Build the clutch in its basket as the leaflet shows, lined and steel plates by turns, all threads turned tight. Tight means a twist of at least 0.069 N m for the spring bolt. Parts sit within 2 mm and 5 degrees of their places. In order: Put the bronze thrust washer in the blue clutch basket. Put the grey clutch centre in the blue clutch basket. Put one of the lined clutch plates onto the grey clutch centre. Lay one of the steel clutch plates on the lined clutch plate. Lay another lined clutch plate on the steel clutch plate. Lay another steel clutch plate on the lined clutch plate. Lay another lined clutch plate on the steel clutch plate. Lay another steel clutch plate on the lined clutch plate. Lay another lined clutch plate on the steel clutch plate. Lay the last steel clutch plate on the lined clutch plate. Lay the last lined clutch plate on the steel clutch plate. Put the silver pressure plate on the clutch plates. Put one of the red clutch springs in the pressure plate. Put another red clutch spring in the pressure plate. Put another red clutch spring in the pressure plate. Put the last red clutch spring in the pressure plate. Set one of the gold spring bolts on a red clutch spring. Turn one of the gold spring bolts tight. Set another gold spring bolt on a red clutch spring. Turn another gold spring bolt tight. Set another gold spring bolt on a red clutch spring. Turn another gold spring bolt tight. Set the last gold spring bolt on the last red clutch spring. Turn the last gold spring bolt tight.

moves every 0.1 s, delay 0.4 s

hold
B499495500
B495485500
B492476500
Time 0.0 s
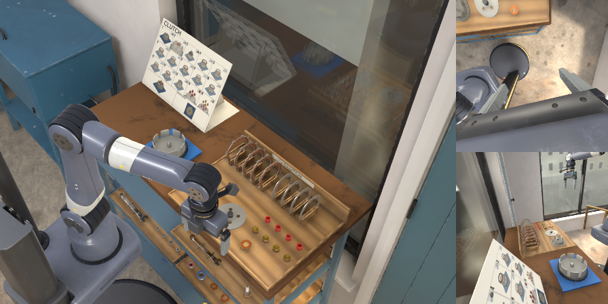C547 R495784429500600500580500439110e419720464

B493477500
B496488500
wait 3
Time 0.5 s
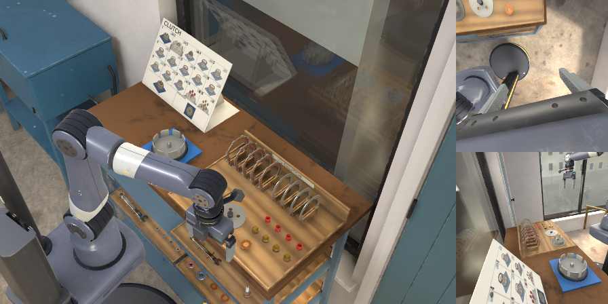C547 R501785421500600500580500439110e424720457

hold
hold
hold
R502508507500501500460
R506518514500502500460
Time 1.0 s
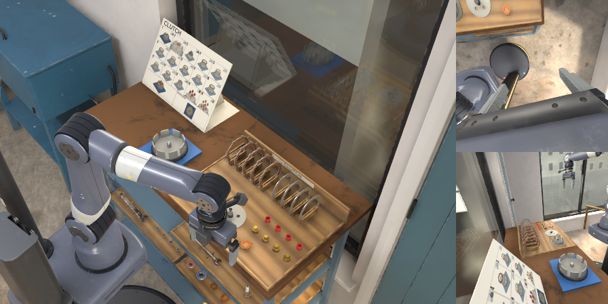C547 R500784421500600500580500439110e424720457

R510528523500502500460
R513537530500503500460
R514540533500504500461
R514541533500504500500
R514541532500504500500
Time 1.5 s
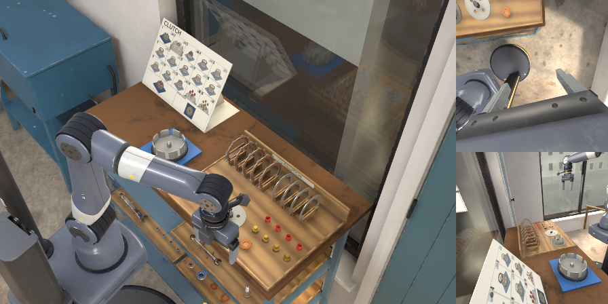C547 R503792427500600500578499438090e426720457

R514541533500504500500
R514541532501504500500
R514541532501504499500
R514541532500504499500
R514541533500504500500
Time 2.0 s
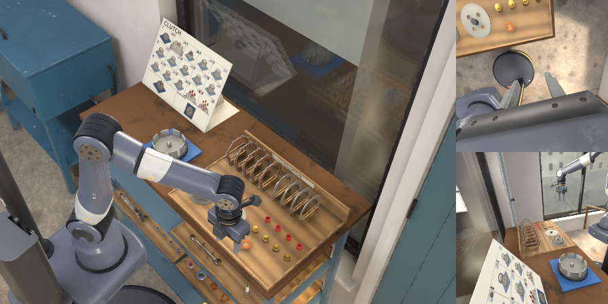C547 R511815445500600499573500432051e436722458

R514541532500503500500
R514542531
R512537527501501499500
R509531522
R506522515
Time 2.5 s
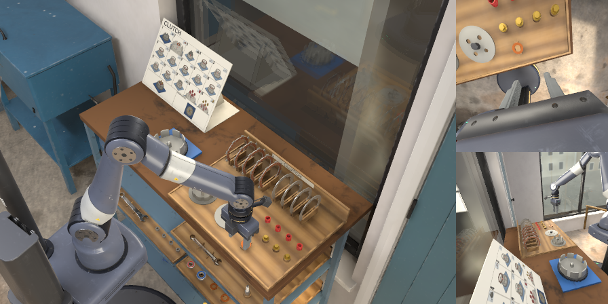C547 R520838463499600499568500427051e453729463

R504514509
R502505504500501500500
R500501501
hold
hold
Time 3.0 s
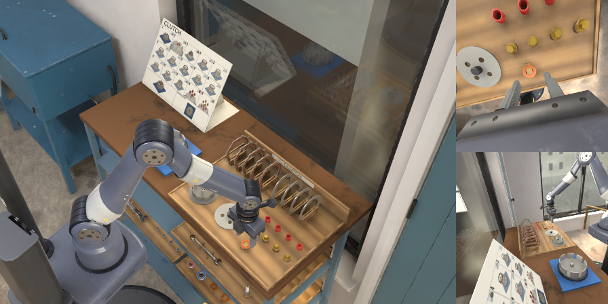C547 R525853474500600500567500426051e465736468

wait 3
R499499500
hold
hold
R499505501
R499512502500499500500
R499515502
R499515501
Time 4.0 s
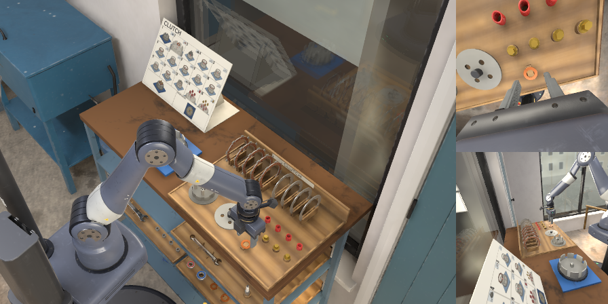C547 R525854474500600500567500425051e465737468

R499512501
R499509500
hold
R499501500
R500500500500500499460
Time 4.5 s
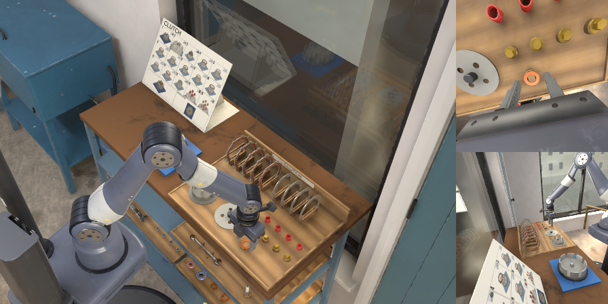C547 R525861475500600500567500426051e469740469

R500500500500500500460
R500499500500500500460
R500499500500500500461
hold
hold
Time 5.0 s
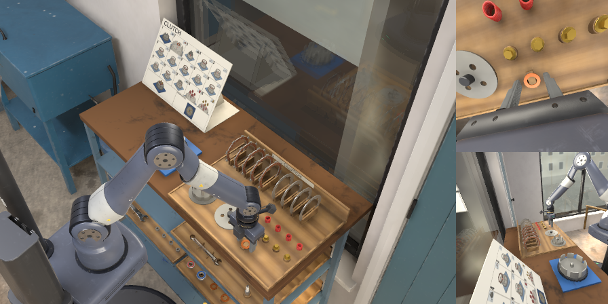C547 R525862475500600500567500426039e470740469

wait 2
R499490500
R498479502
R490473514
R481474527
R474480537
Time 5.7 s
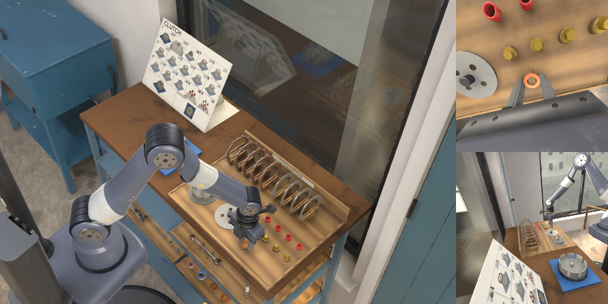C547 R525862475500600500567500426033e469740469

R471487542
R470492544
R470494544
R470495544
R470496544
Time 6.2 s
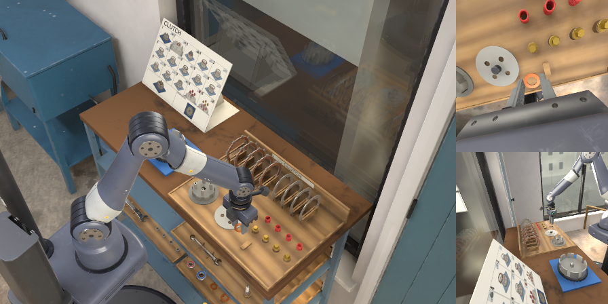C547 R516850488500600499567499426033e457732475

R469496544
R470496543
R470496545
R471497544
R471497544
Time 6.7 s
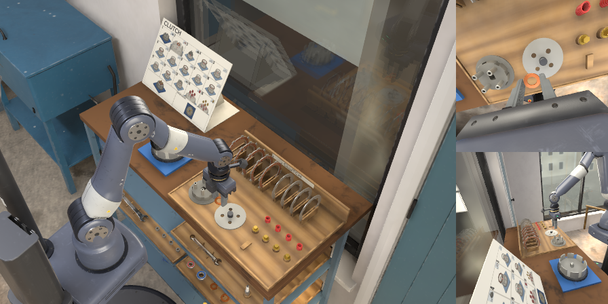C547 R500847512500600499567499426033e447729484

R470496544
R470496544
R470497544
R471498544
R470499544
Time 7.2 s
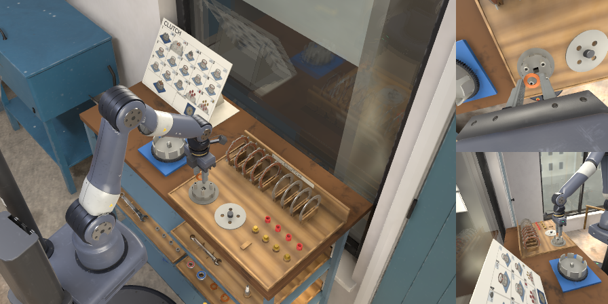C547 R483845537500600500567500426033e440729494

R470500544
R471501542
R475504538
R479506531
R485506521
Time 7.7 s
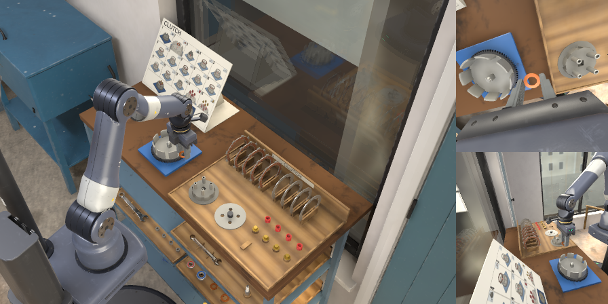C547 R467844562500600500567500426033e434733507

R491504512
R497502505
hold
R500499498500500499500
R500499498
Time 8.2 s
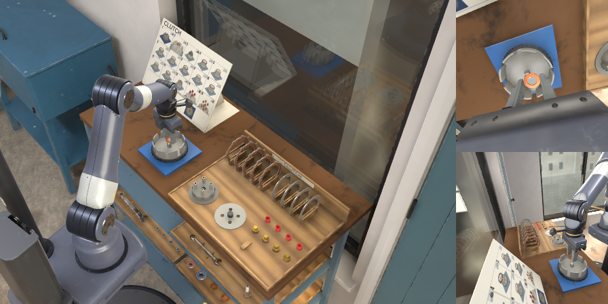C547 R455847579500600500567500426033e431739516

hold
hold
hold
R501499498
hold
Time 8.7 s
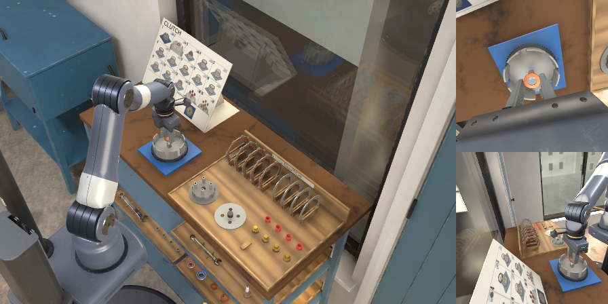C547 R455847580500600500567500426033e431739517

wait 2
R500504499
R499508500
R498510500
R499509499
R500507499
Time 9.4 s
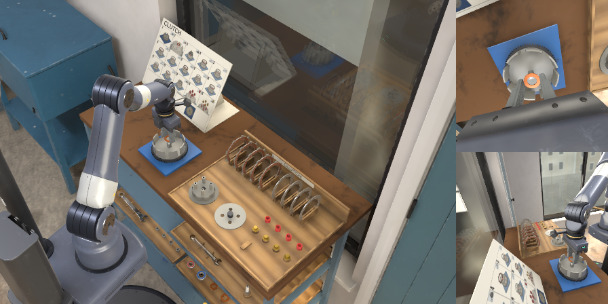C547 R455847580500600500567500426033e431739517

R500507499
R500512499
R500515499
R500511499
R500506499
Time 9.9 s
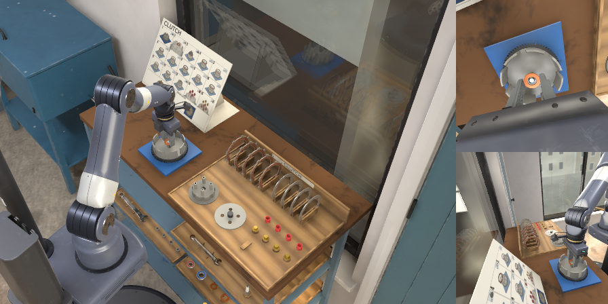C547 R455852580500600500567500426033e432741519

hold
hold
R500501498500500500510
R500501498500500500509
hold
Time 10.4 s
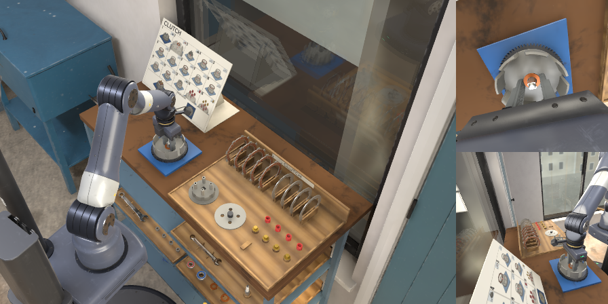C547 R455858580500600500567500426033e433743521

R499500500
R499495500
R500486500
R503474496
R507463489
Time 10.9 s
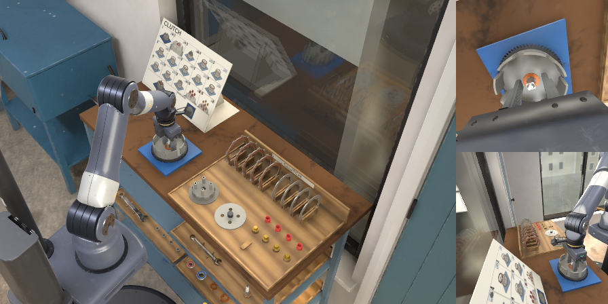C547 R455858580500600500567500426042e433743521

R514466478500500500540
R522479465500500501540
R528491458500500501540
R530497456500500500540
R530499455499500499536
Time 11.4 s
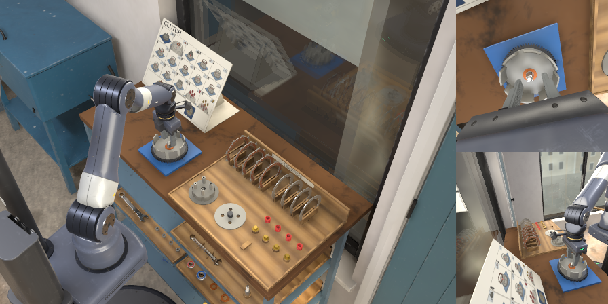C547 R457845577501600500567500426042e432736513

R530501455
R530503456500500500500
R530504455
R527506459
R523508464
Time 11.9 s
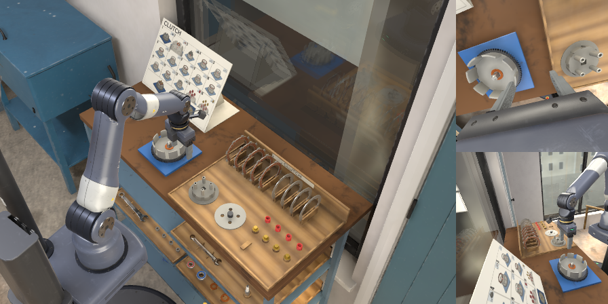C547 R472842554500600500567500426083e437730499

R517508473
R511506483
R506503491
hold
R500500499
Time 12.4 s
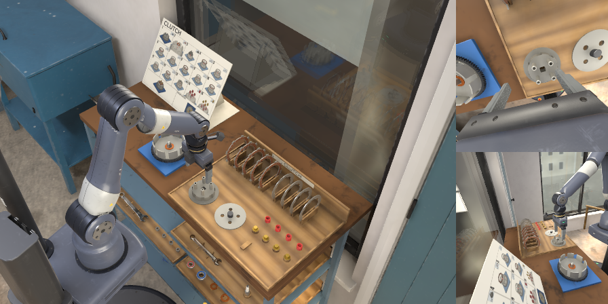C547 R486846533500600500567501426097e443729491

hold
hold
hold
hold
R499500500
hold
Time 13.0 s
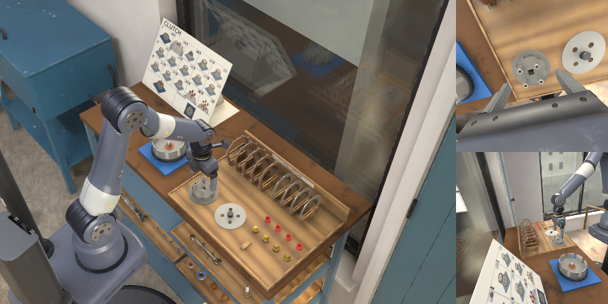C547 R489847530500600500567500426097e444729491

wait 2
R500509500
R500519500
R499526500
R499528499
R500523499
R500515500
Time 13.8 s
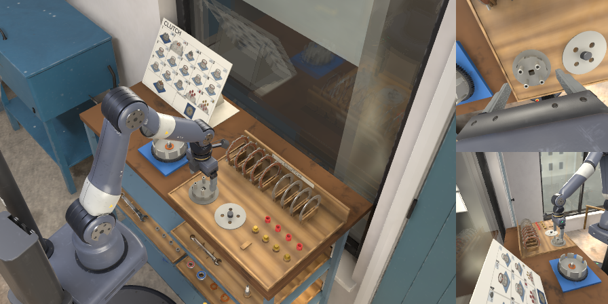C547 R489850530500600500567500426097e446731493

R499507500
hold
R500499499
R500499499500500500460
R500500499500500500460
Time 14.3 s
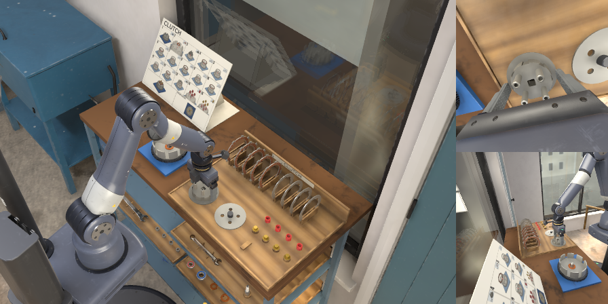C547 R488862530500600500567500426097e451736497

R500500499500500500460
R500500499500500500460
R500500499500500500490
R500500499500500500490
R500500499500500500490
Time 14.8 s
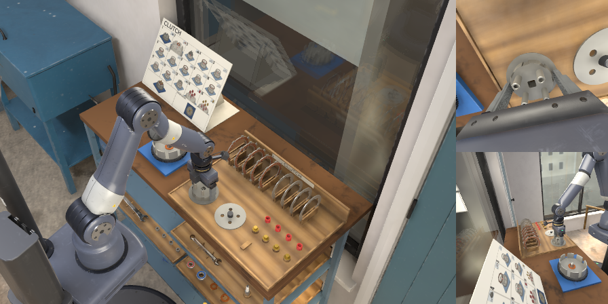C547 R488862530500600500567500426082e451736497

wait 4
R500491500
R498481502
R493470511
R486466521
R479471531
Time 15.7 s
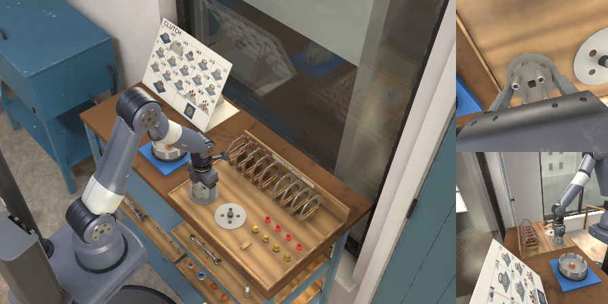C547 R488861530500600500567500426082e451735497

R474480537
R472485541
R472488541
R472490540
R471491541
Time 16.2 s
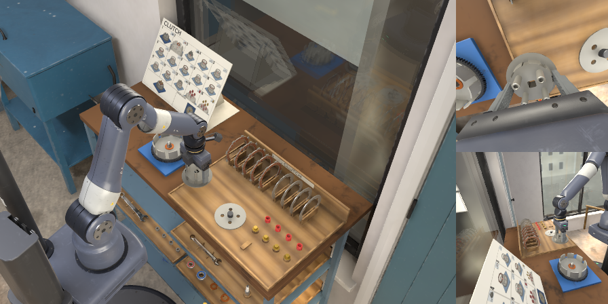C547 R480847543500600500567500426082e440730497

R472494541
R473496541
R476501535
R480504528
R487504518
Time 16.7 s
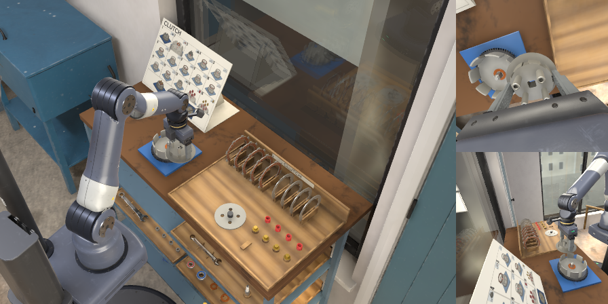C547 R464842566500600500567500426082e434733507

R492503510
R496501504
hold
hold
hold
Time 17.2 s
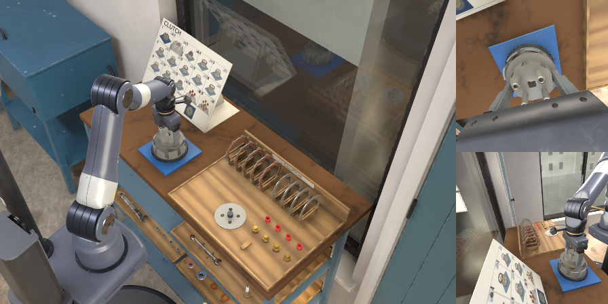C547 R455844580500600500567500426082e431738515

hold
hold
R501497498
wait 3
R500503498
R500507498
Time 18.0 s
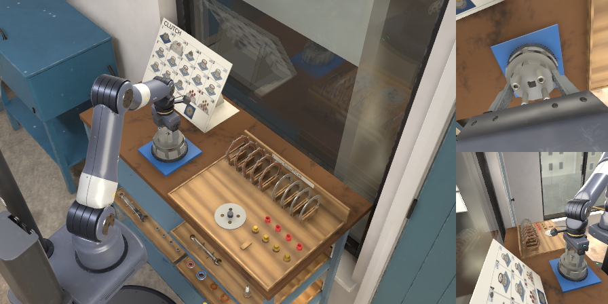C547 R455844580500600500567500426082e431738516

R500508498
R500507498
R500506499
R500506499
R500509499
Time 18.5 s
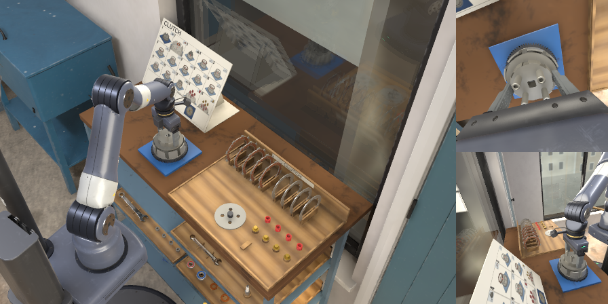C547 R455847580500600500567500426082e431739517

R500512498
R500510498
R500505498
hold
hold
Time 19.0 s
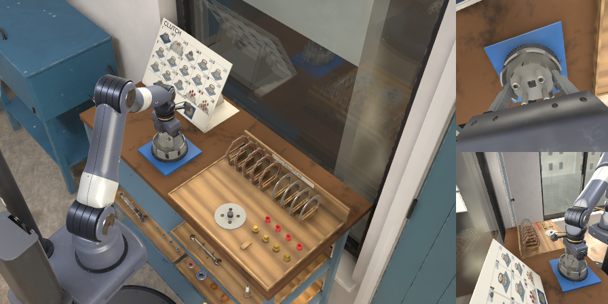C547 R455853580500600500567500426082e432741519

R500500499500500500510
R500500499500500500507
hold
R500498498
hold
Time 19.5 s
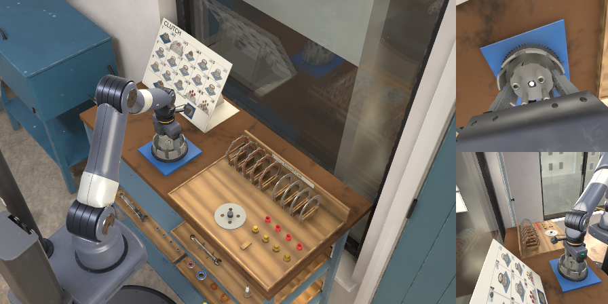C547 R455855580500600500567500426087e432742520

R500489499
R501478499
R505463499
R511455498500500500460
R525458497500500500460
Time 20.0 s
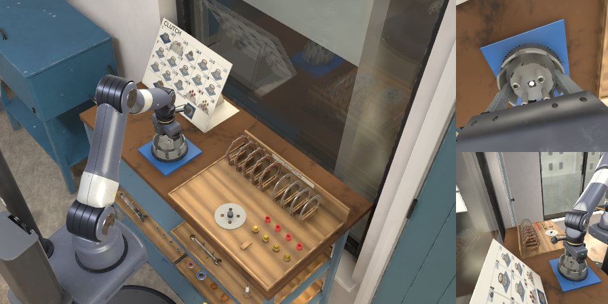C547 R454853580500600500567500426089e432741519

R539469496500500500460
R549478495499500500460
R552484495499500500460
R553489495500500500460
R553492495
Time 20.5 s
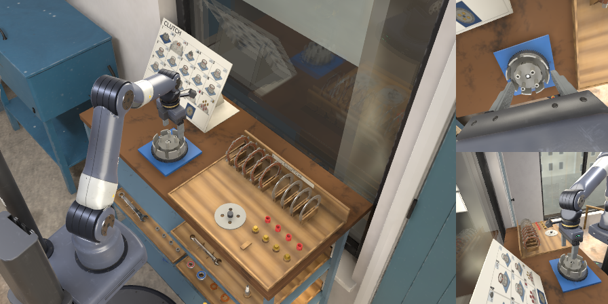C547 R465833579500600500567500426069e434736511

R553493495
R553496495
R547501495
R539505496
R528505497
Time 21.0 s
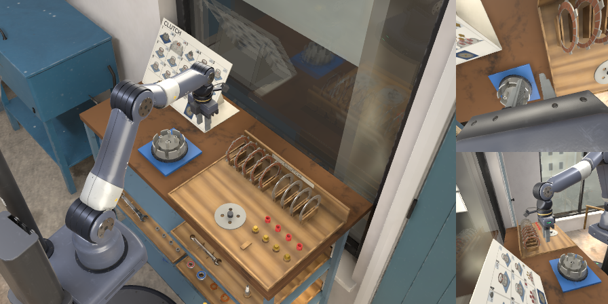C547 R494827577500600500567500426024e447742512

R516504498
R506502498
hold
hold
hold
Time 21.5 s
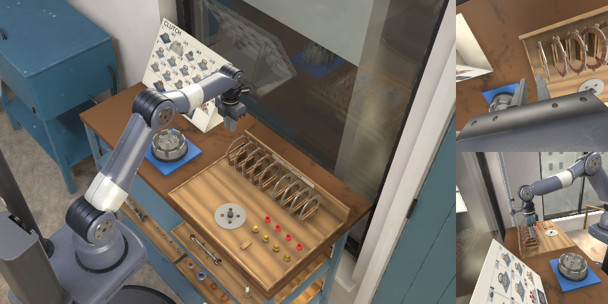C547 R513829575500600500567500426020e458751515

hold
hold
R499499500
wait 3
R506502492
R512506485
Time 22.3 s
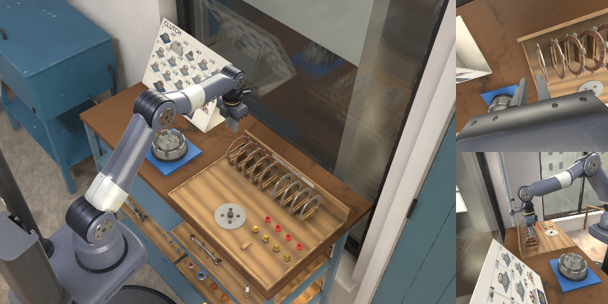C547 R513829575500600500567500426020e458751515

R513511484501501500500
R510515486
R506516491500500500500
R502513497
R500506499
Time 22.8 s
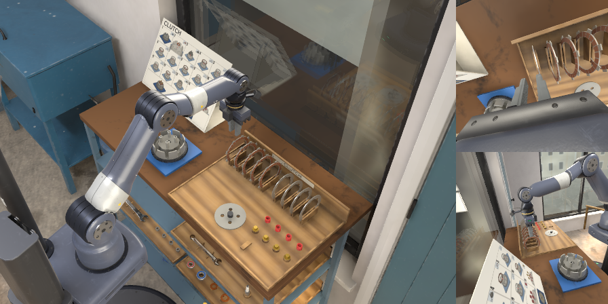C547 R517832571500600500567500426020e460751513

hold
R499499499
R499499499500500500480
hold
R500499499
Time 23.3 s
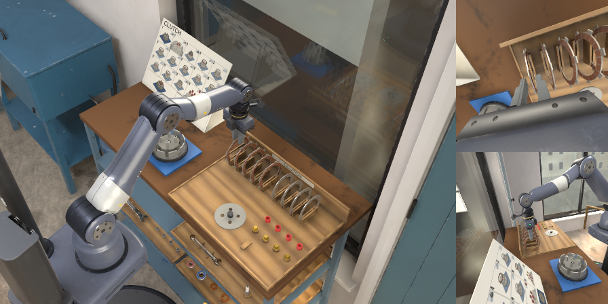C547 R519838569500600500567500426020e462753513

hold
hold
hold
hold
hold
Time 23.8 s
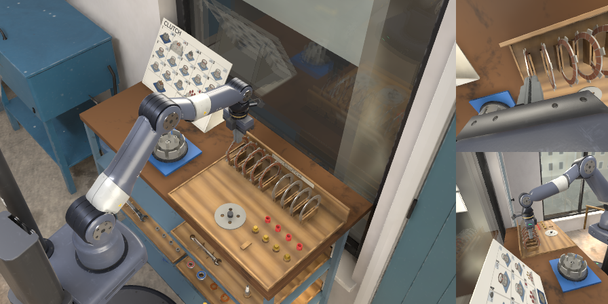C547 R519838569500600500567500426003e462753513

R497490497
R494479495
R487466494
R480461494500499499500
R475471498499496495500
R474486502497492490500
R473494504496490487500
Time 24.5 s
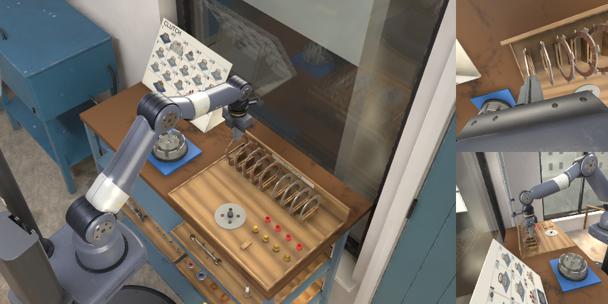C547 R517832567500600500567500426002e459748510

R471495504496489486500
R469497504497489486500
R467498505497488486500
R466498505497488486500
R466499505496489487500
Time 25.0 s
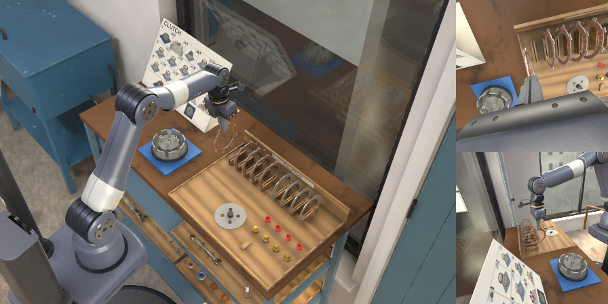C547 R503821568516599497574486435002e443737506

R466500504496489487500
R467500504497489486500
R467500504497489486500
R467500504497489486500
R467500504497489486500
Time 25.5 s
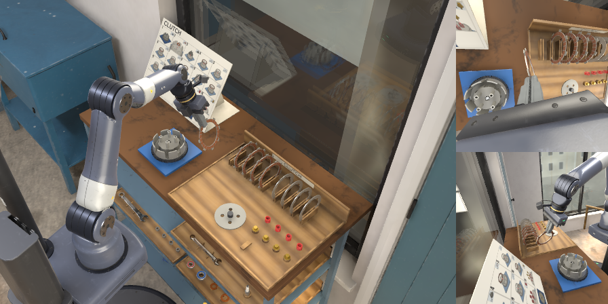C547 R485821571542590497580461454002e428730504

R467501503496489486500
R469502503496489486500
R471502502496489486500
R473503501497489487500
R476505501497489487500
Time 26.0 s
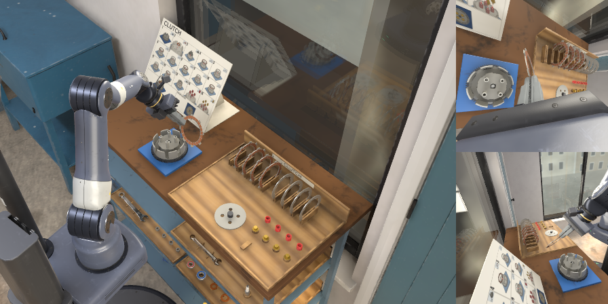C547 R467821574566576503573437473002e417729505

R480507501496489486500
R482508501496489486500
R483511500497489486500
R484513500497489486500
R489515500497490488500
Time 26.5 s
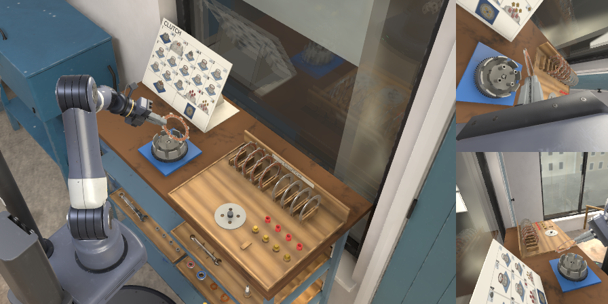C547 R452823576581556514558419492002e407731509

R496515499498491490500
R500512498498494493500
R501507499499497496500
R501503499
R501501498500499499500
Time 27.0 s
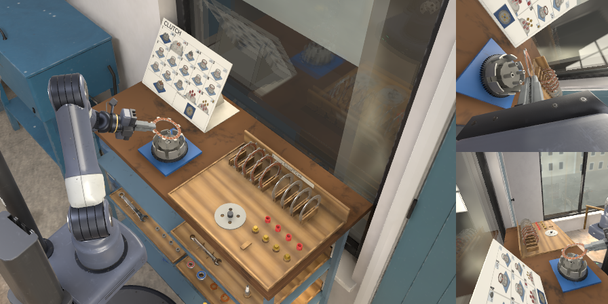C547 R444830577589536528535407507002e400738519

hold
R501499499500500500500
R501500500500501500509
R501505499501500498500
R500512499502500496500
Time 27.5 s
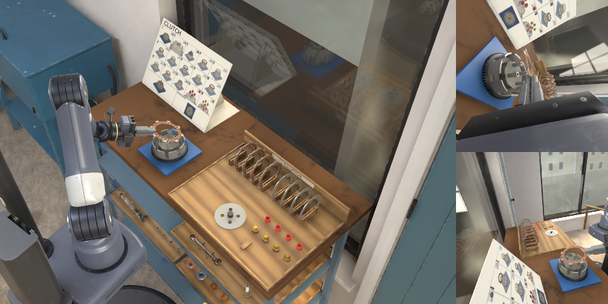C547 R444834576590531532529405510002e399741521

R500518499503500493509
R501521499503500492500
R501520498502500494500
R501515498502500497500
R500510499
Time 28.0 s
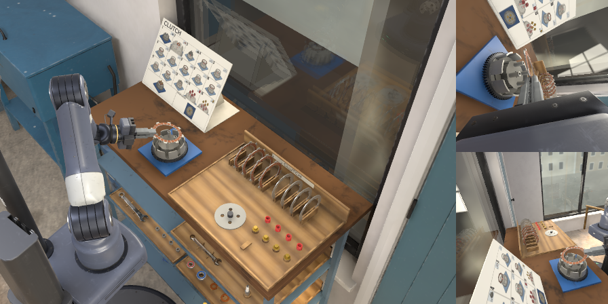C547 R444837577591526532525404508003e397746527

R500507499
R498503498
R496500497
R492498496500500500509
R489496495
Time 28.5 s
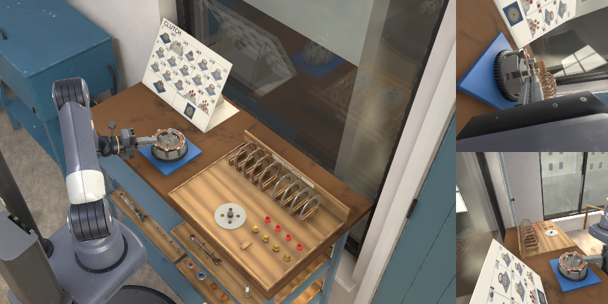C547 R444846577593518533517402505003e395755534

R488491494
R489486494500501501518
R497487495501503505500
R504489495502506509500
R508490495503508512500
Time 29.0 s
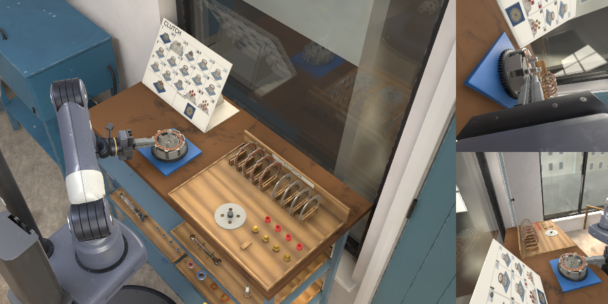C547 R440846575593518533517402505002e392754533

R509489495504509513500
R509488494503510513500
R509488494503510514500
R508488494503509514500
R508488494504509514500
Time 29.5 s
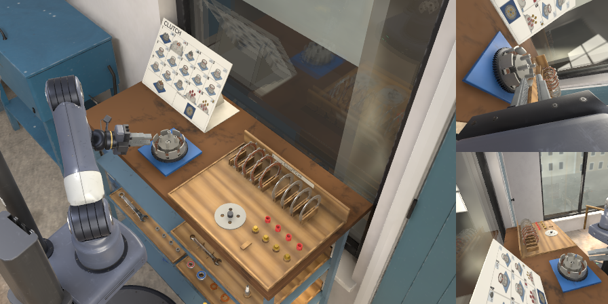C547 R440839573592531525532405499020e396744524

R508488494504510513500
R508488494503510513500
R507490495502508512500
R505492496502506510500
R503494497502504506500
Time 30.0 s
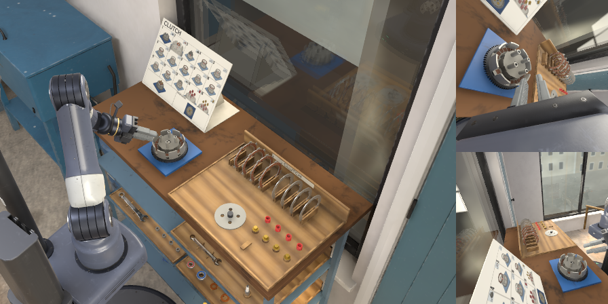C547 R445833570584553512554417486020e404734513

R503496497501503504500
hold
hold
hold
hold
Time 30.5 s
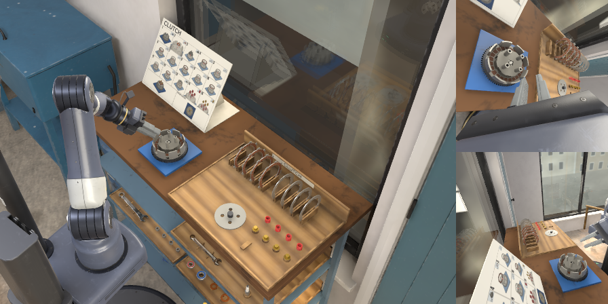C547 R447829568574567505565429475020e408730507

hold
R501500499
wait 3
R509500495502501501500
R520500490504502503500
R532501484507503505500
R541502480509504506500
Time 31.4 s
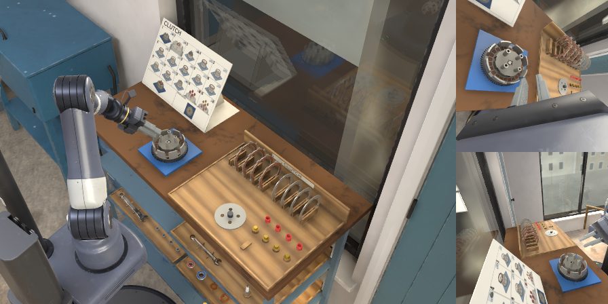C547 R448829568574567504566429475020e408730507

R546502479509505507500
R546502479509505507500
R545502479509505507500
R545502478509505507500
R546502478509504507500
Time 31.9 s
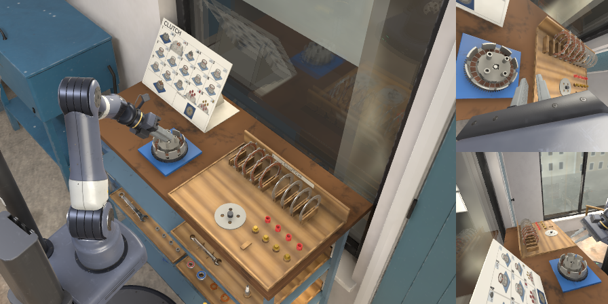C547 R463830561569572508570438464020e417726498

R547502479510504507500
R546501479510505507500
R546501479509505506500
R545502480509505506500
R545502480509505507500
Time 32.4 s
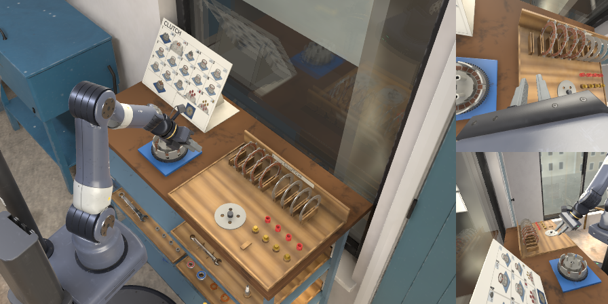C547 R489831549559579515573456448020e427724489

R546501479509505506500
R547501479509505506500
R546501479509505507500
R545502479509504507500
R539502482508504505500
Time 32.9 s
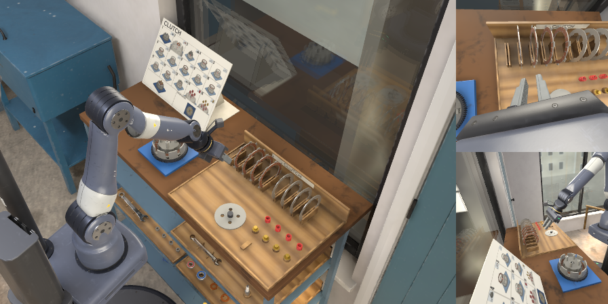C547 R514833538550583525572476435020e440726485

R533501485507503504500
R522500490505502503500
R513500494503502502500
R505499497
hold
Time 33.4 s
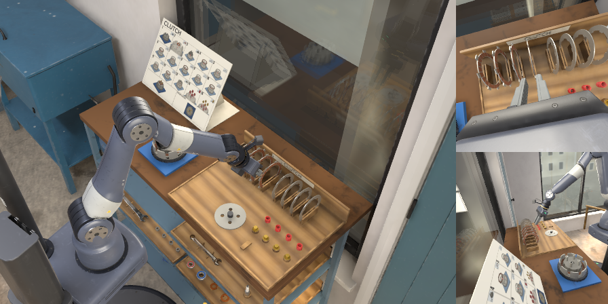C547 R538834527543583535568495427020e455732481

hold
hold
hold
hold
R499500500
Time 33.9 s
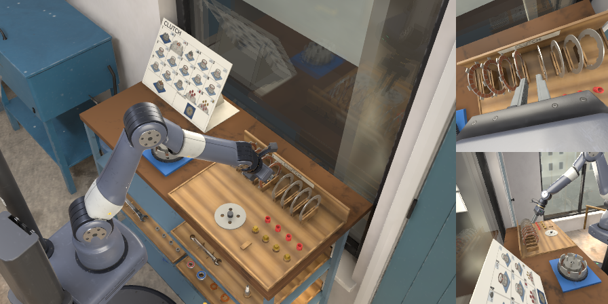C547 R543834525541583537567500426020e457733480

R498500501
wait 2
R500499499
hold
R504501496
R511504491
R517508490
R519512492
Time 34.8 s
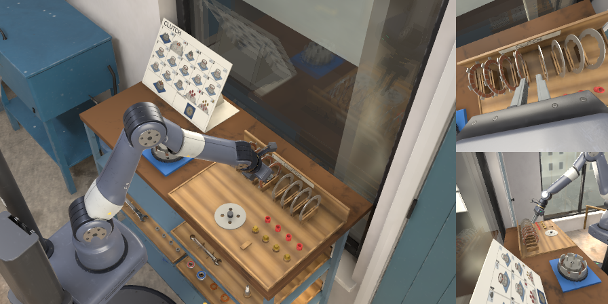C547 R543834525541583537567500426020e457733480

R517514496
R510513501
R504509502
R501503501
hold
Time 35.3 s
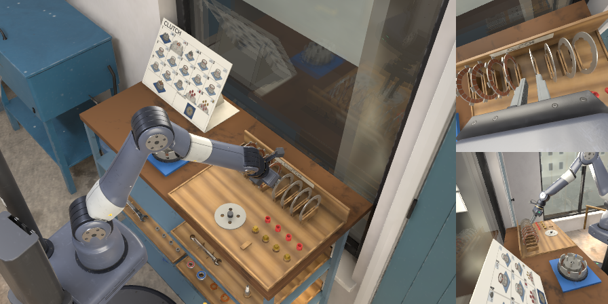C547 R551838521541583537567500426020e465738480

hold
R500499500500500500480
hold
hold
hold
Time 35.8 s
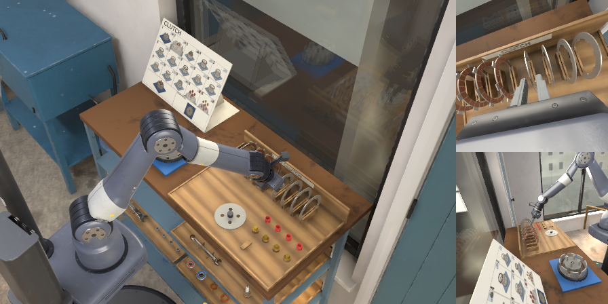C547 R553841522541583537567500426020e467740480

hold
hold
hold
hold
R498490498499500501500
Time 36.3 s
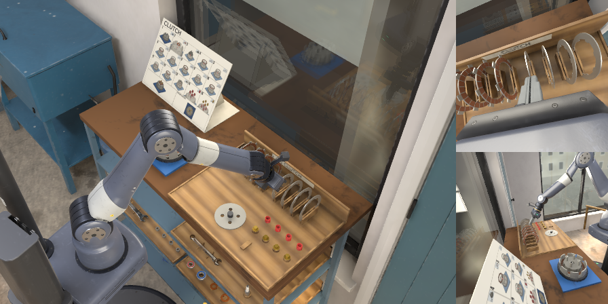C547 R553841522541583537567500426001e467740480

R496479496498500503500
R492465493496500504500
R489456490494500506500
R485459487492500509500
R481468486490500512500
R473476492489500512500
R464481500488499510500
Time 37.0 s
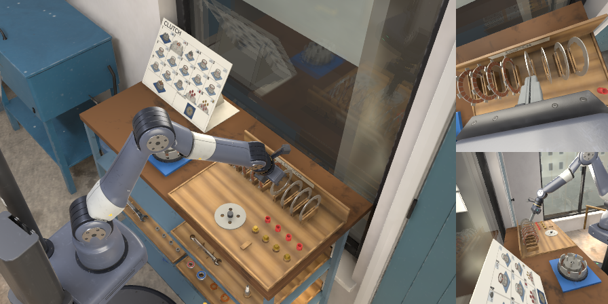C547 R550828519536588532567500426001e460734478

R461489509490495501500
R461495516493492492500
R460499520494490487500
R458500524494490486500
R458501527495491487500
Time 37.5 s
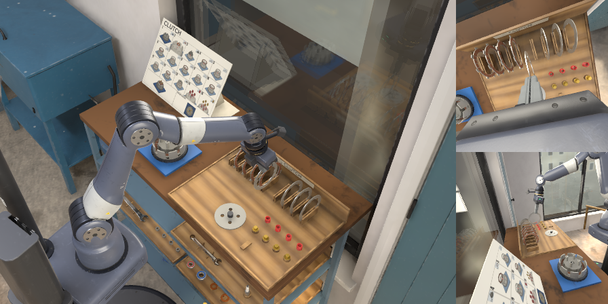C547 R534816517522597515569495428001e449729479

R458502527495491488500
R457503527495491488500
R458503528495491488500
R458503528495491488500
R458503527495491488500
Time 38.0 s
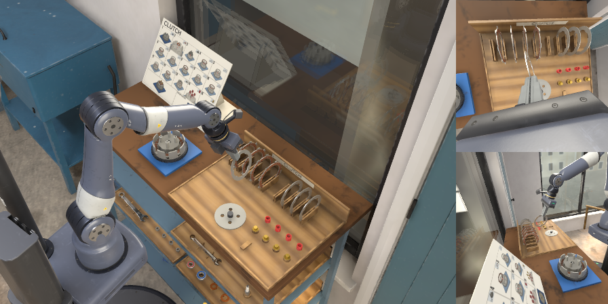C547 R512816531543590510576470442001e431722479

R459503526495491488500
R458504527495491488500
R458505527495491488500
R458505527494491488500
R459504526495491488500
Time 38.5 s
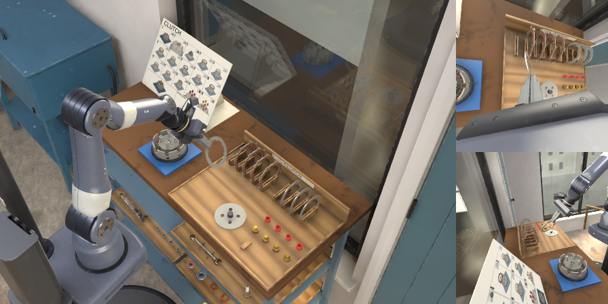C547 R489818546562578510574447460001e421721482

R459505526495491488500
R458505527494490487500
R460506526494490487500
R464508523495490486500
R469511520495490486500
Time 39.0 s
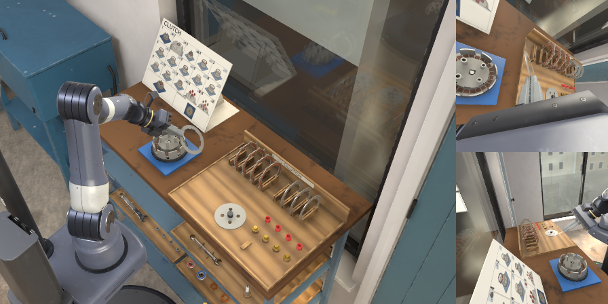C547 R466821562576563514564427478001e414724495

R476514516494490487500
R483516512494490487500
R491517507495491488500
R497517503496493490500
R500512500497495493500
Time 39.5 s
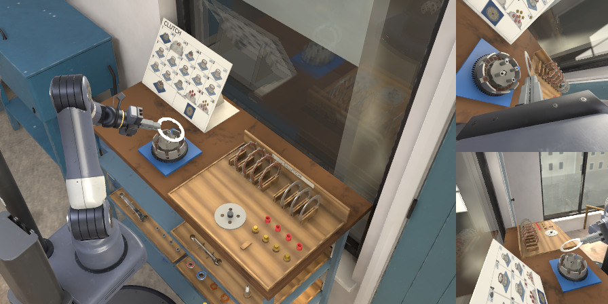C547 R447826574587544523545411498001e404733511

R501507499498497496500
R501503499
hold
hold
hold
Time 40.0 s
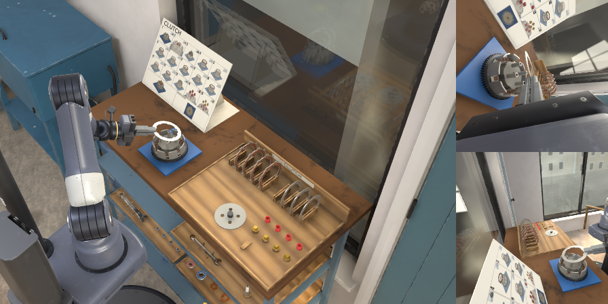C547 R444834577590531531529405509001e399741521

hold
R501499499
R502499498500500499500
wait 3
R501510499501500499500
R501520499502500497500
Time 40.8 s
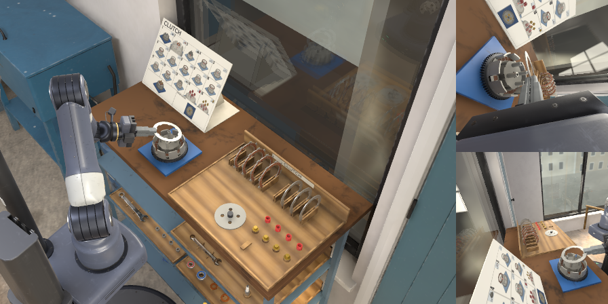C547 R445834577590530531529405510001e399741522

R501523500501500497500
R501521499501500497500
R501517499
R501513499
R501507499
R500502499500500500510
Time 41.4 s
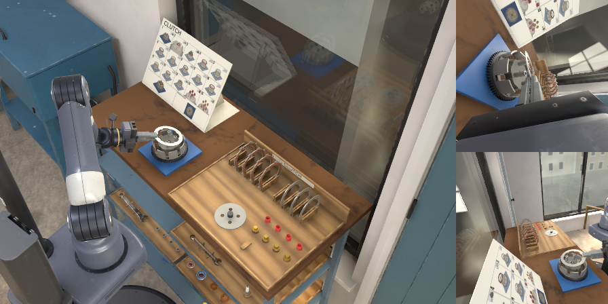C547 R445842577591526531525404508001e397749530

R500499499500500500506
R500499498
R495500497
R490496495
R487489494
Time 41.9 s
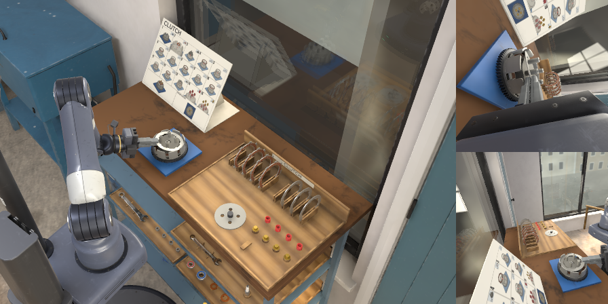C547 R445847577592525531524403507008e397753533

R488485494500501501517
R496486496501503505500
R504489497502506508500
R508489497503508511500
R509488498504509513500
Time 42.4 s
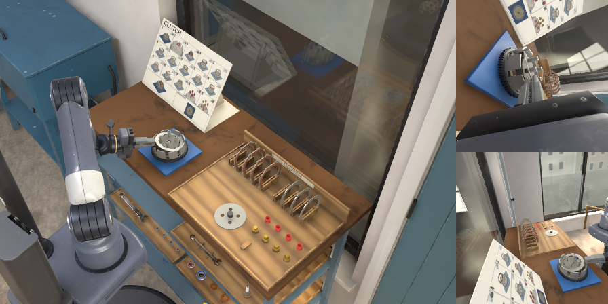C547 R440844575592525531524403508004e394749529

R510488498504510513500
R509489497503510513500
R509488497503510513500
R509487497503510513500
R509488498503509513500
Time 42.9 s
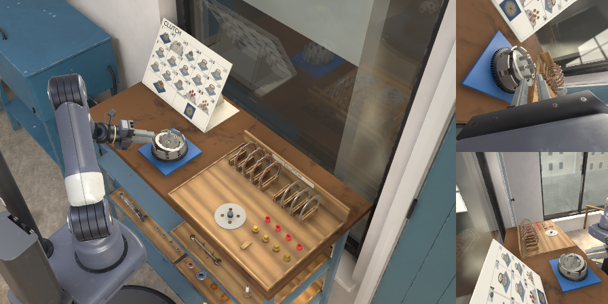C547 R443838574589541521542409498021e400740520

R508489498503509512500
R508490497503508511500
R506491498503507509500
R504493498502505506500
R503496499501503503500
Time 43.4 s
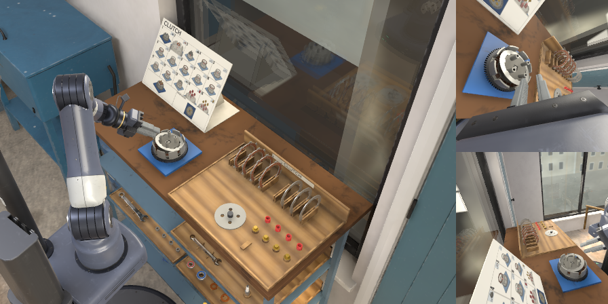C547 R448832573579561509562423484021e407733511

R502498499500501502500
hold
hold
R500500499
hold
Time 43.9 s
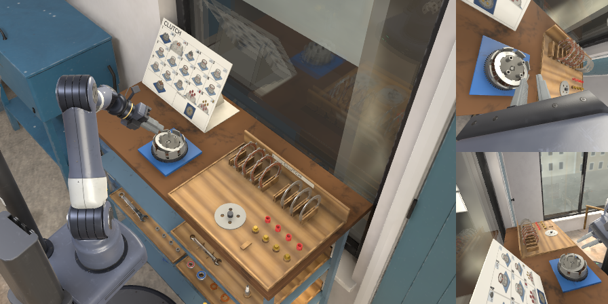C547 R450828572571570504569432475021e410730508

hold
R501500500499498502540
R502501501498495504540
R504502503497492507540
R504503504496490510540
R504503505495489512540
R504503505494489512536
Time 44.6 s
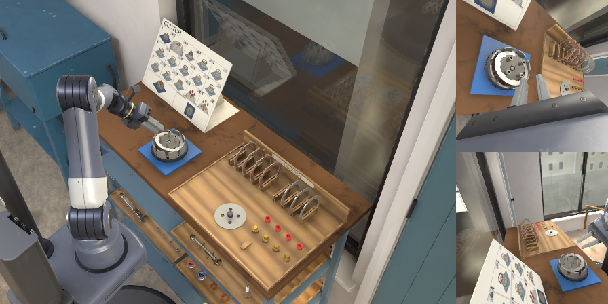C547 R450828573569572504571433478028e411730507

R504503505494489512500
R504503504495488512500
R503503503495488511500
R502503503495489511500
R502503503495489511500
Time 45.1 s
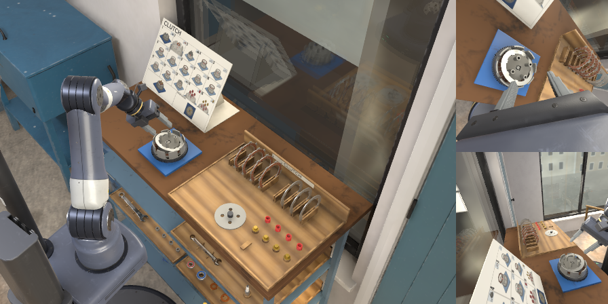C547 R452830575552585509585448499073e416729505

R502503502495488512500
R502504502495488512500
R502504502495489511500
R502505502494489511500
R503507503495489511500
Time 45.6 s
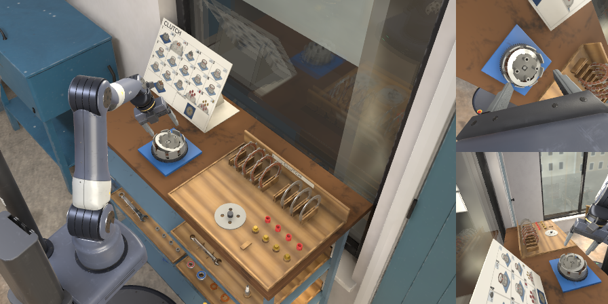C547 R453832578530595509592468523087e421729505

R503511502495490510500
R503512501496492509500
R501509500498494506500
R500505499499496503500
R500502499
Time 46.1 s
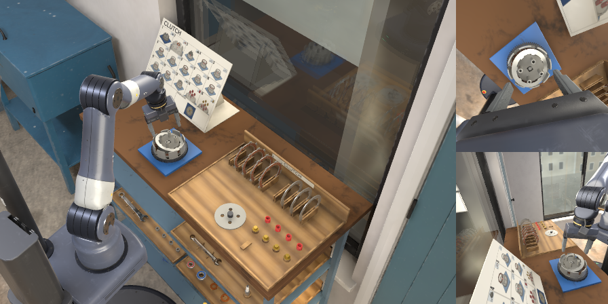C547 R454836580508600504589491545087e428734511

hold
hold
R500506498500501500500
R500513498
R500515499500501500500
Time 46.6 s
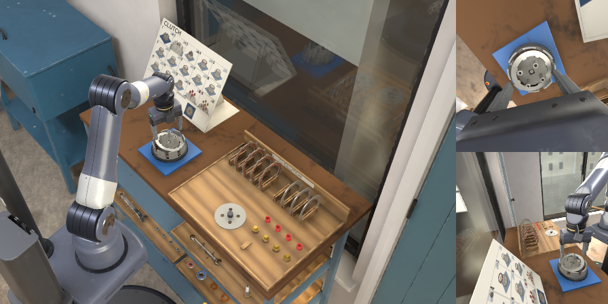C547 R455840580500600500585500552087e430736514

R500513499500501500500
R500510499500501500500
R500508499
R500507498
R500507499
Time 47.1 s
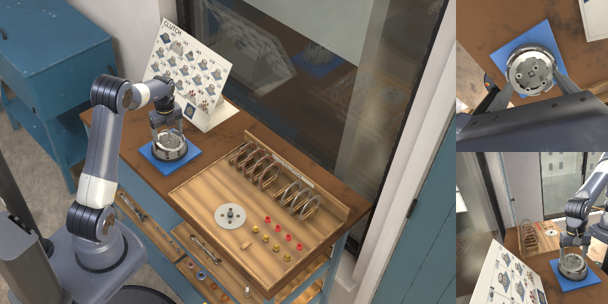C547 R455845580500600500586500551087e431738516

R500507499
R500506499
hold
R501501499
hold
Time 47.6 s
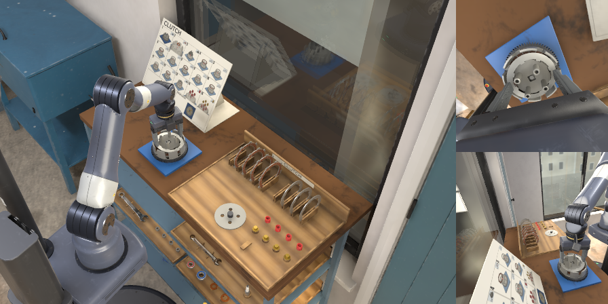C547 R455850580500600500587500550087e432740518

hold
R500500499500502500500
R499500500500504499500
hold
hold
hold
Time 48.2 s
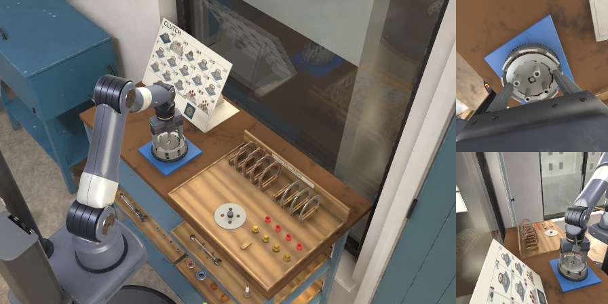C547 R454851580499600500587501550087e432740518

R499500499501501500500
R498500499
R499500499500501500500
hold
hold
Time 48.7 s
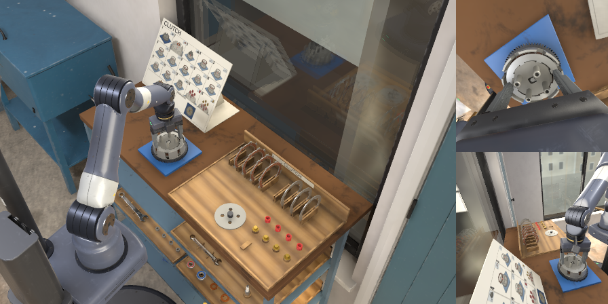C547 R454851580500600500589500547087e432740518

R500495500
R502490499
R502482499
R504477499500500500460
R514471497500500500460
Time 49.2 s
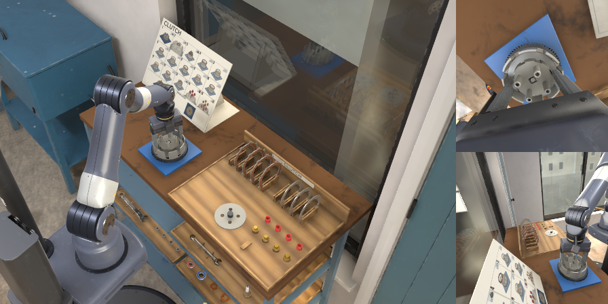C547 R454851580500600500589500546087e431740518

R524468494500501500460
R525476494500508500460
R520488496500515500460
R518494496500518500465
R519493495500519500500
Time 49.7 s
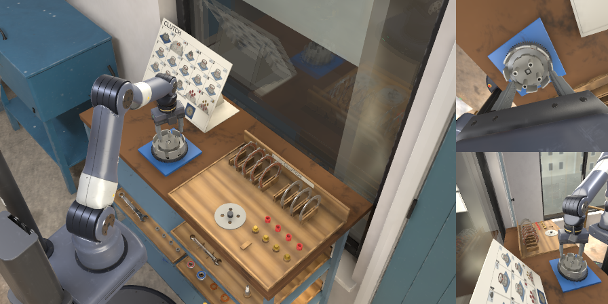C547 R460837579500600500589500545064e432736512

R521493495500518500500
R522494495500518500500
R524494494500519499500
R525493494500518499500
R527493494500518500500
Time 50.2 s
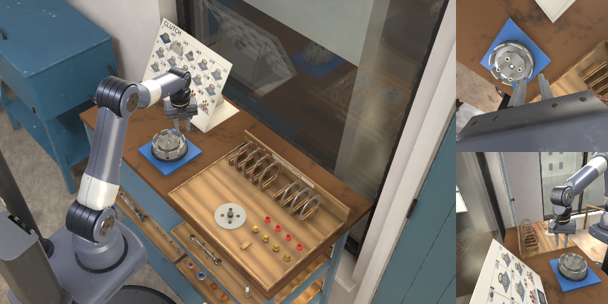C547 R471832577500600500599500515020e436736511

R527494494500518500500
R527495494500518500500
R526495494500518500500
R525495494500518499500
R523496494500518499500
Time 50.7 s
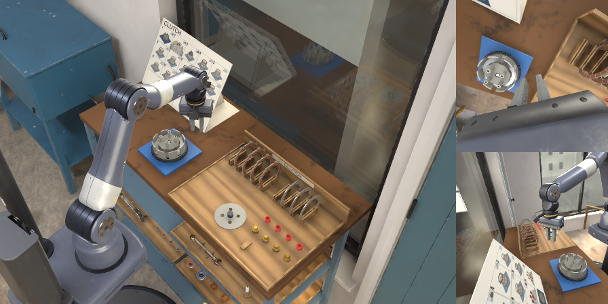C547 R485829574500600500598500479020e443738510

R522497495500518500500
R522497495500518500500
R526497494500516500500
R531498493500514500500
R535502492500511499500
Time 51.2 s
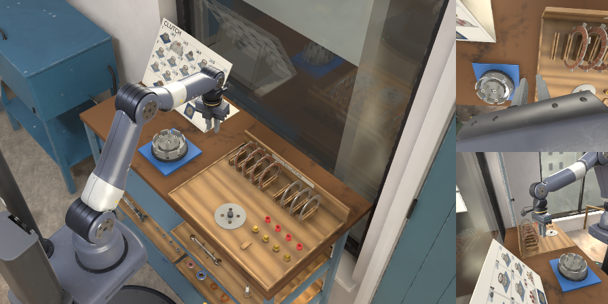C547 R499827572500600500585500447020e449742510

R534504492500508499500
R526505494501506500500
R515504496501504500500
R506502498
R501500499
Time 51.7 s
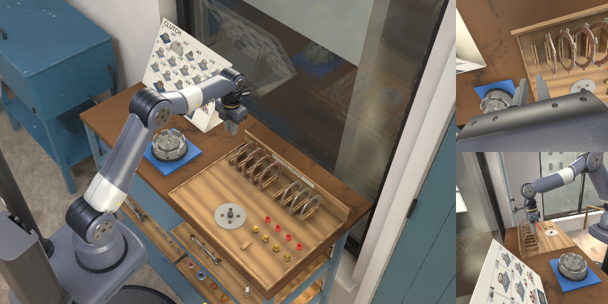C547 R516827568500600500569500428020e459748510

hold
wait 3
R498499500
hold
hold
hold
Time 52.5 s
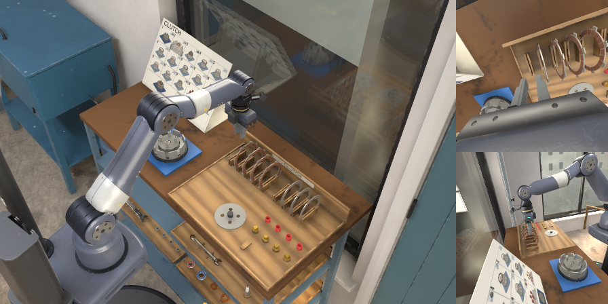C547 R520829567500600500567500426020e461751511

R506502492
R512506485
R514512483
R511516486
R506516491
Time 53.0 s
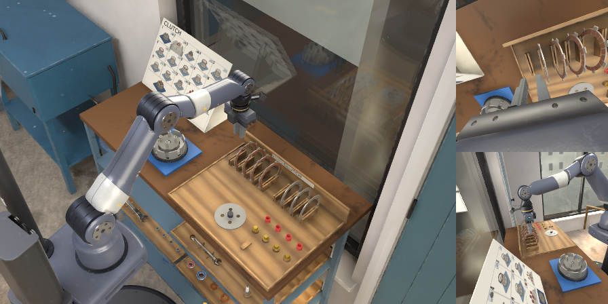C547 R521829567500600500567500426020e462751510

R502513496
R500507499
hold
hold
R499499499500500500480
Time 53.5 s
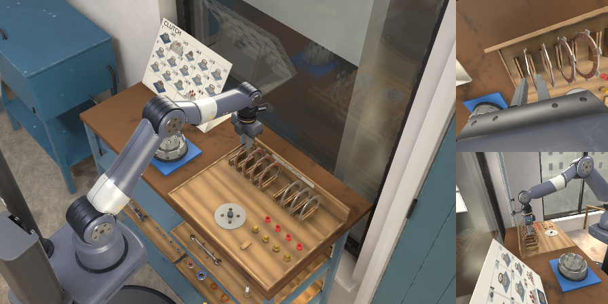C547 R526837561500600500567500426020e465753509

hold
hold
hold
hold
hold
hold
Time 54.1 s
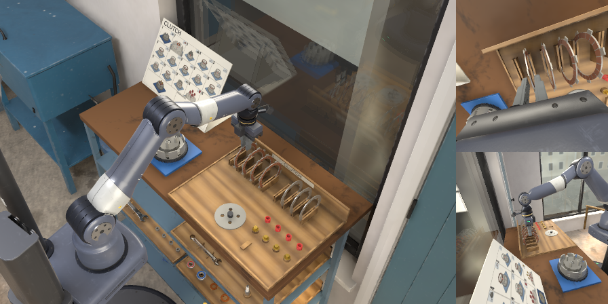C547 R526838561500600500567500426005e465753509

hold
R497489497
R494478495
R487466494
R480462495499499499500
R475471500498496495500
R473485504497492490500
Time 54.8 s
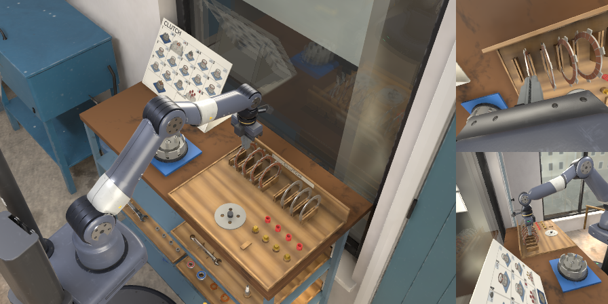C547 R525835560500600500567500426002e464750507

R470494506497490487500
R467496507497489486500
R464497508497488486500
R464498509497489486500
R464499509496489486500
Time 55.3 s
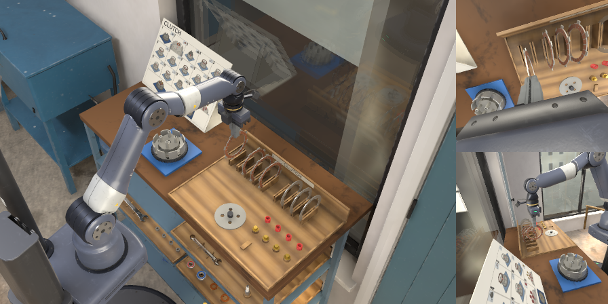C547 R513821561511599497572490431002e449738504

R463499508496489486500
R463499508497489487500
R464499508497489487500
R464500507497489486500
R463501507497489486500
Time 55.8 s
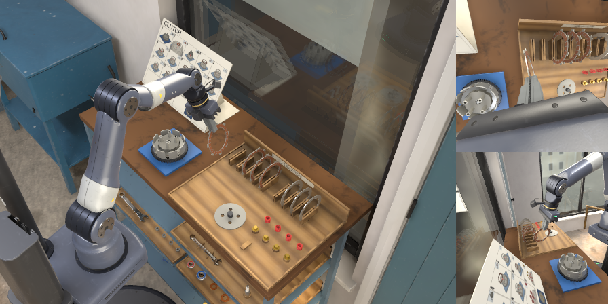C547 R494821566538592496579465450002e432730502

R464501507496489486500
R465501507496489486500
R466502506497489487500
R467502506497489487500
R470503505497489486500
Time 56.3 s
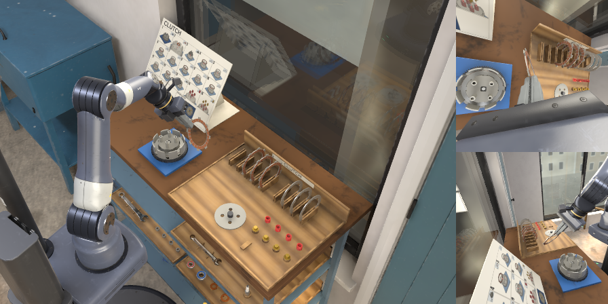C547 R473821570562579501575442469002e420728503

R473505504497489486500
R476506504496489486500
R479508503496489486500
R482511502497489486500
R485514502497489486500
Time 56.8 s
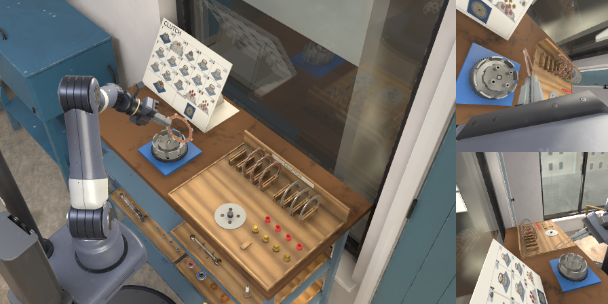C547 R455823574579560512561422488002e409730507

R490516501497490488500
R495516500497492490500
R500512499498494493500
R501507499499497496500
R501503498500499498500
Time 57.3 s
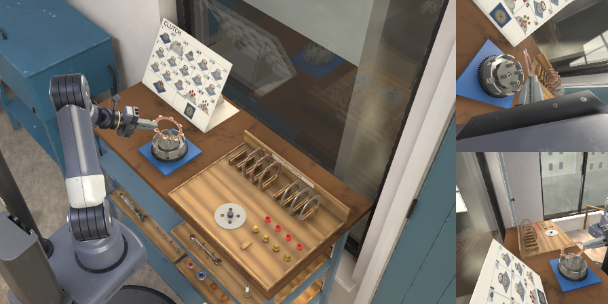C547 R445829577589538526539408504002e401737517

hold
hold
R501499499
hold
hold
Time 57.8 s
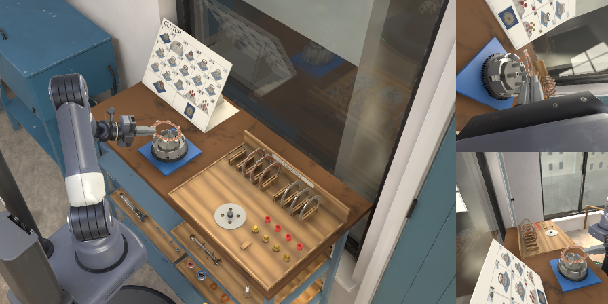C547 R444834577590530532529405509002e399741521

R501499499
R502500499
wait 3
R500505498501500498509
R500512498502500495500
R500518499502500493500
R500521499502500493509
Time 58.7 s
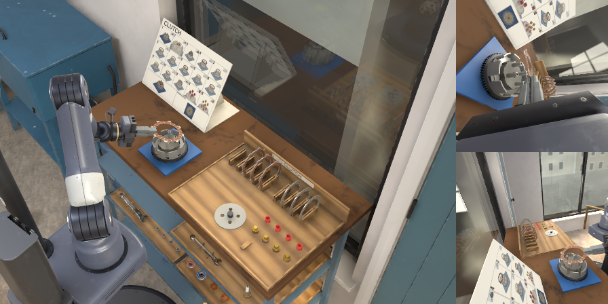C547 R444834577590531531529405509002e399741521

R501519498502500495500
R501515499502500497500
R500511499
R500507499
R498503498
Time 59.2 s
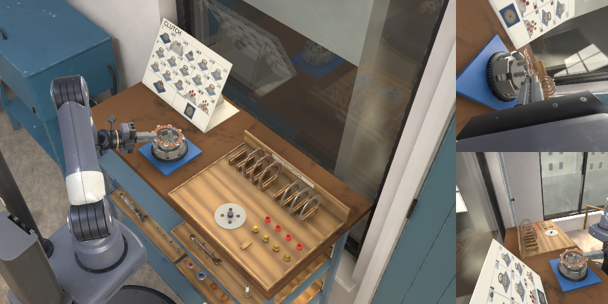C547 R444842577592520532519402506003e396752532

R496500497
R493498496499500500509
R489496495
R487491494500500500500
R489486494501500501518
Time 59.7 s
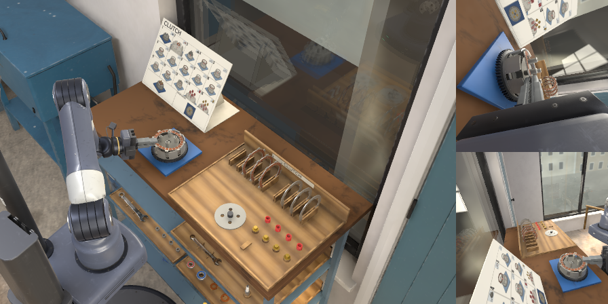C547 R444847577593518532518402505003e395756534

R497487494501503504500
R504489495502506508500
R508489495503508512500
R509489494504509514500
R509488494504510514500
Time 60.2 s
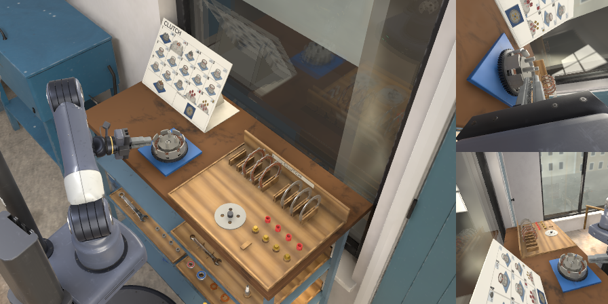C547 R438843574593520532519402505015e392751530

R509488494503510514500
R508488494503510514500
R508488493503510513500
R508488494503509513500
R507488494504509513500
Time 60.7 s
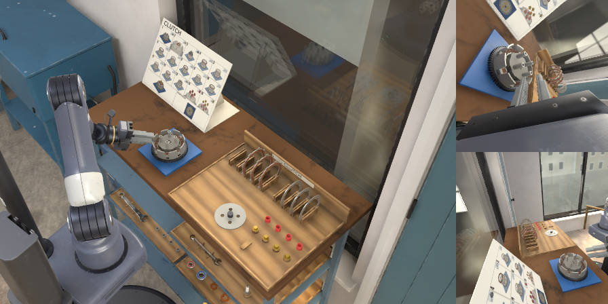C547 R443837572590540519541409494021e399739519

R507490494503508512500
R506492495502507510500
R504494497502505506500
R502496498501503504500
hold
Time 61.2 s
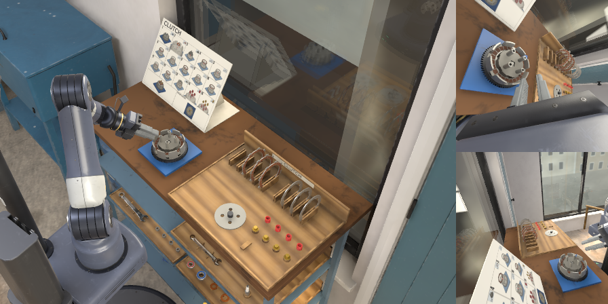C547 R446831569579560507560423480021e407731509

R501499499
hold
hold
R509500495502501501500
R518501490504502502500
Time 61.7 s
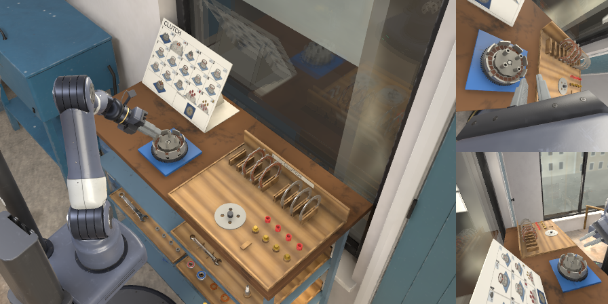C547 R448829568574567504566429475021e408730506

R531501484506503504500
R540501479507503506500
R545502477508504507500
R545502477509504507500
R545502477509504506500
R545502477508504506500
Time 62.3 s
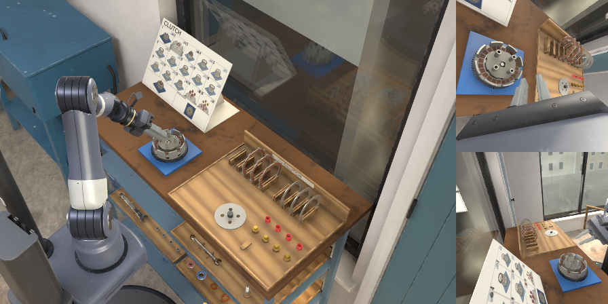C547 R458829563571570506568434468021e414727500

R544502478508504506500
R545501478509505506500
R545502477509505506500
R545502477508504506500
R545501478508504506500
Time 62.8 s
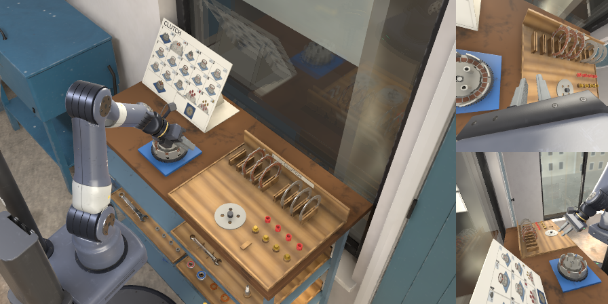C547 R483831550562577513572449453021e424724490

R545501478509504506500
R545501478508505506500
R545501478508505505500
R544502478508504505500
R545501477508504506500
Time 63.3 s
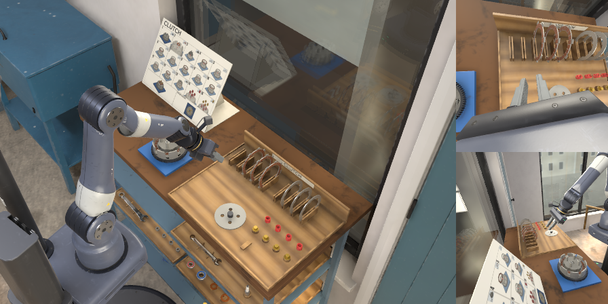C547 R507832538554582521573467440021e435725485

R545501478508504506500
R544502479508504506500
R538502482507504505500
R531501484506503504500
R521500489505502503500
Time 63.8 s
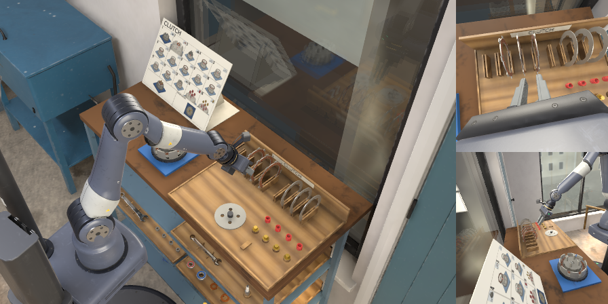C547 R533833526547583530570486430021e450729480

R513499493
R505499497
hold
hold
hold
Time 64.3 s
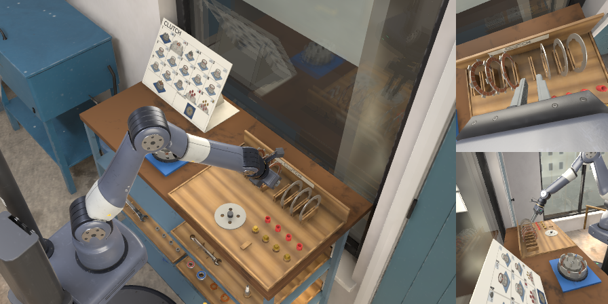C547 R550834518541583537567500426021e461735477

hold
R498500501
hold
R499499500
hold
hold
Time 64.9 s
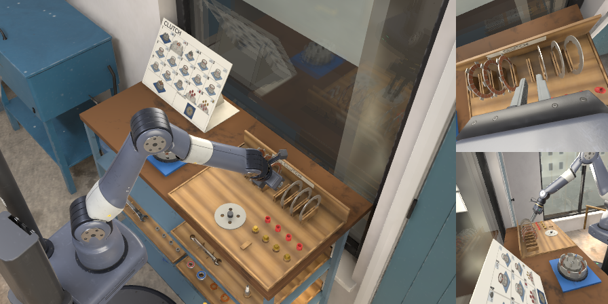C547 R550834517541583537567499426021e461735477

R507502494
R515505488
R519510489
R518514493501500500500
R512514498
R506511502
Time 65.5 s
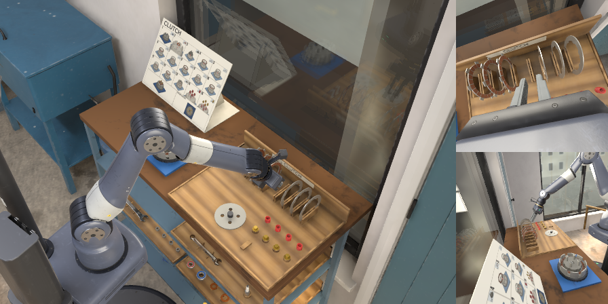C547 R552834516542583537567499426021e464737476

R502505503
R500501501
hold
R499499500500500500479
hold
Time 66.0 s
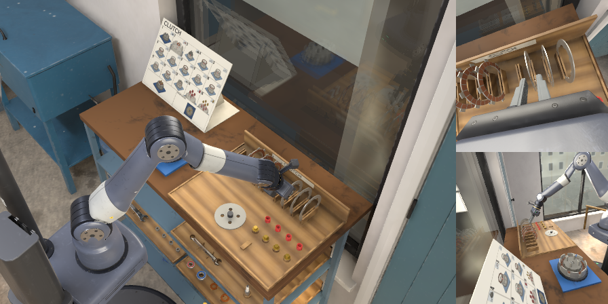C547 R560841514541583538567500426021e470742477

hold
hold
hold
hold
R498489498499500501500
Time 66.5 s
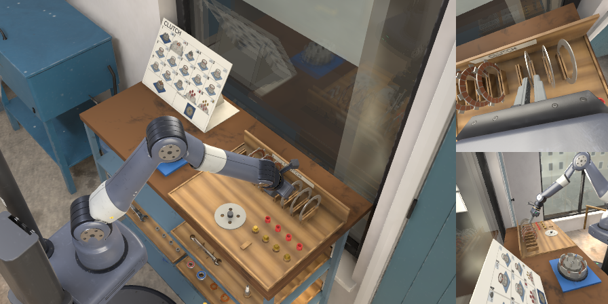C547 R560841514541583538567500426002e470742477

R496477496497500503500
R492464492496500505500
R488456489494500507500
R484459486491500509500
R480467486489500512500
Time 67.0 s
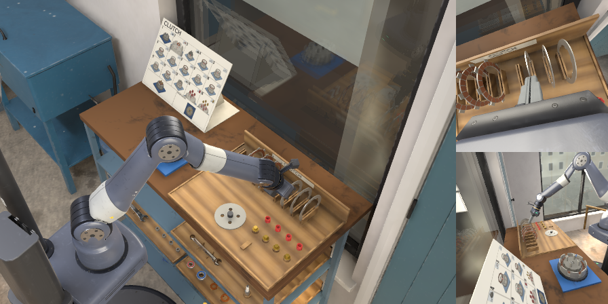C547 R559838514540584536567500426001e468740476

R471476494488500511500
R462483504489498507500
R457490514491495499500
R457496520492492491500
R456499525493490487500
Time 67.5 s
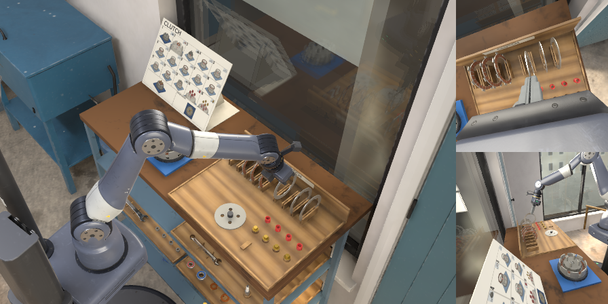C547 R551818508525594523567500426001e459733475

R456500528495490487500
R456501529495491488500
R457502529495492489500
R457503530495492489500
R457503529495492489500
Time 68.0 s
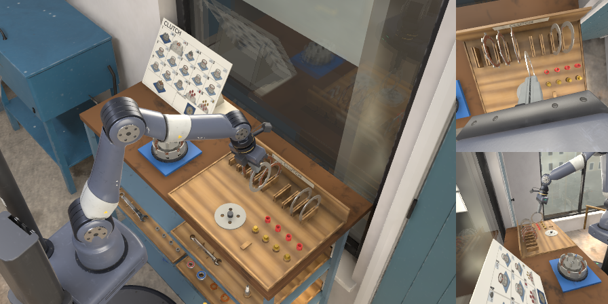C547 R528815518534593511574480436001e438724477

R457503529495492489500
R456503529495491489500
R456504529495491488500
R457504529496492488500
R457504529495492488500
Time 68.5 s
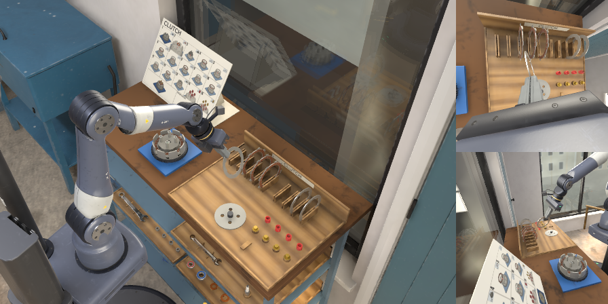C547 R504817534553585508576458451001e425721479

R457504529495491488500
R457505529495491489500
R458505529495491489500
R457505529495491488500
R457505529495491487500
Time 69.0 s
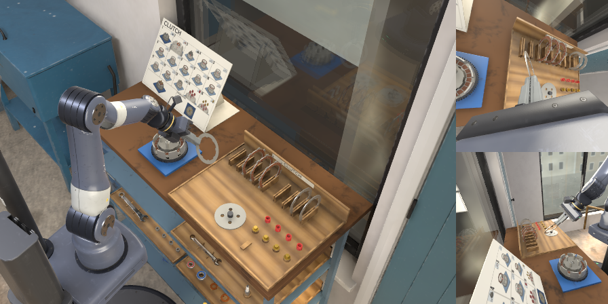C547 R480819551570571510570436468001e418722487

R460507527494491487500
R464510525494490486500
R471514520494490486500
R479517515494490486500
R489518509495491488500
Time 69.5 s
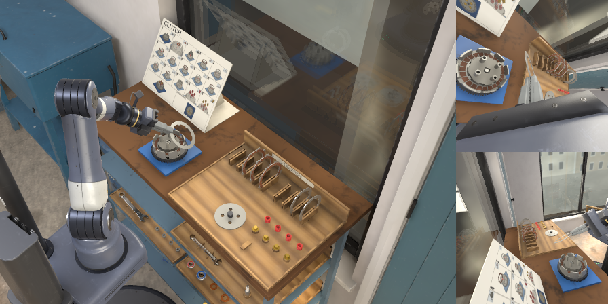C547 R456822568582554516557419486001e409728504

R495517504495492490500
R499513501497494492500
R501508499498497495500
hold
R501500499
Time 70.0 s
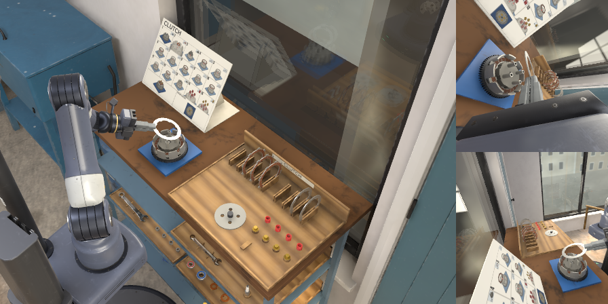C547 R444830577590535527535407504001e400739519

hold
hold
hold
hold
R502499498
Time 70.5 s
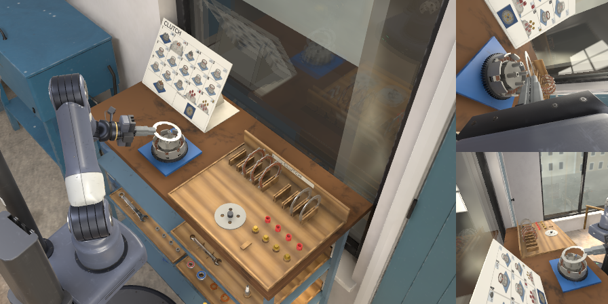C547 R444834577591530529529405509001e399741522

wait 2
R501500499
hold
R501501499
R500509499501500498500
R500518499501500497500
R500523499501500497500
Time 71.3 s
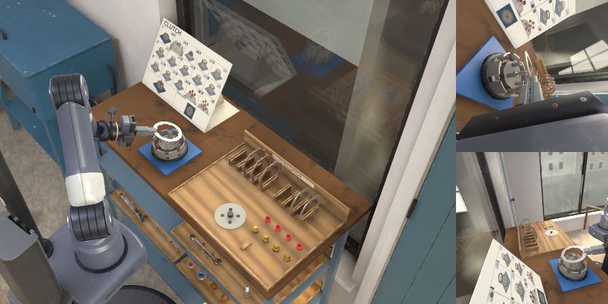C547 R445834577591530529529405509001e399741522

R501523499501500497500
R501518499501500498500
R501512499
R500506499
R500502499500500500510
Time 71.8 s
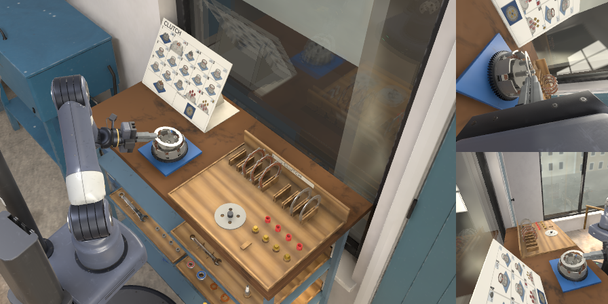C547 R444843577592526530525403507001e397750530

R501500499500500500506
R500500499
R495499497
R490495495
R487489495
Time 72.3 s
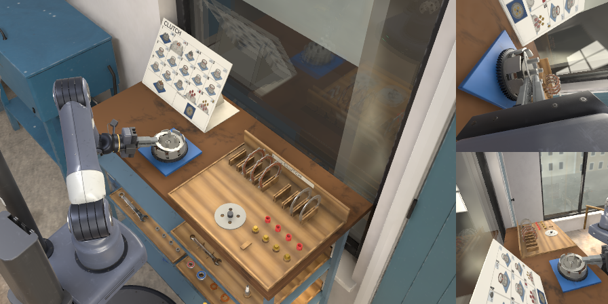C547 R444847577592525530524403507006e396753533

R488485495500501501517
R496485495501504505500
R505487496503507510500
R510487496504510514500
R511487496504511515500
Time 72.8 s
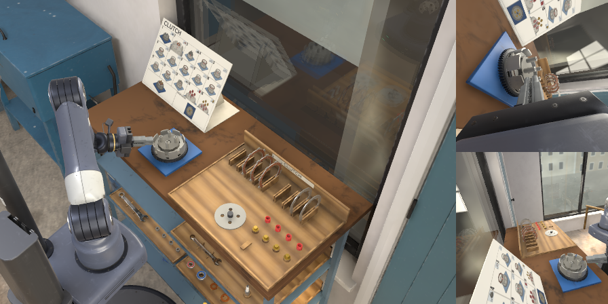C547 R439843575592525529524403507006e393750529

R511486496504511515500
R511486496504511515500
R510486496504511515500
R510486497504511515500
R509487497504510514500
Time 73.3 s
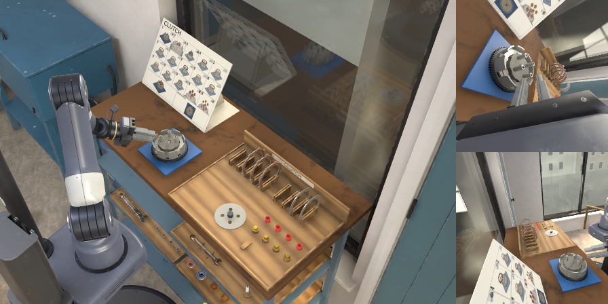C547 R444836573587546516547412494021e401739519

R508489497503509512500
R505492497502506508500
R503495499501504505500
R502498499
hold
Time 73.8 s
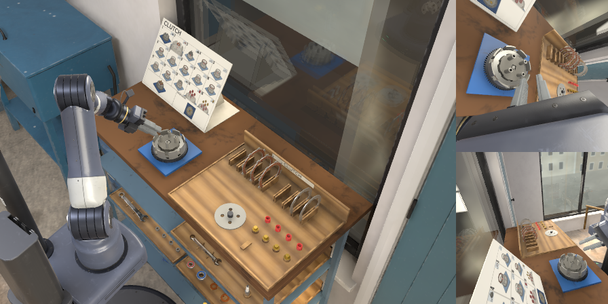C547 R448829572574567504566428478021e408731509

hold
R509499497501502502500
R520500495502504506500
R534500493503507509500
R544501492503509512500
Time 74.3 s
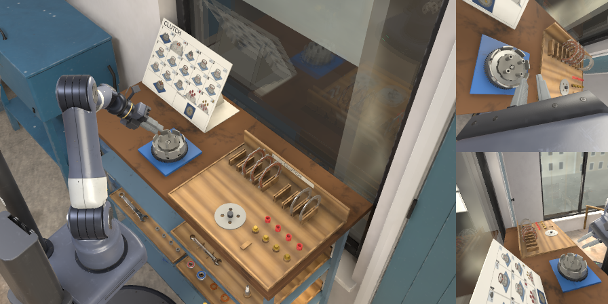C547 R449828572571570502568432475021e410731508

R548501492504509514500
R549500491504510514500
R548500491504510513500
R549501492504510513500
R548500492503510513500
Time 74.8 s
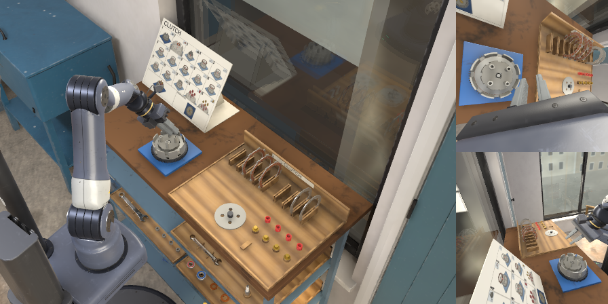C547 R468829569557582498576447462021e420729505

R548500492503510514500
R548500492504510514500
R547500492504510513500
R547500492504510513500
R547500492504510513500
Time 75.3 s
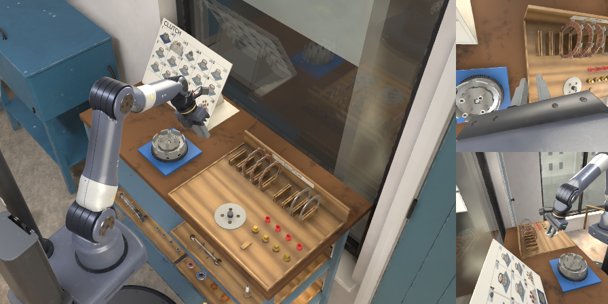C547 R495829564532594495577470444021e437733505

R542499493503509512500
R534499494502507509500
R523499496502505506500
R513499497502503504500
R506499498
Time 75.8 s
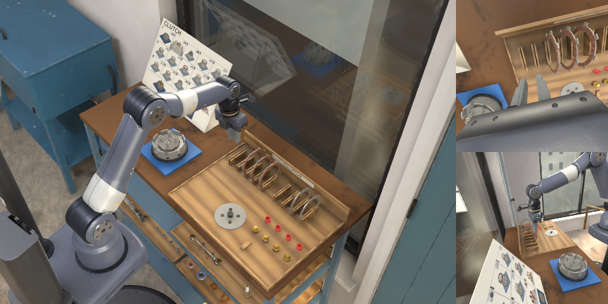C547 R520829560507600498570494429021e458745507

hold
hold
hold
hold
R499499500
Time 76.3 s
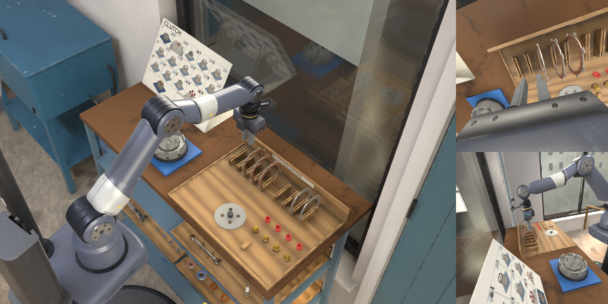C547 R527829559500600500567500426021e465750507

R498499500
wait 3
R506502492
R512506485
R513512484
R511517486
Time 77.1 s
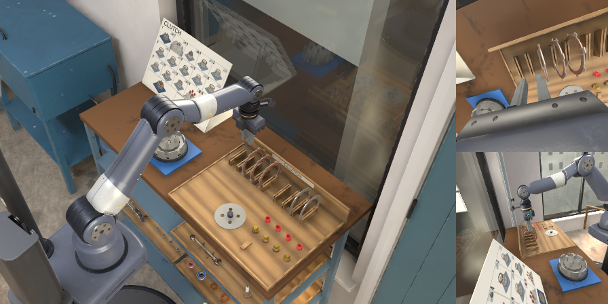C547 R527829560500600500567500426021e464750507

R506517491
R502512497
R499506499
hold
R499499499
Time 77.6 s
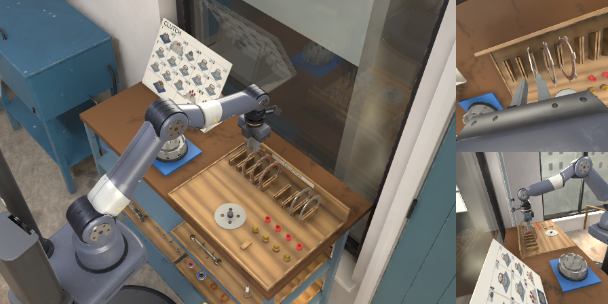C547 R533835553500600500567500426021e468753505

R500499500500500500480
hold
hold
hold
hold
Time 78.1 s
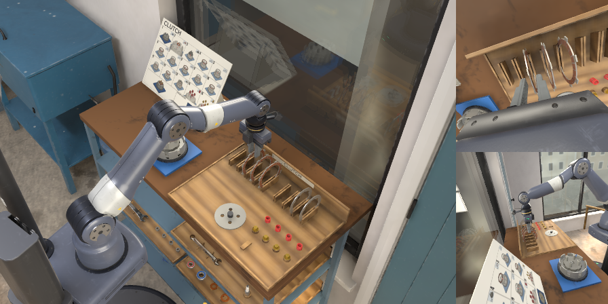C547 R533838553500600500567500426021e469753505

hold
R497490497
R494479495
R487466494
R480461496499499499500
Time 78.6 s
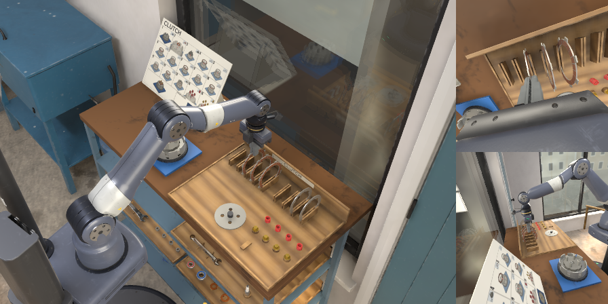C547 R533838553500600500567500426002e469753505

R473470501498496495500
R471485506497492490500
R467493510497490487500
R463496511497489486500
R461497511497489486500
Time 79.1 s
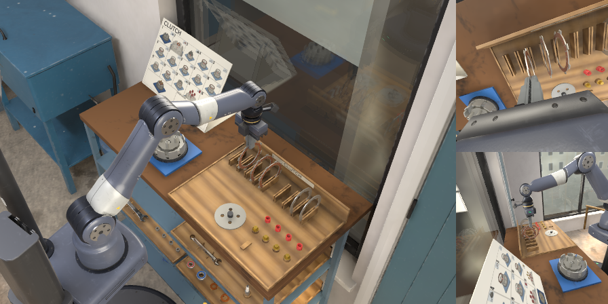C547 R526823551502600500568498427002e459743501

R460498512497488486500
R460498512497489486500
R459499512496489486500
R459499512496489487500
R461500512497489487500
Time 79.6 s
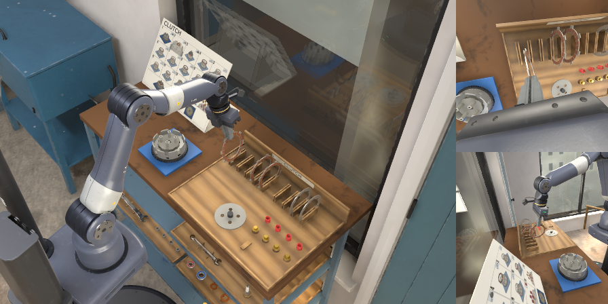C547 R507821558528596496577475442002e440731500

R461500511497489486500
R460501511497489486500
R460501511497488486500
R462501510496489486500
R462501510496489486500
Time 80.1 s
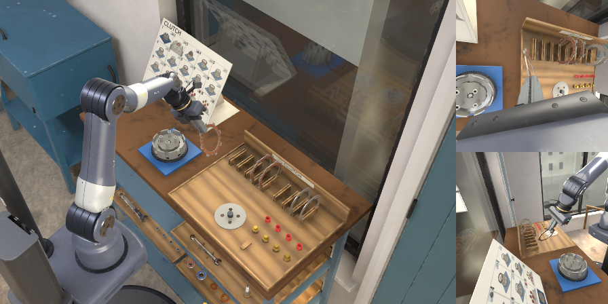C547 R485821565553585498578451461002e425727500

R463502510497489486500
R466503508497489487500
R469505508496489487500
R473506506496489486500
R477508505497489486500
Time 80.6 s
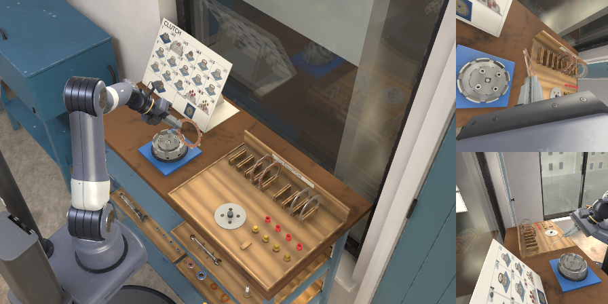C547 R463822571573568507567429481002e414728504

R480512504497489486500
R484515504497489486500
R491516502497490488500
R496515500498492490500
R500511499498494493500
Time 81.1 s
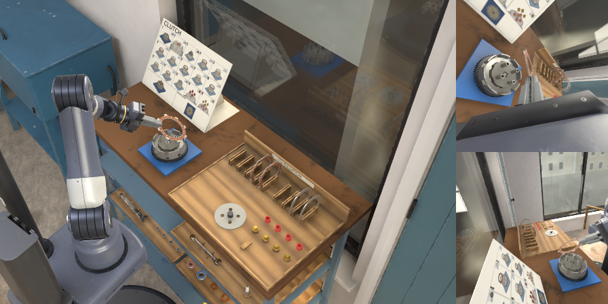C547 R448825576586547520548412498002e404734513

R501507499499496496500
hold
R501501499500500499500
hold
R500499499
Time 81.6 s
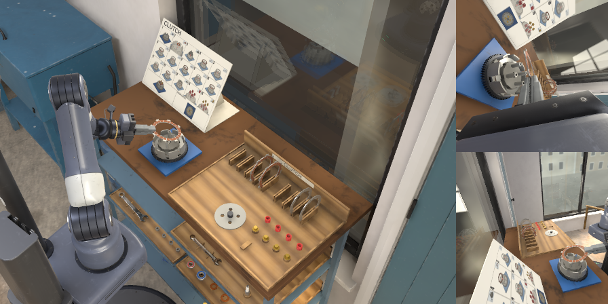C547 R444833577590531532530405509002e399740521

hold
hold
R501500499
R502500498
hold
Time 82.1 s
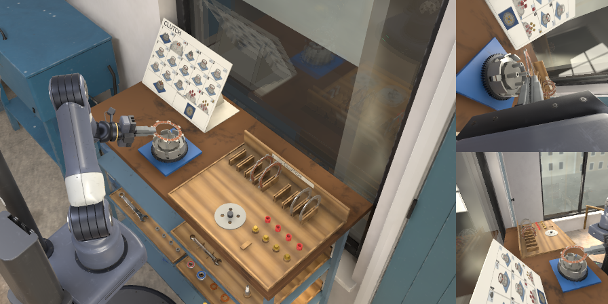C547 R444833577590530532529405509002e399741521

hold
hold
R501509499501500498500
R501519499501500497500
R501524499501500496500
R501522499501500497500
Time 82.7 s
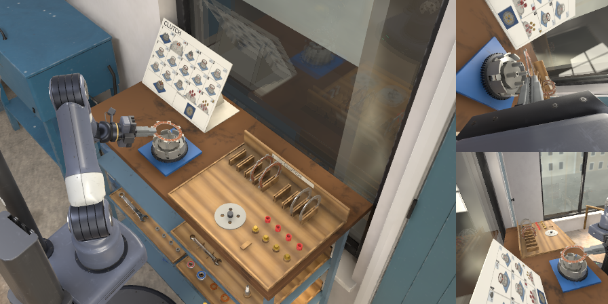C547 R444834577590530532529405509002e399741521

R500517499501500498500
R500512499
R501506499
R501503499500500501510
R500500499500500501506
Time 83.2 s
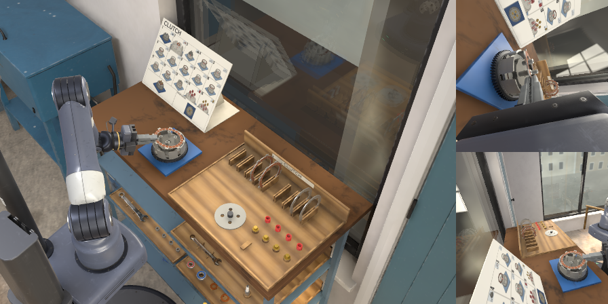C547 R444845577591524533523403508002e397751531

R500499498
R495498497
R490495495
R487489494
R488485494500501500514
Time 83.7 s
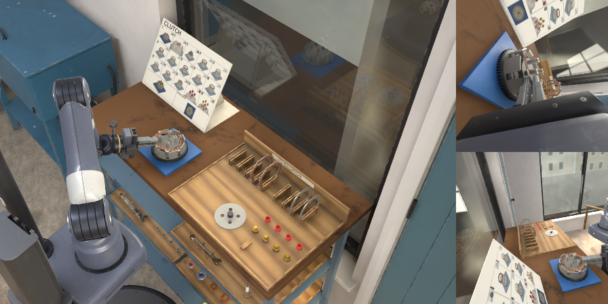C547 R444847577591525533524403508006e396752532

R495487495501503504500
R503489495502506508500
R508489494503509511500
R509489493503510513500
R508488493504510513500
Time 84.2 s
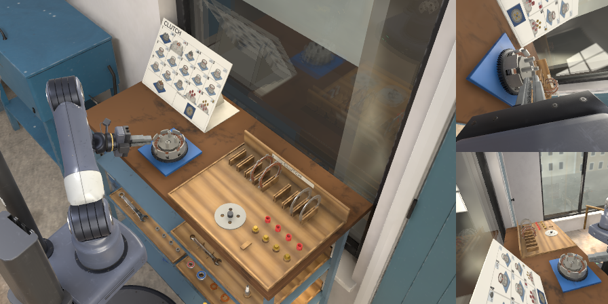C547 R439842574591527531526404507016e393748527

R508488494504510513500
R508488494503509513500
R508488493503509513500
R508488493503510513500
R507488494503510513500
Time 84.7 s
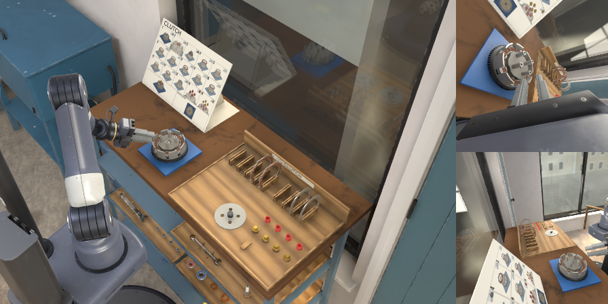C547 R443836571587546517548412494020e401737517

R506490495503508511500
R506491496502506509500
R504494497502505506500
R502496498501503504500
R501498498
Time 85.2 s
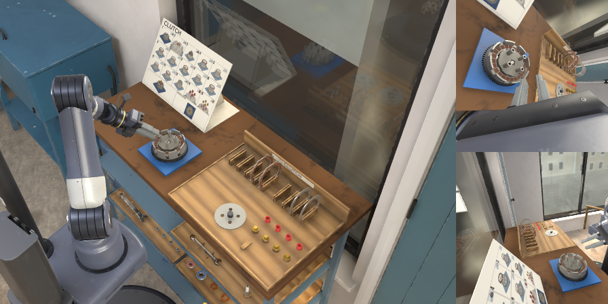C547 R447830568576565507565427480020e407730507

hold
hold
hold
R510500494502501501500
R521501488504502503500
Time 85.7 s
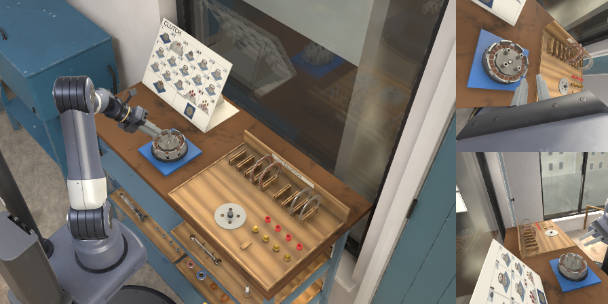C547 R448828567571570504569432476020e409729504

R534501481506503504500
R543502477507504505500
R547503474508505506500
R548502474508505506500
R548502474509504506500
R547502474509504506500
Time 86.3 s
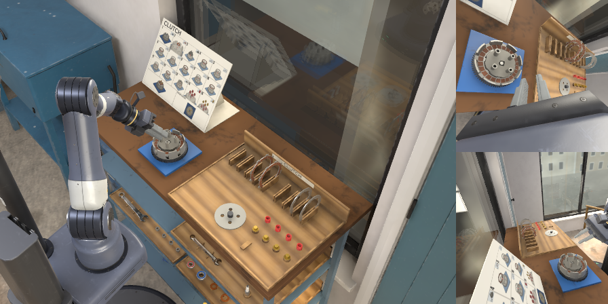C547 R459829562568573507571436469020e415726498

R547502474508505506500
R547502474508505505500
R547501475508504505500
R547501475508504505500
R548502475508505505500
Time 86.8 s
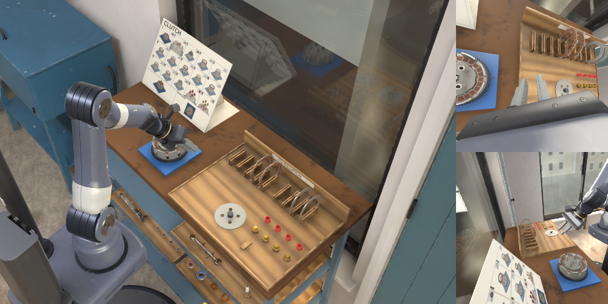C547 R485830548560579513574451453020e425723488

R548502475508505506500
R548502474508505506500
R548501474508505505500
R547502475508504505500
R547502475508504505500
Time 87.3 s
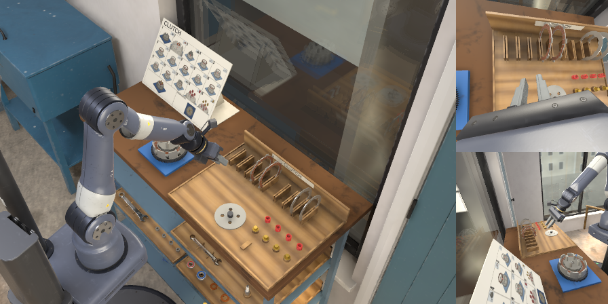C547 R511832534553582521574467441020e436724483

R548502475509504505500
R545502476508504505500
R541502478507504505500
R535501482506504504500
R525500486505503503500
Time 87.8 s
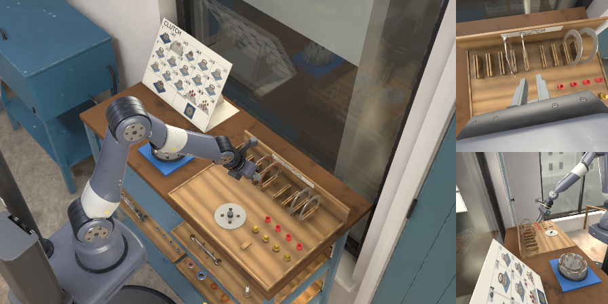C547 R538833520546584530571486431020e453730478

R515500491
R506499496
R501499499500500500500
hold
R499500500
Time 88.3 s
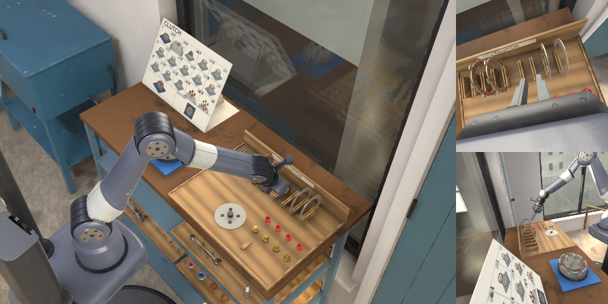C547 R557834510541583537567500426020e465737474

hold
hold
R498500501
hold
R498499501
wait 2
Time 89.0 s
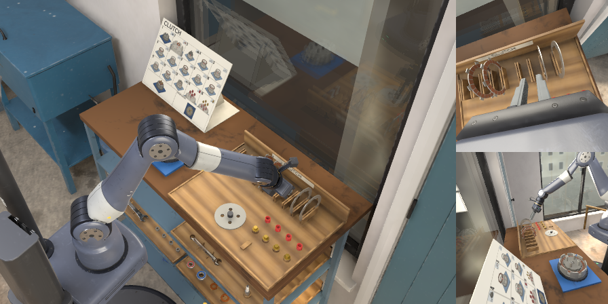C547 R558834509541583537567500426020e466738474

hold
R507502493
R515506488
R519511489
R518513494
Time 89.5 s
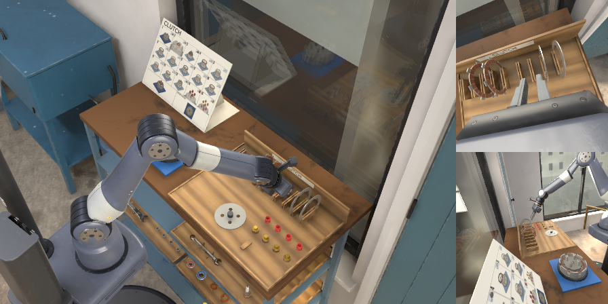C547 R557834510541583537567500426020e465737474

R513513499
R507510503
R502505503
hold
R499500499
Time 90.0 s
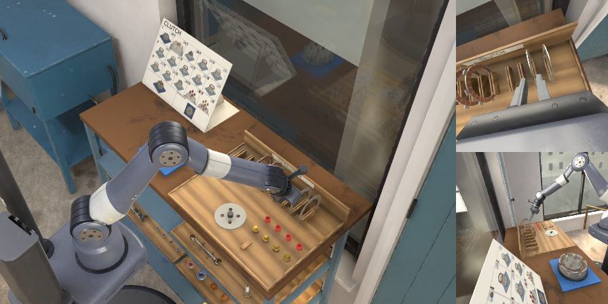C547 R566840506541583537567500426020e473744473

R499500499500500500480
hold
R499499500
hold
hold
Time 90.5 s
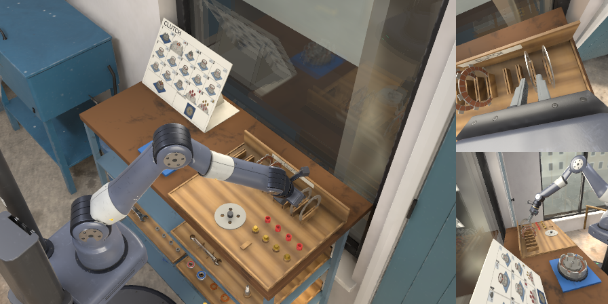C547 R567841506541583537567500426017e474745473

hold
R498490498499500501500
R496478496498500502500
R492464493496500504500
R488456490494500507500
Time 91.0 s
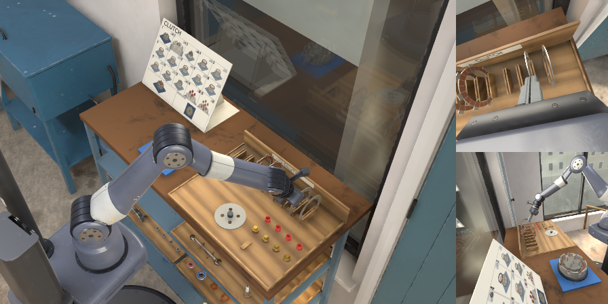C547 R567841507541583537567500426001e474745473

R485458487492500510500
R481467486489500511500
R471475493488500511500
R462481503489499509500
R458489513491495500500
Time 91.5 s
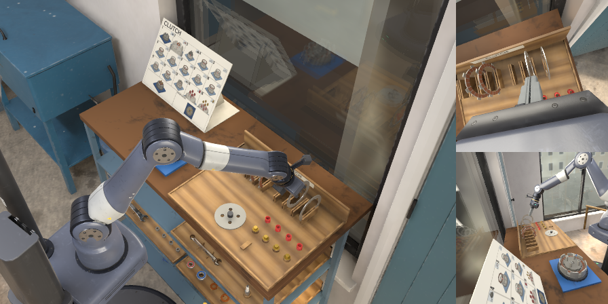C547 R562823502532590529567500426001e467738472

R457495520492492491500
R456498525494491488500
R456500529495492488500
R457501529495492489500
R458502530495492490500
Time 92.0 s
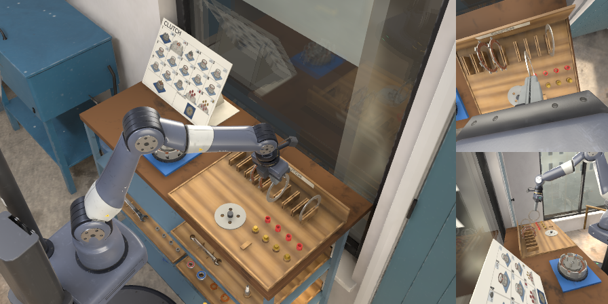C547 R543815505526596513571489431001e452729475

R458502530496492490500
R458502530496492490500
R457502529496493490500
R458503529496493490500
R457504530495492489500
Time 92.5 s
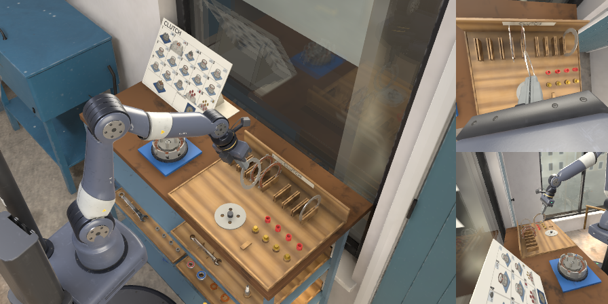C547 R519816522545589509576467444001e432722477

R458503529495492489500
R458503529495492490500
R459504529496493490500
R459505529496493489500
R458504530495492489500
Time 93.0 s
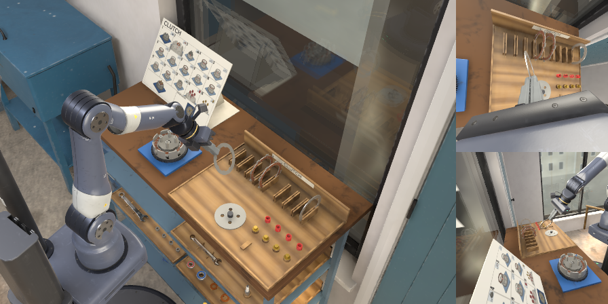C547 R496818539561578509574447459001e422721479

R458504529495492489500
R458504529495492489500
R458504529495492489500
R458505529495492489500
R460507528495491488500
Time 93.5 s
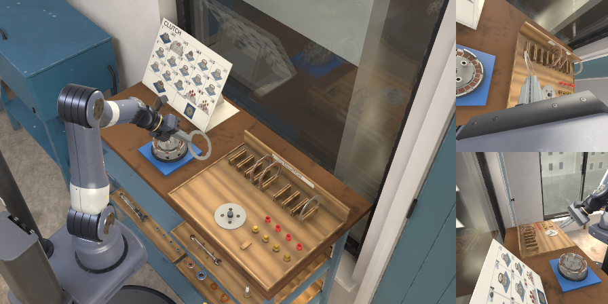C547 R473820555575565512565429475001e417723490

R464510527495490487500
R472514521494490487500
R479517516494490486500
R489518509495491488500
R496517504496493490500
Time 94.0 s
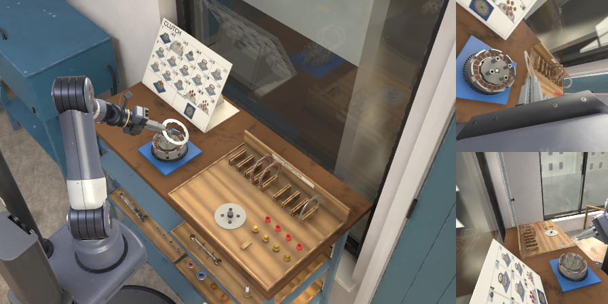C547 R450824572586548519550414492001e406731508

R500512500497495493500
R501508499498496496500
hold
hold
hold
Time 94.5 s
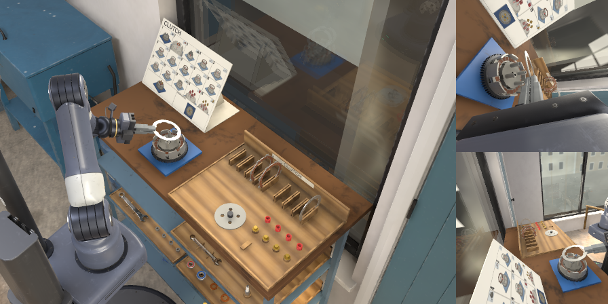C547 R444833577591531528531405507001e399741521

hold
hold
R502499498
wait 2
R501500499
hold
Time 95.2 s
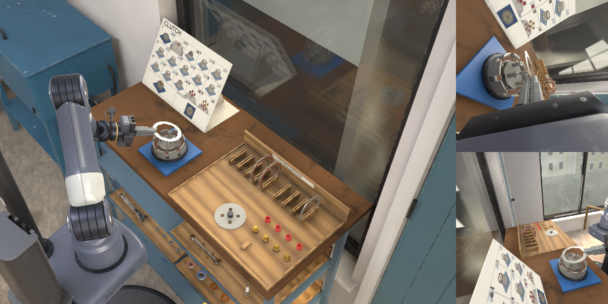C547 R444834577591530529529405508001e399741522

R501501499500500499500
R500509499501500497500
R500518499502500495500
R500522499502500495500
R501522499501500496500
R501518499501500497500
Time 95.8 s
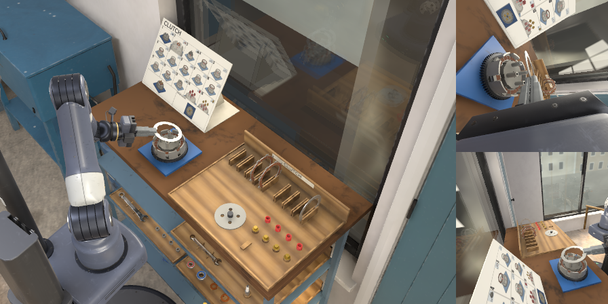C547 R445834577591529530528404508001e399743524

R501513499
R500506499500500500500
R500502499500500501510
R500500499500500500506
hold
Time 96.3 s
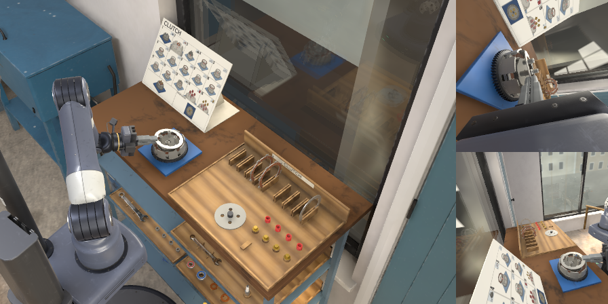C547 R445846577593522530521402506001e396754533

R495500497
R490496496
R487490495
R488485494500501501517
R495486495501503505500
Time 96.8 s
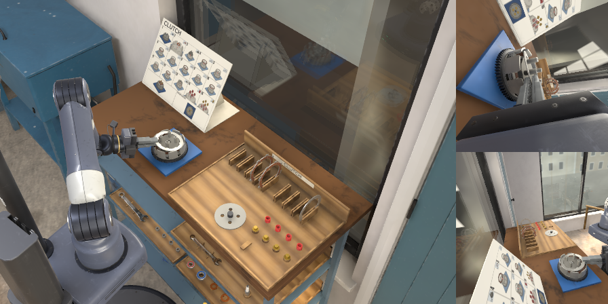C547 R444847577593522530521402506004e395754534

R504489496502506509500
R509490496503508511500
R509488496504509512500
R509488496504510513500
R509488496503510514500
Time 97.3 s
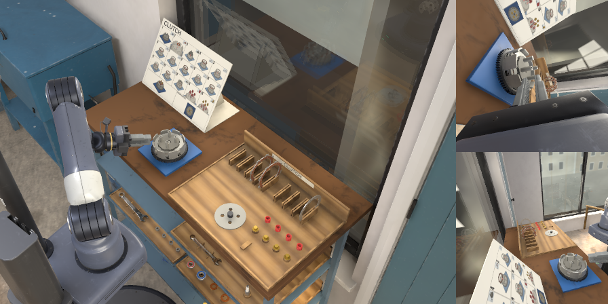C547 R439841575593526527526404504021e394747527

R509488496503509514500
R509488496504509513500
R509488497504509513500
R508488497503509513500
R507490496503508511500
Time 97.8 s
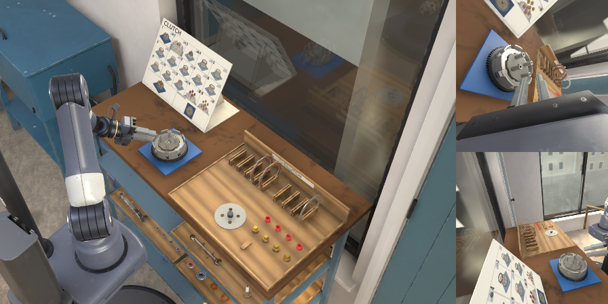C547 R444835573587547514548413492021e402737517

R506492497502507509500
R504494498501505506500
R502496498501502503500
R502498498501501502500
hold
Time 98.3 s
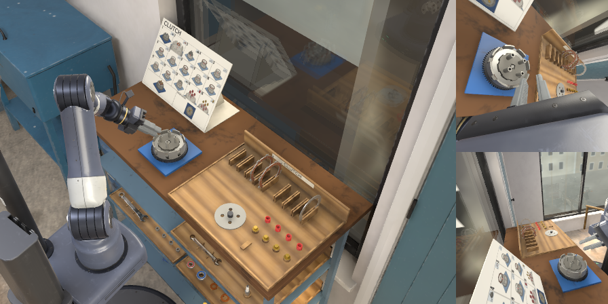C547 R448830571575565504565427477021e408731509

hold
hold
R508500497500502502500
R519500494501503504500
R532500492503506508500
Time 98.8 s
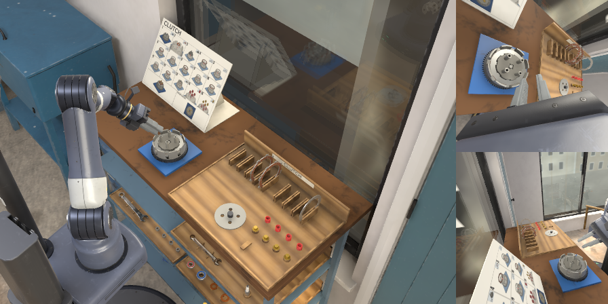C547 R449828571572569502567431474021e409730508

R542500490503508511500
R547501488503508512500
R546500488504508512500
R547500489504509513500
R547500489503509513500
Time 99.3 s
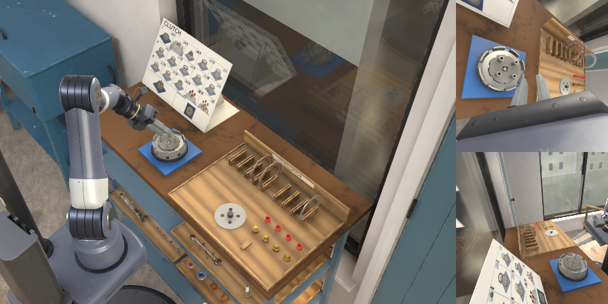C547 R459829568566575499571438467021e417729505

R547500489503509512500
R547500489503509512500
R547500488503509512500
R546500489504509512500
R546499489504509512500
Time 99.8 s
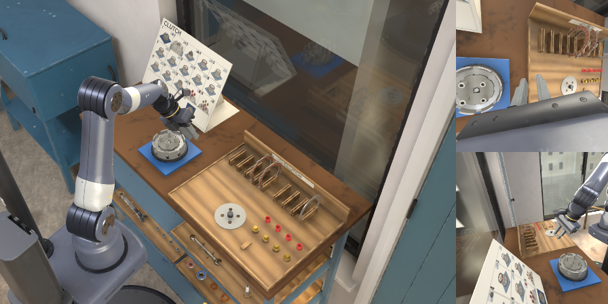C547 R485829562545589495577458452021e431730502

R546499489503509512500
R546500490503508512500
R545500490503508511500
R539499491503508510500
R531499493503506508500
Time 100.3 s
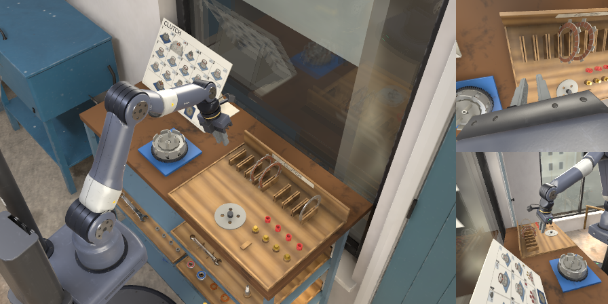C547 R511829557522597496575480437021e449737503

R522499494502504506500
R513500496501503504500
R505499498
hold
hold
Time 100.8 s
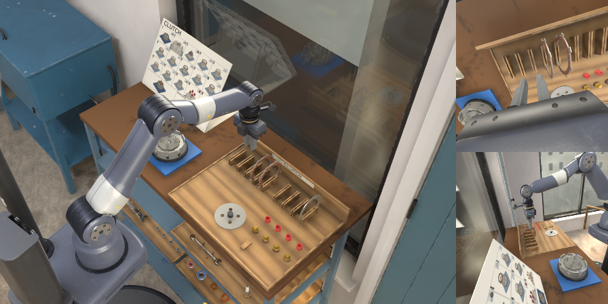C547 R532829552502600500568498427021e466750504

hold
hold
hold
hold
R499500500
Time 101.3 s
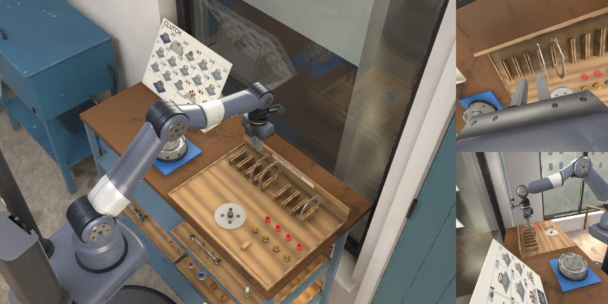C547 R534829552500600500567500426021e468751504

hold
R499499499
hold
R499499499
R502501495
R508504489
R513508485
R513514485
R508516489
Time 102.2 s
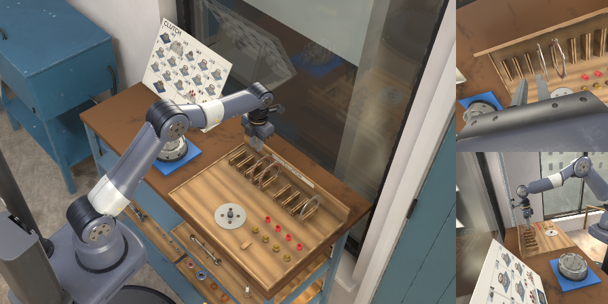C547 R534829552500600500567500426021e468751503

R503515494
R500510498
hold
hold
R499499499500500500480
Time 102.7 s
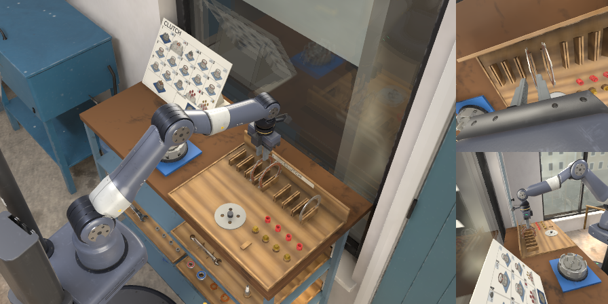C547 R540836545500600500567500426021e472754502

hold
hold
hold
R499499500
hold
hold
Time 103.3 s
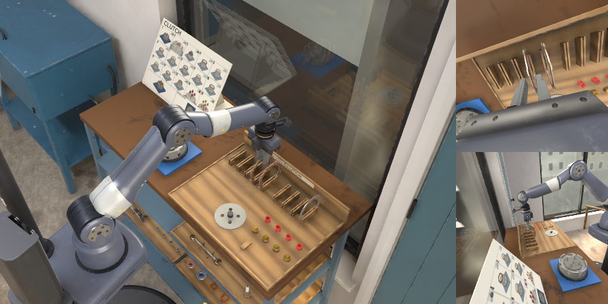C547 R540838545500600500567500426016e472755502

hold
R497490497
R494478495
R487466495
R480462496500499499500
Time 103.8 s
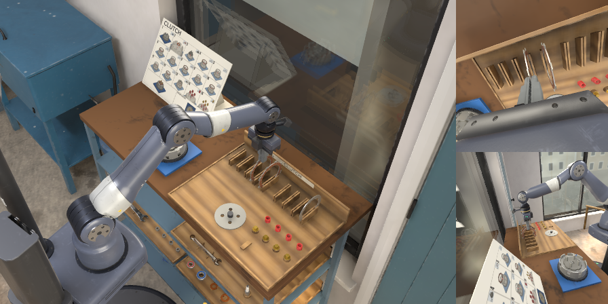C547 R540838545500600500567500426002e472755502

R473471502499495495500
R469485508497492490500
R464493513496490487500
R460496515496489486500
R458497515497489486500
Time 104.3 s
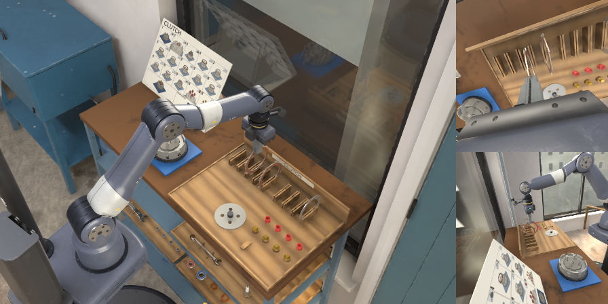C547 R531823544504600500569497428002e462743498

R457498515497489486500
R456499515497489486500
R456499516497489487500
R457499515497489487500
R458500515496489486500
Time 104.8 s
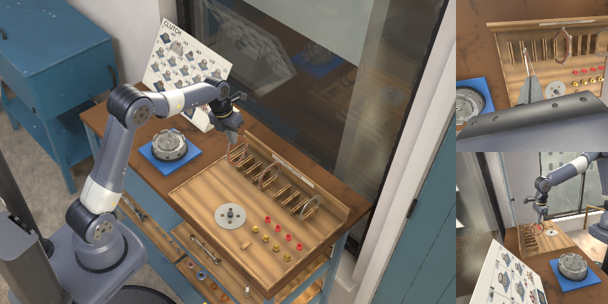C547 R510821553530595496578473444002e441731497

R458500515496489486500
R458501514497489487500
R457501514497489487500
R458501514497489486500
R459501513497489486500
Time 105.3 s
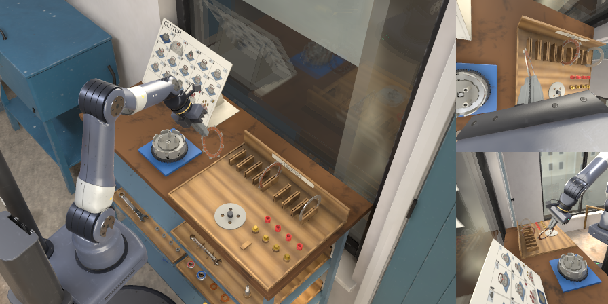C547 R486821562555583498577448463002e426727498

R460502513496489486500
R462503512496489486500
R464505511497489486500
R470506510497489487500
R475508508497489487500
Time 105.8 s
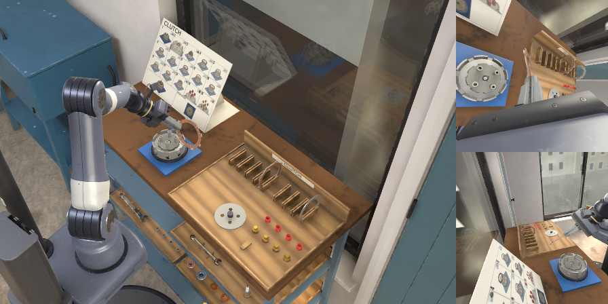C547 R463822570575566507566427483002e414728503

R480512506497489486500
R483515505497489486500
R490516503497490488500
R496515501497492490500
R500512499498494493500
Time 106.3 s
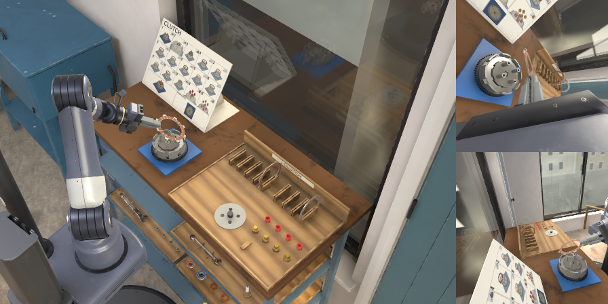C547 R447826576587545521546411500002e404733512

R501507498499496495500
R502503498
R501501499
hold
hold
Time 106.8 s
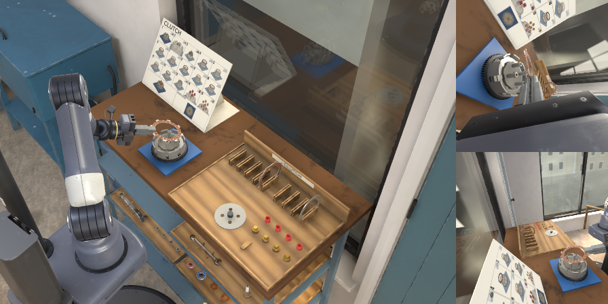C547 R444833577590531532529405509002e399740521

hold
hold
R502499499
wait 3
R500509498501500497500
R501519498502500494500
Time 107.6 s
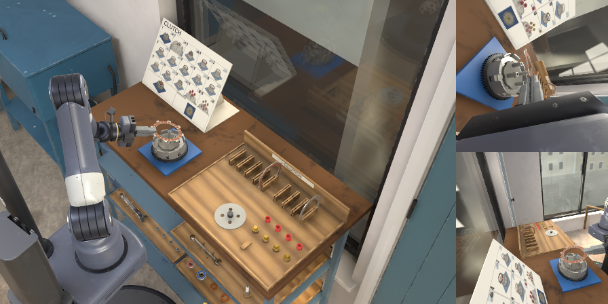C547 R444834577590530532529405509002e399741521

R501523498503500493500
R500522498503500495500
R500518498501500497500
R501512499
R501506499
R500502499500501501510
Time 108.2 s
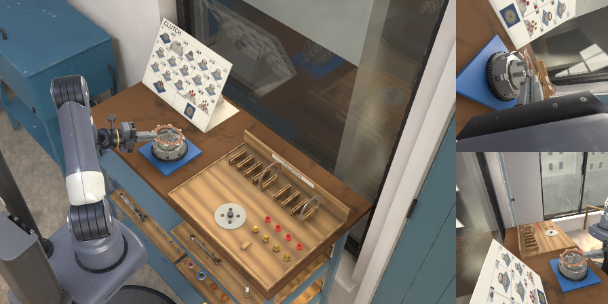C547 R444842576592522532521402506002e396751531

R500501499500500500506
R500500498500500500500
R495500497
R490495496
R487490494
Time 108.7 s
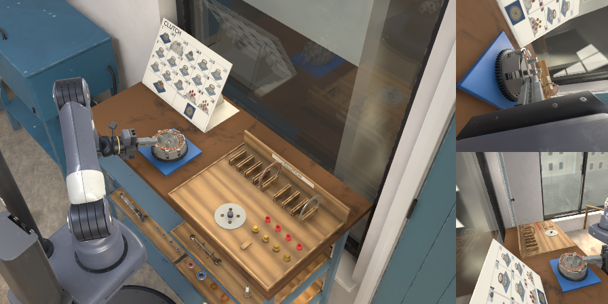C547 R444846577593520532519402506010e396754534

R488486494501500501514
R495486494502503504500
R503489495502506508500
R508489495503508512500
R509488494503510513500
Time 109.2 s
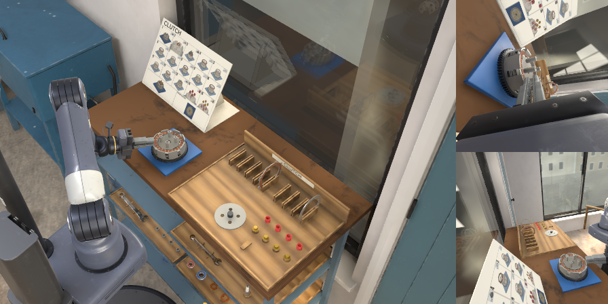C547 R440844575592521532520402506006e392751530

R509488493503510513500
R508489494503509514500
R508488494504509514500
R508488494504510513500
R508488494503510513500
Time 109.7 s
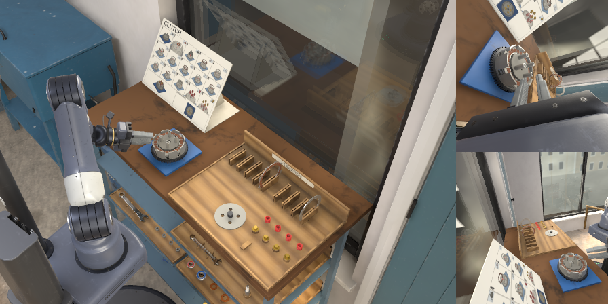C547 R442838572591536521538407497020e398741521

R507488495503509513500
R507490495503508512500
R506492495502507510500
R504494497501505506500
R502496498501503503500
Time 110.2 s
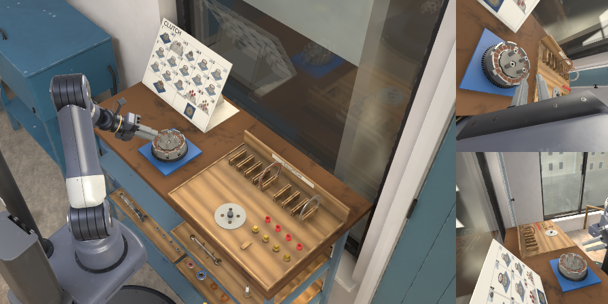C547 R446831569581558509558421483020e406732510

R501498498
R501499498500500501500
hold
hold
R509500495501501501500
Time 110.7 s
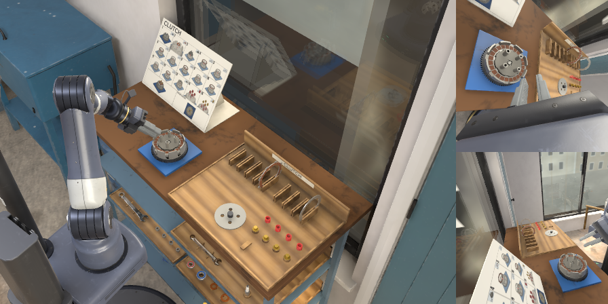C547 R448828568573568504566430474020e408729506

R519500490502502503500
R531500484503504505500
R540500479503505507500
R545501477504505508500
R545501477504505507500
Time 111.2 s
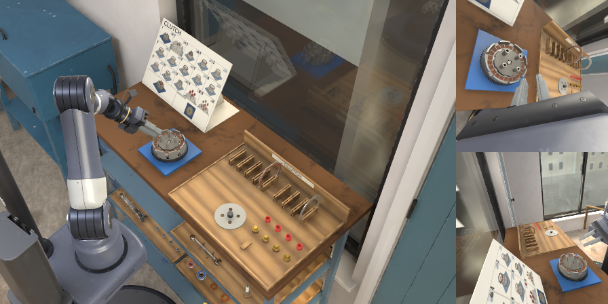C547 R451828566572569504567431473020e411728504

R545500477504505507500
R544500477504505507500
R544501477504505507500
R544501477504505507500
R545500477504505507500
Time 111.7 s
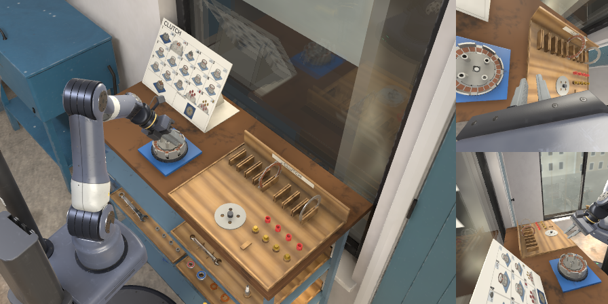C547 R473829555563578502573442463020e421725495

R545500477503505507500
R544500478503506507500
R545500477504506507500
R544500477504505507500
R544501477504505507500
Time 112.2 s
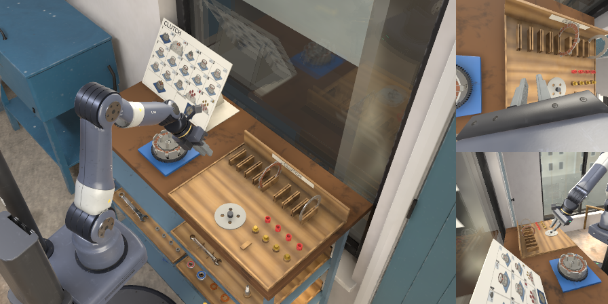C547 R498830542551586503576456452020e431725489

R544501478503505507500
R544500478503505507500
R544500478504505507500
R545501477504506507500
R544501477503506507500
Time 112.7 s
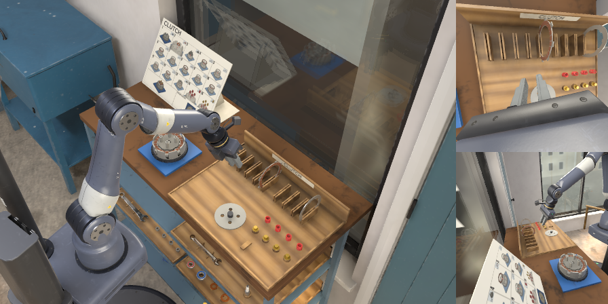C547 R522830530539592505576471441020e446729487

R544500478503505507500
R544500478504505506500
R543500479504505506500
R537500481503504506500
R530500484503504505500
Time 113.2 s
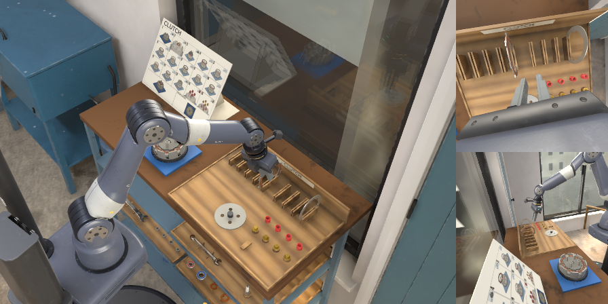C547 R547830518526596508572486432020e464739484

R521500489502503503500
R513500493
R505499497500501500500
R500499499
hold
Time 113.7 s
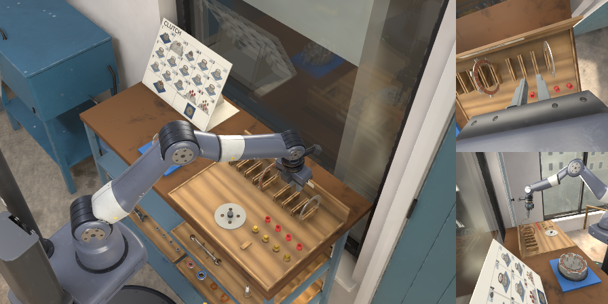C547 R568831507515598513568499426020e480753480

hold
hold
hold
R498499500
hold
hold
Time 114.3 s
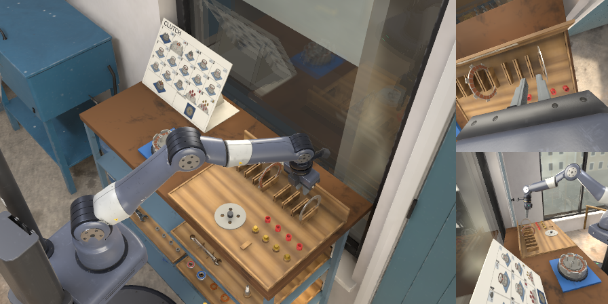C547 R570831507515598513567500426020e482755480

R499499500
hold
R500499499
R506502493
R512506487
R514512486
R512516489
R508516494
R503512499
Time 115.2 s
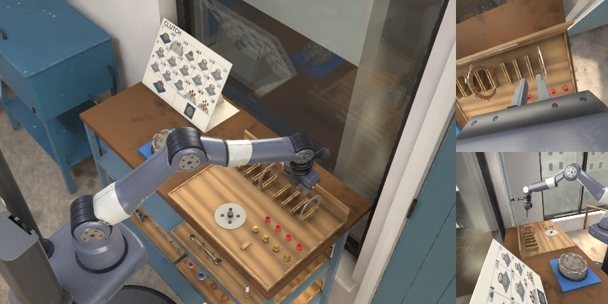C547 R572831505515598513567499425020e484757479

R500506501
hold
hold
R499499499500500500480
hold
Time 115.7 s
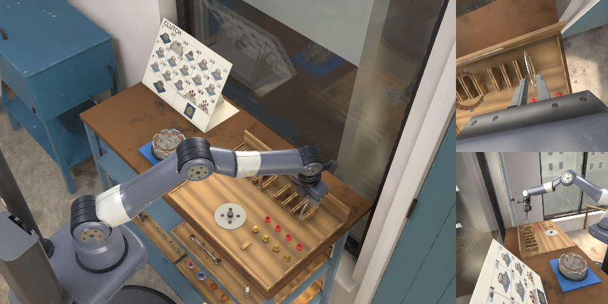C547 R577839501515598513567500426020e488763478

hold
hold
hold
hold
R497489498
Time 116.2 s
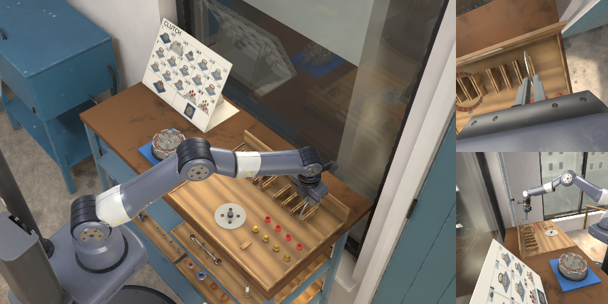C547 R577839501515598513567500426002e488763478

R494477495
R489463490
R483455486
R473459482498498496500
R464468482496496493500
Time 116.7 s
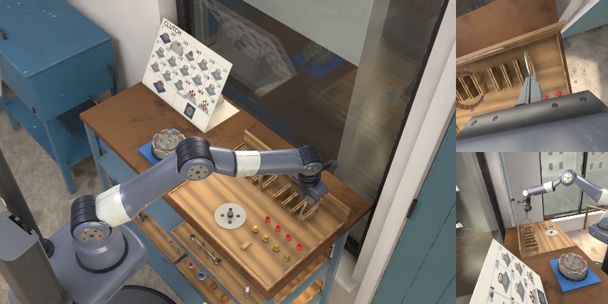C547 R576835500515598513567500426001e486760477

R456478495495496492500
R453487511494496492500
R454494522493495491500
R454498528493495491500
R456500530494496491500
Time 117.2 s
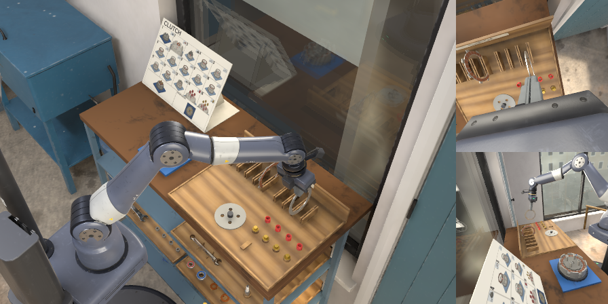C547 R560816494523597509569490429001e466738473

R457501531494496492500
R458501532495496492500
R458501532495496492500
R457502532495496492500
R458502532495496493500
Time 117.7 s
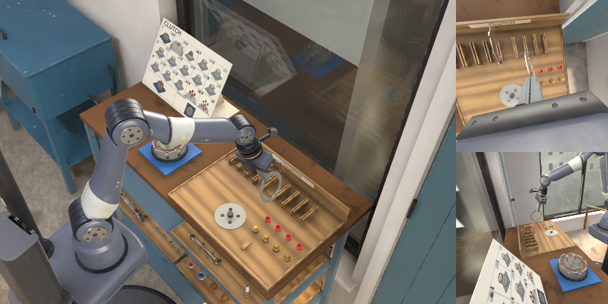C547 R535816509539592499571469437001e443726478

R459502532495496493500
R458503532494496492500
R458503531495496492500
R458502532495495492500
R459503532495496492500
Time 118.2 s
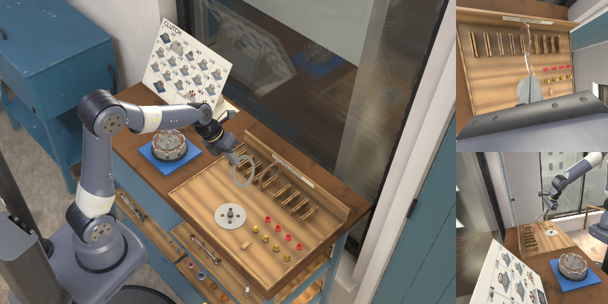C547 R512817527553584494570452446001e430723481

R459504531495496492500
R458504531494496492500
R458503531494496492500
R459503532495496492500
R458504532495495492500
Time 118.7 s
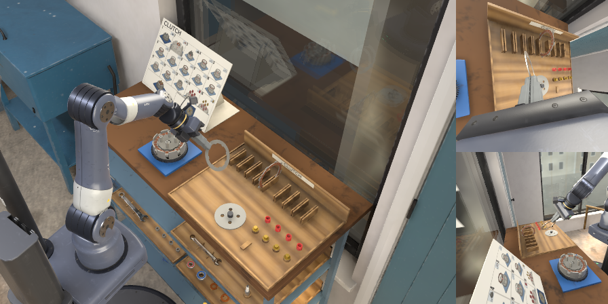C547 R489819545567574490564436458001e423724490

R459504531495496492500
R459504531494496492500
R459505531494495491500
R459507531494495490500
R465513527493495489500
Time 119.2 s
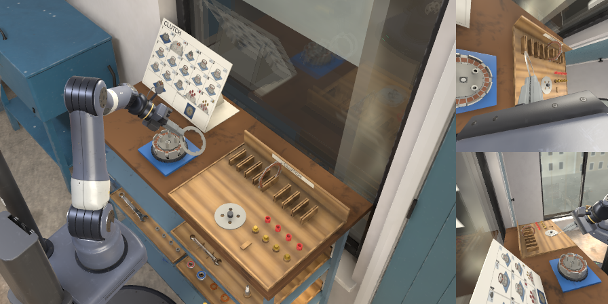C547 R466820563578561488556423470001e415730507

R471518523492494488500
R481520514492493488500
R492519506493494489500
R499515501495496492500
R501510500497498496500
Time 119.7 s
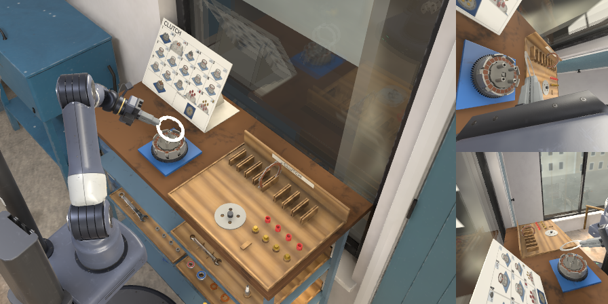C547 R445826579590543489541410486001e402744525

R501504499499499498500
hold
R500499498
hold
hold
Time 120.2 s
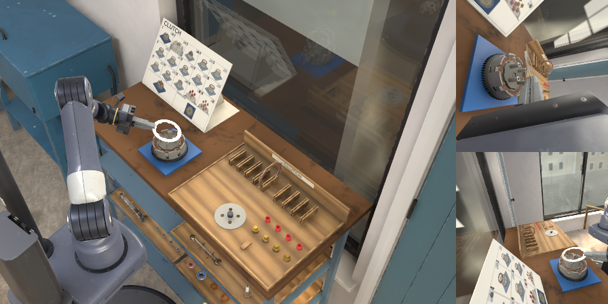C547 R443834581595530492530405496001e398752532

hold
R501499498
R502499498
hold
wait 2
R500509499499500496500
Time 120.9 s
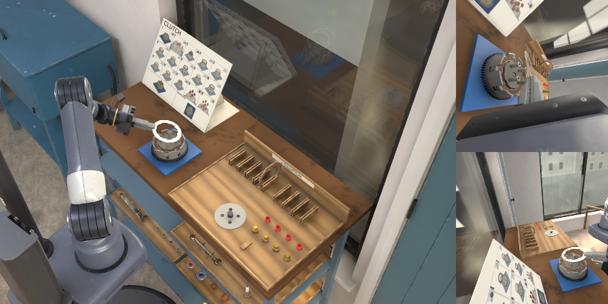C547 R443834581595530492530405496001e398752532

R500519499499501493500
R500524499499501492500
R501522498499501493500
R501517499500500496500
R500512499
R500507499
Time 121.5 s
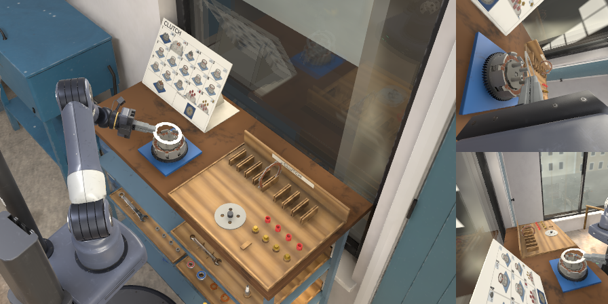C547 R443839581597523491523403497001e396760538

R500503499500500500510
R501500499500500500506
R500499499
R495498499
R489496499
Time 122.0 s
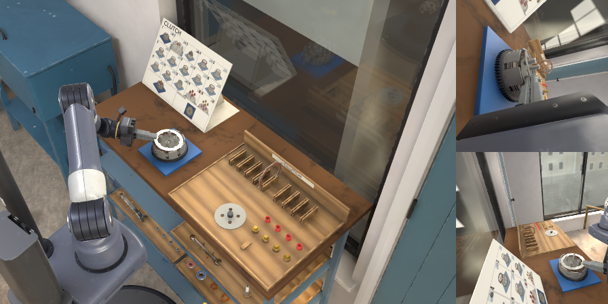C547 R443847581598518491518402498001e395766541

R486490500
R487486500500501501517
R495486498503503505500
R504487496505505509500
R509487495506506513500
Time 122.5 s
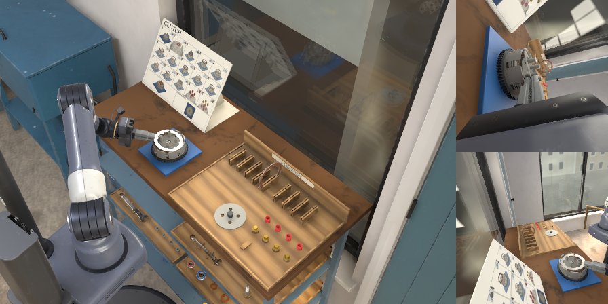C547 R440846581598518491518402498004e393765540

R510487495507507515500
R510486495508507515500
R510486495507507514500
R510486495507507514500
R509486495507507515500
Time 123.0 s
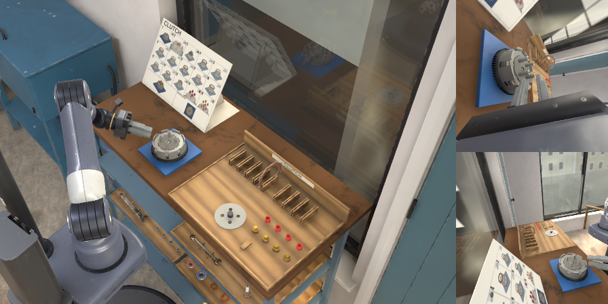C547 R440838580593534485533406488021e398754534

R508487495506507513500
R507489496506506511500
R505493497504504507500
R502496498502502504500
R501497499501501502500
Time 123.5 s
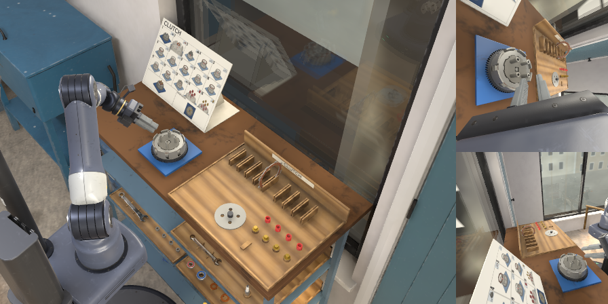C547 R445831578578560481554421471021e406742524

hold
hold
hold
R509500495501501502500
R519500492502502504500
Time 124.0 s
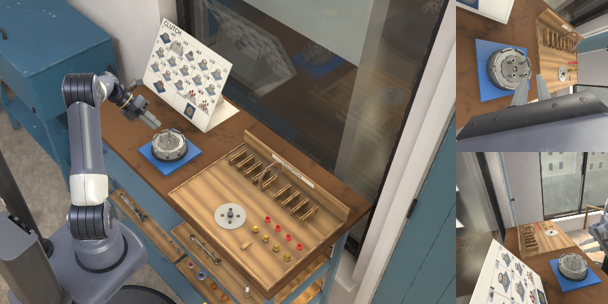C547 R447828577570568480560428464021e409739521

R532500488504503507500
R541500485505504509500
R545500482505505510500
R545500483505505511500
R545500483505505510500
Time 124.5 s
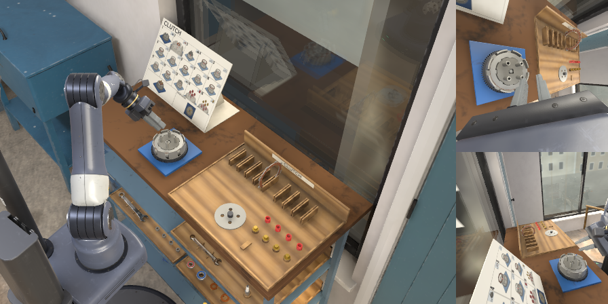C547 R455829574565573480563433460021e414737518

R546500483505505510500
R546499483505505510500
R546499483505505510500
R546499483506505510500
R545499483505505510500
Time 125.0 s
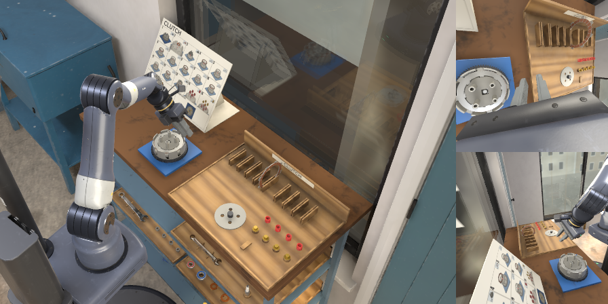C547 R480829565548586482570451448021e428733509

R546499483505505510500
R545500484505505510500
R545500484505505510500
R546499484505505510500
R545499483505505509500
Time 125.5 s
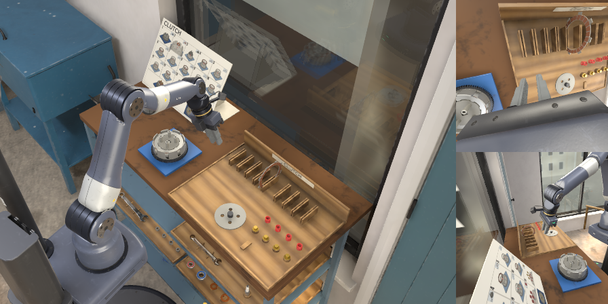C547 R505829556528595488572471437021e443735504

R544499484505505509500
R539499486505504508500
R532499488504503507500
R521499491503502505500
R512500495502502503500
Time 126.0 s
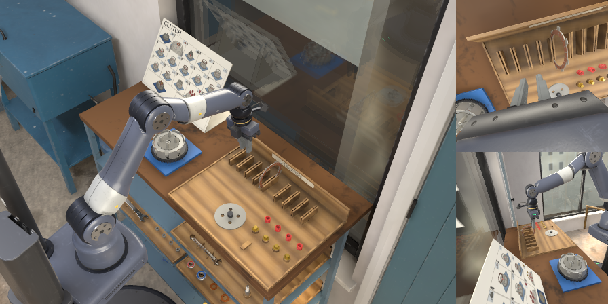C547 R530829548508600496569491429021e462745502

R505499498
hold
hold
hold
hold
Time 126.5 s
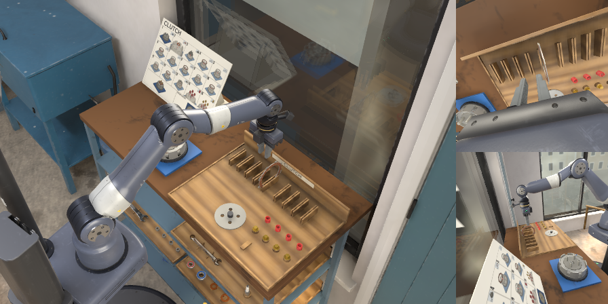C547 R541829544500600500567500426021e472753500

hold
R498499500
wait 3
R506502492
R512506485
R513513483
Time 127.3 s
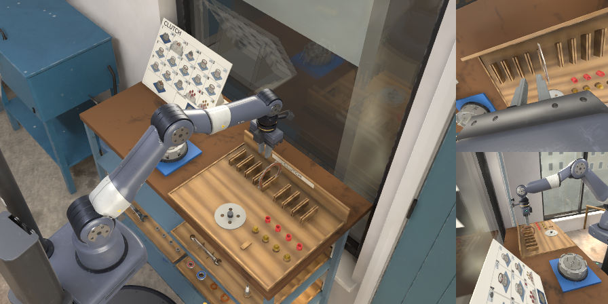C547 R541829544500600500567500426021e471753500

R511517487
R506516492
R501512497
R499507499
hold
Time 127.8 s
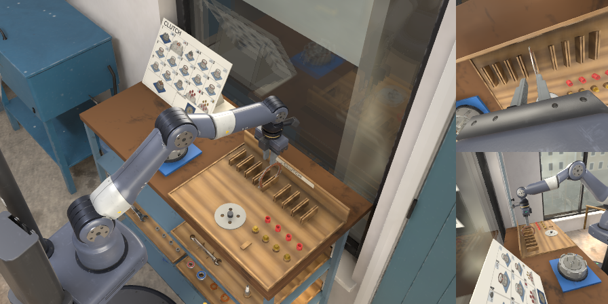C547 R546834538500600500567500426021e475755498

hold
R499499499500500500480
hold
hold
hold
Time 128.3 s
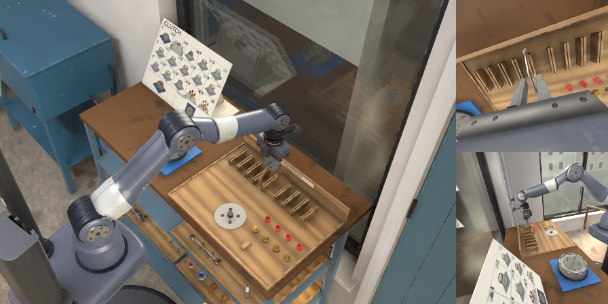C547 R547838537500600500567500426021e476757498

hold
hold
R497489498
R494478496
R487467495
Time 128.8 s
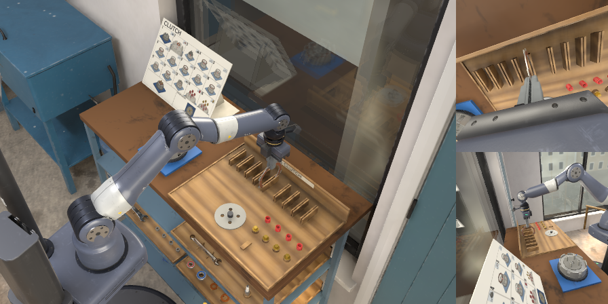C547 R547838537500600500567500426002e476757498

R480462497500499499500
R472470504499495495500
R466484510497492490500
R461494515496490487500
R457496518496489486500
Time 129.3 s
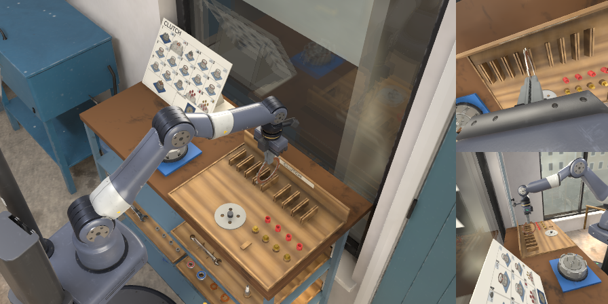C547 R542825536501600500567500426002e470748496

R454497519497489486500
R454498518497489486500
R454498518497489487500
R454499519497489487500
R453500519497489486500
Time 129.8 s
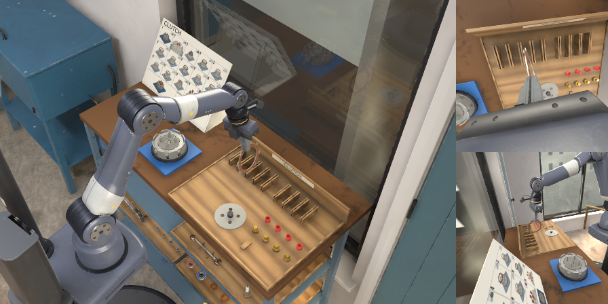C547 R520821545525597496577478440002e447733495

R453500518497489486500
R454500518497489487500
R455500518497489487500
R454501518496489486500
R455501517496489486500
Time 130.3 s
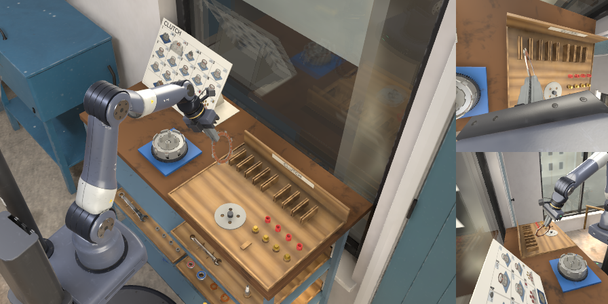C547 R495821555551586498578453459002e429726495

R455502517497489486500
R457502516497489486500
R459503516497489486500
R460504515496489486500
R466506513496489487500
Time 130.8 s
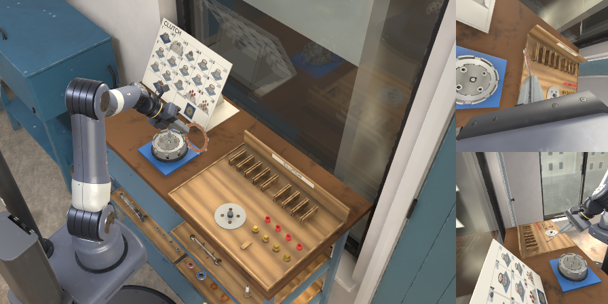C547 R469822566571570506569431479002e417726499

R471509510497489486500
R478512508497489486500
R483515506497489486500
R491516503497490488500
R496516501497492490500
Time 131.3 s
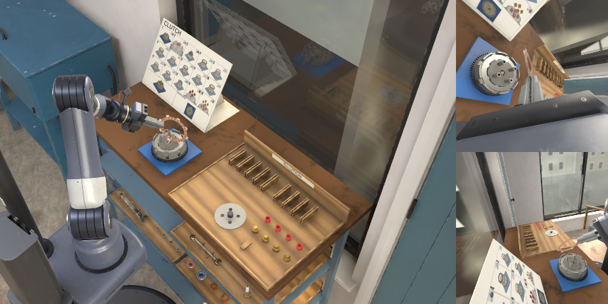C547 R449825574585549518550414497002e406732510

R500512500499494493500
R501507499499496496500
hold
hold
hold
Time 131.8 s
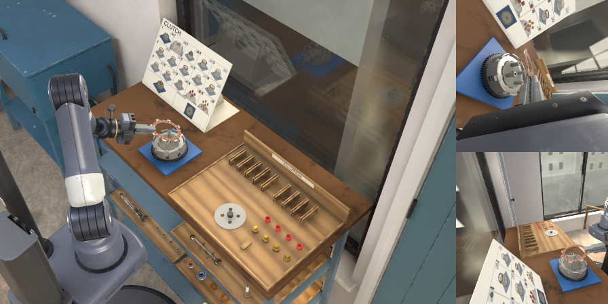C547 R444833577590532531531405508002e399740520

hold
R501500499
R502500499
R502500499500500499500
hold
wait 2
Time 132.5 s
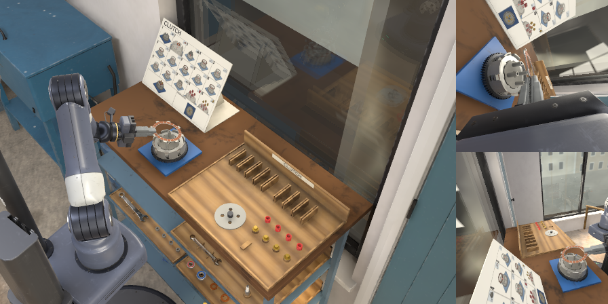C547 R444834577590531532529405509002e399741521

R501505498501500498500
R500511499502500496500
R500517500503500493500
R500519499503500491500
R501518498502500493500
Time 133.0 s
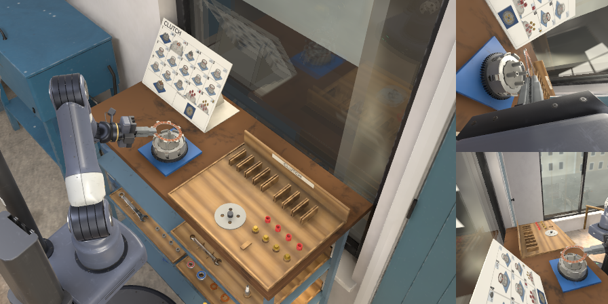C547 R445835576590529532527404509002e399742523

R501514499502500497500
R500510499501500499500
R500508499
R500505499
R501502499500500500510
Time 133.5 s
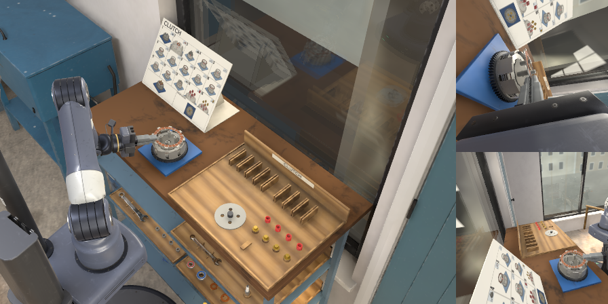C547 R444844577593517533516401505002e395754533

R501500499500500500506
R500499499
R495500497
R489496495
R487491494
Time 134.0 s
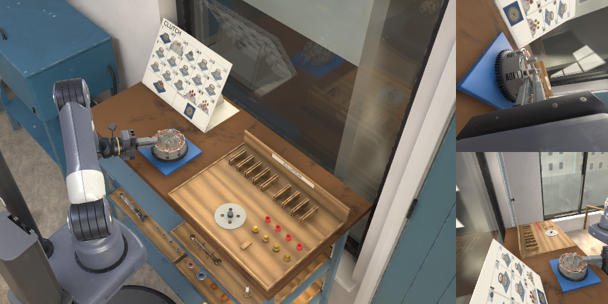C547 R444846577593516533516401504009e395756535

R488486494500501501514
R495486494501503504500
R503489493503506509500
R507490492503508512500
R507489492503509513500
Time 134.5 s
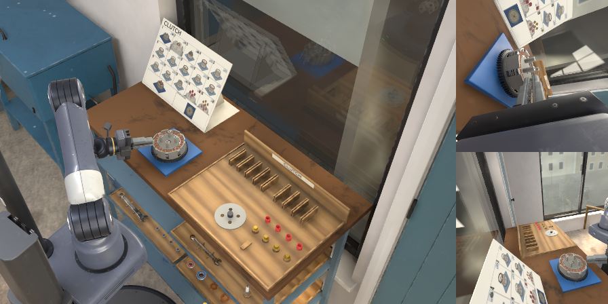C547 R439843575593517532516401505008e391753532

R507488492504510514500
R507488492504510514500
R507489492503509514500
R507489492503509514500
R507488493503510514500
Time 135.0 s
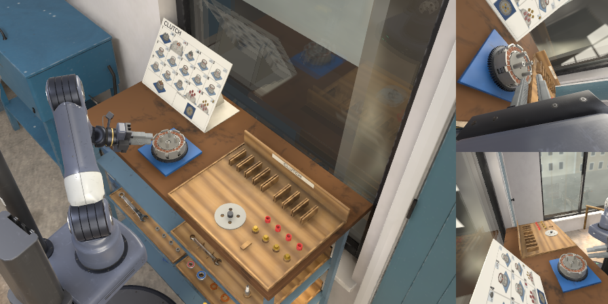C547 R441837571591536520537407495020e397742522

R506488493503509513500
R505490493503508512500
R504491494503507510500
R503494496502505506500
R502496497501503504500
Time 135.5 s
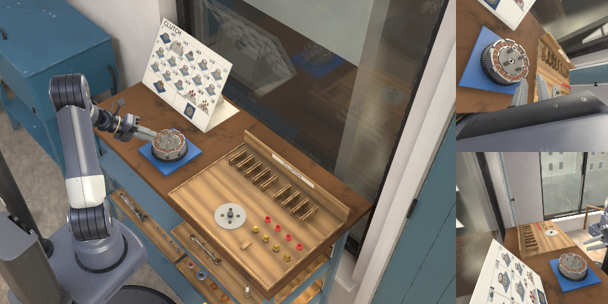C547 R445831567581558508558421481020e404732510

hold
hold
hold
R508502493500501502516
R516505485501503505500
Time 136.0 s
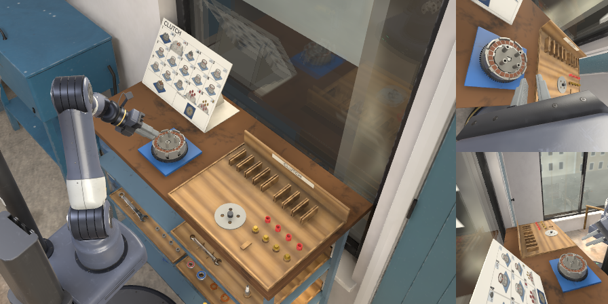C547 R446828565575567504565429474020e407729505

R526509475502506509500
R533512468503508512500
R536513466504509513500
R536513466503509513500
R536513465503509513500
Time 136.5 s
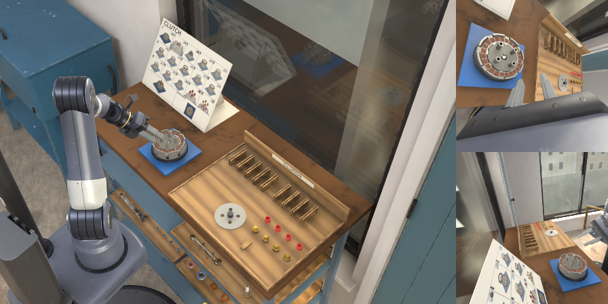C547 R453831559569572501569434470036e411727502

R535513466503509513500
R536513466503509513500
R535512467503509512500
R536512466503509512500
R535512467503508512500
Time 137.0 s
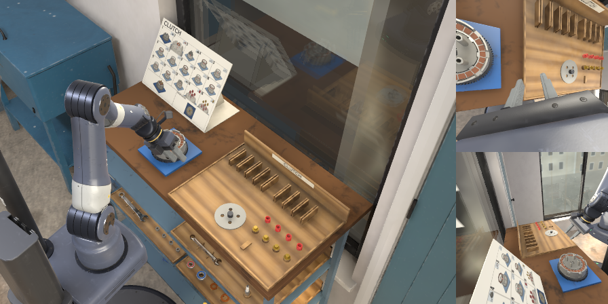C547 R472839541549587496576455454036e423724492

R535512467503509513500
R535513467503509513500
R535512467503508512500
R534512467503508512500
R530510472503508511500
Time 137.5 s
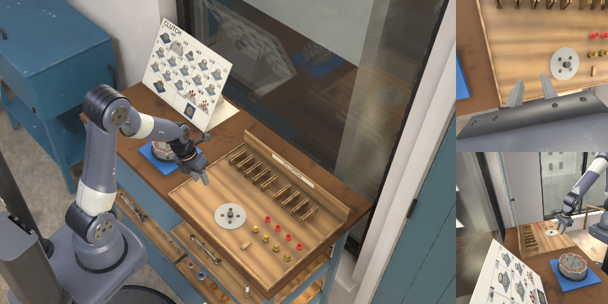C547 R492846522525597496576477439036e437726487

R526508476502507509500
R518506483501504506500
R510504490501502503500
R504501496500501501500
hold
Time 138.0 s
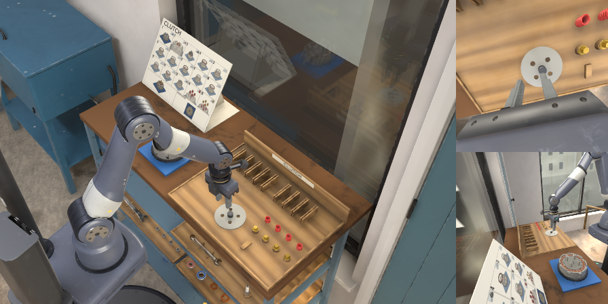C547 R509852506503600500568497427036e455732483

hold
hold
hold
hold
hold
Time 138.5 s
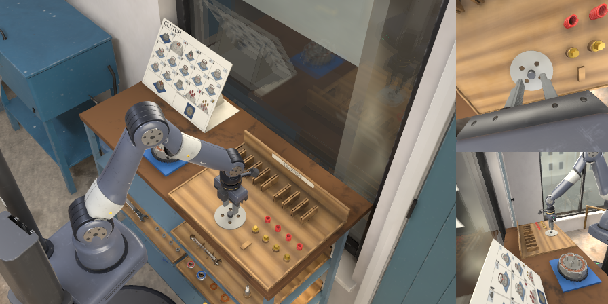C547 R512853504500600500567500426036e458734482

R499500500
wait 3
R499505500
R499511499
R499516499
R500518499
R500515500
R500509500
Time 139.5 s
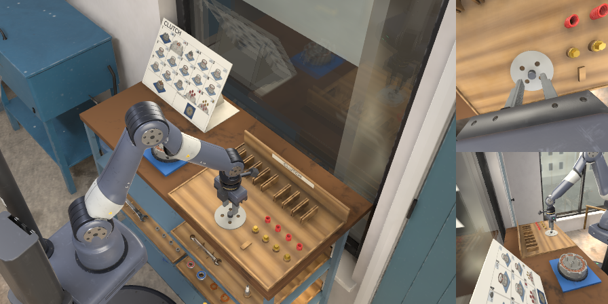C547 R512855504500600500567500426036e459735482

hold
hold
R499499499500500500464
hold
R500500500
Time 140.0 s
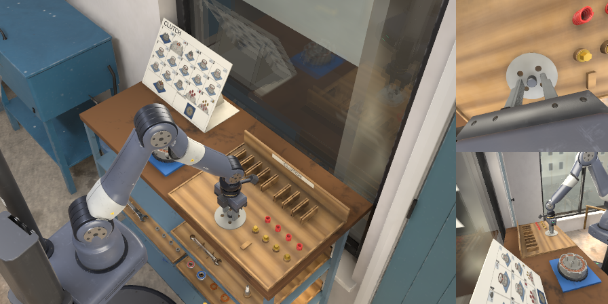C547 R512862504500600500567500426036e463738484

R500500500
hold
hold
hold
hold
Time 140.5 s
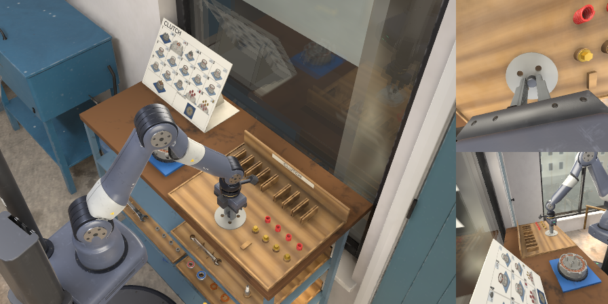C547 R512862504500600500567500426019e463738484

R500491500
R498481502
R491472511
R483469522
R476474531
R471481536500501500500
R470486538
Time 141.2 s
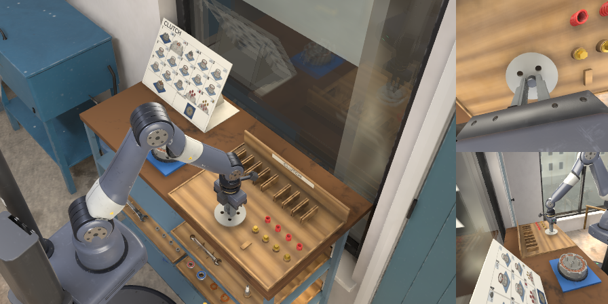C547 R510855506500600500567500426019e458735483

R470487539
R470489540
R469490540
R469490540
R470490539501501500500
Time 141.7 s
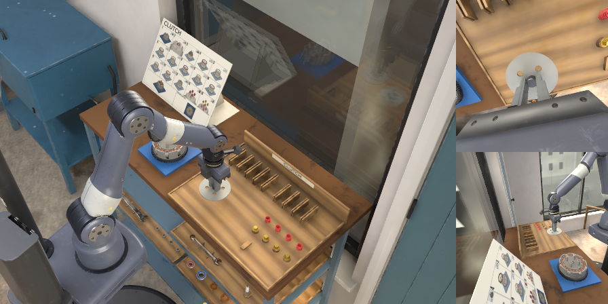C547 R495845526501600499566499425019e446730489

R470490540
R469491539
R469492540
R469493540500501501500
R470495539
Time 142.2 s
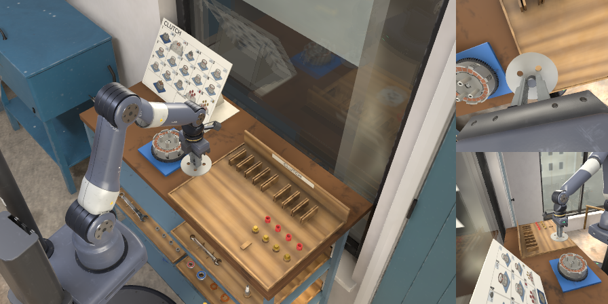C547 R479840548501600500566499425019e437729496

R471497539
R473501534
R478504528
R486504518
R491503511
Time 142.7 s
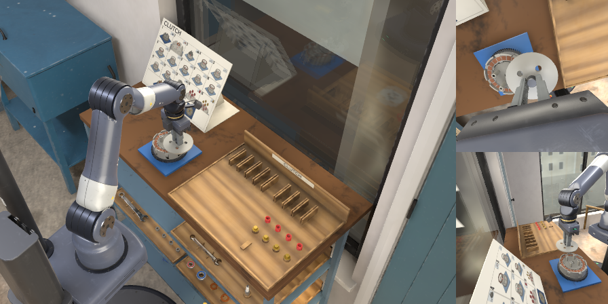C547 R462837571500600499565500424019e432733507

R496501504
hold
hold
hold
hold
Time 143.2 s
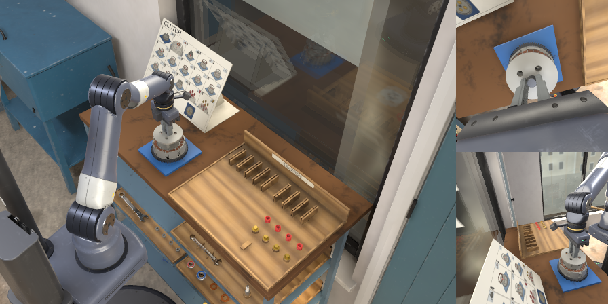C547 R454839581500600500565500424019e430736513

hold
R501499498
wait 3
R499503498
R499508498499501500500
R499509499
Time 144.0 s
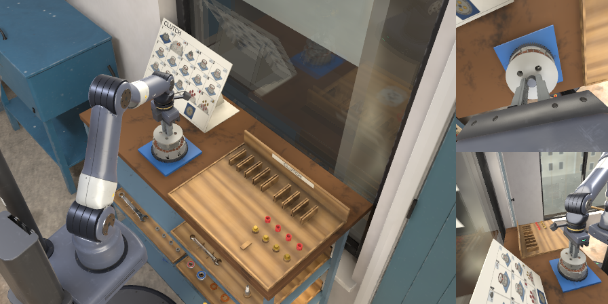C547 R455839580500600500565500424019e430736513

R500508499500500500500
R500513498
R500518499
R500514499
R500507498
R500502498
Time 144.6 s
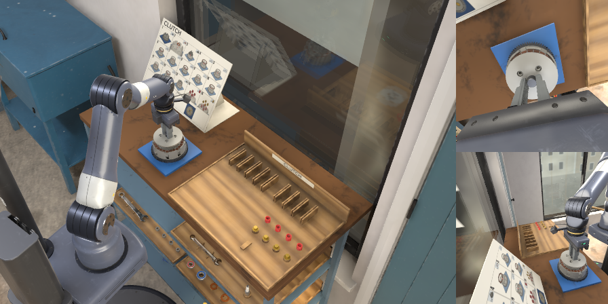C547 R454844580500600499565499424019e431738516

hold
hold
R500501498500500500511
hold
R500501499499500500500
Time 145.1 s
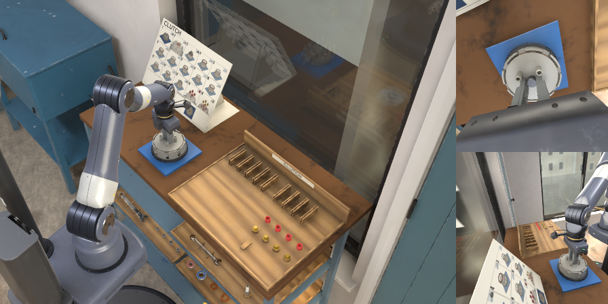C547 R454849580500600500565500424019e431740518

hold
R500494499
R500485499
R507478493
R519477482
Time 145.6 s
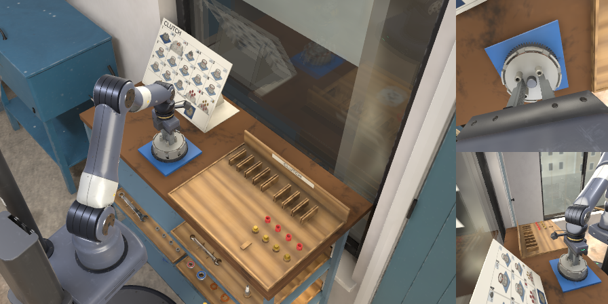C547 R454850580500600499565499424030e431740518

R530482472500497500504
R536492467500493500500
R538499465500491500500
R538502465500491500500
R537503465500492500500
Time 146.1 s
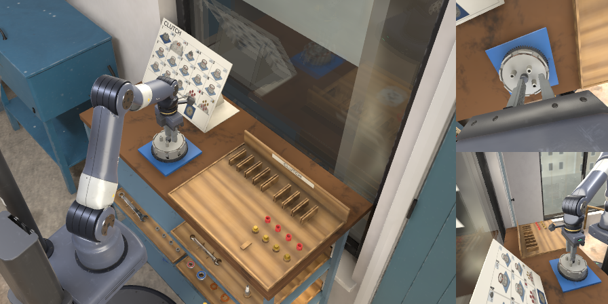C547 R462840573500600499566500425034e433735510

R538504465500493500500
R538505464500493500500
R538505465500493500500
R538505465500493499500
R538505465500493499500
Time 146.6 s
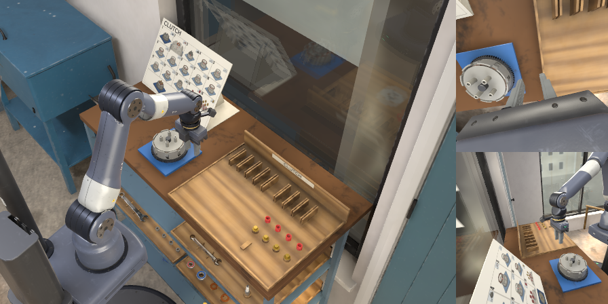C547 R483841554500600500577500436034e441733501

R538505464500493500500
R537505466500493500500
R537505466500493499500
R537505466500493499500
R538506465500492500500
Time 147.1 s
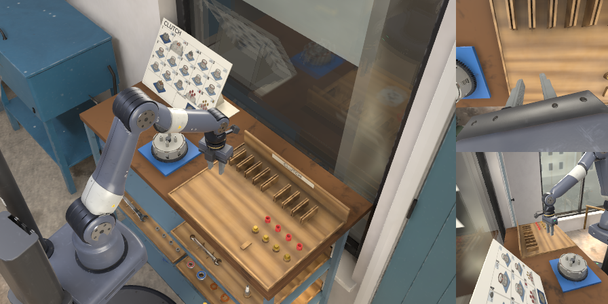C547 R504844535499600500585501447034e452734494

R538507465500492500500
R537507466500492499500
R536508466499494499500
R534508468499496499500
R529509473500497499500
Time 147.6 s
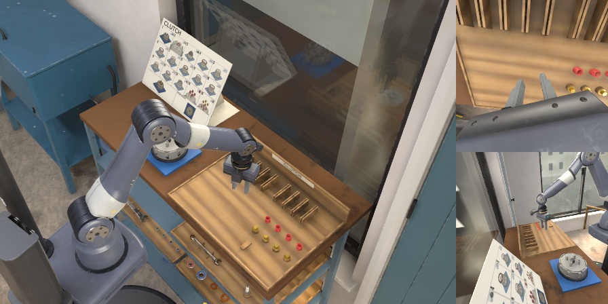C547 R525848516499600501592501460034e464740487

R521508479500498500500
R513506487500498500500
R507503493
hold
hold
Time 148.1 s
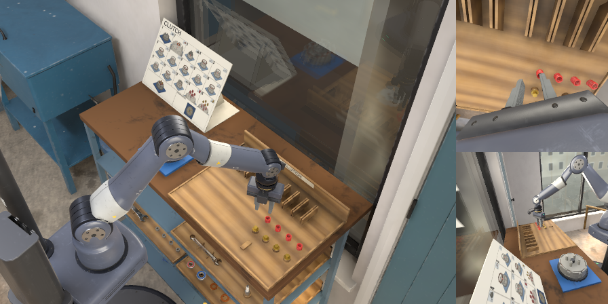C547 R542853500500600500595500468034e475747481

hold
hold
hold
R499500501
R498500501
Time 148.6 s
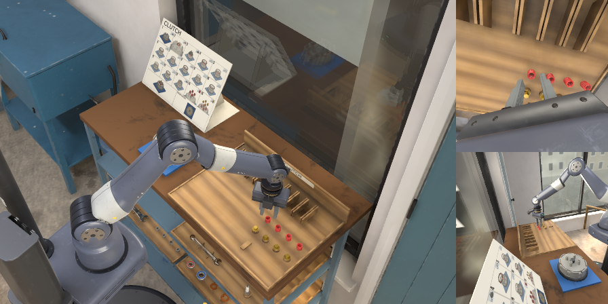C547 R544853498500600500595500469034e476749480

hold
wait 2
R499508500
R499517500
R500518499
R500513499
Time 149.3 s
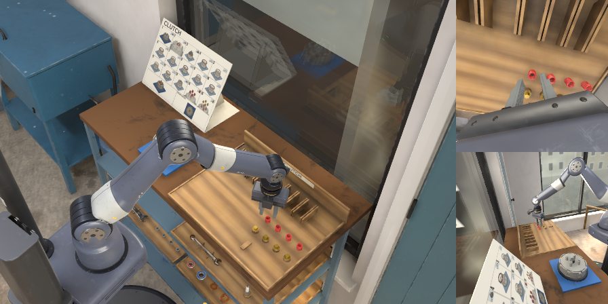C547 R543854499500600500595500469034e476748480

R499506500
R499502500
hold
R499499499500500500466
hold
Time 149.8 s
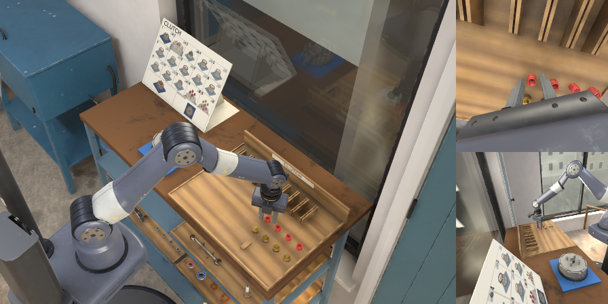C547 R544861499500600500595500469034e479752481

hold
R500500500
hold
hold
hold
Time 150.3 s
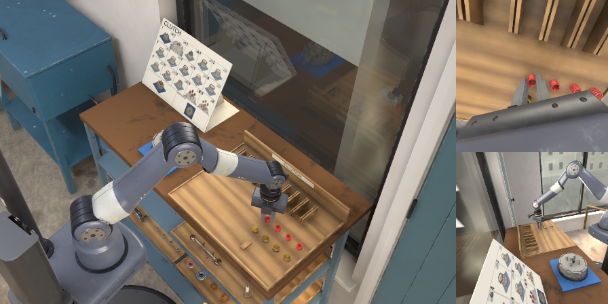C547 R543861499500600500595500469018e479752481

hold
R499490500
R497479502
R488472511
R477471522
R468476530
R463483535
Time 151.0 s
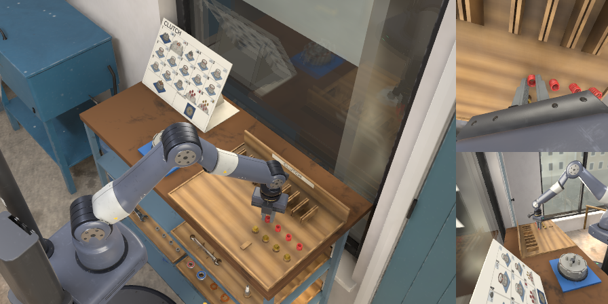C547 R544858499500600500595500469017e477750481

R462488536500501500500
R462490536
R463492536
R463492536
R462492536
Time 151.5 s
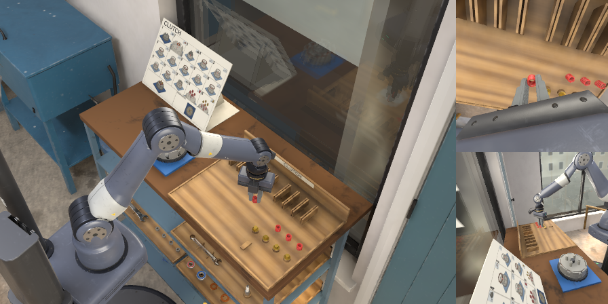C547 R528846514500600500595500469017e464739487

R461492537
R462493537
R462492536500501500500
R462492536
R462493537
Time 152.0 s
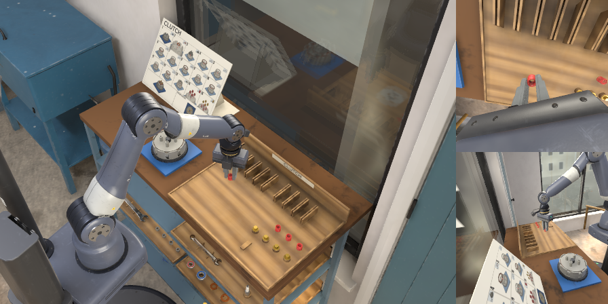C547 R508842534501600500595499468017e452734494

R463493537
R462493536
R461494536501501501500
R462495537
R462497537
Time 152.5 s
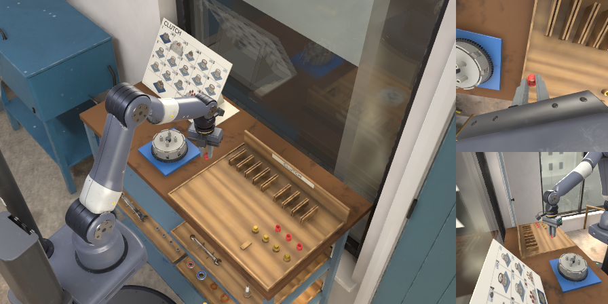C547 R487838555501600499595499468017e442733502

R463499535
R467501531
R472504526
R481505518
R489505510
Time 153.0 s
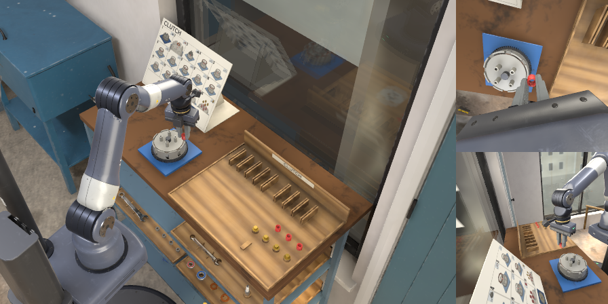C547 R466836576500600500594500467017e434736512

R496502503
hold
hold
R500499499
hold
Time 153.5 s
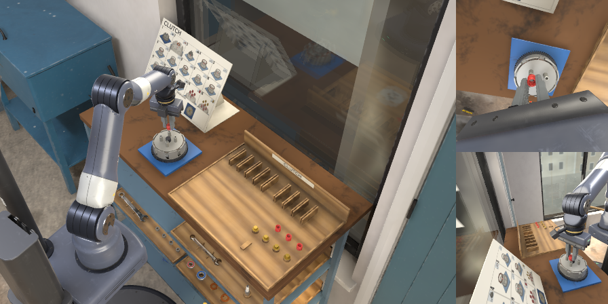C547 R455838587500600500594500467017e430739518

R500499498
R501499498
hold
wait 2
R500504498
R500508498
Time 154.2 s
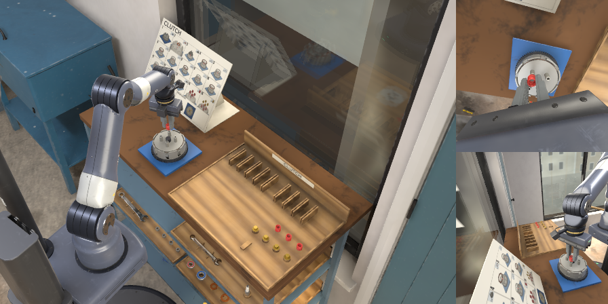C547 R455838587500600500594500467017e431739517

R500508498
R500508499
R500511499
R500514499
R500511499
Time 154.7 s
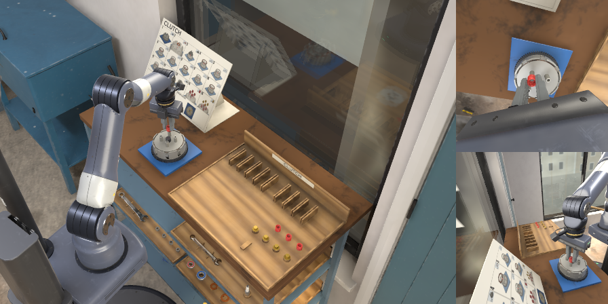C547 R455841587500600500594500467017e431740518

R500506499
hold
R500500498
R500500498500499500500
hold
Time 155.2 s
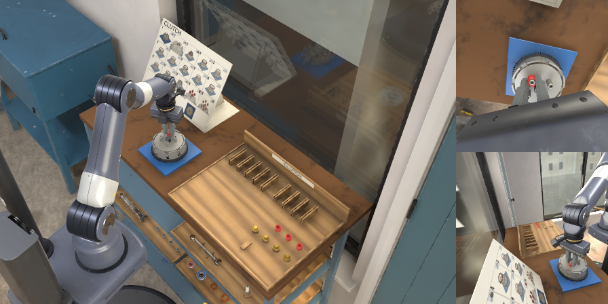C547 R455847587500600500594500467017e432742521

hold
R500500499500500500510
R500500499500500500508
hold
hold
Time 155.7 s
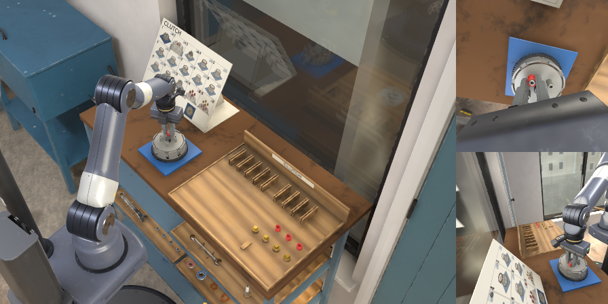C547 R455847587500600500595500468017e432742521

R500497499
R500489499
R503481496500500500509
R515480484
R528484472
R536491464
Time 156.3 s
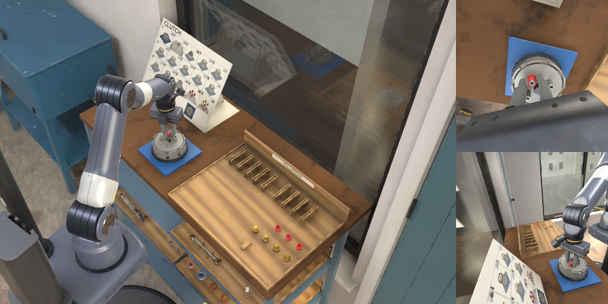C547 R455846587500600500595500468025e431742520

R538497462
R537501462
R537502462
R537503463
R537504462
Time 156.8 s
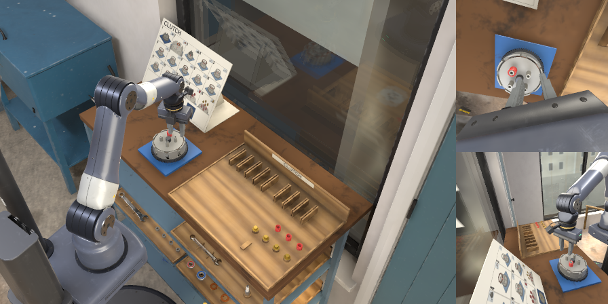C547 R467839574500600500595500468034e436736510

R537505462
R537505462
R537505462
R537505462500499500500
R537504463
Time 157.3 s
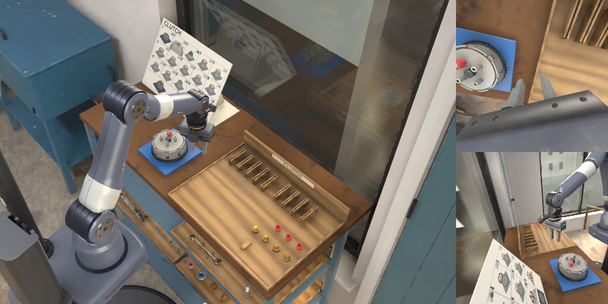C547 R488841554500600500595500468034e445734501

R537504463
R537504463
R537505462
R537505462
R536506463
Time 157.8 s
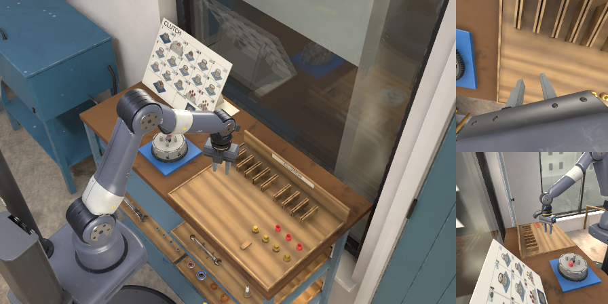C547 R508844533499600500595501468034e455736493

R536506463
R536506463
R536507463500499499500
R535508464
R531508469
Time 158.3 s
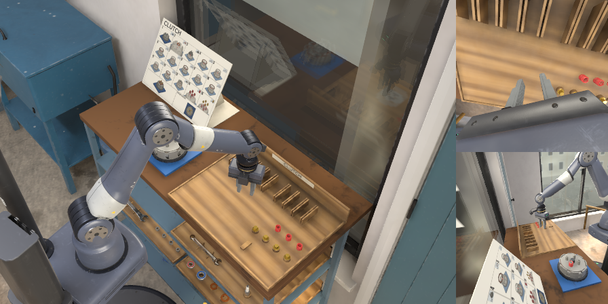C547 R529847513499600500595501468034e467741485

R526509474
R518507482
R510505489
R504502494
hold
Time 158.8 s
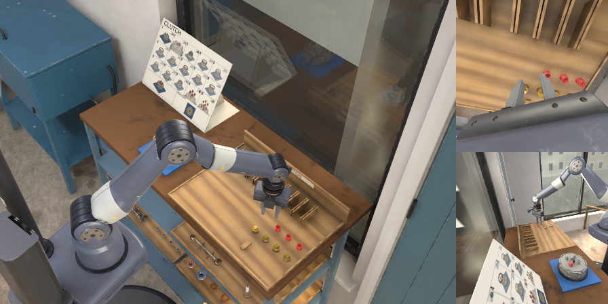C547 R548851494500600500595500469034e479750477

hold
hold
hold
hold
R499499501
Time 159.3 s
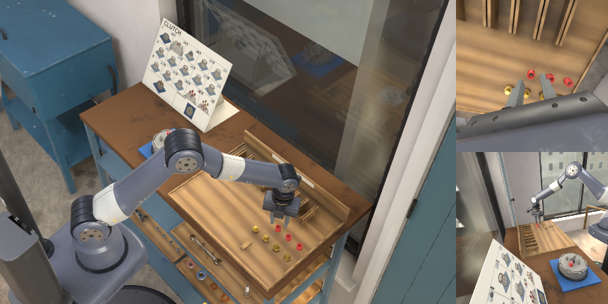C547 R552853489500600500595500469034e481752476

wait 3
R498509500
R498517500
R499518500
R499514500
R499508500
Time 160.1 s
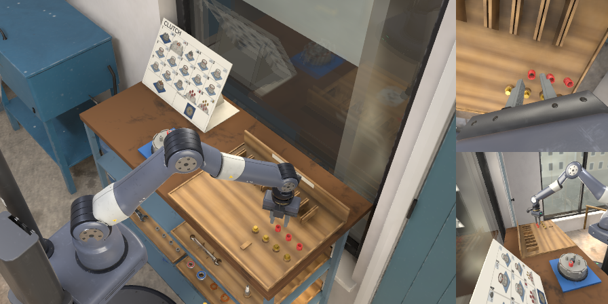C547 R552854490500600500595500469034e481753476

hold
hold
R499499499500500500466
hold
hold
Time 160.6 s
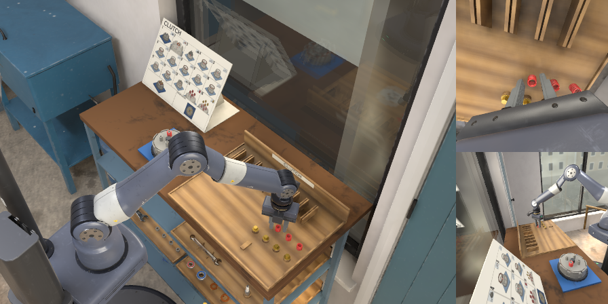C547 R552861490500600500595500469034e483756477

hold
hold
hold
hold
hold
R499489500
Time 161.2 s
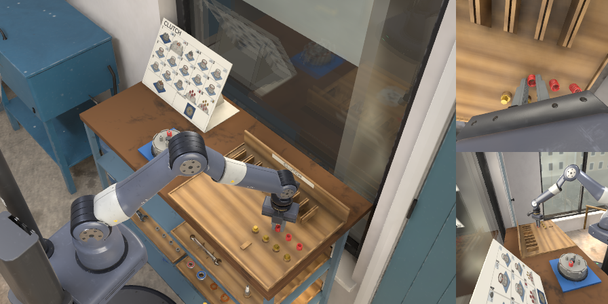C547 R552861490500600500595500469017e483756476

R497478502
R486471511
R474472522
R465476530
R459483533
R458488534
R458490534
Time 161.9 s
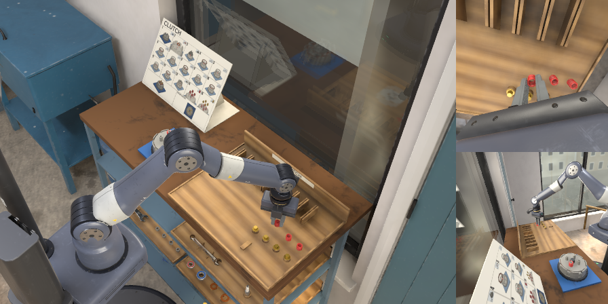C547 R548852493500600500595500469017e476748478

R458492534500501501500
R458492535
R458492535
R458492534
R458492534
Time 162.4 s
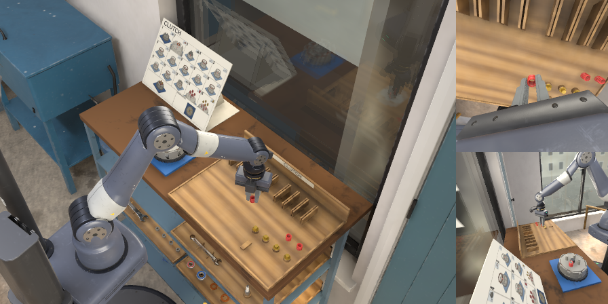C547 R526844512501600500595499469017e461737485

R458493535
R459493535
R459492534
R459493534500501500500
R458493534
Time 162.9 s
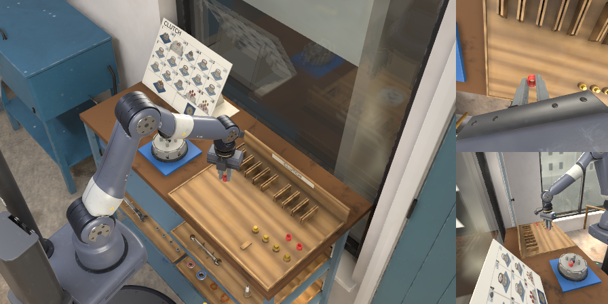C547 R503840531500600500595500468017e448732492

R458494535
R459495535
R459497535
R459499533
R463501530
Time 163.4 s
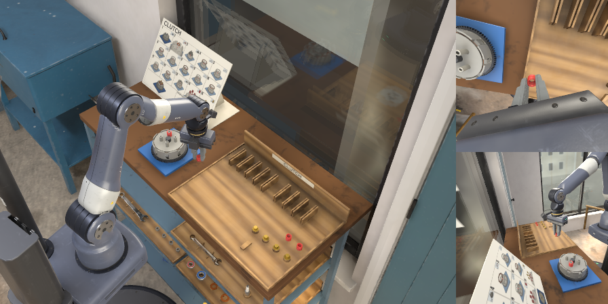C547 R480837551501600499595499468017e437730498

R469504525
R479506517
R488505509
R495502504
hold
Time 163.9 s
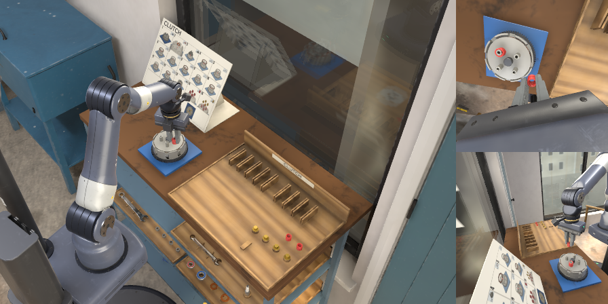C547 R458836569500600499595499468017e430732507

R500499499
hold
hold
hold
R501499498
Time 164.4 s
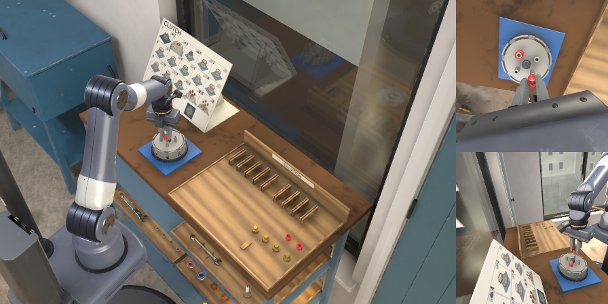C547 R454838574500600500595500468017e429733509

hold
R501500498
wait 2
R500499499
R500501499
R500504499
R500507499
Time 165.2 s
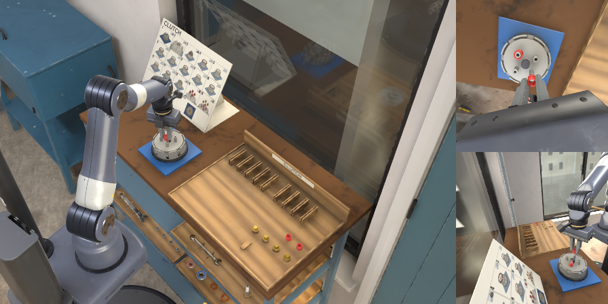C547 R454838573500600500595500468017e429733509

R500507499
R500509499
R500513499
R500514499
R500509499
R500504499
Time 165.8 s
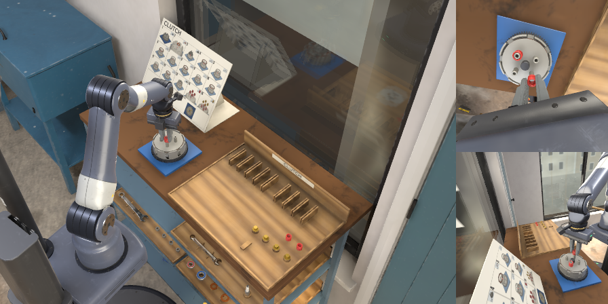C547 R454842573500600500595500468017e430734510

hold
hold
hold
R500499499500500500510
R500499499500500500508
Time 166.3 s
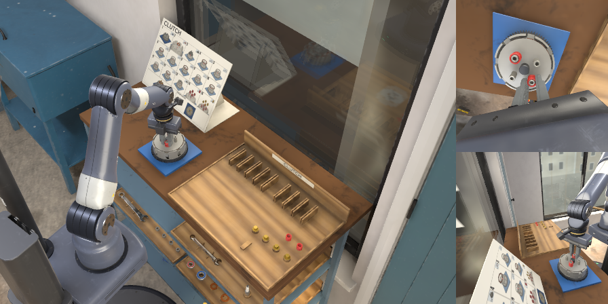C547 R454847573500600500595500468017e430736513

hold
hold
R500494498
R501484498
R509479491501501500509
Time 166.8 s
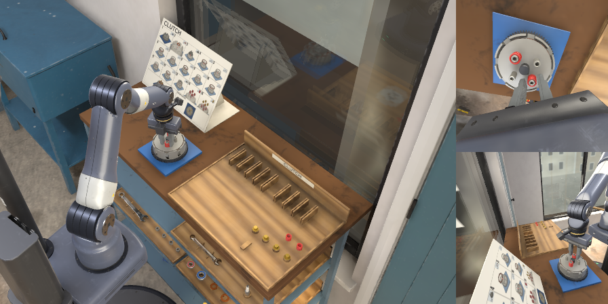C547 R454847573500600500595500468025e430736512

R524482479501502500500
R535488469500506500500
R540495465499512500500
R540500464500515500500
R541502464500515500500
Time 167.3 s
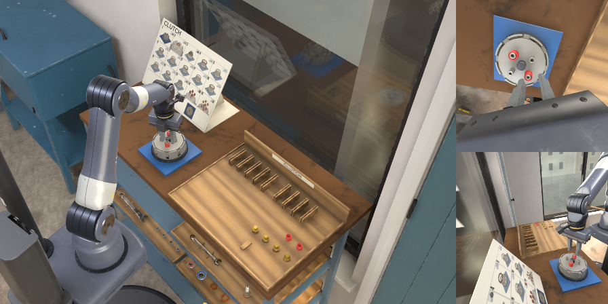C547 R459840569500600501594500466034e431732507

R541503464500513500500
R540504464500512499500
R540505464499511499500
R541505464499511500500
R540505465500511500500
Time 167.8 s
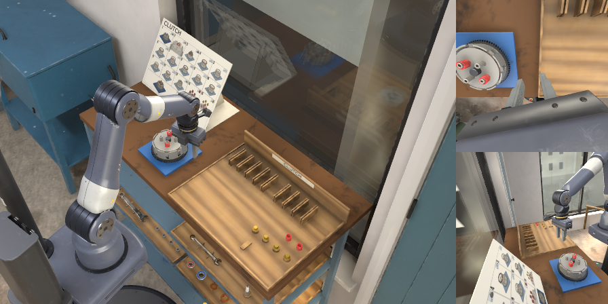C547 R481840550499600501583501444034e439730498

R540505464500511499500
R541504464500511499500
R540504465499511500500
R540505464499512500500
R540505465500512499500
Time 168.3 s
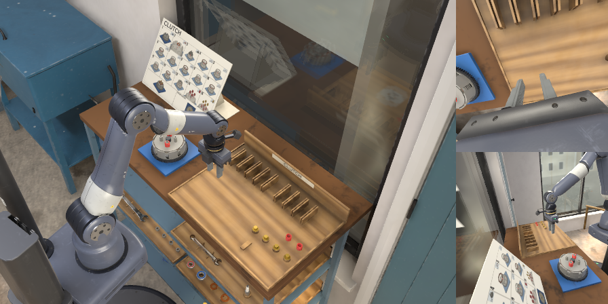C547 R503843530500600500569501428034e450732491

R541505465500512499500
R540506464500512499500
R540506464500512500500
R540506465499513500500
R540507465499513499500
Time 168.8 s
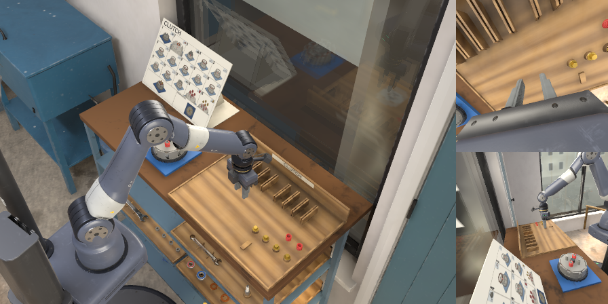C547 R526845511500600500551500414034e463738484

R539508465500512499500
R536508468500509499500
R532509471500507500500
R525508478500505500500
R515506486500503499500
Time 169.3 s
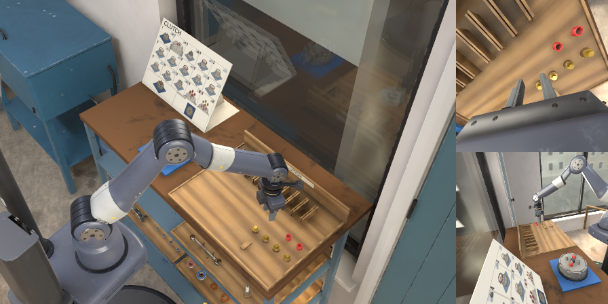C547 R548849491500600500529500404034e477748476

R507503493499502499500
R502501497
hold
hold
hold
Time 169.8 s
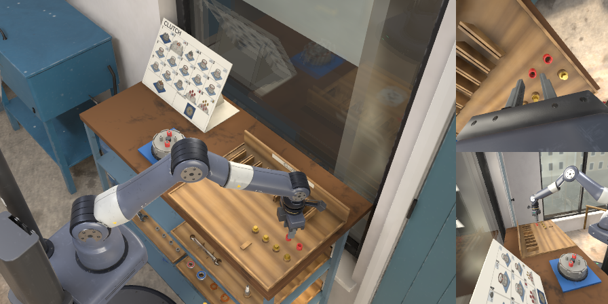C547 R560853481500600500521500402034e485757472

hold
hold
R498499501
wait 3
R499508500
R499517500
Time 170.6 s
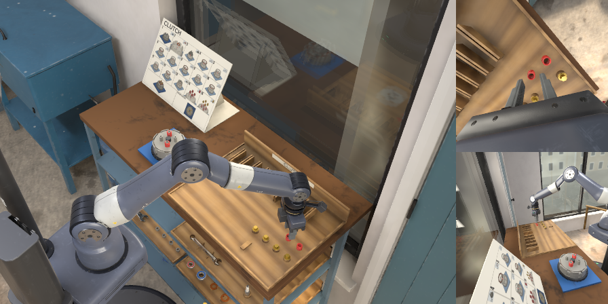C547 R560853481500600500521500402034e485757472

R499519500
R499514500
R499507500
hold
hold
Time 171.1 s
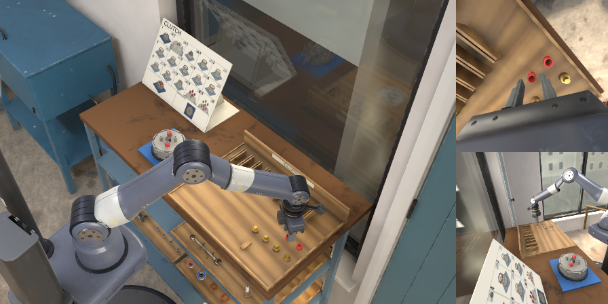C547 R560859481500600500521500402034e487760472

R499499499501500500466
hold
hold
hold
hold
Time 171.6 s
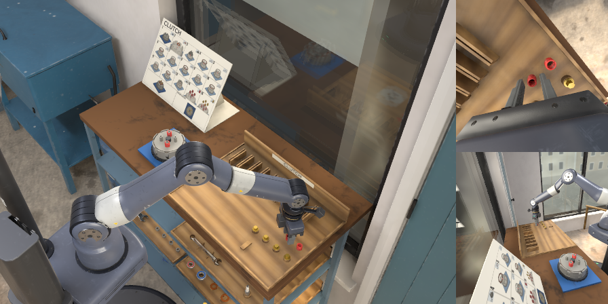C547 R560861481500600500521500402030e487761472

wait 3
R499489500
R497479502
R487472511
R475472522
R465477530
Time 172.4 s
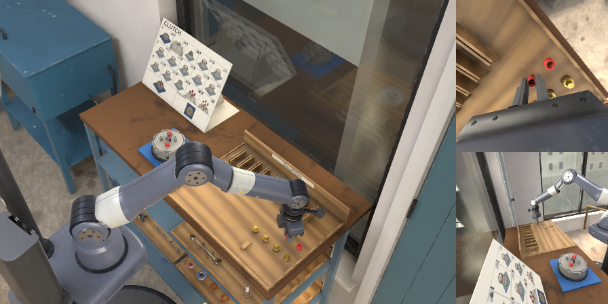C547 R559861481500600500521500402017e487760472

R460484533
R460489534
R460491535
R459492535
R459493535500500500500
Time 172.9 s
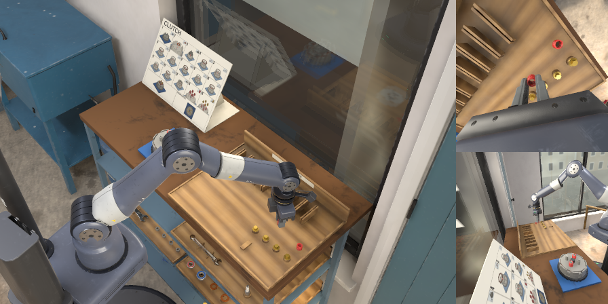C547 R548848491500600500521500402017e475746477

R460494535
R460494534
R459493534500501501500
R459493535
R460494535
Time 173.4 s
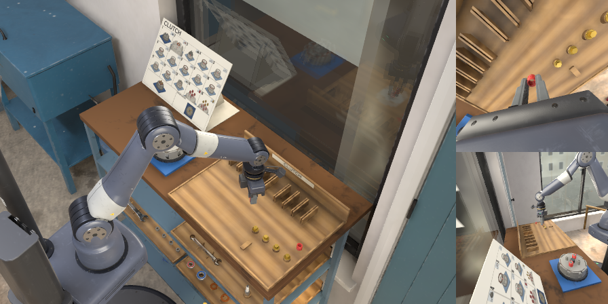C547 R526844511501600500521500402017e461737485

R460494535
R460494534
R460493535
R459494535
R461494534
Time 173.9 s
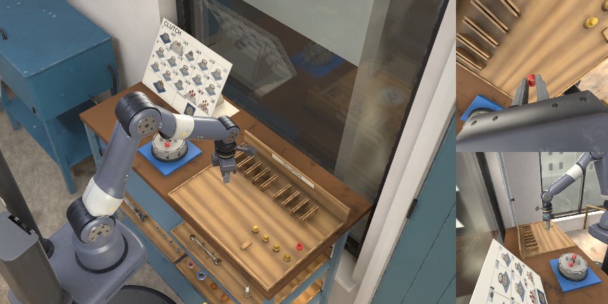C547 R504841531500600500520499402017e448732492

R460494535
R460494535
R460495535500501500500
R461496534
R460498534
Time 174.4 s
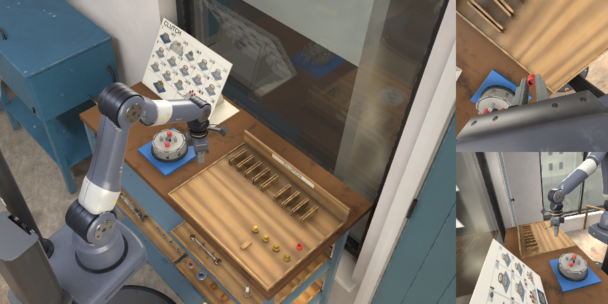C547 R482838550500600500520500402017e438730498

R460500534
R465503530
R471505525
R479505517
R488504509501500500500
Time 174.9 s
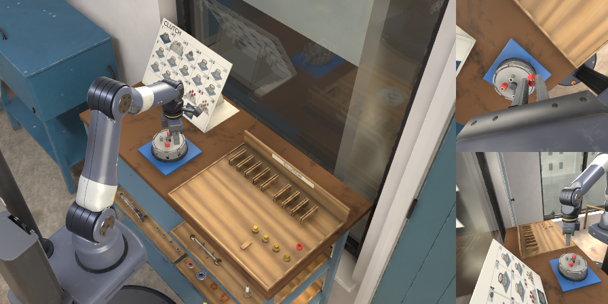C547 R459836570500600499519499402017e430732507

R495502504
hold
hold
hold
hold
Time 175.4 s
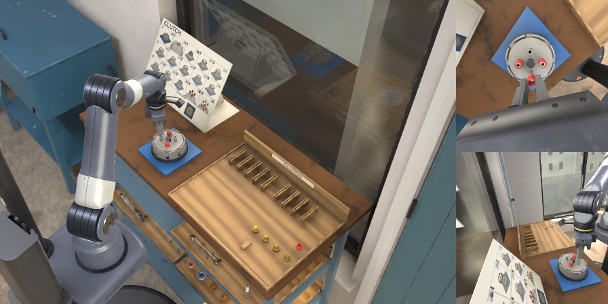C547 R447838581500600500519500402017e426735513

hold
R502499497
hold
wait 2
R500504499
R500508499
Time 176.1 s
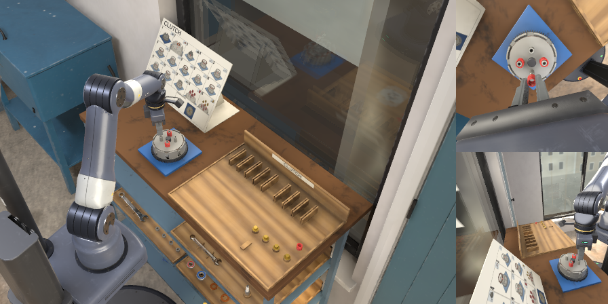C547 R448838580500600500519500402017e427735513

R500508499
R500508499
R500511499
R500514499
R500511499
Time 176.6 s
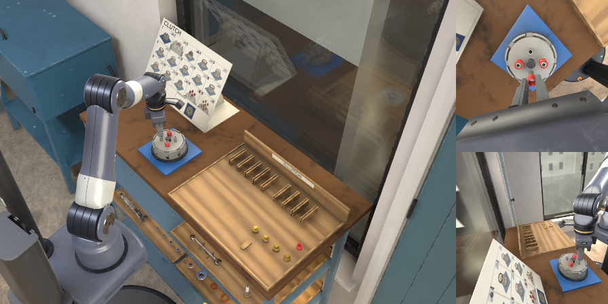C547 R448841580500600500519500402017e427736514

R500507498
hold
hold
R500500499500500500510
R500500499500500500508
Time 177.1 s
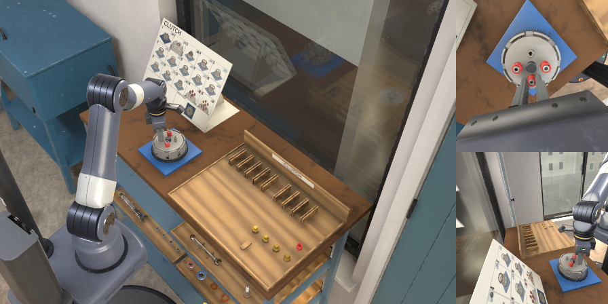C547 R448847581500600500519500402017e428738516

hold
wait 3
R500498499
R501490499
R503481498500500500509
R514479486500501500500
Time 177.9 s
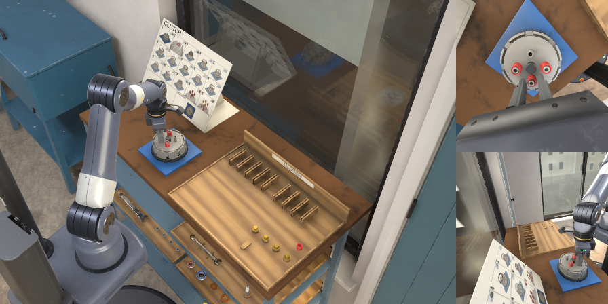C547 R448847581500600500519500402025e428738517

R528482473
R537490466500503500500
R539496465500506500500
R540500464500507500500
R540502463500506500500
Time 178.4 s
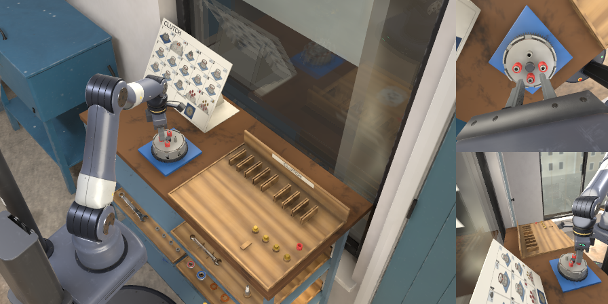C547 R452840577500600500518500402034e429734510

R540503463500505500500
R539503464500505500500
R539503465499505499500
R539504464499504499500
R539504463500504500500
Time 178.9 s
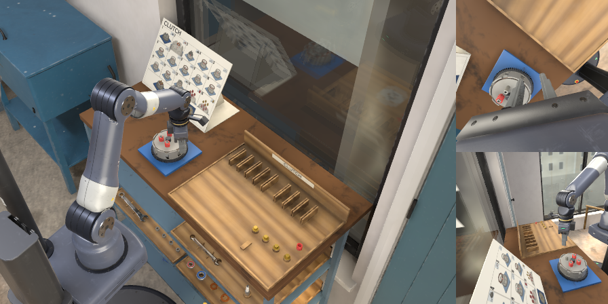C547 R474839557500600500508500400034e437731500

R539504464500505500500
R539504464500505499500
R540504464499505499500
R540504464499505500500
R539504465500504500500
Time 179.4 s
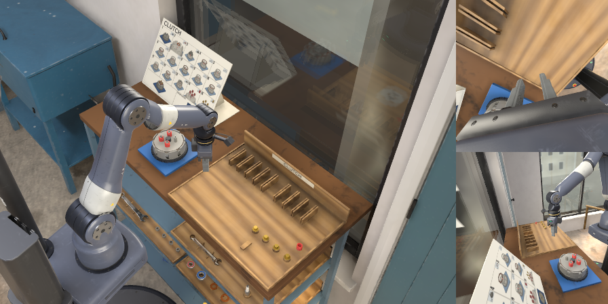C547 R495842537499600501499501400034e447732493

R539504464500504499500
R538504464500505499500
R539504464500505500500
R539504465500505500500
R539504465499505499500
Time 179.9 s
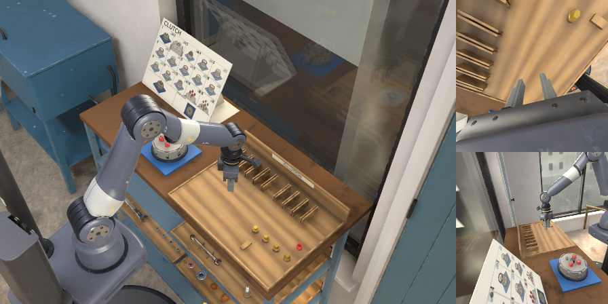C547 R517844518500600500491500400034e459736486

R538504465499505499500
R538505465500505499500
R539506464500506500500
R539506465500505500500
R538507466500504499500
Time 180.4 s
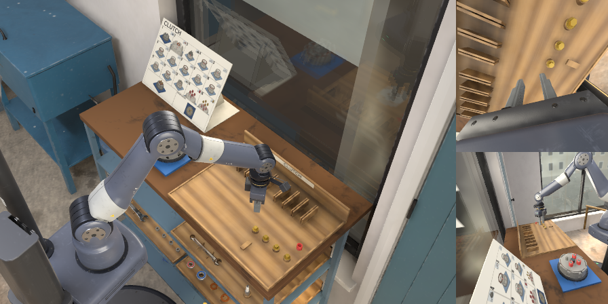C547 R539846498500600500481500402034e472744478

R533508469500503499500
R528509474500503499500
R520508482
R511505489499502500500
R504502495
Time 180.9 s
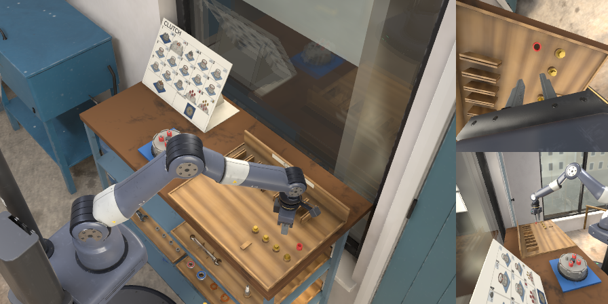C547 R560850479500600500472500404034e485758470

hold
hold
hold
hold
hold
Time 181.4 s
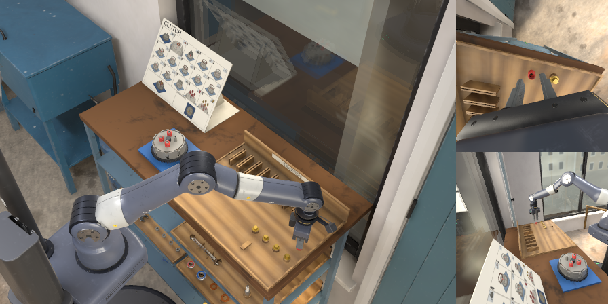C547 R568853471500600500469500405034e490764467

R499498501
R498498502
hold
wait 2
R499509500
R499517500
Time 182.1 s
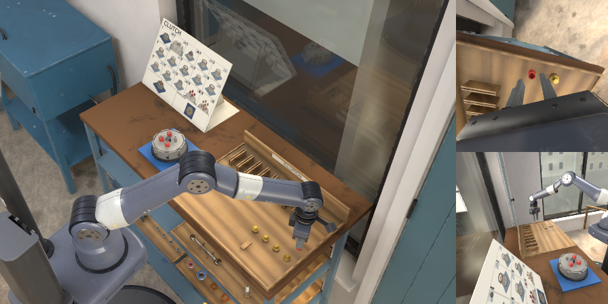C547 R568853472500600500469500405034e490764467

R499518500
R499514500
R499507499
hold
R499499500
R499499500500500500466
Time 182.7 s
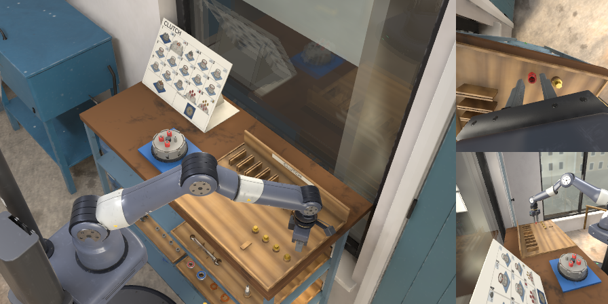C547 R568860472500600500469500405034e491767467

hold
R499500500
hold
hold
hold
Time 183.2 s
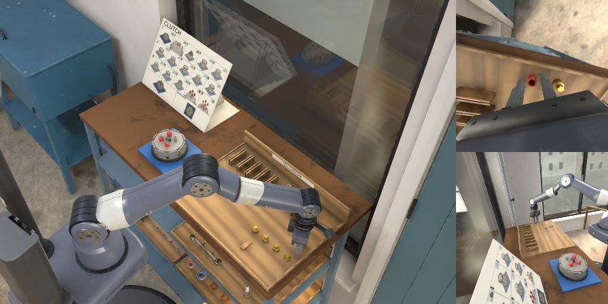C547 R568861472500600500469500405027e492767467

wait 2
R499489500
R497478502
R487471512
R475472524500499500500
R467477532500496500500
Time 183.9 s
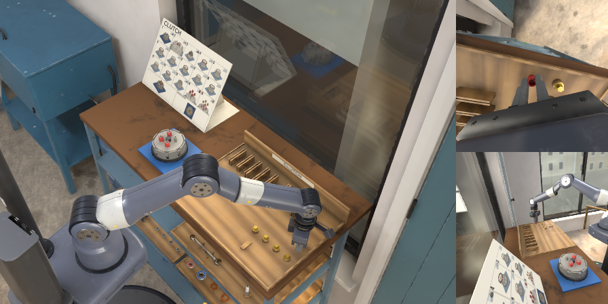C547 R568861472500600500469499405017e491767467

R463485535500494500500
R462489537500494500500
R461490538501494500500
R461492538501494501500
R461493538500494501500
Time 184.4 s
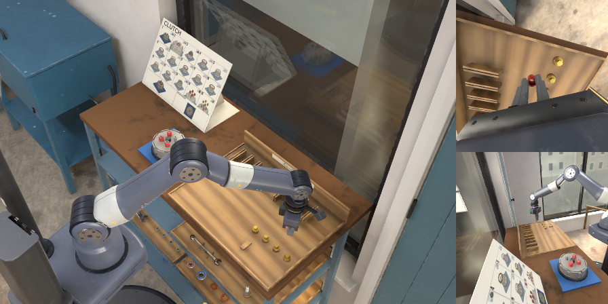C547 R556848483500600500473500404017e480751474

R461494538500495500500
R462493537500495500500
R461493537500495500500
R462494537501495500500
R462494537501495501500
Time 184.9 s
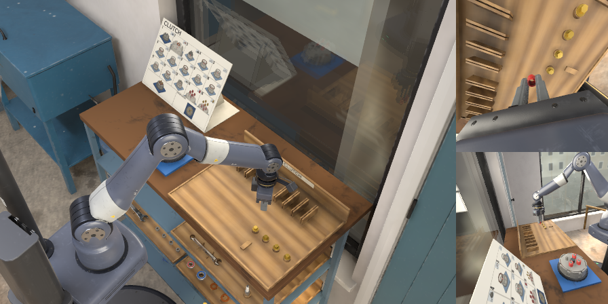C547 R535844505500600500484500401017e466740483

R461493538500495501500
R461494538500495500500
R462494537500495500500
R462494537501495501500
R462493537501495501500
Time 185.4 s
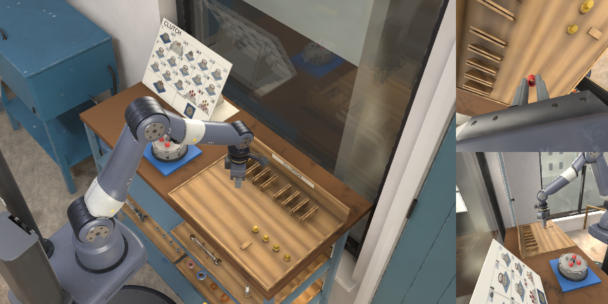C547 R514841526500600500493500400017e454734490

R462494537500495500500
R462495537500494500500
R462495538501494500500
R463496537501494501500
R462498537500494501500
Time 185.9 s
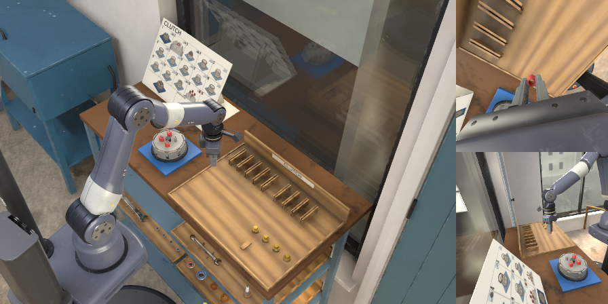C547 R493837547500600500503500400017e444732498

R462499537500495500500
R466502532501496500500
R472505526
R481505519500498501500
R489504510
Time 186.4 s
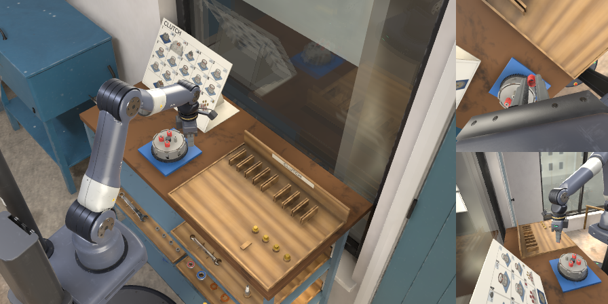C547 R472836568500600499515499401017e435734507

R495502504
R499500500501500500500
hold
hold
hold
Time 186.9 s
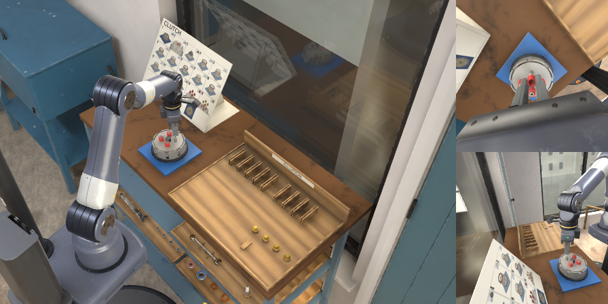C547 R461838580500600499518499402017e433737513

hold
hold
R501500498
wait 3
R500503499
R500507499
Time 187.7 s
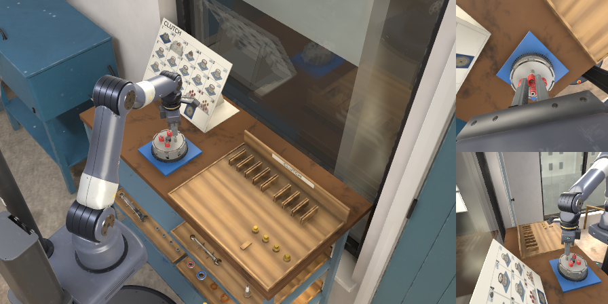C547 R461838580500600500518500402017e433737513

R500509499
R500508499
R500511498
R500514498
R500511499
R500506499
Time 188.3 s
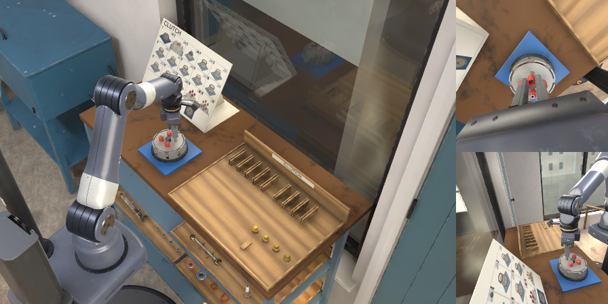C547 R461842580500600500518500402017e433738515

R500502499
hold
hold
R500500499500500500510
R500500499500500500508
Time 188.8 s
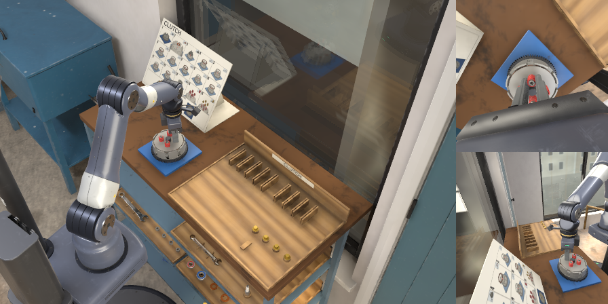C547 R461847580500600500518500402017e434740517

hold
hold
R500494499
R500484498
R507479490500499500500
R518482476500498500500
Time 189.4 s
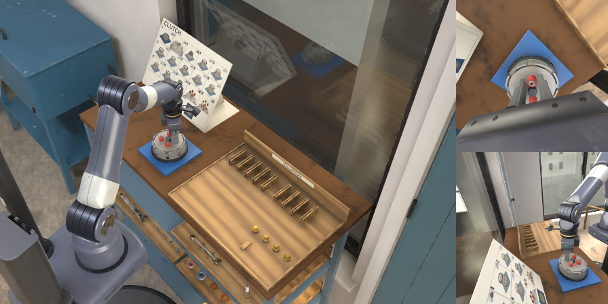C547 R461847580500600500518500402025e434740517

R524488470500494500500
R521494473500488500500
R518499477500483500500
R519501476500481500500
R521501473500482500500
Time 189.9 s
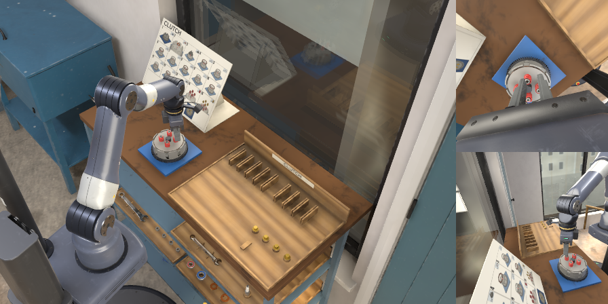C547 R466840573500600500521500402025e435735509

R523502470500482500500
R525503468500482500500
R526504467500482500500
R527504465500482499500
R528504464500482499500
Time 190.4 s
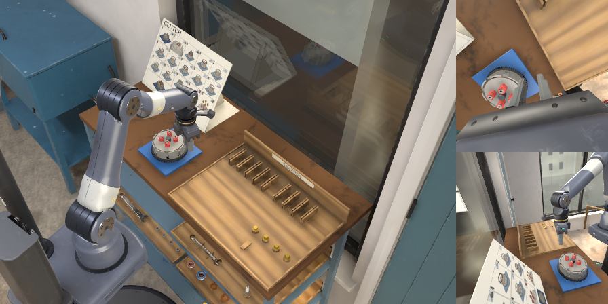C547 R477840559500600500551500414025e439732502

R527504464500482500500
R527505464500481500500
R528505464499481500500
R528505465499482500500
R527504466500482500500
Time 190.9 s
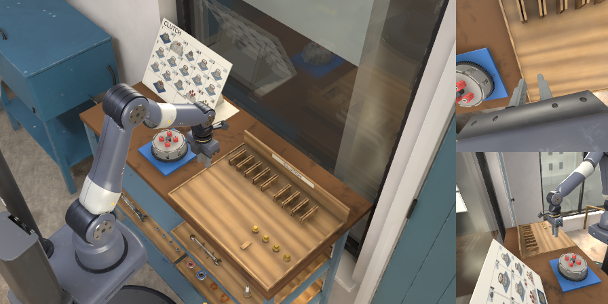C547 R492842541500600501577500436025e445731494

R525504467500482499500
R524505468500482499500
R523505470500482500500
R522504472500482500500
R520504475500482499500
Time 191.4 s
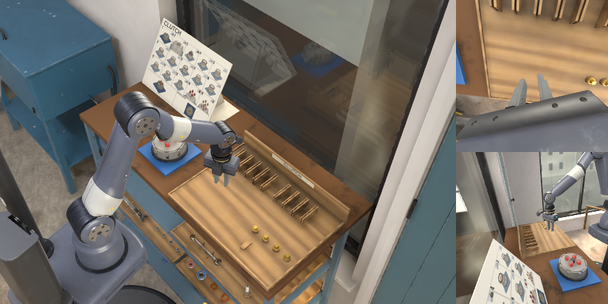C547 R507845521499600501595501467025e453733487

R521505473500483499500
R524506469500486500500
R525508467499490500500
R524509468499492500500
R519509475500493500500
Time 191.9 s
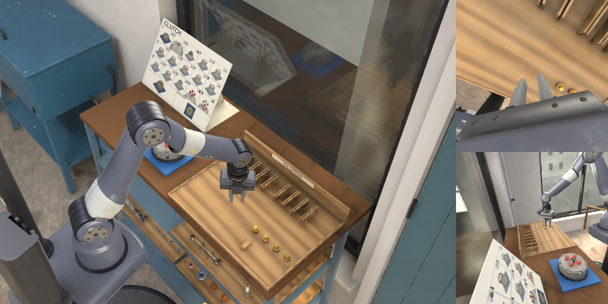C547 R520848506500600501600500501025e461736481

R512506484500494499500
R506503491
R502501497500499500500
R500500499
hold
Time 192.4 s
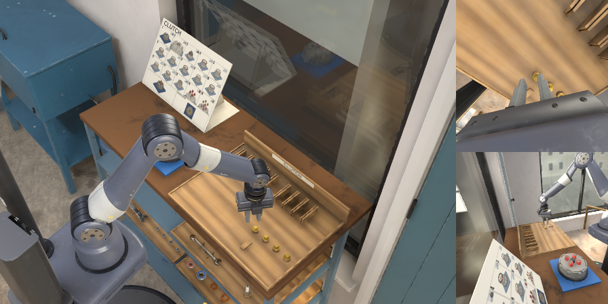C547 R532852490499600500598501519025e469741475

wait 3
R499500501
hold
hold
R499499500
hold
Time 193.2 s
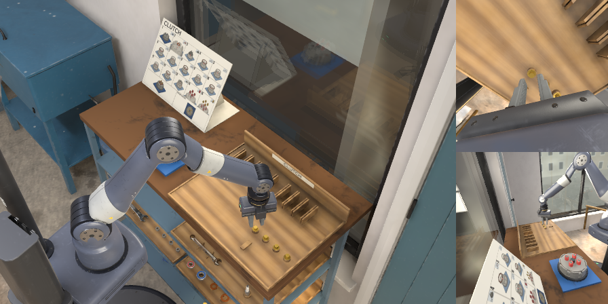C547 R533853489500600500598500521025e470741475

R499501500
R499508500
R499515500
R500515501
R500512501
R499506500
hold
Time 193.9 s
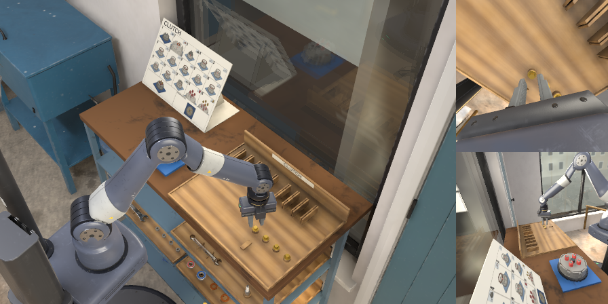C547 R533856489499600500598501521025e471743476

hold
R499500499500500499475
hold
R500499500500500500500
hold
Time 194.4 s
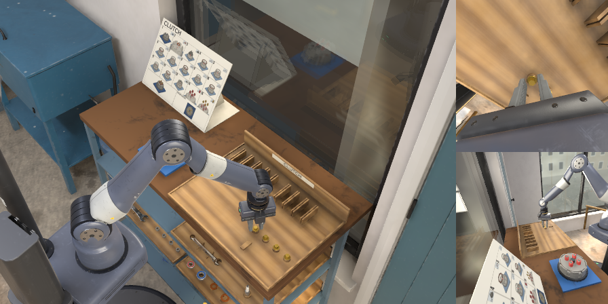C547 R533860489500600500598500521025e473744476

hold
hold
hold
hold
R499495500
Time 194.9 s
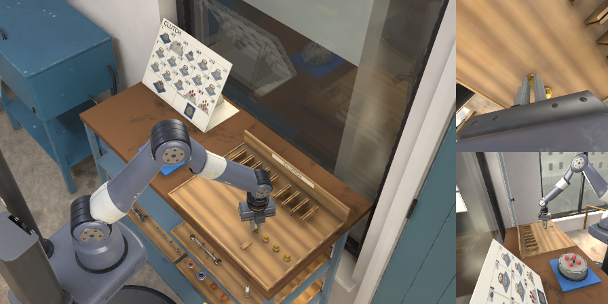C547 R533860489500600500598500521011e473744476

R499489500
R499483501
R496480504500499500500
R486478516500493500500
R475478530500485500500
R469482537500475500500
R468487539500468501500
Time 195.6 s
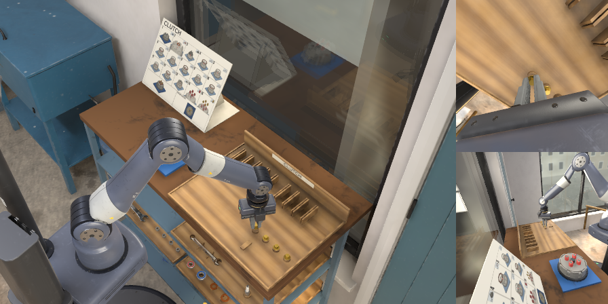C547 R533855490500600500598500521011e469741476

R467490540500467501500
R467491540501469500500
R467492540501471500500
R467492539500472501500
R467493540500472501500
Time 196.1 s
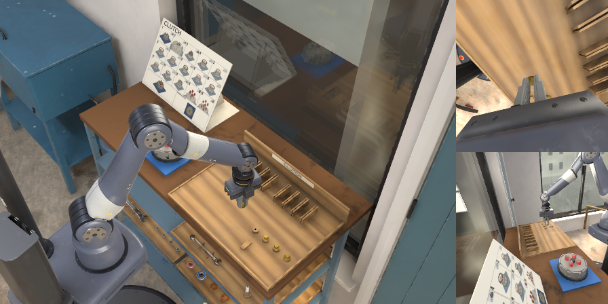C547 R518845508500600499581500559011e457734483

R467493540501472500500
R467493539501472500500
R467492539501472501500
R468492539500472501500
R468493540500472500500
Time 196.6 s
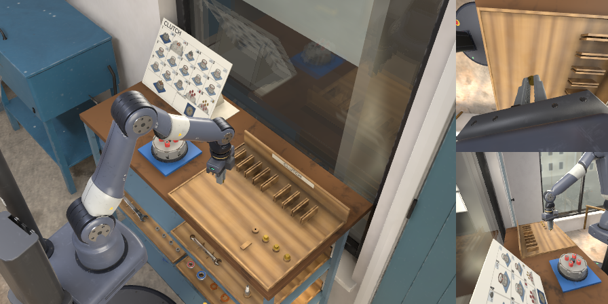C547 R500841530500600499537501593011e447731491

R468493540501472500500
R467493540501471501500
R467494539500469501500
R467495540501468501500
R467496540501471501500
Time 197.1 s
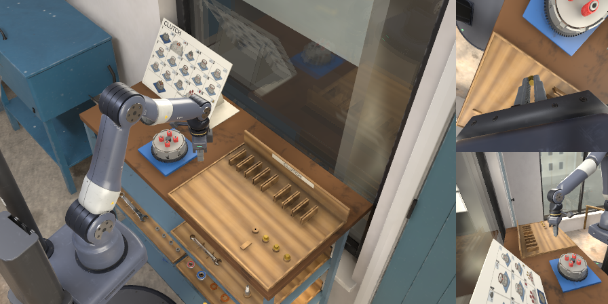C547 R482837552500600499483501599011e439731500

R468499539501476500500
R472503533500484500500
R477505528500491500500
R484505519501496500500
R490504511501498501500
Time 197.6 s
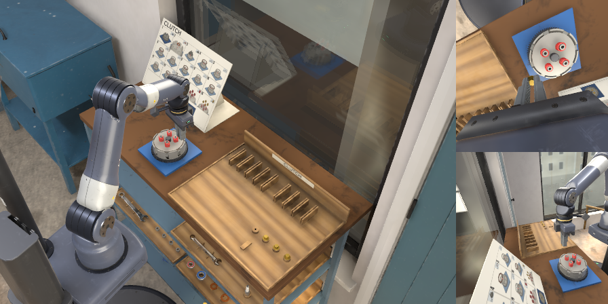C547 R464835575500600499433500574011e433735511

R496502504
R499500500500499500500
hold
hold
hold
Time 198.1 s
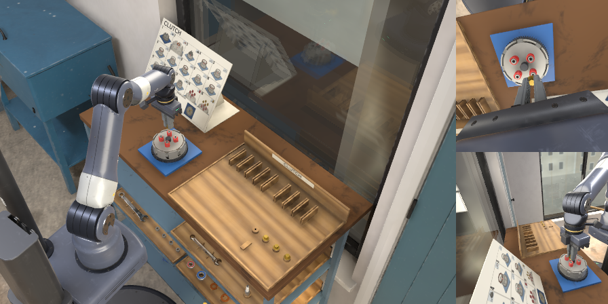C547 R455837587500600500423500564011e430739517

hold
R501499498
hold
R501499498
hold
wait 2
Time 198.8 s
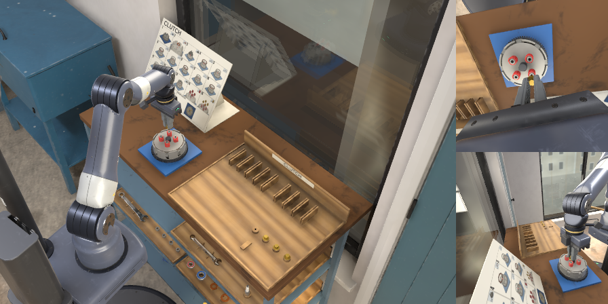C547 R455837587500600500423500564011e430739517

R500503499
R500506499
R500507499
R500506499
R500506499
R500505499
R500503498
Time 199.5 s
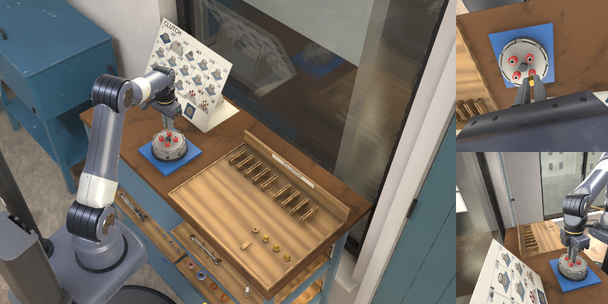C547 R455839587500600500423500564011e431740518

hold
hold
R500500499500522500500
R500500499500544500500
R500500499500552500500
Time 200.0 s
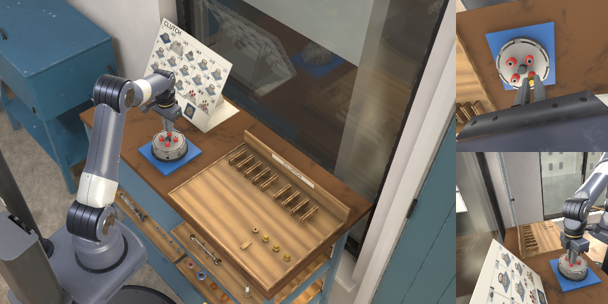C547 R455842587500600500423500564011e431741519

R500500499500552500500
R501500499500553499500
R501500499500552499500
R501500499500552500500
R501500499500552500500
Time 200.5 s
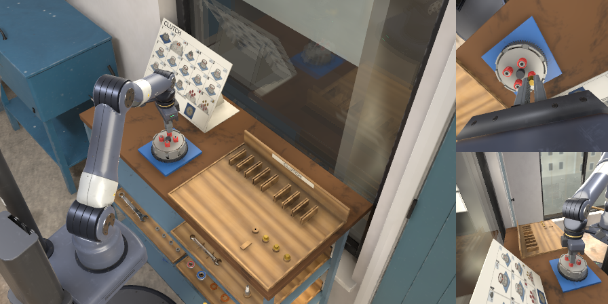C547 R455842587500600500475500597011e431741519

R501500499500552499500
R500500498500553499500
R500500498500553500500
R501500498499552500500
R501500498499552500500
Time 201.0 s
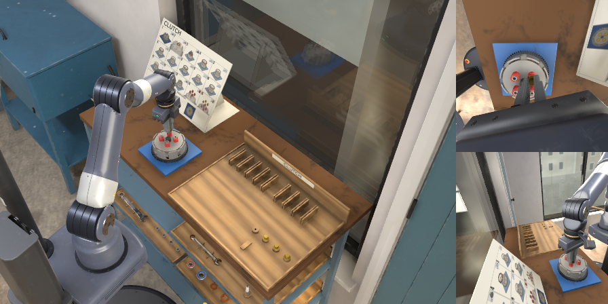C547 R455842587500600500567500574011e431741519

R500500498500552500500
R500500498500553500500
R500500498499553500500
R500500498499552500500
R500500498500552500500
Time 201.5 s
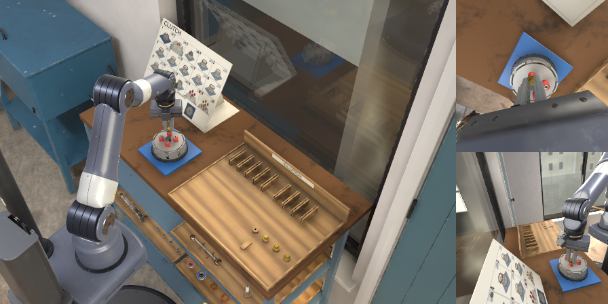C547 R455842587500600500599500484011e431740519

R500500498500553500500
R500500498499553500500
R500500498499552500500
R500500498500552500500
R500500498500553500500
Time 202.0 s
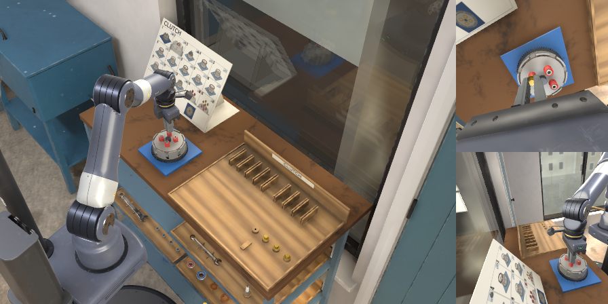C547 R455842587500600501539500408011e431740519

R500500499499553500500
R500500499499552500500
R500500499500552499500
R500499498500552499500
R500499499500549500500
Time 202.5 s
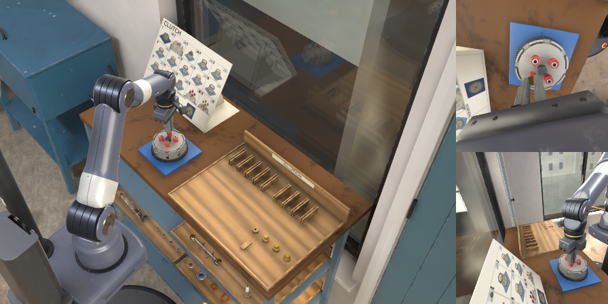C547 R455842587500600500444500417011e431741519

R500500499500531500500
hold
hold
R500499499500500500500
hold
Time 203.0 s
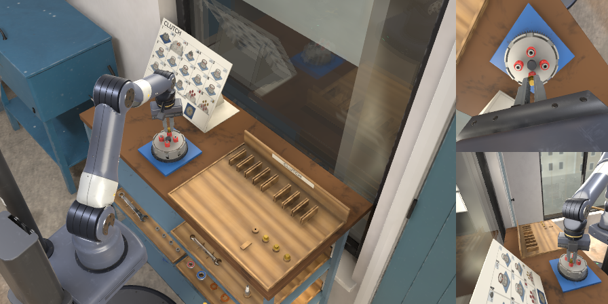C547 R455842587500600500400500496011e431741519

R500500499500500500510
R500500499500500500506
R500499499
hold
R500499499500496500500
R500499499500478500500
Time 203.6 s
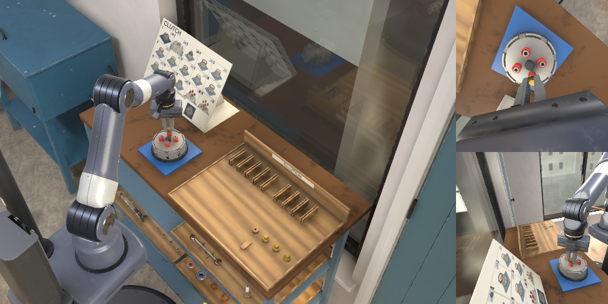C547 R455842587500600500400500499020e431741519

R500499499500458500500
R501499498500449500500
R501499498500447501500
R500499499500447501500
R500500499500448500500
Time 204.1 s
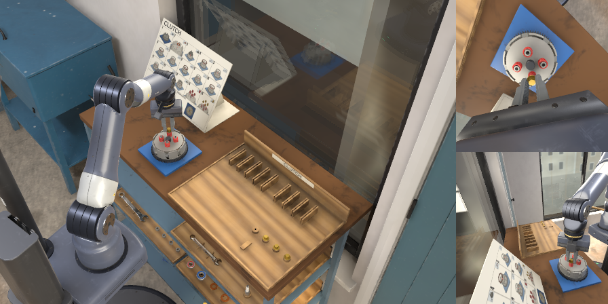C547 R455842587500600500403500476017e431741519

R500500499500447500500
R500499499500447501500
R500499499500447501500
R500499499500448501500
R500499499500447500500
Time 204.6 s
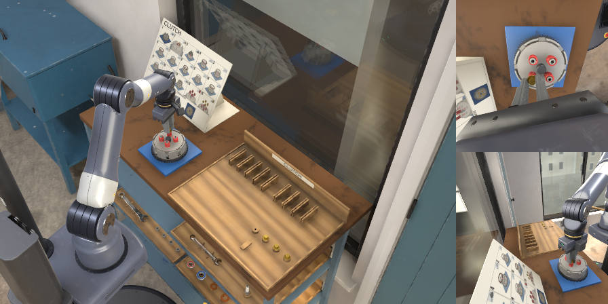C547 R455842587500600500467500405017e431741519

R500499499501447500500
R500499498500447501500
R500499499500447501500
R500500499500448500500
R500500499500447500500
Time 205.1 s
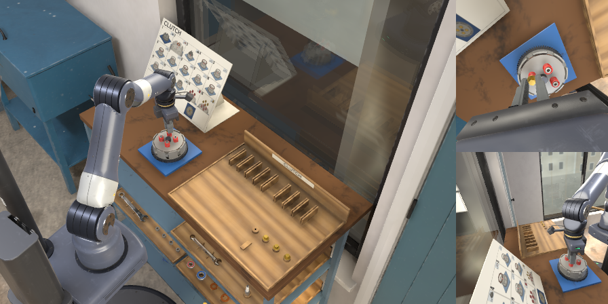C547 R455842587500600500563500422017e431741519

R500499499500447500500
R500499499500448501500
R500499498500448501500
R500499498501447500500
R500499499501447500500
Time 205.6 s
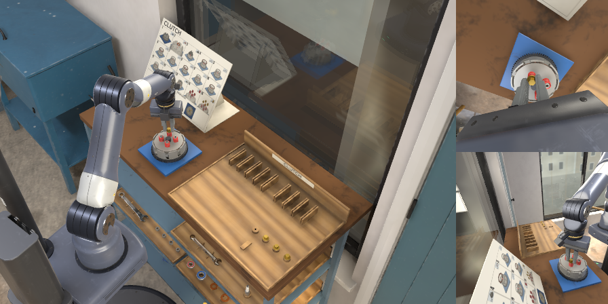C547 R455842587500600500599500512017e431741519

R500499499500447500500
R500499499500447500500
R500499499500447500500
R500499499500447501500
R500499499500451501500
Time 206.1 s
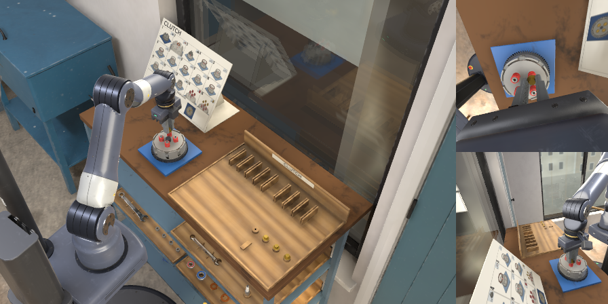C547 R455842587500600500544500590017e431741519

R501499499500470500500
hold
hold
R500500498501500500483
hold
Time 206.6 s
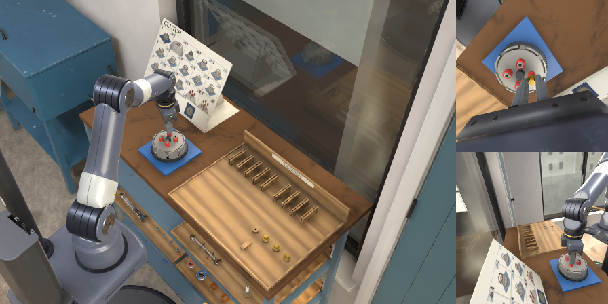C547 R455842587500600500453500588017e431741519

R500499499
hold
R500499499500504500500
R500499499500522500500
R500499499500542500500
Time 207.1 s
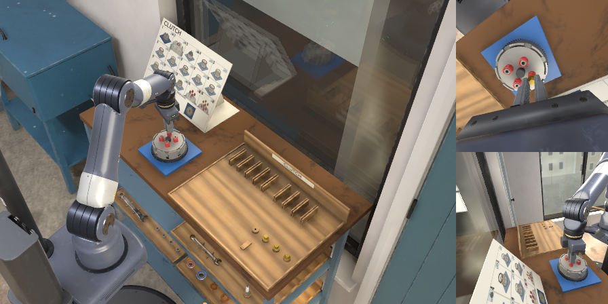C547 R455842587500600500449500586011e431741519

R500499499500551500500
R500499499500553500500
R500499499500553500500
R500499499500553499500
R500499499500553499500
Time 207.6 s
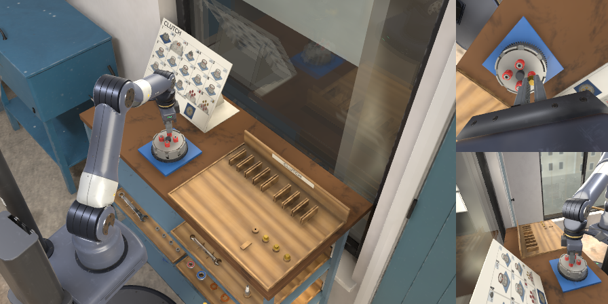C547 R455842587500600500490500599011e431741519

R500499499500552500500
R501499499500552500500
R500499499500553499500
R500499498500553499500
R500499498500553500500
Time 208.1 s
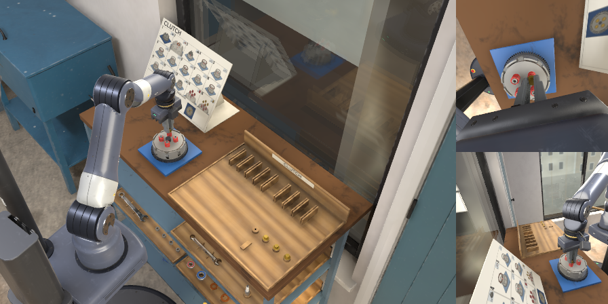C547 R455842587500600500579500562011e431741519

R500499499500552500500
R500499499500553500500
R500499499500553500500
R500499499500553500500
R500499499500554500500
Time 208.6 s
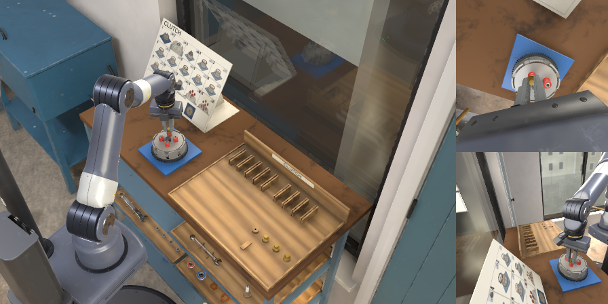C547 R455842587500600500594500466011e431741519

R500499498500553499500
R500499498500552500500
R500499499499553500500
R500499499499553500500
R500499498500553500500
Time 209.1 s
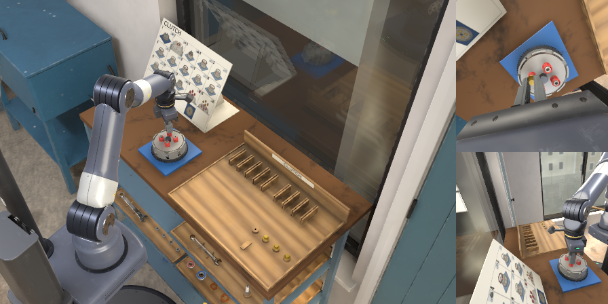C547 R455843587500600500521500402011e431741519

R500499498500553500500
R500499499500552500500
R500499499499552499500
R500499499499549500500
R500499498500531500500
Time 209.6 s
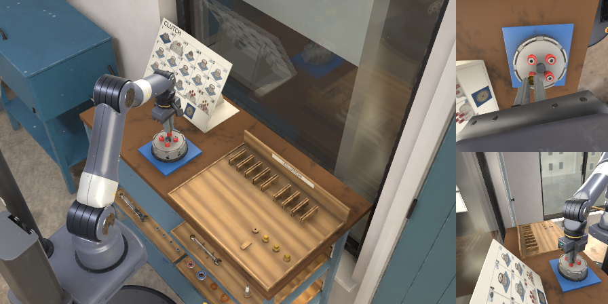C547 R455843587500600500429500430011e431741519

hold
R500499498500502500500
hold
hold
R500499499499500500510
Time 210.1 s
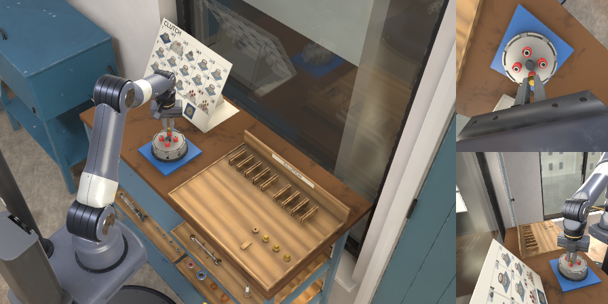C547 R455843587500600500400500499011e431741519

R500499499499500500506
hold
hold
R500499498500496500500
R500499498501477500500
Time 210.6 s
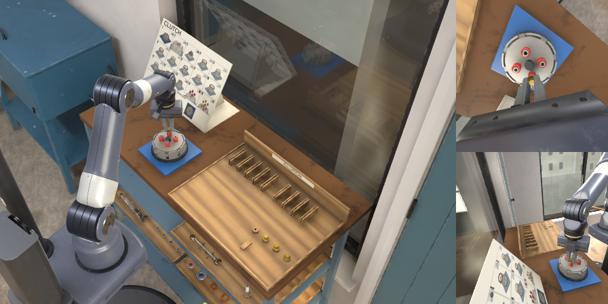C547 R455843587500600500400500500019e431741519

R500499499501458500500
R500499499500449500500
R500499499500447500500
R500499499500447501500
R500499499500448501500
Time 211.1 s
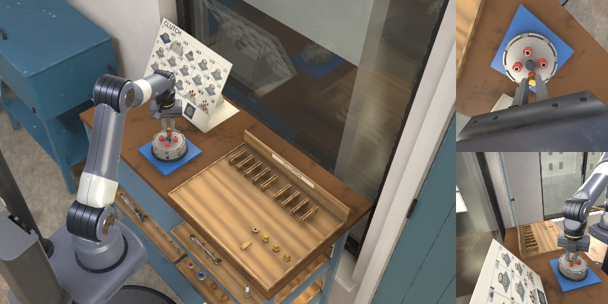C547 R455842587500600500403500476017e431741519

R501499499500447500500
R500499499500447500500
R500499499500447501500
R500500499500447501500
R500500498500448500500
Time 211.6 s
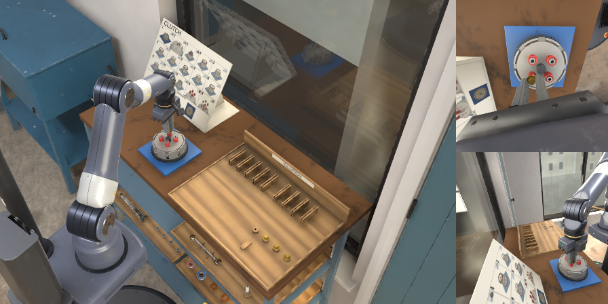C547 R455842587500600500468500405017e431741519

R500499498500447500500
R500499499500448501500
R500499499500448501500
R500499499501448500500
R500499499501447500500
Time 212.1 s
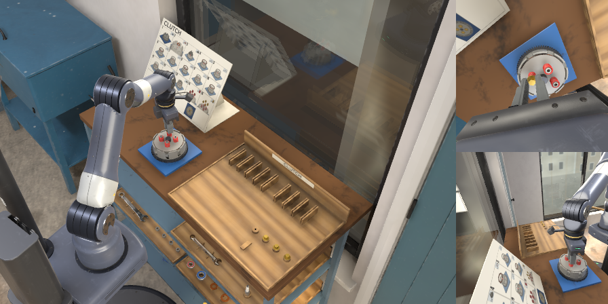C547 R455843587500600500563499423017e431741519

R500499499500447500500
R501499499500447500500
R500499499500447500500
R500499499500447500500
R500499499500448501500
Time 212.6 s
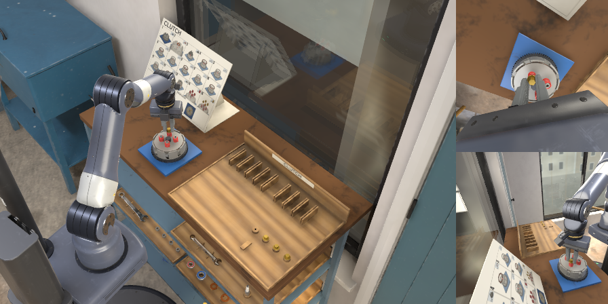C547 R455842587500600500599500511017e431741519

R500499499500447501500
R500499498500447500500
R500500498500447500500
R500500499500447500500
R500499499501451500500
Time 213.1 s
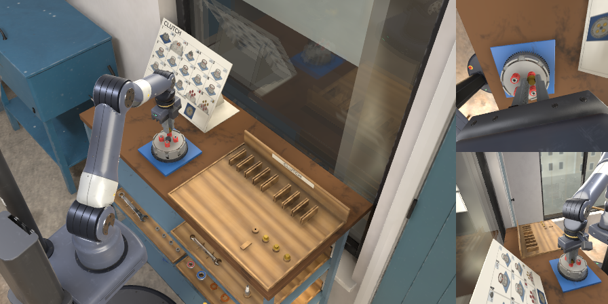C547 R455842587500600500544500590017e431741519

R500499499501469501500
hold
R501499499500499500500
R500499499500500499483
hold
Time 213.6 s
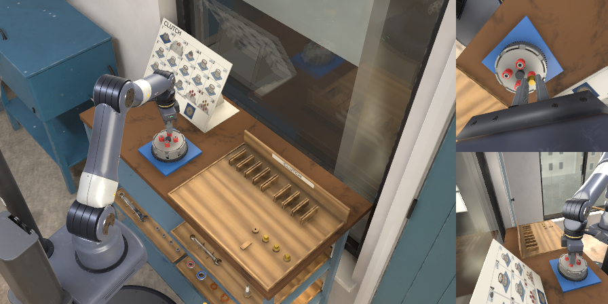C547 R455842587500600500453500588017e431741519

hold
hold
R500499499500504500500
R500499499500522500500
R500499499500542500500
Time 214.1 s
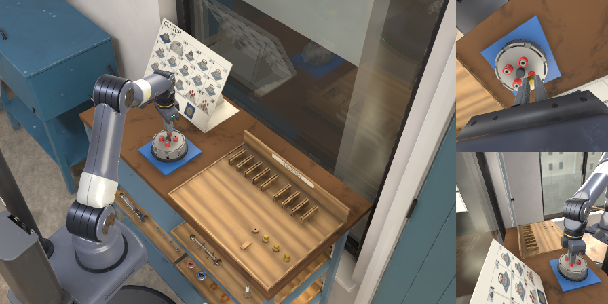C547 R455842587500600500449500586011e431741519

R500499499500552500500
R500499499500553500500
R500499499500552500500
R500499499500553500500
R500499499500554500500
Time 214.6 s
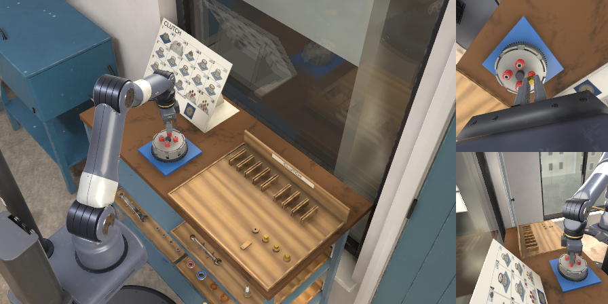C547 R455842587500600500490500600011e431741519

R500499499500553499500
R500499499500553499500
R500499499500552500500
R500499499500552500500
R500499499500552500500
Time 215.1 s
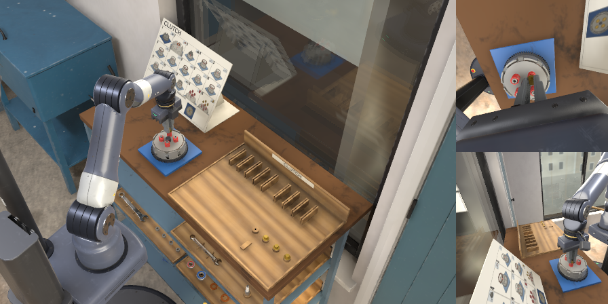C547 R455842587500600500579500561011e431741519

R500499499500553499500
R500499499500553499500
R500499499500554500500
R501499498500554500500
R501499498500553500500
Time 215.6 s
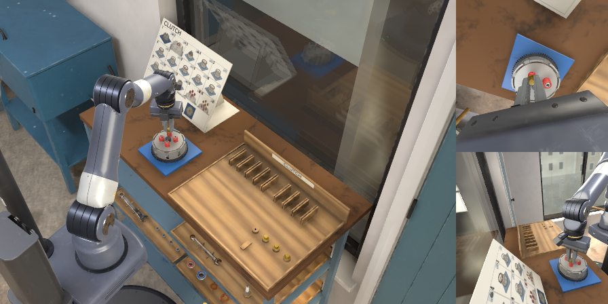C547 R455843587500600500594500467011e431741519

R500499499500552499500
R500499499500553499500
R500499499500553500500
R501499498500553500500
R500499498500552500500
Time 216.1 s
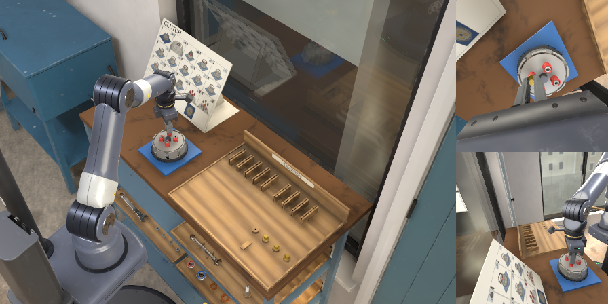C547 R455843587500600500522500402011e431741519

R500499498500553500500
R500499498499553500500
R500499499499552500500
R500499498499548500500
R500499498500530500500
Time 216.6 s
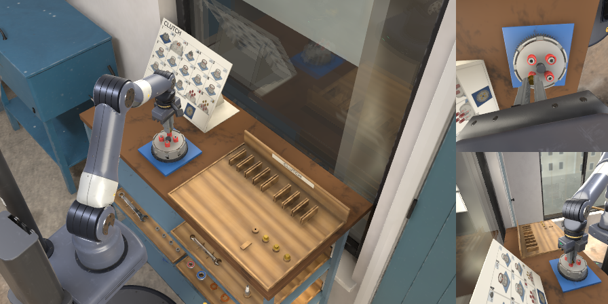C547 R455843587500600501429500430011e431741519

R500499498500510500500
hold
hold
R500499499500500500510
R500499499500500500506
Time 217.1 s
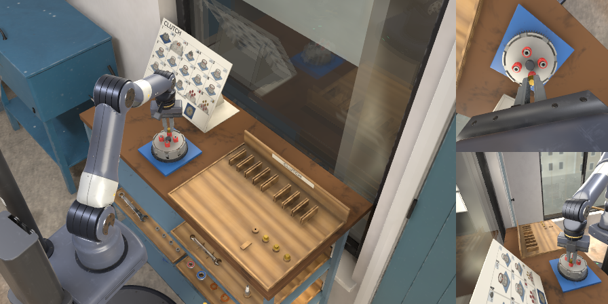C547 R455843587500600500400500499011e431741519

hold
hold
R500500498500488500500
R500500498500467500500
R500499499500452500500
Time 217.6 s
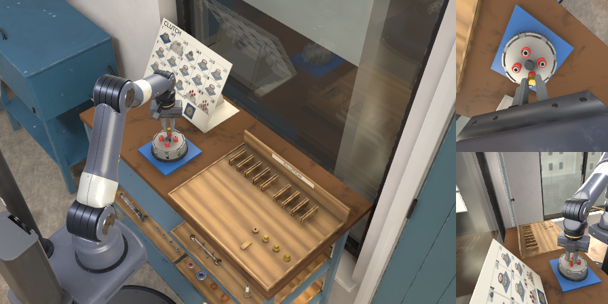C547 R455843587500600500400500499017e431741519

R500499499500448500500
R500499499500447500500
R500499499500448501500
R500499499500447501500
R501499499500447500500
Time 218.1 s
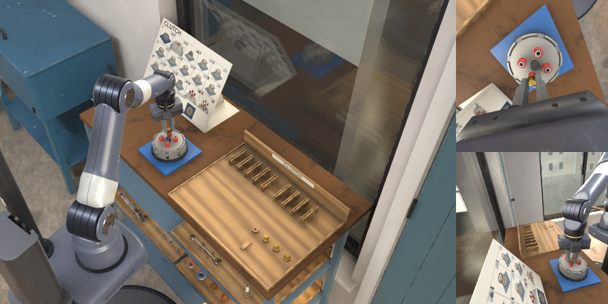C547 R455843587500600500420500440017e431741519

R500499499500448500500
R500499499500447501500
R500499498500447501500
R500499498500448500500
R500499499500448500500
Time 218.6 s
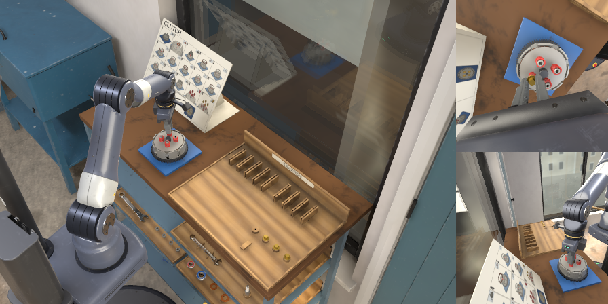C547 R455843587500600500507500400017e431741519

R500499499500447501500
R500500499500447501500
R500500499501448500500
R500499499501447500500
R500498499500447500500
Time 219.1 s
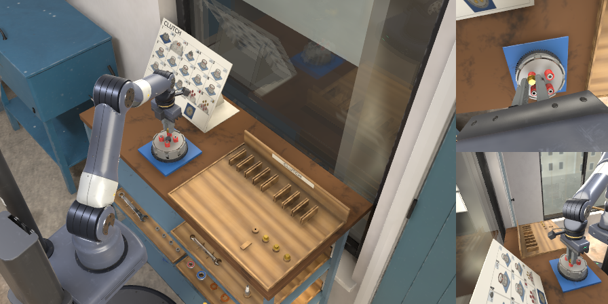C547 R455843587500600500589500454017e431741519

R501499499500447500500
R500500499500447500500
R500499498500447500500
R500499499500448500500
R500499499500447501500
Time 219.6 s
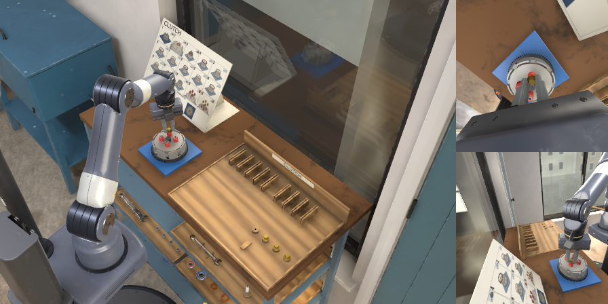C547 R455843587500600500587500550017e431741519

R500499499500447501500
R500499499500448500500
R500499499500447500500
R500500498500459500500
R500500498501480500500
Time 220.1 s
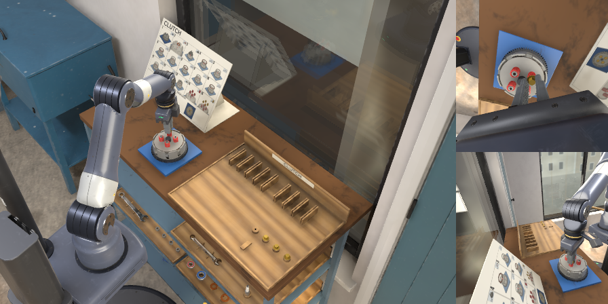C547 R455843587500600500505500600017e431741519

R500499499
R501498499500500500500
R501499499500500500483
hold
hold
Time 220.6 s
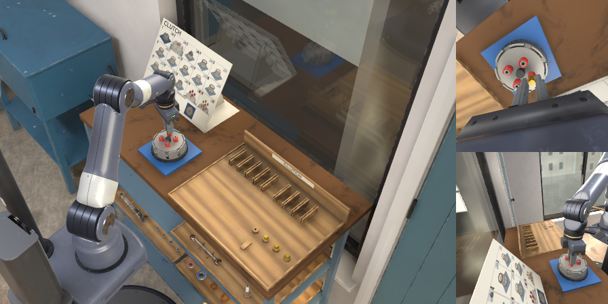C547 R455843587500600500449500586017e431741519

hold
R500499499500513500500
R500499499500534500500
R500499499500548500500
R500499499500552500500
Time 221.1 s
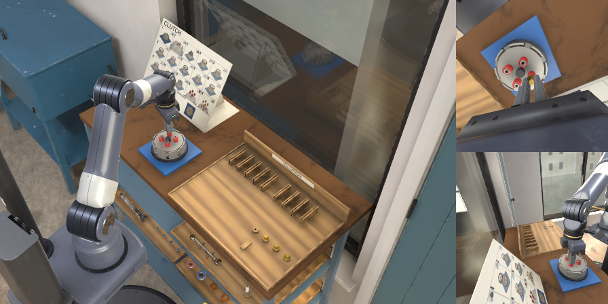C547 R455843587500600500449500586011e431741519

R500499499500553500500
R500499499500553500500
R500499499500553500500
R500499499500553499500
R500499499500553499500
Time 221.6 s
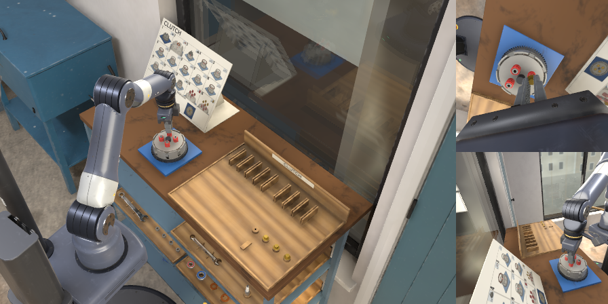C547 R455843587500600500530500595011e431741519

R500499499500552500500
R500499499500552500500
R500499499500553500500
R500499499500553499500
R500499499500552499500
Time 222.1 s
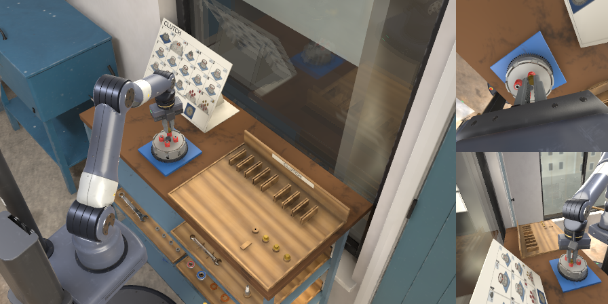C547 R455843587500600500597500526011e431741519

R500499499500553500500
R501499499500553500500
R501499499500552500500
R500499499500553499500
R500499498500554499500
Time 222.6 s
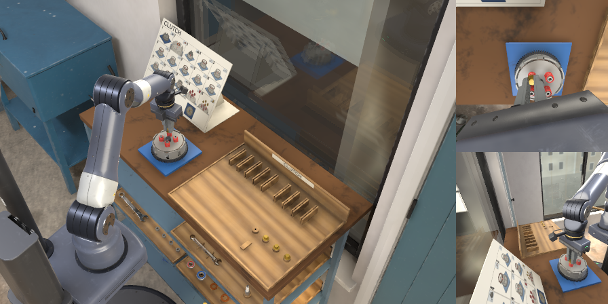C547 R455843587500600500573500432011e431741519

R501499498500553500500
R501500498500553500500
R500500499499553499500
R500500498499553499500
R500500498500552500500
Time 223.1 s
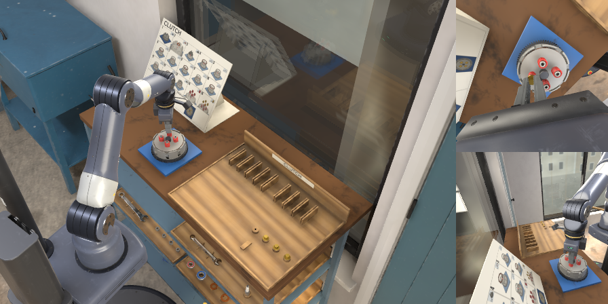C547 R455843587500600500482500402011e431741519

R501500498500552500500
R500500498500553500500
R500500498500542500500
R500500498499520500500
hold
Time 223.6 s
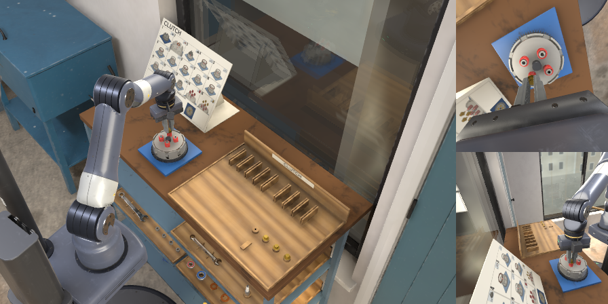C547 R455843587500600500407500462011e431741519

hold
R500500498500500500510
R500500498500500500506
hold
hold
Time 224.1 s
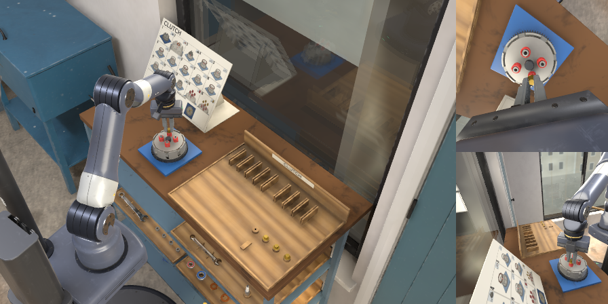C547 R455843587500600500400500499011e431741519

R500498499500496500500
R500499499500477500500
R500499499500456500500
R500499499500447500500
R500499499500445501500
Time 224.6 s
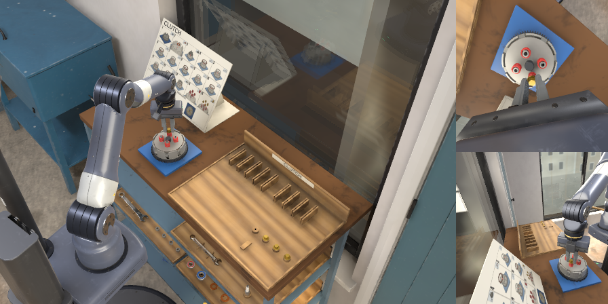C547 R455843587500600500400500497017e431741519

R500499499500444501500
R501499499500445500500
R500499499501445500500
R500499499500445501500
R500499499500445501500
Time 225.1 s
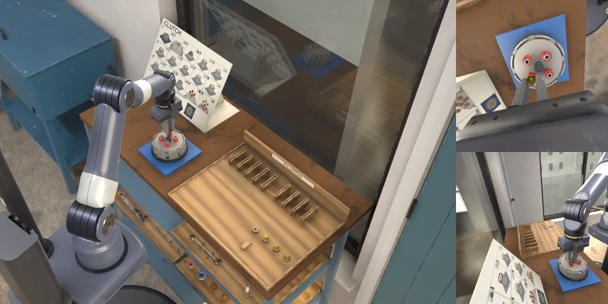C547 R455843587500600500444500417017e431741519

R500500499500445500500
R500500498500445500500
R500499499500445500500
R500499499500445501500
R500499499500445501500
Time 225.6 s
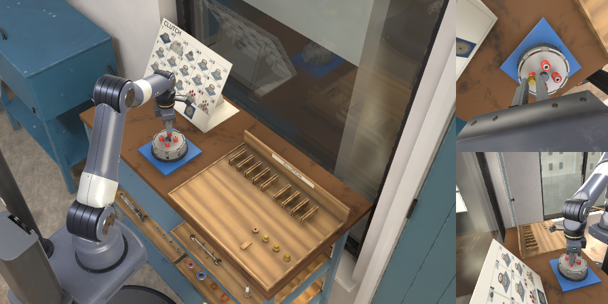C547 R455843587500600500544500410017e431741519

R501499498500445500500
R500499498500445500500
R500499499500445501500
R500499499500446501500
R500499499501445500500
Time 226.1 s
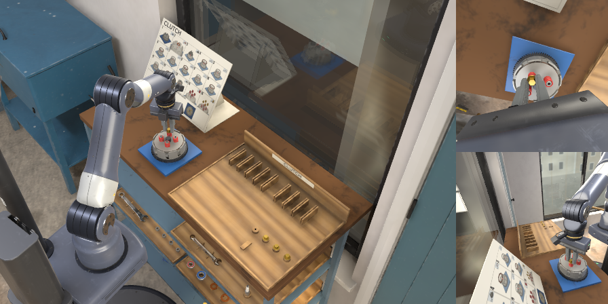C547 R455843587500600500600500493017e431741519

R500499499501448500500
R500499499500467500500
hold
hold
R500499499500500500483
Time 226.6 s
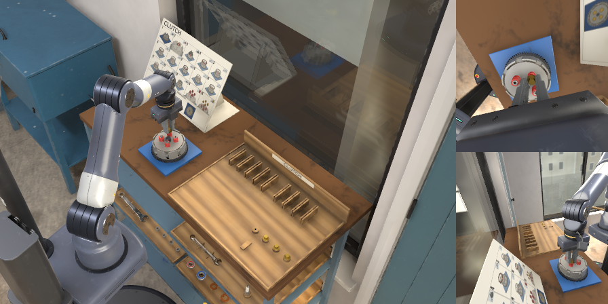C547 R455843587500600500557500582017e431741519

hold
hold
hold
R500500499500504500500
R500500499500524500500
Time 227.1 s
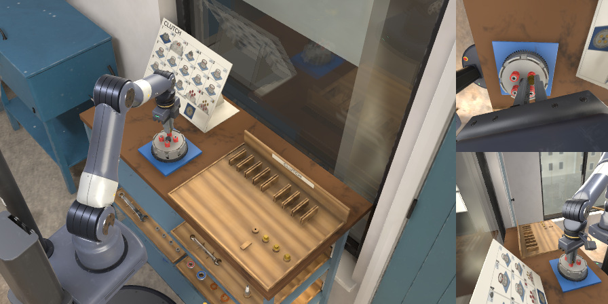C547 R455843587500600500549500587011e431741519

R500500499500544500500
R500500499500552500500
R500500499500555500500
R500500498500555499500
R500500498500555499500
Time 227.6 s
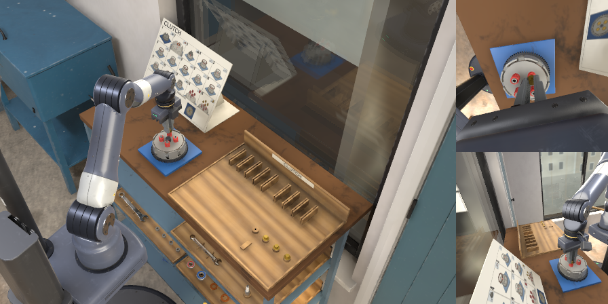C547 R455843587500600500576500565011e431741519

R500500499500555500500
R500500499500554500500
R500500499500555499500
R500500498500555499500
R500500498500555500500
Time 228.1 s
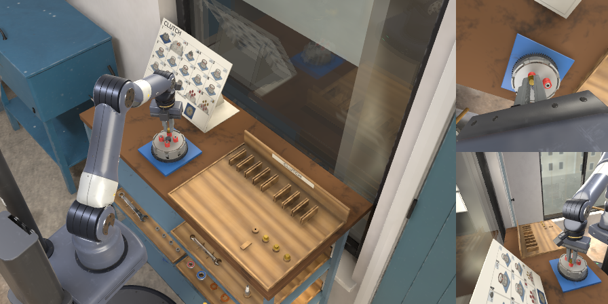C547 R455843587500600500594500467011e431741519

R500500498500555500500
R500500499500555500500
R500500499500555499500
R500500499499556500500
R500500498500555500500
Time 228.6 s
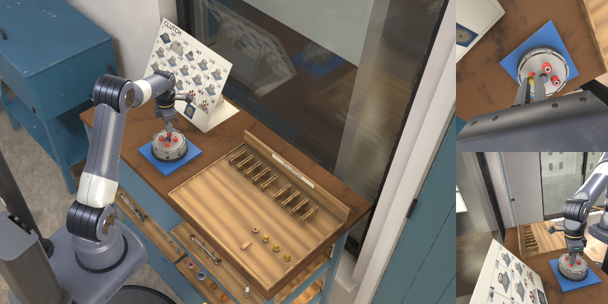C547 R455843587500600500519500402011e431741519

R500500498500555499500
R500500498500555499500
R500500499499555500500
R500500499500551500500
R500500499500532500500
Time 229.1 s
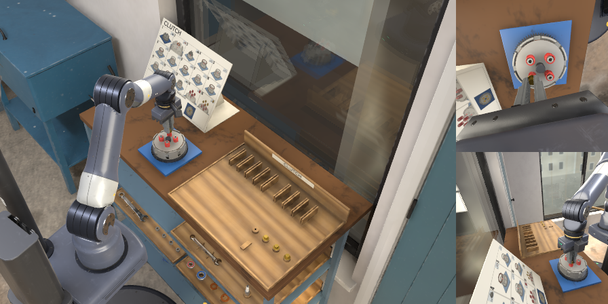C547 R455843587500600500424500435011e431741519

hold
R500500499500503500500
hold
hold
R500500499500500500510
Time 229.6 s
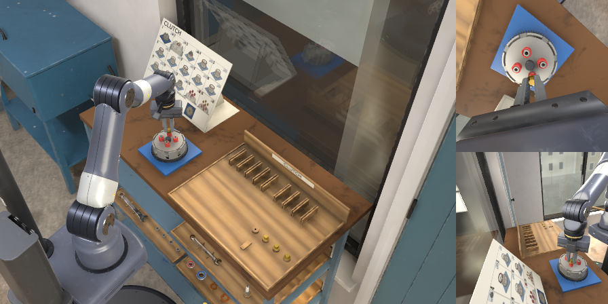C547 R455843587500600500400500498012e431741519

R500500499500500500508
hold
hold
R500497499
R500489499
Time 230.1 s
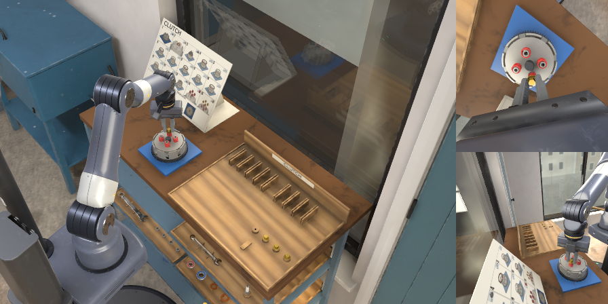C547 R455843587500600500400500499021e431741519

R502479497
R509470488
R517465478500497500506
R524473470500480500500
R527485466500461501500
R530494462500454501500
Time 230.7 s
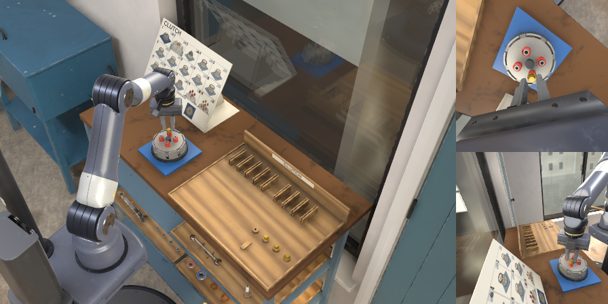C547 R456837586500600500400500499020e431738515

R532499460500454500500
R534502458500456500500
R533504458500460500500
R533505458500461500500
R533505459500461500500
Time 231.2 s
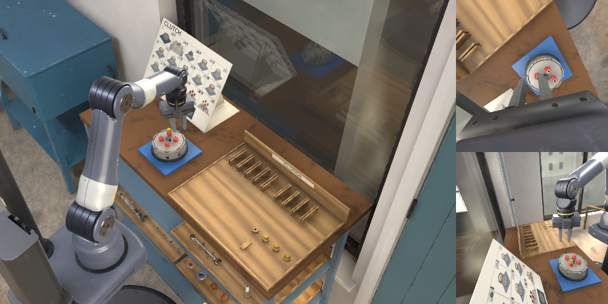C547 R470827568500600500416500446026e434731502

R533505459500461500500
R532505459500461500500
R533505458500460500500
R533505458500461499500
R533505459499461499500
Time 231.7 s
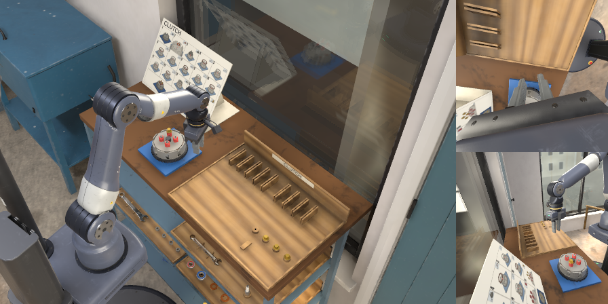C547 R488830546500600501477500403026e440728492

R532505460499461500500
R532505460500461500500
R533505458500461500500
R532506459500459499500
R533507459500456499500
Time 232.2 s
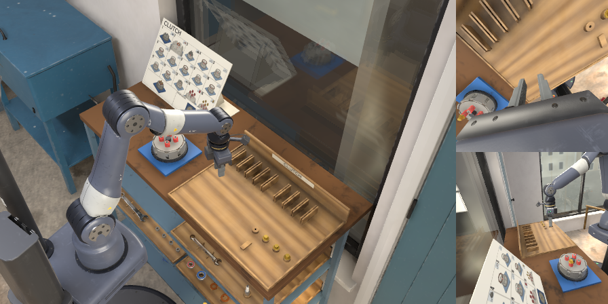C547 R506833523500600500549500413026e448729485

R532509461500453500500
R531511462500454500500
R529516463500469499500
R527521465500485499500
R522525472500492500500
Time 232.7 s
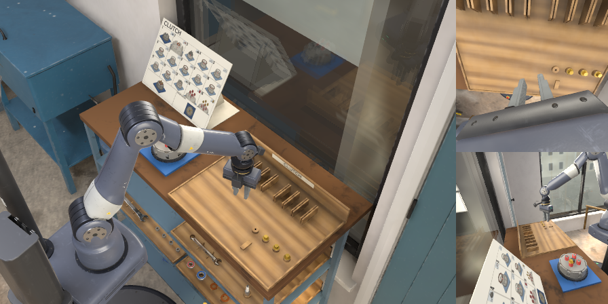C547 R524837501500600500596500474026e459734477

R516527480499493500500
R509521487499494499500
R505512493500497499500
R502504497
hold
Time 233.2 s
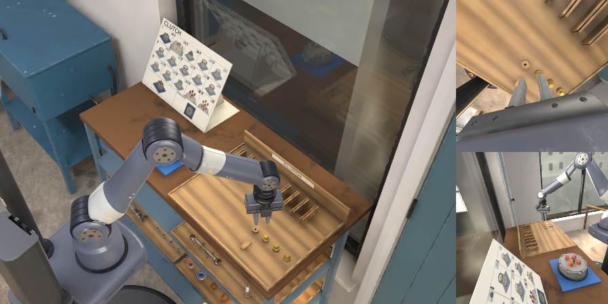C547 R539848483499600501599501516026e472743472

hold
R498500500
hold
R499504500
R500511501
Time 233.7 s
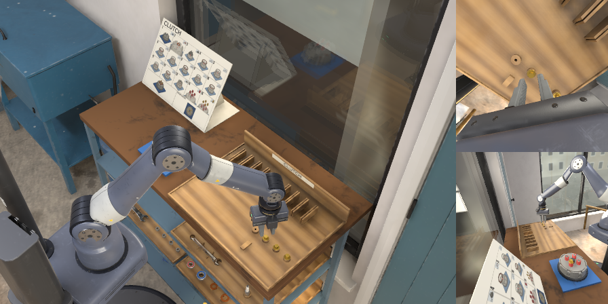C547 R541853480500600500598500521026e474745471

R500516501
R499515500
R499509500
R499503500
hold
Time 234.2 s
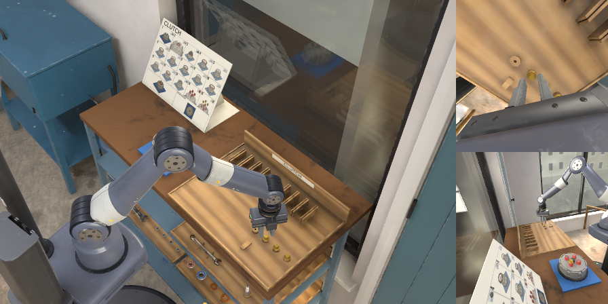C547 R541857480500600500598500521026e476747471

R499500500500500500474
hold
hold
R500499500
hold
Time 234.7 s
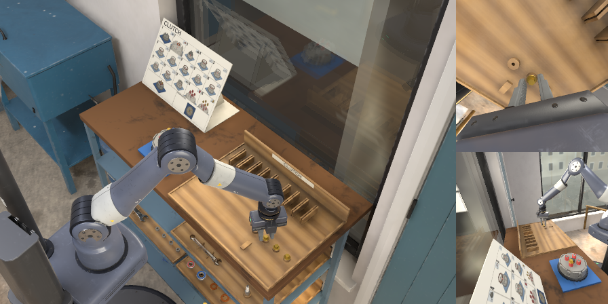C547 R541860480500600500598500521022e477748471

hold
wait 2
R500494500
R500489500
R499483501
R496479504500498499500
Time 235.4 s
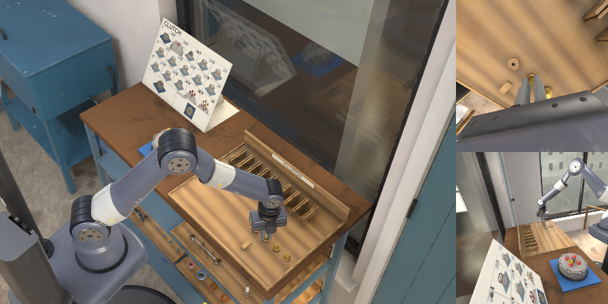C547 R541860480499600500598501521011e477748471

R484477516500492500500
R472477528500485500500
R465482536500476500500
R463487538500468501500
R463491537500467501500
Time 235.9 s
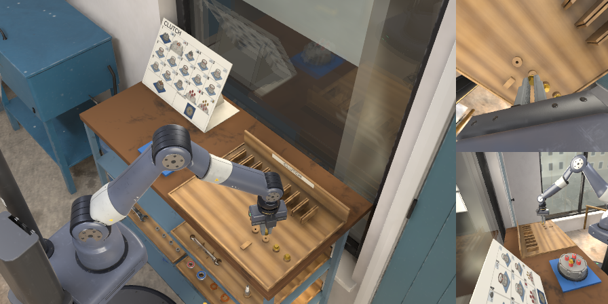C547 R538851483500600500597500526011e472742472

R463492537501470501500
R463492538501472500500
R464492538500473500500
R463492538500472501500
R464493537501472501500
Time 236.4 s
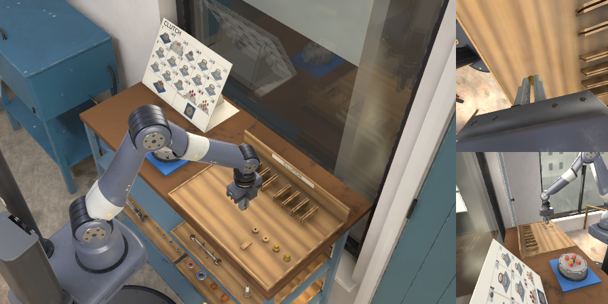C547 R519844504500600500569500572011e457733480

R464493538501472500500
R463493539500472500500
R463492538500473501500
R464492537501473501500
R464493538501472501500
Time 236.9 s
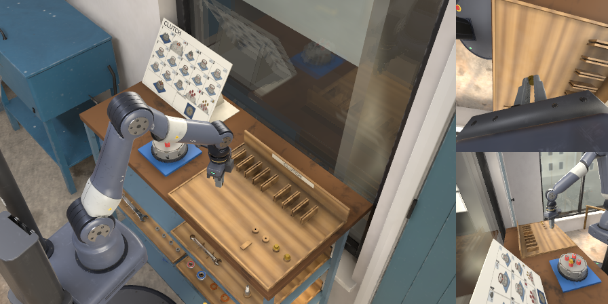C547 R499840525500600500523500597011e445729487

R464493538500472501500
R464494538500470500500
R463495538501468500500
R464497537501471501500
R465499537501476501500
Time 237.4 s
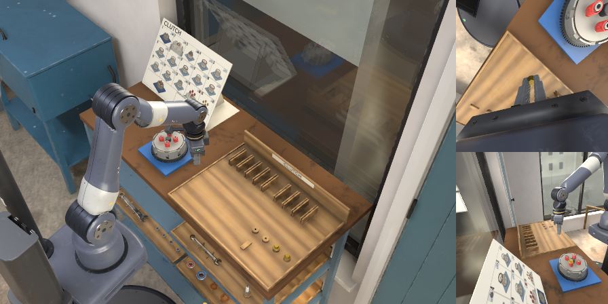C547 R479836547500600499470501595011e437728494

R469502533500484501500
R473505527500491500500
R482506518501496500500
R490505510501497500500
R496502504
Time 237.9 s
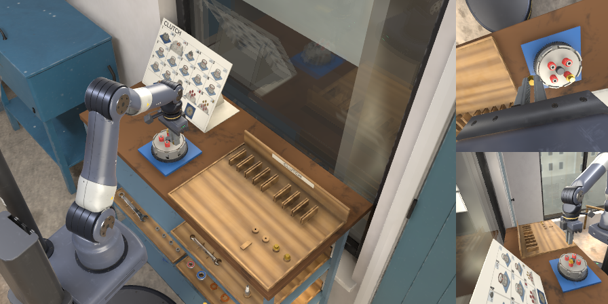C547 R459835568500600499428501570011e430731504

hold
hold
hold
R500503499
R500506499500501500500
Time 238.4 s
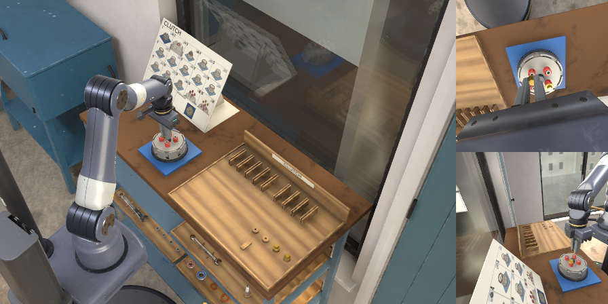C547 R454838573500600500425500566011e429733508

R500507499
R501506499
R501506499
R500506499
hold
hold
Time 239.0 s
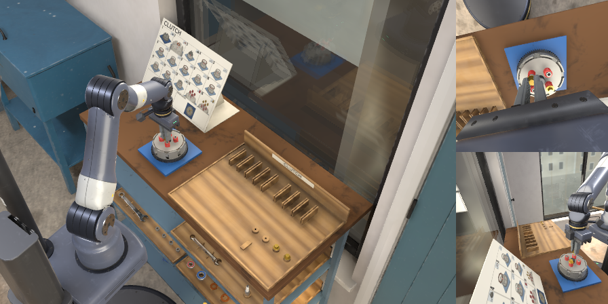C547 R454841574500600500425500567011e429734510

R500500499500522500500
R500500499500544500500
R500500499500552500500
R500500499500552500500
R500500499500552500500
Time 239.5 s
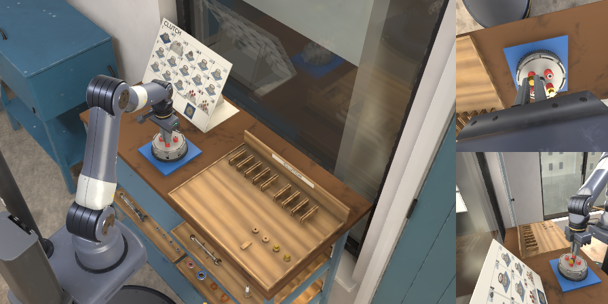C547 R454842573500600500435500576011e429734510

R500500499500553500500
R500500499500552500500
R500500499500553500500
R500500499500553500500
R500500499500552500500
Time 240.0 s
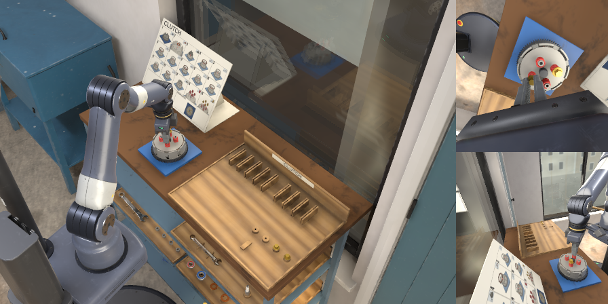C547 R454842573500600500528500596011e430734510

R500500499500553499500
R500500498500552499500
R500500498500551500500
R500500499500552500500
R500500499499553500500
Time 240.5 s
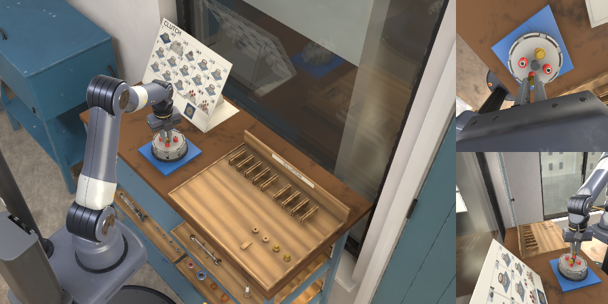C547 R454842574500600500596500528011e429734510

R500500499500553500500
R500500499500552500500
R500500499500552500500
R500500499500552500500
R500500499500552500500
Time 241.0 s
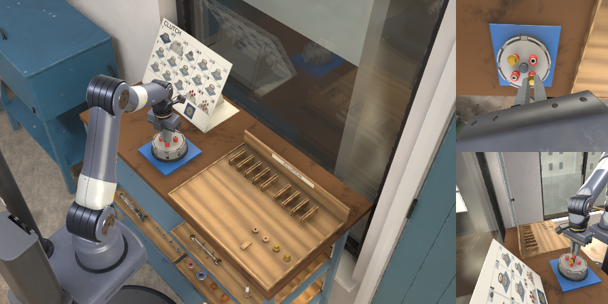C547 R454842573500600500576500434011e429734510

R500500499500552500500
R500500499499552500500
R500500499499552500500
R500500499500552499500
R500500499500552499500
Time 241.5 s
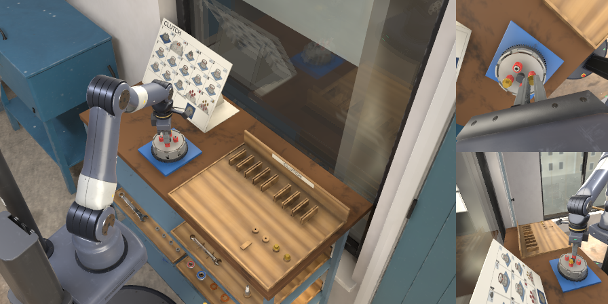C547 R454842573500600500486500401011e430734510

R500500499500552500500
R500500499500552500500
R500500499500549500500
R500500499499531500500
hold
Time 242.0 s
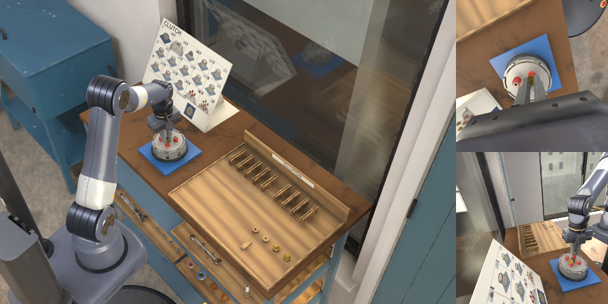C547 R454842573500600500409500458011e430734510

R500500499500501500500
hold
hold
R500500499500500500510
R500500499500500500506
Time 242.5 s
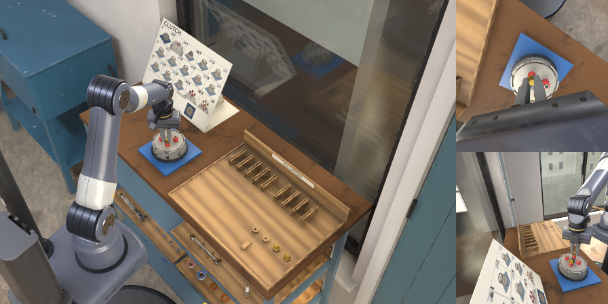C547 R454842573500600500400500503011e430734510

hold
hold
R500499499500496500500
R500499499500477500500
R500499499500458500500
R500499499500450500500
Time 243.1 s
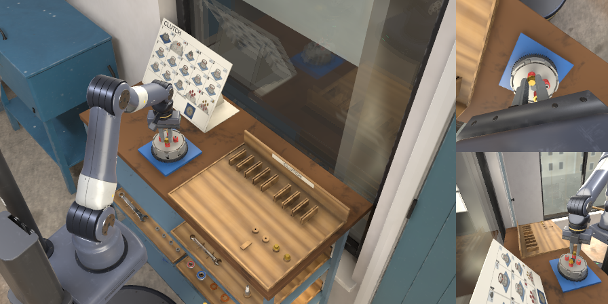C547 R454843573500600500400500503017e430734510

R500499499500447500500
R500499499500447501500
R500499499500447501500
R500499499500447500500
R500499499500447500500
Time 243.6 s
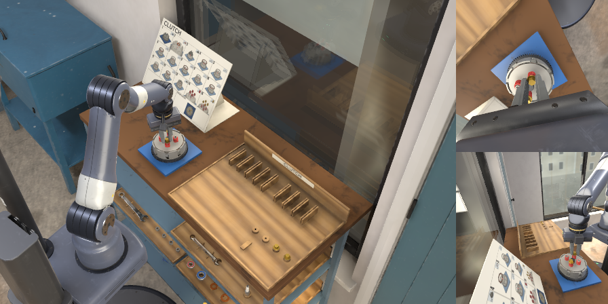C547 R454842573500600500417500444017e429734510

R500500498500448501500
R501500498500448501500
R501499499500447500500
R500499499500447500500
R500499499500448501500
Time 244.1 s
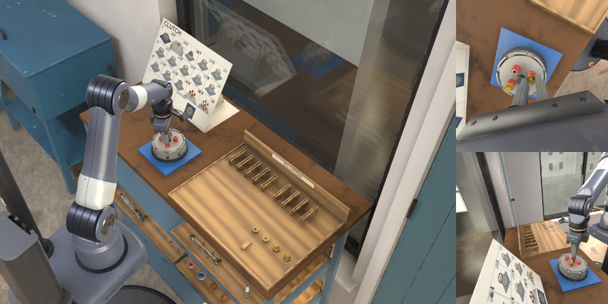C547 R454842574500600500504500400017e429734510

R500499499500447501500
R500500499500447500500
R500500499501447500500
R500499499500447501500
R500499499500448500500
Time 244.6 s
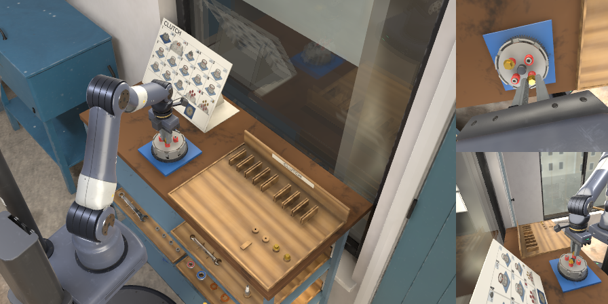C547 R454842573500600500586500450017e430734510

R500499499500447500500
R500499499500448500500
R501499499500447501500
R500500499500447501500
R500499499500447500500
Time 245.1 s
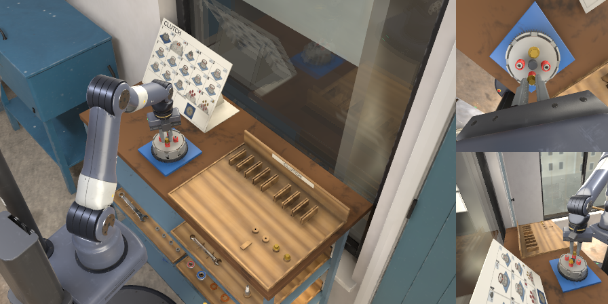C547 R454842573500600500589500546017e429734510

R500499499501448500500
R500499499501448500500
R500499499500451500500
R500499499500469500500
R500500499500489500500
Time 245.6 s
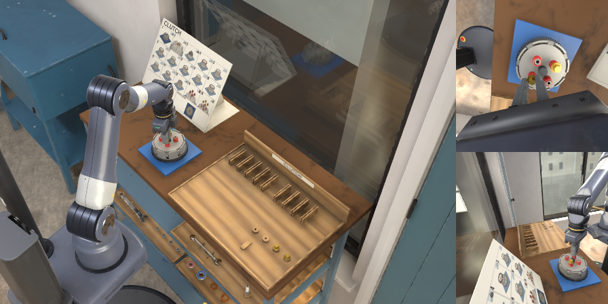C547 R454842573500600500508500600017e430734510

hold
R500499499500500500483
hold
hold
hold
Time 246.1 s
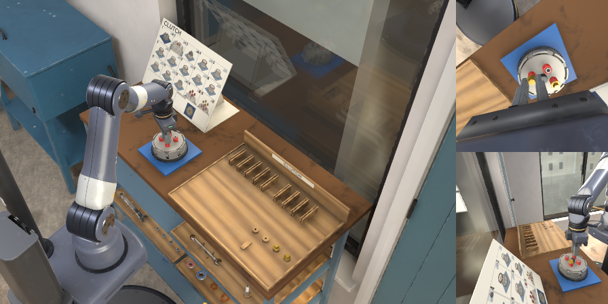C547 R454842573500600500453500588017e429734510

R500499499500504500500
R500499499500523500500
R500499499500542500500
R500499499500551500500
R500499499500553500500
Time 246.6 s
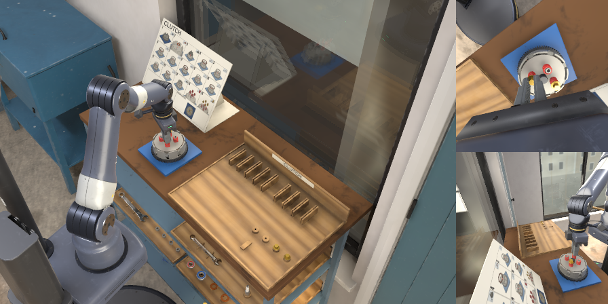C547 R454842573500600500453500588011e429734510

R500500499500553500500
R500500499500553499500
R500500499500553499500
R501500499500553500500
R501499499500553500500
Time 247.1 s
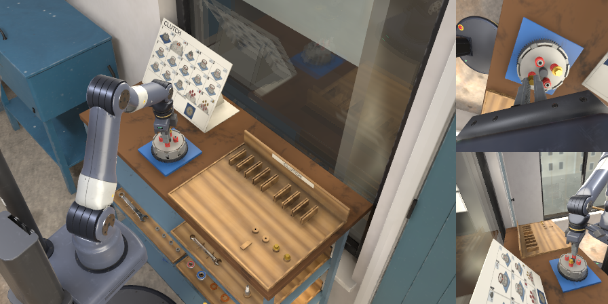C547 R454842574500600500534500594011e430734510

R500499499500553499500
R500500499500553499500
R500500498500553500500
R500500498500553500500
R500500499500553500500
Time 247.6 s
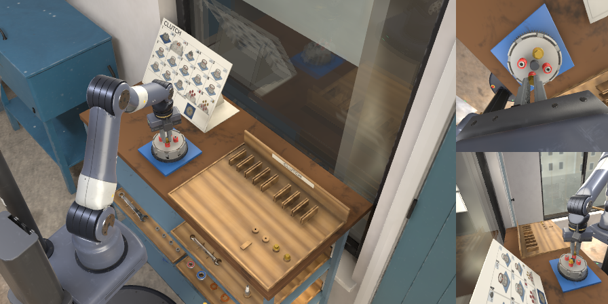C547 R454842574500600500598500522011e429734510

R500500499499552500500
R500500499499553500500
R500500499500553500500
R500500499500553499500
R500500499500553499500
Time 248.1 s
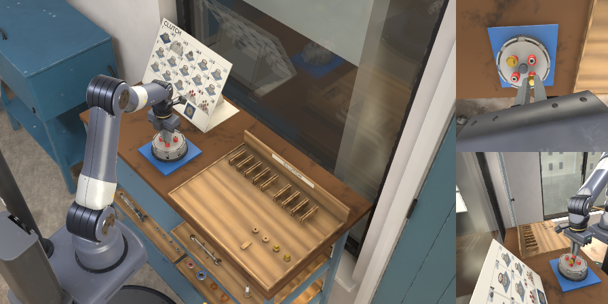C547 R454842574500600500571500429011e430734510

R500500499500552500500
R500500499500552500500
R500500499500553500500
R500500499500552500500
R500500499500552500500
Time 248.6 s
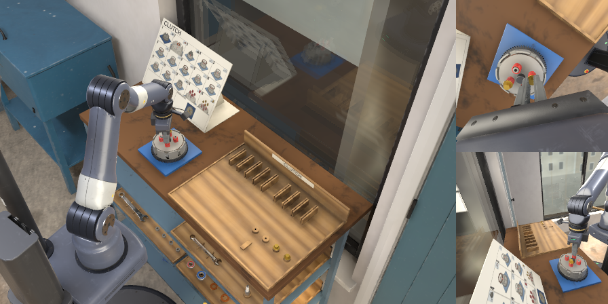C547 R454842573500600500478500403011e430734510

R500500499499553500500
R500500499499549500500
R500500499500531500500
hold
R500500499500502500500
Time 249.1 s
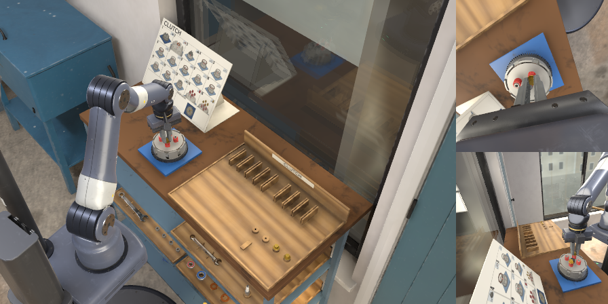C547 R454842573500600500406500466011e430734510

hold
hold
R500500499500499500510
R500500499500499500506
hold
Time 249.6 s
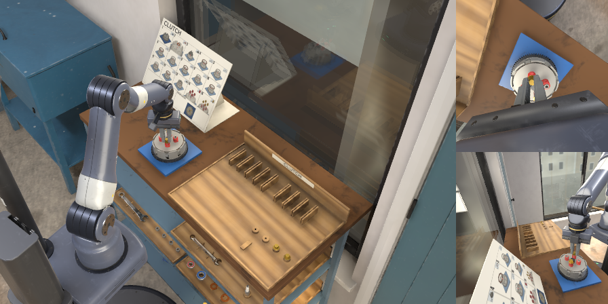C547 R454842573500600500400500504011e430734510

hold
R500499499500497500500
R500499499500478500500
R500499499500458500500
R500499499500449500500
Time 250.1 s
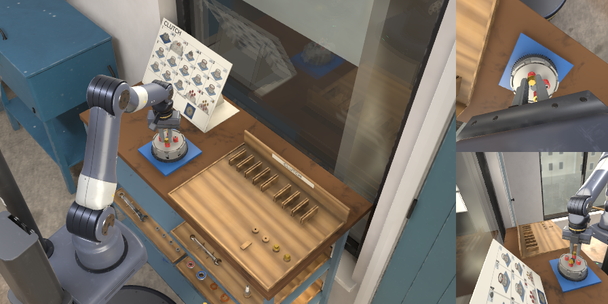C547 R454843573500600500400500503017e430734510

R500499499500448500500
R500499499500448500500
R500499499500447501500
R501500499500446501500
R501500499500447500500
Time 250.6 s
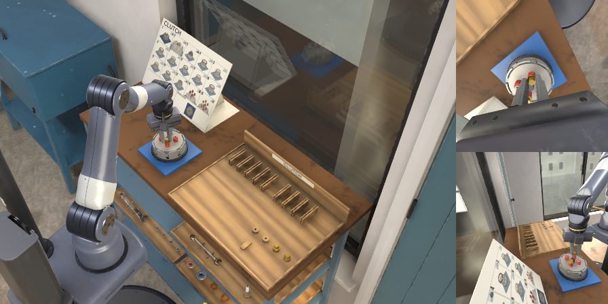C547 R454842573500600500418500443017e429734510

R500499499500447500500
R500499499500448501500
R500499499500447501500
R500499499500447500500
R500499499500446500500
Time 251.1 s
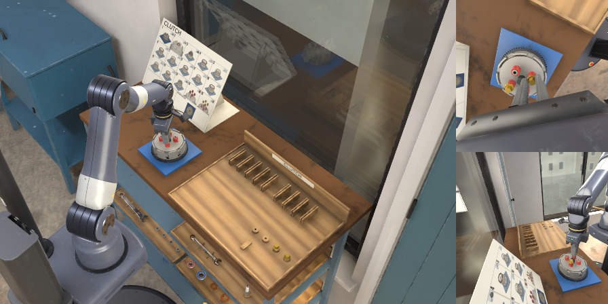C547 R454843573500600500503500400017e430734510

R500500499500446501500
R500500499500447501500
R500499499501447500500
R500499499501447500500
R500499499500448500500
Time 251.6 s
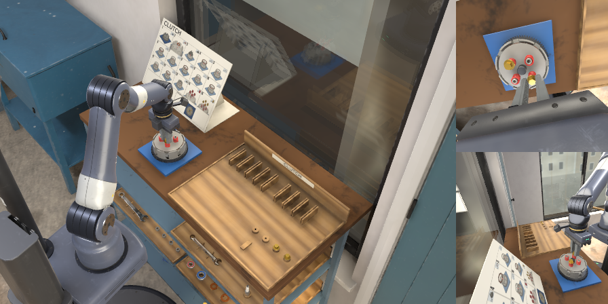C547 R454842574500600500586500450017e430734511

R500500499500448500500
R500500499500447500500
R500499499500447500500
R500499499500447500500
R500499499500448501500
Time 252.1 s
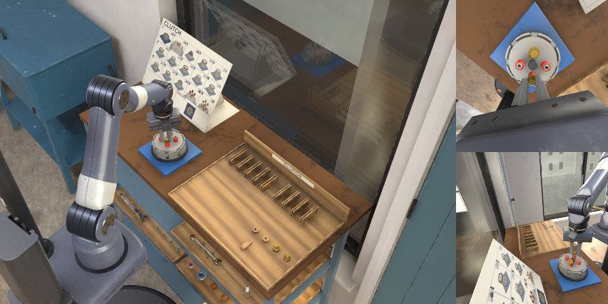C547 R454842574500600500589500546017e429734510

R500499499500447501500
R501499499500447500500
R500500498500451500500
R500500499500470500500
R500499499
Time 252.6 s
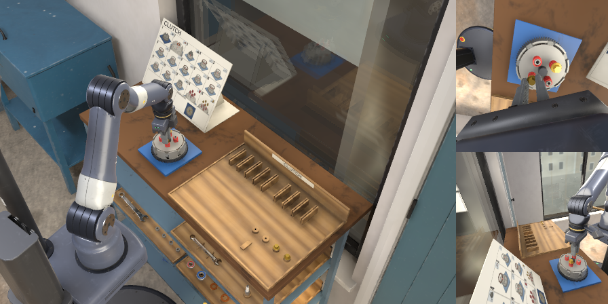C547 R454842574500600500508500600017e430734510

R500499499501498500500
R500499499501500500483
hold
hold
hold
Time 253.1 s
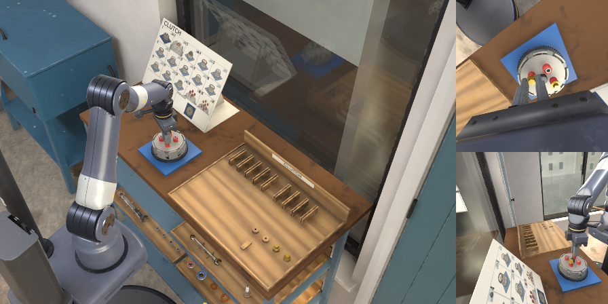C547 R454842574500600500453500588017e430734510

R500499499500504500500
R500500499500522500500
R500500499500542500500
R500500499500551500500
R500500499500553500500
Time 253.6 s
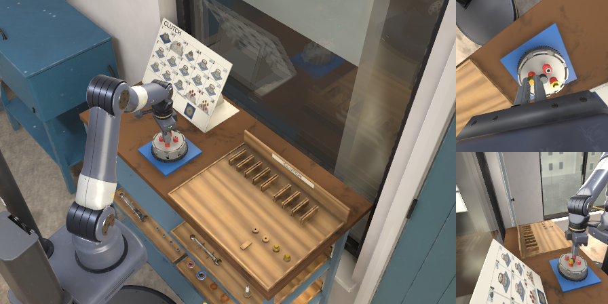C547 R454842573500600500454500589011e430734510

R500500499500553500500
R500500499500553500500
R500500499500553500500
R500500499500552500500
R500500499499553500500
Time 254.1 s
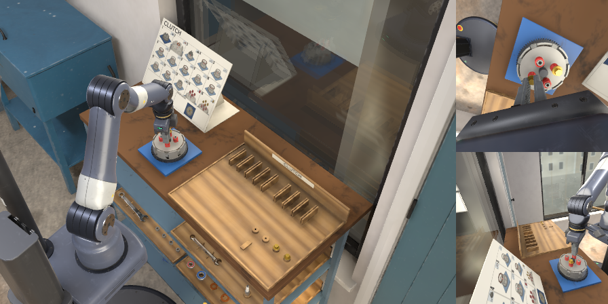C547 R454842573500600500534500594011e430734510

R500500499499553500500
R500500499500552500500
R500500499500553500500
R500500499500553500500
R500500499500553500500
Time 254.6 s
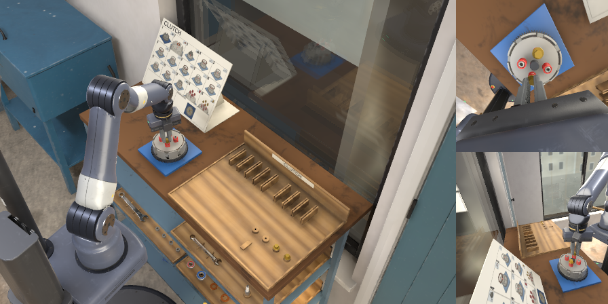C547 R454842574500600500598500522011e430734510

R500500499500553500500
R500500499499553500500
R500500499499553500500
R500500499500553499500
R500500499500552499500
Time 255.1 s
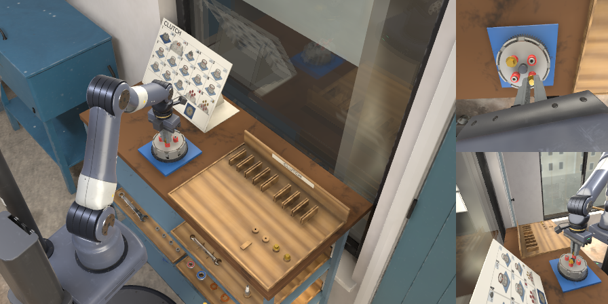C547 R454842574500600500571500429011e430734510

R500500499500553500500
R500500499500553500500
R500500499500553500500
R500500499500553500500
R500500499499552500500
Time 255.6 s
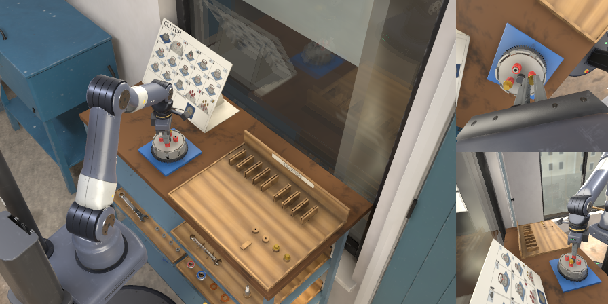C547 R454843574500600500478500402011e430734510

R500500499499552500500
R500500499500549499500
R500500499500531499500
R500500499500511500500
hold
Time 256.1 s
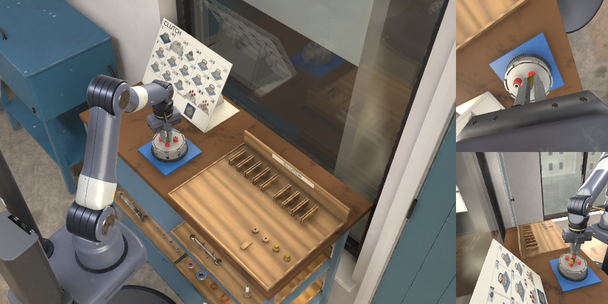C547 R454843573499600500406499466011e430734510

hold
R500500499500499500510
R500500499500499500506
hold
hold
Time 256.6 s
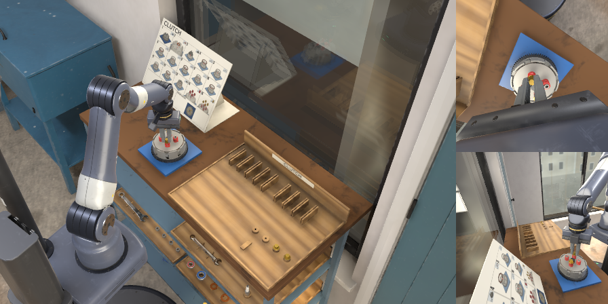C547 R454843573500600500400500504011e430734510

R500499499500497500500
R500499499500478500500
R500499499500458500500
R500499499500448500500
R500499499500448500500
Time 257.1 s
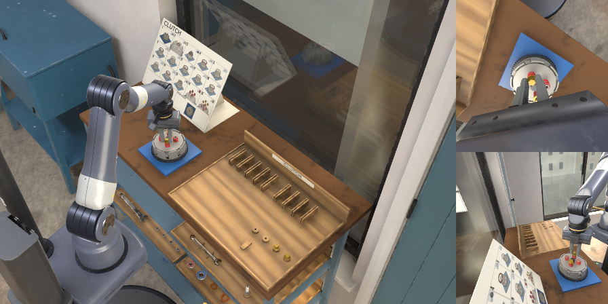C547 R454843573500600500400500502017e430734510

R501499499500447501500
R501499499500448501500
R500500499500448500500
R500500499500447500500
R500499499500447501500
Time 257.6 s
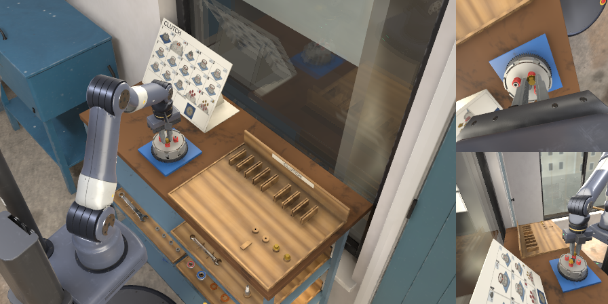C547 R454843573500600500431500428017e430734510

R500499499500448501500
R500499499500447500500
R500499499500447500500
R500499499500447501500
R500500499500448501500
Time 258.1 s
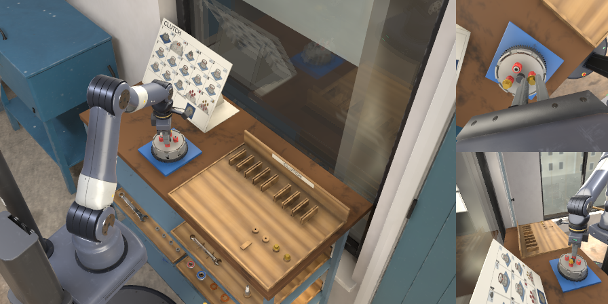C547 R454843574500600500524500403017e430734511

R500500498501447500500
R500499498501447500500
R500499499500448500500
R500500500500448500500
R500500499500447500500
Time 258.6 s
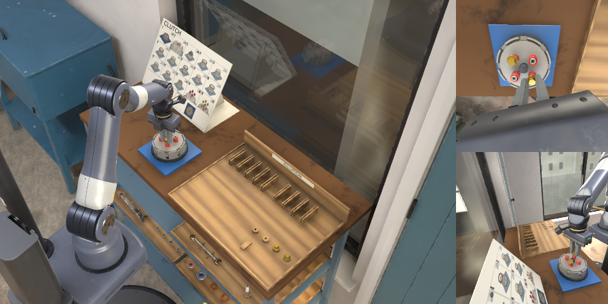C547 R454843574500600500595500468017e430734510

R500499499500447500500
R500499499500447500500
R500499499500448501500
R501499499500447501500
R501499499500447500500
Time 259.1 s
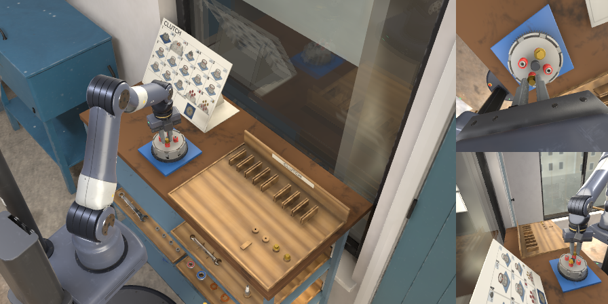C547 R454843573500600500577500563017e429734510

R500500499500447500500
R499500499500451500500
R500499499501469500500
R500499499501489500500
hold
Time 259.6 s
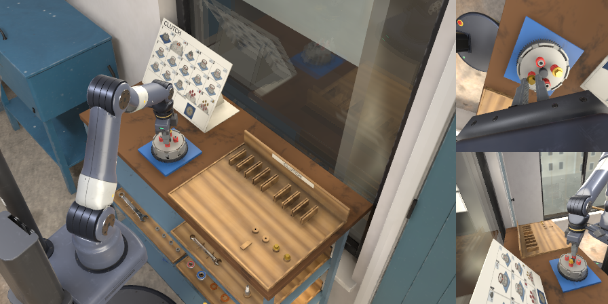C547 R454843574500600500489500599017e430734511

R500500499500501500483
hold
R500499499500500500500
hold
R500499499500504500500
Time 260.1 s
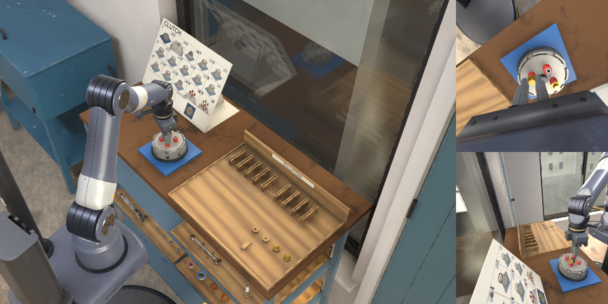C547 R454843574500600500452500588015e430734510

R500499499500523500500
R500499499500542500500
R500499499500550500500
R500499499500552500500
R500499499500553500500
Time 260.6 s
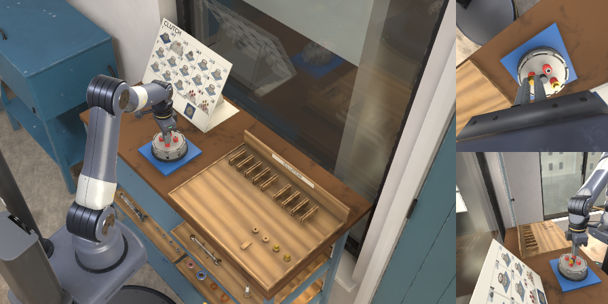C547 R454843573500600500460500591011e430734510

R500499499500553500500
R500499499500553500500
R500499499500552500500
R500499499500552500500
R500499499500554500500
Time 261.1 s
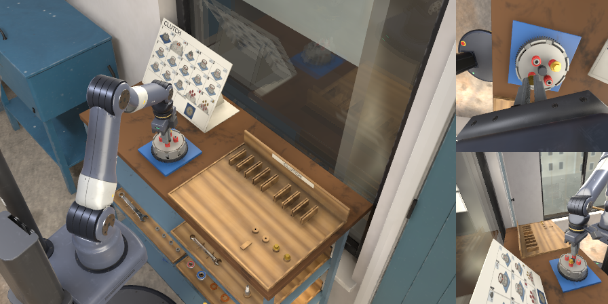C547 R454843574500600500552500585011e430734510

R500499499500554500500
R500499499499553500500
R500499499499553500500
R500499498500553500500
R500499498500552500500
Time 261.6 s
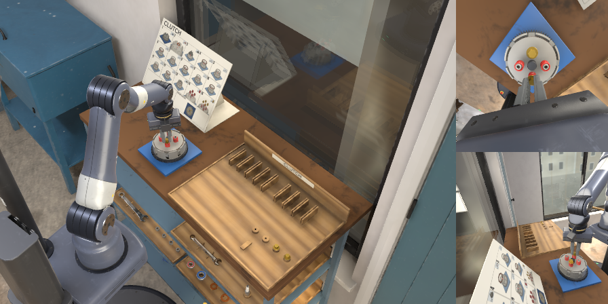C547 R454843574500600500600500502011e430734510

R500499498500553500500
R500499499499553500500
R500499499499553500500
R500499499500552500500
R500500498500553499500
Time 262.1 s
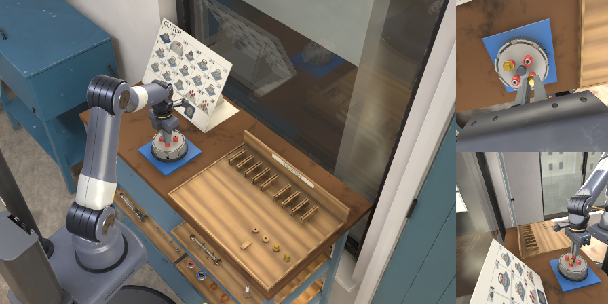C547 R454843574500600500555500417011e430734510

R500500499500553499500
R500499499500553500500
R500499499500553500500
R500499499500552500500
R500499499500553500500
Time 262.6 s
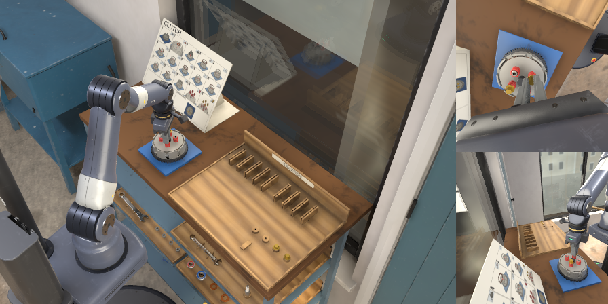C547 R454843573500600500459500409011e430734511

R500499499500550500500
R500499499500530500500
hold
hold
R500499499500500500500
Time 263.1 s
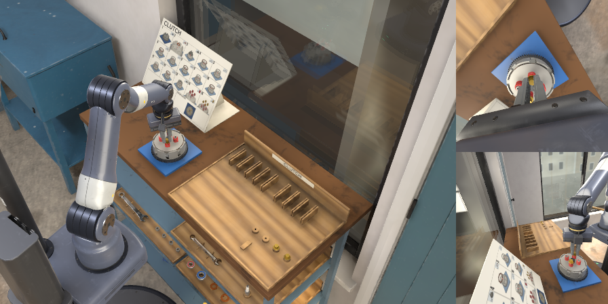C547 R454843573500600500401500486011e430734510

hold
R500499499500500500510
R500499499500500500506
hold
hold
R500500499500496500500
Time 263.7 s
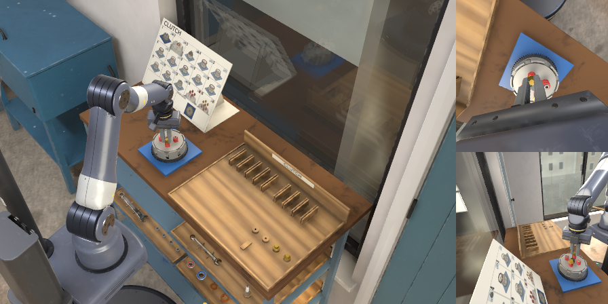C547 R454843574500600500400500503013e430734510

R500500499500477500500
R500499499500456500500
R500499499500447500500
R500499499500446501500
R500500498500446501500
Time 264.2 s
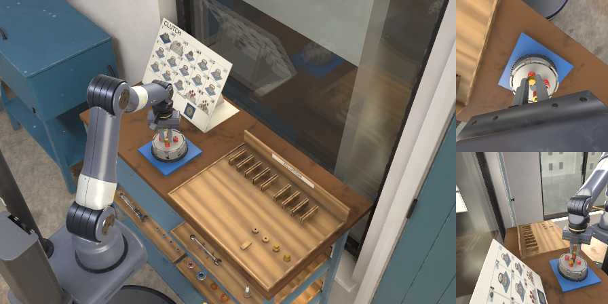C547 R454843574500600500401500488017e430734511

R501500498500445500500
R500499499500445500500
R500499499500445501500
R500499499500446501500
R500499499500445500500
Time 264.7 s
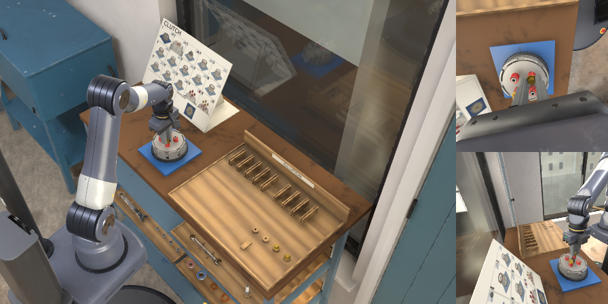C547 R454843573500600500459500409017e430734511

R500499499501445500500
R500500499500444501500
R501500499500446501500
R500499499500445500500
R500499499500445500500
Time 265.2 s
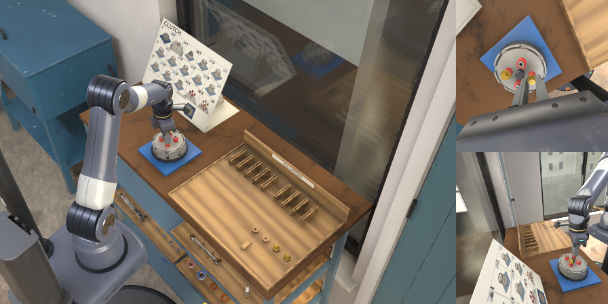C547 R454843573500600500559500419017e429734510

R500499499500445500500
R500499499500446500500
R500499499500446501500
R500500499500445501500
R501500499500448500500
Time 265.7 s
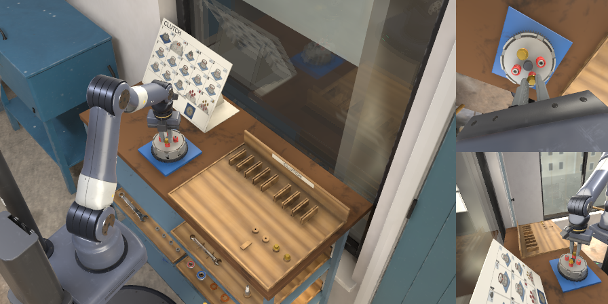C547 R454843573500600500599500511017e430734511

R500499499501468500500
hold
R500499499500499500500
R500500499500500500483
hold
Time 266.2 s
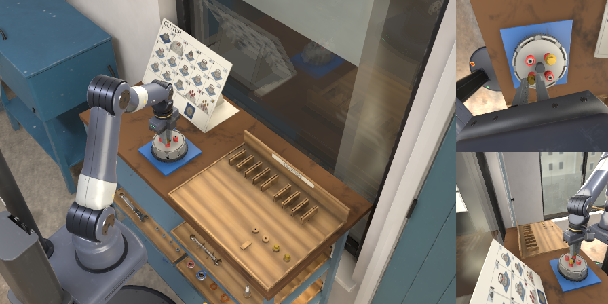C547 R454843574500600500554500584017e430734511

hold
hold
R500499499500504500500
R500499499500524500500
R500499499500544500500
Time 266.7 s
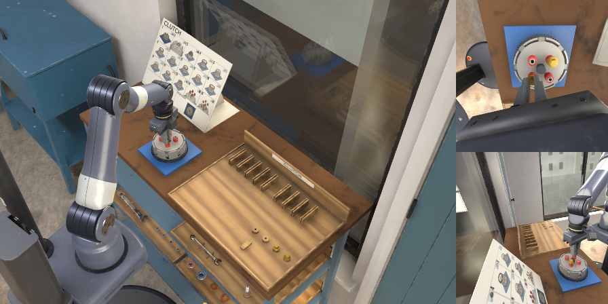C547 R454843574500600500552500585011e430734510

R500499499500553500500
R500499499500555500500
R500499499500555500500
R500499498500555500500
R500499498499555500500
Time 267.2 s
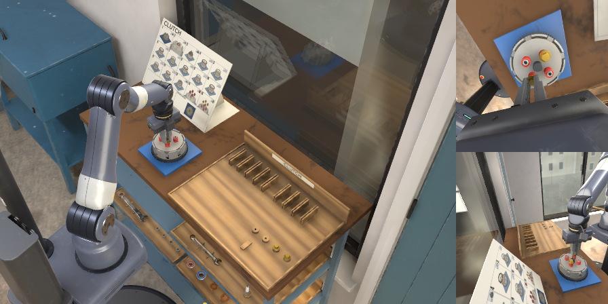C547 R454843574500600500590500544011e430734510

R500499498499555500500
R500499498500555500500
R500499499500555499500
R500499499499556500500
R500499499500555500500
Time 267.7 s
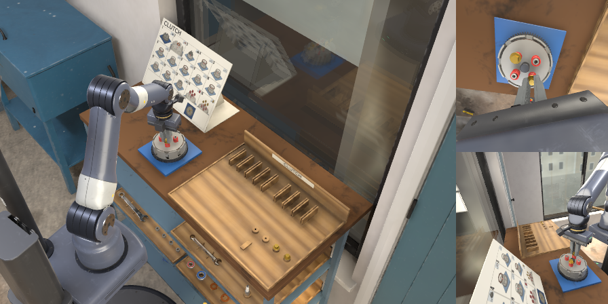C547 R454843574500600500583500445011e430734511

R500499498500555500500
R500499499500555500500
R500499499500556500500
R500499499499555499500
R500499499499554499500
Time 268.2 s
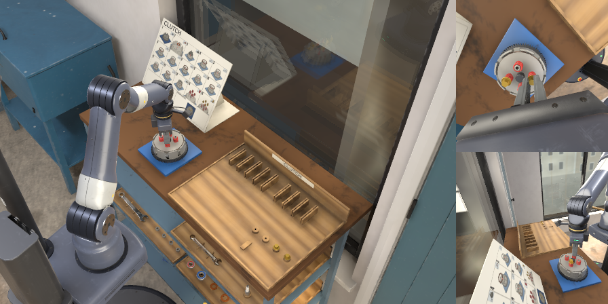C547 R454843574500600500494500400011e430734511

R500499499500554500500
R500499499500556500500
R500499499500552500500
R500499499500531499500
R500499498500512500500
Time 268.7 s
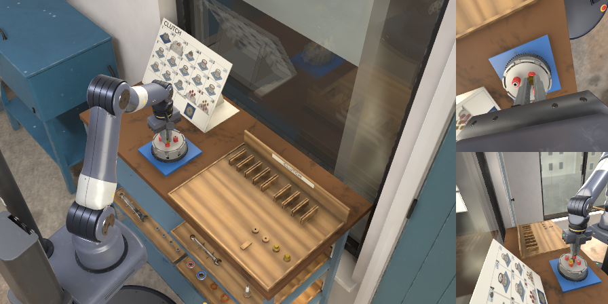C547 R454843574500600500411500455011e430734511

hold
R500499499
R500499499500501500510
R500499499500501500508
hold
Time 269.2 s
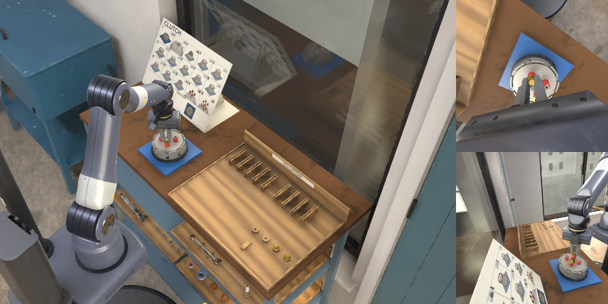C547 R454843573500600500400500503012e430734511

hold
R500498499
R500490499
R502480497
R510471489
R519468480500496500506
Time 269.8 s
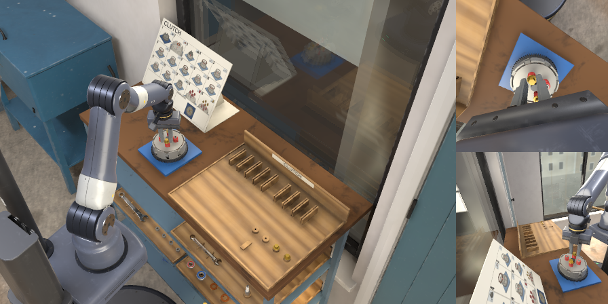C547 R454843573500600500400500504020e430734511

R525477472500480500500
R529489468500462500500
R532498465500455500500
R535502463500455500500
R535505462500458500500
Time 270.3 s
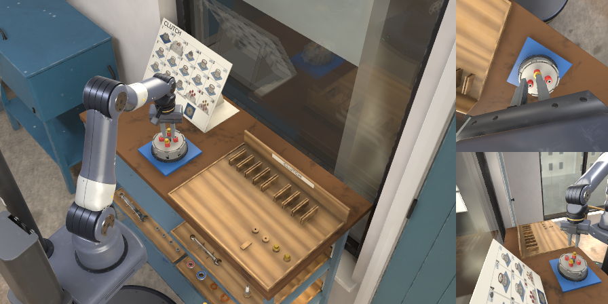C547 R460830568500600500400500497026e429729501

R535508462500460500500
R534509462500462500500
R535509462500462500500
R535509462499462500500
R535509463500463500500
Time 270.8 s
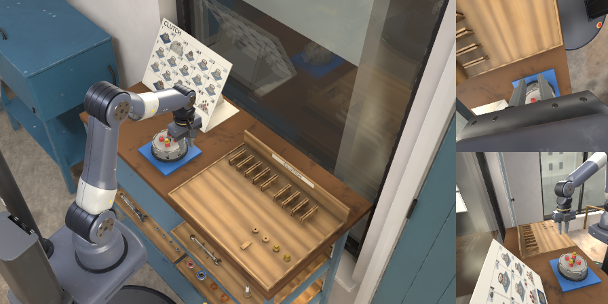C547 R478831548500600500433500425026e435727492

R535509462500462500500
R534509462500462499500
R534509463500462499500
R535509463500463500500
R535509462500463500500
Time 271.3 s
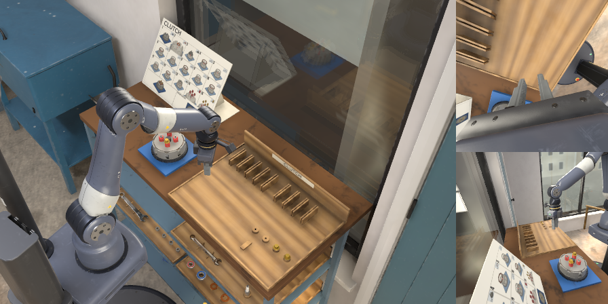C547 R497836527499600500499500400026e444728486

R534509462500462499500
R534509463500461499500
R534510463500460499500
R534510463500457499500
R534510463499455500500
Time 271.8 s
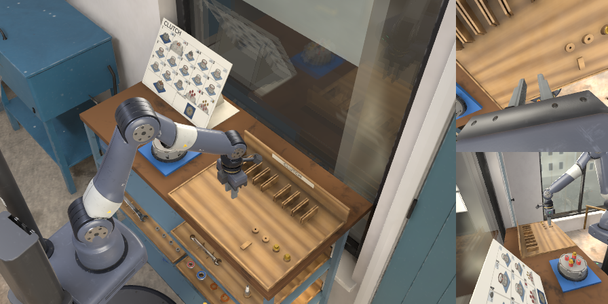C547 R516841506499600501565501424026e456732480

R534511464499462500500
R533511465500472499500
R528511469500482499500
R524510474500488499500
R516507482500493500500
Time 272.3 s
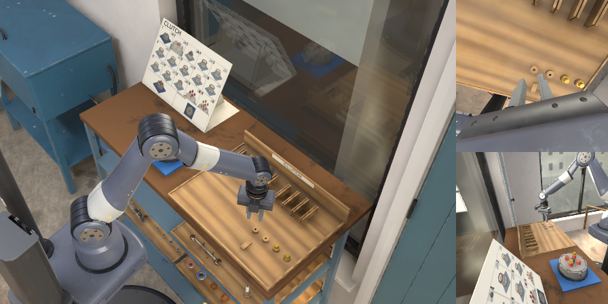C547 R535847486499600500600501493026e470741472

R509505489500496500500
R503502496
R500500499
hold
hold
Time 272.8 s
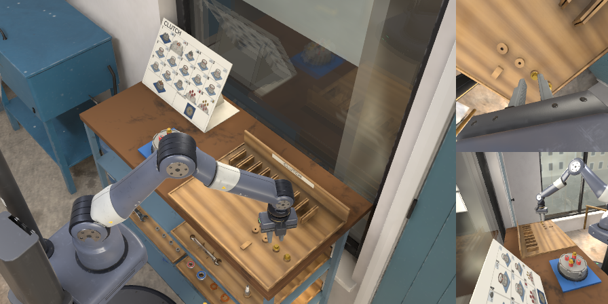C547 R548852472499600500598501520026e479749467

hold
hold
R499499501
hold
R499499501
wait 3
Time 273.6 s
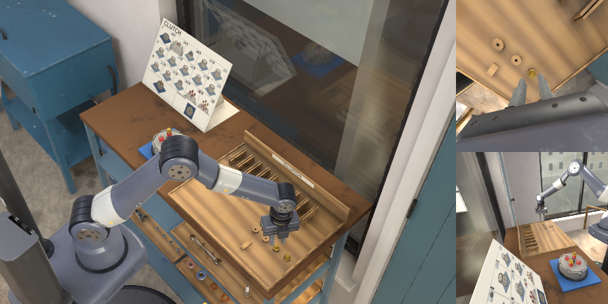C547 R549853471500600500598500520026e479749467

R499508500
R499516500
R499516500
R499511500
R499506500
hold
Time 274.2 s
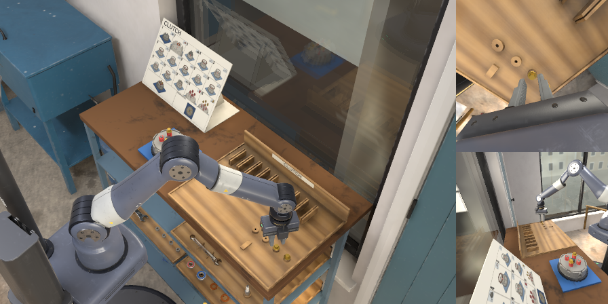C547 R549857471500600500598500520026e480750467

hold
R499499500500499499474
hold
R499500500500500500500
hold
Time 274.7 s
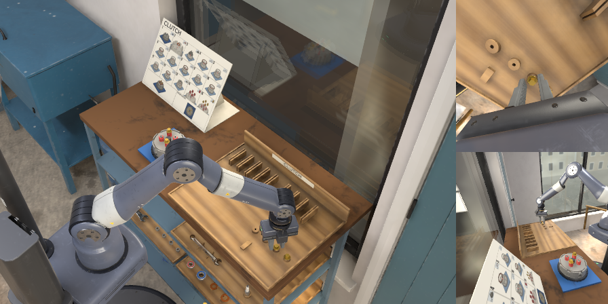C547 R549860471500600500598500520026e481752467

hold
hold
R500495500
R499490500
R498483501
R495479504
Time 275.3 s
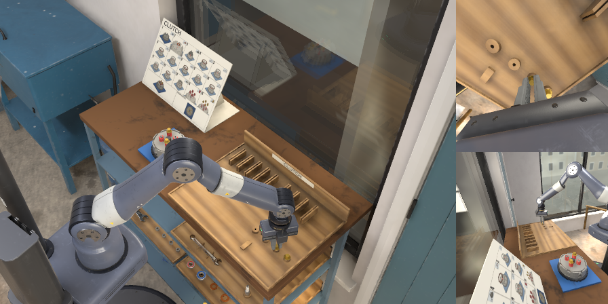C547 R549860471500600500598500521011e481752467

R484477516500496500500
R472478529500490500500
R466481536500479500500
R464485538500470501500
R464489538500470501500
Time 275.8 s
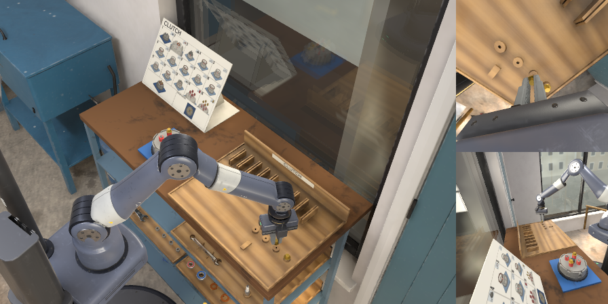C547 R546851475500600500597500523011e476746468

R464490538500472500500
R463491538501474500500
R463492538501476501500
R464492537500476501500
R463492538500476500500
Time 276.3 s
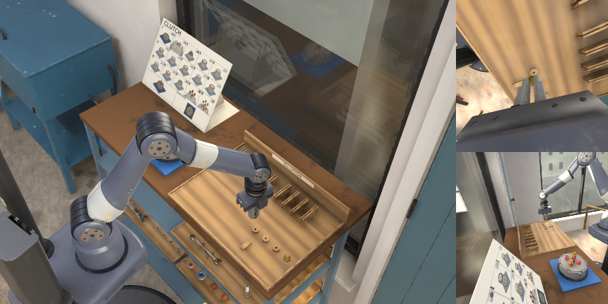C547 R527844495500600499575500566011e462735477

R464492538501477500500
R464492538501476501500
R464492538500476501500
R464492537500477500500
R464492537501476500500
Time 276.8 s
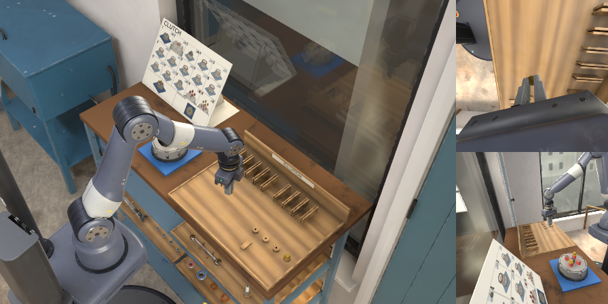C547 R507839517501600500537500593011e449730484

R464492538501476501500
R464492538501476501500
R464492538500476501500
R464492538500475500500
R464493538501474500500
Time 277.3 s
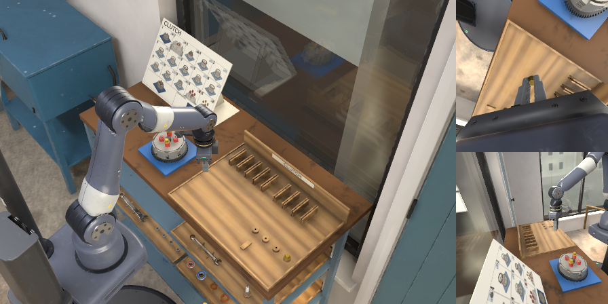C547 R487835538500600500492500600011e439727490

R464495538501471501500
R464497538500470501500
R463499538500476501500
R464502537501483501500
R470509532501489500500
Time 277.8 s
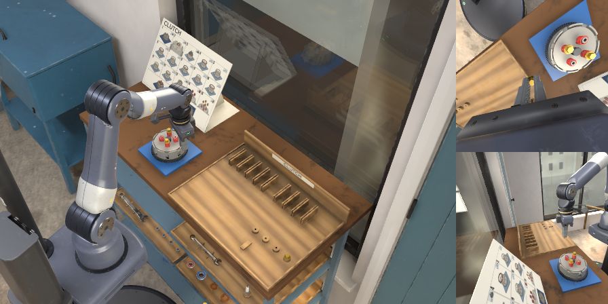C547 R467832559500600500445500583011e432728498

R477514525501493500500
R484512516501496501500
R491508508500498500500
R496504503500499500500
hold
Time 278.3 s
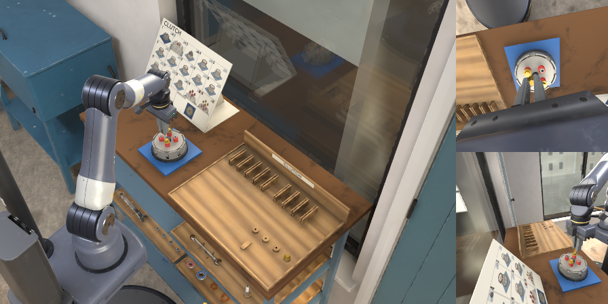C547 R450835578500600500422500563011e427733510

hold
hold
hold
R501499498
R502499497
hold
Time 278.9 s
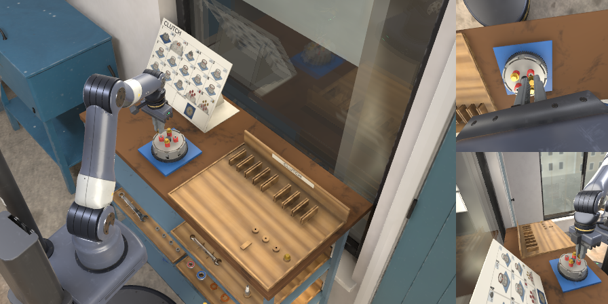C547 R447837581500600500421500561011e426735513

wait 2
R500503499
R499506499
R499507499
R500507499
R501506499
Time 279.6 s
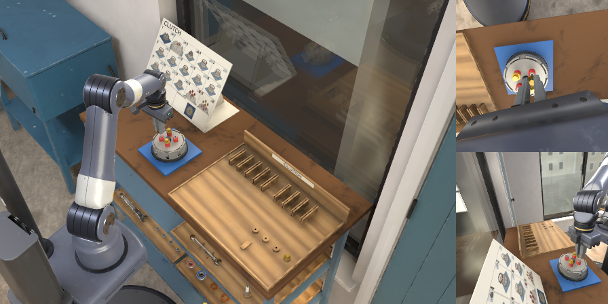C547 R448837581500600500421500561011e427735513

R500505499
R500503498
hold
hold
R500500499500522500500
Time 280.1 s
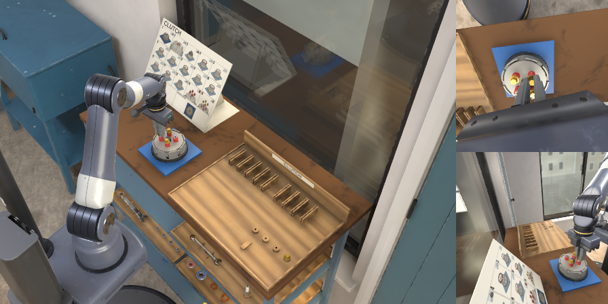C547 R448841581500600500421500561011e427736514

R500500499500544500500
R500500500500552500500
R500500500500552500500
R500500500500552500500
R500500499500552500500
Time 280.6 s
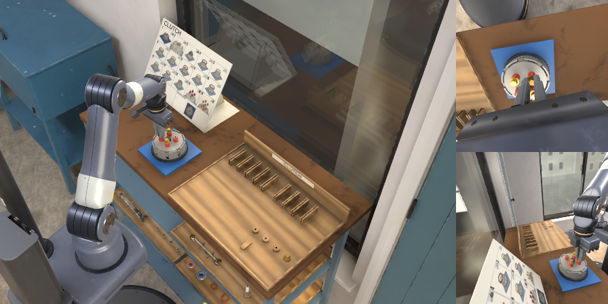C547 R447842581500600500437500577011e427736514

R500500499500552500500
R501500499499553500500
R501500499499553500500
R501500499500553500500
R501500499500552500500
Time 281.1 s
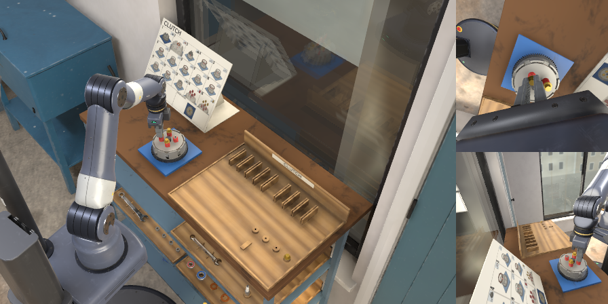C547 R447842581500600501530499595011e427736514

R501500499500552500500
R500500499499553500500
R500500499499552500500
R500500499500552500500
R500500498500552500500
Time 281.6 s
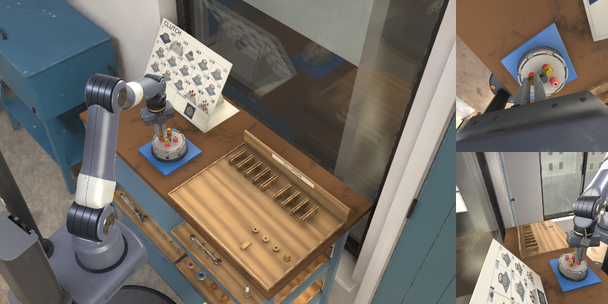C547 R448842581500600500596500526011e427736514

R500500498500552500500
R500500498500552500500
R500500498500552500500
R500500498500552500500
R500500498500553500500
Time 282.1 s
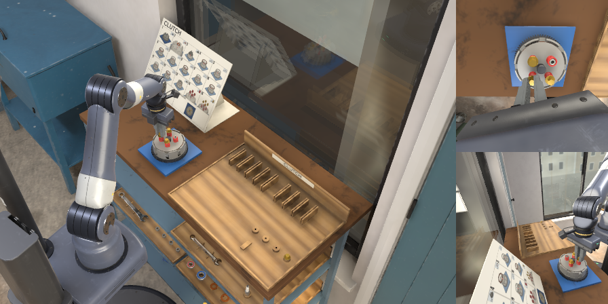C547 R448842581500600500574500433011e427736514

R500500498499552500500
R500500499499553500500
R500500499500553500500
R500500499500552500500
R499500499500552500500
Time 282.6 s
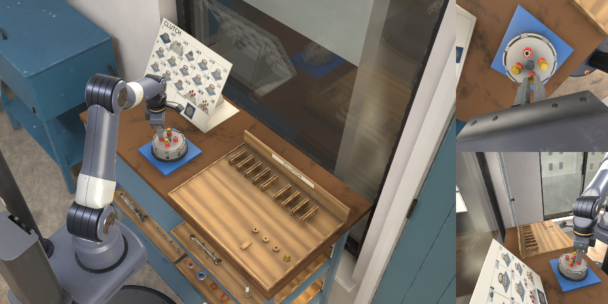C547 R448842581500600500485500401011e427736514

R499500499500553499500
R499500499500548500500
R500500499500530500500
hold
hold
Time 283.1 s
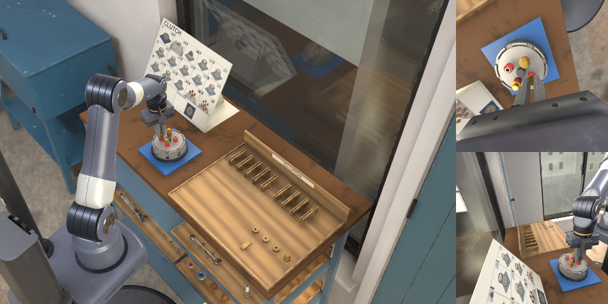C547 R448842581500600500408500460011e427736514

R500500499500500500500
R500500499500500500510
R500500499500500500506
hold
hold
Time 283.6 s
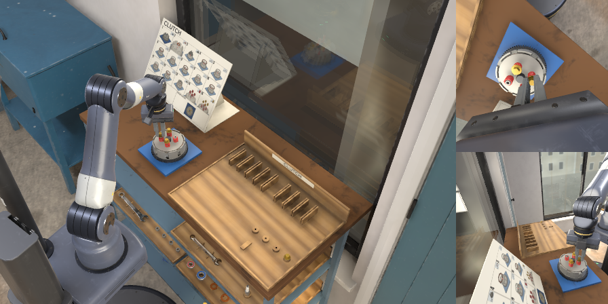C547 R448842580500600500400500496011e427736514

R500499499500496500500
R501499499500478500500
R501499499500458501500
R501499499500449501500
R500499499500447500500
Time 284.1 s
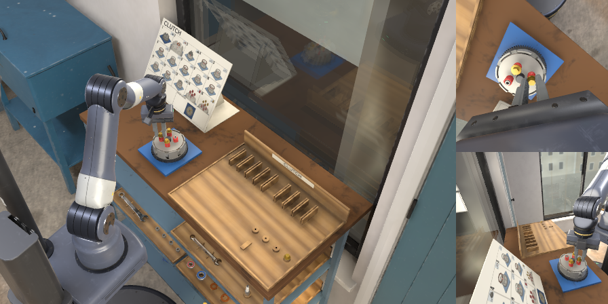C547 R448842581500600500400500493017e427736514

R500499499500447500500
R500499499500447501500
R500499499500447501500
R500499499501448500500
R500499500501447500500
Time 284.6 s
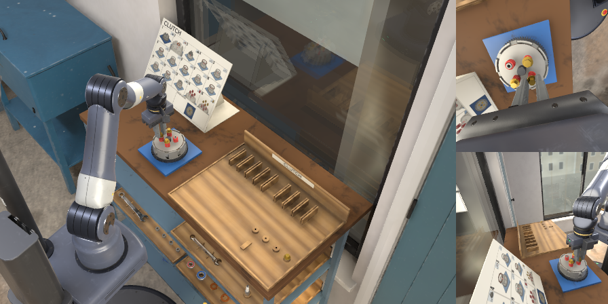C547 R448842581500600500444500417017e427736515

R500499499500447500500
R500500499500447500500
R500500499500448501500
R500499499500447501500
R500499499500447500500
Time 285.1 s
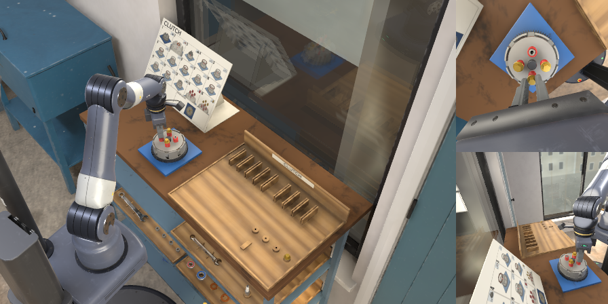C547 R448842581500600500541500409017e427736514

R500499499500448500500
R500499499500447500500
R501499499500447500500
R500499499500447500500
R500500499500447500500
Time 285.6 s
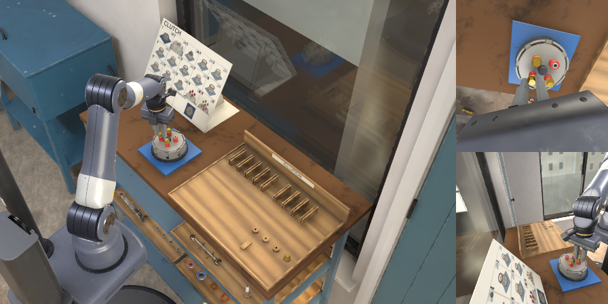C547 R448842581500600500599500485017e427736515

R500500498500447501500
R500499498500447501500
R500499499500448500500
R500499499500448500500
R500499499501447500500
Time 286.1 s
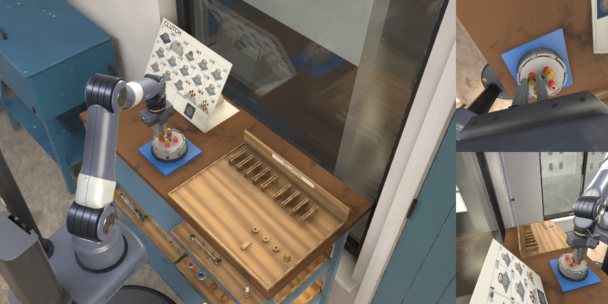C547 R448842581500600500565500576017e427736515

R501499499501447501500
R501500499500450500500
R500500499500470500500
R499499499500490500500
hold
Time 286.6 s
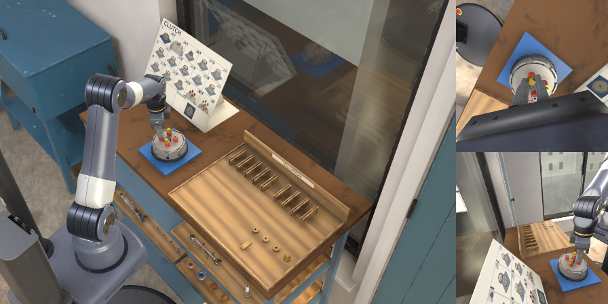C547 R448842581500600500471500596017e427736514

R500499499500500500483
hold
hold
hold
hold
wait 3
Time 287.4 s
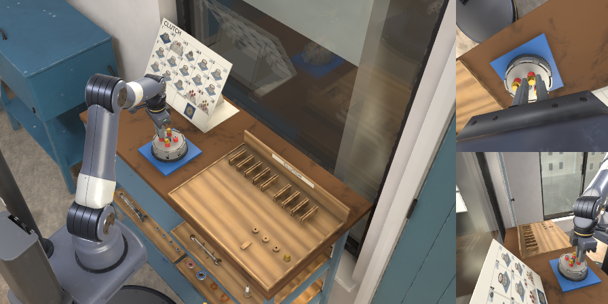C547 R448842581500600500446500584017e427736514

R501499499500504500500
R501499499500522500500
R500500499500542500500
R500500499500551499500
R500500499500553499500
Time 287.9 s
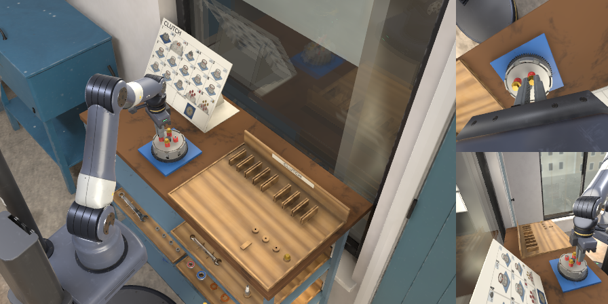C547 R448842581500600500447500585011e427736514

R501500499500553500500
R501499499500552500500
R500500499500553499500
R500500499499553499500
R500500499499552500500
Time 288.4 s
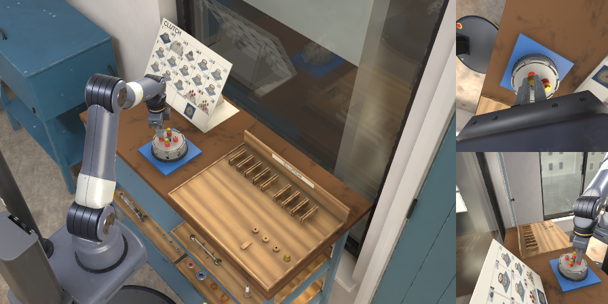C547 R448842581500600500527500596011e427736514

R500500498500553500500
R500500498500553500500
R500500498500553500500
R500500499500553500500
R500500499499552500500
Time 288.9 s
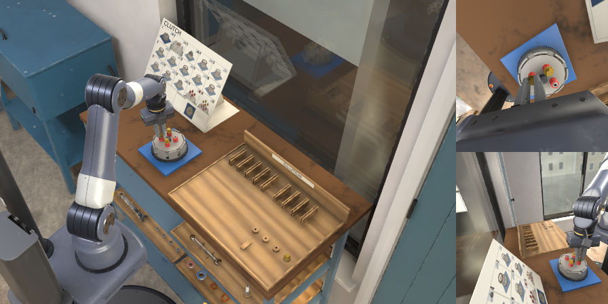C547 R448842581500600500596500529011e427736514

R500500499499553500500
R500500498500553500500
R500500498500553500500
R500500499500553500500
R500500499500553500500
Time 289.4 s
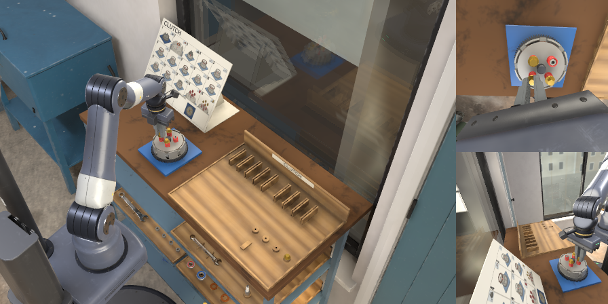C547 R448842581500600500576500435011e427736515

R500500499500553500500
R500500499500552500500
R500500499500553500500
R500500499500553500500
R500500499500553500500
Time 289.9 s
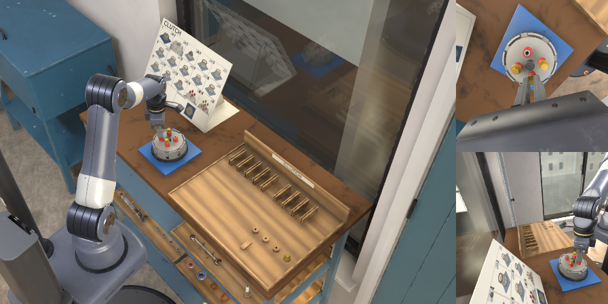C547 R448842581500600500485500401011e427736514

R500500499499553500500
R500500499499549500500
R500500499500530500500
hold
hold
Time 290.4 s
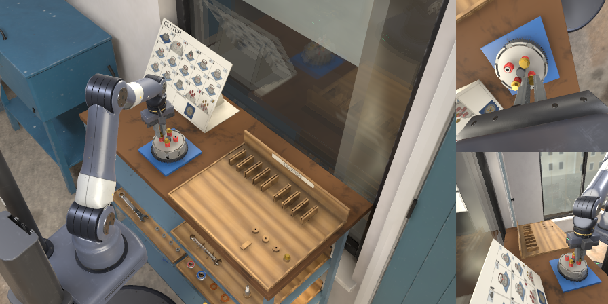C547 R448842581500600500408500460011e427736514

R500500499500500500500
hold
R500500499500500500510
R500500499500500500506
hold
hold
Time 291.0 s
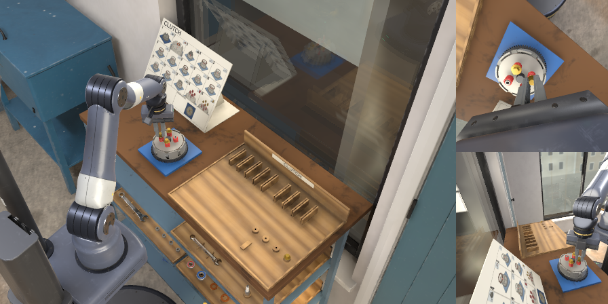C547 R448842581500600500400500496011e427736514

R500499499500496500500
R500499499500478500500
R500499499500458500500
R500499499500449500500
R500499499500447501500
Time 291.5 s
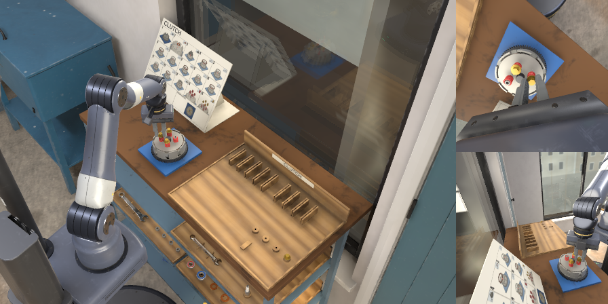C547 R448843581500600500400500493017e427736515

R501499499500447501500
R501499499500447500500
R500499499500448500500
R500499499500447501500
R500499499500447501500
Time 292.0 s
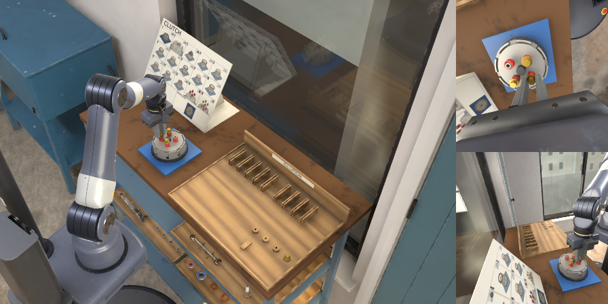C547 R448842581500600500445500417017e427736515

R500500499500447500500
R500500499500447500500
R500499498500447501500
R501499498500448501500
R501499499500448500500
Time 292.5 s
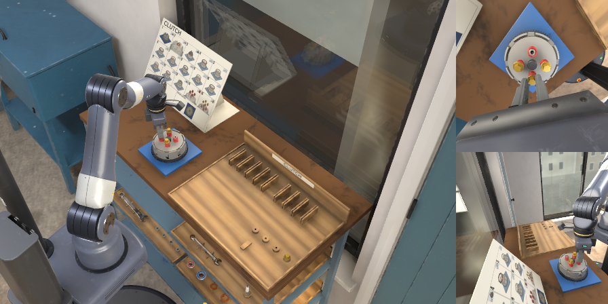C547 R448842581500600500540499408017e427737515

R500499499500447500500
R500499499500447501500
R500499499500447501500
R500500499501447500500
R500500499501447500500
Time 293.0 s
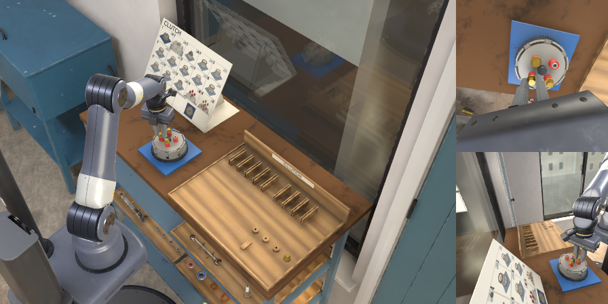C547 R448842581500600500599499485017e427736515

R500499499500448500500
R500499499500448500500
R500499499500448500500
R500499499500447501500
R500499499500447501500
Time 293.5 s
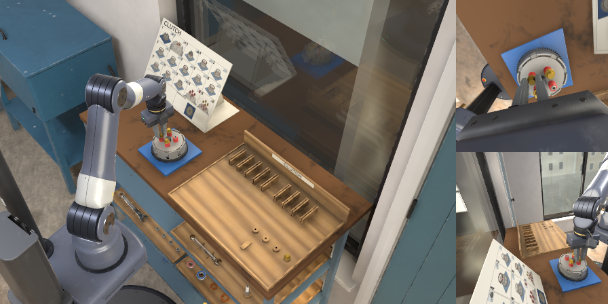C547 R448842581500600500565500576017e427736515

R501499499500447500500
R500499499500450500500
R500500499500469500500
hold
R500499498501499500500
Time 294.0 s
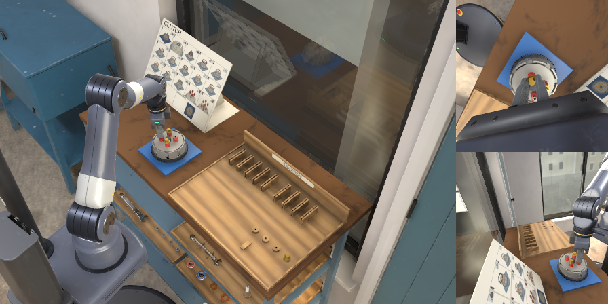C547 R448842581500600500471500596017e427736515

R500499499501500500483
hold
hold
hold
R500499499500504500500
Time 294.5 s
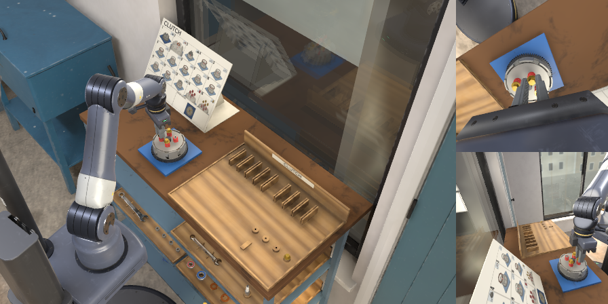C547 R448842581500600500446500584014e427736514

R500499499500522500500
R500499499500542500500
R500499499500551500500
R500500499500553500500
R500500499500553500500
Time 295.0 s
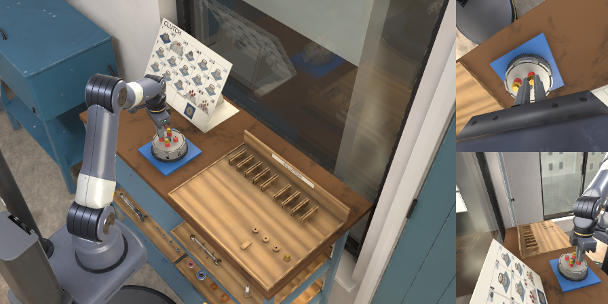C547 R448842581500600500459500591011e427736514

R500500499500553500500
R500500499500552500500
R500499499500552500500
R500499499500552500500
R500500499500553500500
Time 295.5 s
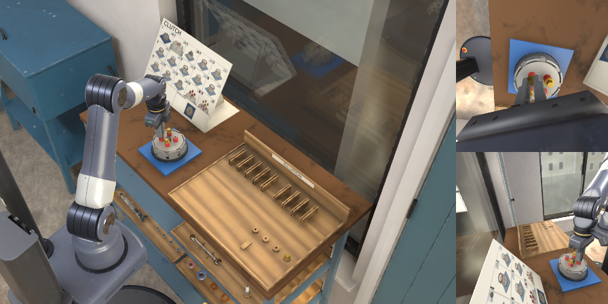C547 R448842581500600500554500584011e427736514

R500500499500553500500
R500500499500553500500
R500500499500553500500
R500500499500553500500
R500500499500554500500
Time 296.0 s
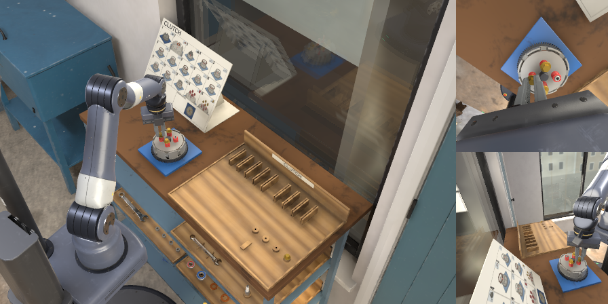C547 R448842581500600500600500500011e427736514

R500500499500552500500
R500500499500552500500
R500500499500552500500
R500500499500553500500
R500500499500553500500
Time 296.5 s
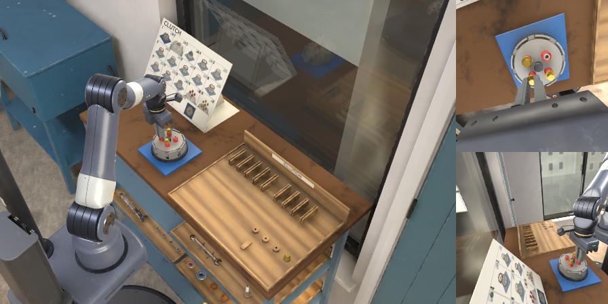C547 R448843581500600500553500415011e427736515

R500500499500553500500
R500500499500553500500
R500500499500552500500
R500500499500552500500
R500500499500552500500
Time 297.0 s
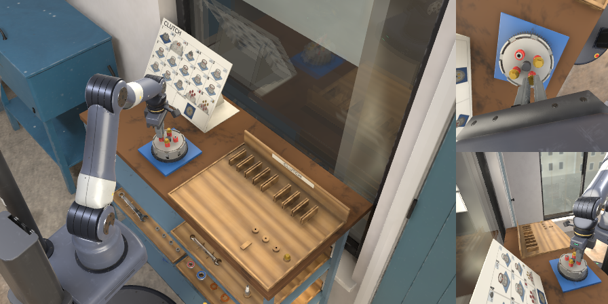C547 R448843581500600500456500410011e427736515

R500500499500550500500
R500500499500531500500
R500500499500511500500
hold
hold
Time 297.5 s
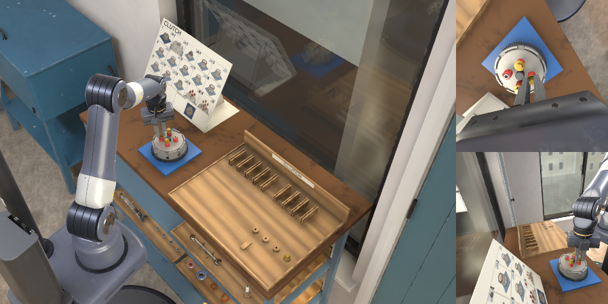C547 R448843581500600500401500486011e427736515

R500500499500500500510
R500500499500500500506
hold
hold
R500499499500496500500
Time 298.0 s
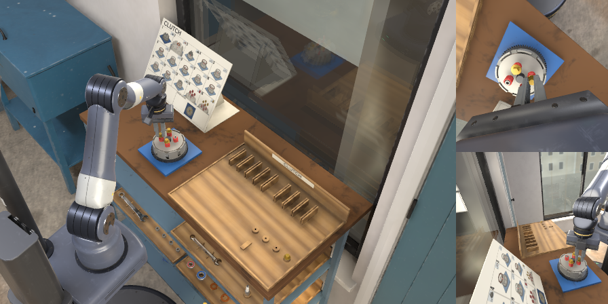C547 R448843581500600500400500496011e427736515

R500499499500477500500
R500499499500458500500
R500499499500449501500
R500499499500448501500
R501499499500447500500
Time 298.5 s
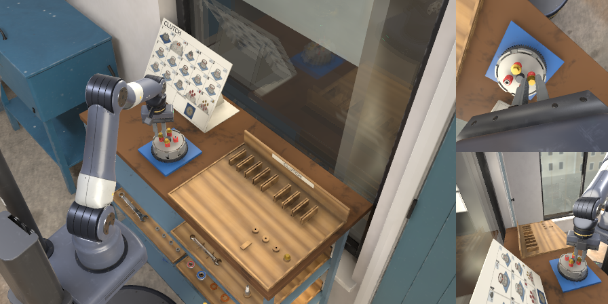C547 R448843581500600500402500481017e427737515

R501499499500447500500
R500499499500447501500
R500499498500447501500
R500499498500447500500
R500499499500447500500
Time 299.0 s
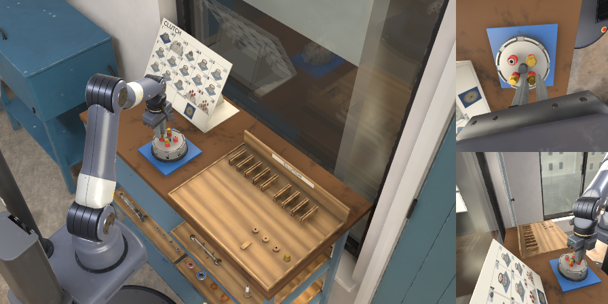C547 R448843581500600500462500408017e427737515

R500500499500447501500
R501500499500447501500
R501499499500447501500
R500499499500447500500
R500499499501447500500
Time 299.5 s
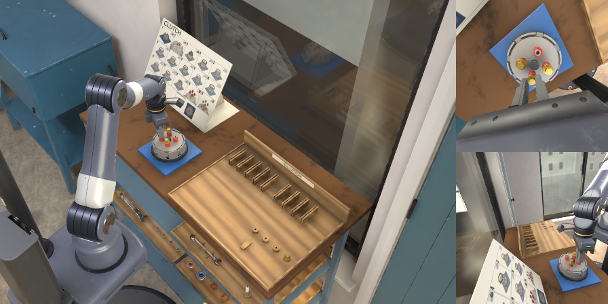C547 R448843581500600500557500418017e427737515

R500499499500447501500
R500499499500448500500
R500500499500448500500
R500499499500447500500
R500499499500448501500
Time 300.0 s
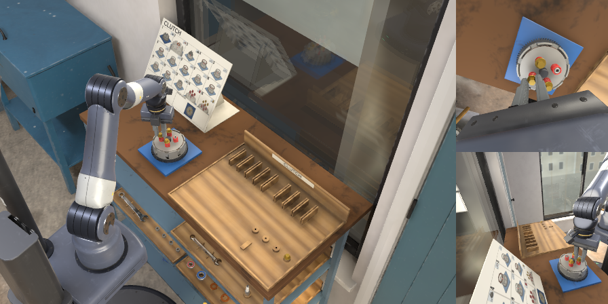C547 R448843581500600500600500506017e427737515

R500499499500448501500
R501500499501447500500
R500499499501447500500
R500499498500447500500
R500499499500447500500
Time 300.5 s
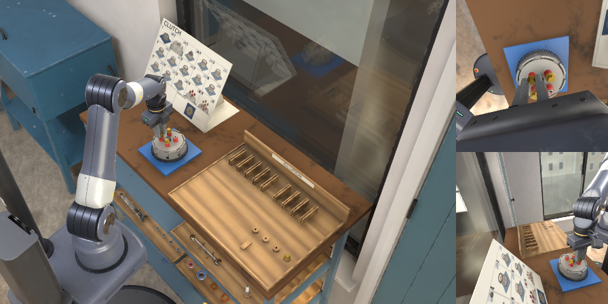C547 R448843581500600500549500587017e427737515

R500500499500451500500
R500499499500470500500
R500499499500489500500
hold
R500499499500500500483
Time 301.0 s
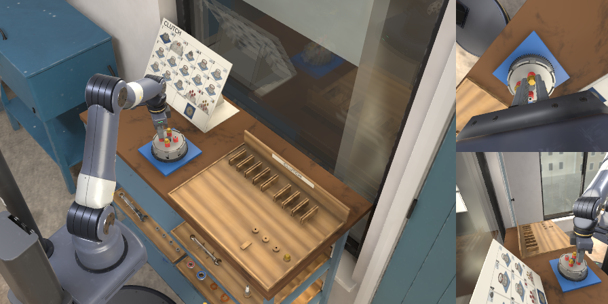C547 R448843581500600500454500589017e427736515

hold
hold
hold
R500500499500504500500
R500500499500523500500
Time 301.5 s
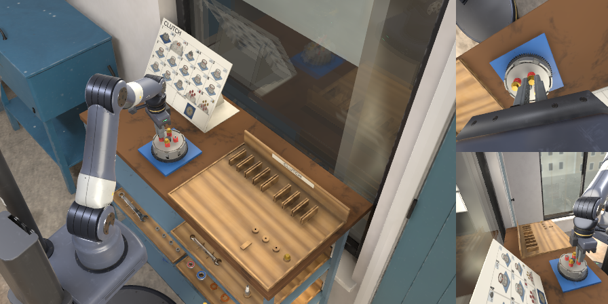C547 R448843581500600500446500584011e427736515

R500500499501543500500
R500500499500551500500
R500500499500552500500
R500500499500553500500
R500500499500553500500
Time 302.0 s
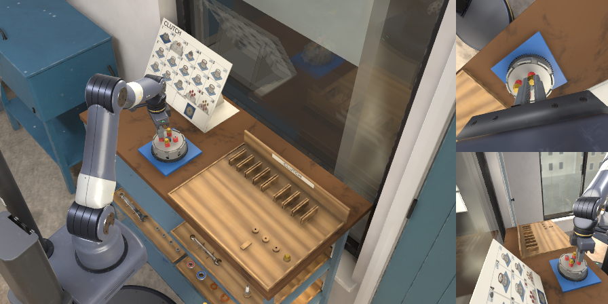C547 R448843581500600500477500597011e427736515

R500500499500553500500
R500500499500553500500
R500500499500553500500
R500500499500552500500
R500500499499553500500
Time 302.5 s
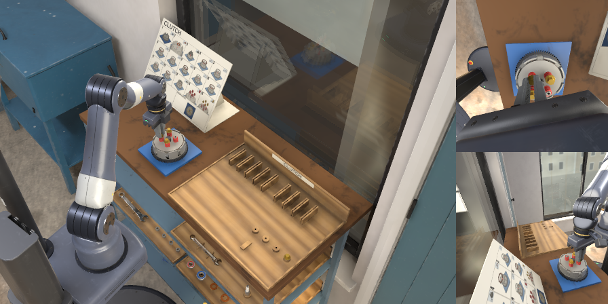C547 R448843581500600500570500572011e427736515

R500500499499553500500
R500500499500553500500
R500500499500552500500
R500500499500553500500
R500500499500553500500
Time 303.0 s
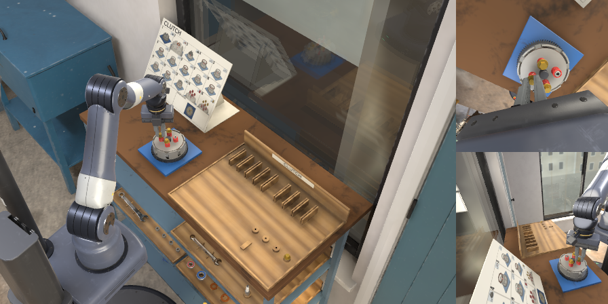C547 R448843581500600500598500479011e427737515

R500500499500553500500
R500500499500553500500
R500500499500553500500
R500500499500554500500
R500500499499552500500
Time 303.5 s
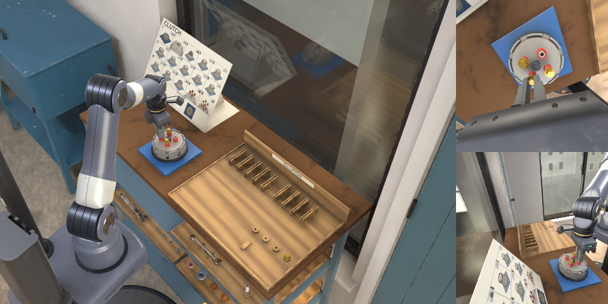C547 R448843581500600500535500406011e427736515

R500500499499552500500
R500500499500553500500
R500500499500553499500
R500500499500553499500
R500500499500550500500
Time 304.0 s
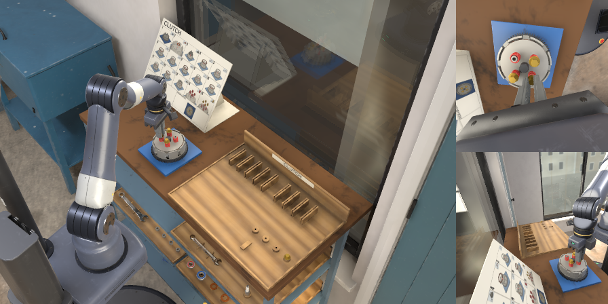C547 R448843581500600500440500420011e427737515

R500500499500530500500
R500500499500511500500
hold
hold
R500500499500499500510
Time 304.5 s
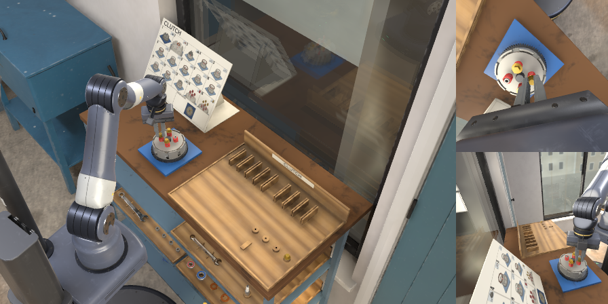C547 R448843581500600500400500494011e427736515

R500500499500500500506
R500499499500496500500
R500499499500476500500
R500499499500456500500
R500499499500448500500
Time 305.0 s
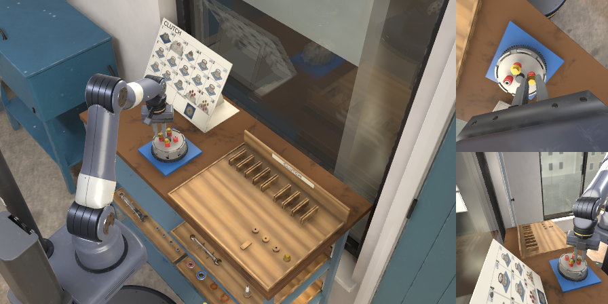C547 R448843581500600500400500496018e427736515

R501499499500445501500
R501499499500444501500
R500500499500445500500
R500499499500445500500
R500499498500445501500
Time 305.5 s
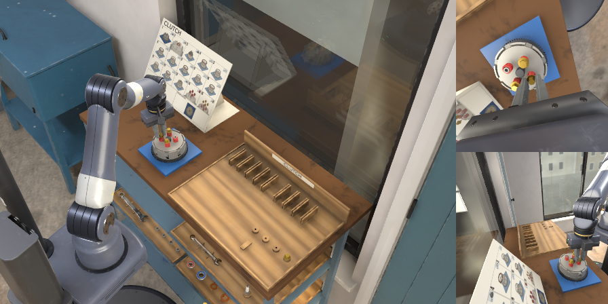C547 R448843581500600500431500428017e427737515

R501499498500445501500
R500499499500445500500
R500499499500445500500
R500499499500445500500
R500500499500445501500
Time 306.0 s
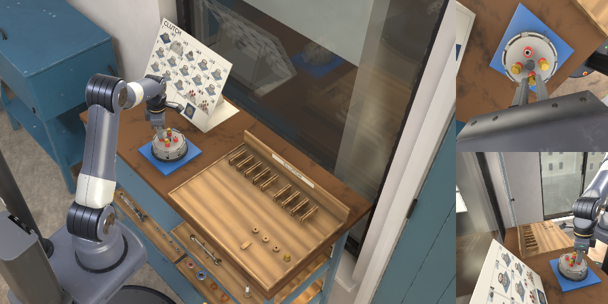C547 R448843581500600500528500404017e427737515

R500500499500446501500
R501499499500445500500
R500499499501445500500
R500499499500445501500
R500499499500444500500
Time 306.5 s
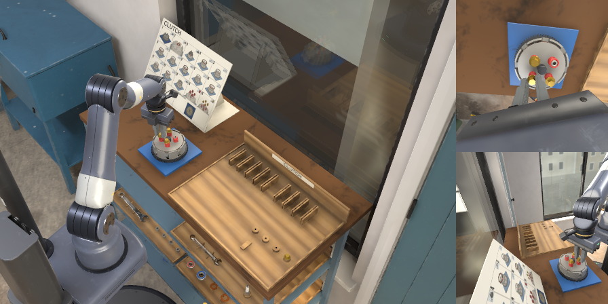C547 R448843581500600500597500476017e427737515

R500499499500445500500
R500499499500449500500
R501500499500468500500
hold
hold
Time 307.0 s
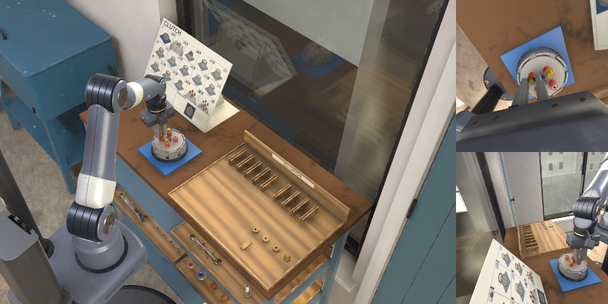C547 R448843581500600500569500572017e427736515

R500499499500500500483
hold
R500499499
hold
R500499499501504500500
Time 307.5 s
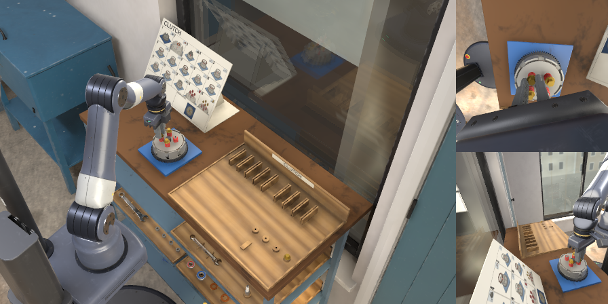C547 R448843581500600500546500589012e427737515

R500499499501524500500
R500499499500544500500
R500499499500553500500
R500499499500554500500
R500499499500555500500
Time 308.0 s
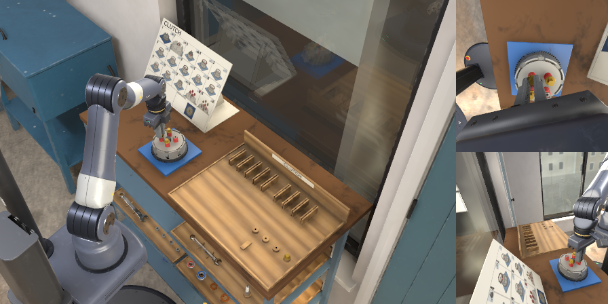C547 R448843581501600500559500581011e427736515

R500499499500555500500
R500499499500554500500
R500499499500554499500
R500499499500555499500
R500499499500555499500
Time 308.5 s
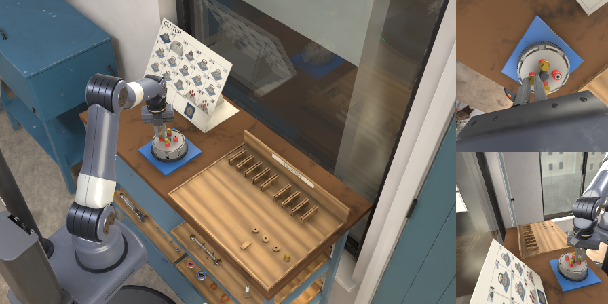C547 R448843581500600500600500490011e427737515

R500499499500555500500
R500499499500555500500
R500499499500555499500
R500499499500555499500
R500499499500555500500
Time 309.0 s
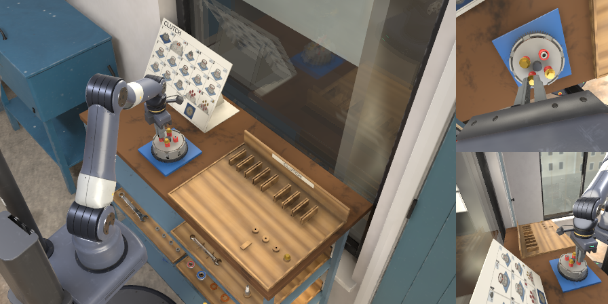C547 R448843581500600500542500409011e427737515

R500499499500556500500
R500499499500556499500
R500499499500555499500
R500499499500554500500
R500499499500551500500
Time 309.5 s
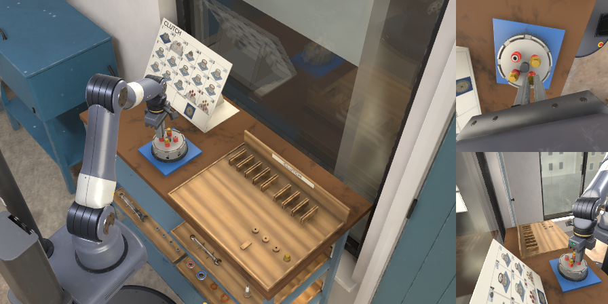C547 R448843581499600500442500418011e427737515

R500499499500533500500
R500499498500512500500
hold
hold
R500499498500501500510
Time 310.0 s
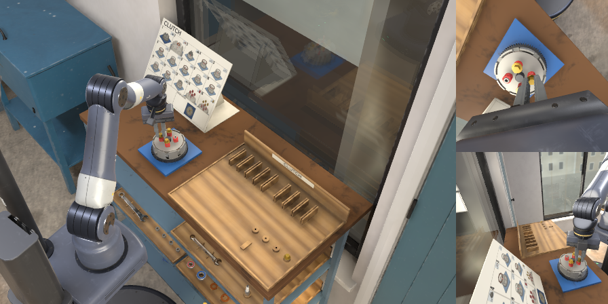C547 R448843581500600500400500493012e427737515

R500499498500501500508
hold
hold
R500495499
R500485499
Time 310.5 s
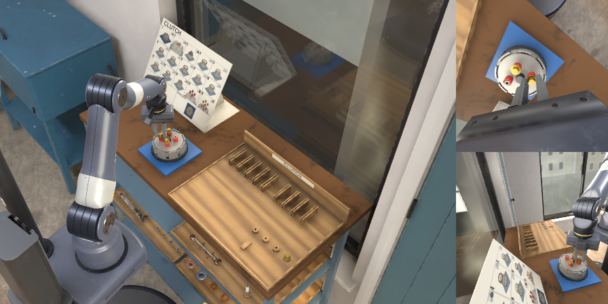C547 R448843581500600500400500496022e427736515

R505475494
R515468484
R524469474500491500506
R530479467500474500500
R533489464500463500500
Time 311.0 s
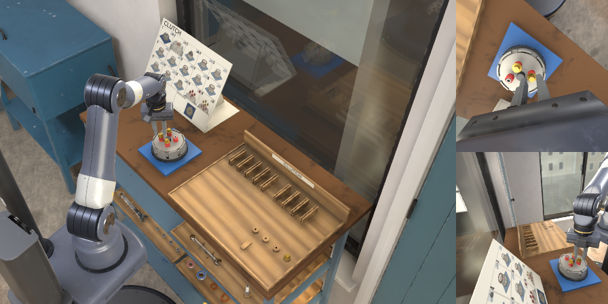C547 R448837580500600500400500496020e427734512

R535495462499460500500
R535499461499461500500
R536502461500464500500
R536503461500467500500
R535504461500468500500
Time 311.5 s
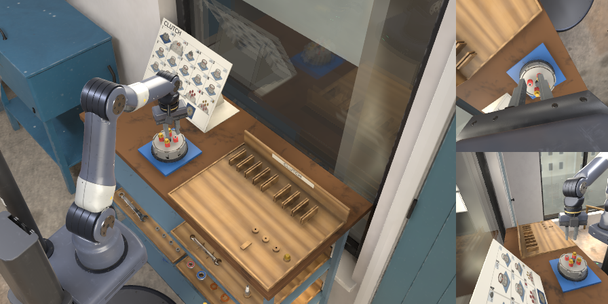C547 R465827562500600500414500449026e430728498

R535504462500468500500
R535504461499468500500
R536504461499468500500
R536504461500468500500
R535504462500468500500
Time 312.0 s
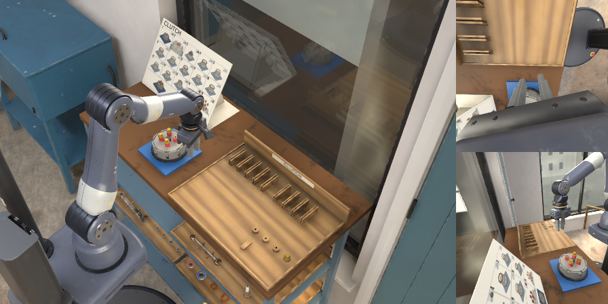C547 R484829541500600501461500408026e436726489

R535504462500468499500
R535504462500468499500
R535505462500468500500
R535505462500468500500
R535505461500468500500
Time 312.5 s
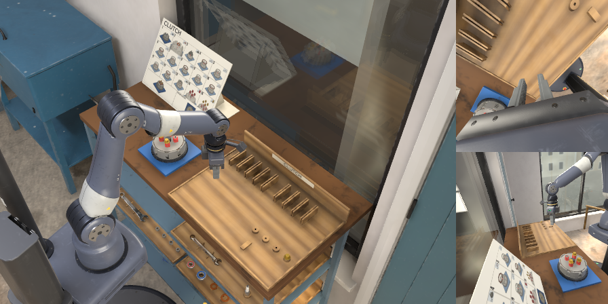C547 R504832520500600500521500402026e444727483

R535504461500467499500
R535504462500467499500
R535505462500465499500
R535506463500463499500
R535508462499461500500
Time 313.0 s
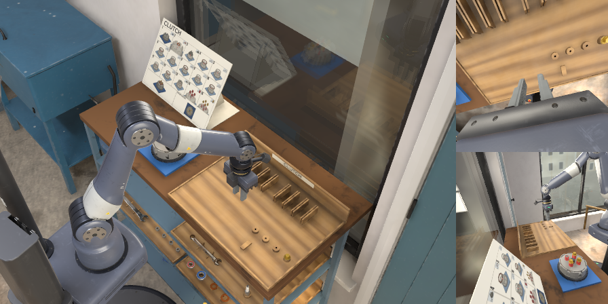C547 R523834499500600501573501432026e456731477

R534509463499461500500
R534513463500468499500
R532518465500482499500
R527523470500491499500
R520526478500493499500
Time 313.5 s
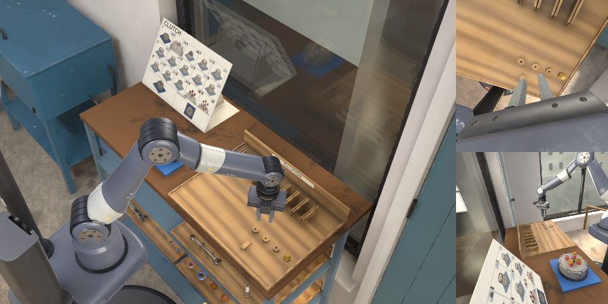C547 R543838478499600500600501496026e470740469

R513523486500494499500
R507516491500496500500
R503508495500498500500
hold
hold
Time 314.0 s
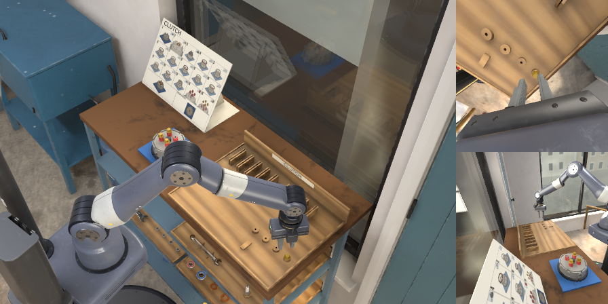C547 R556851463500600500598500519026e482753463

hold
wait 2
R498499502
hold
hold
R499500500
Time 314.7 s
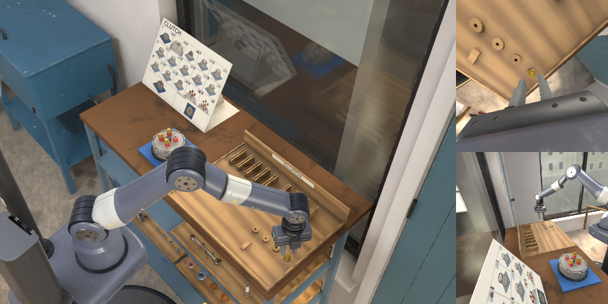C547 R557853462500600500598500521026e483754462

hold
R499500500
R499507500
R499514500
R499516500
R499513501
R499507501
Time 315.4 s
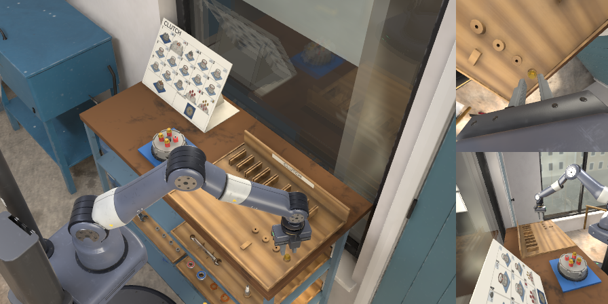C547 R557853462500600500598500521026e484755462

hold
hold
R499499500500500500474
hold
hold
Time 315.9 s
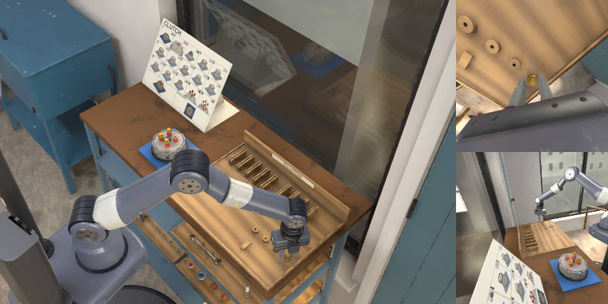C547 R557860463500600500598500521026e485757462

hold
hold
hold
hold
hold
R499495499
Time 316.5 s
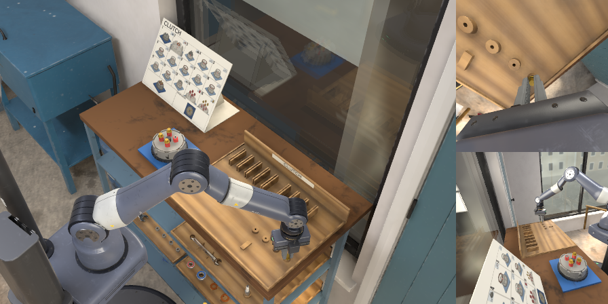C547 R557860463500600500598500521011e485757462

R499489500
R498483501
R495479505499499500500
R485478518500495500500
R474479531500490500500
R468483537500481500500
R466487540500473500500
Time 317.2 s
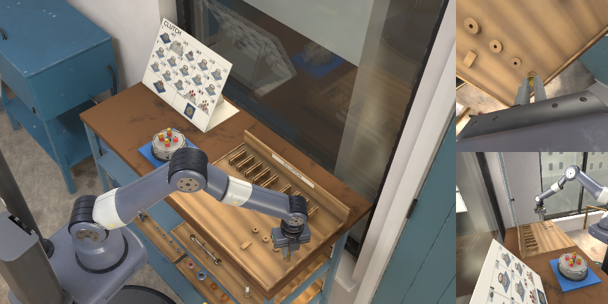C547 R556855463500600500598500521011e483754463

R466491540500472500500
R465492541500473500500
R465493540501475501500
R465493541501477501500
R466493540500478500500
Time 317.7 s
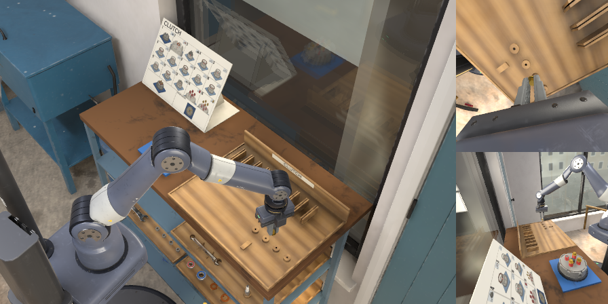C547 R542846481501600500586500552011e470741472

R466493540500478500500
R466494540501477501500
R465494540501477501500
R466493540500478500500
R466494541500478500500
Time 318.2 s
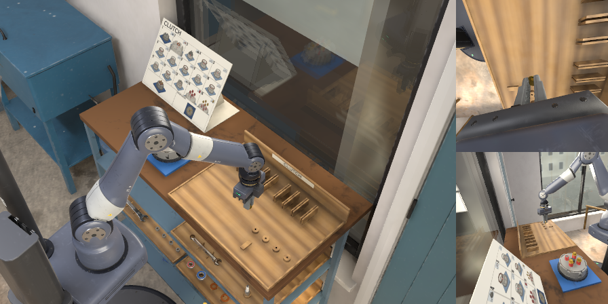C547 R523842504501600499553500585011e458734481

R466494540501478501500
R466494540501477501500
R466493540501477500500
R466493540500477500500
R466494540500477501500
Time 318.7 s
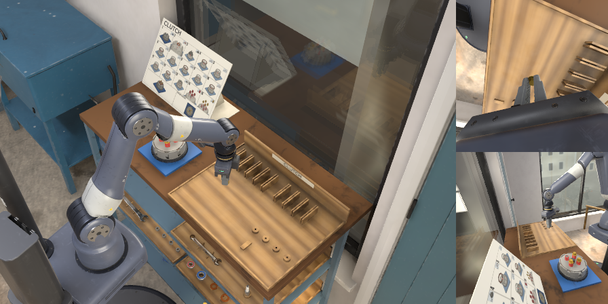C547 R504839527500600499513501599011e448731489

R466495541501476501500
R466495540501474500500
R466496540500473500500
R466498540500476501500
R467500539501481501500
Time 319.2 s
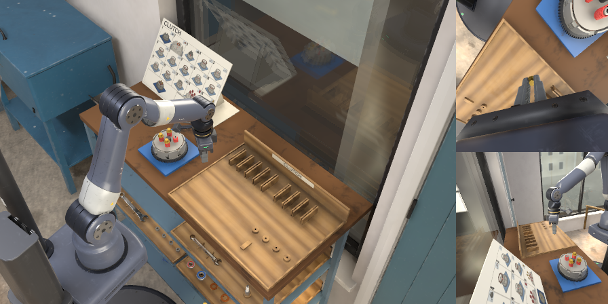C547 R486836549500600499469501595011e440731498

R470503535501488500500
R475505529501493500500
R483505519501495501500
R491504510500497501500
R496502504500499500500
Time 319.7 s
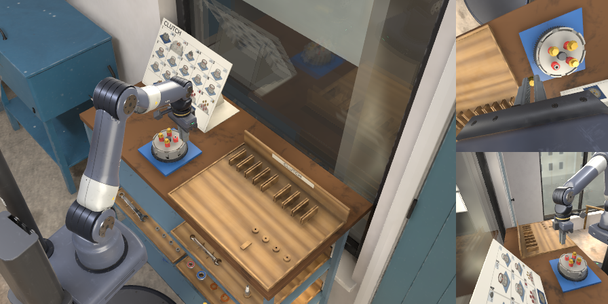C547 R467835572500600500432500573011e434734509

hold
hold
hold
hold
hold
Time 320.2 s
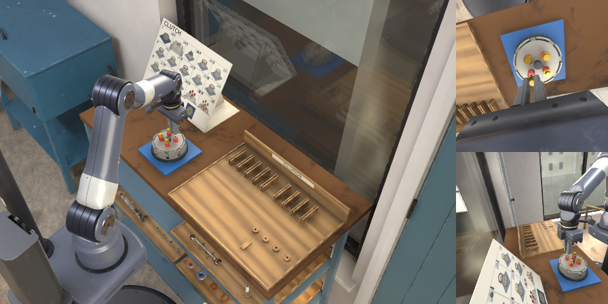C547 R460837580500600500427500569011e432737513

R501500498
R501500497
hold
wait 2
R501502499
R501505499
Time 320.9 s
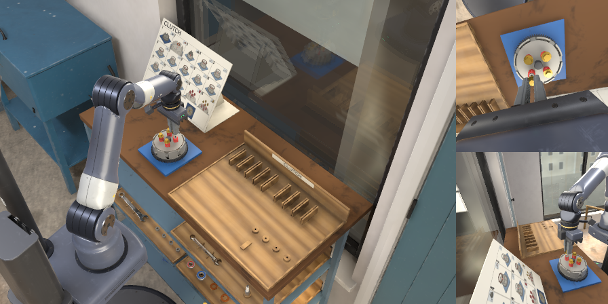C547 R461838579500600500427500569011e432736513

R500507499
R500507499
R500506499
R500505499
R500503499
hold
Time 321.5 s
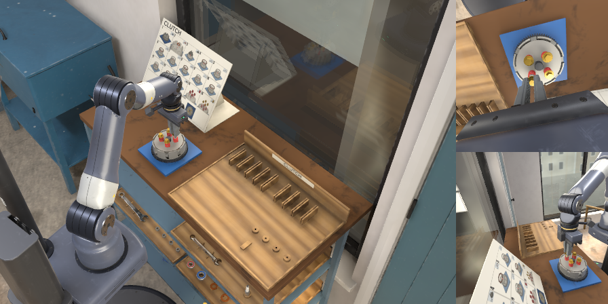C547 R461840579500600500427500569011e433737514

hold
R500500500500522499500
R500500500500544499500
R500500500500551500500
R500500500500553500500
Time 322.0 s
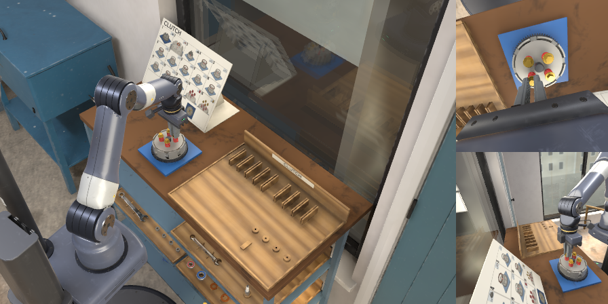C547 R461842579500600500427500569011e433738515

R500500500500552499500
R500500499500552499500
R501500499500552499500
R501500499500553500500
R501500499500553500500
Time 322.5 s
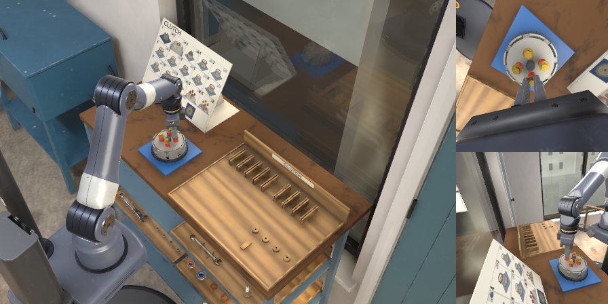C547 R461842580500600500511500599011e433738515

R501500499500553500500
R500500499500552500500
R500500499499552500500
R500500499499553500500
R500500498500552500500
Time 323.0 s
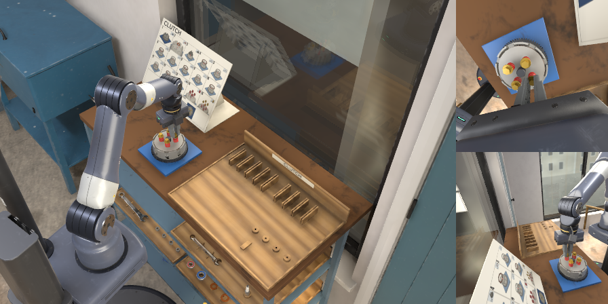C547 R461842580500600500590500544011e433738515

R500500498500552500500
R500500498500552500500
R500500498500552500500
R500500498499552500500
R500500498499552500500
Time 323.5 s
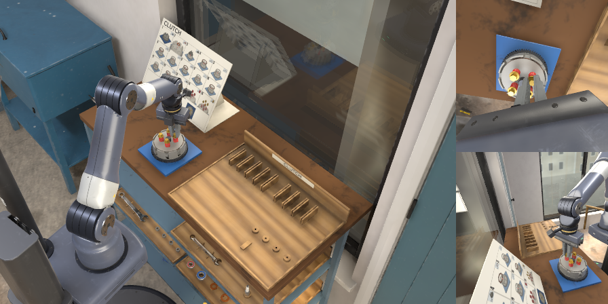C547 R461842580500600500586500449011e433738515

R500499498500553500500
R499499498500552500500
R499499499500552500500
R499499499500553500500
R499499499500552500500
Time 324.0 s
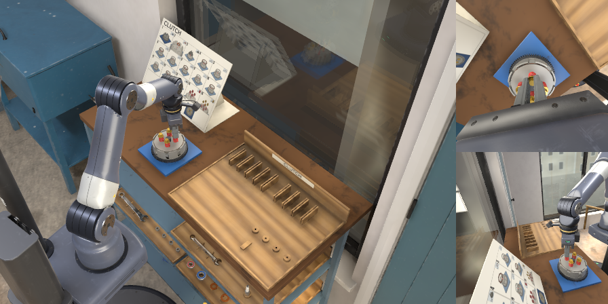C547 R462842580500600500504500400011e434738515

R499499499500552500500
R499499499500552500500
R499499499500552500500
R499499499500549500500
R500499499500530500500
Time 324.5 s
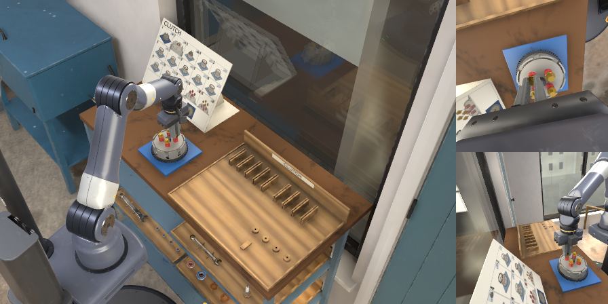C547 R461842579500600500418500443011e433738515

R500499499500510500500
hold
hold
R500499499500500500510
R500499499500500500506
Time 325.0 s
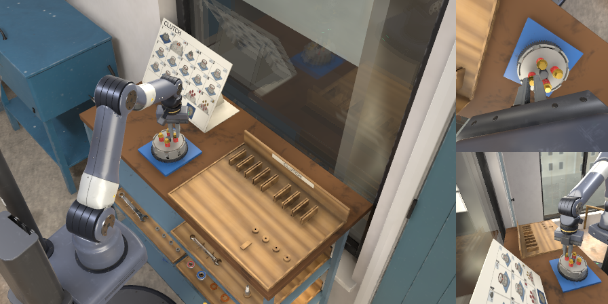C547 R461842579500600500400500506011e433738514

hold
hold
R500500499500488500500
R500500499500467500500
R500499499500452501500
R501499499500448501500
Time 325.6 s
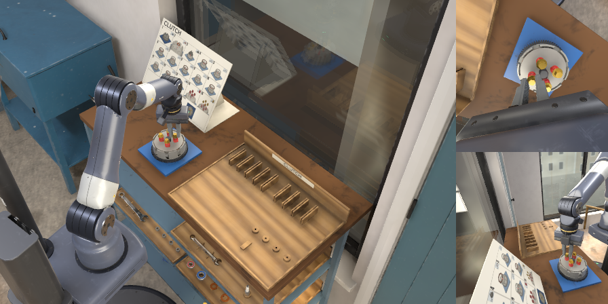C547 R461842579500600500400500506017e433738515

R501499499500448500500
R500499499501447500500
R500499500500447501500
R500499499500448501500
R500500499500447500500
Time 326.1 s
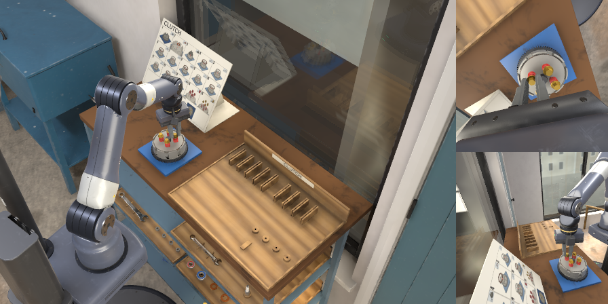C547 R461842579500600500422500438017e434738515

R500499499500447500500
R500499500500448501500
R500499499500447501500
R500500499500447500500
R500499499501447500500
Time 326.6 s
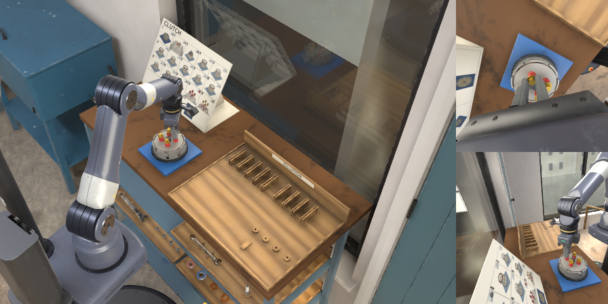C547 R461842580500600500511500401017e433738515

R500499499500448501500
R500499499500448500500
R499500499500447500500
R499499498500448500500
R500499499500447501500
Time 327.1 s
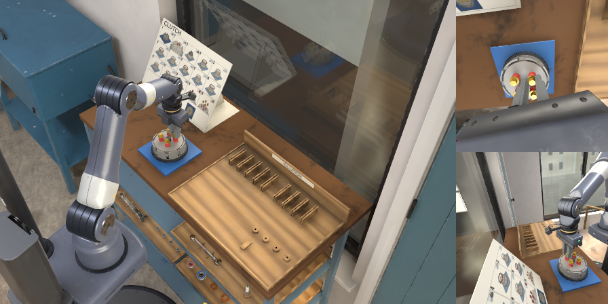C547 R461842580500600500590500456017e434738515

R500499499500447501500
R500499499501448500500
R500499499501447500500
R500499499500447500500
R500500499500448500500
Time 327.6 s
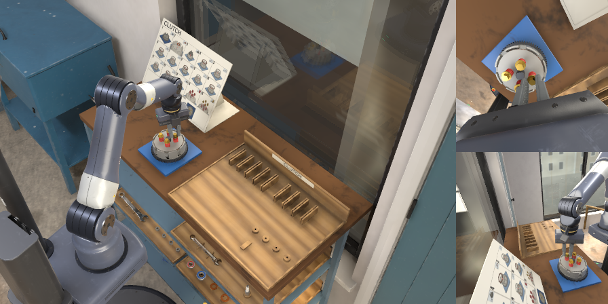C547 R461842580500600500585500553017e433738515

R500499499500447500500
R500499498500447500500
R500499499500460501500
R500499499500480501500
hold
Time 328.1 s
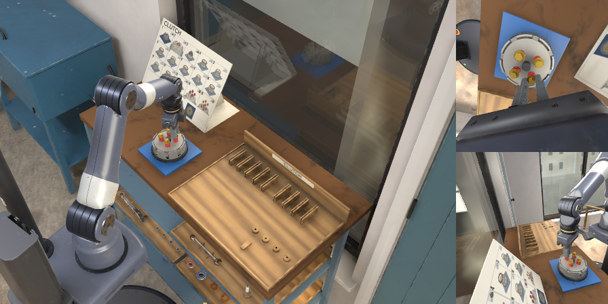C547 R461842580500600500501500600017e433738515

hold
R500500499501500500483
hold
R500499499
hold
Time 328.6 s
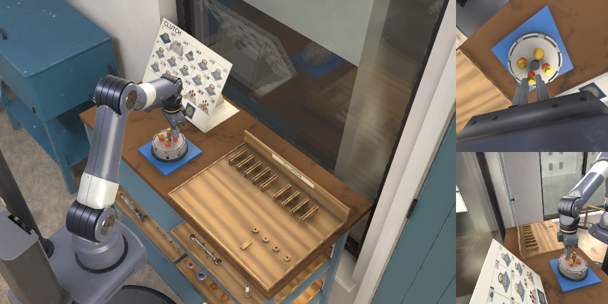C547 R461842580500600500455500589017e433738515

R500499499500512499500
R500499499500534499500
R500499499500548500500
R501499499500552500500
R500499499499553500500
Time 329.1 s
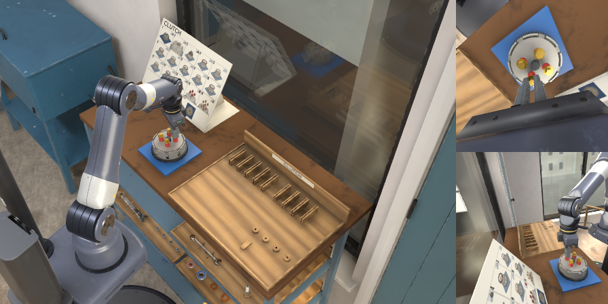C547 R461842580500600500457499590011e433738515

R500499499499552500500
R500499499500552499500
R500499499500553499500
R500499498500554500500
R500499498500553500500
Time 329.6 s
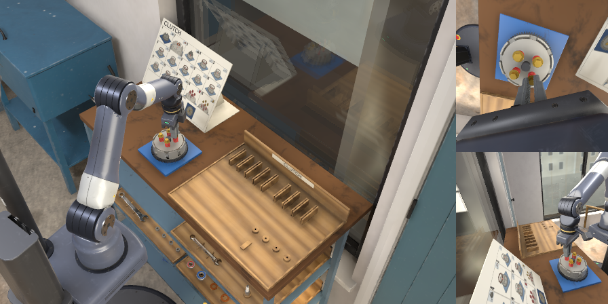C547 R461842580500600500545500589011e433738515

R500499498499552500500
R500499499499552500500
R500499499500553500500
R500499499500554500500
R500499499500553500500
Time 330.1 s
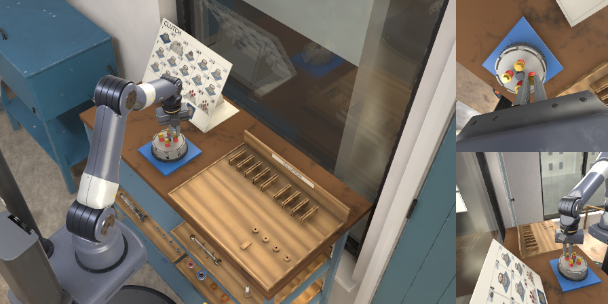C547 R461842580500600500600500509011e433738515

R500499499500553500500
R500499499500553500500
R500499499500552500500
R500499499500553500500
R500499499500553500500
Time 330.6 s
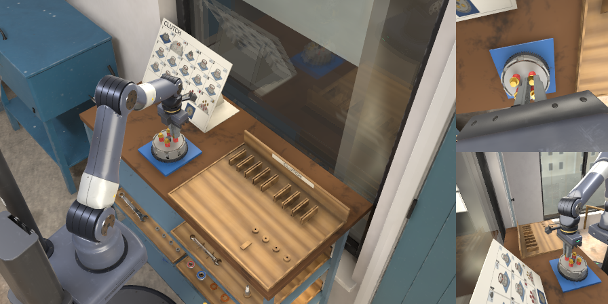C547 R461842580500600500561500421011e433738515

R500499499500552500500
R499499499500552500500
R499499499500554500500
R500499499500553500500
R500499499500553500500
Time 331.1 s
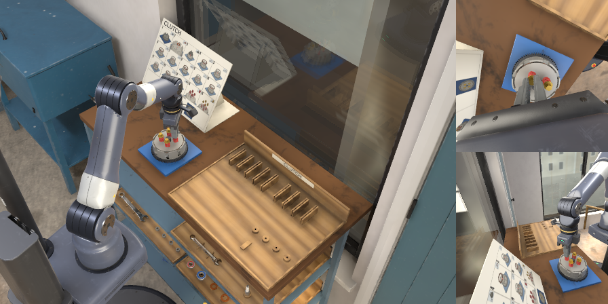C547 R461842580500600500466500406011e434738515

R500499499500552500500
R500499499500541500500
R500499499500519500500
R500499499500505500500
hold
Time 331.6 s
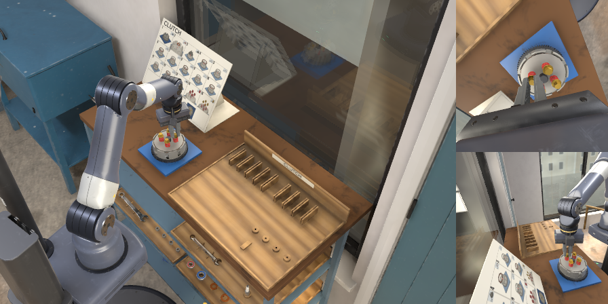C547 R461842580500600500402500479011e434738515

hold
R500499499500500500510
R500499499500500500506
hold
hold
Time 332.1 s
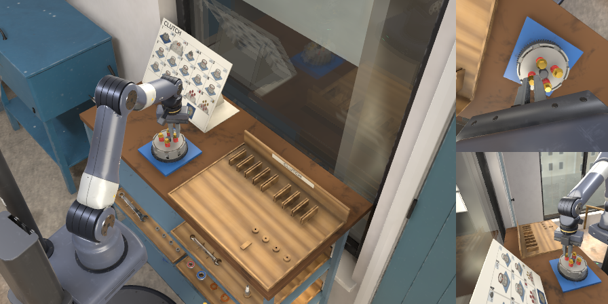C547 R461842580500600500400500506011e433738515

R500500499500488500500
R500500499500466500500
R500499499500452500500
R500499499500448501500
R500499499500447501500
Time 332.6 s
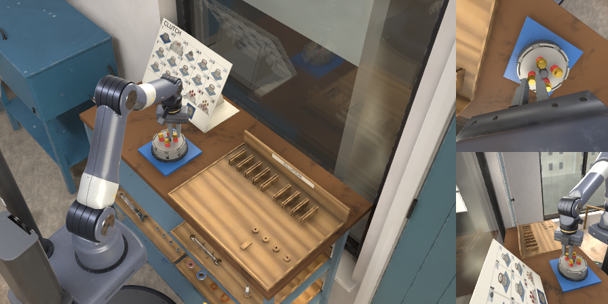C547 R461842580500600500400500499017e434738515

R500499498500447500500
R500499498500447500500
R500499499500447501500
R500499499500448501500
R500499499501448500500
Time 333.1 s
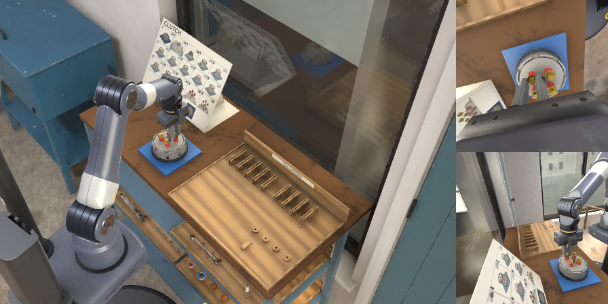C547 R461842580500600500444500417017e433738515

R500499499501448500500
R500500499500447500500
R500500499500447500500
R500499499500447501500
R500499499500447501500
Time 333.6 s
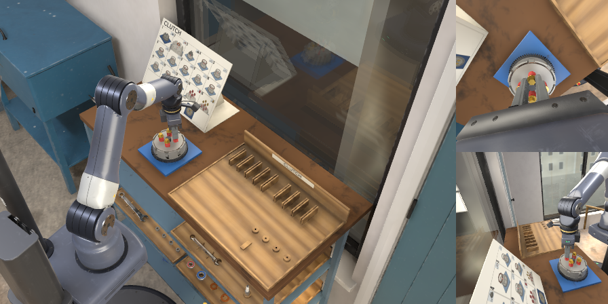C547 R461842580500600500540500408017e433738515

R500499499500447500500
R500499499500447500500
R500499499500447500500
R500500499500447500500
R500499499500448500500
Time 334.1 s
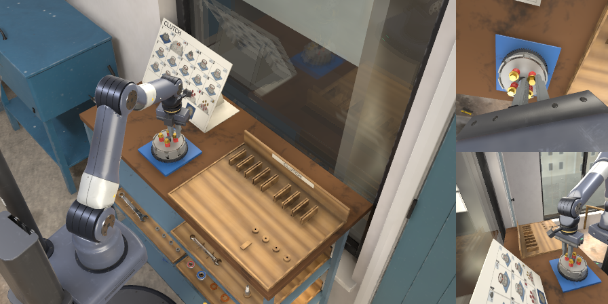C547 R461842580500600500599500485017e433738515

R500499499500448500500
R500499499501447501500
R500499498500447501500
R500499498500448500500
R500499499501447500500
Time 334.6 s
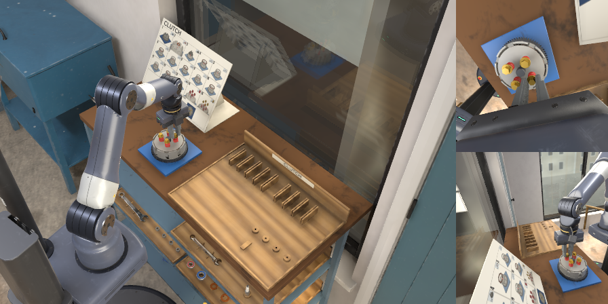C547 R461842580501600500566500575017e433738515

R500499499501447500500
R500500499500460500500
R500500499500480500500
hold
hold
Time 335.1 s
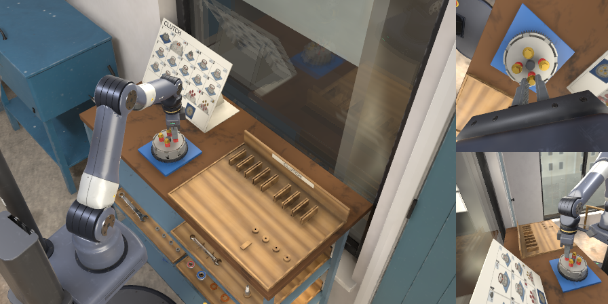C547 R461842580500600500471500596017e433738515

R500499499500501500483
hold
hold
hold
R500499499500512500500
R500499499500533500500
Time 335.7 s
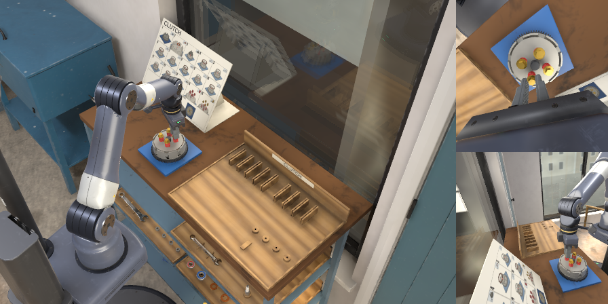C547 R461842580500600500455500589012e433738515

R500499499500548500500
R500499499500552500500
R500499499500552500500
R500499499500553500500
R500499499500553500500
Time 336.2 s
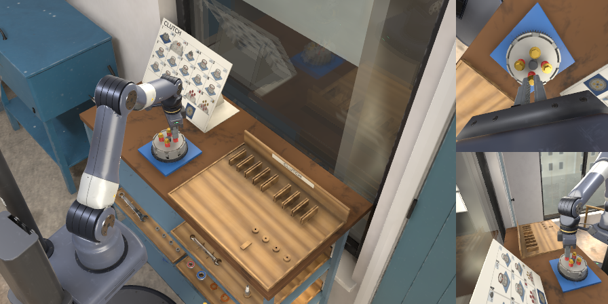C547 R461842580500600500487500599011e433738515

R500499499500553500500
R500499499500552500500
R500499499500553500500
R500499499499553500500
R500499499499552500500
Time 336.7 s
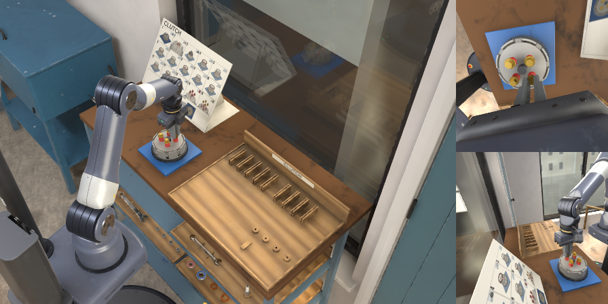C547 R461842580500600500577500564011e433738515

R500499499500553499500
R500500499500554499500
R500500499500553500500
R500500499500553500500
R500500499500553500500
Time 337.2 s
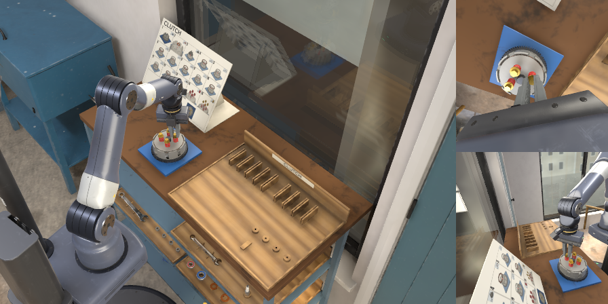C547 R461842580500600500595500470011e433738515

R500500499500553500500
R500500499500553500500
R500500499500553500500
R500500499500553500500
R500500499500553500500
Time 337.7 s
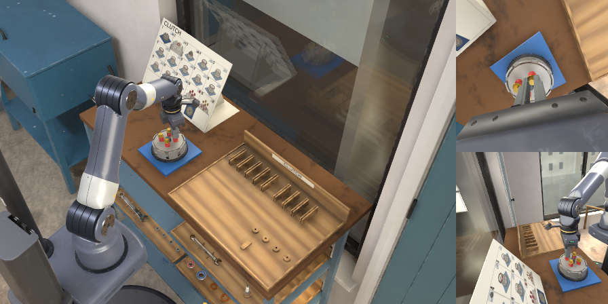C547 R461842580500600500525500403011e434738515

R500500499500554500500
R500499499500553500500
R500499499499552500500
R500500499499552500500
R500500499500540500500
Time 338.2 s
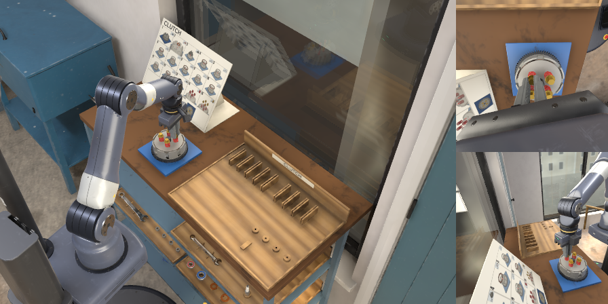C547 R461843580500600500432500427011e434738515

R500499499500520500500
hold
hold
R500499499500500500510
R500499499500500500506
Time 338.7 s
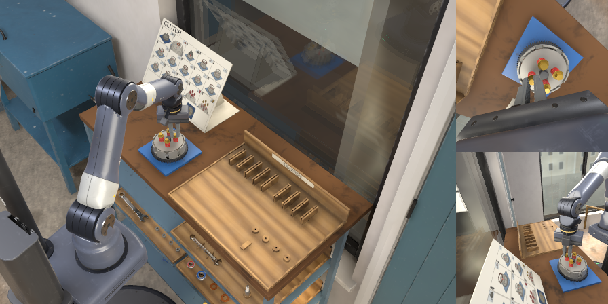C547 R461843580500600500400500504011e434738515

R500500499500496500500
R500500499500477500500
R500499499500458500500
R500499499500449500500
R500499498500447501500
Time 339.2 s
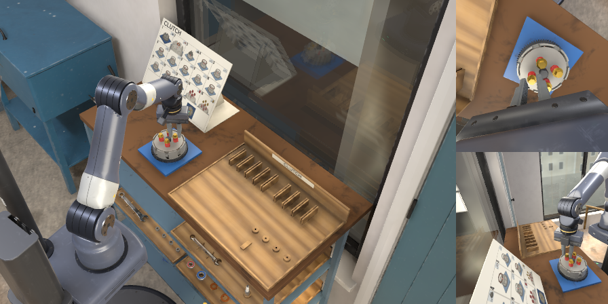C547 R461842580500600500400500505017e434738515

R500499498500447501500
R500499499501448501500
R500499499501448500500
R500499499500448500500
R500499499500447500500
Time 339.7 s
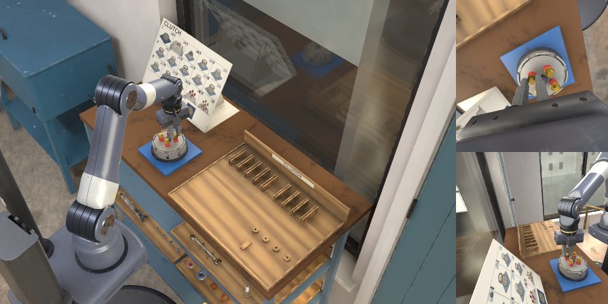C547 R461843580500600499429499429017e434738515

R500500499500447500500
R500500499500447500500
R500499499500447501500
R500499499500448501500
R500499499500448500500
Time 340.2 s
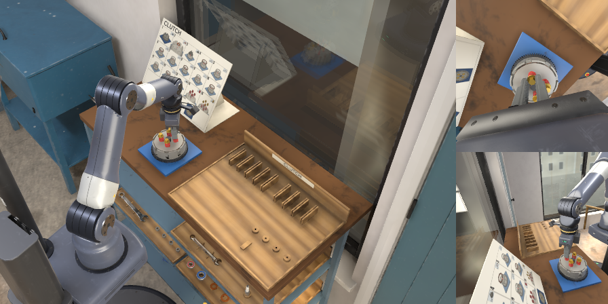C547 R461843580500600500522500402017e433738515

R500499499500447500500
R500499499500447500500
R500499499500448500500
R500499499500448501500
R500500498500447501500
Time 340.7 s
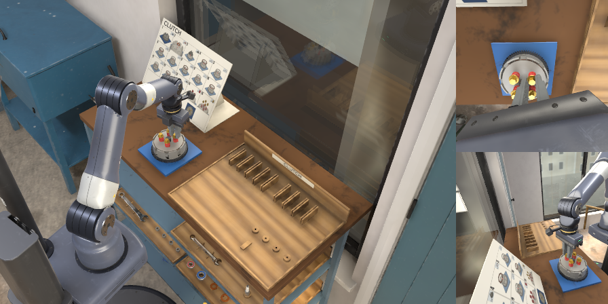C547 R461843580500600500594500466017e433738515

R500500498500448500500
R500499499501447500500
R500499499501447500500
R500499499500448500500
R500499499500448500500
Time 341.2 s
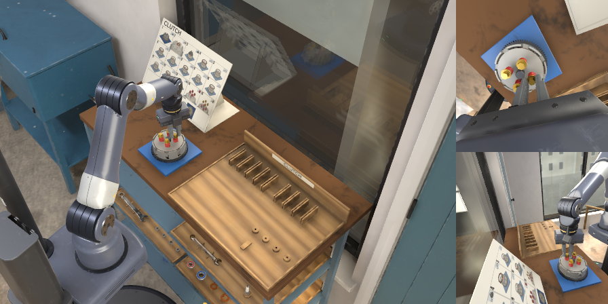C547 R461843580500600500579500561017e433738515

R500499499500447500500
R500499499500451500500
R500499499500469501500
R500500499500490501500
R500500499500498500500
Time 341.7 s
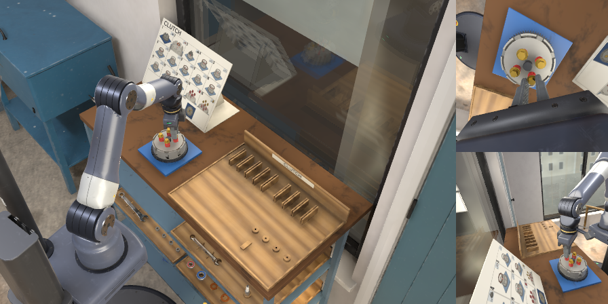C547 R461843580500600500491500600017e433738515

R500499499500500500483
hold
hold
hold
R500499499501504499500
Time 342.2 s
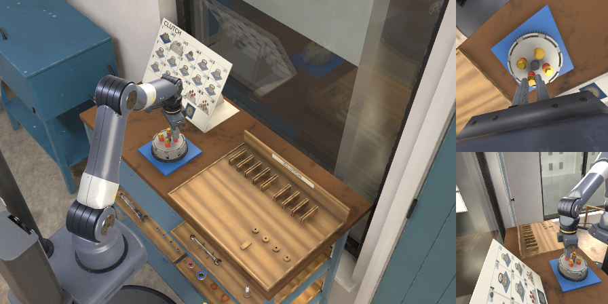C547 R461843580500600500455500589016e434738515

R500499499500522499500
R500499499500542500500
R500499499500552500500
R500499499500553499500
R500499499500553499500
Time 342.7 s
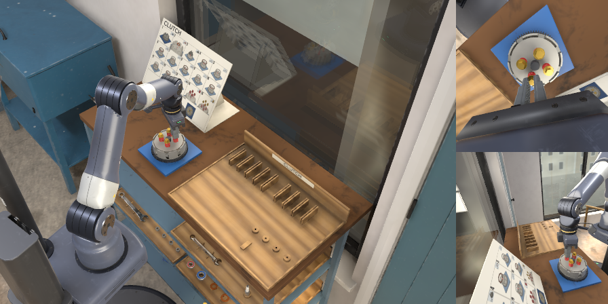C547 R461843580500600500461500592011e433738515

R500499499500552500500
R500499499500552500500
R500499499500553500500
R500499499499553500500
R500499498499552500500
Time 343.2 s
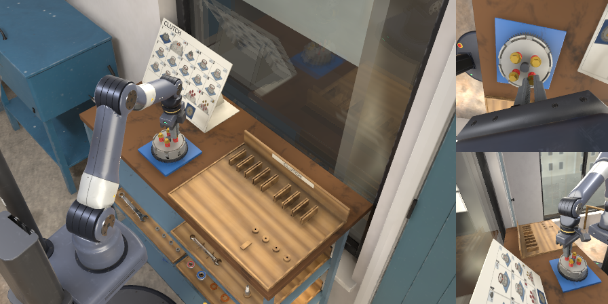C547 R461843580500600500554500584011e433738515

R500499498500553500500
R500499498500553500500
R500499499499553500500
R500499499499553500500
R500499499500552500500
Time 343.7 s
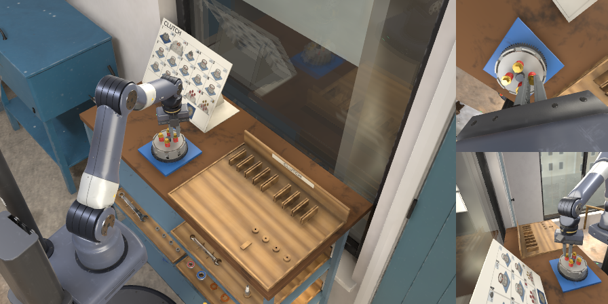C547 R461843580500600500600500499011e433738515

R500499498500553500500
R500499499500553500500
R500499499500553500500
R500499499500553500500
R500499499500553500500
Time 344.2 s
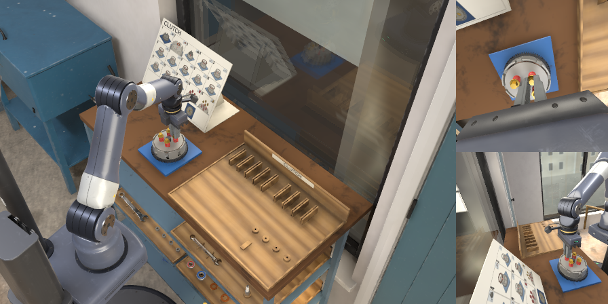C547 R461843580500600500553500415011e434738515

R500499499499553500500
R500499499499553500500
R500499499500552499500
R500499499500553499500
R500499499500553500500
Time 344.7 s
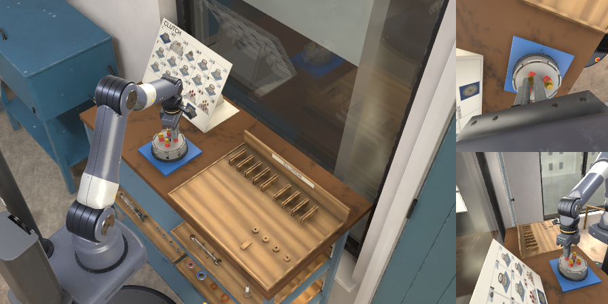C547 R461843580500600500456500410011e434738515

R500499499500549500500
R500499499500531500500
hold
hold
R500499499500500500500
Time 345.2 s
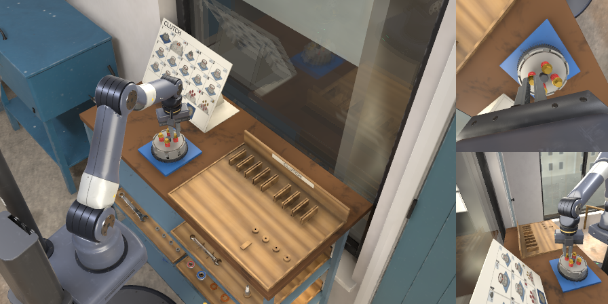C547 R461843580500600500401500488011e434738515

hold
R500499499500500500510
R500499499500500500506
hold
hold
R500500499500496500500
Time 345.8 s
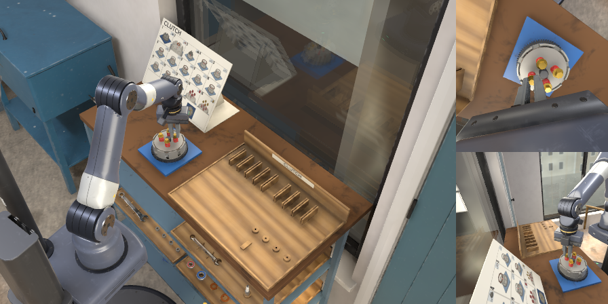C547 R461843580500600500400500506012e434738515

R500500499500477500500
R500499499500456500500
R500499498500447500500
R500499499500445501500
R500499499500445501500
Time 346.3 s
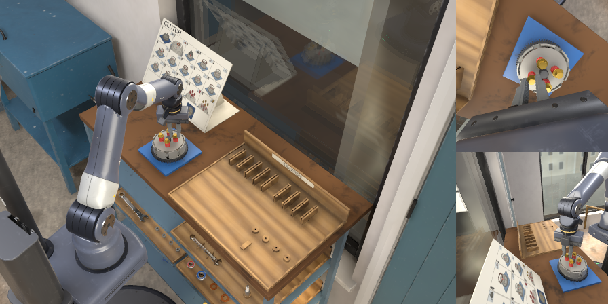C547 R461843580500600500400500491017e434738515

R500499499500446500500
R500499498501445500500
R500499499500444501500
R500499499500445501500
R500500499500445500500
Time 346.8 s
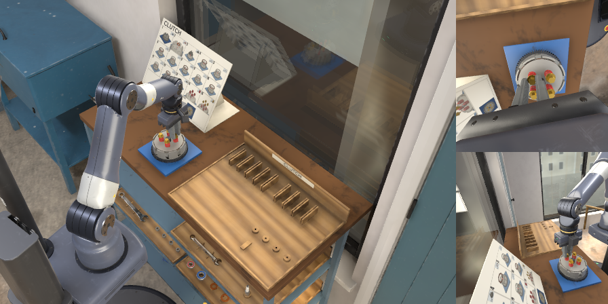C547 R461843580500600500456500410017e434739515

R500499499500445500500
R500499499500445501500
R500499499500445501500
R500500499500446500500
R500499499501446500500
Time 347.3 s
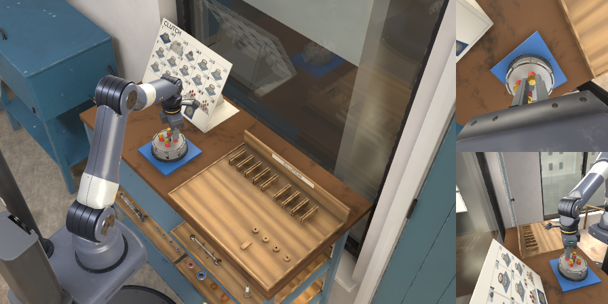C547 R461843580500600500556499417017e433738515

R500499498500445500500
R500499498500444500500
R500500499500444501500
R500499499500446501500
R500499499500449500500
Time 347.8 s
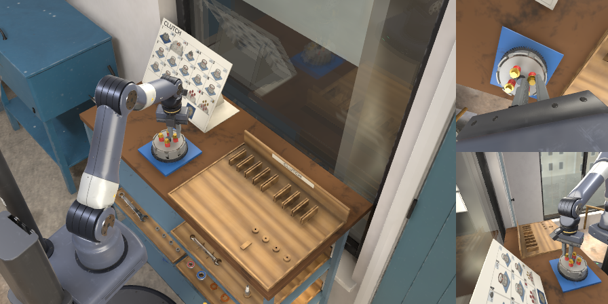C547 R461843580500600500600500507017e433738515

R500499499501468500500
R500499499500489500500
hold
R500500499500500500483
hold
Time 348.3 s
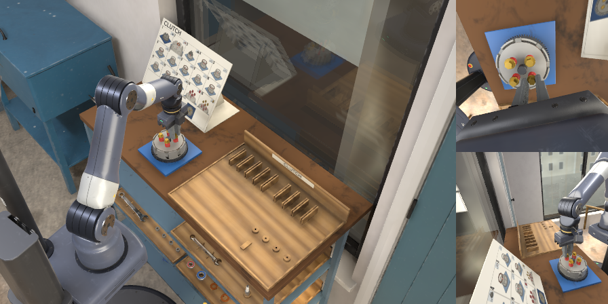C547 R461843580500600500556500583017e433738515

R500499499
hold
R500499499500504500500
R500499499500524500500
R500499499500544500500
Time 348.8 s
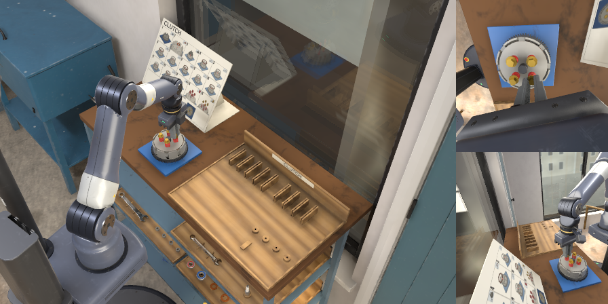C547 R461843580500600500555500584011e433738515

R500499499500553499500
R500499499500554499500
R500499499500554500500
R500500499500555500500
R500499499500556499500
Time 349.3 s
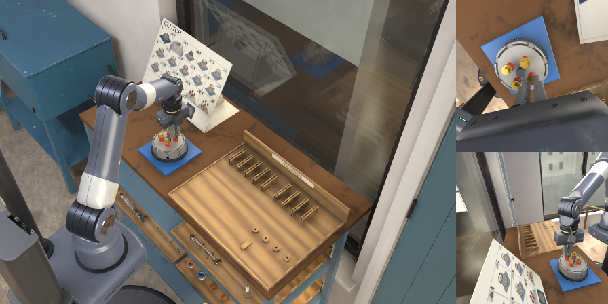C547 R461843580500600500591500542011e433738515

R500499499500555499500
R500500499500555499500
R500500499500555500500
R500500499500555500500
R500499499500554500500
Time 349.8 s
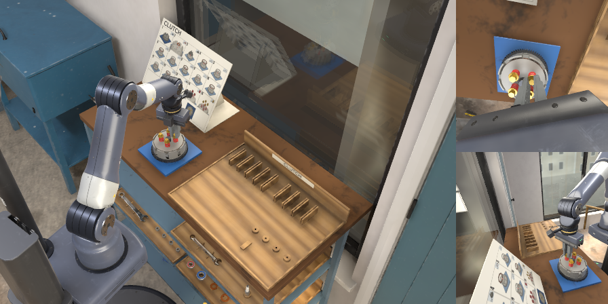C547 R461843580500600500582500442011e434738515

R500499499500555499500
R500499499500555499500
R500500499500555500500
R500500499500555500500
R500500499500555500500
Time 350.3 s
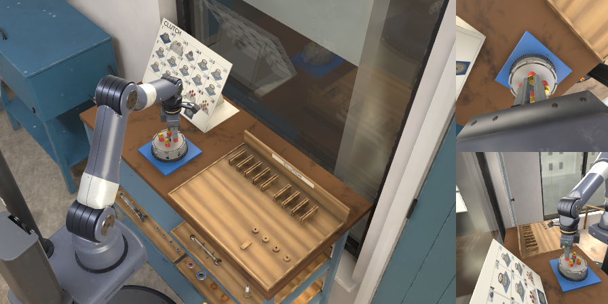C547 R461843580500600500491500400011e434738515

R500499499500555499500
R500499499500555500500
R500500499500552500500
R500499499500533500500
hold
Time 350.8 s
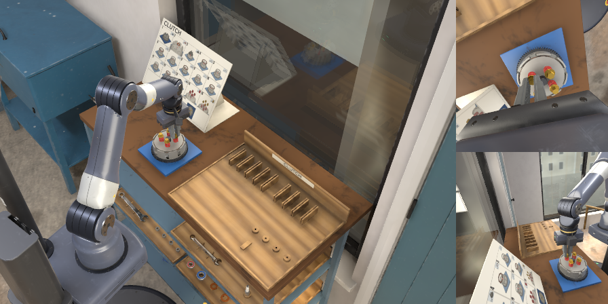C547 R461843580500600500409500457011e434738515

hold
hold
R500499499500501500510
R500499499500501500508
hold
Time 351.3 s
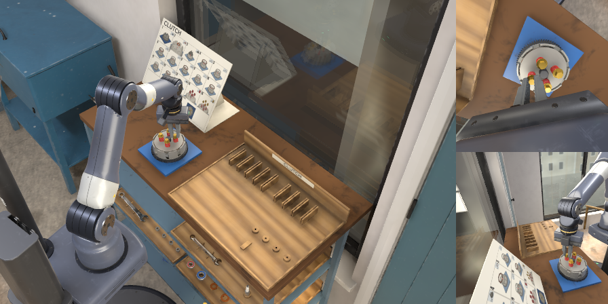C547 R461843580500600500400500505012e434738515

hold
R500495499
R500485499
R499472496500500500530
R497459492
R494454485
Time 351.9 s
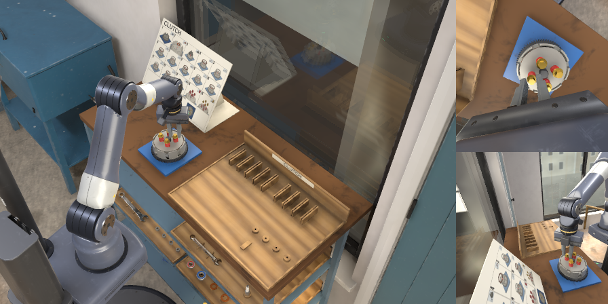C547 R461843580500600500400500506020e433738515

R490456476
R489462472
R489469473
R491477478
R494485485
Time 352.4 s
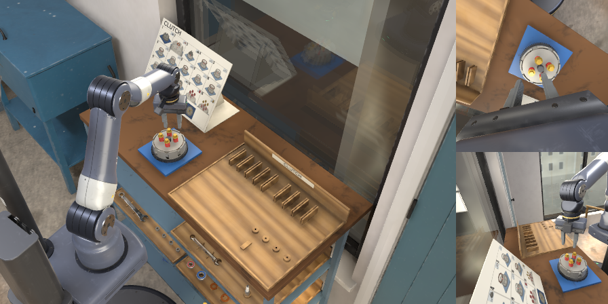C547 R459824575500600500400500506048e428729502

R497492492
hold
hold
hold
hold
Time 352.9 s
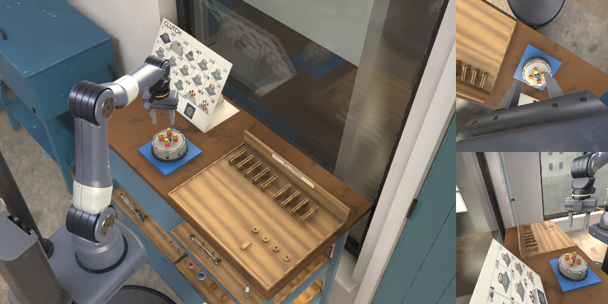C547 R454811564500600500400500506050e423724491

hold
hold
hold
hold
hold
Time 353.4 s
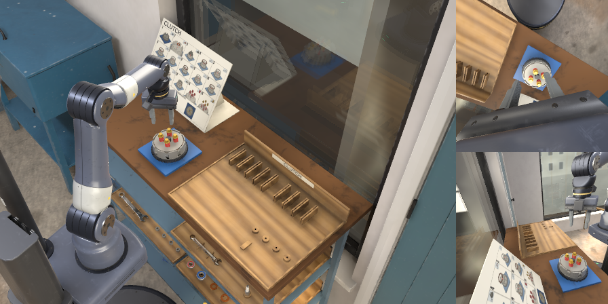C547 R454811564500600500400500506050e423724491

hold
hold
hold
hold
hold
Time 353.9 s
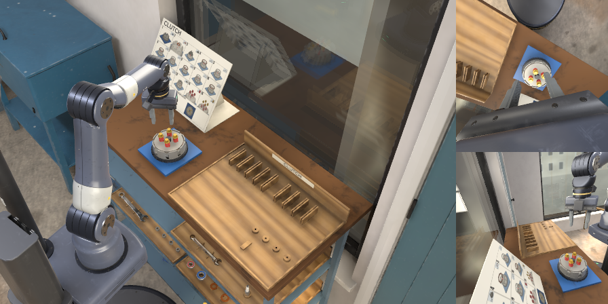C547 R454811564500600500400500506050e423724491

done
